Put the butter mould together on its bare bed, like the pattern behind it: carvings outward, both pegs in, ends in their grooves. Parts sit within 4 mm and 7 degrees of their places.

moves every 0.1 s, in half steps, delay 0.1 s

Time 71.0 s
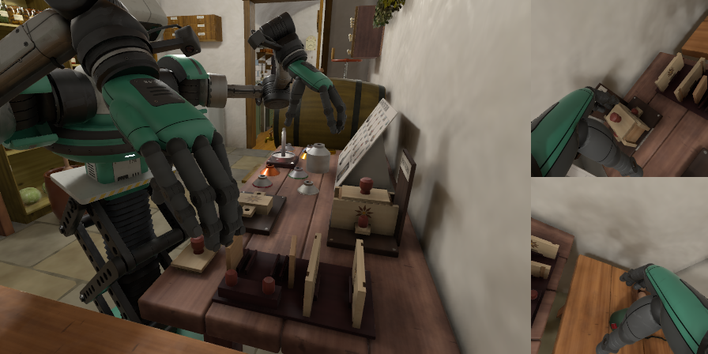C522 R480537316499600500581501441096t515488623i521606624m504606625r487607622l472604602e387531321 L525531408500600500419500559096t515512623i521394624m504394625r487393622l472396602e508522499

hold
B498503503
B492510512
B484520524
B476529534
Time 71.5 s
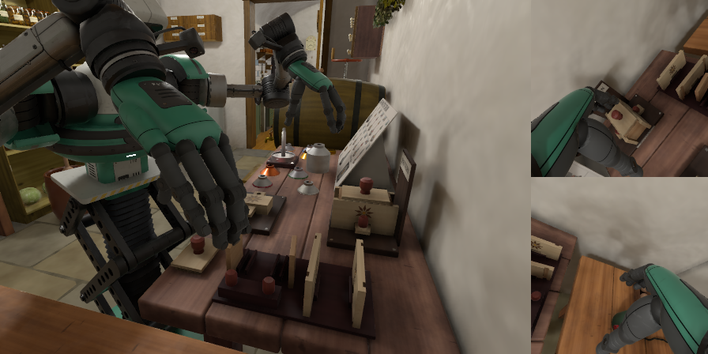C522 R482538319499600500582501443096t515488623i521606624m504606625r487607622l472604602e389531323 L525531412500600501418500557096t515512623i521394624m504394625r487393622l472396602e508522501

B471535541
B468537544
B469535544
B473531538
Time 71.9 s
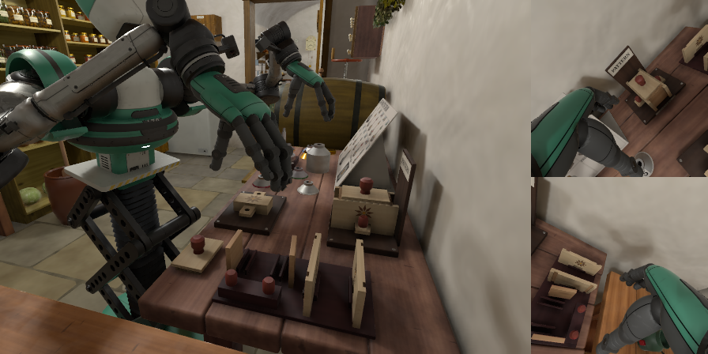C522 R494537350499600499588501452096t515488623i521606624m504606625r487607622l472604602e400531339 L527531447500600500412500548096t515512623i521394624m504394625r487393622l472396602e500522530

B480523529
B489514517
hold
hold
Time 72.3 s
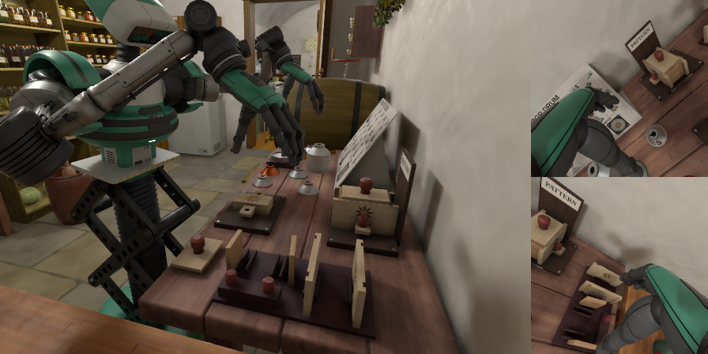C522 R499537369499600499591500459096t515488623i521606624m504606625r487607622l472604602e408531353 L525531468501600499409501541096t515512623i521394624m504394625r487393622l472396602e491522552

hold
hold
R498496506 L498498506
hold
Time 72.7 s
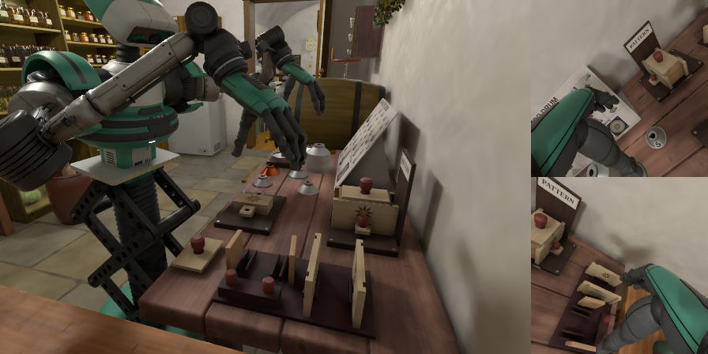C522 R500538367499600500591501459096t515488623i521606624m504606625r487607622l472604602e408531353 L525531466500600500409500541096t515512623i521394624m504394625r487393622l472396602e491522551

hold
hold
hold
hold
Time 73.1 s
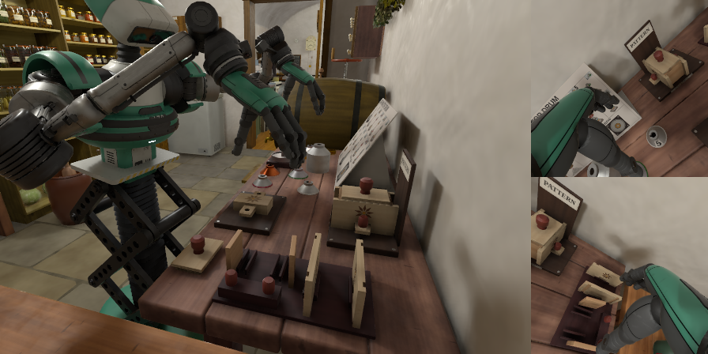C522 R500537367499600500591501459096t515488623i521606624m504606625r487607622l472604602e408531353 L525531466500600500409500541096t515512623i521394624m504394625r487393622l472396602e491522552

hold
Rr500499500
Ri501500500m501500500r500482501l500495503
Ri502500500r501452490l503467506
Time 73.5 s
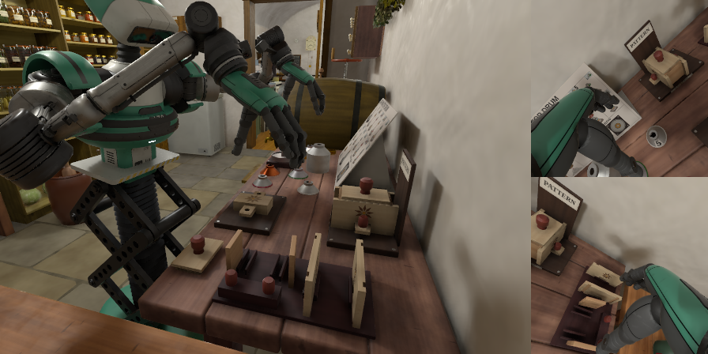C522 R499537368499600500591501459096t515488623i521606624m504606625r487606622l472604602e408531353 L525531466500600500409500541096t515512623i521394624m504394625r487393622l472396602e491522552

Rm502500500r502437461l507440489
Ri502500500r502455449l507442460
Rr502481459l502469454
Rr501497482l501494468
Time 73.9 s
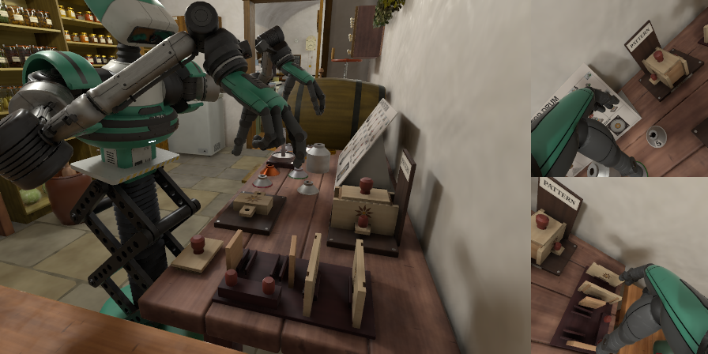C522 R499537367499600500591501459096t515488623i523605624m506606625r489541579l478539581e408531353 L525531466500600500409500541096t515512623i521394624m504394625r487393622l472396602e491522552

Rr500499496l501501491
Rr500500495l501500496
R500500502
R502502506504500500500r500500498
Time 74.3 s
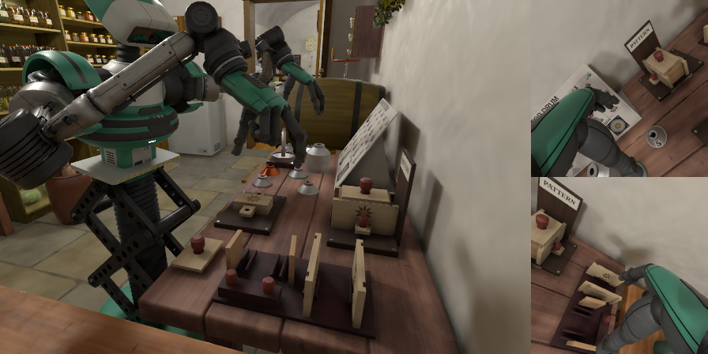C522 R500537367499600500591501459096t515488623i524605624m506606625r490540568l479539561e408531353 L525531466500600500409500541096t515512623i521394624m504394625r487393622l472396602e491522552

R504506514508498498500r500500499
R504508522514498498500e494500498
R506512530518498496500e492498496
R506512536524498496500e492498496
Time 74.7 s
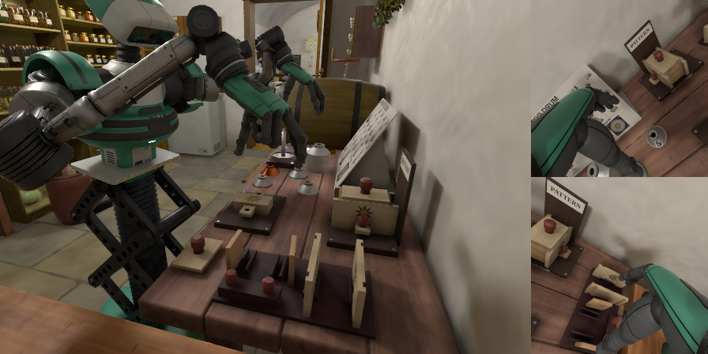C522 R500539371500600506591503459096t515488623i524605624m506606625r490540566l479539560e408532353 L525531466500600500409500541096t515512623i521394624m504394625r487393622l472396602e491522552

R508516546530496496500e492502496
R508514554538498498500e492500496
R506514560544500498500e490500496
R503508566550502500500e488502496
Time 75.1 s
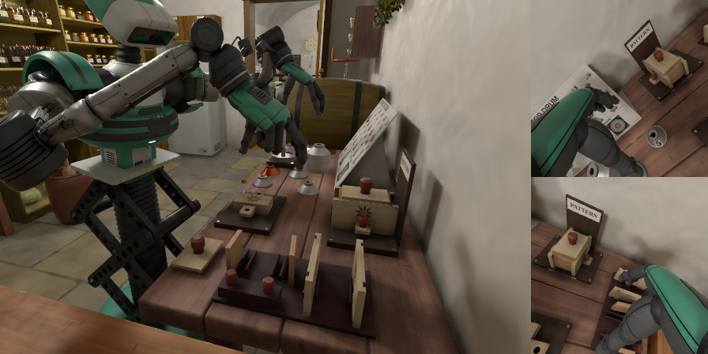C522 R502542381501596528592510462096t515488623i524605624m506606625r490540566l479539560e406532353 L525531466500600500409500541096t515512623i521394624m504394625r487393622l472396602e491522552

R501504572556502500500e488502496
R501500576562506502500e486504496
R499494576568508507500e484502496
R497484574574512511500e484502496
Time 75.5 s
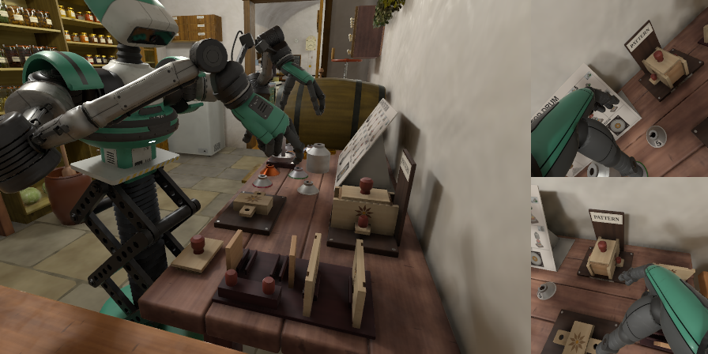C522 R502542397502578562591525466096t515488623i524605624m506606625r490540566l479539560e404532352 L525531466500600500409500541096t515512623i521394624m504394625r487393622l472396602e491522552

R497474568582516517500e482502494
R502464558588522521500e482504494
R506456544592526527500e480502494
R512450530596528531500e480502494
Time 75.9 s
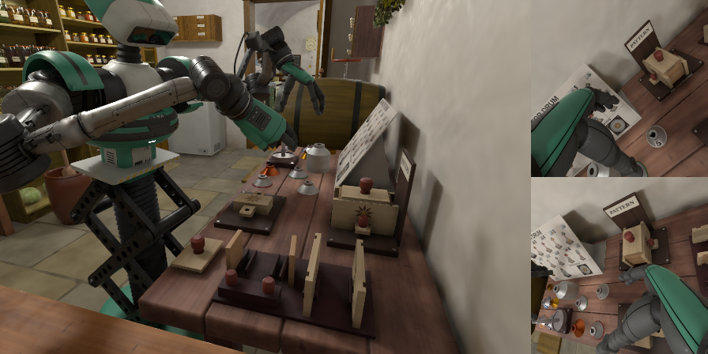C522 R502535412505533594582552477096t515488623i524605624m506606625r490540566l479539560e401532351 L525531466500600500409500541096t515512623i521394624m504394625r487393622l472396602e491522552

R518450510600532537500e478500494
R528454492604536545500e482504496
R540458482608536553500e490506500
R552464478614534559500e502508502
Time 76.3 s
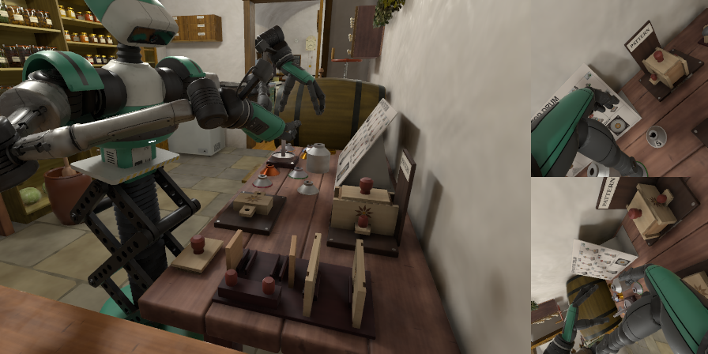C522 R508522413528471591561579507096t515488623i524605624m506606625r490540566l479539560e397532350 L525531466500600500409500541096t515512623i521394624m504394625r487393622l472396602e491522552

R560466468618534561500e510508504
R564480455617534565500e512506504
R564502443617534567500e512504504
R561498428614538561500e512496502
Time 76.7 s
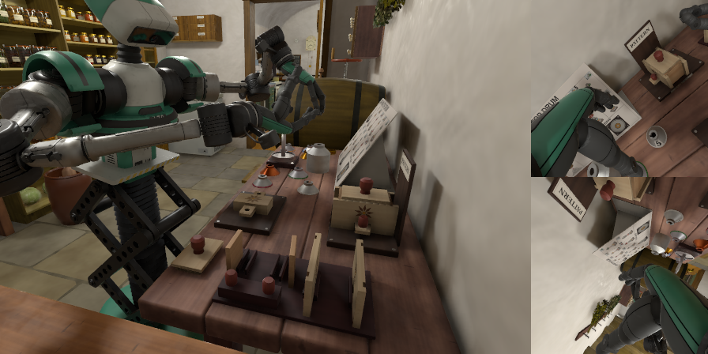C522 R522516404567437539533573560096t515488623i524605624m506606625r490540566l479539560e398534350 L525531466500600500409500541096t515512623i521394624m504394625r487393622l472396602e491522552

R549470416604544551500
R535448410596548545500
R517456418590548545500e506474498
R501480434588544549500
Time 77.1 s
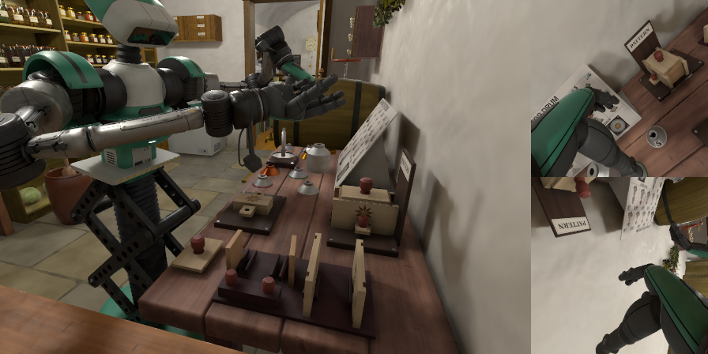C522 R532512385589461476537530588096t515488623i524605624m506606625r490540566l479539560e400531350 L525531466500600500409500541096t515512623i521394624m504394625r487393622l472396602e491522552

R484506456584538553500
R470524476580536557500
R454536498572530563500e504476498
R438542518565526565500e506478500
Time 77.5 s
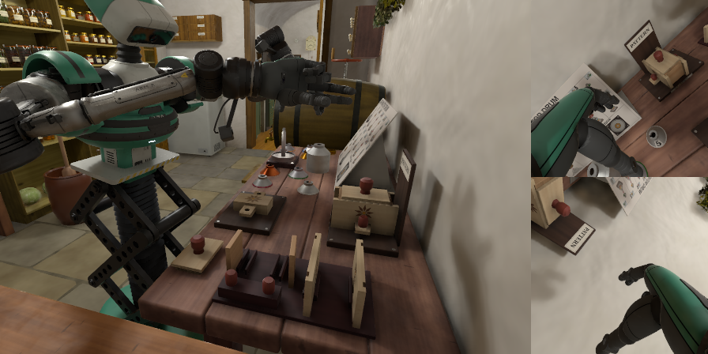C522 R528516376582518445556499583096t515488623i524605624m506606625r490540566l479539560e401526350 L525531466500600500409500541096t515512623i521394624m504394625r487393622l472396602e491522552

R422546535559522566500e500476498
R408540545551520568500
R396534551543514570500
R388526551537512568500
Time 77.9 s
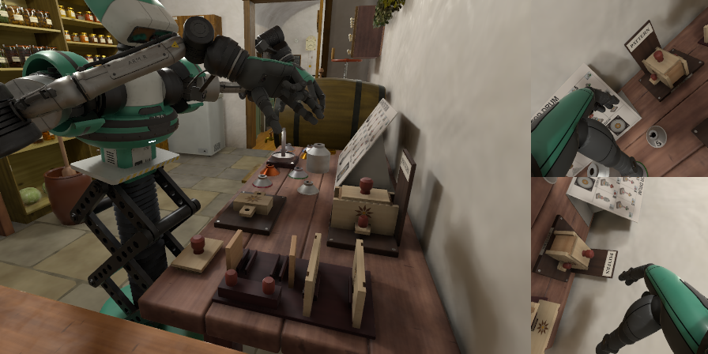C522 R511527383553570452569497572096t515488623i524605624m506606625r490540566l479539560e401521349 L525531466500600500409500541096t515512623i521394624m504394625r487393622l472396602e491522552

R414516519536526552500
R458506470536550530500
R493500436536566514500
R501502426536568506500e492510498
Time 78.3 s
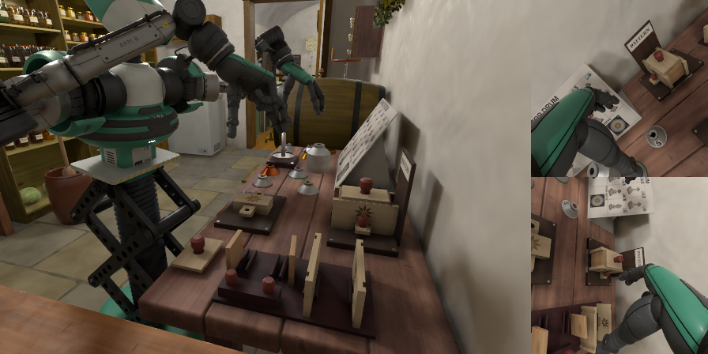C522 R496531384519592466584503555096t515488623i524605624m506606625r490540566l479539560e401518349 L525531466500600500409500541096t515512623i521394624m504394625r487393622l472396602e491522552

R501502432532564504500
R498502438528560502500
R498500444524556502500
R498500450522550500500
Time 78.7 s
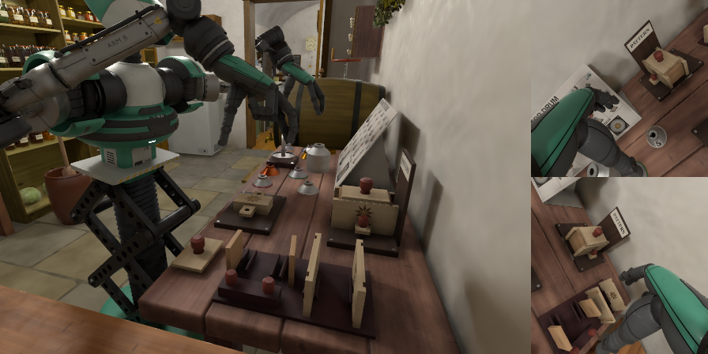C522 R495532371504598482599499514096t515488623i524605624m506606625r490540566l479539560e399519349 L525531466500600500409500541096t515512623i521394624m504394625r487393622l472396602e491522552

R496500456520544500500
R496502462516536500500
R496502468512530500500e498508500
R498502474510524500500
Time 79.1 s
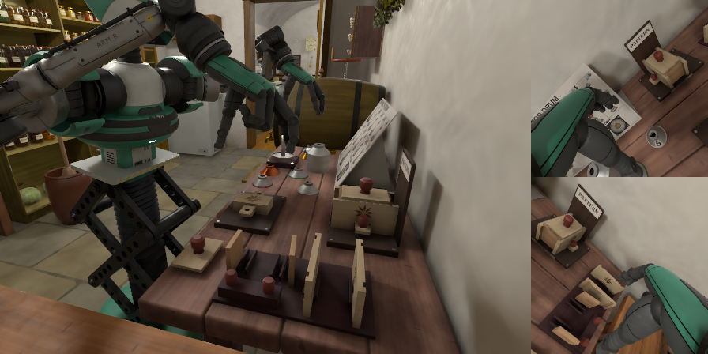C522 R495532363500600495599499485096t515488623i524605624m506606625r490540566l479539560e397520348 L525531466500600500409500541096t515512623i521394624m504394625r487393622l472396602e491522552

R498500482508520500500
R498500488506512500500
R498498494502506500500
hold
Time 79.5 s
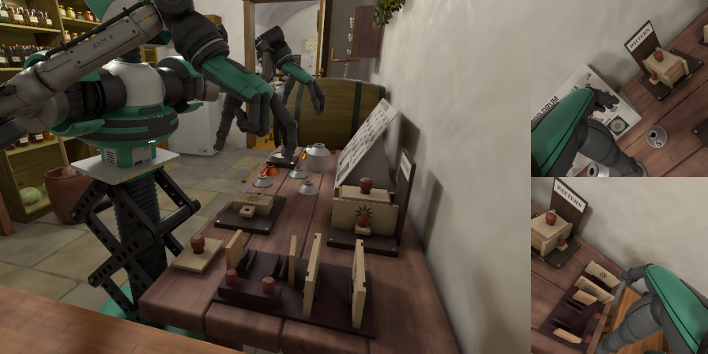C522 R494532360500600500596500473096t515488623i524605624m506606625r490540566l479539560e397521348 L525531466500600500409500541096t515512623i521394624m504394625r487393622l472396602e491522552

hold
R500500502
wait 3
R510506498t500505501i500492501m500495500
R526516492t500510501i500486501m500489500
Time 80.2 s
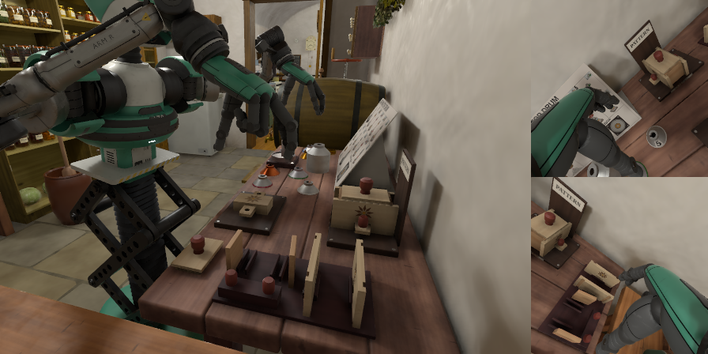C522 R494532360500600500596500473096t515488623i524605624m506606625r490540566l479539560e397521348 L525531466500600500409500541096t515512623i521394624m504394625r487393622l472396602e491522552

R550532486t500511501i500486501m500488500
R572546479t500513500i500489500m500488500
R588558477t500512500i500489500m500488500
R592564475t500513500i500489500m500488500
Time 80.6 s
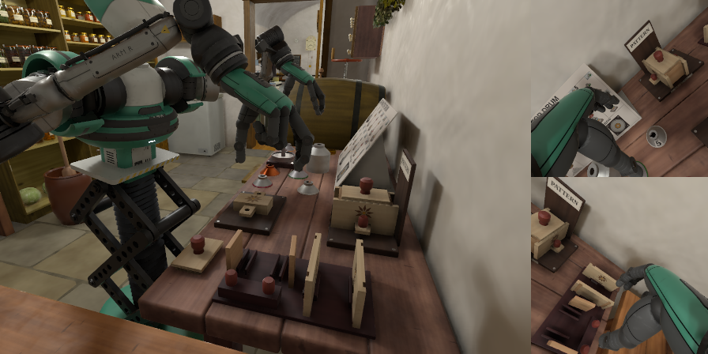C522 R505539356499600500596501473072t515502624i524588626m506592625r490540566l479539560e406523352 L525531466500600500409500541096t515512623i521394624m504394625r487393622l472396602e491522552

R584574477t500514500i500489500m500488500
R568582481t500512500i500495500m500488500
R542590486i500495500m500495500
R520588492t500502500i500496500m500495500
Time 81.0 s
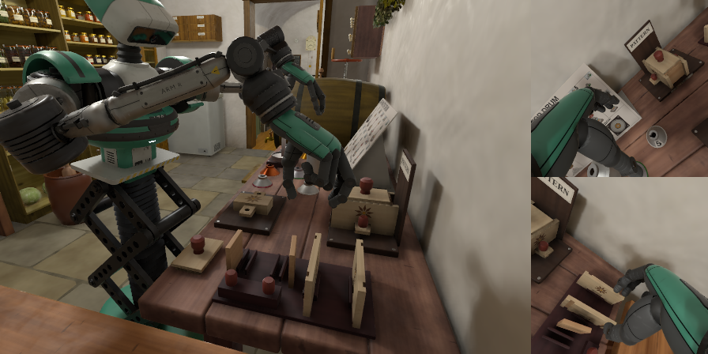C522 R521554352499600500596501473044t515517624i524577626m506577625r490540566l479539560e416528357 L525531466500600500409500541096t515512623i521394624m504394625r487393622l472396602e491522552

R504572498t500498500i500499500m500499500e490524498
R500548500t500508499i499495499m500494499r500501499l500500499
R498522500t500501500i500499500m500499500l500500499
R500506500500500498500t500507499i500495499m500496499
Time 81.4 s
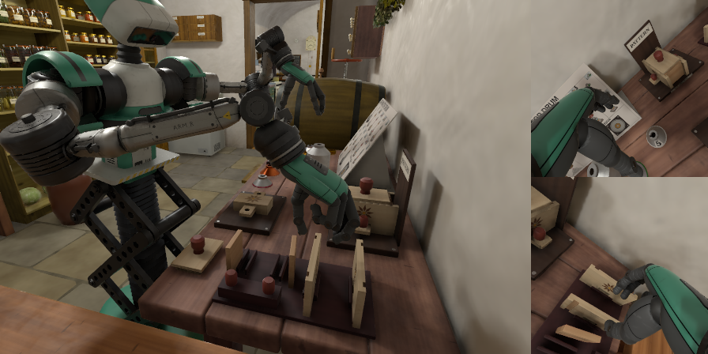C522 R522567352499600500596500473040t515519624i524574625m506574625r490540566l479539560e415532357 L525531466500600500409500541096t515512623i521394624m504394625r487393622l472396602e491522552

Rt500498500i500501500m500501500l500500501
Rr500500501l500500501
hold
R498504502t500503500i500496500m500496500
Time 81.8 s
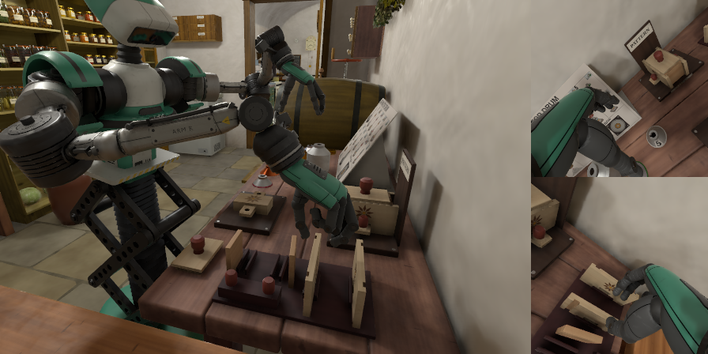C522 R522568352500600500596500473035t515522624i523572625m506572625r490541566l478539560e415532357 L525531466500600500409500541096t515512623i521394624m504394625r487393622l472396602e491522552

R496512502i500496500
R494526504i500496500
R494540504500498500500t500503500i500496500m500496500
R494550504i500496500m500496500
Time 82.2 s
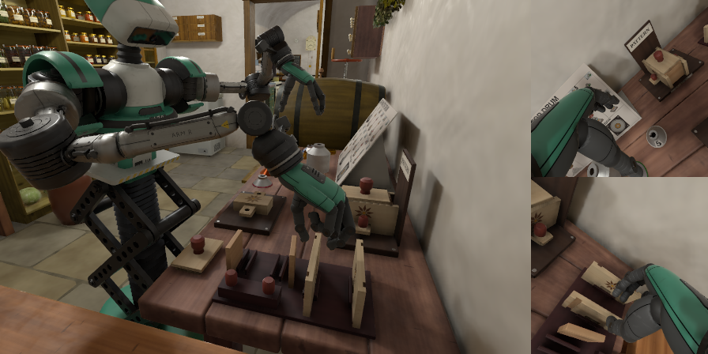C522 R522570352500600500596500473029t515524624i523569625m506569625r490541566l478539560e414533357 L525531466500600500409500541096t515512623i521394624m504394625r487393622l472396602e491522552

R496554502t500503500i500496500
R500546500i500496500m500496500
R500536500t500503500i500496500m500496500
R500520500t500503500i500496500m500496500
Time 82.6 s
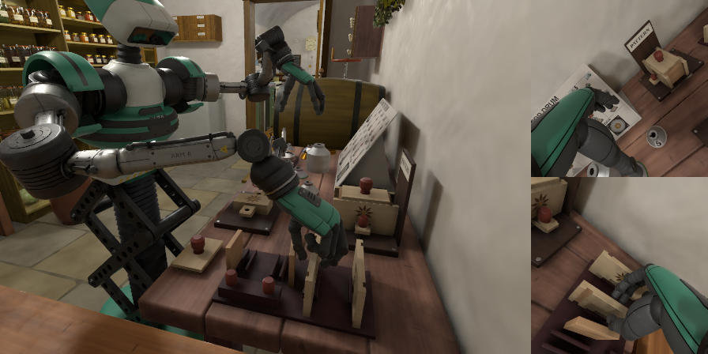C522 R521580353500600500597500474022t515527624i523564625m506565625r490541566l478539560e413537357 L525531466500600500409500541096t515512623i521394624m504394625r487393622l472396602e491522552

Rt500503500i500496500m500496500
Rt499503500i500496500m500496500
Rt499503500i500496500m500496500
Rt500503500i500495500m500496500
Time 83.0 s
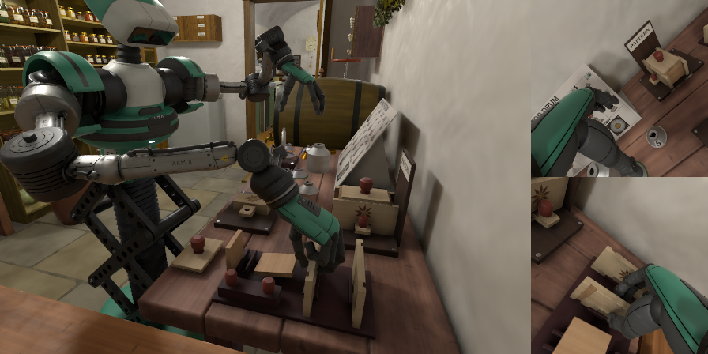C522 R521583353500600500597500474014t515530624i523559625m506559625r490541566l478539560e413538357 L525531466500600500409500541096t515512623i521394624m504394625r487393622l472396602e491522552

Rt500503500i500495500m500496500
Rt500499500i500497500m500496500
Rt500501500i500499500m501500500
Rt501510497i499496498m500497498r500500498l501500498
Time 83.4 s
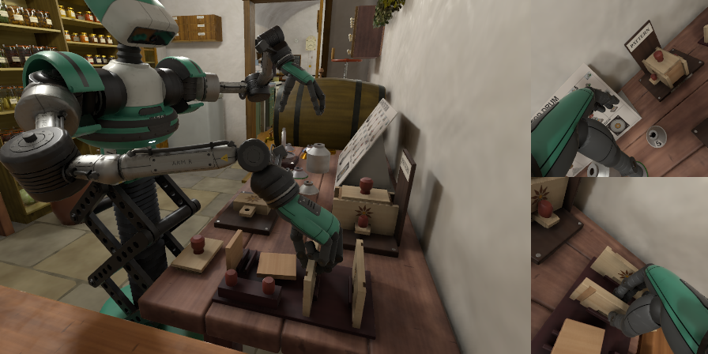C522 R521583353500600500597500474009t515531624i524555626m506556625r490541566l478539560e413538357 L525531466500600500409500541096t515512623i521394624m504394625r487393622l472396602e491522552

Rt502519494i498493497m500495497r500500497l501500497
Rt502522492i498490495m499492495
Rt502520493i498490496r500500497l501500497
Ri498489496m499491496r500500497
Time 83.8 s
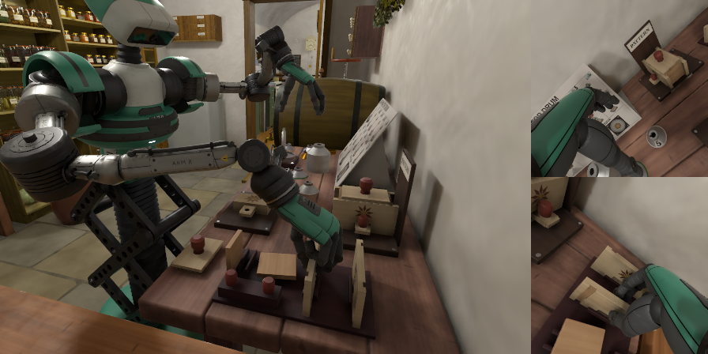C522 R521583353500600500597500474006t515534624i523555625m506555625r490540564l479539557e413538357 L525531466500600500409500541096t515512623i521394624m504394625r487393622l472396602e491522552

Rl501500498
Rr500500497l500500498
Rl500500498
hold
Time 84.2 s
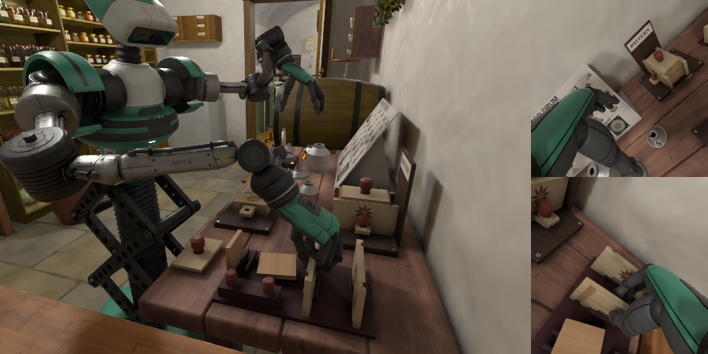C522 R521583353500600500597500474006t515534624i524555625m506555625r490540560l479539554e413538357 L525531466500600500409500541096t515512623i521394624m504394625r487393622l472396602e491522552

R500492500t502520493r500501497l500501498
R500478500
R500450502
R498422504
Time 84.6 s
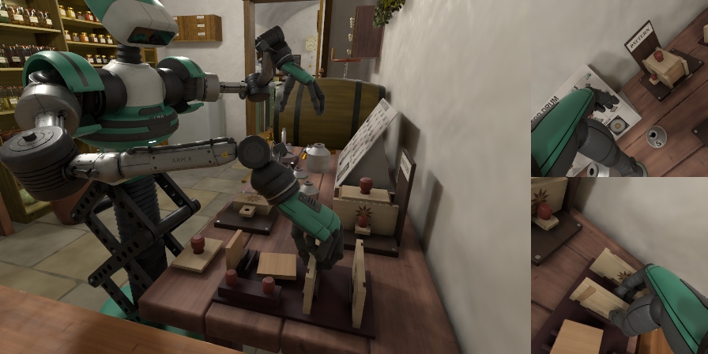C522 R521580353500600500597500474006t515534624i524555626m506555625r490541557l479540552e413538357 L525531466500600500409500541096t515512623i521394624m504394625r487393622l472396602e491522552

R494410522500490500500r499501499l500501499
R488416546500478500500e498468492
R483440570500468502500e492476492
R481464584500462502500r500501499l500501499
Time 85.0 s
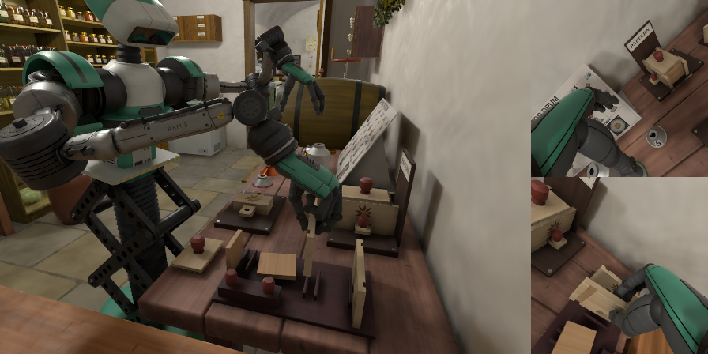C522 R520564358501600500599499483006t515534624i524555626m506555625r490542557l478541551e413533356 L525531466500600500409500541096t515512623i521394624m504394625r487393622l472396602e491522552

R479484590500460502500
R479488592500460500500
R479490590500460500500
R479488592502458500500
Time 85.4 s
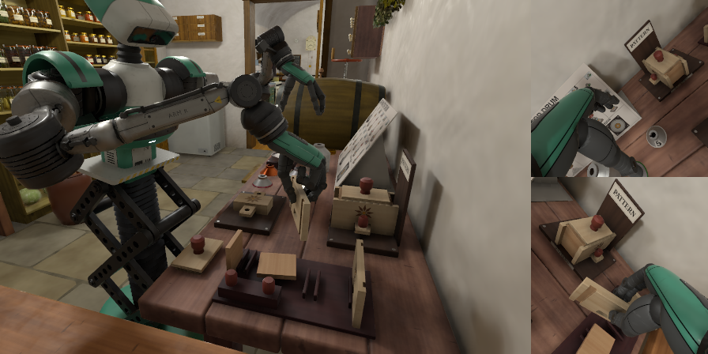C522 R515561376500600499599500510006t515534624i524555626m506555625r490542556l478542550e412532355 L525531466500600500409500541096t515512623i521394624m504394625r487393622l472396602e491522552

R479486592502458502500
R479486592502458502500
R479488592500458500500
R479488590500460500500
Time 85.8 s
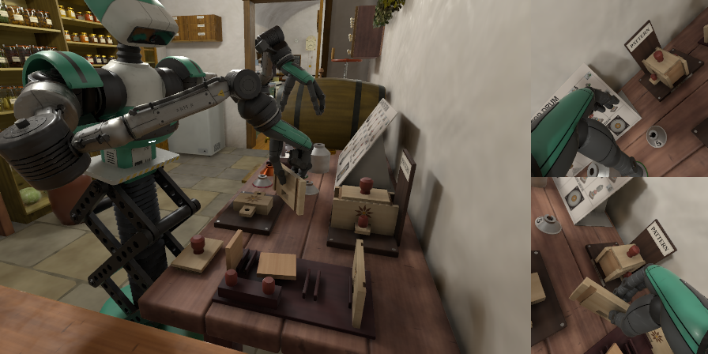C522 R511558394500600500592500538006t515534624i524555626m506555625r490543556l478542550e414533356 L525531466500600500409500541096t515512623i521394624m504394625r487393622l472396602e491522552

R479488590500460500500e524498514
R479488590502460502500e528496516
R479488592502458502500
R479488592500458500500
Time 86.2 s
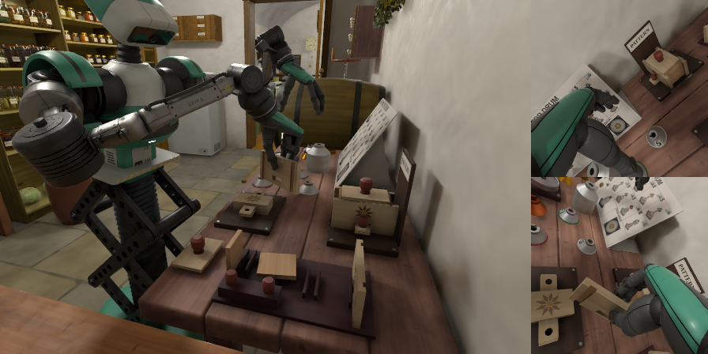C522 R507556412499600500578501562006t515534624i524555626m506555625r490543556l478542550e418533359 L525531466500600500409500541096t515512623i521394624m504394625r487393622l472396602e491522552

R479486590500458500500
R479488590500460500500
R479488590502460502500
R479488592502460502500
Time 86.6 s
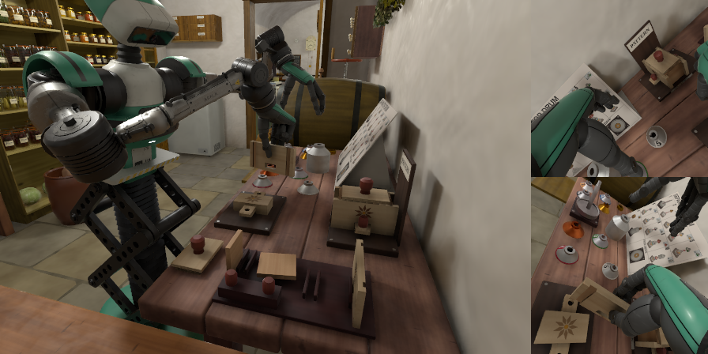C522 R503554430500600499557501582006t515534624i524555626m506555625r490543556l478542550e425533365 L525531466500600500409500541096t515512623i521394624m504394625r487393622l472396602e491522552

R479496588500460500500
R479510582500462500500
R484538560500470500500
R488566532502480500500e502528512
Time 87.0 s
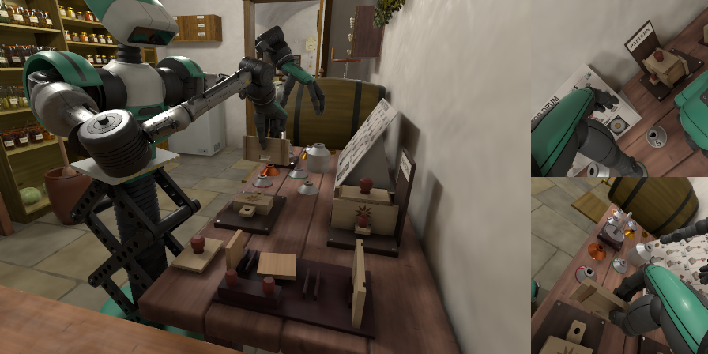C522 R499554447499600499533501594006t515534624i524555626m506555625r490543556l478542550e433534373 L525531466500600500409500541096t515512623i521394624m504394625r487393622l472396602e491522552

R492584508e486534498
R494588494500498500500
R496574492
R498554494
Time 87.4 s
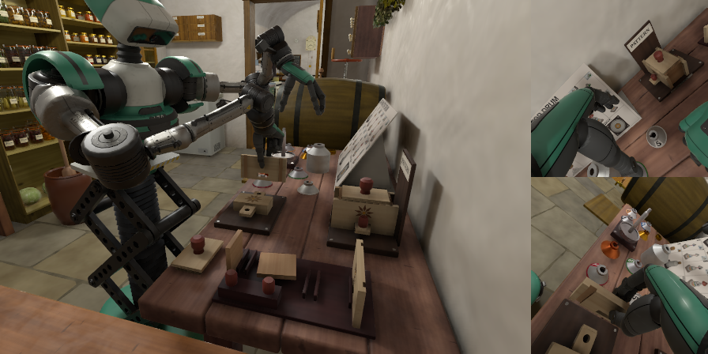C522 R497571449499600500527501596006t515534624i524555626m506555625r490543556l478542550e432540374 L525531466500600500409500541096t515512623i521394624m504394625r487393622l472396602e491522552

R500528496
hold
hold
hold
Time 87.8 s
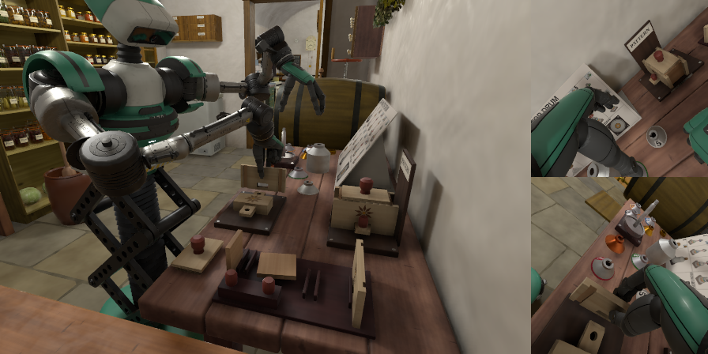C522 R497576449499600500527501596006t515534624i524555626m506555625r490543556l478542550e430544374 L525531466500600500409500541096t515512623i521394624m504394625r487393622l472396602e491522552

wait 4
R498508496502500500500
R496516488504500498500
R492522480504500498500
R492520474504500498500
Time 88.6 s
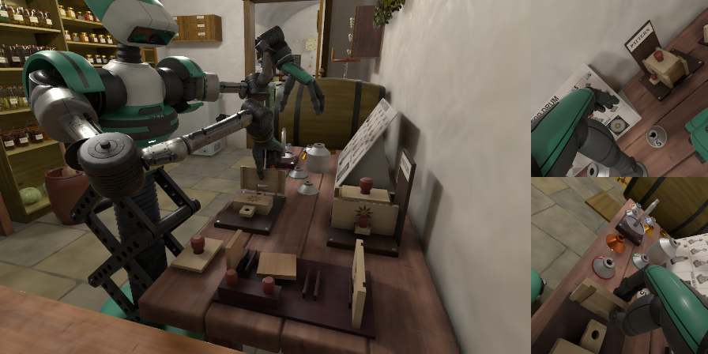C522 R497578448499600501527500596006t515534624i524555626m506555625r490543556l478542550e429545373 L525531466500600500409500541096t515512623i521394624m504394625r487393622l472396602e491522552

R490514470
R490504466
R488498464
R488500464t503519493m499490494r500501500
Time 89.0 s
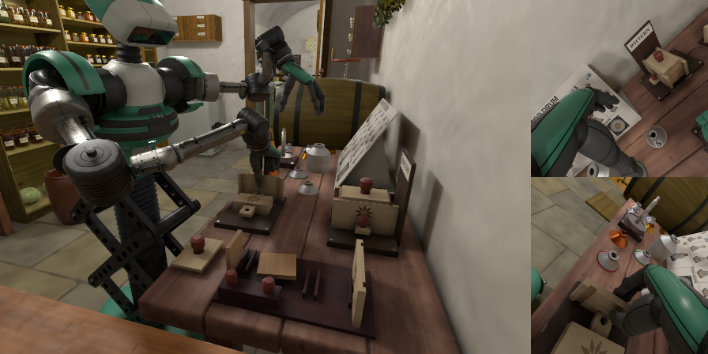C522 R495580442500600503527497596006t515534624i524555626m506555625r490543556l478542550e424547370 L525531466500600500409500541096t515512623i521394624m504394625r487393622l472396602e491522552

R490500468
R492498474
R496498484m500491495
R498500494500500500500
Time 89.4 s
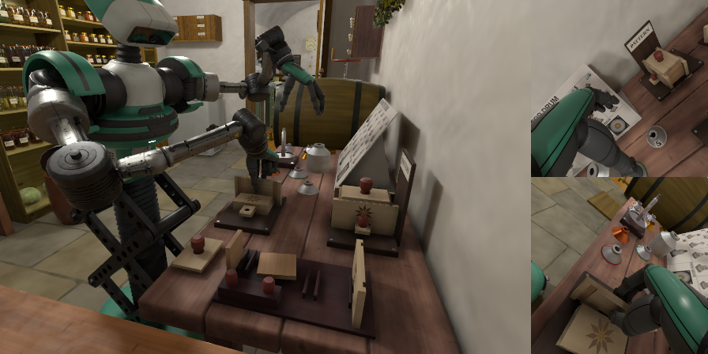C522 R493581436500600503527497596006t515534624i524555626m505555624r490543556l478542550e420547366 L525531466500600500409500541096t515512623i521394624m504394625r487393622l472396602e491522552

hold
hold
R500498500
Rt501510497i499494498m500495498
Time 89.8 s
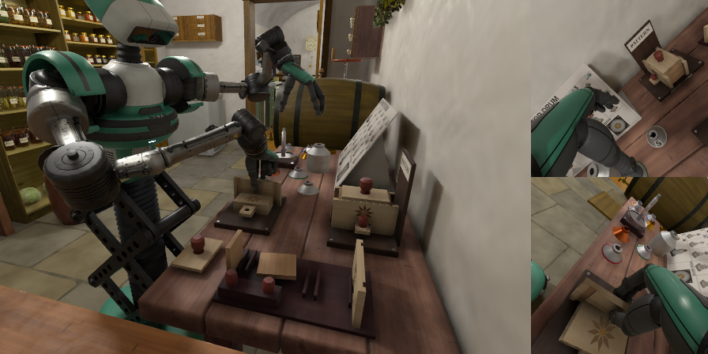C522 R493581435500600503527497596006t515534624i524555625m506555625r490543556l478542550e420547366 L525531466500600500409500541096t515512623i521394624m504394625r487393622l472396602e491522552

R500498498t499500500i500499500m500499500
Rt500499500i500501500m500501500
R498498498t500499500i500502500m500502500
R498490498t500498499i500502499m500502499
R500480500t500498500i500503500m500503500
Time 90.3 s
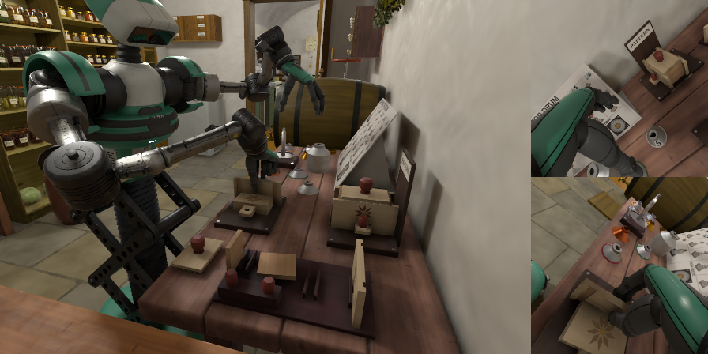C522 R493580435500600503527497596010t515532624i524557626m506557625r490543556l478542550e420547366 L525531466500600500409500541096t515512623i521394624m504394625r487393622l472396602e491522552

R500456502t500492500i500511500m500509500r500498503l500499503
R500430504t500487501i500515500m500515501r500499503e514468494
R500404498500502500500t500490500r500498507l501498506e516456494
R504394492500504500500t500495500r500500504l500499503e518452494
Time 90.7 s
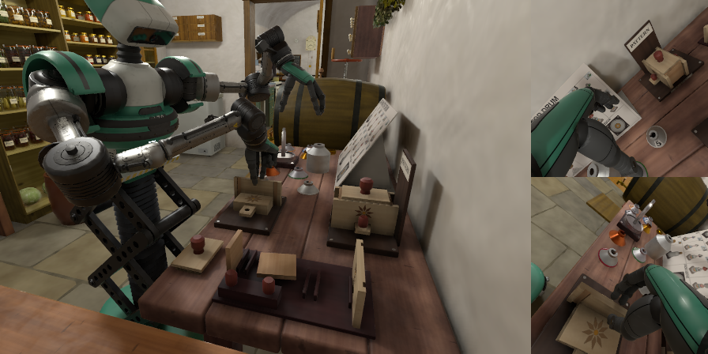C522 R493573435500600503528497596026t515525624i524566626m506566625r490542558l478541553e421544365 L525531466500600500409500541096t515512623i521394624m504394625r487393622l472396602e491522552

R512406476500512498500r500499502
R522440454498524498500r500500502l501499503
R533472434496534498500
R539496424494538500500
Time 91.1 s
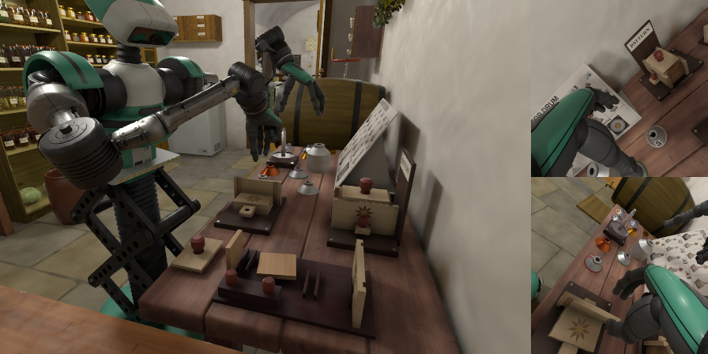C522 R496555430502600502535497593038t515520624i524573625m506573626r490541562l478540556e423535363 L525531466500600500409500541096t515512623i521394624m504394625r487393622l472396602e491522552

R541508422494540498500r500500502l500500502
R543510422494540498500
R543510422494540498500
R541510422494540498500r500499501
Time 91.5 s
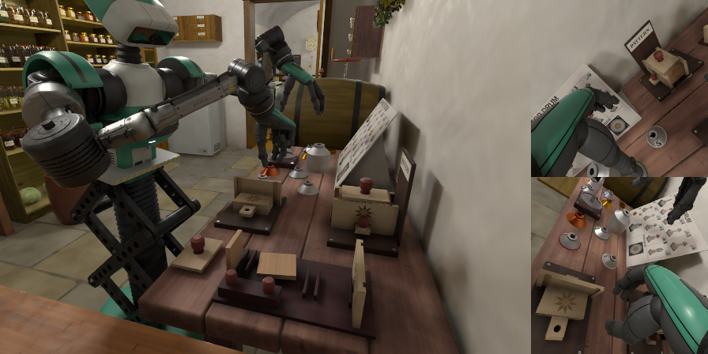C522 R504555415502600498559500581038t515520624i524573625m506573626r490541565l479539559e420534360 L525531466500600500409500541096t515512623i521394624m504394625r487393622l472396602e491522552

R541510422494540496500
R541510422494540496500
R543510424494540496500e498486496
R543510422494540498500
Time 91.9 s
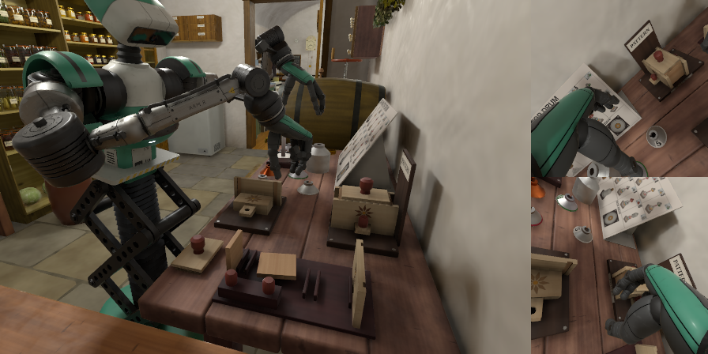C522 R512558399503600493579502561038t515520624i524573625m506573626r490540566l479539560e418533359 L525531466500600500409500541096t515512623i521394624m504394625r487393622l472396602e491522552

R543508422494540496500
R541510422494540496500
R541510424494540496500
R541510424494540498500
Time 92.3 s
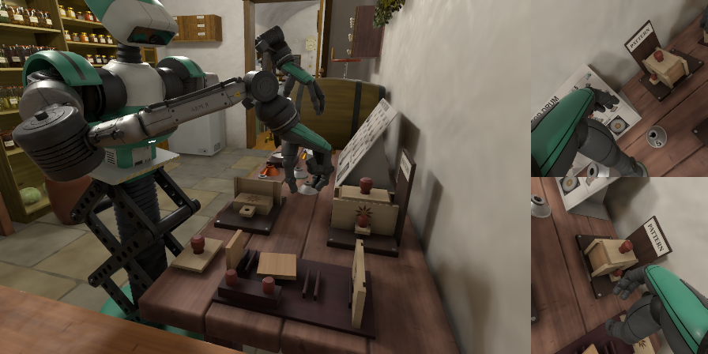C522 R521560383502599489593502537038t515520624i524573625m506573626r490540566l479539560e419530359 L525531466500600500409500541096t515512623i521394624m504394625r487393622l472396602e491522552

R543510424492540498500
R543510424492540498500
R543510424494540496500
R543510422494540496500
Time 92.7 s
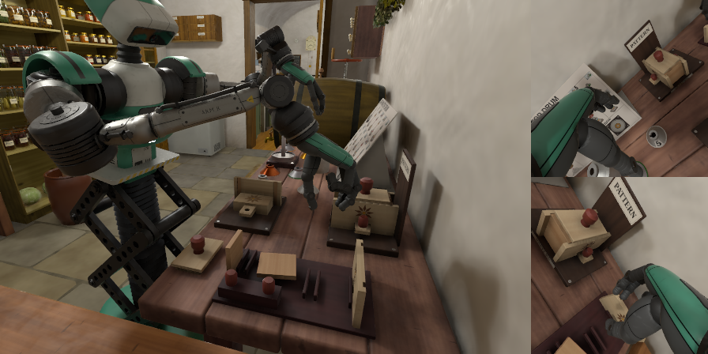C522 R529562368499599485599502510038t515520624i524573625m506573626r490540566l479539560e424529363 L525531466500600500409500541096t515512623i521394624m504394625r487393622l472396602e491522552

R541512426494540496500
R539516432494538498500
R532520446494530498500
R522522466494518498500
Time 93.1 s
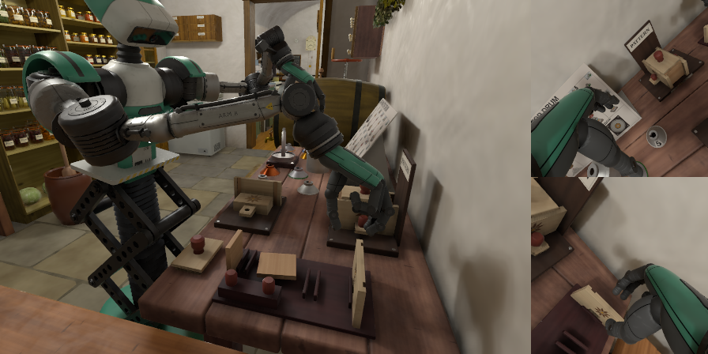C522 R537565352496598482598501483038t515520624i524573625m506573626r490540566l479539560e432527369 L525531466500600500409500541096t515512623i521394624m504394625r487393622l472396602e491522552

R510522484496508498500
hold
hold
hold
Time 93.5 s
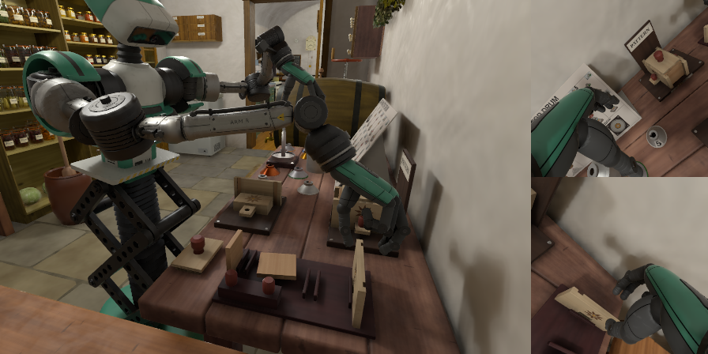C522 R540568347496598480597499474038t515520624i524573625m506573626r490540566l479539560e435526373 L525531466500600500409500541096t515512623i521394624m504394625r487393622l472396602e491522552

hold
hold
R498508502t500502500i500497500m500496500
R498518502t500505500i500495500m500494500
R498534500i500495500
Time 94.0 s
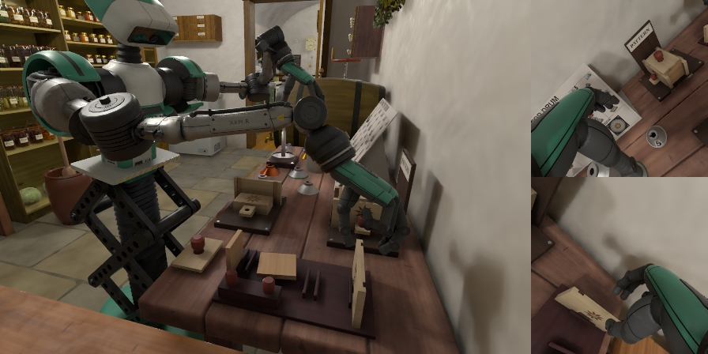C522 R540569348496598480597499474037t515520624i524573625m506573626r490540566l479539560e435527373 L525531466500600500409500541096t515512623i521394624m504394625r487393622l472396602e491522552

R498544500t500504500i500495500m500494499
R498552502500500502500t500504500i500495500m500494499
R498550502i500495500m500495500
R498538502t500504500i500495500m500496500
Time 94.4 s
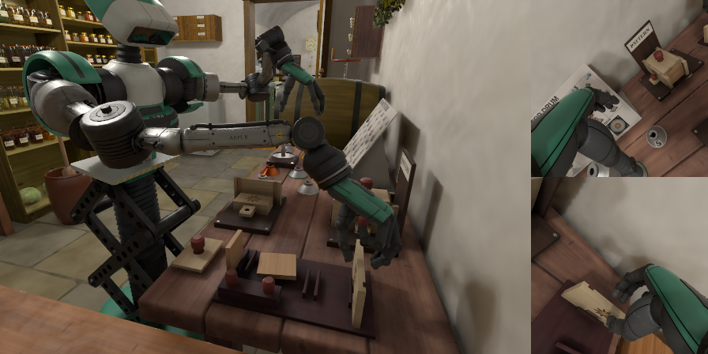C522 R540577348495598480597499474025t515525624i524566625m506565625r490540566l479539560e435530374 L525531466500600500409500541096t515512623i521394624m504394625r487393622l472396602e491522552

R496526500t500504500i500495500m500496500e496506498
R498512500t500504500i500495500m500495500e498498498
Rt500504500i500495500m500495500
Rt500504500i500494500m500495500
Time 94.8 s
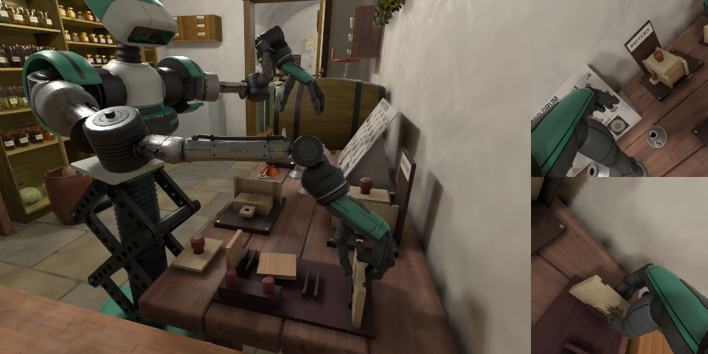C522 R539583348495598480597500474014t515530624i524560626m506560625r490540566l479539560e435532374 L525531466500600500409500541096t515512623i521394624m504394625r487393622l472396602e491522552

Rt500504500i500494500m500495500
Rt500499500i500494500m500499500
Rt501508498i499497498m500497498r500500499l500500499
Rt502517495i498494497m499494497r500500497l501500497
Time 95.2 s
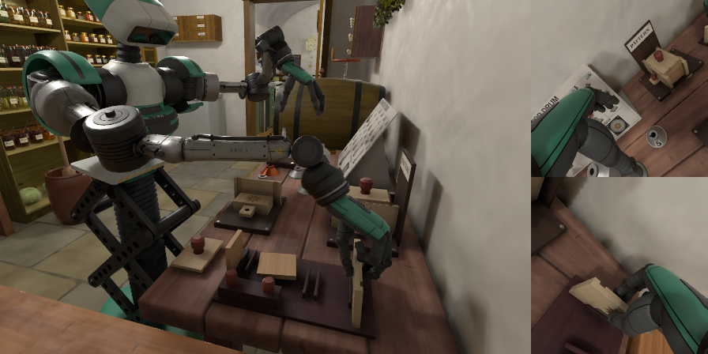C522 R540583348495598480597500474009t515531625i525555626m506555626r490540566l479539560e435532374 L525531466500600500409500541096t515512623i521394624m504394625r487393622l472396602e491522552

Rt502524491i497492495m499491495
Rt502521492i497490496r500500497
R500492500t502521492i497488496m500490495r500500497l501500497
R500478500t502520493m500489495
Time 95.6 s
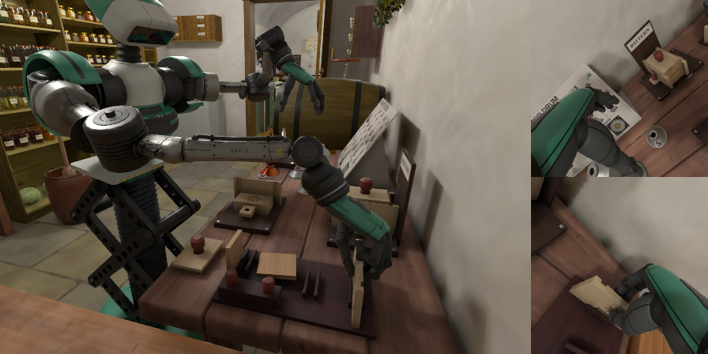C522 R540583348495598480597500474006t515534624i523556625m506555625r490540563l479539557e435532374 L525531466500600500409500541096t515512623i521394624m504394625r487393622l472396602e491522552

R500452500i498488495r500500497
R498422500r500500497l500500498
R496398502500498500500
R494384506500496500500
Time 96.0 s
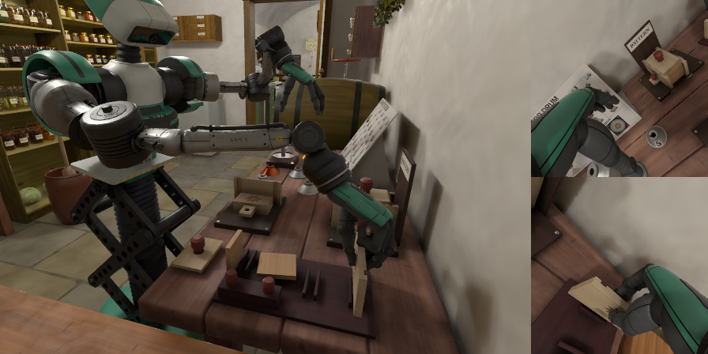C522 R540575348495598480597500474006t515534624i524555625m507555625r491540560l479539554e434529373 L525531466500600500409500541096t515512623i521394624m504394625r487393622l472396602e491522552

R484394516502488500500t502521492i498490496r499501498l500501498
R472416530500478500500
R458450540500468500500e452496452
R452480548500462500500
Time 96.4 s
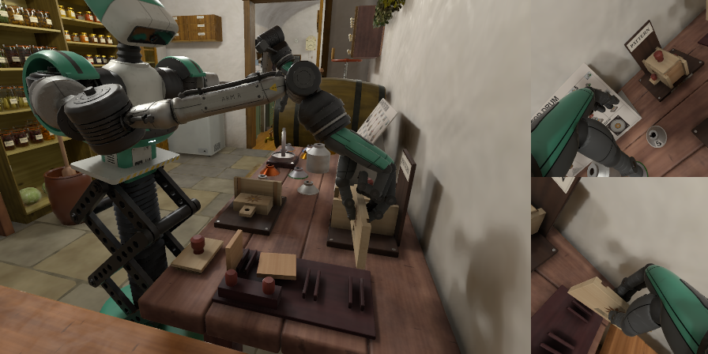C522 R537555351497598480598499482006t515534624i524555625m507555625r490540557l479540552e432523369 L525531466500600500409500541096t515512623i521394624m504394625r487393622l472396602e491522552

R448502550500458502500r500502499l500501499
R448508554502458502500
R448510554502458502500
R448510554502458502500
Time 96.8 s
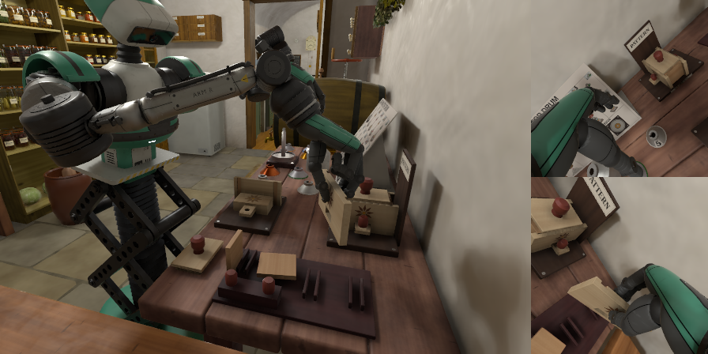C522 R527553360503598479600499509006t515534624i524555625m507555625r490542556l478541551e421525360 L525531466500600500409500541096t515512623i521394624m504394625r487393622l472396602e491522552

R448510554500458500500
R448508552500458500500
R448510552502458502500e462508482
R448510552502458502500
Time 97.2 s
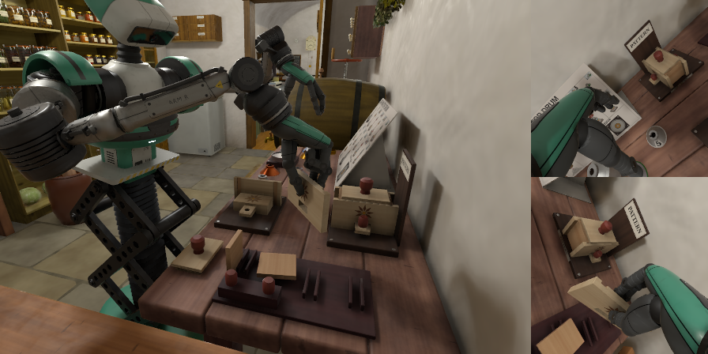C522 R517554371508598480593499537006t515534624i524555625m507555625r490542556l478541551e412529355 L525531466500600500409500541096t515512623i521394624m504394625r487393622l472396602e491522552

R448510554502458502500
R448510554502458500500
R450508554502458500500
R450510552500458502500
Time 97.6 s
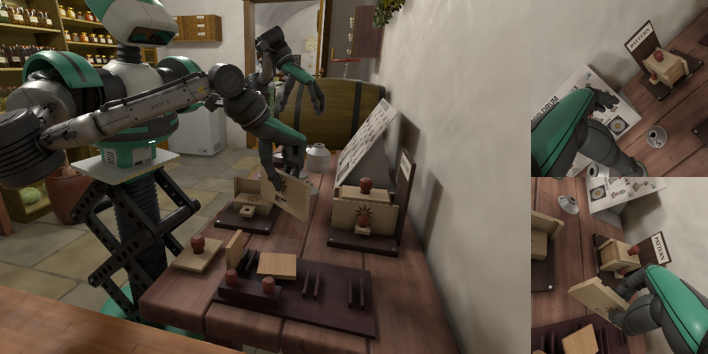C522 R507556381513598484579500562006t515534624i524555625m507555625r490542556l478541551e405531352 L525531466500600500409500541096t515512623i521394624m504394625r487393622l472396602e491522552

R450510554500458502500
R448510552500458502500
R448508552502458500500t503521492m498489494l500501500
R450508552502458500500
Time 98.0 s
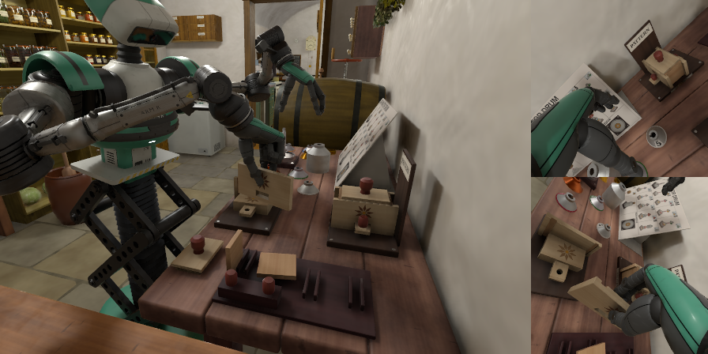C522 R497558391517598488558500581006t515534624i524555625m507555625r490542556l478541551e401533351 L525531466500600500409500541096t515512623i521394624m504394625r487393622l472396602e491522552

R452520550500460502500e488506498
R456538550500462502500
R468558542500470502500
R482576530
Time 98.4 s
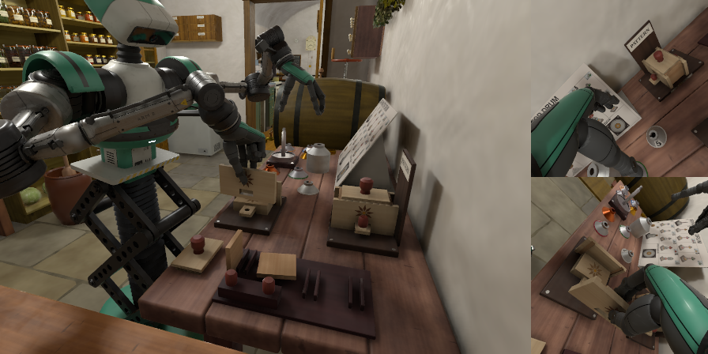C522 R487562402520598493533500594006t515534624i524555625m506555625r490542556l478542551e398535351 L525531466500600500409500541096t515512623i521394624m504394625r487393622l472396602e491522552

R494574518500494500500
R498558510
R500532504
R500512502
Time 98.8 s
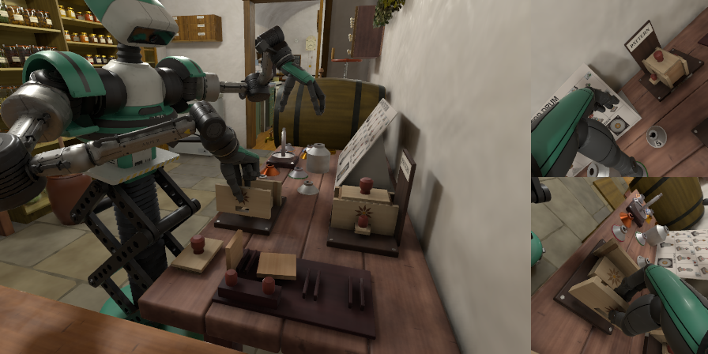C522 R485576406520598494526500597006t515534624i524555625m506555625r490542556l478542551e397540352 L525531466500600500409500541096t515512623i521394624m504394625r487393622l472396602e491522552

R500502500
hold
hold
R500506502500498500500
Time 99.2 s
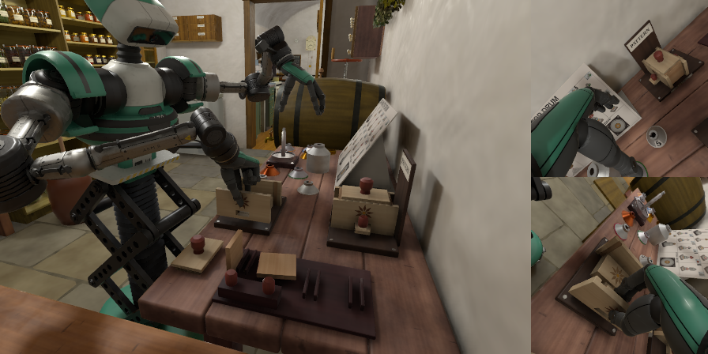C522 R485577406520598495526500597006t515534624i524555625m506555625r490542556l478542551e397541352 L525531466500600500409500541096t515512623i521394624m504394625r487393622l472396602e491522552

R500516506
R500520514
R504514522498498498500
R506508530
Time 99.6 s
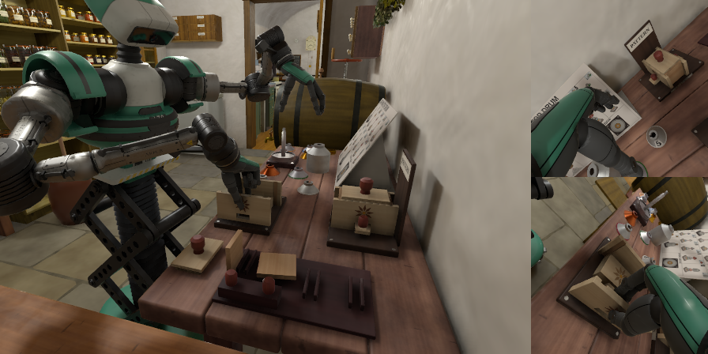C522 R485580408520598495525500597006t515534624i524555625m506555625r490542556l478542551e397542352 L525531466500600500409500541096t515512623i521394624m504394625r487393622l472396602e491522552

R508502534
R508500534
R508500532
R508498530
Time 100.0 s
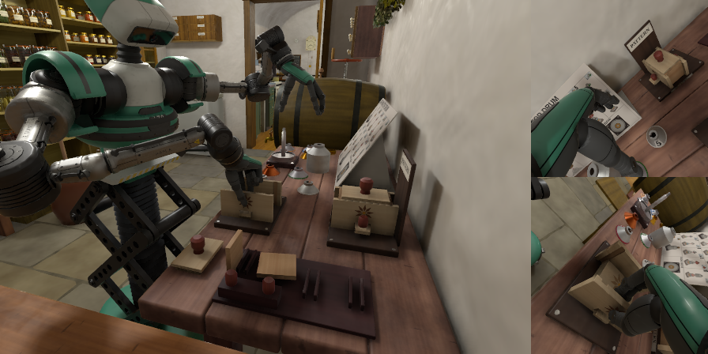C522 R487581414521598494524501597006t515534624i524555625m506555625r490542556l478542551e401543354 L525531466500600500409500541096t515512623i521394624m504394625r487393622l472396602e491522552

R506498524e516498504
R504500514e510496502
hold
hold
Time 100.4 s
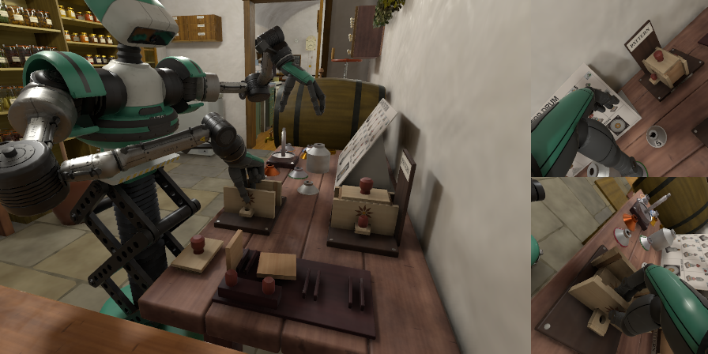C522 R488581419521598494524501597006t515534624i524555626m506555625r490542556l478542551e404543355 L525531466500600500409500541096t515512623i521394624m504394625r487393622l472396602e491522552

hold
R500498500
hold
Rt501511497i499495498m500494497
Rt499500500i500499500m500499500
Rt500499500i500501500m500501500
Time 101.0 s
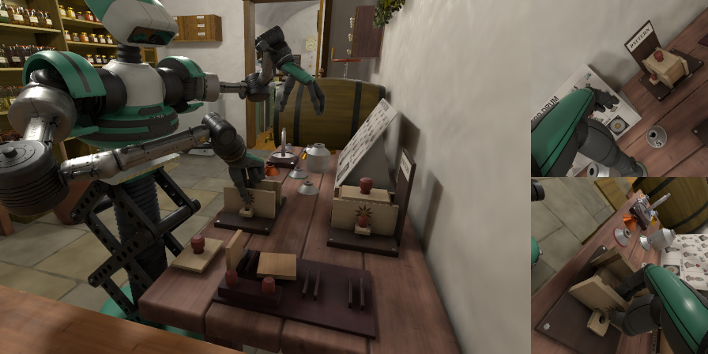C522 R488581418521598494524501597006t515533624i524556626m507555625r490542556l478542551e404543355 L525531466500600500409500541096t515512623i521394624m504394625r487393622l472396602e491522552

R500496500t500499500i500502500m500502500
R500492500t500499500i500502500m500502500
R500486500t500498500i500503500m500503500
R498470500t500492500i500510500m500510500r500500503l500499503
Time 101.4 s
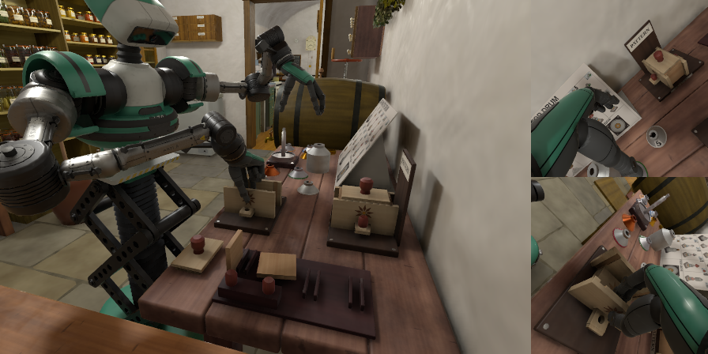C522 R488580418521598494524501597011t515531624i524558626m507557625r490542556l478542551e404543355 L525531466500600500409500541096t515512623i521394624m504394625r487393622l472396602e491522552

R498448500t500487500i499515500m500515500r500499504
R500432500t500490500m500513500r500497504l501498506
R500426502t500495500r500498505l500499503
R500436502r500499505l500500503
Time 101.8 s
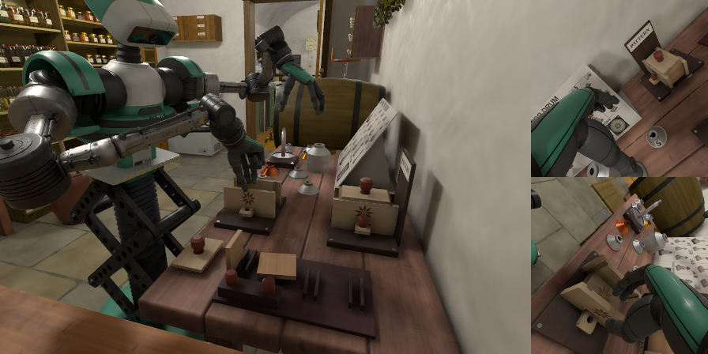C522 R488570418521598494524501597036t515520625i524572626m507572625r490540560l478540555e405540355 L525531466500600500409500541096t515512623i521394624m504394625r487393622l472396602e491522552

R498454502l500500502
R500476500r500500502
R500490500r500500502
Rl501500501
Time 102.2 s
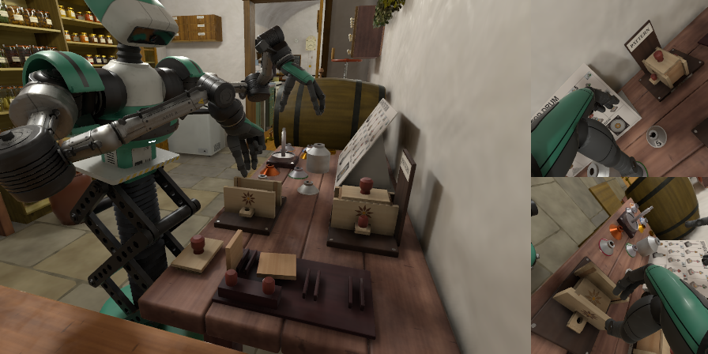C522 R488562419521598494524501597038t515520625i523573626m507573625r490540565l478540558e408537355 L525531466500600500409500541096t515512623i521394624m504394625r487393622l472396602e491522552

hold
hold
Rl500499501
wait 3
Ri500502500
Rt500493501i499510501m499491495
Rt500481501i496521501m498475477
Rt500473499i495526499m499473462
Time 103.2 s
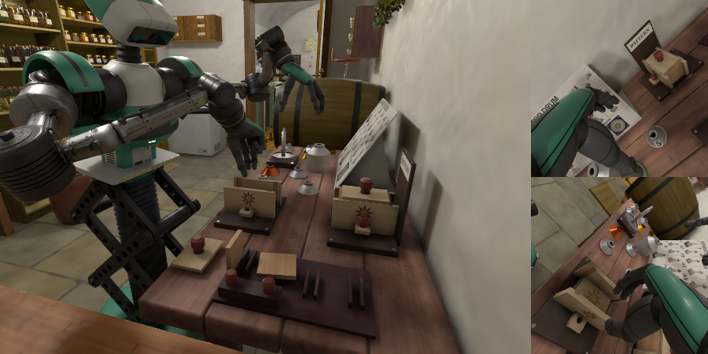C522 R488562419521598494524501597042t515516625i523579627m506568623r490540566l478539559e408537355 L525531466500600500409500541096t515512623i521394624m504394625r487393622l472396602e491522552

Rt500475498i494523497m502481458
R500500500i495513497m502493474
Rm500499487
Rm500500495
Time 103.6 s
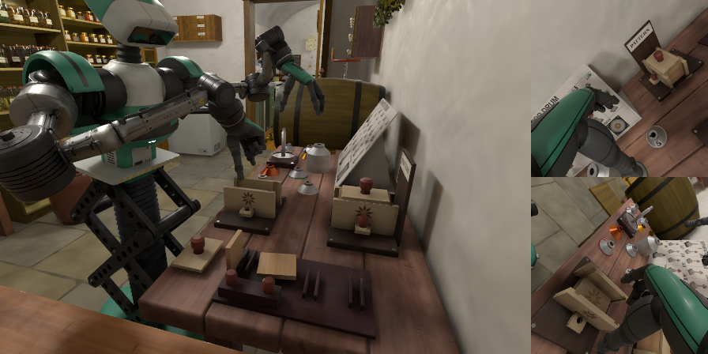C522 R488562418521598494524501597069t515490624i517605624m506543580r490540566l478539559e408537355 L525531466500600500409500541096t515512623i521394624m504394625r487393622l472396602e491522552

hold
R498500494502502502500t500509501i499495501
R498502482502506504500t500515501i499490501
R498506456504512506500t500515501i500488501
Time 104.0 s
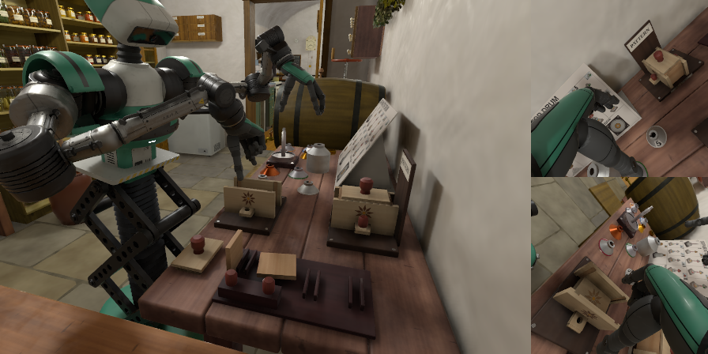C522 R488562418520598494525500597068t515490623i515603625m506543575r490540566l478539559e407537355 L525531466500600500409500541096t515512623i521394624m504394625r487393622l472396602e491522552

R499508430508520508500t500512500
R497510406510528512500t500513500i500491499e452490480
R497512392512532516500t500507500i500490500e452488482
R497514384512532516500t500506500i500489500e456490486
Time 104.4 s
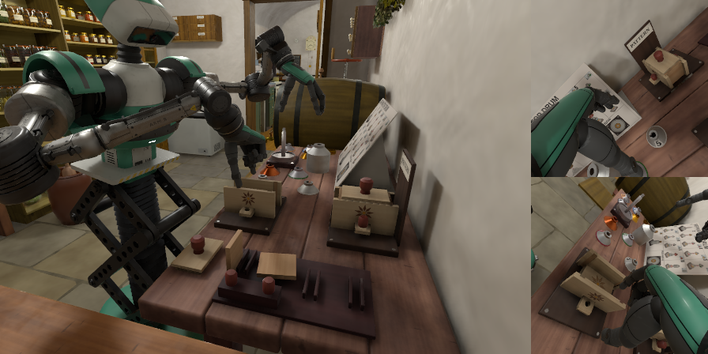C522 R487564403512599497539498592040t515510624i515588625m506543575r490540566l478539559e399536351 L525531466500600500409500541096t515512623i521394624m504394625r487393622l472396602e491522552

R497514384512532516500t500504500i500495500e462494490
R497514384512534516500t500503500i500496500e470494492
R497514384512534516500t500503500i500497500e478494494
R497516384510534516500t500501500i500496500m500500499e486494496
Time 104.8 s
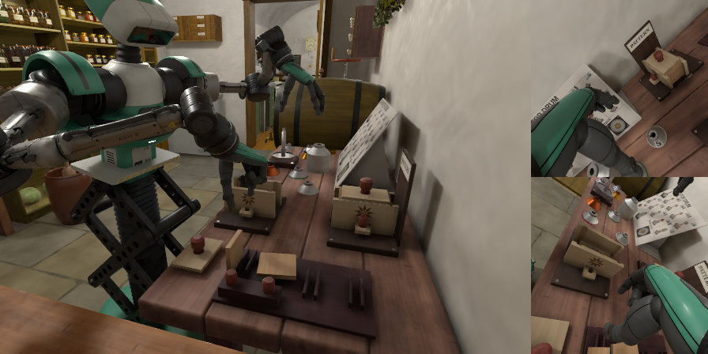C522 R486566383502600503557496582032t515514624i515580626m506543575r490540566l478539559e393535349 L525531466500600500409500541096t515512623i521394624m504394625r487393622l472396602e491522552

R497516384510534516500t501509499i501489499m500500497r500501498l501500499e494494498
R497516390510532516500t500501500i500498500m500500499r500501500l501500500
R497520398510528514500i500502500m500500501
R497524422508522510500r500500501l500500501
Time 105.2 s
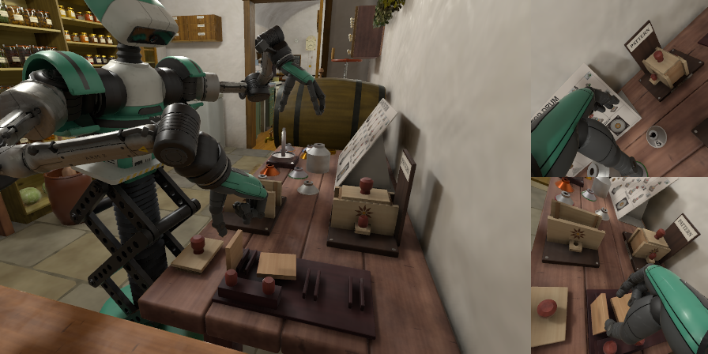C522 R485570360493599512575497566022t515520624i516572625m506543573r490541565l479539559e392534349 L525531466500600500409500541096t515512623i521394624m504394625r487393622l472396602e491522552

R498526452504514506500
R498520480
R500510494
R500502500
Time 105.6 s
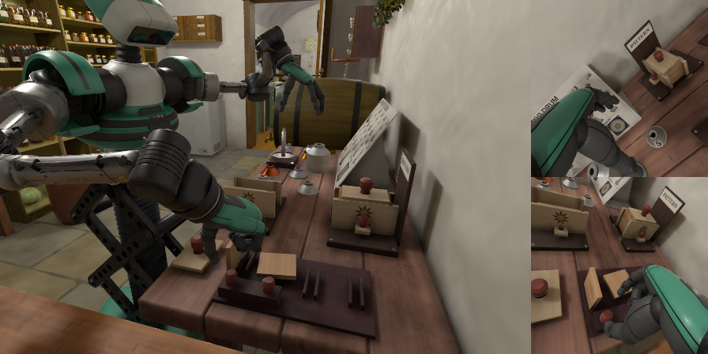C522 R485575349489598517582499557028t515516624i515577625m506543574r490541566l479539560e393535349 L525531466500600500409500541096t515512623i521394624m504394625r487393622l472396602e491522552

hold
hold
R500508500t500504500i500497500
R498520500t500506500i500495500
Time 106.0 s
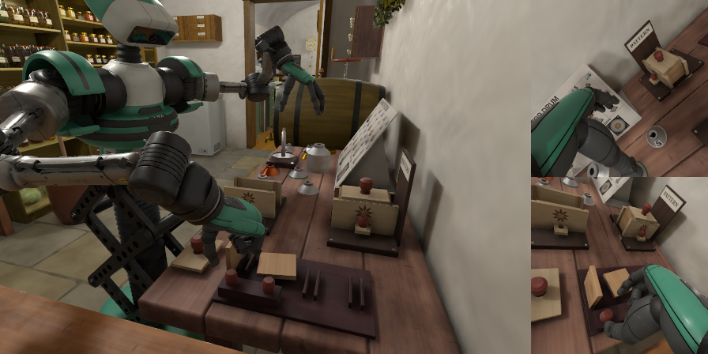C522 R485575349489598517582499557028t515516624i515577625m506543574r490541566l479539560e393535349 L525531466500600500409500541096t515512623i521394624m504394625r487393622l472396602e491522552

R498536502t500506500i500495500
R498546502500502500500t500501500i500499500
R500542502t500506499i500494499m500500499r500500499l500500499
R500530500t500501500i500498500m500501500r500499500l501500500
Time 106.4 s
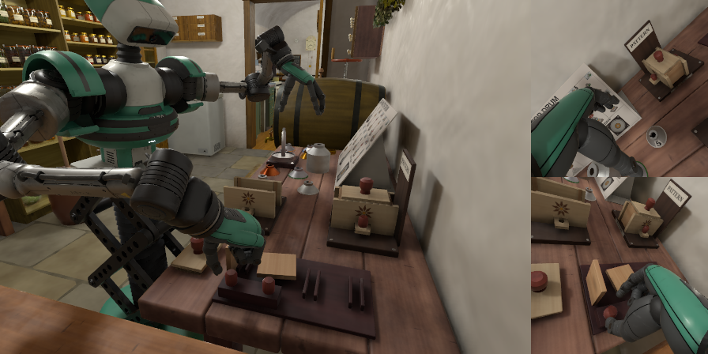C522 R485581349489598517582499557021t515522624i515573626m506543574r490541566l479539560e393537350 L525531466500600500409500541096t515512623i521394624m504394625r487393622l472396602e491522552

R500514500t500505499i500494499m500500499r500500499l500500499
Rt501512497i501487497m500500497r500500497l500501498
Rt500499500i499500500m500500501r500500501l500500501
Rm500500501r500500501l500500501
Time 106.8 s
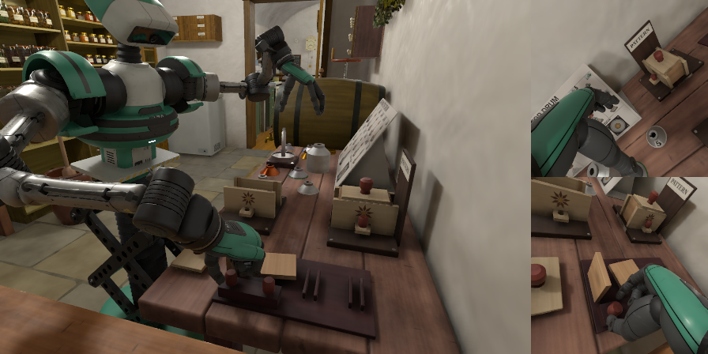C522 R485585349489598517582499557012t515527623i516566624m506543573r490540565l479539559e393539350 L525531466500600500409500541096t515512623i521394624m504394625r487393622l472396602e491522552

Rt499493502i499508502
Rt500500501i500499501
Rt500508500i501491500
R500498500500498500500t500507500i500493500
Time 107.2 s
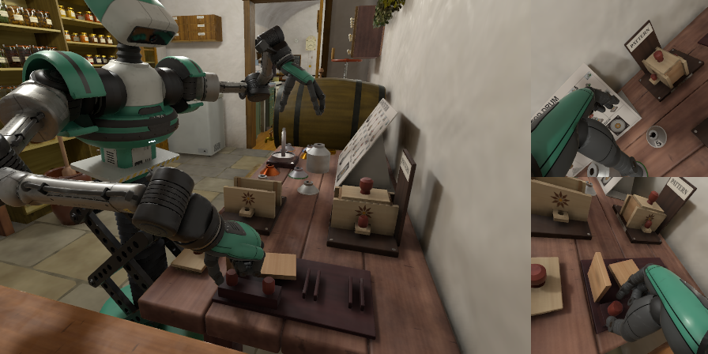C522 R485585349490598517582499557016t515525625i515569626m506543574r490540566l478539560e393539350 L525531466500600500409500541096t515512623i521394624m504394625r487393622l472396602e491522552

Rt500506500i500493500
Rt500500499i500498500
Rt501504499i501494498r500500499l501500499
Rt501509497i502490496m500500497r500500497l501500497
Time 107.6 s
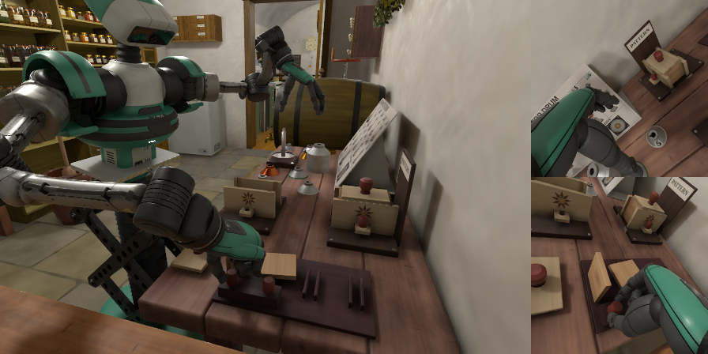C522 R485585349489598517582499557008t515530625i515563626m506543574r490540566l478539560e393539350 L525531466500600500409500541096t515512623i521394624m504394625r487393622l472396602e491522552

Rt501512497i502489496
R500492500m500500497r500500497
R500480500m500500497r500500497l501500497
R500456500m500500497
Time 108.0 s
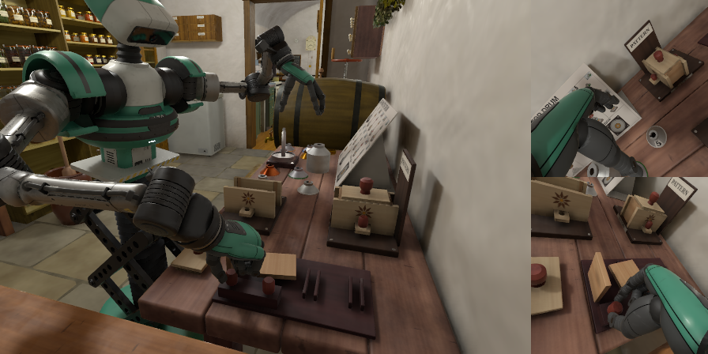C522 R485585349489598517582499558007t515530624i516561625m506544571r490540563l479539557e393539350 L525531466500600500409500541096t515512623i521394624m504394625r487393622l472396602e491522552

R498428502m500500497r500500497e500472492
R498408512500504500500m500500497r500500497l500500498e494464490
R500402530500512502500
R502422554500522502500m500500497r500501497l500501498
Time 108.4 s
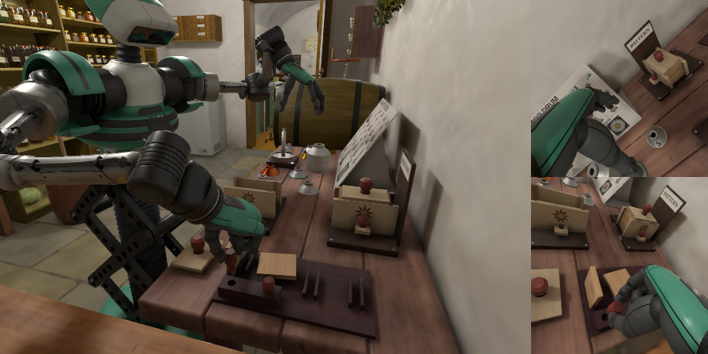C522 R485572350490598517582499557007t515530624i516561625m506544568r490540560l479539554e393534349 L525531466500600500409500541096t515512623i521394624m504394625r487393622l472396602e491522552

R501458576500530500500
R501492592500536500500m500500497l500501499
R501510598500540500500
R503514600502542500500m500501498r499501499l500501499
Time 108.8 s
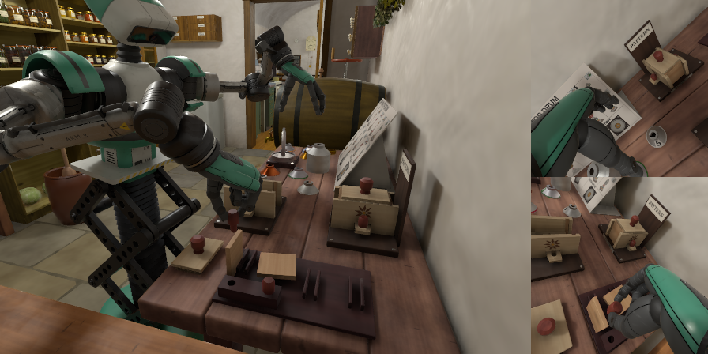C522 R485563366493598518593500537007t515530624i516561625m507544564r491541557l479540552e384531347 L525531466500600500409500541096t515512623i521394624m504394625r487393622l472396602e491522552

R503516600502542498500
R501518600502540498500
R501516600500540500500t502512497r500502499
R503516600500542500500
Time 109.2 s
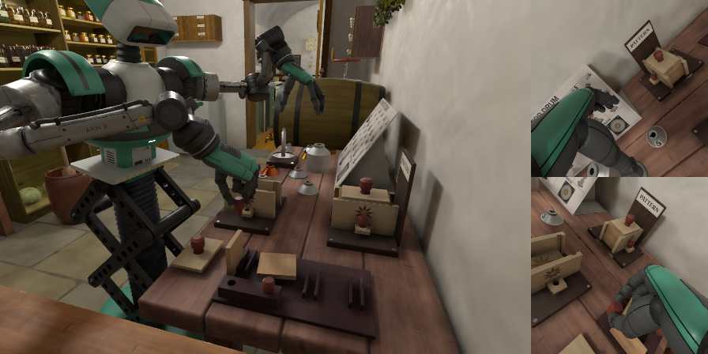C522 R486566383498598519599499513007t515530624i516561625m507545563r490542556l479541551e382531347 L525531466500600500409500541096t515512623i521394624m504394625r487393622l472396602e491522552

R503514600500542500500e546516506
R503518594502538498500e552520510
R503522582502534498500
R504528560500526500500
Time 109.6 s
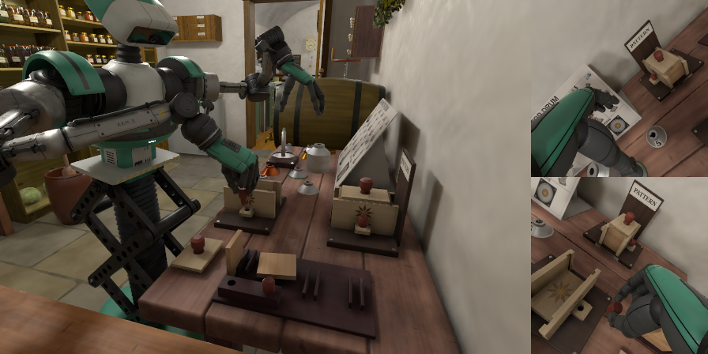C522 R486569403504598519599499486007t515530624i516561625m507545563r490543556l479541551e391535349 L525531466500600500409500541096t515512623i521394624m504394625r487393622l472396602e491522552

R502532534
R500526512
hold
hold
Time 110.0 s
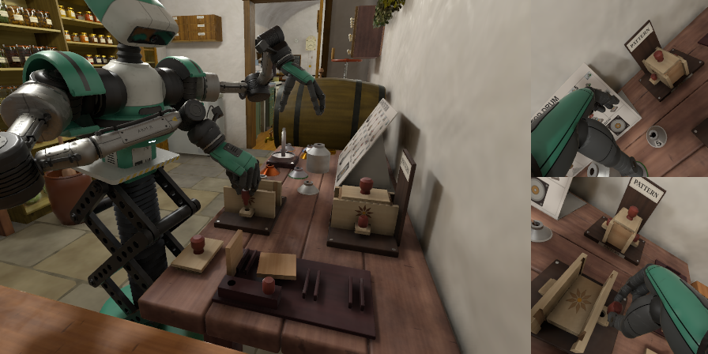C522 R487575411506598518597499475007t515530624i516561625m507545563r490543556l479541551e397539351 L525531466500600500409500541096t515512623i521394624m504394625r487393622l472396602e491522552

R500500500
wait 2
R500502502500502500500
R502506506
R504510508
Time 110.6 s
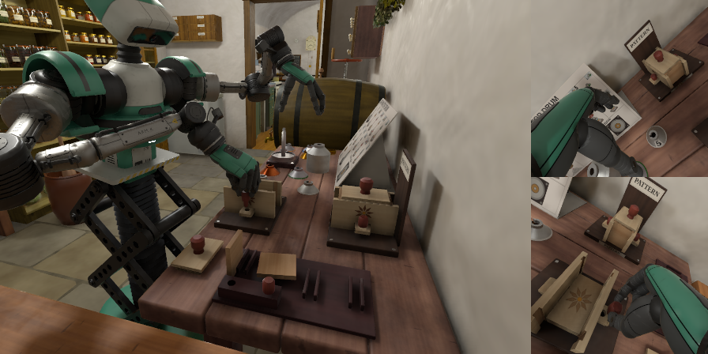C522 R487575411506598518597499474007t515530624i516561625m507545563r490543556l479541551e397540352 L525531466500600500409500541096t515512623i521394624m504394625r487393622l472396602e491522552

R504510506
R502510506498500500500
R502512504
R502512504
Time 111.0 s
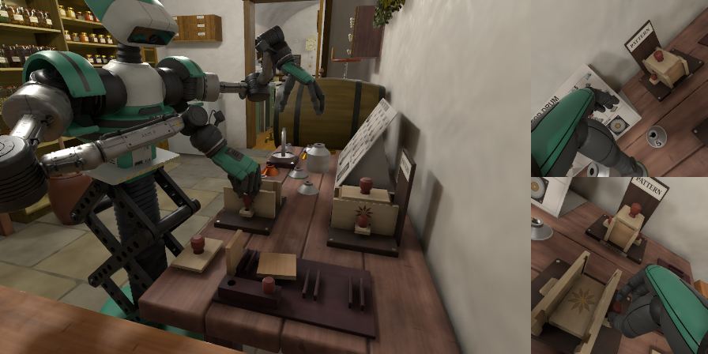C522 R487577413506598518597499474007t515530624i516561625m507545563r490543556l479541551e398541352 L525531466500600500409500541096t515512623i521394624m504394625r487393622l472396602e491522552

R502512502
R500510502
R500510500
R500498500
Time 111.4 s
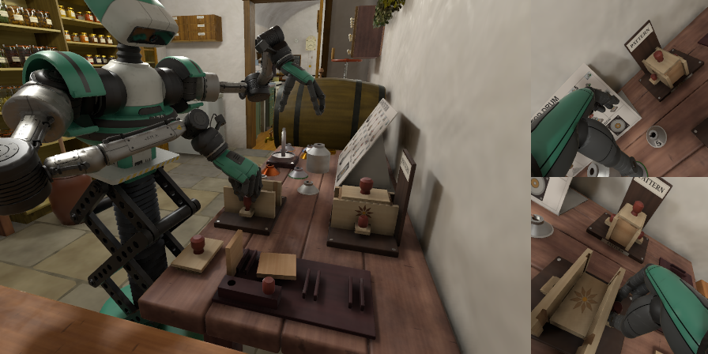C522 R488580413506598517597499474007t516530624i516561625m507545563r490543556l479541551e399542353 L525531466500600500409500541096t515512623i521394624m504394625r487393622l472396602e491522552

hold
hold
hold
hold
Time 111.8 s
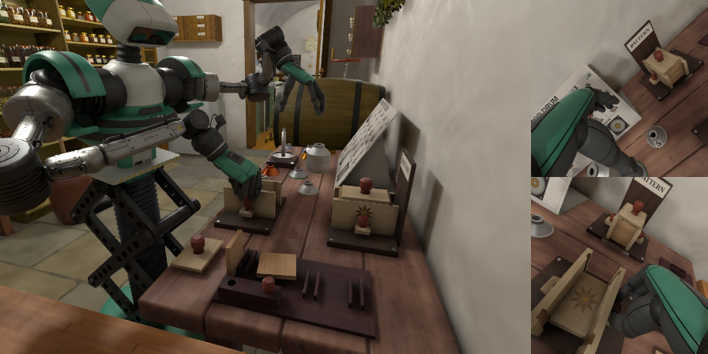C522 R488579413506598517597499474007t516530624i516561625m507545563r490543556l479541551e399542353 L525531466500600500409500541096t515512623i521394624m504394625r487393622l472396602e491522552

hold
R498502500
R498504498
hold
hold
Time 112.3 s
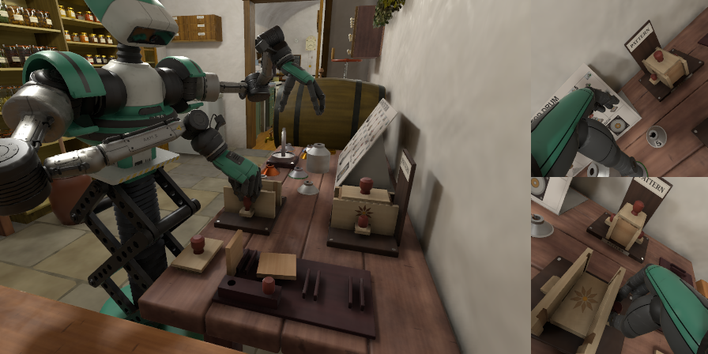C522 R487580413506598517597499474007t516530624i516561625m507545563r490543556l479541551e398542353 L525531466500600500409500541096t515512623i521394624m504394625r487393622l472396602e491522552

hold
Rt501509498i501493498
Rt500503499i500498499
Rt500499500i500501500
Ri500501500
Rt500498500i500502500
Rt500498500i500502500
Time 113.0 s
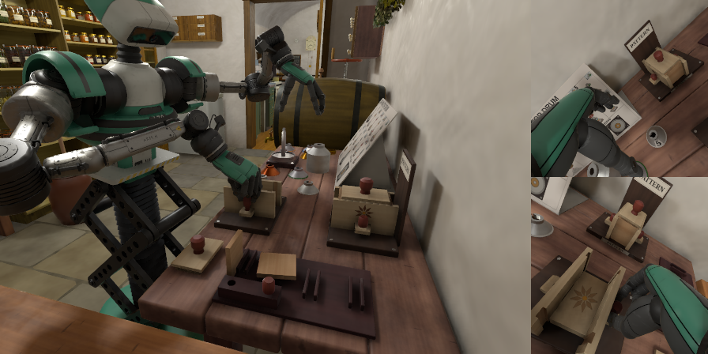C522 R487580413506598517597499474009t516529624i516563625m507545563r490543556l479541551e398542353 L525531466500600500409500541096t515512623i521394624m504394625r487393622l472396602e491522552

Rt500494500i500506500m500500502r500499501l500499501
Rt500494500i500507500m500499506r500499502l501498503
Ri499506500m500498507r500498506l500498505
Ri499504500m500499507r500499504
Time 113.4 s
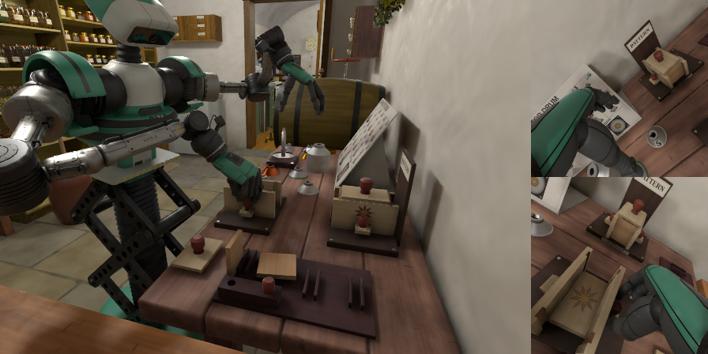C522 R487580413506598517597499474017t516524624i516568625m507544565r490542557l478540552e398542353 L525531466500600500409500541096t515512623i521394624m504394625r487393622l472396602e491522552

Rm500500506r500499506
Rr500499505l501500502
R500498500
R500488500l501500502
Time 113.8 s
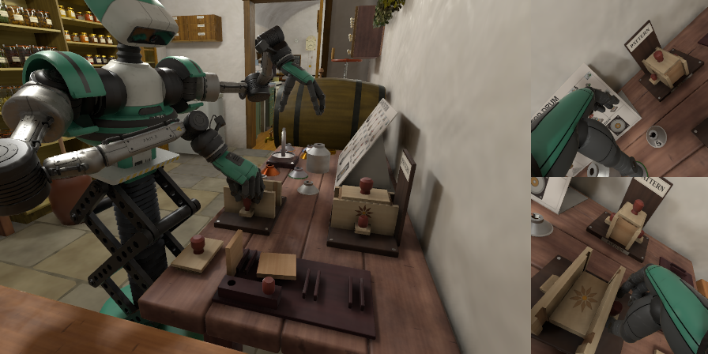C522 R487580413506598517597499474020t515522624i515572625m507543573r490540564l478539556e398542353 L525531466500600500409500541096t515512623i521394624m504394625r487393622l472396602e491522552

R500476500l500500502
R508466500r500500501
R516468498
R528480494l500500501
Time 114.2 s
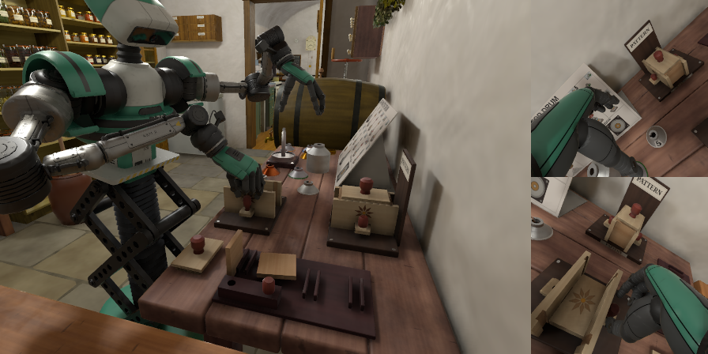C522 R488576413506598517597499474020t515522624i515572625m507543574r490540566l479539559e399541353 L525531466500600500409500541096t515512623i521394624m504394625r487393622l472396602e491522552

R532496490
R524510494
R510516498
R500520500
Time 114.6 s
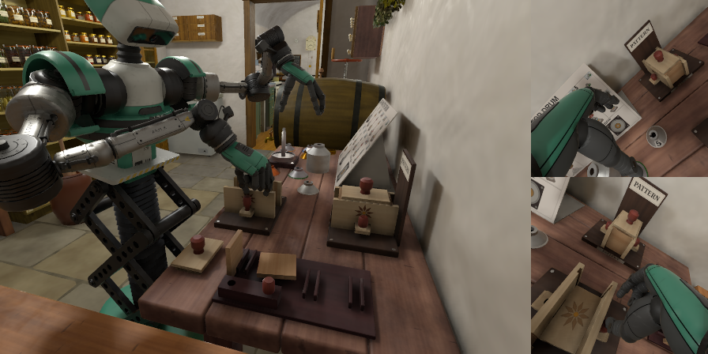C522 R493575412506598517597499474020t515522624i515572625m507543574r490540566l479539560e403541354 L525531466500600500409500541096t515512623i521394624m504394625r487393622l472396602e491522552

R498520500
R498528500t499499500
R500532500t499498501
R500534502
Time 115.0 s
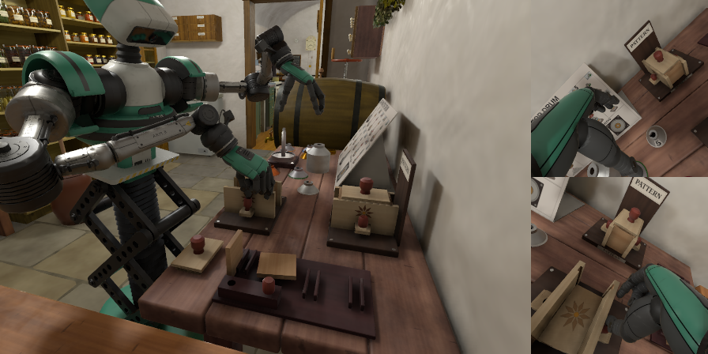C522 R494577412506598517597498474017t516525623i515572625m507543574r490540566l479539560e403542354 L525531466501600500409501541096t515512623i521394624m504394625r487393622l472396602e491522552

R498534504t499493502
Rt499490502
Rt498487503
Rt498483503
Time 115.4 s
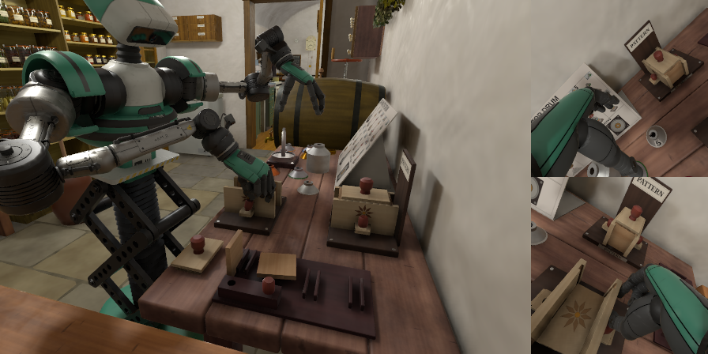C522 R494579412507598517597498474011t516532622i515572625m507543574r490540566l479539560e403543354 L525531466501600500409501541096t515512623i521394624m504394625r487393622l472396602e491522552

Rt497481503
Rt497479503
Rt496477503
Rt496476503
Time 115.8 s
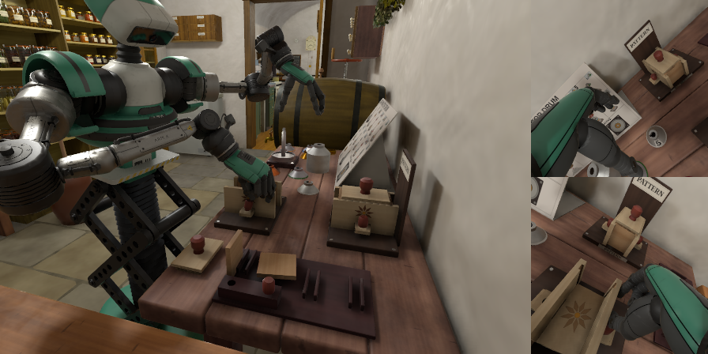C522 R494579412507598517597498474011t517531622i515572625m507543574r490540566l479539560e403543355 L525531466500600500409500541096t515512623i521394624m504394625r487393622l472396602e491522552

R494518502t496468502i500505500
R494504502t496465501
R494476500500500502500t497467499
R498440498t498484498e510472494
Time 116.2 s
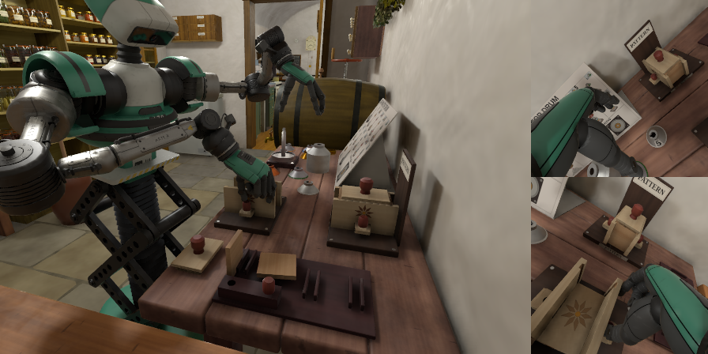C522 R494579412505598517597500474040t513504625i515576625m507544574r490540566l479539560e403543355 L525531466500600500409500541096t515512623i521394624m504394625r487393622l472396602e491522552

R502424480496496500500t501511500
R506442454492490500500t502519501
R509472422488486502500t502518501
R513492396484482502500
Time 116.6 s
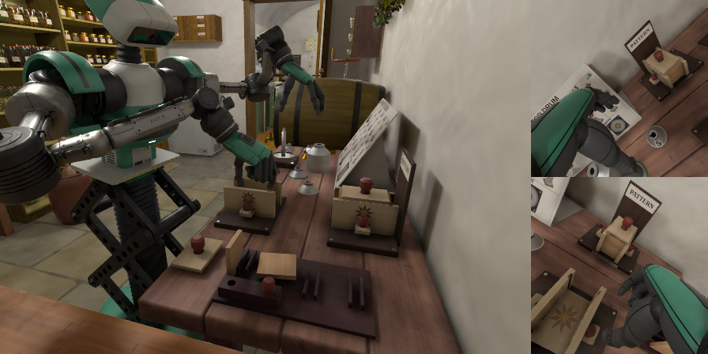C522 R495567406505599514598499478035t514510624i515577625m507544574r490540566l479539560e403537353 L525531466500600500409500541096t515512623i521394624m504394625r487393622l472396602e491522552

R513506384482480502500
R513508382480478502500
R511510384480478502500
R511508386480478502500e478484492
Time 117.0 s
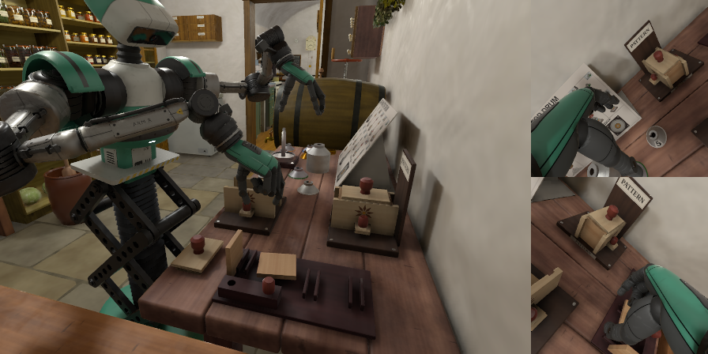C522 R497568383502600502600498492029t515515625i515577625m507544574r490540566l479539560e396534350 L525531466500600500409500541096t515512623i521394624m504394625r487393622l472396602e491522552

R513510386482478502500e484486494
R513508384482478502500e492488496
R511512388482478502500
R511516396482480500500
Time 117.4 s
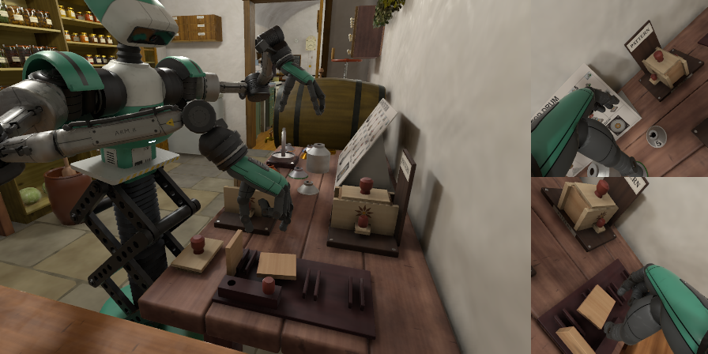C522 R500570360501599490600500508029t515516625i515577625m507544574r490540566l479539560e393531349 L525531466500600500409500541096t515512623i521394624m504394625r487393622l472396602e491522552

R509520420486484500500
R504524450490490500500
R502520478
hold
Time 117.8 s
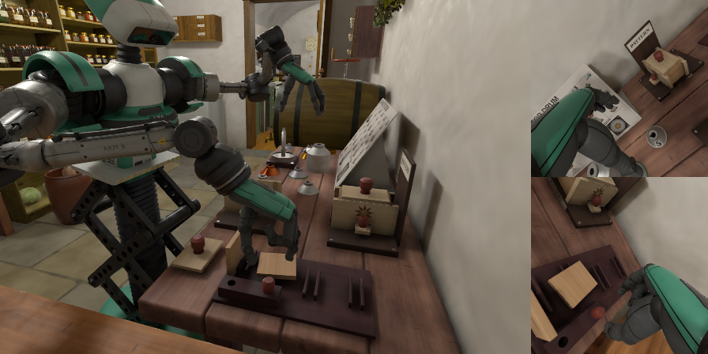C522 R502575345502598482598501517029t515516625i515577625m507544574r490540566l479539560e394532349 L525531466500600500409500541096t515512623i521394624m504394625r487393622l472396602e491522552

hold
hold
hold
R498508500t500503500i500495500
R496520502498500498500
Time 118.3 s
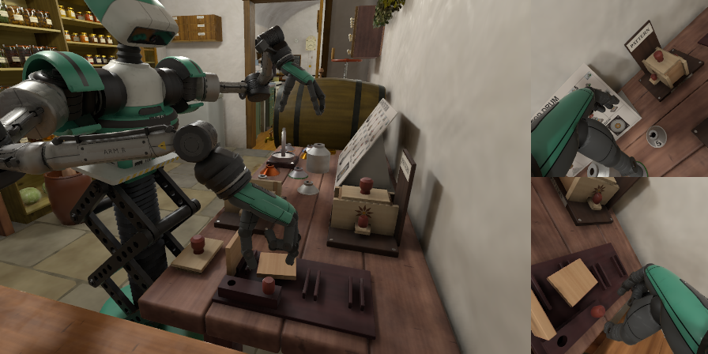C522 R502575345502598482598501517029t515516625i515577625m507544574r490540566l479539560e394532349 L525531466500600500409500541096t515512623i521394624m504394625r487393622l472396602e491522552

R494536502t500504500
R496546502500500498500t500504500i500496500
R498544502t500505500
R498530500t500501500i500499500
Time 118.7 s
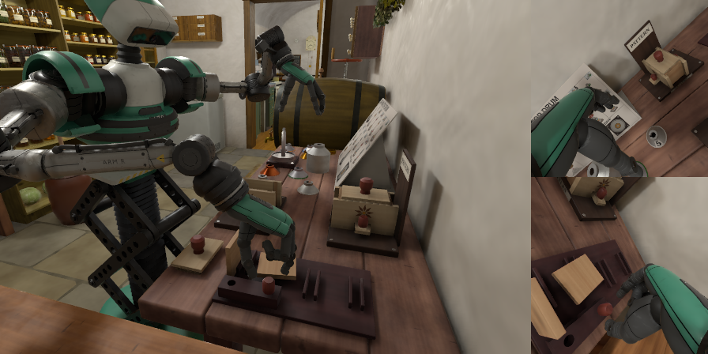C522 R501581345503598481599500517023t515519625i515572625m507544574r490540566l479539560e392534349 L525531466500600500409500541096t515512623i521394624m504394625r487393622l472396602e491522552

R500514500t501506499i501494499m500500499r500500498l500500499
Rt500501500i500499500m500500501r499500500l501500500
R500500502t500505499i500496499m499500500r500500499l500500499
Rt500499500i499503500m500500501r500500501l500500501
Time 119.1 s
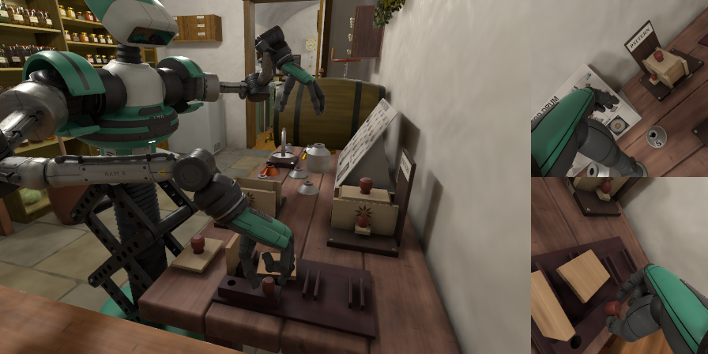C522 R501585345503598481599500517016t515524624i516568625m507543574r490540566l479539559e392536349 L525531466500600500409500541096t515512623i521394624m504394625r487393622l472396602e491522552

hold
Rt500504501i500497501
Rt500510501i500491501
Rt500507500i500492500
R498500500500498498500t500506499i500495499m500500499r500500499l501500499
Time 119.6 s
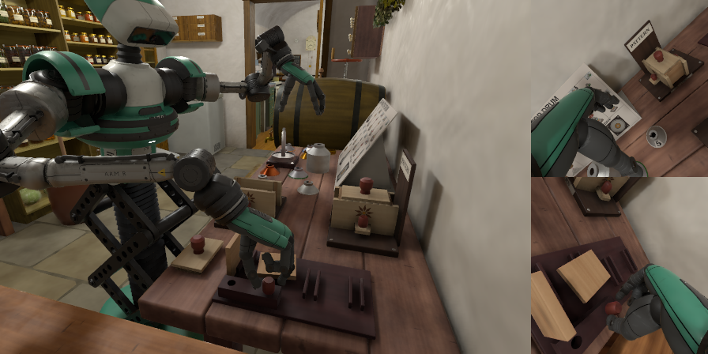C522 R501585345503598481599500517012t515528625i515566626m507543574r490540566l478539560e392536349 L525531466500600500409500541096t515512623i521394624m504394625r487393622l472396602e491522552

Rt501510497i502491497m500500497r500500497l501500497
R500500500500500500500t501513496i502489496
Rm500500497r500500497l501500497
Rm500500497r500500497l501500497
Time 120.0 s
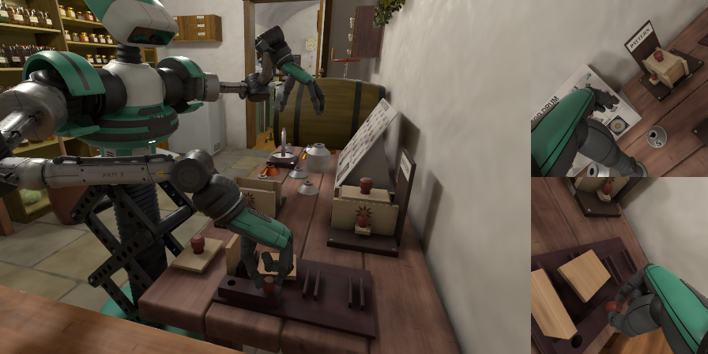C522 R501585345504598481598499518006t515531624i516562625m507544572r490540564l479539558e392536349 L525531466500600500409500541096t515512623i521394624m504394625r487393622l472396602e491522552

Rm500500497r500500497
R498496500m500500497r500500497l500500498
R498486500m500500497r500500497l500500498
R500468500
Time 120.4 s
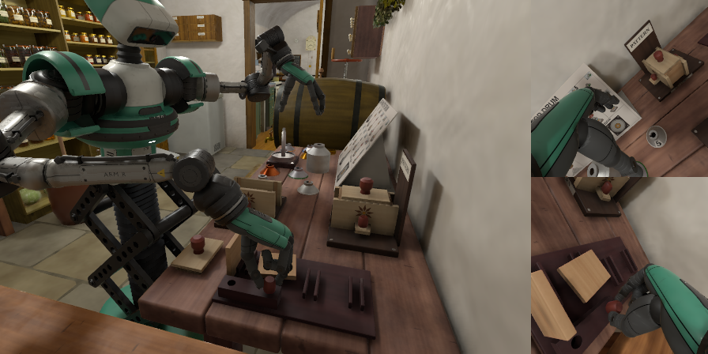C522 R501585345504598481598500518006t515532624i516563625m507544568r490540561l479539555e392536349 L525531466500600500409500541096t515512623i521394624m504394625r487393622l472396602e491522552

R500440502m500500497r500501497l500501498
R500416504
R498400520500502500500t502511497m500500497e504466494
R496402544500506500500
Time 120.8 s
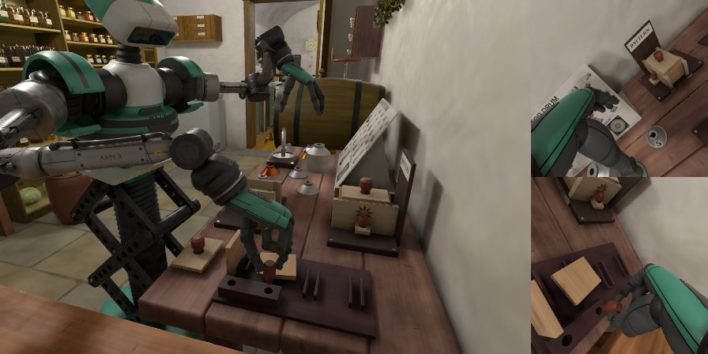C522 R501575345504598481598499518006t515532624i516563625m507544565r491540557l479540552e392533349 L525531466500600500409500541096t515512623i521394624m504394625r487393622l472396602e491522552

R495428576500510500500m500501498r499501499l500501499
R495458600500512500500
R495484614500514500500
R495492618500514500500r500502499l500501499
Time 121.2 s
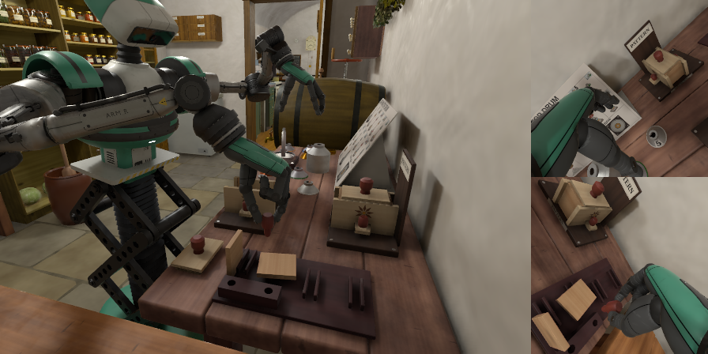C522 R500560358503598481599499512006t515532624i516563625m507545563r490541557l478541551e394529348 L525531466500600500409500541096t515512623i521394624m504394625r487393622l472396602e491522552

R493496618500516500500
R493496618500516500500e550500514
R493496618502516502500e560500520
R495498620502514502500e568502527
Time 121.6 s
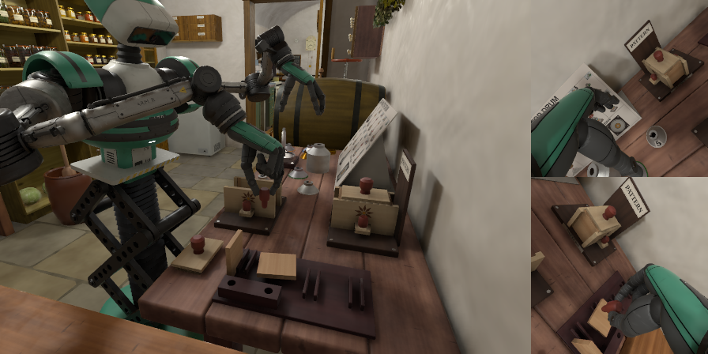C522 R498559382502598480600499501006t515532624i516563625m507545563r490543556l478542550e401529350 L525531466500600500409500541096t515512623i521394624m504394625r487393622l472396602e491522552

R495496620500514500500e574504535
R493498618500514500500e580502543
R493496618500516500500
R493498618500516500500
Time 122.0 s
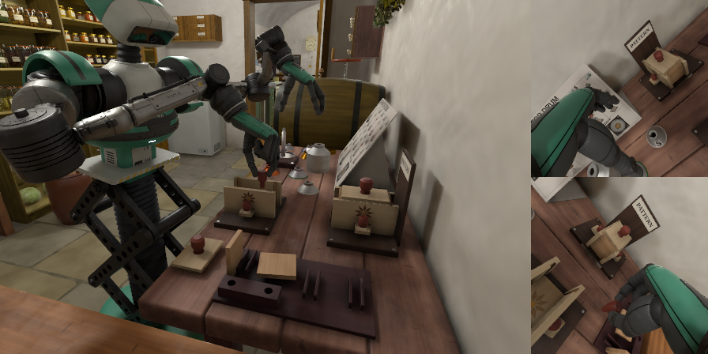C522 R497558405499598481600499491006t515532624i516563625m507545563r490543556l478542550e415530357 L525531466500600500409500541096t515512623i521394624m504394625r487393622l472396602e491522552

R495496618500514500500
R495500616500514500500
R493518606500514500500
R493540590500512500500e552498562
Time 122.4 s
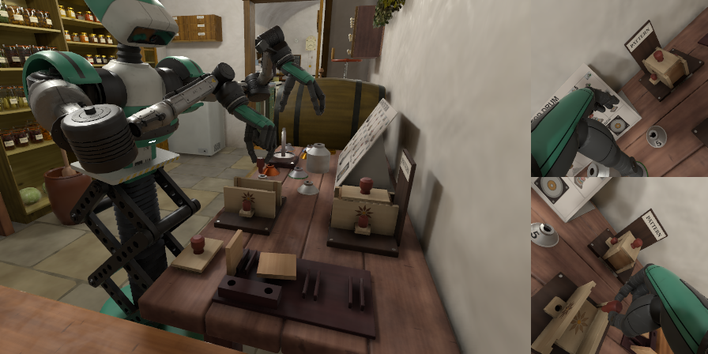C522 R496558429498598481598499481006t515532624i516563625m507545563r490543556l478542550e432530370 L525531466500600500409500541096t515512623i521394624m504394625r487393622l472396602e491522552

R494564556500508500500e526494534
R496574522e506506510
R496566502e494520498
R498546496
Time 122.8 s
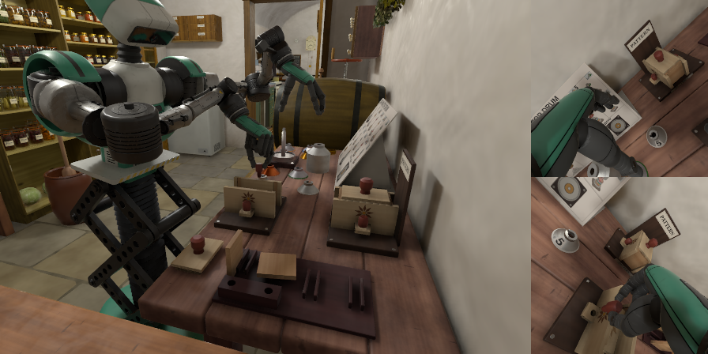C522 R494569442496598480597498475006t515532624i516563625m507545563r490543556l478542550e438531379 L525531466500600500409500541096t515512623i521394624m504394625r487393622l472396602e491522552

R500520496
hold
hold
hold
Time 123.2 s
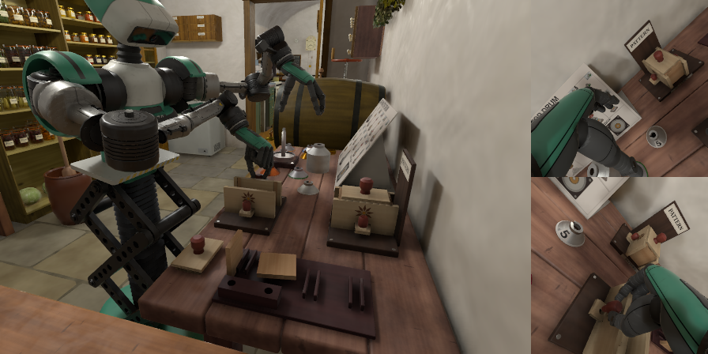C522 R494575441496598481597499475006t515532624i516563625m507545563r490543556l478542550e437534378 L525531466500600500409500541096t515512623i521394624m504394625r487393622l472396602e491522552

hold
R500500498
R500504496498500500500
R500508494
R500510494496500500500
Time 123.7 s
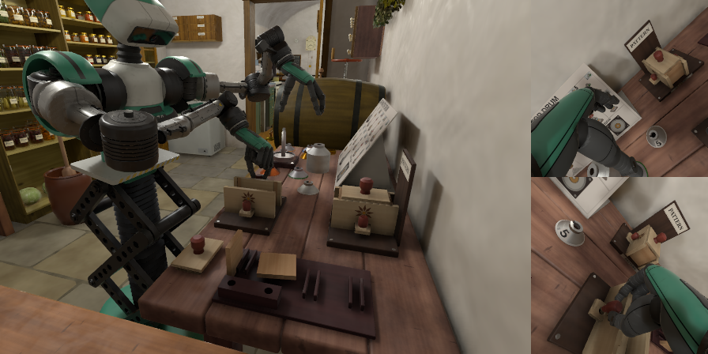C522 R494576440496598480597499475006t515532624i516563625m507545563r490543556l478542550e437534378 L525531466500600500409500541096t515512623i521394624m504394625r487393622l472396602e491522552

R500510494
R500510496
R500510496
R500510496
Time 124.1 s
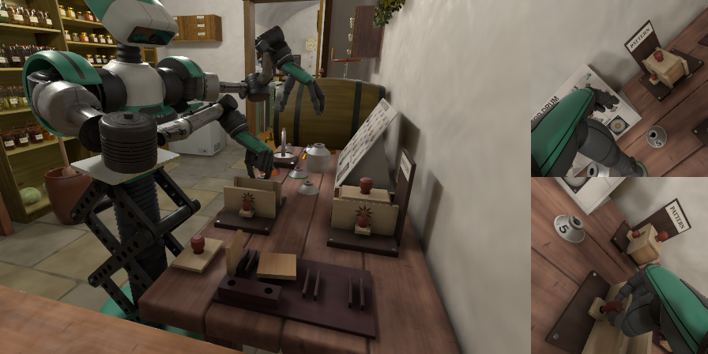C522 R494578439496598479597498475006t515532624i516563625m507545563r490543556l478542550e437534378 L525531466500600500409500541096t515512623i521394624m504394625r487393622l472396602e491522552

R500512498
hold
R500504500
hold
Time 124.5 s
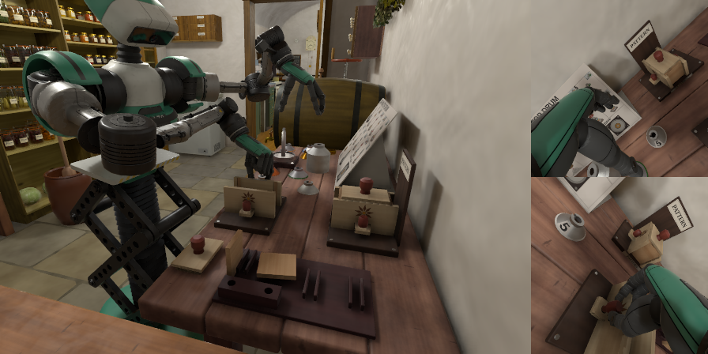C522 R494579439497598479597498475006t515532624i516562625m507545563r490543556l478542550e436535377 L525531466500600500409500541096t515512623i521394624m504394625r487393622l472396602e491522552

hold
R500502498498502502500t502507498i501494498
Rt500501500i500499500
R500502500500500500500t500499500i500501500
Rt500498500i500501500
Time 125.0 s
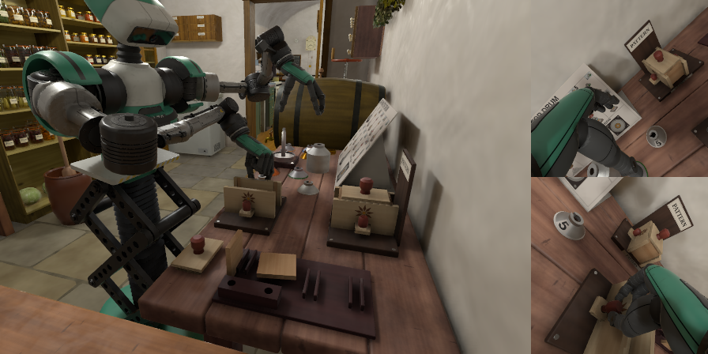C522 R494580439496597478597499474008t515531624i516563625m507545563r490543556l478542550e437535378 L525531466500600500409500541096t515512623i521394624m504394625r487393622l472396602e491522552

Rt500498500i500502500
Rt500497500i500502500
Rt500493500i500507500m500499503r500498502l500499502
Rt500493500m500499506r500499504l500499503
Rr500497505l501498506
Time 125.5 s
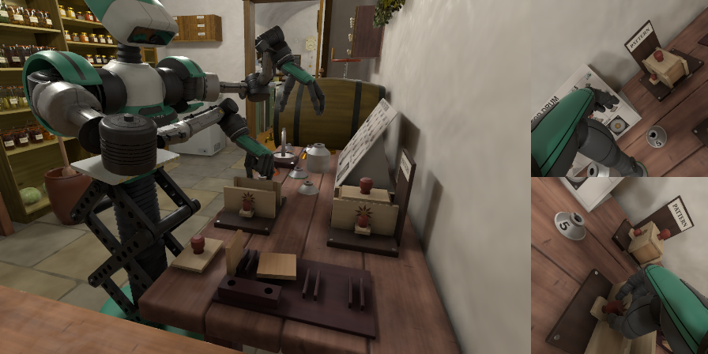C522 R494580439496598479597498474013t515527624i515567625m507545563r490543556l478542551e436535378 L525531466500600500409500541096t515512623i521394624m504394625r487393622l472396602e491522552

Rm499500506r500499506l501499503
Rm499500506
Rr500500504l500500502
R500494500r500500502
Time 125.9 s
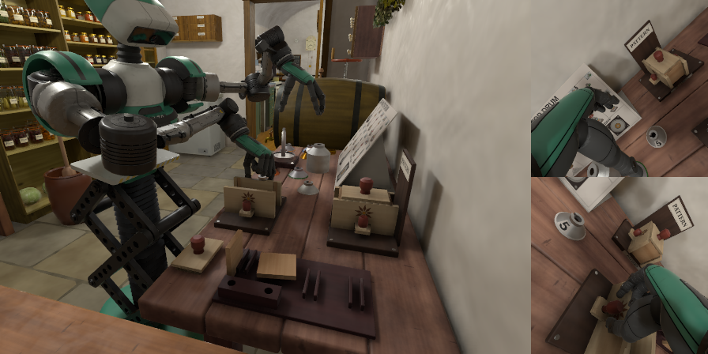C522 R494580439496598479597498474020t515522624i515572625m506544571r490540563l479540555e436535378 L525531466500600500409500541096t515512623i521394624m504394625r487393622l472396602e491522552

R498484500r500500502
R502472500m500500501r500500502l500500502
R512468498
R522472494
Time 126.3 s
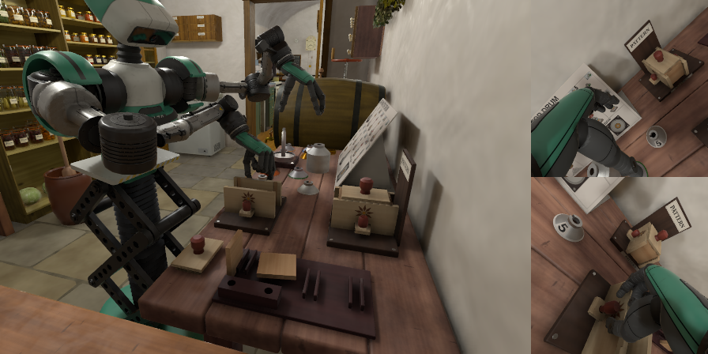C522 R494577439496598479597498474020t515522624i516572625m506543573r490540565l478540558e437534377 L525531466500600500409500541096t515512623i521394624m504394625r487393622l472396602e491522552

R532486490
R532500490l501499501
R520512494
R506518498e500500500
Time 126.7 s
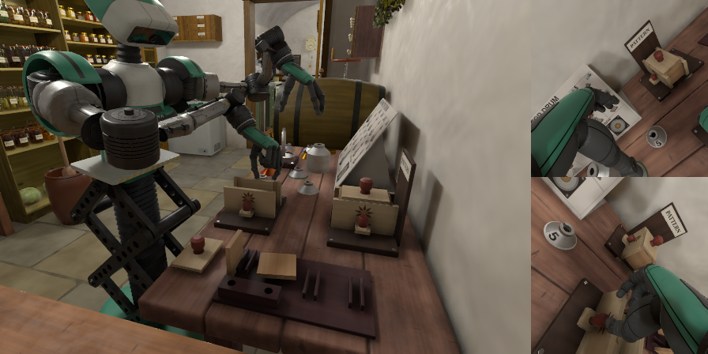C522 R500574437496598479597498474020t515522624i516572625m506543574r490540566l478540559e438533378 L525531466500600500409500541096t515512623i521394624m504394625r487393622l472396602e491522552

R500522500
R500524498
R498528496
R498532496t503499500
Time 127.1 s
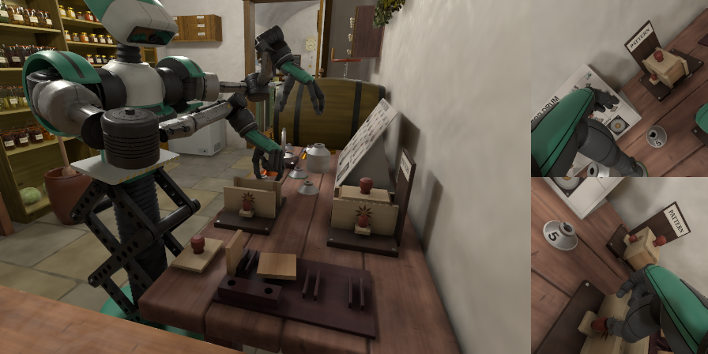C522 R501576437496598479597498475020t513522624i516572625m506543574r490540566l479539560e438533379 L525531466501600500409501541096t515512623i521394624m504394625r487393622l472396602e491522552

R498534494t504499501
R500530494t505499501
Rt505499501
R498520494t505499501
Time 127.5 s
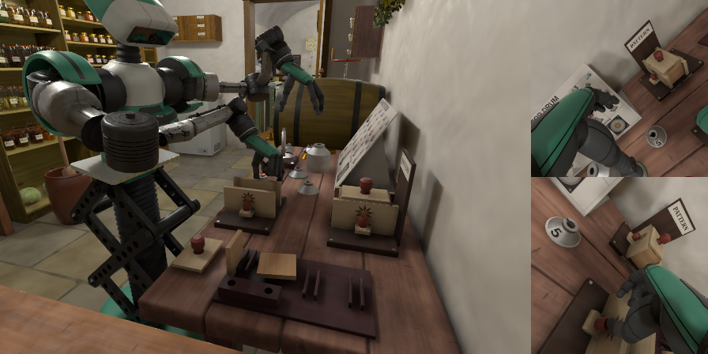C522 R501579437496598479597499475020t513522624i516572625m506543574r490540566l479539560e437534379 L525531466500600500409500541096t515512623i521394624m504394625r487393622l472396602e491522552

hold
Rt506499501
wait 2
Rt506498501
R498518496
Rt507498502
R500514496
R498506496
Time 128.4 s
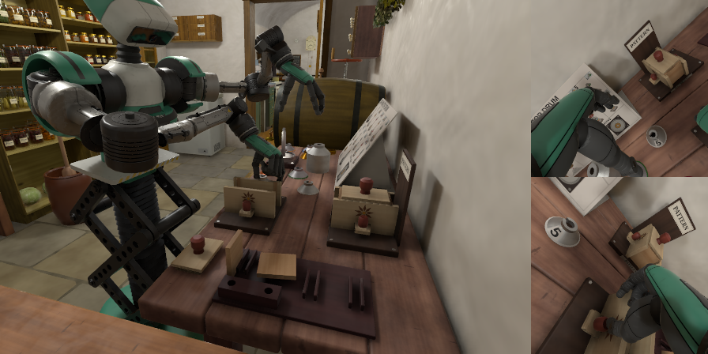C522 R501579437496598479597499475020t514522624i516572625m506543574r490540566l479539560e437535378 L525531466501600500409500541096t515512623i521394624m504394625r487393622l472396602e491522552

R498492498t507498501
R498460498
R498424498500500498500t502498500
R492406484506500496500t496500499e492460478
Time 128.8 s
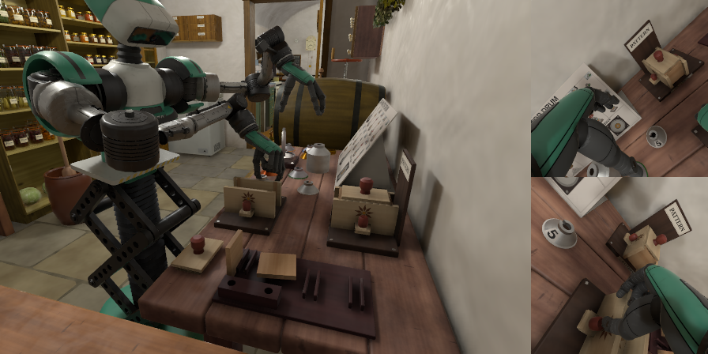C522 R501574436496598479597499474022t521521626i516572625m506543574r490540566l479539560e437534378 L525531466500600500409500541096t515512623i521394624m504394625r487393622l472396602e491522552

R488414466516500496500t495501499
R482448440526500494500t495501499
R479484420534500492500
R475512410538500492500
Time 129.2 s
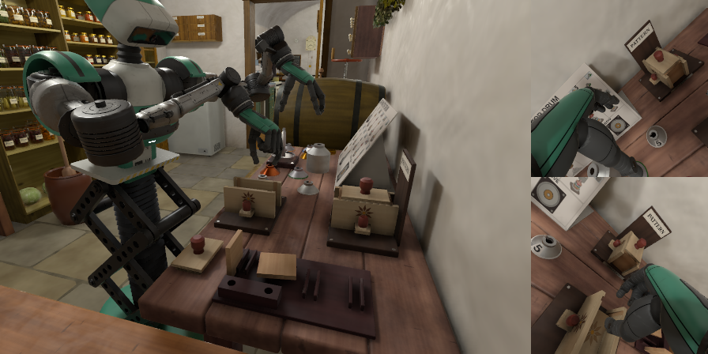C522 R498561429499600491597499474021t516521625i516572625m506543574r490540566l479539560e432528370 L525531466500600500409500541096t515512623i521394624m504394625r487393622l472396602e491522552

R475524412538500492500
R479538428530500492500e390524443
R484548448522500494500
R492546474
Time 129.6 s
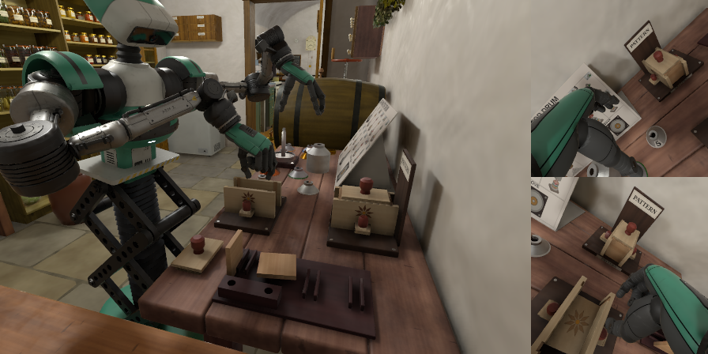C522 R494566414504599514597499474021t515521624i516572625m506543574r490540566l479539560e410535355 L525531466500600500409500541096t515512623i521394624m504394625r487393622l472396602e491522552

R496538490
R500522500500500500500
hold
hold
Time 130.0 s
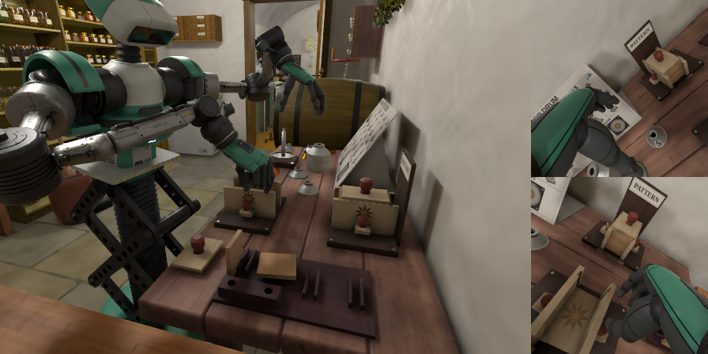C522 R493573412505598518597500475021t515521624i516572625m506543574r490540566l479539560e404538353 L525531466500600500409500541096t515512623i521394624m504394625r487393622l472396602e491522552

hold
R498506498502500498500
R498514498
R496520498
R498520500
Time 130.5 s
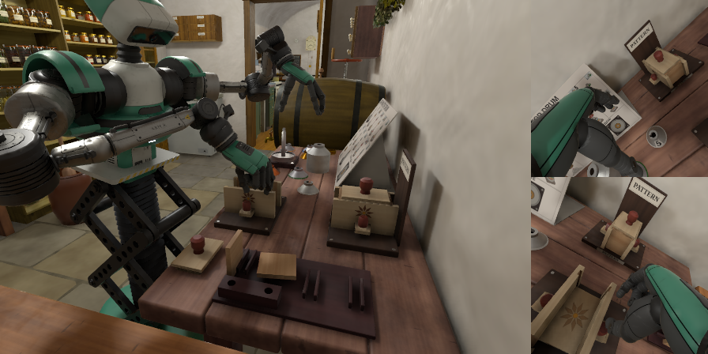C522 R493574412506598519597499474021t515521624i516572625m506543574r490540566l479539560e402538353 L525531466500600500409500541096t515512623i521394624m504394625r487393622l472396602e491522552

R500520500
R500520500
R500518502
R500518502
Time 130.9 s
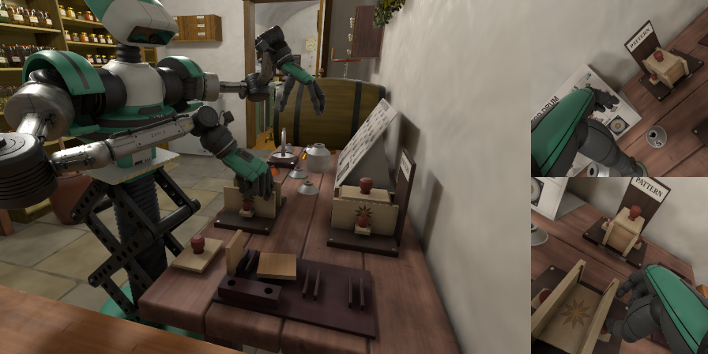C522 R493578412506598519597499474021t515521624i516572625m506543574r490540566l479539560e402540353 L525531466500600500409500541096t515512623i521394624m504394625r487393622l472396602e491522552

R500516502
R500518502t500501500
R500520502
hold
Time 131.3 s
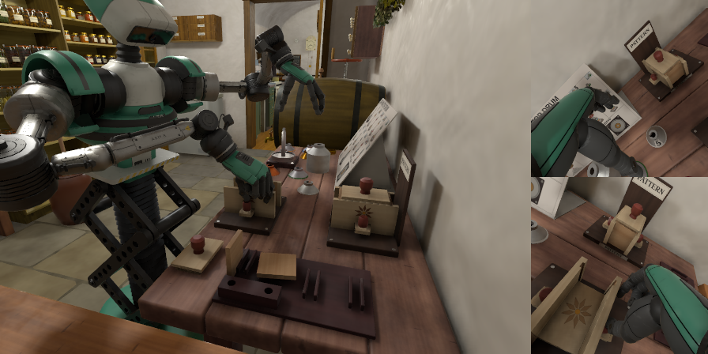C522 R493579412506598519597499475020t515522624i516572625m506543574r490540566l479539560e402541353 L525531466501600500409501541096t515512623i521394624m504394625r487393622l472396602e491522552

Rt501499501
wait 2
R500508500
R500496500
R502468502t501498501
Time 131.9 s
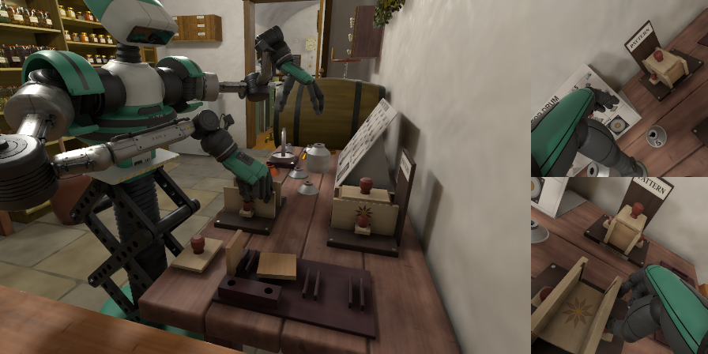C522 R493579412505598519597500475019t515523624i516572625m506543574r490540566l479539560e402541354 L525531466501600500409500541096t515512623i521394624m504394625r487393622l472396602e491522552

R500440502t501498501
R498422500t500499500e510466494
R498424500t500500499
R500442500
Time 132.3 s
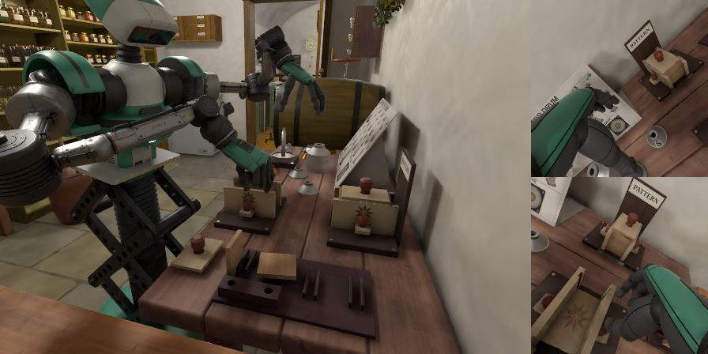C522 R493570412505598519597499474021t515521625i516572625m506543574r490540566l479539560e403537353 L525531466500600500409500541096t515512623i521394624m504394625r487393622l472396602e491522552

R500464500502500500500
R500484500
hold
R498498500
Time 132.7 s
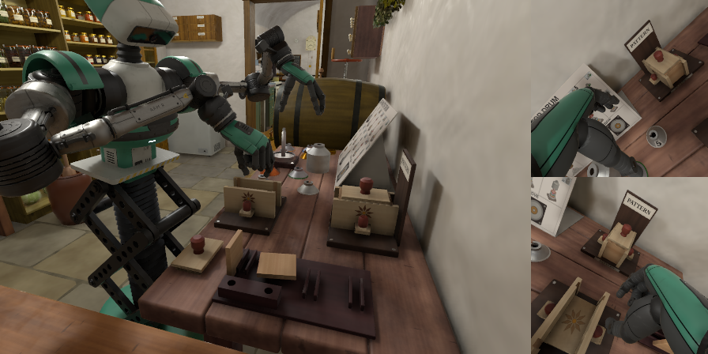C522 R493562412506598519597499474021t515521624i516572625m506543574r490540566l479539560e405534353 L525531466500600500409500541096t515512623i521394624m504394625r487393622l472396602e491522552

hold
hold
Ri500502501m500500501
Rt499492502i501510502m500501512
Rt499481502i501521502m499513534
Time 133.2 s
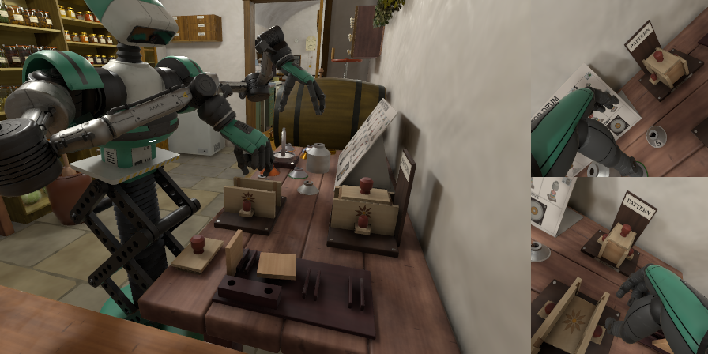C522 R493562412506598519597499474021t515521624i516572625m506543574r490540566l479539560e405534353 L525531466500600500409500541096t515512623i521394624m504394625r487393622l472396602e491522552

Rt500472499i504527499m499543547
Rt501474497i506523497m500558538
Ri507514497m501545517
Rm501526502
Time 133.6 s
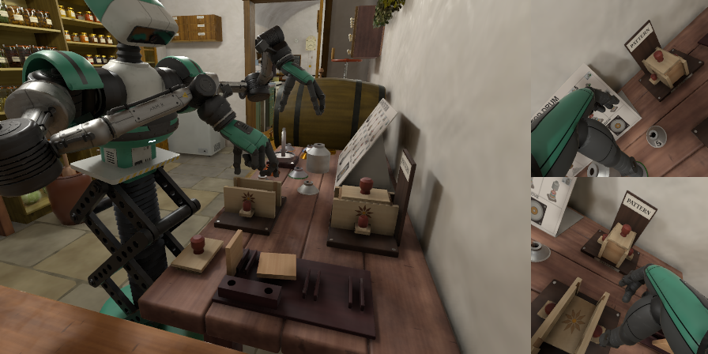C522 R493562412506598519597499474079t515495625i519600626m505579623r490540566l479539560e405534353 L525531466500600500409500541096t515512623i521394624m504394625r487393622l472396602e491522552

Rm501511500
Rm501506500
R500500498t499508501i500497501m500495500
R498500486498500500500t499514502i500491502m500489500
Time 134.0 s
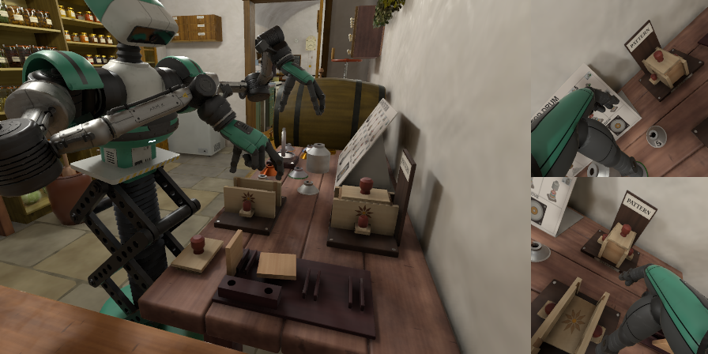C522 R493562412506598519597499474096t516487623i524606624m506606626r490540566l479539560e405534353 L525531466500600500409500541096t515512623i521394624m504394625r487393622l472396602e491522552

R494500468496500502500t500516501i500488501m500488500
R490502440492500502500t500513500i500488500m500488500
R485506416490502504500t500511500i500490500m500488500
R481508396488500504500t500512500i500489500m500488500
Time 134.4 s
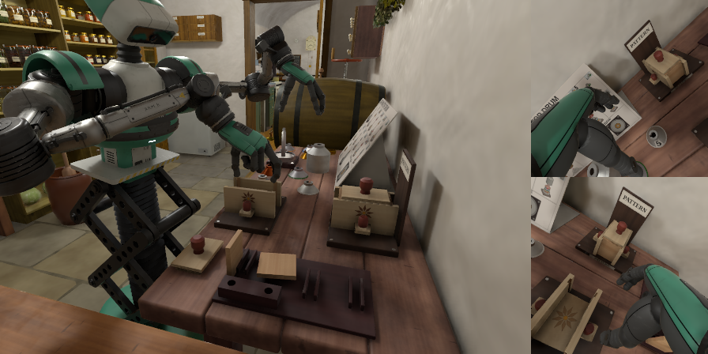C522 R492562406505598517597499474074t515504624i524594626m506593625r490540566l479539560e401533351 L525531466500600500409500541096t515512623i521394624m504394625r487393622l472396602e491522552

R479506388488500504500t500514500i500489500m500488500
R481506384488500504500t500511500i500490500m500488500e434478483
R481508388486500504500t500503500i500489500m500495500
R483512394486500504500t500502500i500495500m500495500
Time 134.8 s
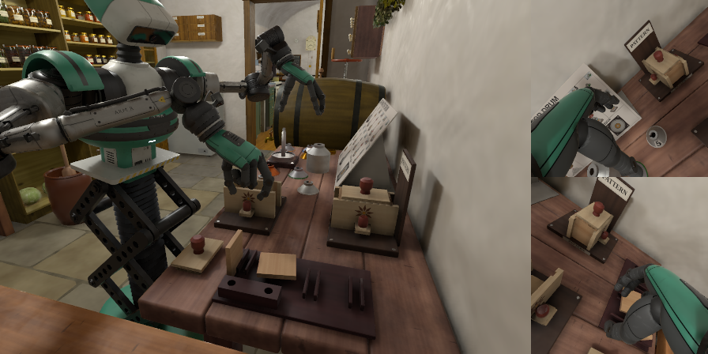C522 R489563384502600509597500474045t515519624i524581626m506577626r490540566l479539560e389530348 L525531466500600500409500541096t515512623i521394624m504394625r487393622l472396602e491522552

R483516410488500502500t500502500i500495500
R488522438t500503499i500499499m500496499r500500499
R494522466496500502500t500501500i500498500m500499500
R498514488
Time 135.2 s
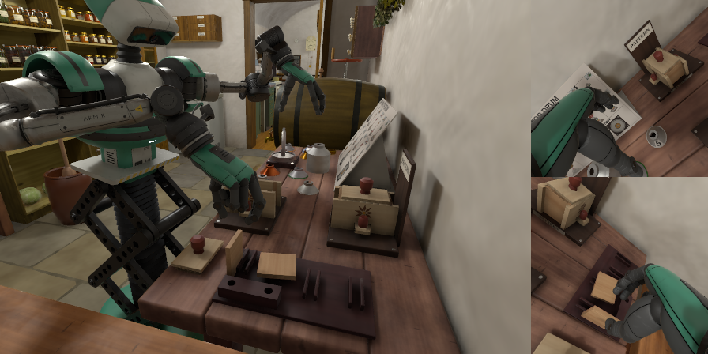C522 R485567366501600501597499474037t515521624i524574626m506572625r490540566l479539560e380528347 L525531466500600500409500541096t515512623i521394624m504394625r487393622l472396602e491522552

R500506498i500499500
hold
hold
R500502502t500501500m500499500
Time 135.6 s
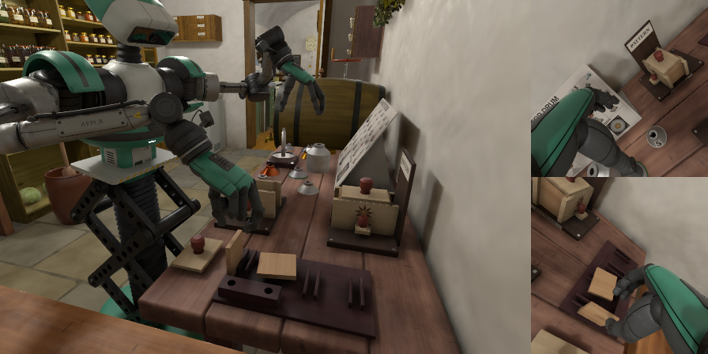C522 R485569364500600500597500474036t515521624i524572625m506572625r490540566l479539560e380528347 L525531466500600500409500541096t515512623i521394624m504394625r487393622l472396602e491522552

R500512502t500505500i500496500m500495500
R500528502
R498546502500500498500t500505500i500496500m500495500
R498558502t500505500i500496500m500495500
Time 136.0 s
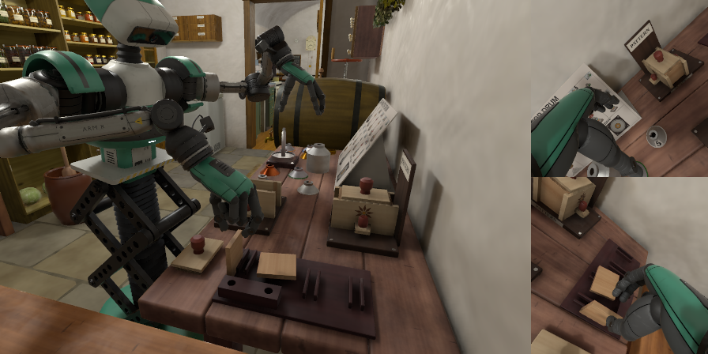C522 R485574364500600500597500475027t515525624i524569625m506568625r490540566l479539560e380530347 L525531466500600500409500541096t515512623i521394624m504394625r487393622l472396602e491522552

R496556502t500505500i500496500m500495500
R498542502t500505500i500496500m500495500
R500522502t500504500i500495500m500494500
Rt500505500i500495500m500495500
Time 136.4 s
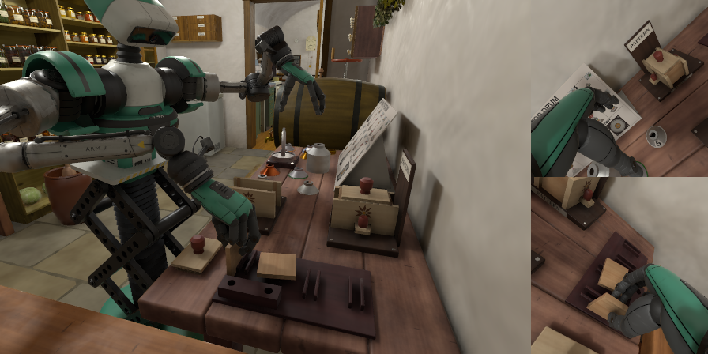C522 R485582365501600500597499474017t515531625i524564625m506562626r490540566l479539560e379532347 L525531466500600500409500541096t515512623i521394624m504394625r487393622l472396602e491522552

Rt500505500i500495500m500494500
Rt500505500i500495500m500494500
Rt500505500i500495500m500494500
Rt500500499i500495500m500500499
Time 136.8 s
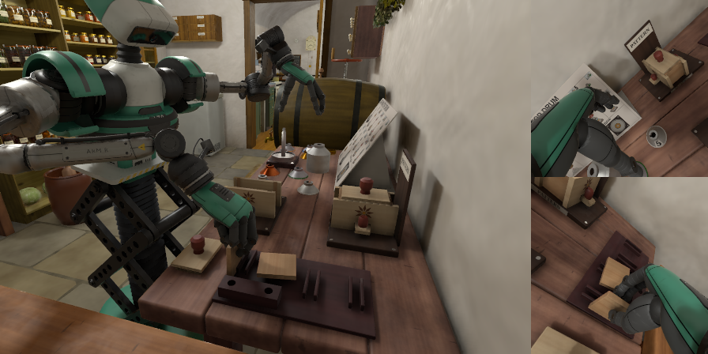C522 R485583365501600500597499474007t515535625i524558625m506556626r490540566l479539560e379532347 L525531466500600500409500541096t515512623i521394624m504394625r487393622l472396602e491522552

Rt500500499i500495500
Rt500505499i500499500m500496499
Rt501511498i499498499m500493499r500500499l500500499
Rt501515496i499497498m500492498r500500497l500500497
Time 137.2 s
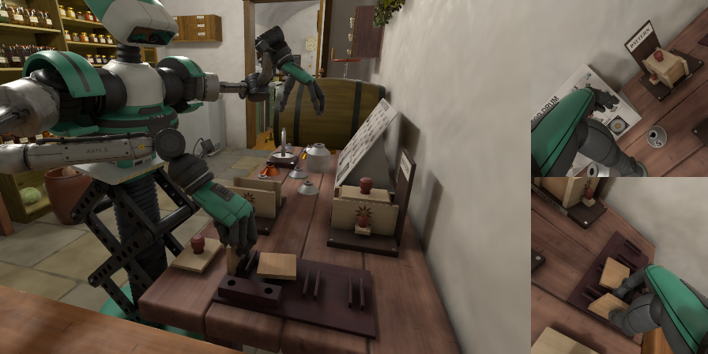C522 R485583365501600500597499474006t515534625i524555626m506556626r490540566l479539560e379532347 L525531466500600500409500541096t515512623i521394624m504394625r487393622l472396602e491522552

Rt501516495i499495498m499492496l501500497
R498492500r500500497
R498480500t501514496r500500497l501501497
R500454502
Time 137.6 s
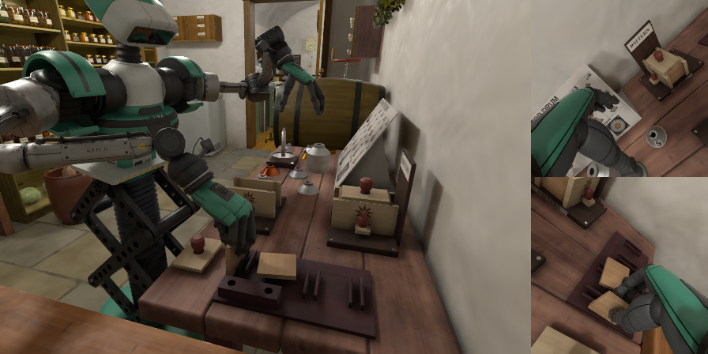C522 R485582365501600500597499474004t515536625i524556626m506555626r490540562l479539557e379532347 L525531466500600500409500541096t515512623i521394624m504394625r487393622l472396602e491522552

R500426504r500500497
R498410522r500500497l500500498e510474496
R494414554
R491434586
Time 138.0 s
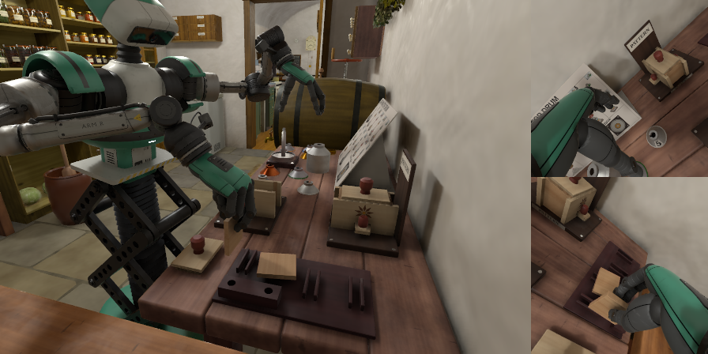C522 R485568367501600500597499474004t515536625i524556626m506555626r491540559l479540553e379529347 L525531466500600500409500541096t515512623i521394624m504394625r487393622l472396602e491522552

R491460606r499501498l500501498
R491476614
R489484618
R489484620m500492496r500502499l500501499
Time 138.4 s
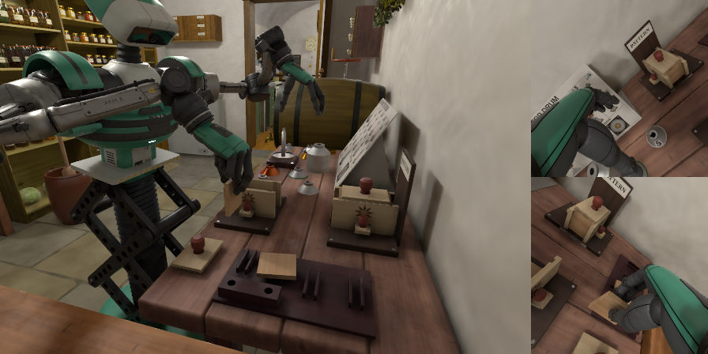C522 R483560388501600500597499474004t515536625i524556626m506555626r490541557l479541551e387528347 L525531466500600500409500541096t515512623i521394624m504394625r487393622l472396602e491522552

R489484620502500500500e580502519
R489482618
R489484618
R489488610
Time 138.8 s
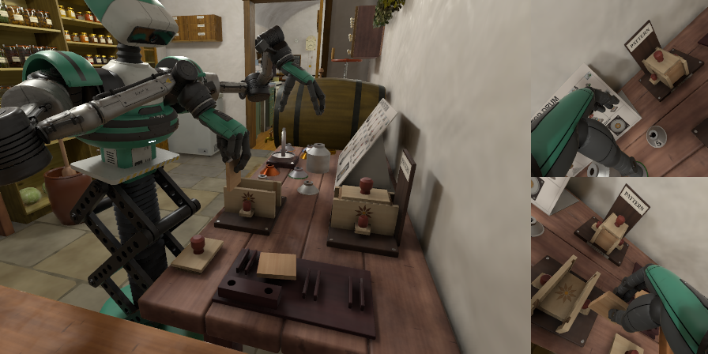C522 R480556412501600501597499474004t516536625i524556626m507555626r490542556l478541551e402529351 L525531466500600500409500541096t515512623i521394624m504394625r487393622l472396602e491522552

R491496596
R493508570
R496520538
R498522512
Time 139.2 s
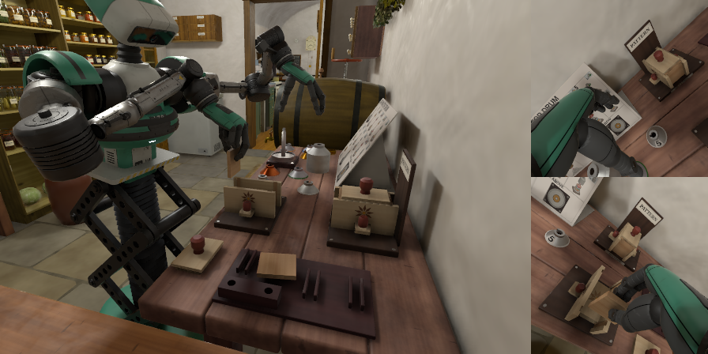C522 R478557430501600501597499474004t516536625i524556626m507555626r490542556l478541551e420531360 L525531466500600500409500541096t515512623i521394624m504394625r487393622l472396602e491522552

hold
R498504498
hold
hold
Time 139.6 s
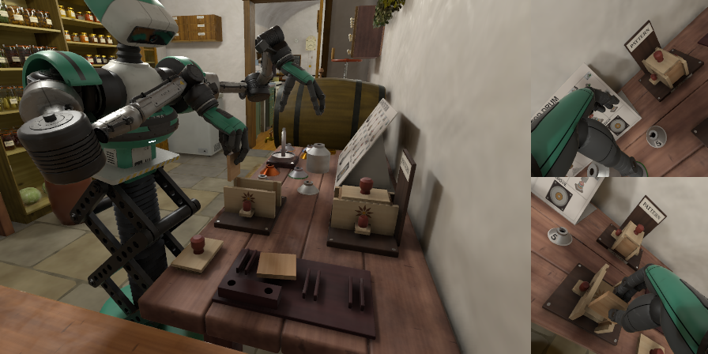C522 R478559429501600501597499474004t516536625i524556626m507555626r490542556l478541551e419532360 L525531466500600500409500541096t515512623i521394624m504394625r487393622l472396602e491522552

R500506502498498500500
R500512502498496500500m499491496r500501500
R500520502498496498500
R500520500500496498500
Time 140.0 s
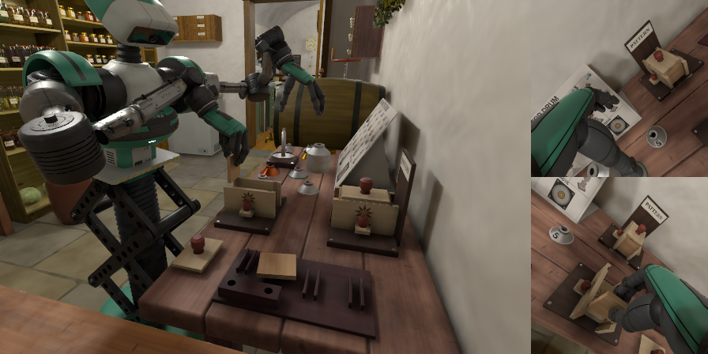C522 R478561430501600500597499476004t516536625i524556626m507555626r490543556l478541551e419532360 L525531466500600500409500541096t515512623i521394624m504394625r487393622l472396602e491522552

R500520500e492502496
R500516500500498500500
R500510500
hold
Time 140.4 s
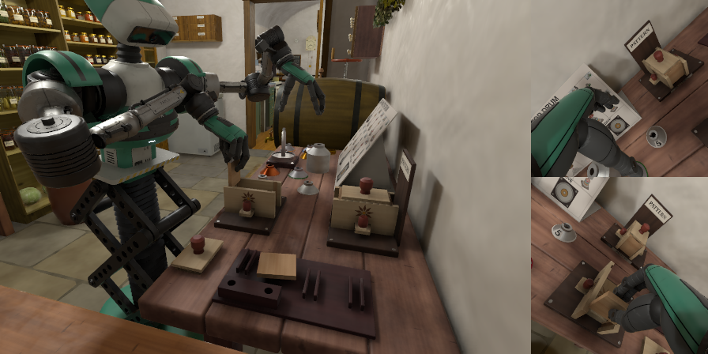C522 R478564430502600500597498478004t516536625i524556626m507555626r490543556l478541551e418533359 L525531466500600500409500541096t515512623i521394624m504394625r487393622l472396602e491522552

R500500500
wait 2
R500510500t500513496m498491495
R500522500
R500540500498498500500
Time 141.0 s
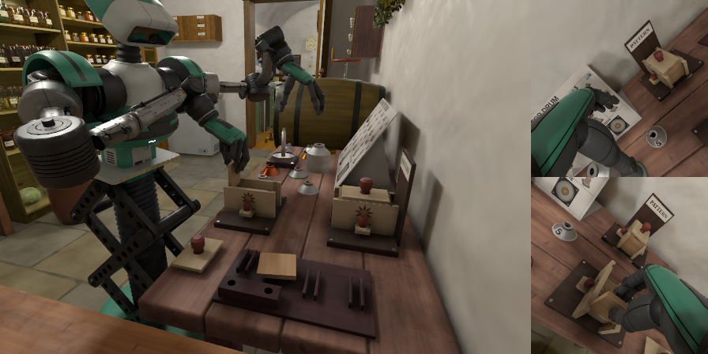C522 R478566430502600500597498478004t516535625i524556626m506555626r490543556l478541551e417534359 L525531466500600500409500541096t515512623i521394624m504394625r487393622l472396602e491522552

R500550500
R500556498
R500554498
R500542500
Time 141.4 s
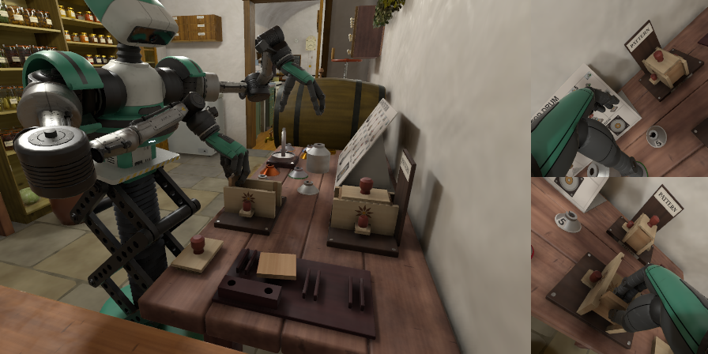C522 R478576430502600499598498479004t515535625i524556626m505554626r490543556l478541551e416538359 L525531466500600500409500541096t515512623i521394624m504394625r487393622l472396602e491522552

R500526500
hold
R500504500
hold
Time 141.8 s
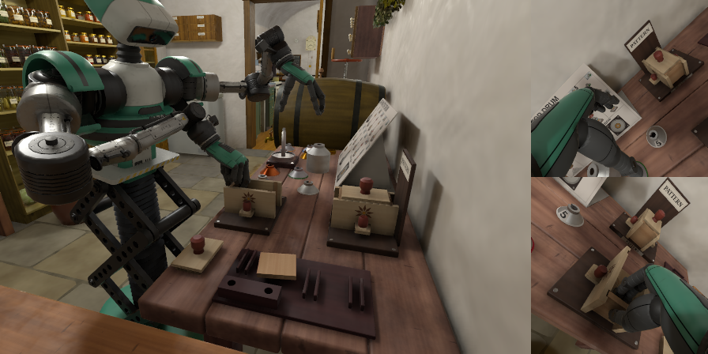C522 R478581430502600499598498479004t515535625i524556625m505554626r490543556l478541551e414541359 L525531466500600500409500541096t515512623i521394624m504394625r487393622l472396602e491522552

hold
R500500500t500510497i499497499m500493497
R500498500t500503499i500499500m500498499
Rt500499500i500501500m500501500
R500498500t500499500i500501500m500501500
R500490500t500499500i500502500m500502500
R500480500t500498500i500503500m500502500e506486498
R500458502t500495500i500506500m500506500r500499501l500499501e510476498
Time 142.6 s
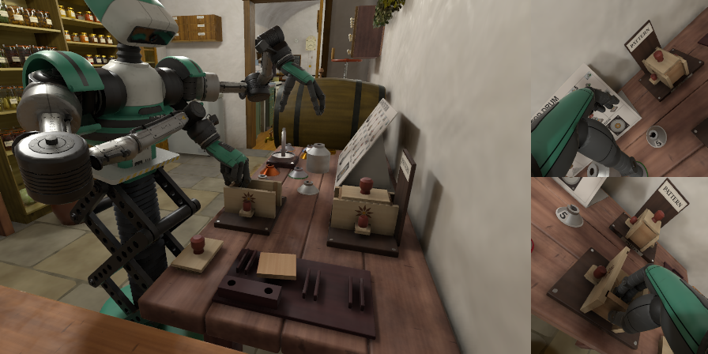C522 R478579430502600499598498478009t515533625i524558626m505556626r490543556l478541551e414540359 L525531466500600500409500541096t515512623i521394624m504394625r487393622l472396602e491522552

R500440502t500491499i500510499m500511499r500500503l501497503e514472498
R500428500t500489499i500513500m500514499r500499504l500499504e516470500
R498430500t500492499r500499503l500499503e516472500
R498444500m501506500r500497504l500501504e512476502
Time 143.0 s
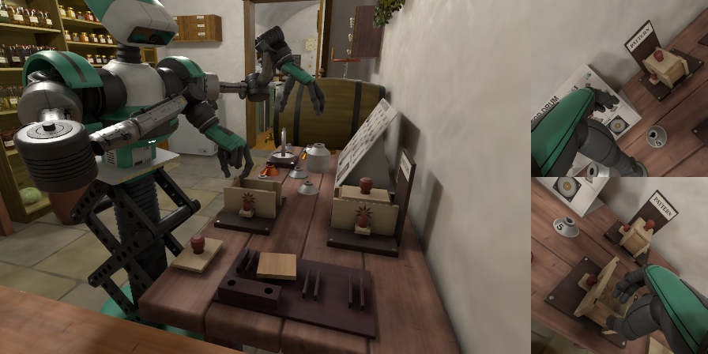C522 R478566430502600499598498479033t515522624i524571625m505570625r490542560l478540554e417534359 L525531466500600500409500541096t515512623i521394624m504394625r487393622l472396602e491522552

R500464500t500499500r500498504
R500484500l500500503
Rr500500502
Rr500500502l500500502
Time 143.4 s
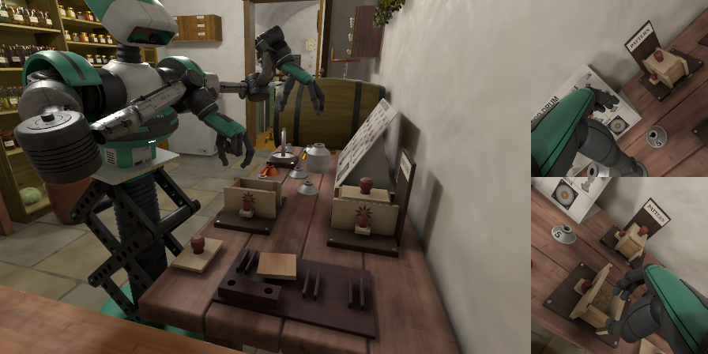C522 R478561430502600499598498478036t515521624i524572626m506572625r490540564l478540558e418532359 L525531466500600500409500541096t515512623i521394624m504394625r487393622l472396602e491522552

Rl501500501
Rr500500502l501500501
Rt500499500i499502500
Rt500492501i498510501m499492496
Rt500481501i496522501m499475477
Rt500472499i495528499m499474462
Rt500474498i494523497m502482458
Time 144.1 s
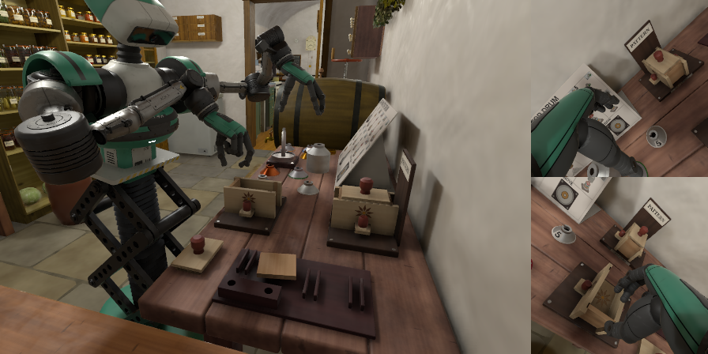C522 R478561430502600499598498479043t515514625i522583627m504562619r490540566l479540559e418532359 L525531466500600500409500541096t515512623i521394624m504394625r487393622l472396602e491522552

Ri495512497m502494474
Rm500499487
Rm500500495
Rm500500497
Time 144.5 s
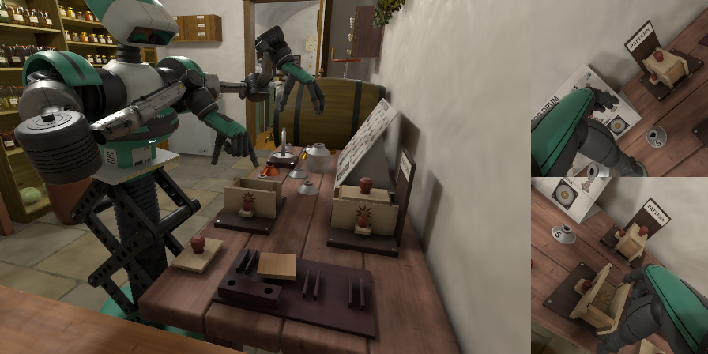C522 R478562430502600499598498479070t515488623i516605624m506544578r490540566l479540559e418532359 L525531466500600500409500541096t515512623i521394624m504394625r487393622l472396602e491522552

R502500496500498500500t500509501i499496501
R504502490500494500500
R508504480498486498500t500508501i500496501
R514506466496476496500t500501500i500495501
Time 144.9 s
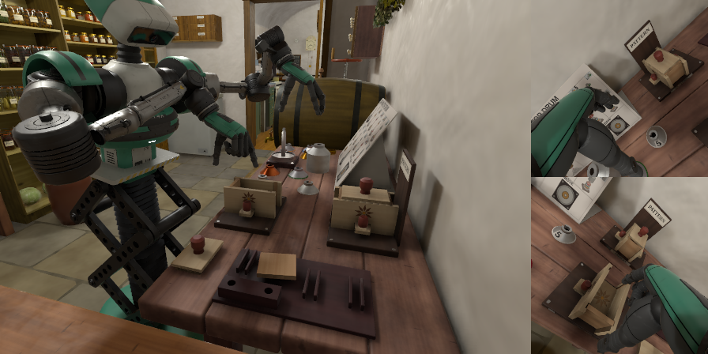C522 R479562429502600499598498480062t515495624i515602625m506544575r490540566l479540559e417532359 L525531466500600500409500541096t515512623i521394624m504394625r487393622l472396602e491522552

R522510454494468496500t500505501i500493502m500500499r500501499
R524512448492464496500t500501500i500497500r500501500
R526514446492462494500t500503500i500498500
R526514446492460494500t500506501i500495501m500500498r500500499l500500499
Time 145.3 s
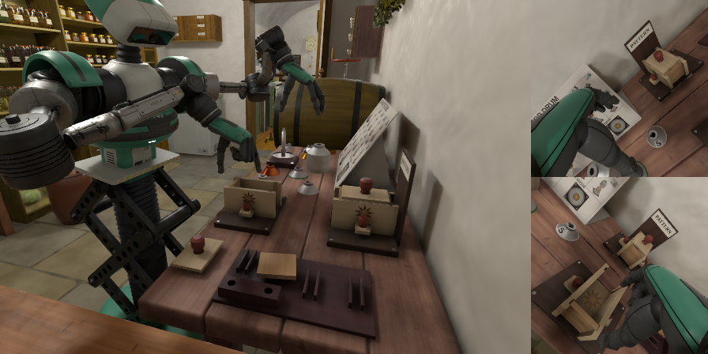C522 R484564420505600495600495503055t515499625i515595626m506544574r490540566l479540559e405532352 L525531466500600500409500541096t515512623i521394624m504394625r487393622l472396602e491522552

R526514444492460494500t500499500i500501500m500500501r499500500l500499500
R526512444492460494500i500501499m500500501
R524512444494460494500r500500501
R524512444494460496500
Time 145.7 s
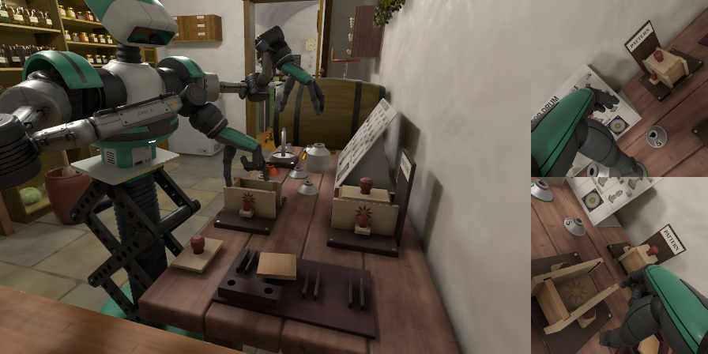C522 R489567410510599492596492528054t515500625i515595626m506543574r490540566l479539559e398531350 L525531466500600500409500541096t515512623i521394624m504394625r487393622l472396602e491522552

R526512444492462496500
R526512444492460494500
R526514444492460494500e494494498
R526514444492460494500
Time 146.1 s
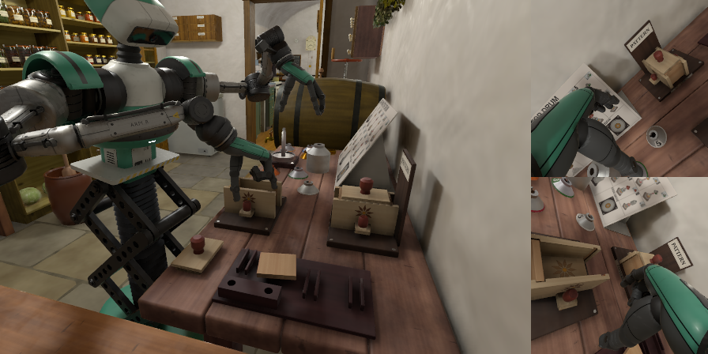C522 R494569399515598491585491553056t515498625i515596625m506544574r490540566l479539559e394531349 L525531466500600500409500541096t515512623i521394624m504394625r487393622l472396602e491522552

R526514446492460494500
R524514446492460494500
R524514444492460494500
R526512444490460494500
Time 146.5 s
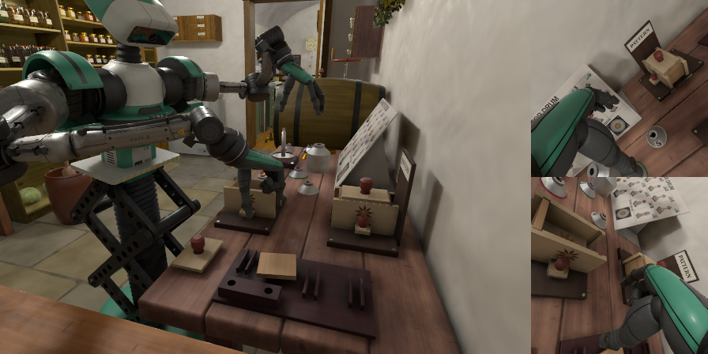C522 R500572388522597492567492574056t515498625i515596625m506544574r490540566l479539559e395531349 L525531466500600500409500541096t515512623i521394624m504394625r487393622l472396602e491522552

R526514446490460496500
R526512444492460496500
R526514444492460496500
R526514444492460494500
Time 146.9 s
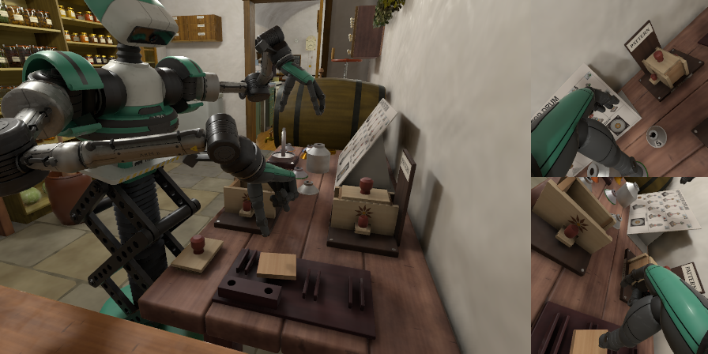C522 R506575375527596494541494591056t515498625i515596625m506544574r490540566l479539559e404534353 L525531466500600500409500541096t515512623i521394624m504394625r487393622l472396602e491522552

R524514446490460494500
R522512448492464494500
R518510458492470496500
R514506472494480498500
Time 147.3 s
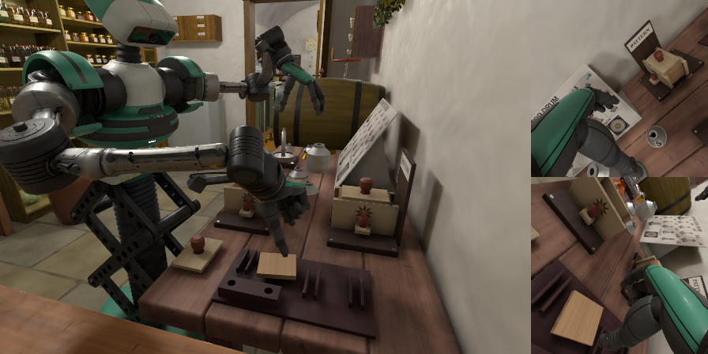C522 R511578366532595496518498598056t515498625i515596625m506544574r490540566l479539559e413534357 L525531466500600500409500541096t515512623i521394624m504394625r487393622l472396602e491522552

R508502484496488498500
hold
hold
hold
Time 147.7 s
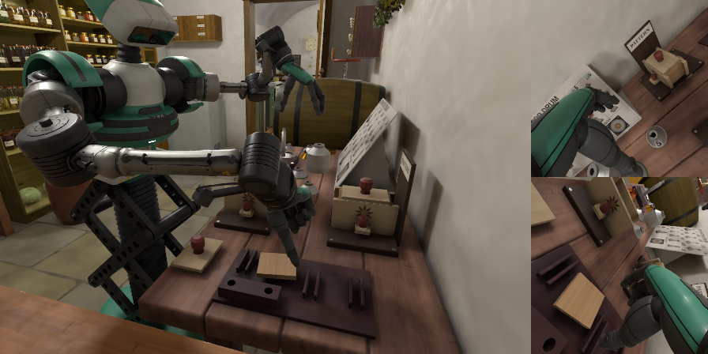C522 R513578362534594498508500600056t515498625i515596625m506544574r490540566l479539559e419533360 L525531466500600500409500541096t515512623i521394624m504394625r487393622l472396602e491522552

R498508500
R496518498
R494532498
R492536496500502502500
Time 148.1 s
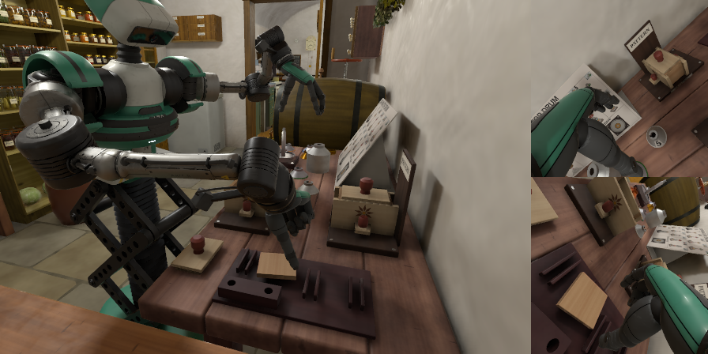C522 R512581362534594497508500600056t515498625i515596625m506544574r490540566l479539559e418534360 L525531466500600500409500541096t515512623i521394624m504394625r487393622l472396602e491522552

R494538498
R498530498
R500526502e498504502
R498520500
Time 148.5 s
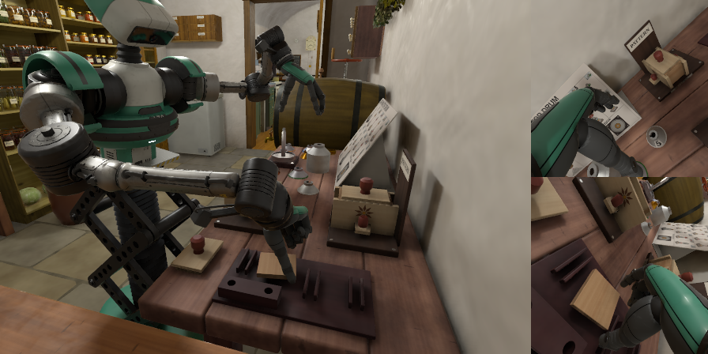C522 R511588362533594497509500600056t515498625i515596625m506544574r490540566l479539559e418537360 L525531466500600500409500541096t515512623i521394624m504394625r487393622l472396602e491522552

R498510500
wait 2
R500500500
hold
Rt500504500i500494500
R500500500498498498500
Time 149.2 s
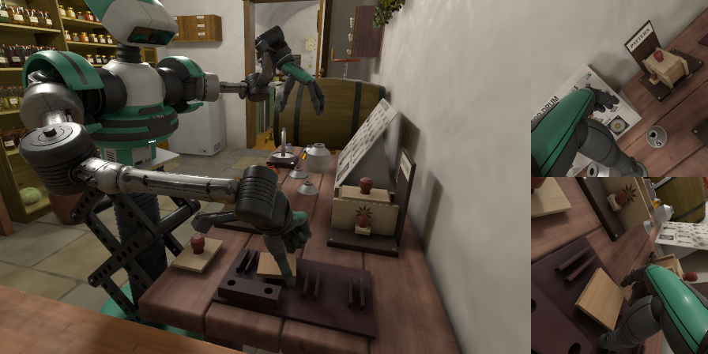C522 R511590361533594497509500600056t515498625i515596625m506544574r490540566l479539559e418537360 L525531466500600500409500541096t515512623i521394624m504394625r487393622l472396602e491522552

Rt500504500i500494500
Rt500504500i500494500
Ri500494500
Rt500504500i500494500
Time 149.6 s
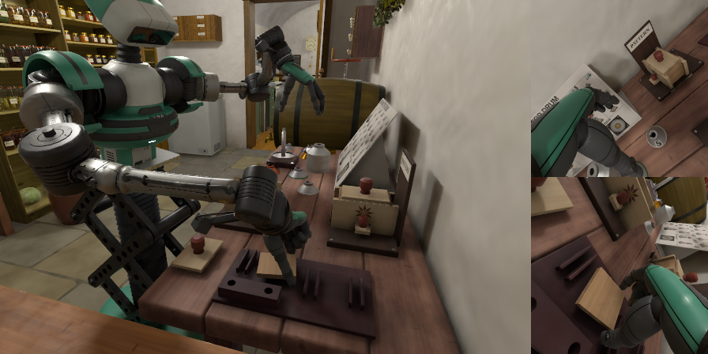C522 R511590361534594497508501600048t515503625i515589625m506544574r490540566l479539559e418537360 L525531466500600500409500541096t515512623i521394624m504394625r487393622l472396602e491522552

Rt500503500i500494500
Rt500503500i500495500
Rt500501500i500498500
Rt500505500i501495500m500500498r500500498l500501499
Rm500500497r500500497l501500497
Rt500506500i501494500m500500497
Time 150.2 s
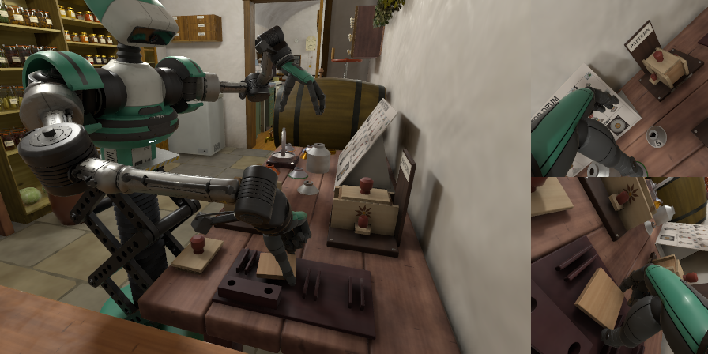C522 R511590361534594497508501600042t515506625i515583625m506544574r490540566l479539559e418537360 L525531466500600500409500541096t515512623i521394624m504394625r487393622l472396602e491522552

Ri500494500m500500497r500500497l501500497
Rt500506500m500500497r500500497
Rm500500497l500501498
R500498500
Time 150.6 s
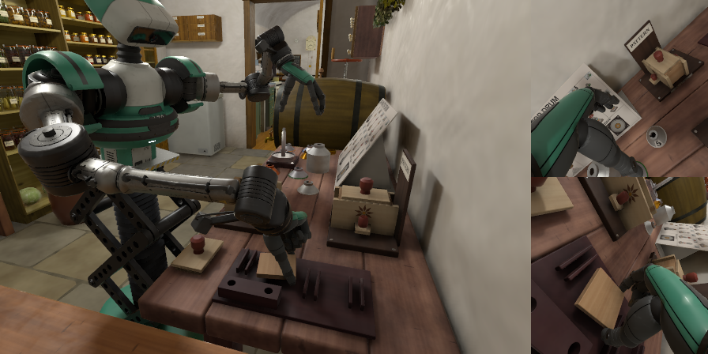C522 R511590361534594497508501600041t515506625i515582625m506544570r490540562l479539556e418537360 L525531466500600500409500541096t515512623i521394624m504394625r487393622l472396602e491522552

R500488500t500504500i500495500m500500498r500501498l500501499
R498476500i500496500
R494464500t500503500m500501500r499501500
R492456502t501503500m500500501l500500501
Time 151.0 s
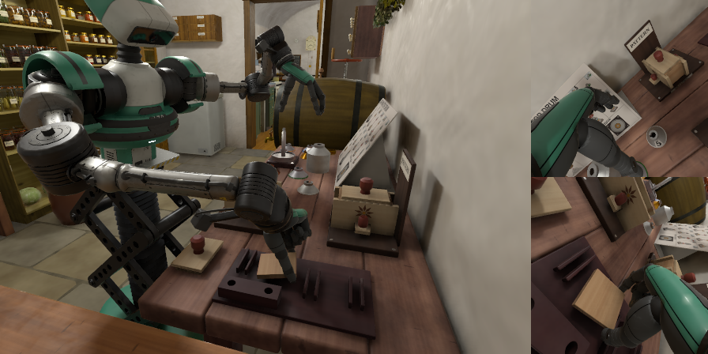C522 R511587361534594497508501600041t515506624i515582625m506544567r491541560l479540554e417536359 L525531466500600500409500541096t515512623i521394624m504394625r487393622l472396602e491522552

R488452500
R486454502i501497500m500500501r500500501
R482458502t500503500m500500501
R478460504r500500501l501499501
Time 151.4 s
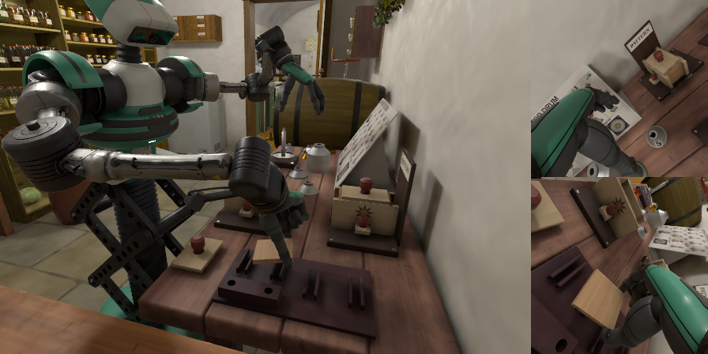C522 R509579361534594496508501600042t516506624i515582626m506544568r490541561l478540555e414534357 L525531466500600500409500541096t515512623i521394624m504394625r487393622l472396602e491522552

R470462502i500497500m500500501
R466468504
R468476502e466488482
R472486504
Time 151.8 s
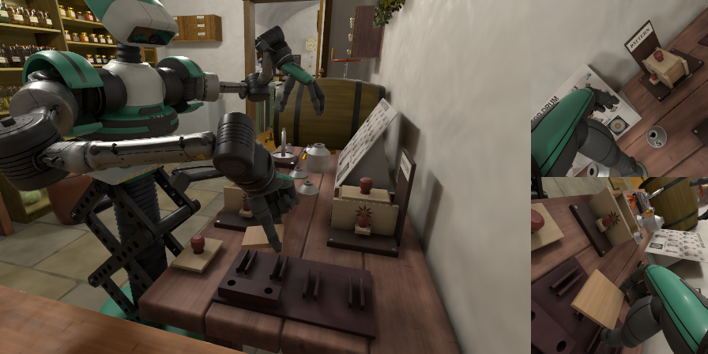C522 R504572362534594496508501600042t515506624i515582626m506544569r490541562l479539556e409532354 L525531466500600500409500541096t515512623i521394624m504394625r487393622l472396602e491522552

R484492502
hold
R500500500
hold
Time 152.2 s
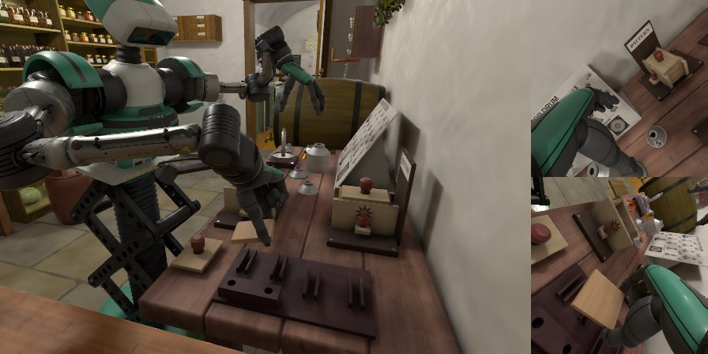C522 R500570362534594496508501600042t515506624i515582626m506544569r490541562l479539556e405531352 L525531466500600500409500541096t515512623i521394624m504394625r487393622l472396602e491522552

hold
R500500502500502496500
R500502502498504492500
R502506502496506486500
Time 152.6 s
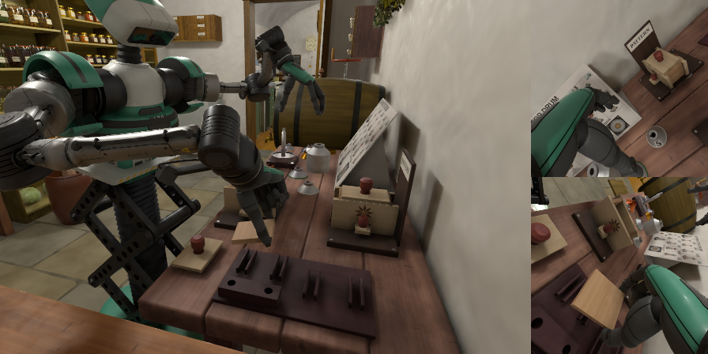C522 R500570363535593496509501600042t515506624i515582626m506544569r490541562l479539556e404531352 L525531466500600500409500541096t515512623i521394624m504394625r487393622l472396602e491522552

R504510502496506480500
R504514506496508476500
R504512506496508474500
R504512506496508474500
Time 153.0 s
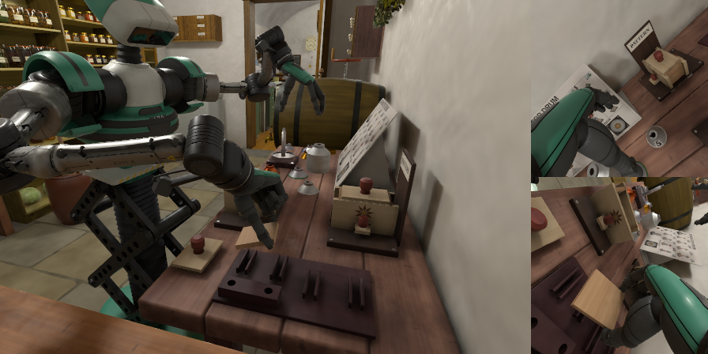C522 R502572363547588492514502599042t515506624i515582626m506544569r490541562l479539556e398533350 L525531466500600500409500541096t515512623i521394624m504394625r487393622l472396602e491522552

R506512504494508476500
R506514506494508476500
R506514506496508476500
R504514506496508476500
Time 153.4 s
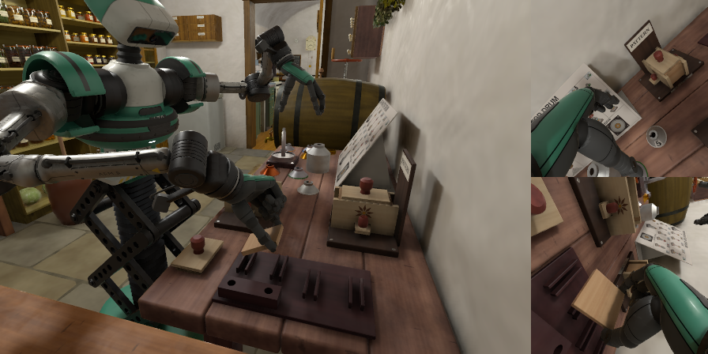C522 R503575364561578486520502598042t515506624i515582626m506544569r490541562l479539556e390536349 L525531466500600500409500541096t515512623i521394624m504394625r487393622l472396602e491522552

R504514504496508476500
R504520504496506480500
R504526504496506484500
R502528502
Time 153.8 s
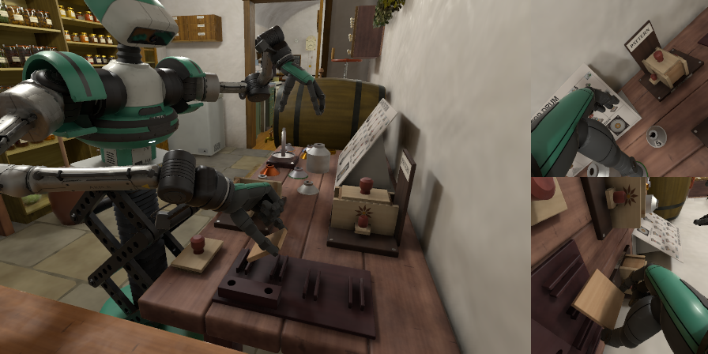C522 R505578365571568481525501597042t515506624i515582626m506544569r490541562l479539556e385538349 L525531466500600500409500541096t515512623i521394624m504394625r487393622l472396602e491522552

R500526502
R500516500500500498500
hold
R498500500
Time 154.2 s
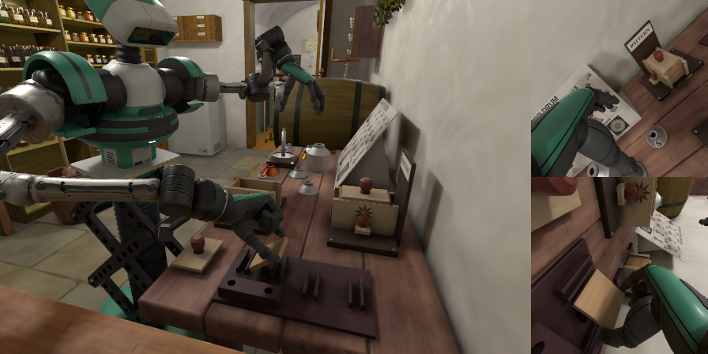C522 R505582365573565479526501596042t515506624i515582626m506544569r490541562l479539556e383540349 L525531466500600500409500541096t515512623i521394624m504394625r487393622l472396602e491522552

hold
hold
R502504500
R504508500
R502512500
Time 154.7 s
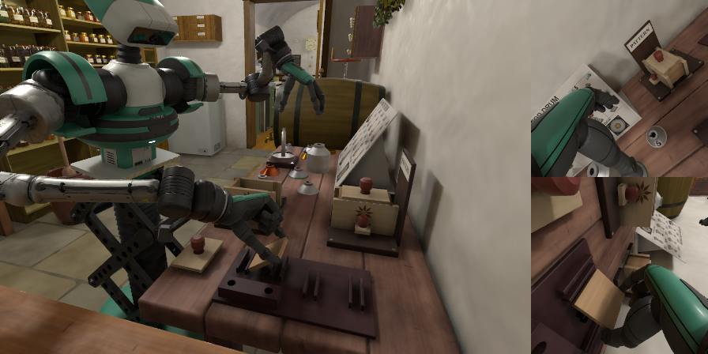C522 R505583365573565479526501596042t515506624i515582626m506544569r490541562l479539556e383540349 L525531466500600500409500541096t515512623i521394624m504394625r487393622l472396602e491522552

R498510500
R494506502
R490500502e494490498
R490496502
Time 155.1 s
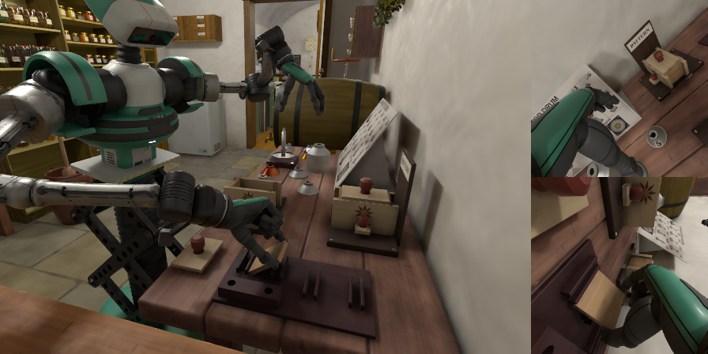C522 R505584365573565479526501596042t515506624i515582626m506544569r490541562l479539556e383541350 L525531466500600500409500541096t515512623i521394624m504394625r487393622l472396602e491522552

R490492502
R488492504
R486488504
R482488504
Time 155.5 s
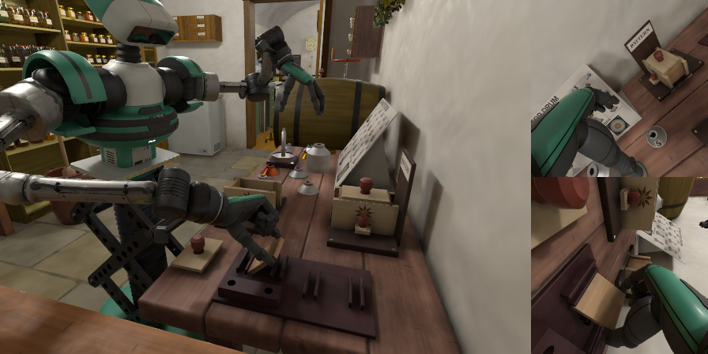C522 R503583366573565479526501596042t515506624i515582626m506544569r490541562l479539556e381539349 L525531466500600500409500541096t515512623i521394624m504394625r487393622l472396602e491522552

R480488506
R480488506
R478490506
R478492506
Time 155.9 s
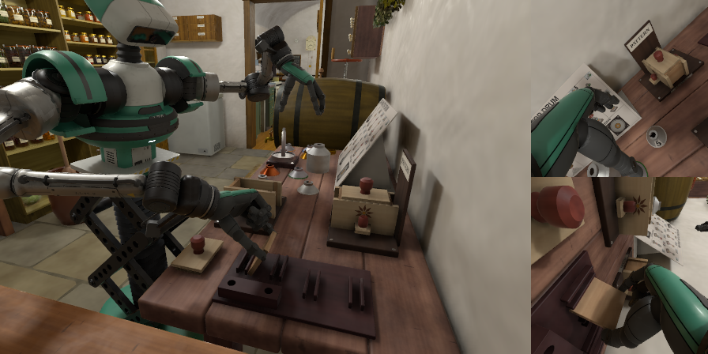C522 R499580367573565479526501596042t515506624i515582626m506544569r490541562l479539556e378537348 L525531466500600500409500541096t515512623i521394624m504394625r487393622l472396602e491522552

R478496506
R480498506
R482498506
R484500504
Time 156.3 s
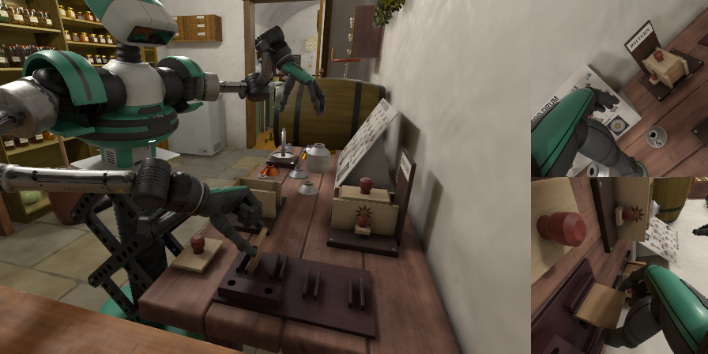C522 R495580368573565479526501596042t515506624i515582626m506544569r490541562l479539556e374535348 L525531466500600500409500541096t515512623i521394624m504394625r487393622l472396602e491522552

R486500504
R492500502
hold
hold
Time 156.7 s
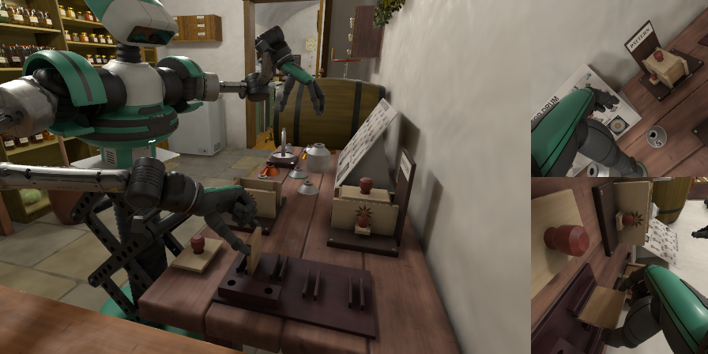C522 R492580368573565479526501596042t515506624i515582626m506544569r490541562l479539556e371534348 L525531466500600500409500541096t515512623i521394624m504394625r487393622l472396602e491522552

Ri500498500
Rt500501500i500499500
Rt500499500i500501500
Rt500498500i500501500
Rt500498500i500502500
Rt500497500i500503500
Rt500494500i500508500m500500501r500500501l500500501
Rt500491500i500511500m500500503r500500502l500500502
Rt500495500i500509500m500500503
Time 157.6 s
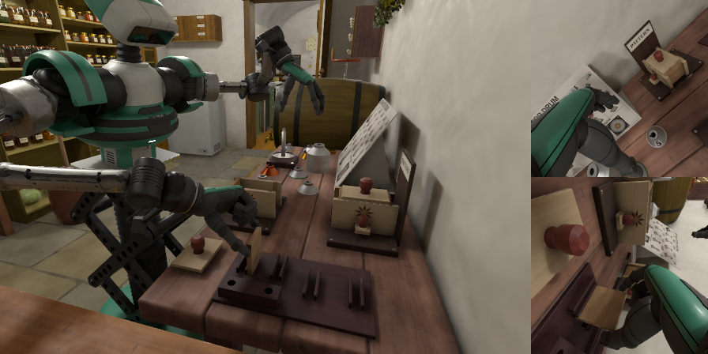C522 R493580368573565479526501596051t515500624i515589626m506544570r490541562l479539556e371534348 L525531466500600500409500541096t515512623i521394624m504394625r487393622l472396602e491522552

Rm500500503r500500502l500500502
Rr500500502
hold
Rm500500501r500499501l500500501
hold
R498498500
R492492502
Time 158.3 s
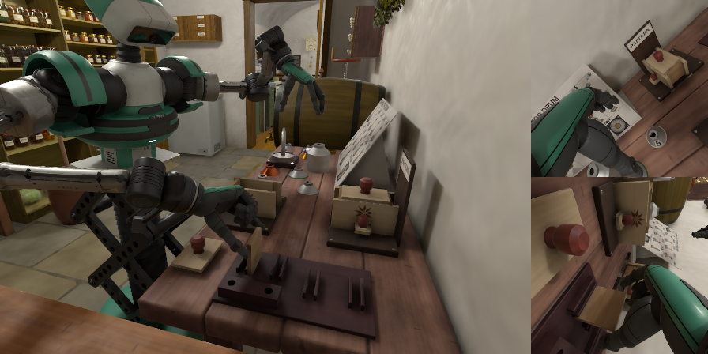C522 R493580368573565479526501596058t515497624i515596626m506544574r490540566l478539559e371534348 L525531466500600500409500541096t515512623i521394624m504394625r487393622l472396602e491522552

R486482504l501500500
R480470506502500504500
R476460508502500508500
R484460504504500516500
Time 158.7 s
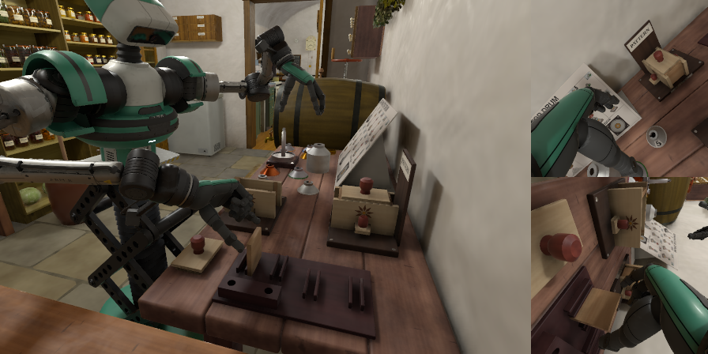C522 R490576369572567480526501596058t515497624i515596626m506544574r490540566l479539559e369532348 L525531466500600500409500541096t515512623i521394624m504394625r487393622l472396602e491522552

R494464502506500522500
R502468500508500526500
R502468500508500526500
R502466500508500526500
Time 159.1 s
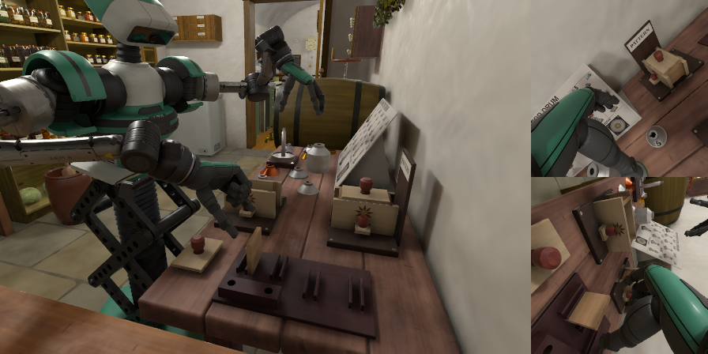C522 R488569370561577482526501597058t515497624i515596626m506544574r490540566l479539559e371530347 L525531466500600500409500541096t515512623i521394624m504394625r487393622l472396602e491522552

R502466500508500526500
R502468500506500526500
R502472500506500524500
R502478500506500520500
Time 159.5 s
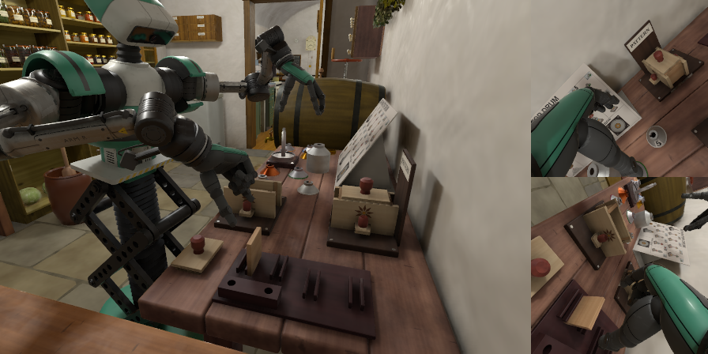C522 R488563370546588486526502597058t515497624i515596626m506544574r490540566l479539559e379530347 L525531466500600500409500541096t515512623i521394624m504394625r487393622l472396602e491522552

R500484500504500514500
hold
hold
hold
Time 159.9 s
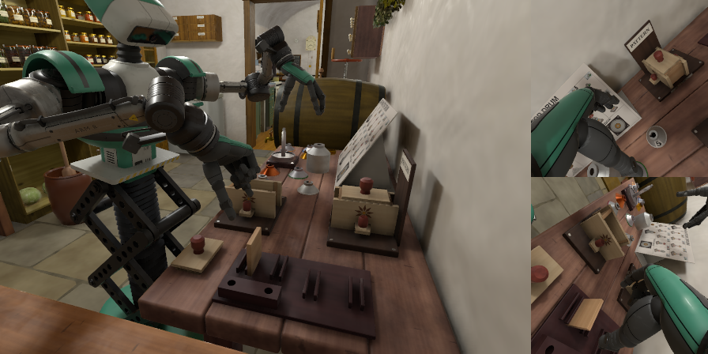C522 R487561369539591488526502597058t515497624i515596626m506544574r490540566l479539559e384530347 L525531466500600500409500541096t515512623i521394624m504394625r487393622l472396602e491522552

Ri501501500m500500501
Rt500498500i503503500m499500512
Rt500495500i506507500m499511533
Rt500492499i507508499m499541547
Rt501493499i506506499m501555539
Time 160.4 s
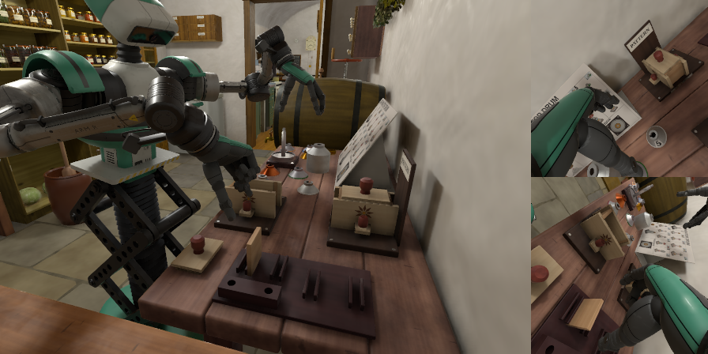C522 R487561369539591488526502597065t515493624i519601625m505547597r490540566l479539559e384530347 L525531466500600500409500541096t515512623i521394624m504394625r487393622l472396602e491522552

Rm501550518
Rm501529502
Rt500499500
hold
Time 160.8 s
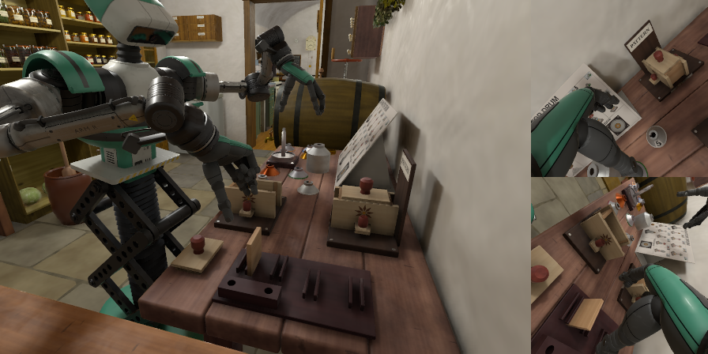C522 R487561370539591488526502597096t515488623i523606624m506604625r490540566l479539559e384530347 L525531466500600500409500541096t515512623i521394624m504394625r487393622l472396602e491522552

Rt500508501i500497501m500496500
R502498502502504500500t500512501i500491501m500490500
R502498500504510502500t500514501i500489501m500487500
R504498500506520502500t500511501i500488500m500488500e494490498
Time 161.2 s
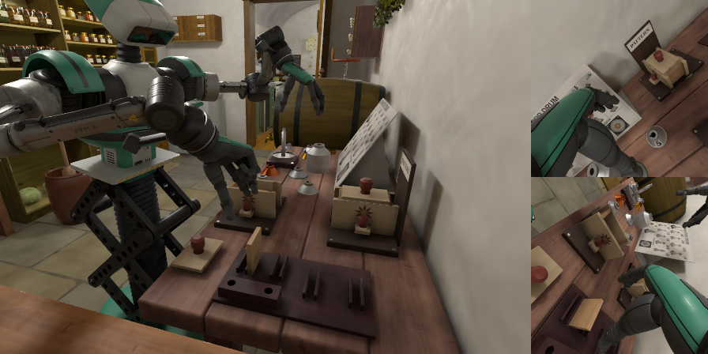C522 R488561370539591488527501596088t515495624i523599626m506599625r490540566l479539559e384530347 L525531466500600500409500541096t515512623i521394624m504394625r487393622l472396602e491522552

R506498500508528504500i500490499m500488500
R506496500510534504500t500502499i500489500m500488500
R506498500510536506500t500501498i500488500m500488500
R506498498510538506500t500506499i500487500m500488500
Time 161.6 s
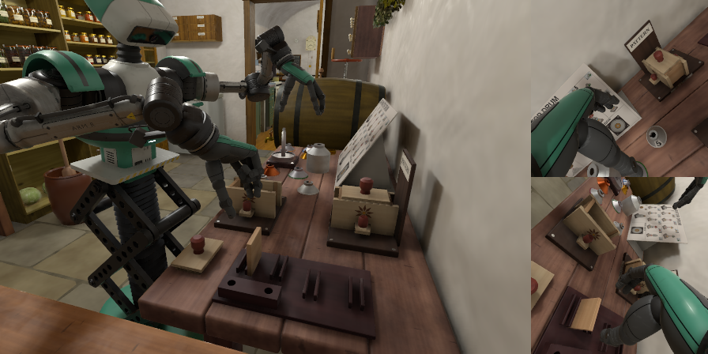C522 R488560369533593486546497589065t515504625i523585625m506584625r490540566l479539559e383528347 L525531466500600500409500541096t515512623i521394624m504394625r487393622l472396602e491522552

R508496498510538506500t500510500i500489500m500495500
R508496498510538504500t499510500i500495500m500495500
R508496500510538504500t500511500i500497500m500497500
R508496500510538504500t500501500m500498500
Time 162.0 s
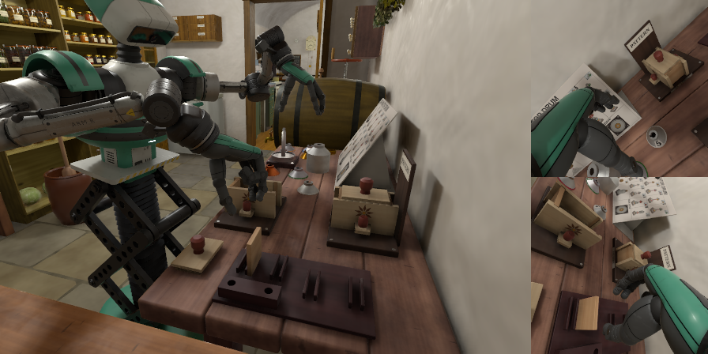C522 R490560369526596485567493574045t515514625i523573625m506575625r490540566l479539559e382528347 L525531466500600500409500541096t515512623i521394624m504394625r487393622l472396602e491522552

R508496498510540506500t500500499i500497500m500498500r500501499l500500499
R506498498510540506500t500503500i500499500m500499500r500500501l500500501
R506498498510538506500i500499500r500501500l500499500
R508496498510538504500t500504500r500500499l500500499
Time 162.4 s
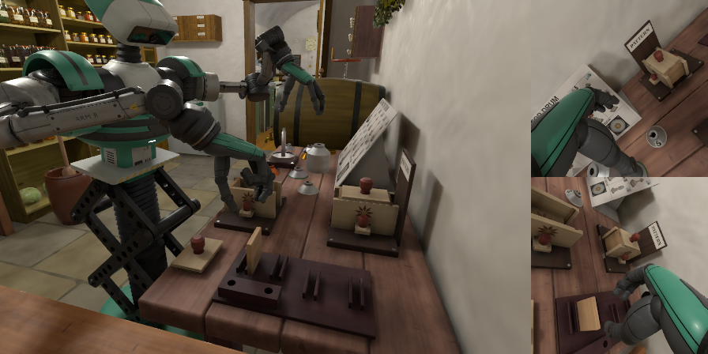C522 R491560369518597486585492552039t515518624i523571625m506572625r490540566l479539559e382527347 L525531466500600500409500541096t515512623i521394624m504394625r487393622l472396602e491522552

R508496498512538504500t500501500i500501500r500500501l501500500
R508496500512538504500t500501500r500500501l500500501
R506498498510538506500r500500501l500500501
R506498498510538506500e514492500
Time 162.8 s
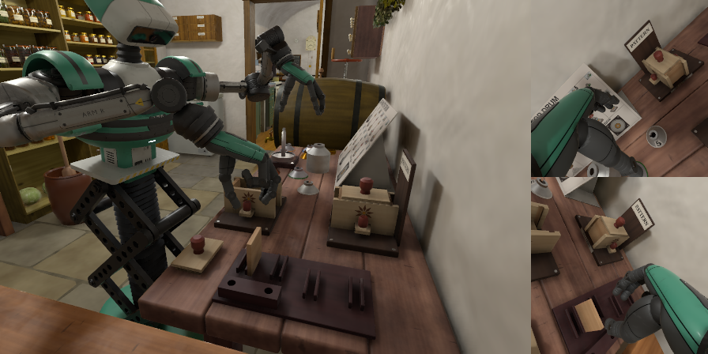C522 R492559368510599490597493524036t515520625i523572625m506572625r490540566l479539560e384527347 L525531466500600500409500541096t515512623i521394624m504394625r487393622l472396602e491522552

R508498496510538506500
R508496498510538506500
R506498498510540506500
R506498498510538506500
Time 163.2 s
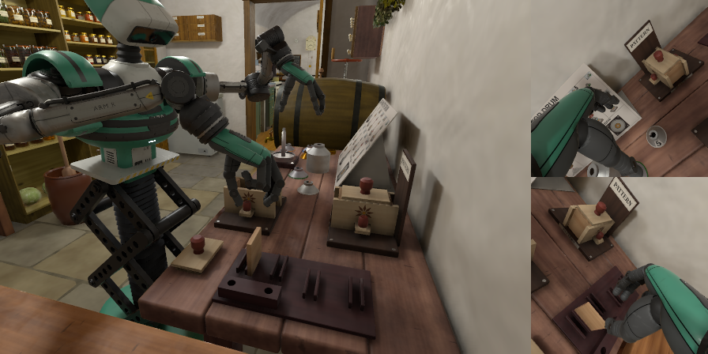C522 R494559368504600494600496501036t515521625i523572625m506572625r490540566l478539560e387526347 L525531466500600500409500541096t515512623i521394624m504394625r487393622l472396602e491522552

R506506498510536504500
R506528498508528504500
R504548498506520504500
R502548498502512502500
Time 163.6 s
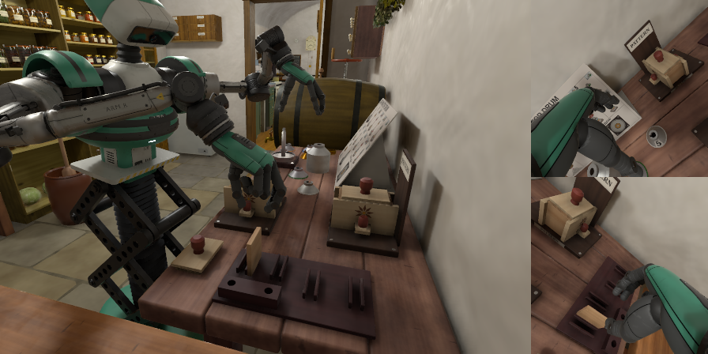C522 R495562368500600500598500479036t515521625i523572625m506572625r490540566l478539560e390527347 L525531466500600500409500541096t515512623i521394624m504394625r487393622l472396602e491522552

R500536500
hold
R498506500
hold
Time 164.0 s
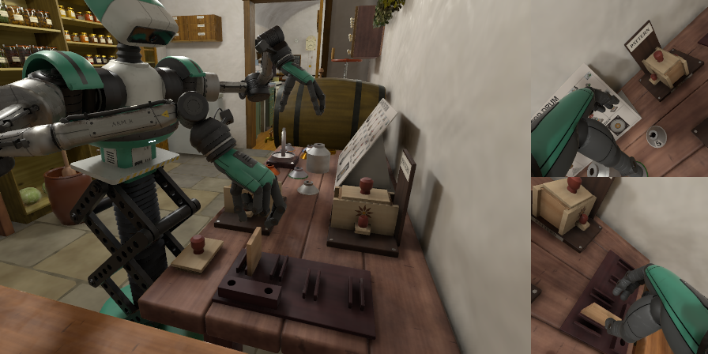C522 R495568368500600501597500475036t515521625i523572625m506572625r490540566l478539560e390530348 L525531466500600500409500541096t515512623i521394624m504394625r487393622l472396602e491522552

hold
R500502500t500501500i500499500
R500512500t500505500i500495500m500496500
R498528500
R498548500t499505500i500495500m500496500
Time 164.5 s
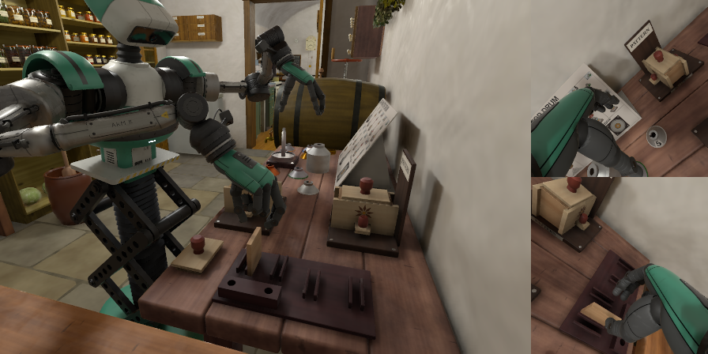C522 R495569368500600501597500475034t516522625i523571625m506572625r490540566l478539560e390530348 L525531466500600500409500541096t515512623i521394624m504394625r487393622l472396602e491522552

R498558498t499505500i500495500m500496500
R498554498t500505500i500495500m500496500
R498540500t500505500i500495500m500496500
R498522500500502500500t500505500i500495500m500495500
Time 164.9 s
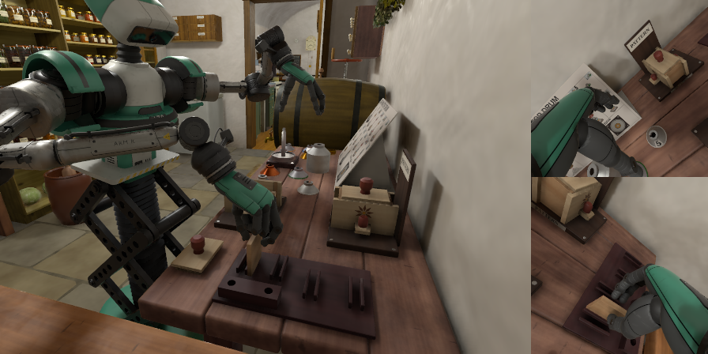C522 R494580367500600501597500475021t515528625i523564626m506566625r490540566l478539560e389533348 L525531466500600500409500541096t515512623i521394624m504394625r487393622l472396602e491522552

Rt500505500i500495500m500496500
Rt500505500i500494500m500495500
Rt500505500i500494500m500495500
Rt500505500i500494500m500495500
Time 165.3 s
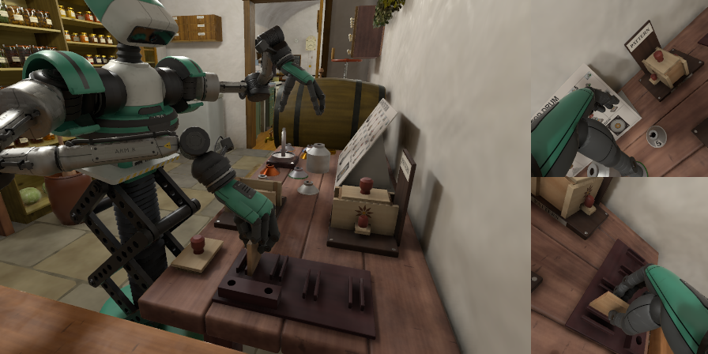C522 R494583367500600501597500474010t515534625i523558626m506561625r490540566l478539560e389534348 L525531466500600500409500541096t515512623i521394624m504394625r487393622l472396602e491522552

Rt500500499i500499499m500495500
Rt500500499m500498500
Rt500508498i499495498m500499499r500500499
Rt501513497i499493499m500498499r500500497l500500498
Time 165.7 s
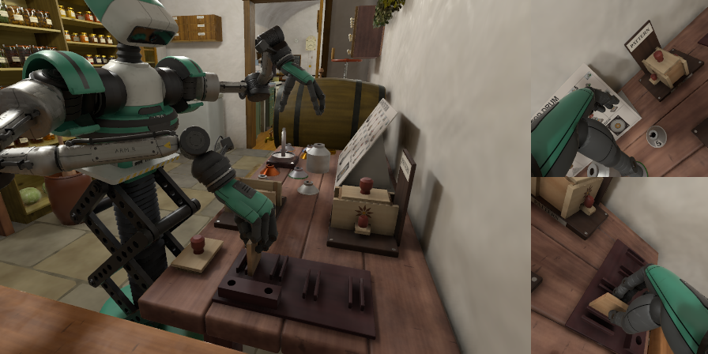C522 R494582367500600501597500474007t515534625i524556626m506556626r490540566l478539560e389534348 L525531466500600500409500541096t515512623i521394624m504394625r487393622l472396602e491522552

Rt501516495i499492498m500496497l501500497
Rr500500497
R500494500t501513496i498492497m500495497r500500497l501501497e500490498
R500480500r500500497
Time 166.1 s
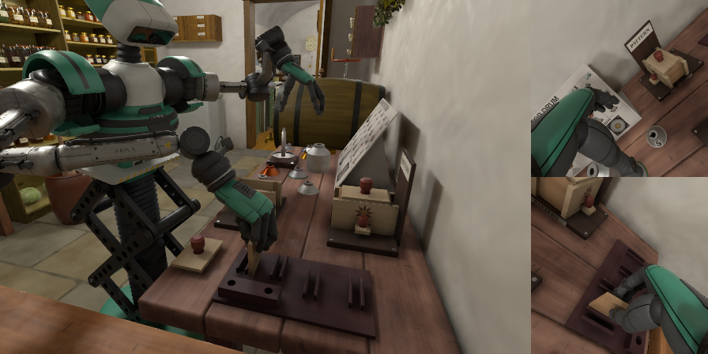C522 R494582367500600501597500474005t515536625i525556626m506557625r490540563l479539557e389534348 L525531466500600500409500541096t515512623i521394624m504394625r487393622l472396602e491522552

R500454500r500500497l501500498
R498424502r500500497l500500498
R500402512
R504392530t502513496r500501497l500500498
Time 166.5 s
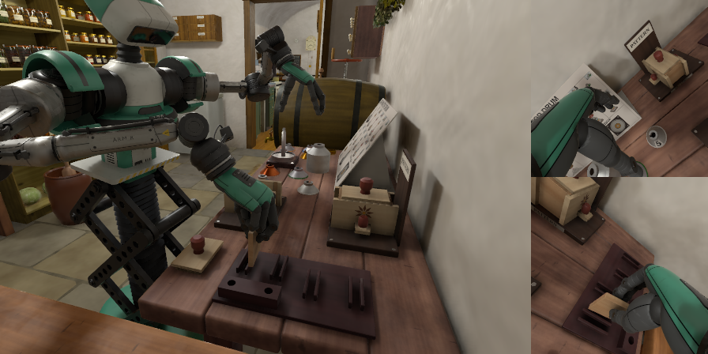C522 R494575367500600501597500474005t515536625i524555626m507557625r490540560l479540554e389531348 L525531466500600500409500541096t515512623i521394624m504394625r487393622l472396602e491522552

R512406558
R517430584l500501498
R519456604e570486517
R521472614r499501499e574488521
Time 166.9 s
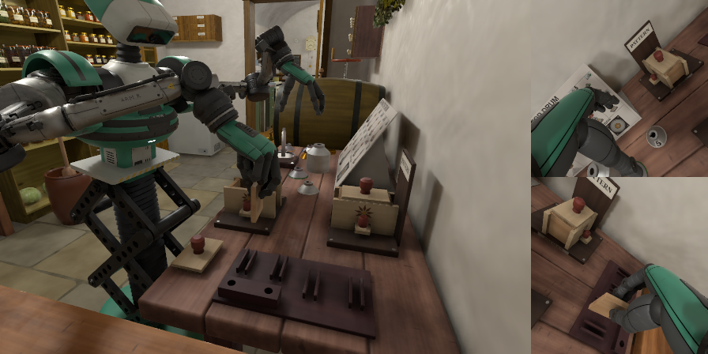C522 R496556377500600501597500474005t515536625i524555626m507557625r490541557l479540552e396527349 L525531466500600500409500541096t515512623i521394624m504394625r487393622l472396602e491522552

R521480616
R521482616
R521482616r500502499l500501499
R521484618
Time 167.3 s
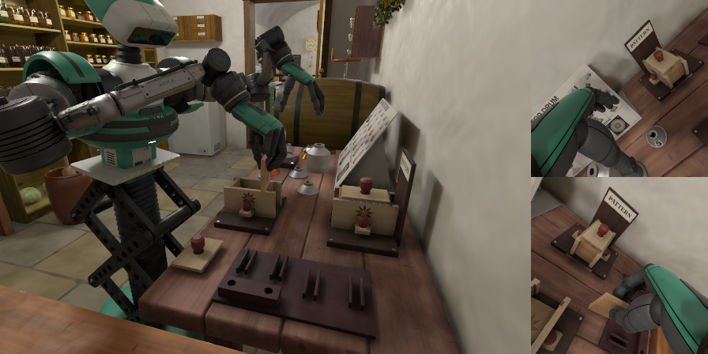C522 R500552400500600501597500474005t515536625i524555626m507557625r490542556l478541551e412525354 L525531466500600500409500541096t515512623i521394624m504394625r487393622l472396602e491522552

R519504604
R515532578e546506536
R508550546
R502546520
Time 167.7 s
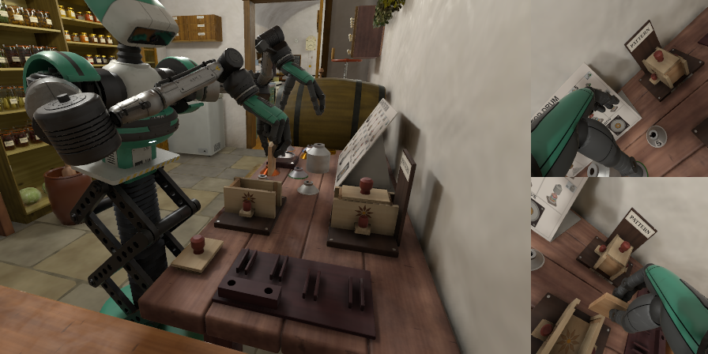C522 R504552421500600500597500474005t515536625i524555626m507557625r490543556l478542551e426525364 L525531466500600500409500541096t515512623i521394624m504394625r487393622l472396602e491522552

R500532504
hold
hold
R500500500
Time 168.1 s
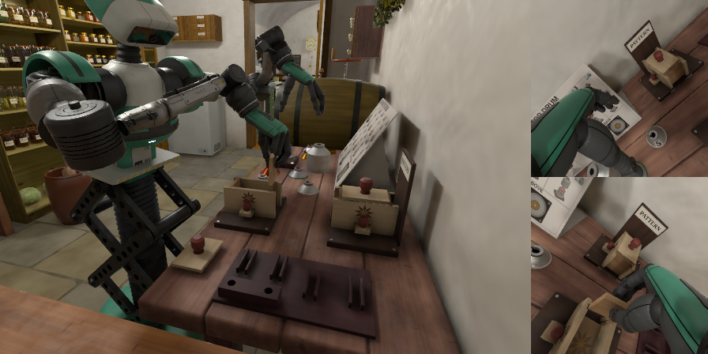C522 R504559423500600501597500474005t515536625i524555626m507557625r490543556l478542551e426528365 L525531466500600500409500541096t515512623i521394624m504394625r487393622l472396602e491522552

Rt503513496
hold
R500500498500502500500
R500504498502504500500
R498506498504506498500
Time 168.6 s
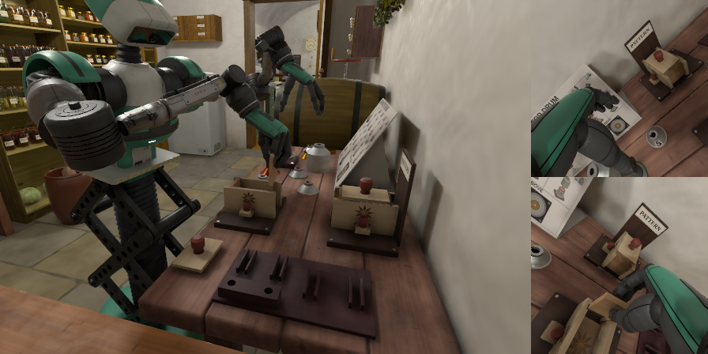C522 R504559423500600501596500474005t515536625i524555626m507557625r490543556l478542551e426528365 L525531466500600500409500541096t515512623i521394624m504394625r487393622l472396602e491522552

R498508498504508498500
R498508498504508500500
R500508498502508500500
R500510498502506500500
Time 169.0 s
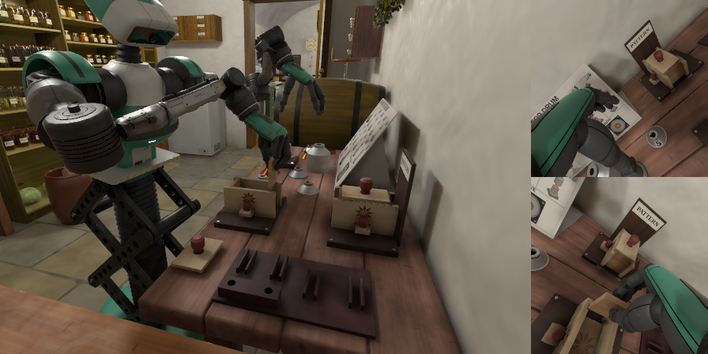C522 R504561423501600503595500469005t515536625i524555626m507557625r490543556l478542551e426529364 L525531466500600500409500541096t515512623i521394624m504394625r487393622l472396602e491522552

R500512498
R500516498500502500500
R500514500
R498512500
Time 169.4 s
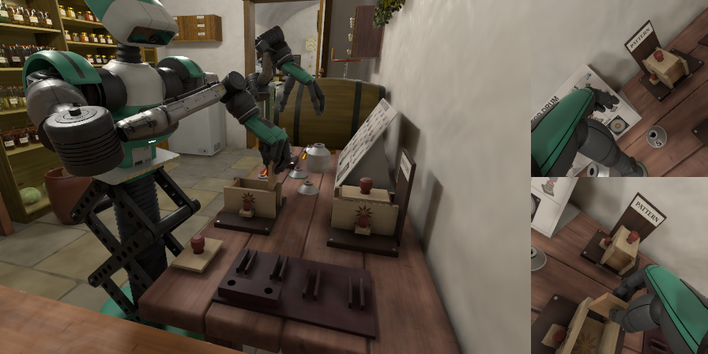C522 R504563422501600504594500466005t515536625i524555626m507557625r490543556l478542551e426531364 L525531466500600500409500541096t515512623i521394624m504394625r487393622l472396602e491522552

hold
hold
hold
R500494504
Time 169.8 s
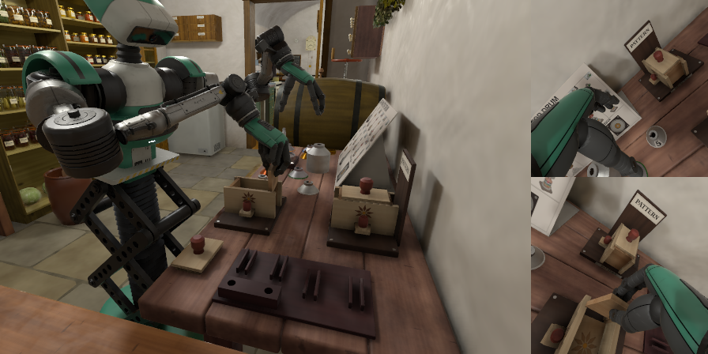C522 R504564422501600504594500466005t515536625i524555626m507557625r490543556l478542551e425531364 L525531466500600500409500541096t515512623i521394624m504394625r487393622l472396602e491522552

R500484504
R500476504
R500476500
R500484500
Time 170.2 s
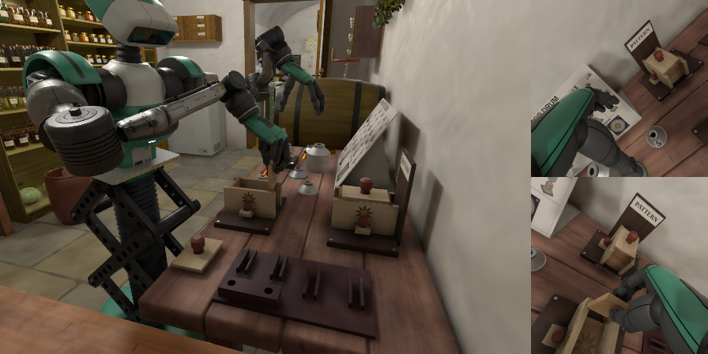C522 R504562422501600504594500466005t515536625i524555626m507557625r490543556l478542551e426530365 L525531466500600500409500541096t515512623i521394624m504394625r487393622l472396602e491522552

hold
Rt504514496
R500498500
hold
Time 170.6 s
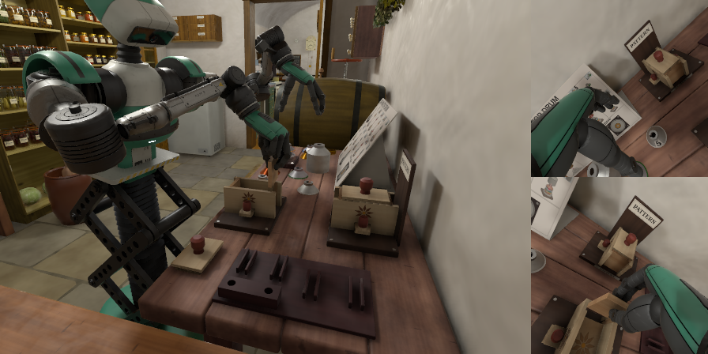C522 R504560422501600504594501466005t515536625i524555626m507557625r490543556l478542551e426530365 L525531466500600500409500541096t515512623i521394624m504394625r487393622l472396602e491522552

hold
R500500500498500500500
R500500502494500502500
R500500502490500504500
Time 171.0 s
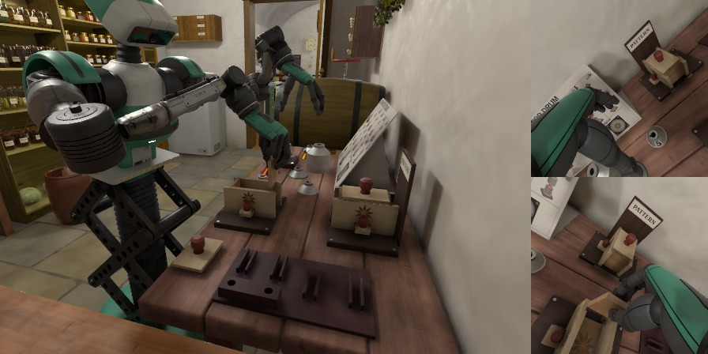C522 R504560422501600503594500466005t516536625i524556626m507557625r490543556l478542551e426529365 L525531466500600500409500541096t515512623i521394624m504394625r487393622l472396602e491522552

R500500502488502504500
R500502502488502504500
R500502504488502504500
R500502504486500504500
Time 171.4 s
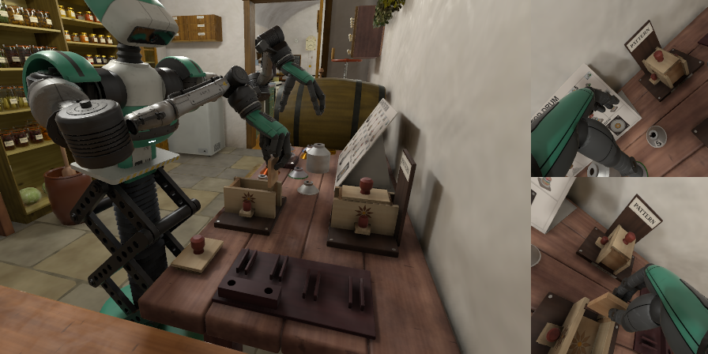C522 R504560422498600495594500465005t516536625i524556626m507557625r490543556l478542551e429528367 L525531466500600500409500541096t515512623i521394624m504394625r487393622l472396602e491522552

R500502502486500504500e514484512
R500502502488500502500
R500500502492500502500
hold
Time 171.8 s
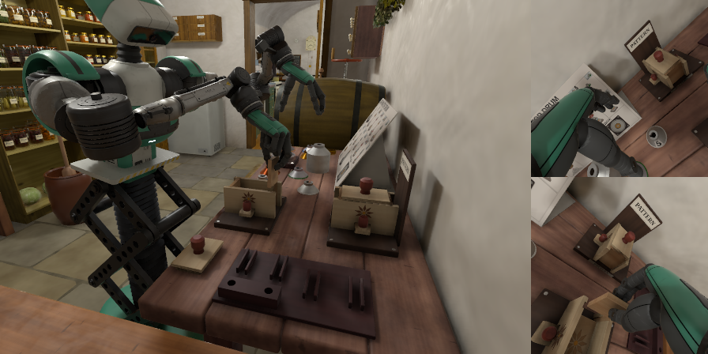C522 R504561422496599486594499465005t516536625i524556626m507557625r490543556l478542551e432525369 L525531466500600500409500541096t515512623i521394624m504394625r487393622l472396602e491522552

R500498500498500500500
hold
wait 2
R500502500502500500500
R500502500506498500500
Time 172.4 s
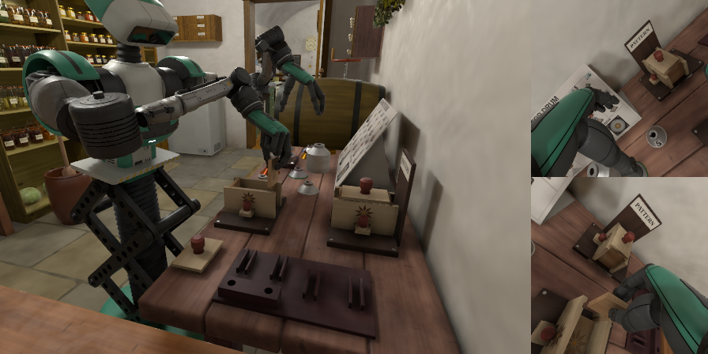C522 R504561422496599485594499465005t516536625i524556626m507557625r490543556l478542551e432525370 L525531466500600500409500541096t515512623i521394624m504394625r487393622l472396602e491522552

R498504500508498500500
R498502498508498500500
R498502498508498498500
R500502498508498498500
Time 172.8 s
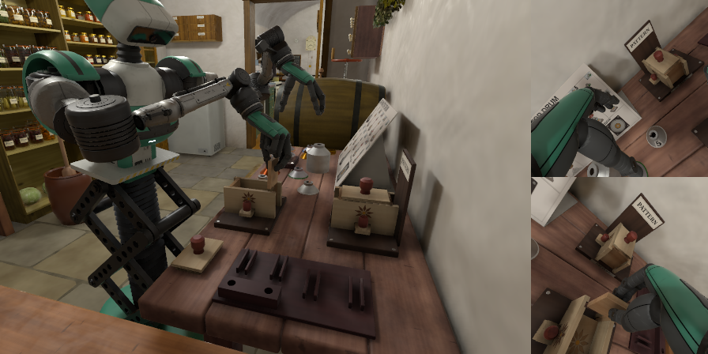C522 R504561423496599489594500466005t516536625i524556626m507557625r490543556l478542551e431526369 L525531466500600500409500541096t515512623i521394624m504394625r487393622l472396602e491522552

R500504500510496498500t502513495m499495498
R500504498508496500500
R500506498508498500500
R500510498
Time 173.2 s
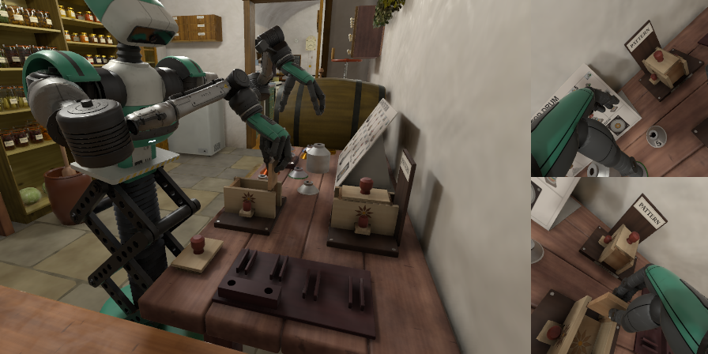C522 R504562423497600495595501468005t515536625i524556626m506557625r490543556l478542551e429528367 L525531466500600500409500541096t515512623i521394624m504394625r487393622l472396602e491522552

R500514500
R498518500
R498514500500500500500
hold
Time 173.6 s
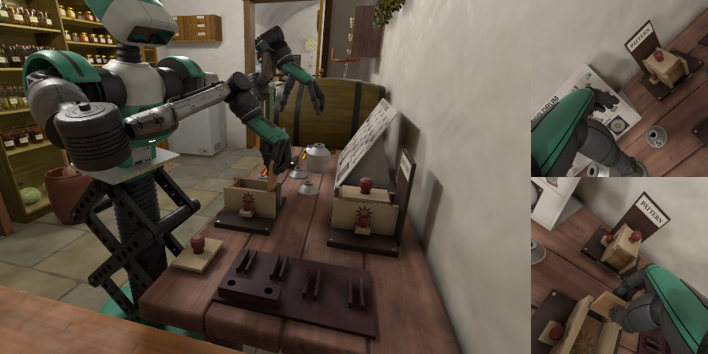C522 R504564423497600497595502468004t516537624i524556626m506557625r490543556l478542551e428529367 L525531466500600500409500541096t515512623i521394624m504394625r487393622l472396602e491522552

hold
R498494496
R498484496
R498478498
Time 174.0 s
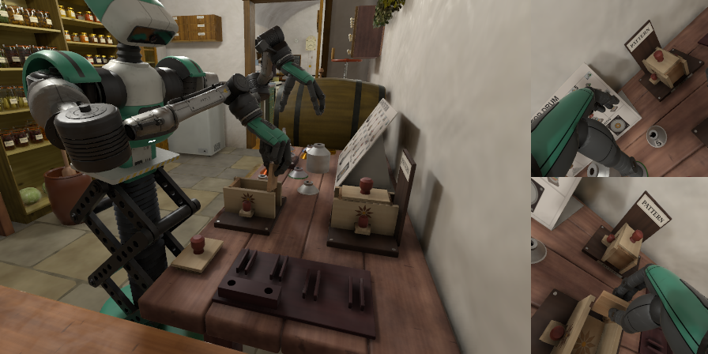C522 R504564423497600497595502469004t516537624i524556626m506557625r490543556l478542551e428530366 L525531466500600500409500541096t515512623i521394624m504394625r487393622l472396602e491522552

R500476500
R500484502
R500492500
Rt501512496i498491496
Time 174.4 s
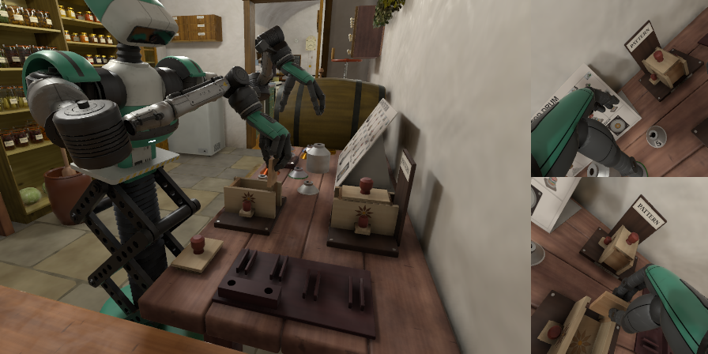C522 R504561422497600497595502468005t516537624i524556626m506557625r490543556l478542550e428528366 L525531466500600500409500541096t515512623i521394624m504394625r487393622l472396602e491522552

hold
hold
R500498500504500498500
R500498498506498496500
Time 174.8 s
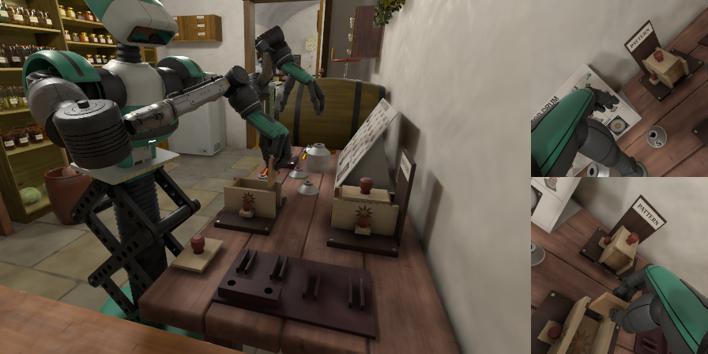C522 R504560422497600497595502468005t515536624i524556626m506557625r490543556l478542550e428528366 L525531466500600500409500541096t515512623i521394624m504394625r487393622l472396602e491522552

R498500498510498496500
R498502496510498496500
R498502498512498496500
R498500498512498494500
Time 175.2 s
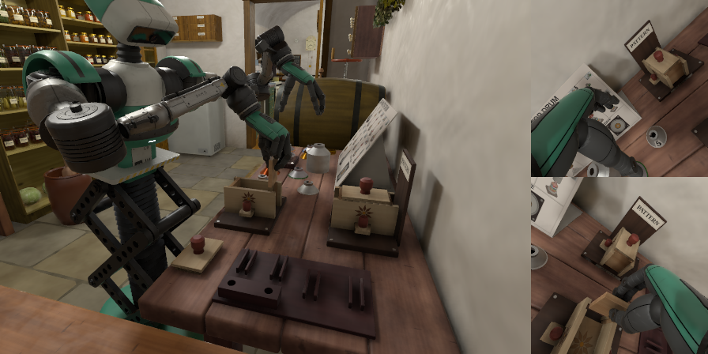C522 R504561422500600503595501469005t515536624i524556626m506557625r490543556l478542551e426529365 L525531466500600500409500541096t515512623i521394624m504394625r487393622l472396602e491522552

R498500498512498494500
R498502498512498496500
R498500496512500496500e484502488
R500500498512500496500
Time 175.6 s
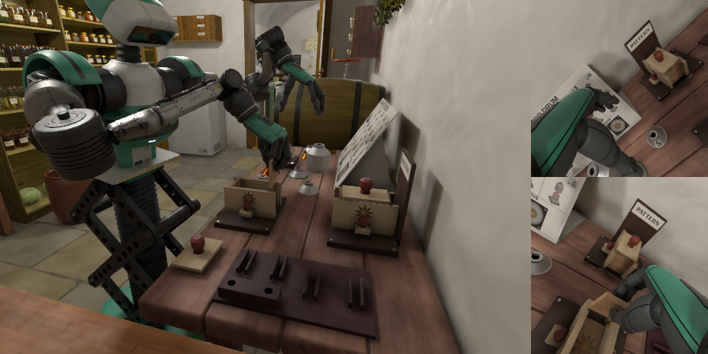C522 R504561422503599511596501471005t515536624i524556626m506557625r490543556l478542551e422532362 L525531466500600500409500541096t515512623i521394624m504394625r487393622l472396602e491522552

R500500496510498496500
R498500498508498496500
hold
hold
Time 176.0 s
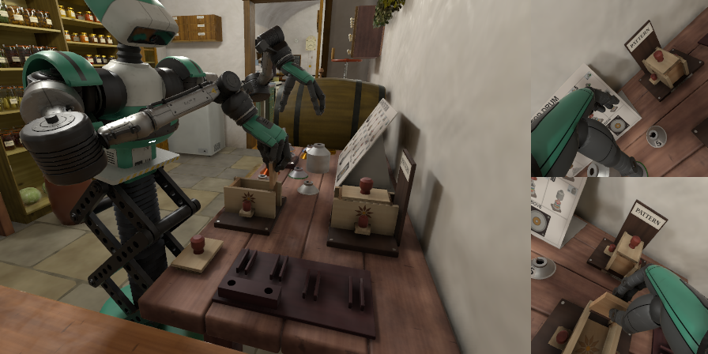C522 R504561422505598518596500472005t515536624i524556626m506557625r490543556l478542551e419533360 L525531466500600500409500541096t515512623i521394624m504394625r487393622l472396602e491522552

R500500502
hold
hold
R500500500498500500500
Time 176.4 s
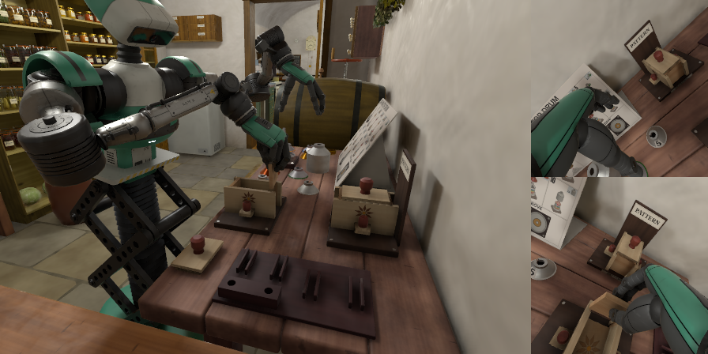C522 R504561422506598519596500471005t515536624i524556626m506557625r490543556l478542551e419533360 L525531466500600500409500541096t515512623i521394624m504394625r487393622l472396602e491522552

R500500502496502502500
R500500502492502504500
R500502502490502504500
R502502502490502504500
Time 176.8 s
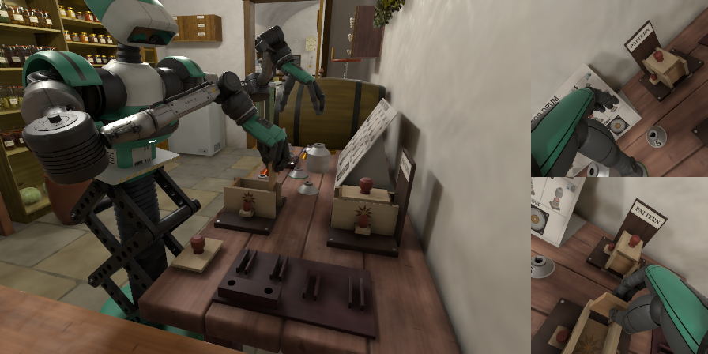C522 R504561422504599515596500471005t515536624i524556626m506557625r490543556l478542550e420532361 L525531466500600500409500541096t515512623i521394624m504394625r487393622l472396602e491522552

R500502502492504504500
R500500502492504504500
R500502502492504504500
R500504504492502504500
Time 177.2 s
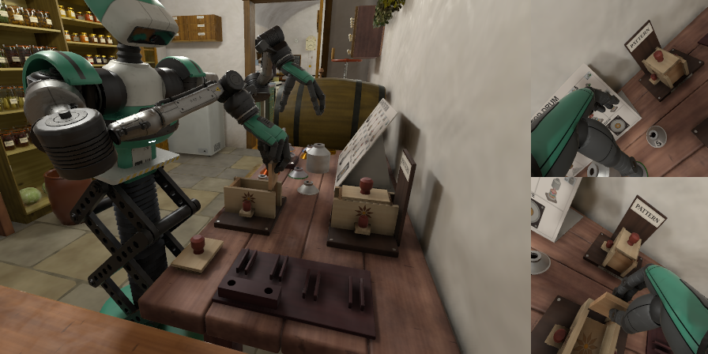C522 R504562422502600509595501468005t515536624i524556626m506557625r490543556l478542550e423531362 L525531466500600500409500541096t515512623i521394624m504394625r487393622l472396602e491522552

R500508502494502502500
R500514502
R500518500
hold
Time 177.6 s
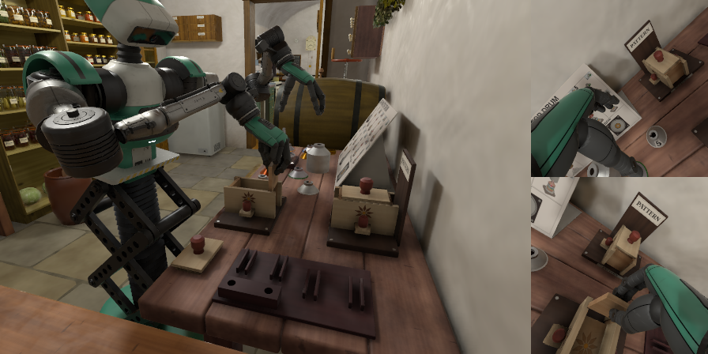C522 R504564422501600506594501467004t515536624i524555625m506557625r490543556l478542551e425531364 L525531466500600500409500541096t515512623i521394624m504394625r487393622l472396602e491522552

Ri498493498m500494497
hold
hold
R500496504
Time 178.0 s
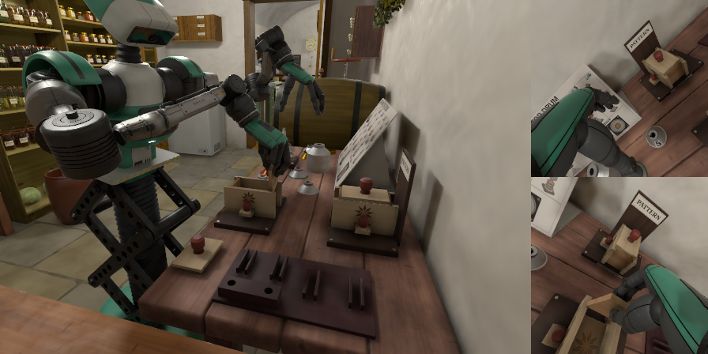C522 R504565422501600506594501467004t514536624i524555626m506557625r490543556l478542550e425532364 L525531466500600500409500541096t515512623i521394624m504394625r487393622l472396602e491522552

R500488502
R500482502
R500480500
R498484500
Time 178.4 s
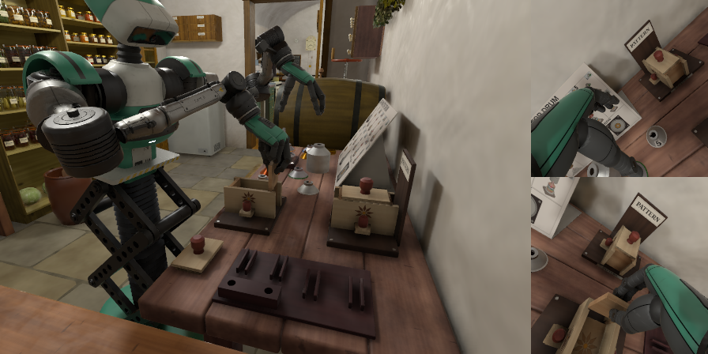C522 R504562422501600506594501467005t515536624i524556626m506557625r490543556l478542550e425531364 L525531466500600500409500541096t515512623i521394624m504394625r487393622l472396602e491522552

hold
hold
hold
R502500502496500502500
R502500502492502502500
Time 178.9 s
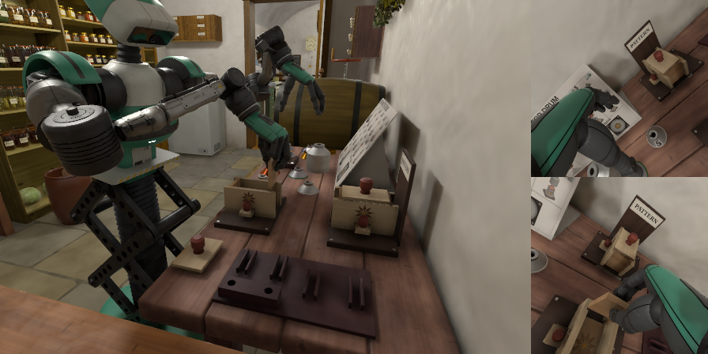C522 R504561422501600506594501467005t515536624i524556626m506557625r490543556l478542550e425530364 L525531466500600500409500541096t515512623i521394624m504394625r487393622l472396602e491522552

R500500502490502504500
R500498502490502504500
R500500502488502504500
R502500502488502504500
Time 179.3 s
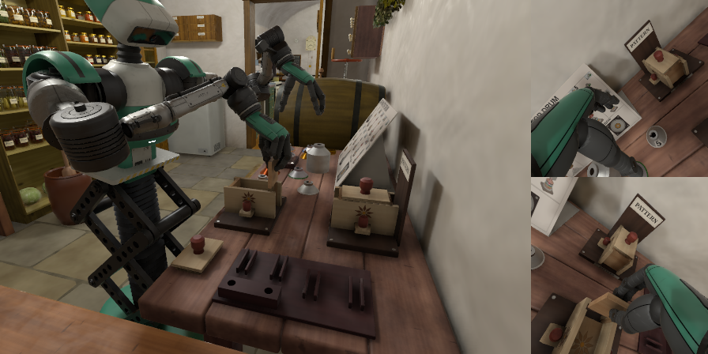C522 R504561422498600500594501466005t515536624i524556626m506557625r490543556l478542550e428529366 L525531466500600500409500541096t515512623i521394624m504394625r487393622l472396602e491522552

R500500502488502504500
R500500502488502504500
R500502502488502504500
R500500502490502504500
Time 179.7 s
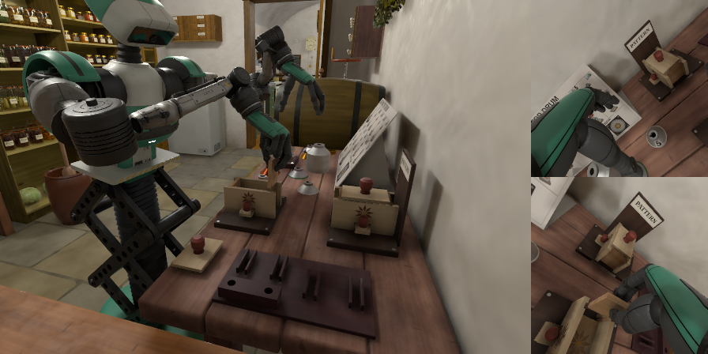C522 R504561422496599491593501464005t515536624i524556626m506557625r490543556l478542550e432527369 L525531466500600500409500541096t515512623i521394624m504394625r487393622l472396602e491522552

hold
hold
R500500500
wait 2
R500500500502500498500
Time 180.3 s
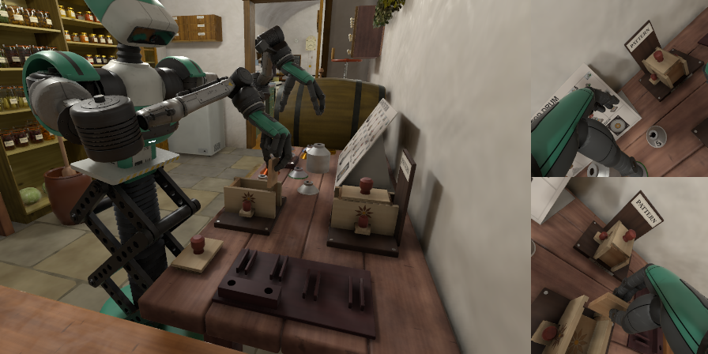C522 R505561422494599487593501464005t515536624i524556626m506557625r490543556l478542550e433526370 L525531466500600500409500541096t515512623i521394624m504394625r487393622l472396602e491522552

R500500500506500498500
R498502498508498498500e490500490
R498502498508498496500
R498502498508498496500
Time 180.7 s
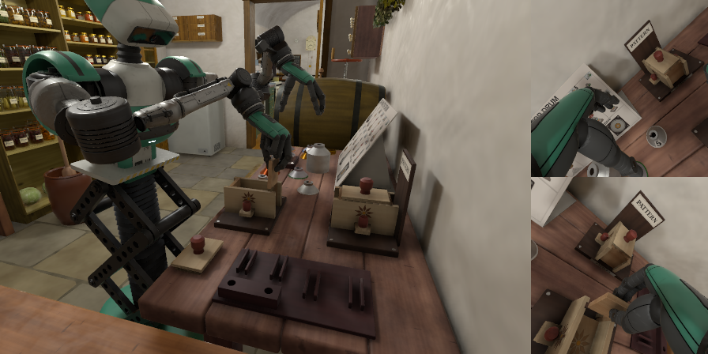C522 R504562422495599491593501465005t515536624i524556626m506557625r490543556l478542550e432527369 L525531466500600500409500541096t515512623i521394624m504394625r487393622l472396602e491522552

R500502500508498496500
R500502500508498498500
R500502498508498498500
R498500498506498498500
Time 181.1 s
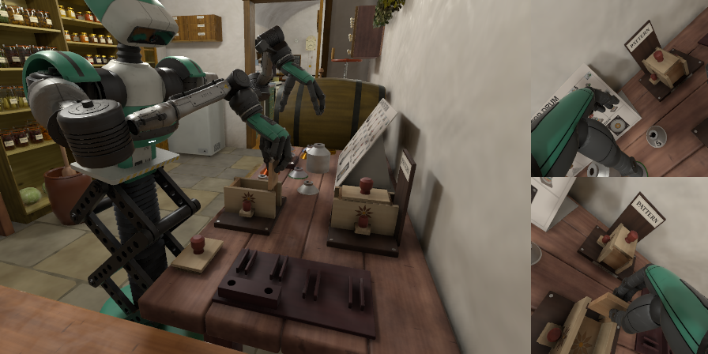C522 R505562422498600496594501466005t515536624i524556626m506557625r490543556l478542550e429528367 L525531466500600500409500541096t515512623i521394624m504394625r487393622l472396602e491522552

R498500498506498496500
hold
hold
hold
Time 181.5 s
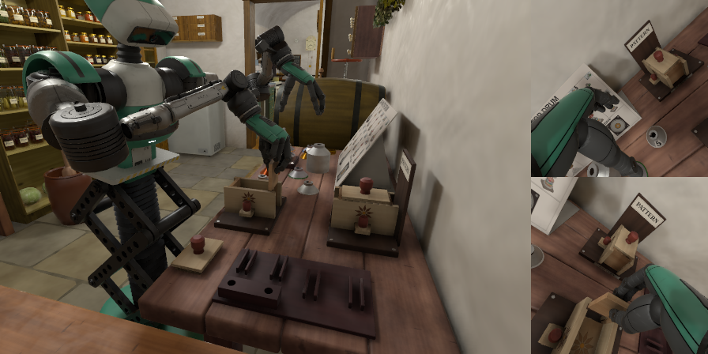C522 R505562422500600500594500467005t515536624i524556626m506557625r490543556l478542550e427529366 L525531466500600500409500541096t515512623i521394624m504394625r487393622l472396602e491522552

hold
R498500500
R498502502
R498504500
R498506500
R498508500t502511497i499492497m499494497
R500510500
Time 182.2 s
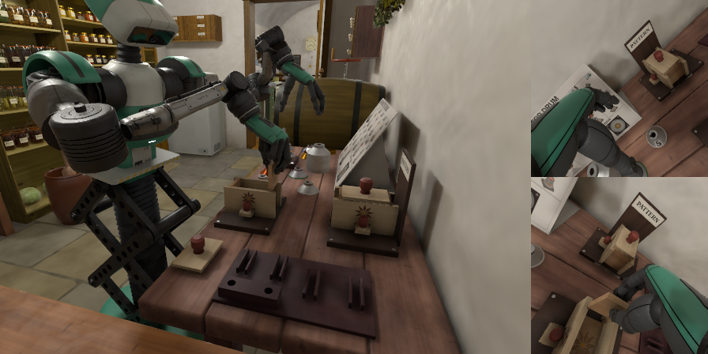C522 R504563422500600500594500467005t515536624i524556626m506557625r490543556l478542550e427530365 L525531466500600500409500541096t515512623i521394624m504394625r487393622l472396602e491522552

R500512500
R500498500
hold
hold
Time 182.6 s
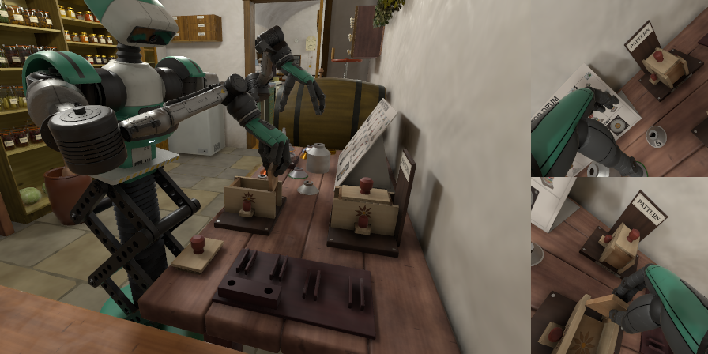C522 R504564422500600500594500466005t515535625i524555625m505557625r490543556l478542550e427530365 L525531466500600500409500541096t515512623i521394624m504394625r487393622l472396602e491522552

hold
hold
hold
hold
R498498500
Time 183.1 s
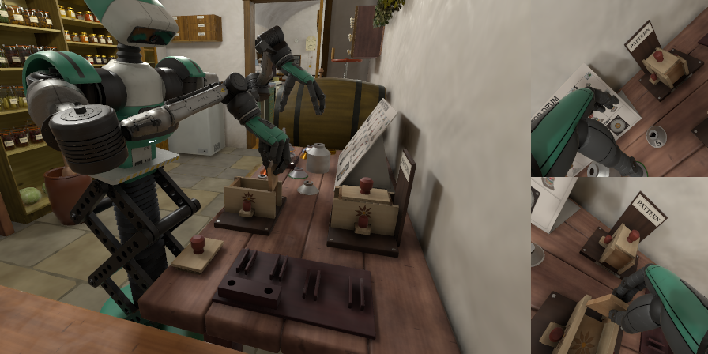C522 R504564422500600500594500467005t515535625i524555625m505556625r490543556l478542550e427530365 L525531466500600500409500541096t515512623i521394624m504394625r487393622l472396602e491522552

R496498500
hold
R498498498
hold
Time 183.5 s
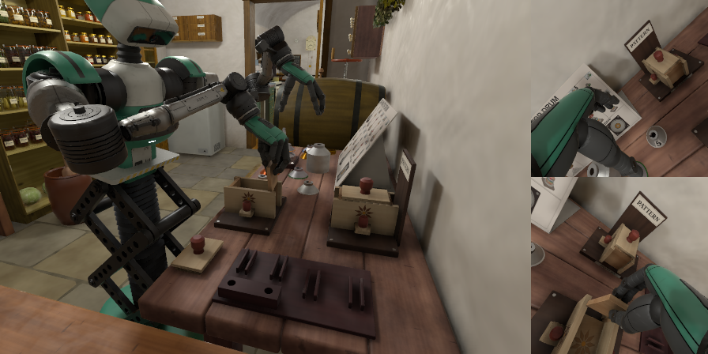C522 R504564422500600500594500467005t515535625i524555625m505556624r490543556l478542550e427530365 L525531466500600500409500541096t515512623i521394624m504394625r487393622l472396602e491522552

hold
hold
R500500498
R500500496
R500500494
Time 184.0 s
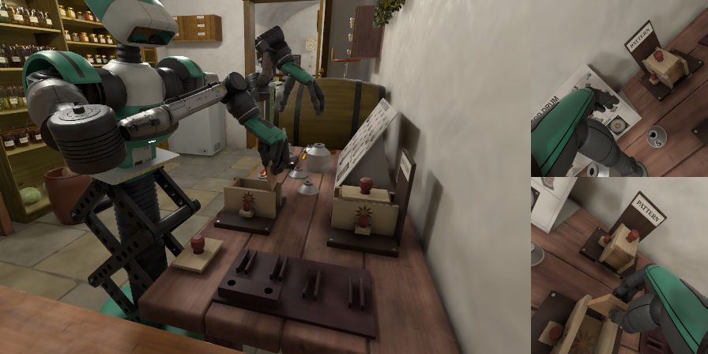C522 R504564422500600500594500467005t515535625i524555625m505556624r490543556l478542550e427530365 L525531466500600500409500541096t515512623i521394624m504394625r487393622l472396602e491522552

R500500494
hold
R500500498
hold
hold
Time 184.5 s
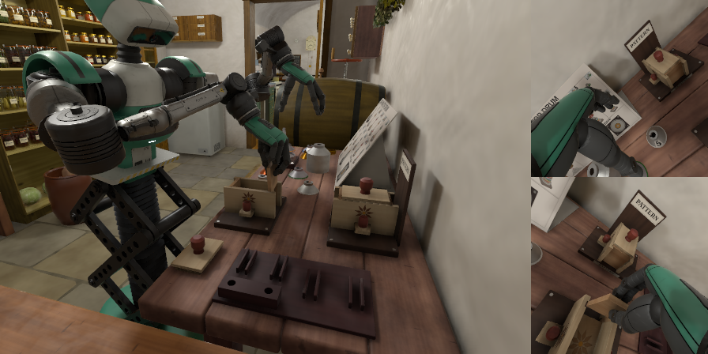C522 R504564421500600500594500467005t515535625i524555625m505556624r490543556l478542550e426530365 L525531466500600500409500541096t515512623i521394624m504394625r487393622l472396602e491522552

R500502500t502513496i498493498
R500504500498500502500
R500508502496500504500
R500508504496500504500
R502510506494500504500
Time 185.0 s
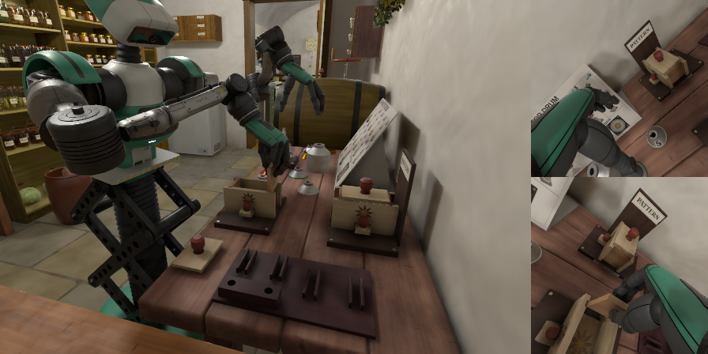C522 R504565421498600499594501467005t515535625i524555626m505556624r490543556l478542550e427530365 L525531466500600500409500541096t515512623i521394624m504394625r487393622l472396602e491522552

R502510506494500506500
R502510506492500506500
R502510504494500506500
hold
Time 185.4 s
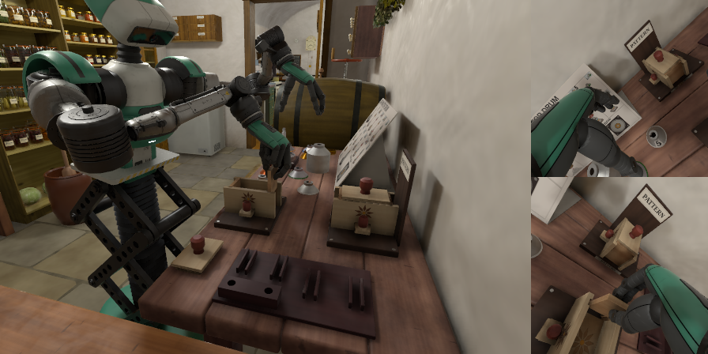C522 R504567422495600494594503466005t515535625i524555626m505556624r490543556l478542550e429530367 L525531466500600500409500541096t515512623i521394624m504394625r487393622l472396602e491522552

hold
R500500500
hold
Rm501496498
R500500502
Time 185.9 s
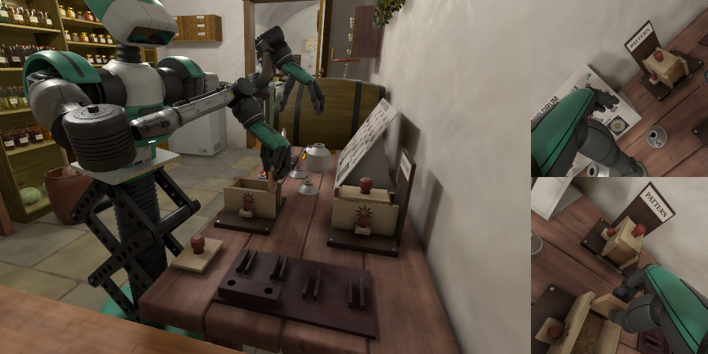C522 R504568422493600493594504466005t515535625i524555626m505556624r490543556l478542550e430530368 L525531466500600500409500541096t515512623i521394624m504394625r487393622l472396602e491522552

R500504502502500500500
R500508500504500498500
R500512500506500498500
R500516500
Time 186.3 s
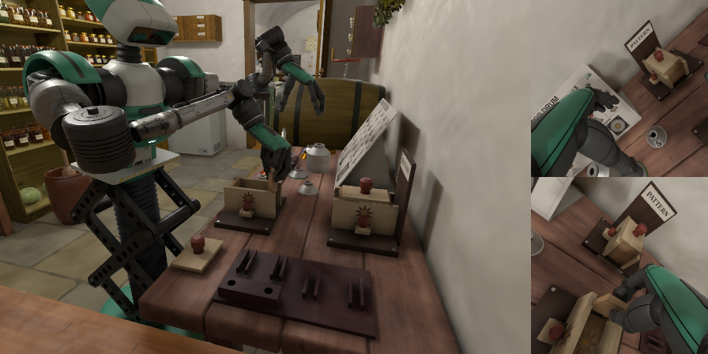C522 R505569422494600495594504467005t515535625i524555626m507557625r490543556l478542550e430531368 L525531466500600500409500541096t515512623i521394624m504394625r487393622l472396602e491522552

R500518500
R500516500
hold
hold
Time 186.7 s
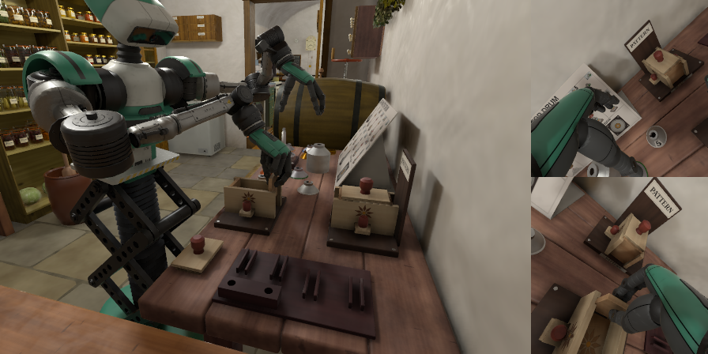C522 R505572422494600496594504467005t515535625i524555626m507557624r490543556l478542550e429533368 L525531466500600500409500541096t515512623i521394624m504394625r487393622l472396602e491522552

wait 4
R500498500
hold
hold
R500508500
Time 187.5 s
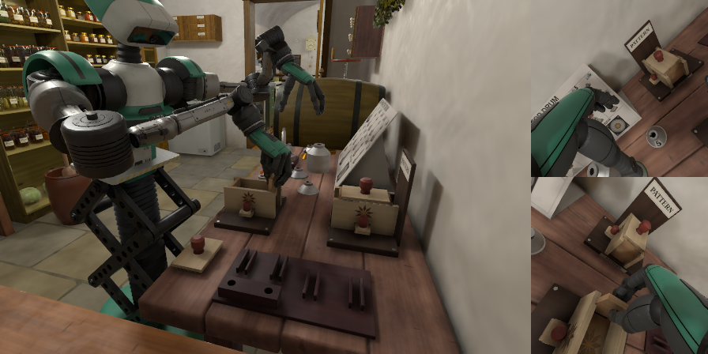C522 R505572422494600496594504467005t515535625i524555626m507557624r490543556l478542550e429533368 L525531466500600500409500541096t515512623i521394624m504394625r487393622l472396602e491522552

R500520500
R500536498
R500542498
R500538498
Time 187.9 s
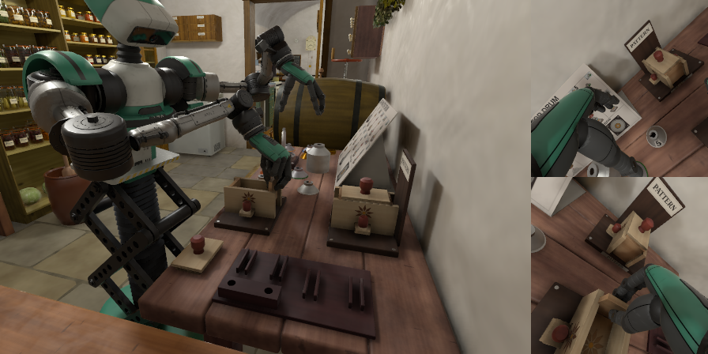C522 R505577422494600496594504467005t515535625i524555626m507556624r490543556l478542550e428535368 L525531466500600500409500541096t515512623i521394624m504394625r487393622l472396602e491522552

R500524500
R500512500
hold
Rt503514496m499496499
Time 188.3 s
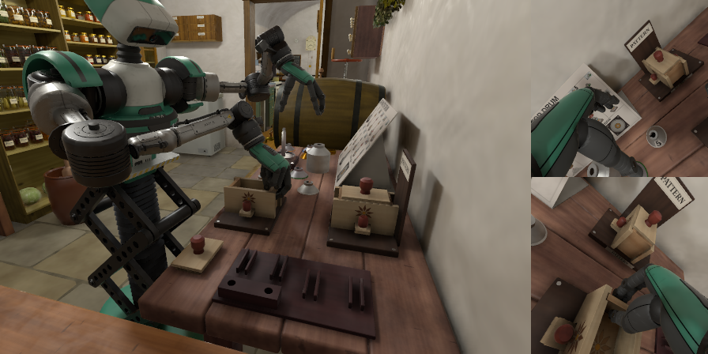C522 R505581422494600496594504467005t515535625i524555626m507556624r490543556l478542550e427537368 L525531466500600500409500541096t515512623i521394624m504394625r487393622l472396602e491522552

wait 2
R500502500t501507498i499496498m500498499
R500500500t500500499i500500501m501500500e500492498
Rt500499500i500501500m501501500
R500498500t500499500i500502500m500502500
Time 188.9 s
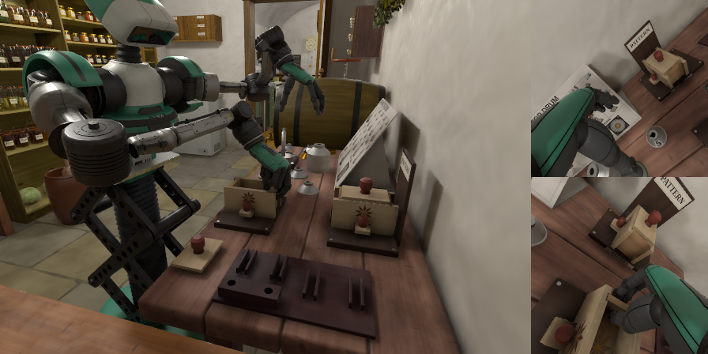C522 R505581422494600496594504467007t515534625i524555627m507557625r490543556l478542550e427536368 L525531466500600500409500541096t515512623i521394624m504394625r487393622l472396602e491522552

R498488500t500499500i500504500m500503500
R498472500t500498500i500503500m500503500
R498442500t500493499i500510499m500509500r500498504l500499503
R496418496500502500500t500488500i500514499m500514501r500499503
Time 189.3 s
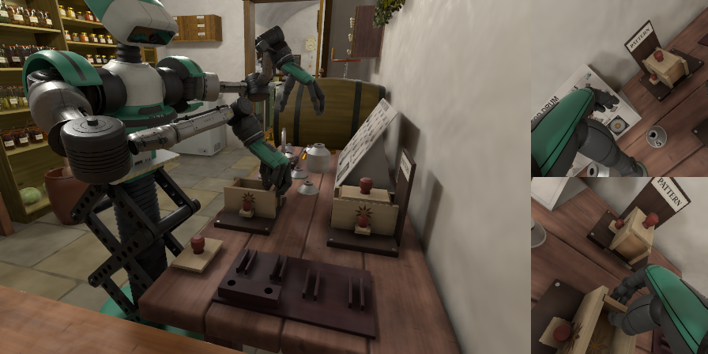C522 R504578422494600496594504467012t515532625i524559626m507560625r490543556l478542551e428535368 L525531466500600500409500541096t515512623i521394624m504394625r487393622l472396602e491522552

R480412476500510500500t500485499i500518499m500518500r500498507l501498506
R458428452502518498500t500487500i500515500m500515500r500500504l501499503e470470466
R439460430502526498500m500508500r500500504l501498503e444480450
R429488415502532496500r500500502l501499503
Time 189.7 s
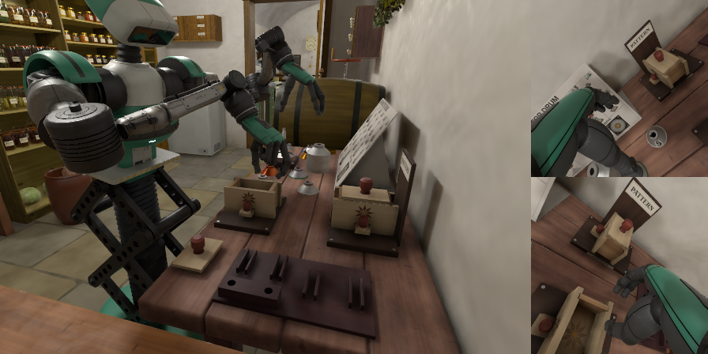C522 R499562416495600497591503459046t515516624i524578625m507579625r490541562l478540556e426529364 L525531466500600500409500541096t515512623i521394624m504394625r487393622l472396602e491522552

R423506409502534496500r500500502
R421512407502536498500r500500502
R423510407500536498500r500499501l500500501
R423512407500536498500r500499501
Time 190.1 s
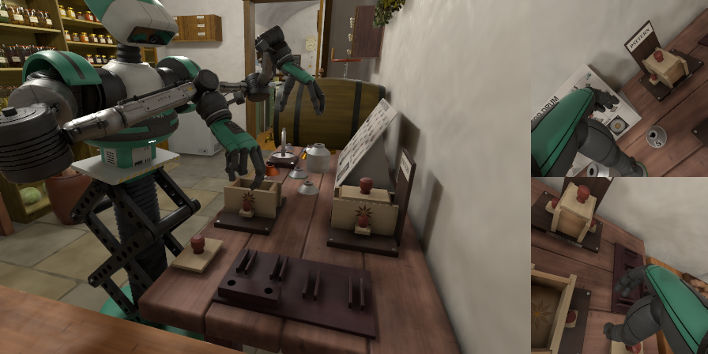C522 R484563398497600500579502439051t515514624i524580626m507580625r490542565l479539559e410529354 L525531466500600500409500541096t515512623i521394624m504394625r487393622l472396602e491522552

R423512409500536498500r500499501e396492467
R425516411502534498500e396484475
R437534425502528498500
R450554444500522498500
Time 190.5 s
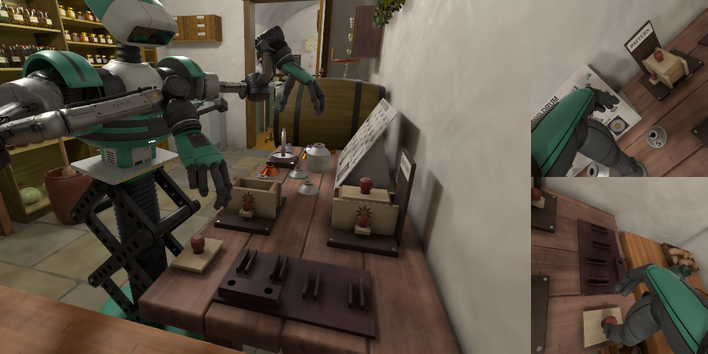C522 R470565380500600501563501422051t515514624i524580626m507580625r490540566l479539559e390528347 L525531466500600500409500541096t515512623i521394624m504394625r487393622l472396602e491522552

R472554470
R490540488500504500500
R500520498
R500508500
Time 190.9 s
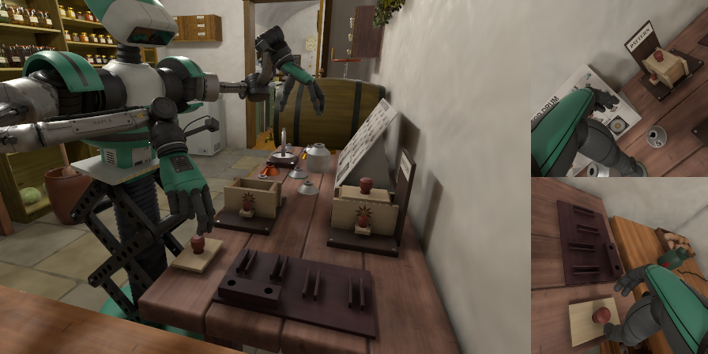C522 R465575375500600501557501418051t515514624i524580626m507580625r490540566l479539559e379529347 L525531466500600500409500541096t515512623i521394624m504394625r487393622l472396602e491522552

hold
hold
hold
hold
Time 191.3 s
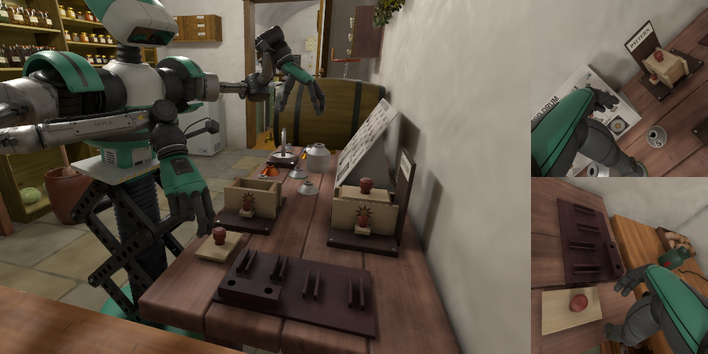C522 R465575375500600501557501418051t515514624i524580626m507580625r490540566l479539559e379529347 L525531466500600500409500541096t515512623i521394624m504394625r487393622l472396602e491522552

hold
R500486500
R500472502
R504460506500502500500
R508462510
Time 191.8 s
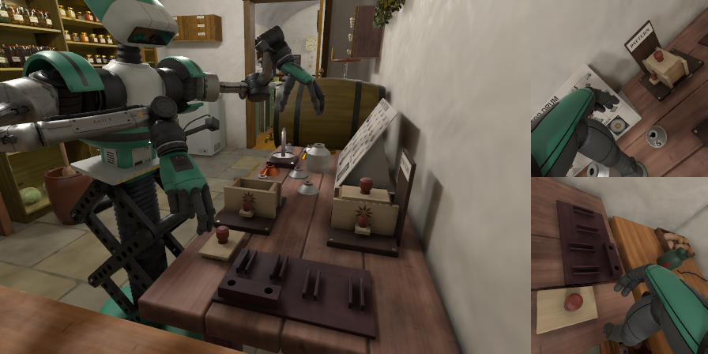C522 R465573375500600501557501418051t515514624i524580626m507580625r490540566l479539559e379528347 L525531466500600500409500541096t515512623i521394624m504394625r487393622l472396602e491522552

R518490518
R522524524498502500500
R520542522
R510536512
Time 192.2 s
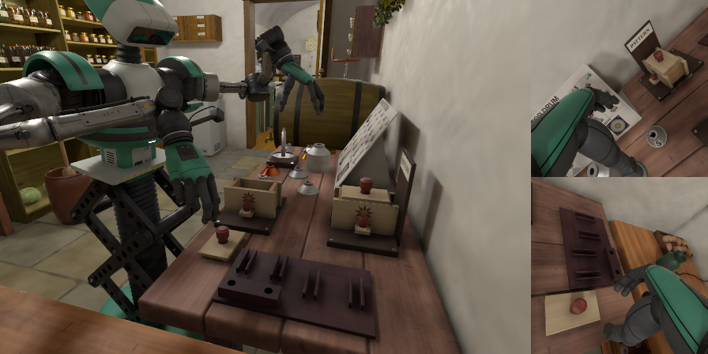C522 R468572379500600500556500417051t515514624i524580626m507580625r490540566l479539559e387531347 L525531466500600500409500541096t515512623i521394624m504394625r487393622l472396602e491522552

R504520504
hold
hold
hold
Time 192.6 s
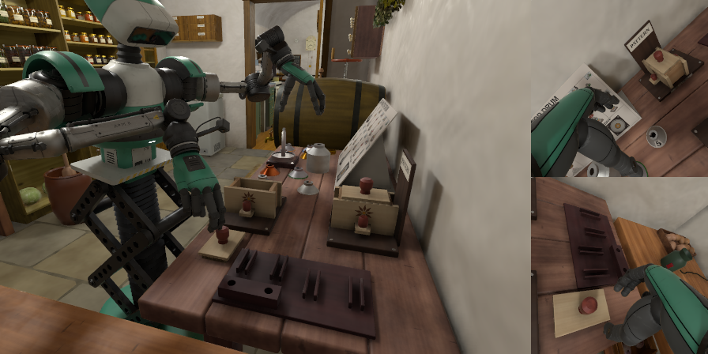C522 R469576379500600500555500417051t515514624i524580626m507580625r490540566l479539559e388532348 L525531466500600500409500541096t515512623i521394624m504394625r487393622l472396602e491522552

R500486500
R500472502
R504458506e510482498
R512460510
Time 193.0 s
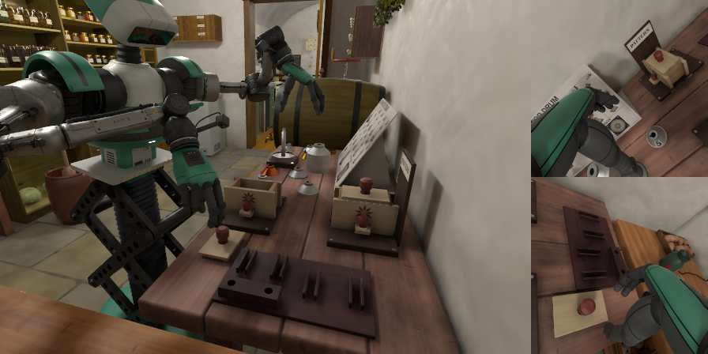C522 R469572380501600500555500417051t515514624i524580626m507580625r490540566l479539559e388531348 L525531466500600500409500541096t515512623i521394624m504394625r487393622l472396602e491522552

R526488520
R534524526502500500500
R528540522
R516536512
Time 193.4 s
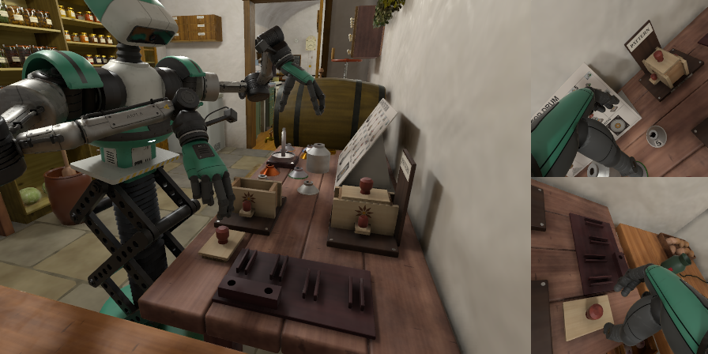C522 R474572384501600501555500417051t515514624i524580626m507580625r490540566l479539559e394531349 L525531466500600500409500541096t515512623i521394624m504394625r487393622l472396602e491522552

R504520504
hold
hold
R500500500
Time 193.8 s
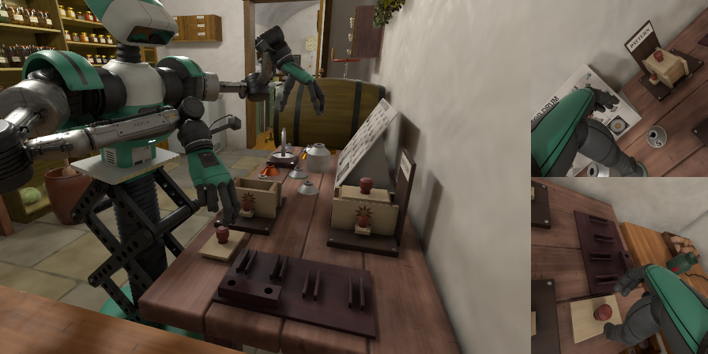C522 R475575385501600501555500417051t515514624i524580626m507580625r490540566l479539559e396533350 L525531466500600500409500541096t515512623i521394624m504394625r487393622l472396602e491522552

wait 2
R500508500t500503500i500497500m500497500
R500520500500498500500t500505500i500495500m500495500
R500538500t500505500i500495500
R500548500t500502500i499498500m500499500
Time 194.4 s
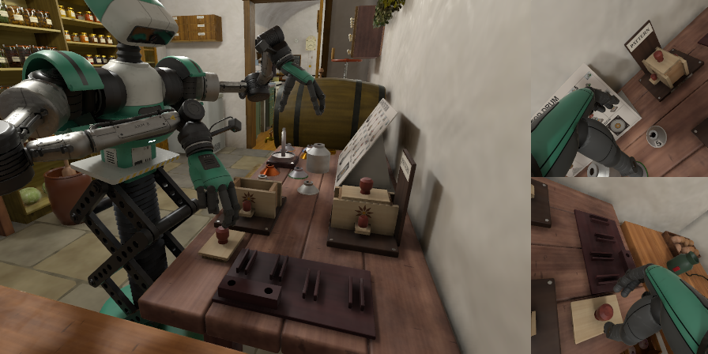C522 R476577385501600501556500417046t515516624i524577626m507578625r490540566l479539559e396534350 L525531466500600500409500541096t515512623i521394624m504394625r487393622l472396602e491522552

R500542500t501506499i499497499m500497499r500500499l500501499
R500530500t500501500i500498500m500499500r500500501l500500501
R500514500t500504500i500497500m500497500r500500499l500501500
Rt500499500i500500501m500500501r500500501l500500501
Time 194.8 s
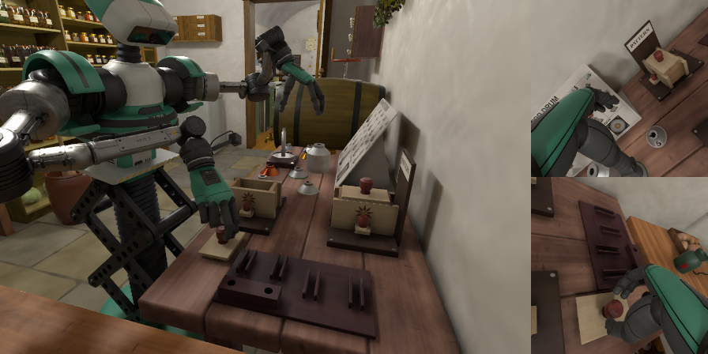C522 R476585385501600501556500417037t515521624i523573625m507574625r490540565l479539559e395537350 L525531466500600500409500541096t515512623i521394624m504394625r487393622l472396602e491522552

R500500500t500499500i500501500
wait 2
R500498500498500500500t500504500i500495500m500494500
R500498500498502500500
R500498500t500504500i500495500m500494500
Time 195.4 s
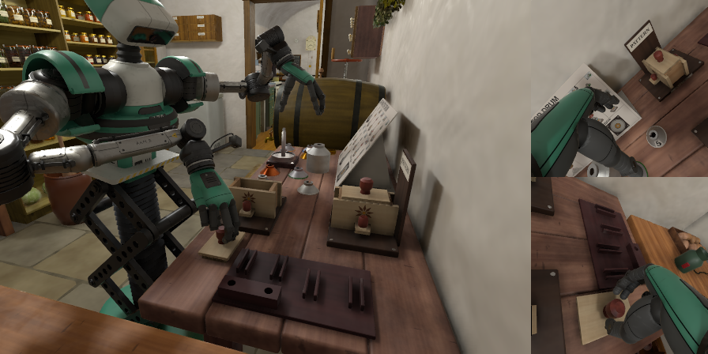C522 R476586384501600500556500417034t515522624i524572626m507571626r490540566l478539560e395537350 L525531466500600500409500541096t515512623i521394624m504394625r487393622l472396602e491522552

Rt500504500i500494500m500494500
Ri500495500m500494500
Rt500504500i500495500m500494500
Rt500499500i500494500m500499499
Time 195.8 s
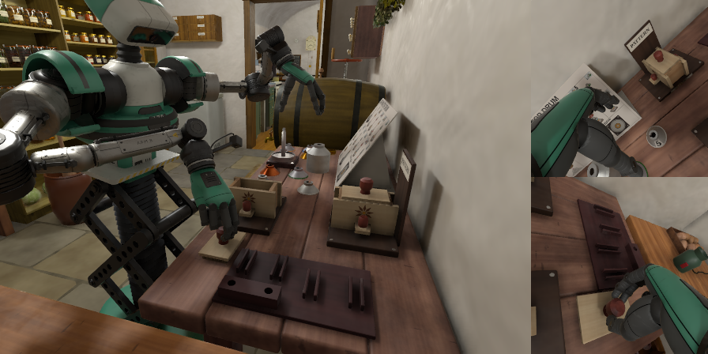C522 R476586384501600500555500417025t515525624i524565626m507565626r490540566l478539560e395537351 L525531466500600500409500541096t515512623i521394624m504394625r487393622l472396602e491522552

Ri500494500
Rt500504499i500498499m499496498
Rt501513497i499498498m499493498r500500498l501500498
Rt501514497i499498498r500500497
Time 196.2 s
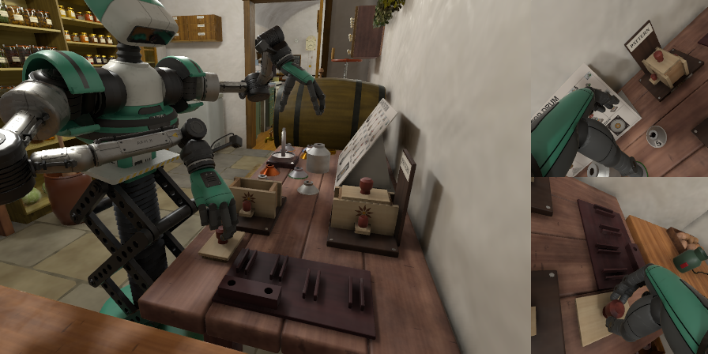C522 R476586384501600500555500417023t515524624i524562626m506563625r490540566l478539560e395537351 L525531466500600500409500541096t515512623i521394624m504394625r487393622l472396602e491522552

Rt501514497i499496498m500494498l501501497
Ri499494499m500493498r500500497l501500497
R500492500t501513497r500500497
R500480500t501514497r500500497l500500498
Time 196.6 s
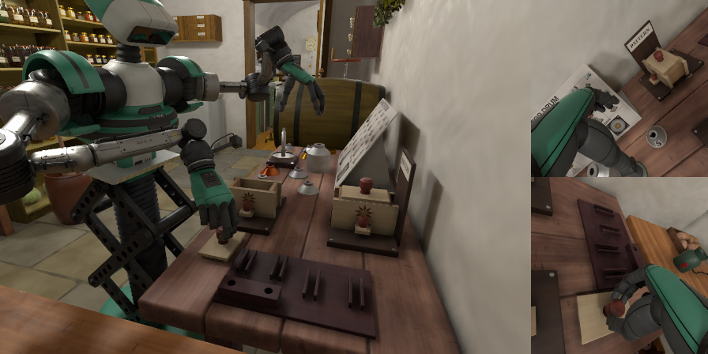C522 R476586384501600500555500417022t515526624i524563625m506563625r490540563l479540557e395537351 L525531466500600500409500541096t515512623i521394624m504394625r487393622l472396602e491522552

R500454500i499494498m500492497r500500497l500500498e504478494
R500426500l500500498
R500402504500496500500t501515496i499493498m500491496r500501497l500501498
R502390508500492500500t501517495i499493498m500490496l500501498
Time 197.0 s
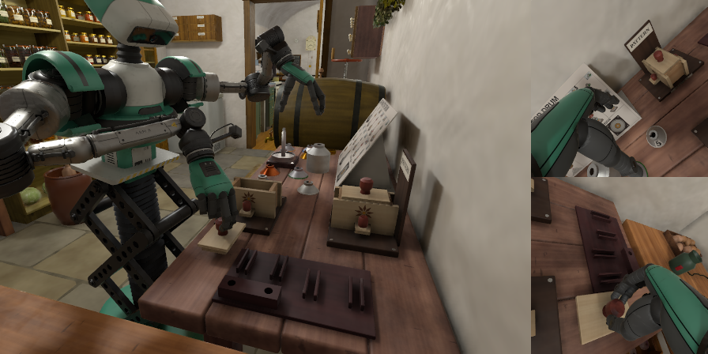C522 R476578384501600500555500417021t515526624i524562625m506563626r490540560l479539554e396534350 L525531466500600500409500541096t515512623i521394624m504394625r487393622l472396602e491522552

R504398518500482500500t501518495l500501498
R508424526500472500500m499490496r499501498
R512452534500464500500l500501499
R516472536500460500500e506484500
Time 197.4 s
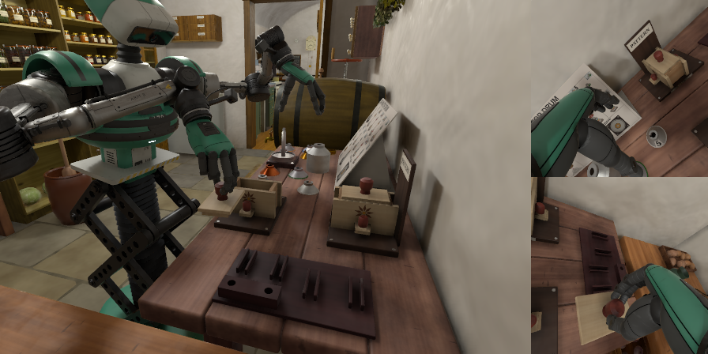C522 R477559387501600500564499423021t515526624i524562625m507563625r490541557l479541552e399528349 L525531466500600500409500541096t515512623i521394624m504394625r487393622l472396602e491522552

R516482538500458500500
R514486538500458500500r500502499
R512486538500458500500
R514486538500460500500
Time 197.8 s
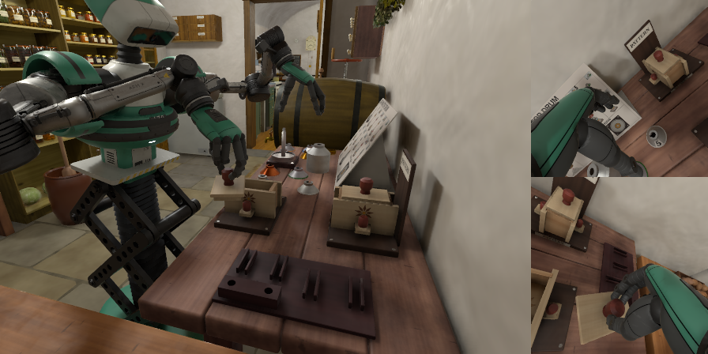C522 R480554395501600500583500445021t515526624i524562625m506563625r490542556l478541551e400526349 L525531466500600500409500541096t515512623i521394624m504394625r487393622l472396602e491522552

R514488536502460500500
R514486536502460500500
R514486536502460500500
R514486538500458500500
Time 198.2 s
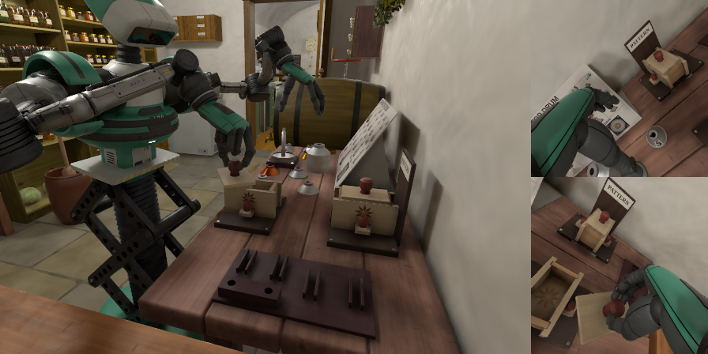C522 R483552403500600501596500473021t515526624i524562625m506563625r490543556l478542551e402526350 L525531466500600500409500541096t515512623i521394624m504394625r487393622l472396602e491522552

R514486538500458498500
R514486538500460498500e512494504
R514486538502460500500
R514486538500460500500
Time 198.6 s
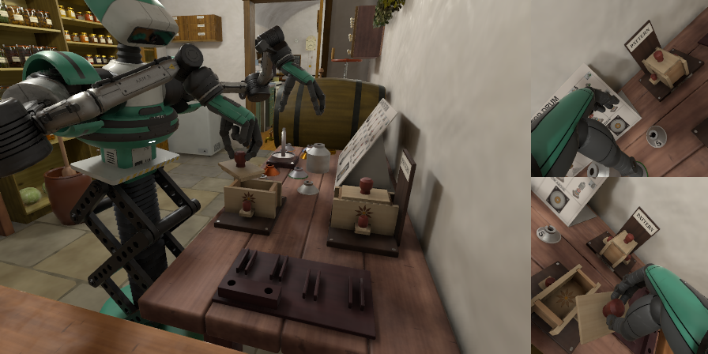C522 R485549410500600501600500498021t515526624i524562625m506563625r490543556l478542551e404526351 L525531466500600500409500541096t515512623i521394624m504394625r487393622l472396602e491522552

R514486536500460500500
R514486538500458500500
R514486538502458500500
R514486538502460500500
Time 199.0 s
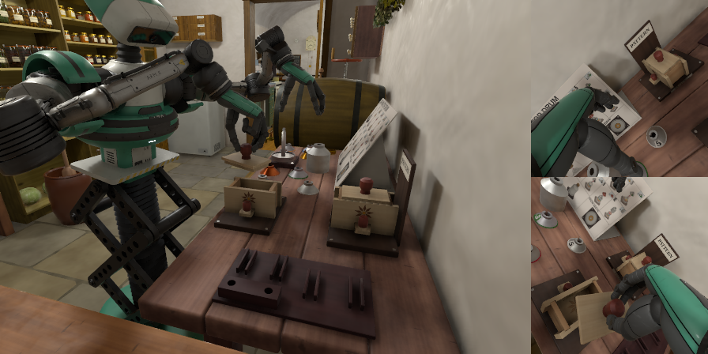C522 R488547417500600501596500526021t515526624i524562625m506563625r490543556l478542551e408525353 L525531466500600500409500541096t515512623i521394624m504394625r487393622l472396602e491522552

R512498536502462500500
R512516532500466498500
R508544524500472500500t500517495
R506568514500484500500
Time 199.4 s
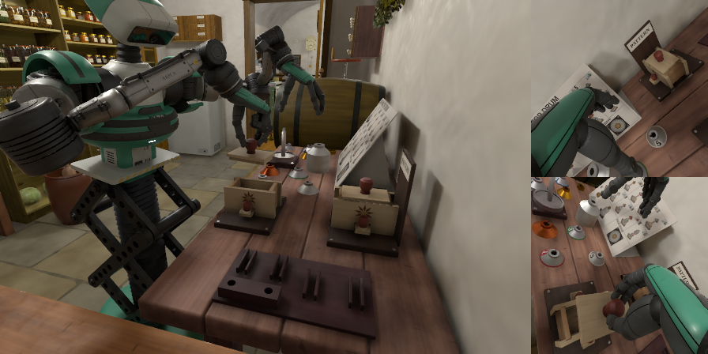C522 R491547425500600501586500551021t515526624i524562625m506563625r490543556l478542551e414527355 L525531466500600500409500541096t515512623i521394624m504394625r487393622l472396602e491522552

R502572506500492500500
R500556500
R500532500e490508496
hold
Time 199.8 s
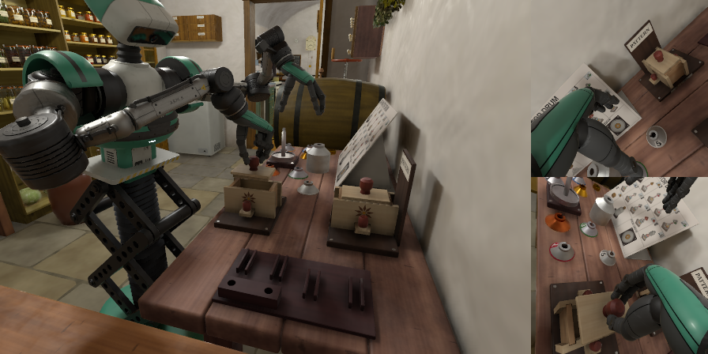C522 R491559426499600501582500558021t515526624i524562625m506563625r490543556l478542551e413533356 L525531466500600500409500541096t515512623i521394624m504394625r487393622l472396602e491522552

R500502500
hold
hold
R498506500500500498500
R496514500498500496500
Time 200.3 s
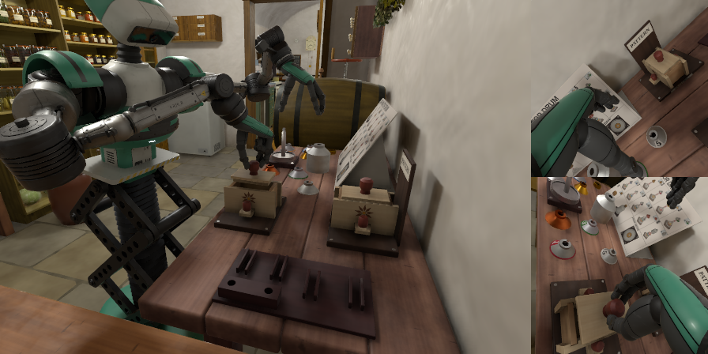C522 R491561426500600501582500558021t515526624i524562625m506563625r490543556l478542551e412533356 L525531466500600500409500541096t515512623i521394624m504394625r487393622l472396602e491522552

R496520500498502496500m500489495
R496520498
R498518500500500498500
R500514500
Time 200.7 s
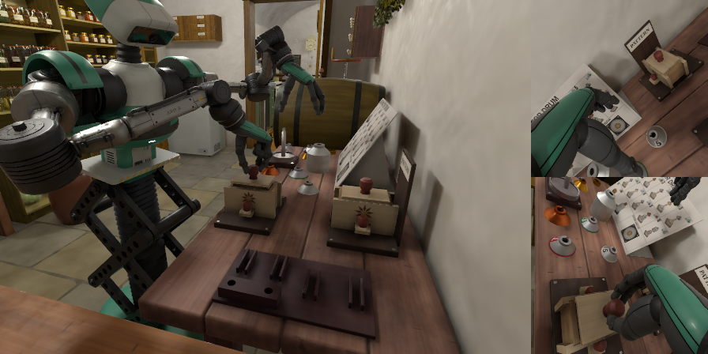C522 R491565426502600500582498557021t515526624i524562625m506563625r490543556l478542551e411535355 L525531466500600500409500541096t515512623i521394624m504394625r487393622l472396602e491522552

hold
R500502500
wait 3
Rt500513497i499495498m500492496
R500498500t500504499i500498499m500497499
Rt500499500i500501500m500501500
R498496500t500499500i500501500m500501500
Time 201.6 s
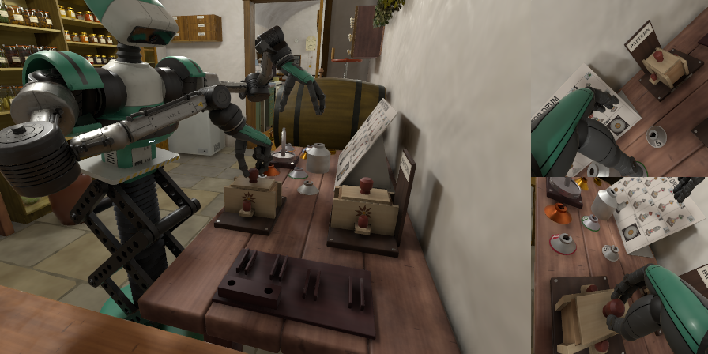C522 R491566426502600500582498557022t515525624i524562625m507563625r490543556l478542551e410535355 L525531466500600500409500541096t515512623i521394624m504394625r487393622l472396602e491522552

R498490500t500499500i500502500m500502500
R498478500t500498500i500503500m500502500
R500456500t500495500i500507500m500507500r500499501l500499501
R498436498t500490500i500513500m500512500r500499502l501498503
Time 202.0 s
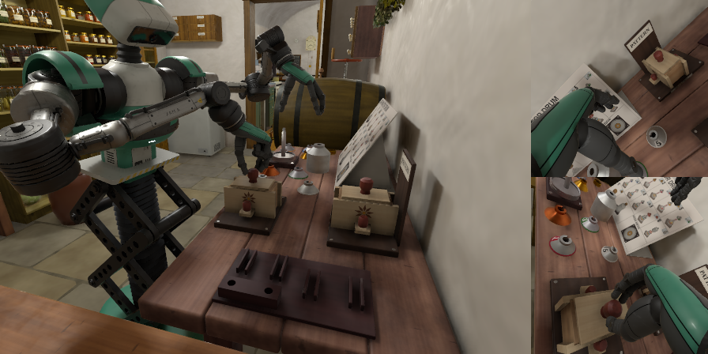C522 R491564426502600500582498557027t515523624i524565625m507566626r490543556l478542551e410535355 L525531466500600500409500541096t515512623i521394624m504394625r487393622l472396602e491522552

R486422490t500486500i500516500m500516500r500498506l501498505
R468418480t500483500i500518500m500518500r500499504
R448426468t500482500i500518500m500518500r500498506
R434442457t500482500i500518500m500518500r500499505l500500502
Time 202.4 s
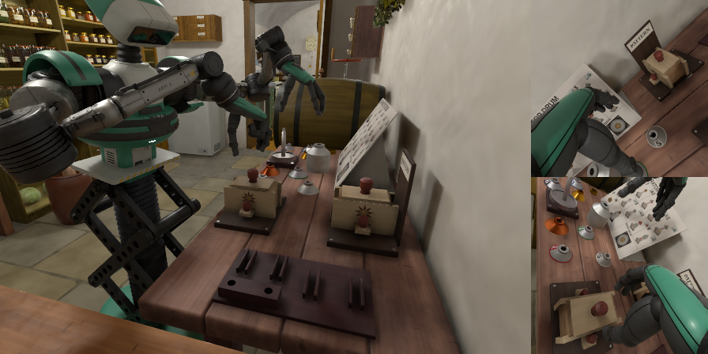C522 R487549424503600500582498557062t515507625i524585626m507585626r490541561l479539556e410529354 L525531466500600500409500541096t515512623i521394624m504394625r487393622l472396602e491522552

R432458455t500484498i500516499m500518499e430476471
R440468460i500511499l500500502
R456476472i500507499r500500501l500500502
R474486482
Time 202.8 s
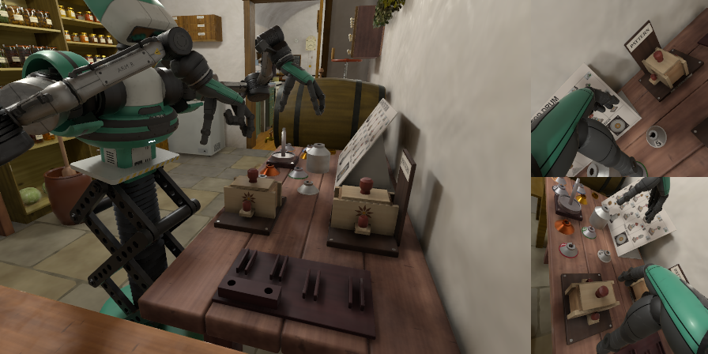C522 R474540415503600500582497557096t515489623i524605624m507605625r490540565l478539558e395524348 L525531466500600500409500541096t515512623i521394624m504394625r487393622l472396602e491522552

R488494492t500499500
hold
Rl501500501
hold
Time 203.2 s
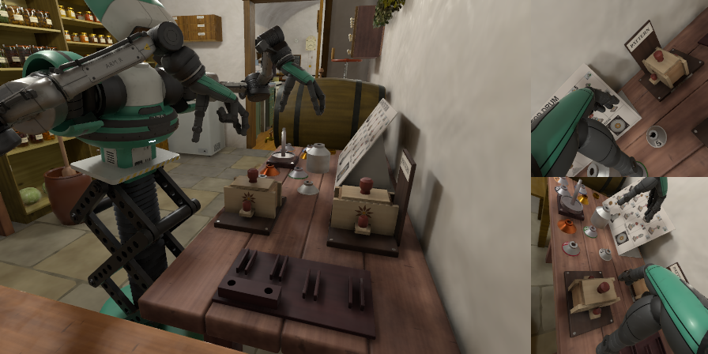C522 R472539414503600500582498557096t515488623i524605625m507606625r490540566l478539559e394524348 L525531466500600500409500541096t515512623i521394624m504394625r487393622l472396602e491522552

hold
hold
hold
hold
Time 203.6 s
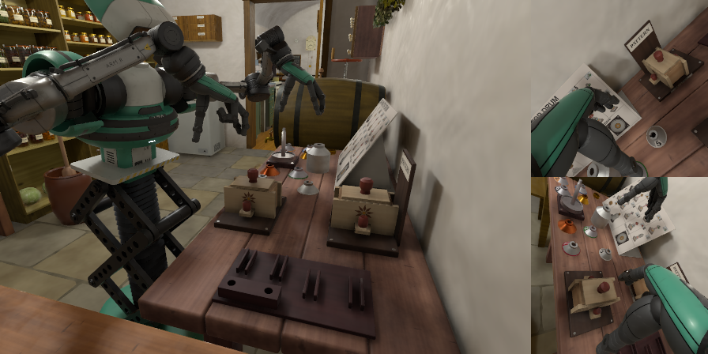C522 R472539414502600500582498557096t515488623i524605625m507606625r490540566l479539560e394524348 L525531466500600500409500541096t515512623i521394624m504394625r487393622l472396602e491522552

hold
hold
hold
hold
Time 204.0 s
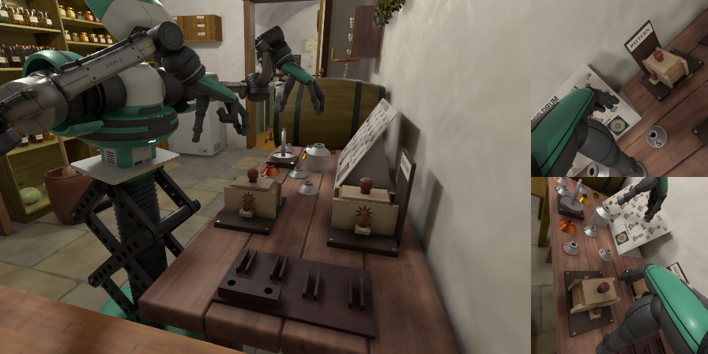C522 R472539414502600500582498557096t515488623i524605625m507606625r490540566l479539560e394524348 L525531466500600500409500541096t515512623i521394624m504394625r487393622l472396602e491522552

done
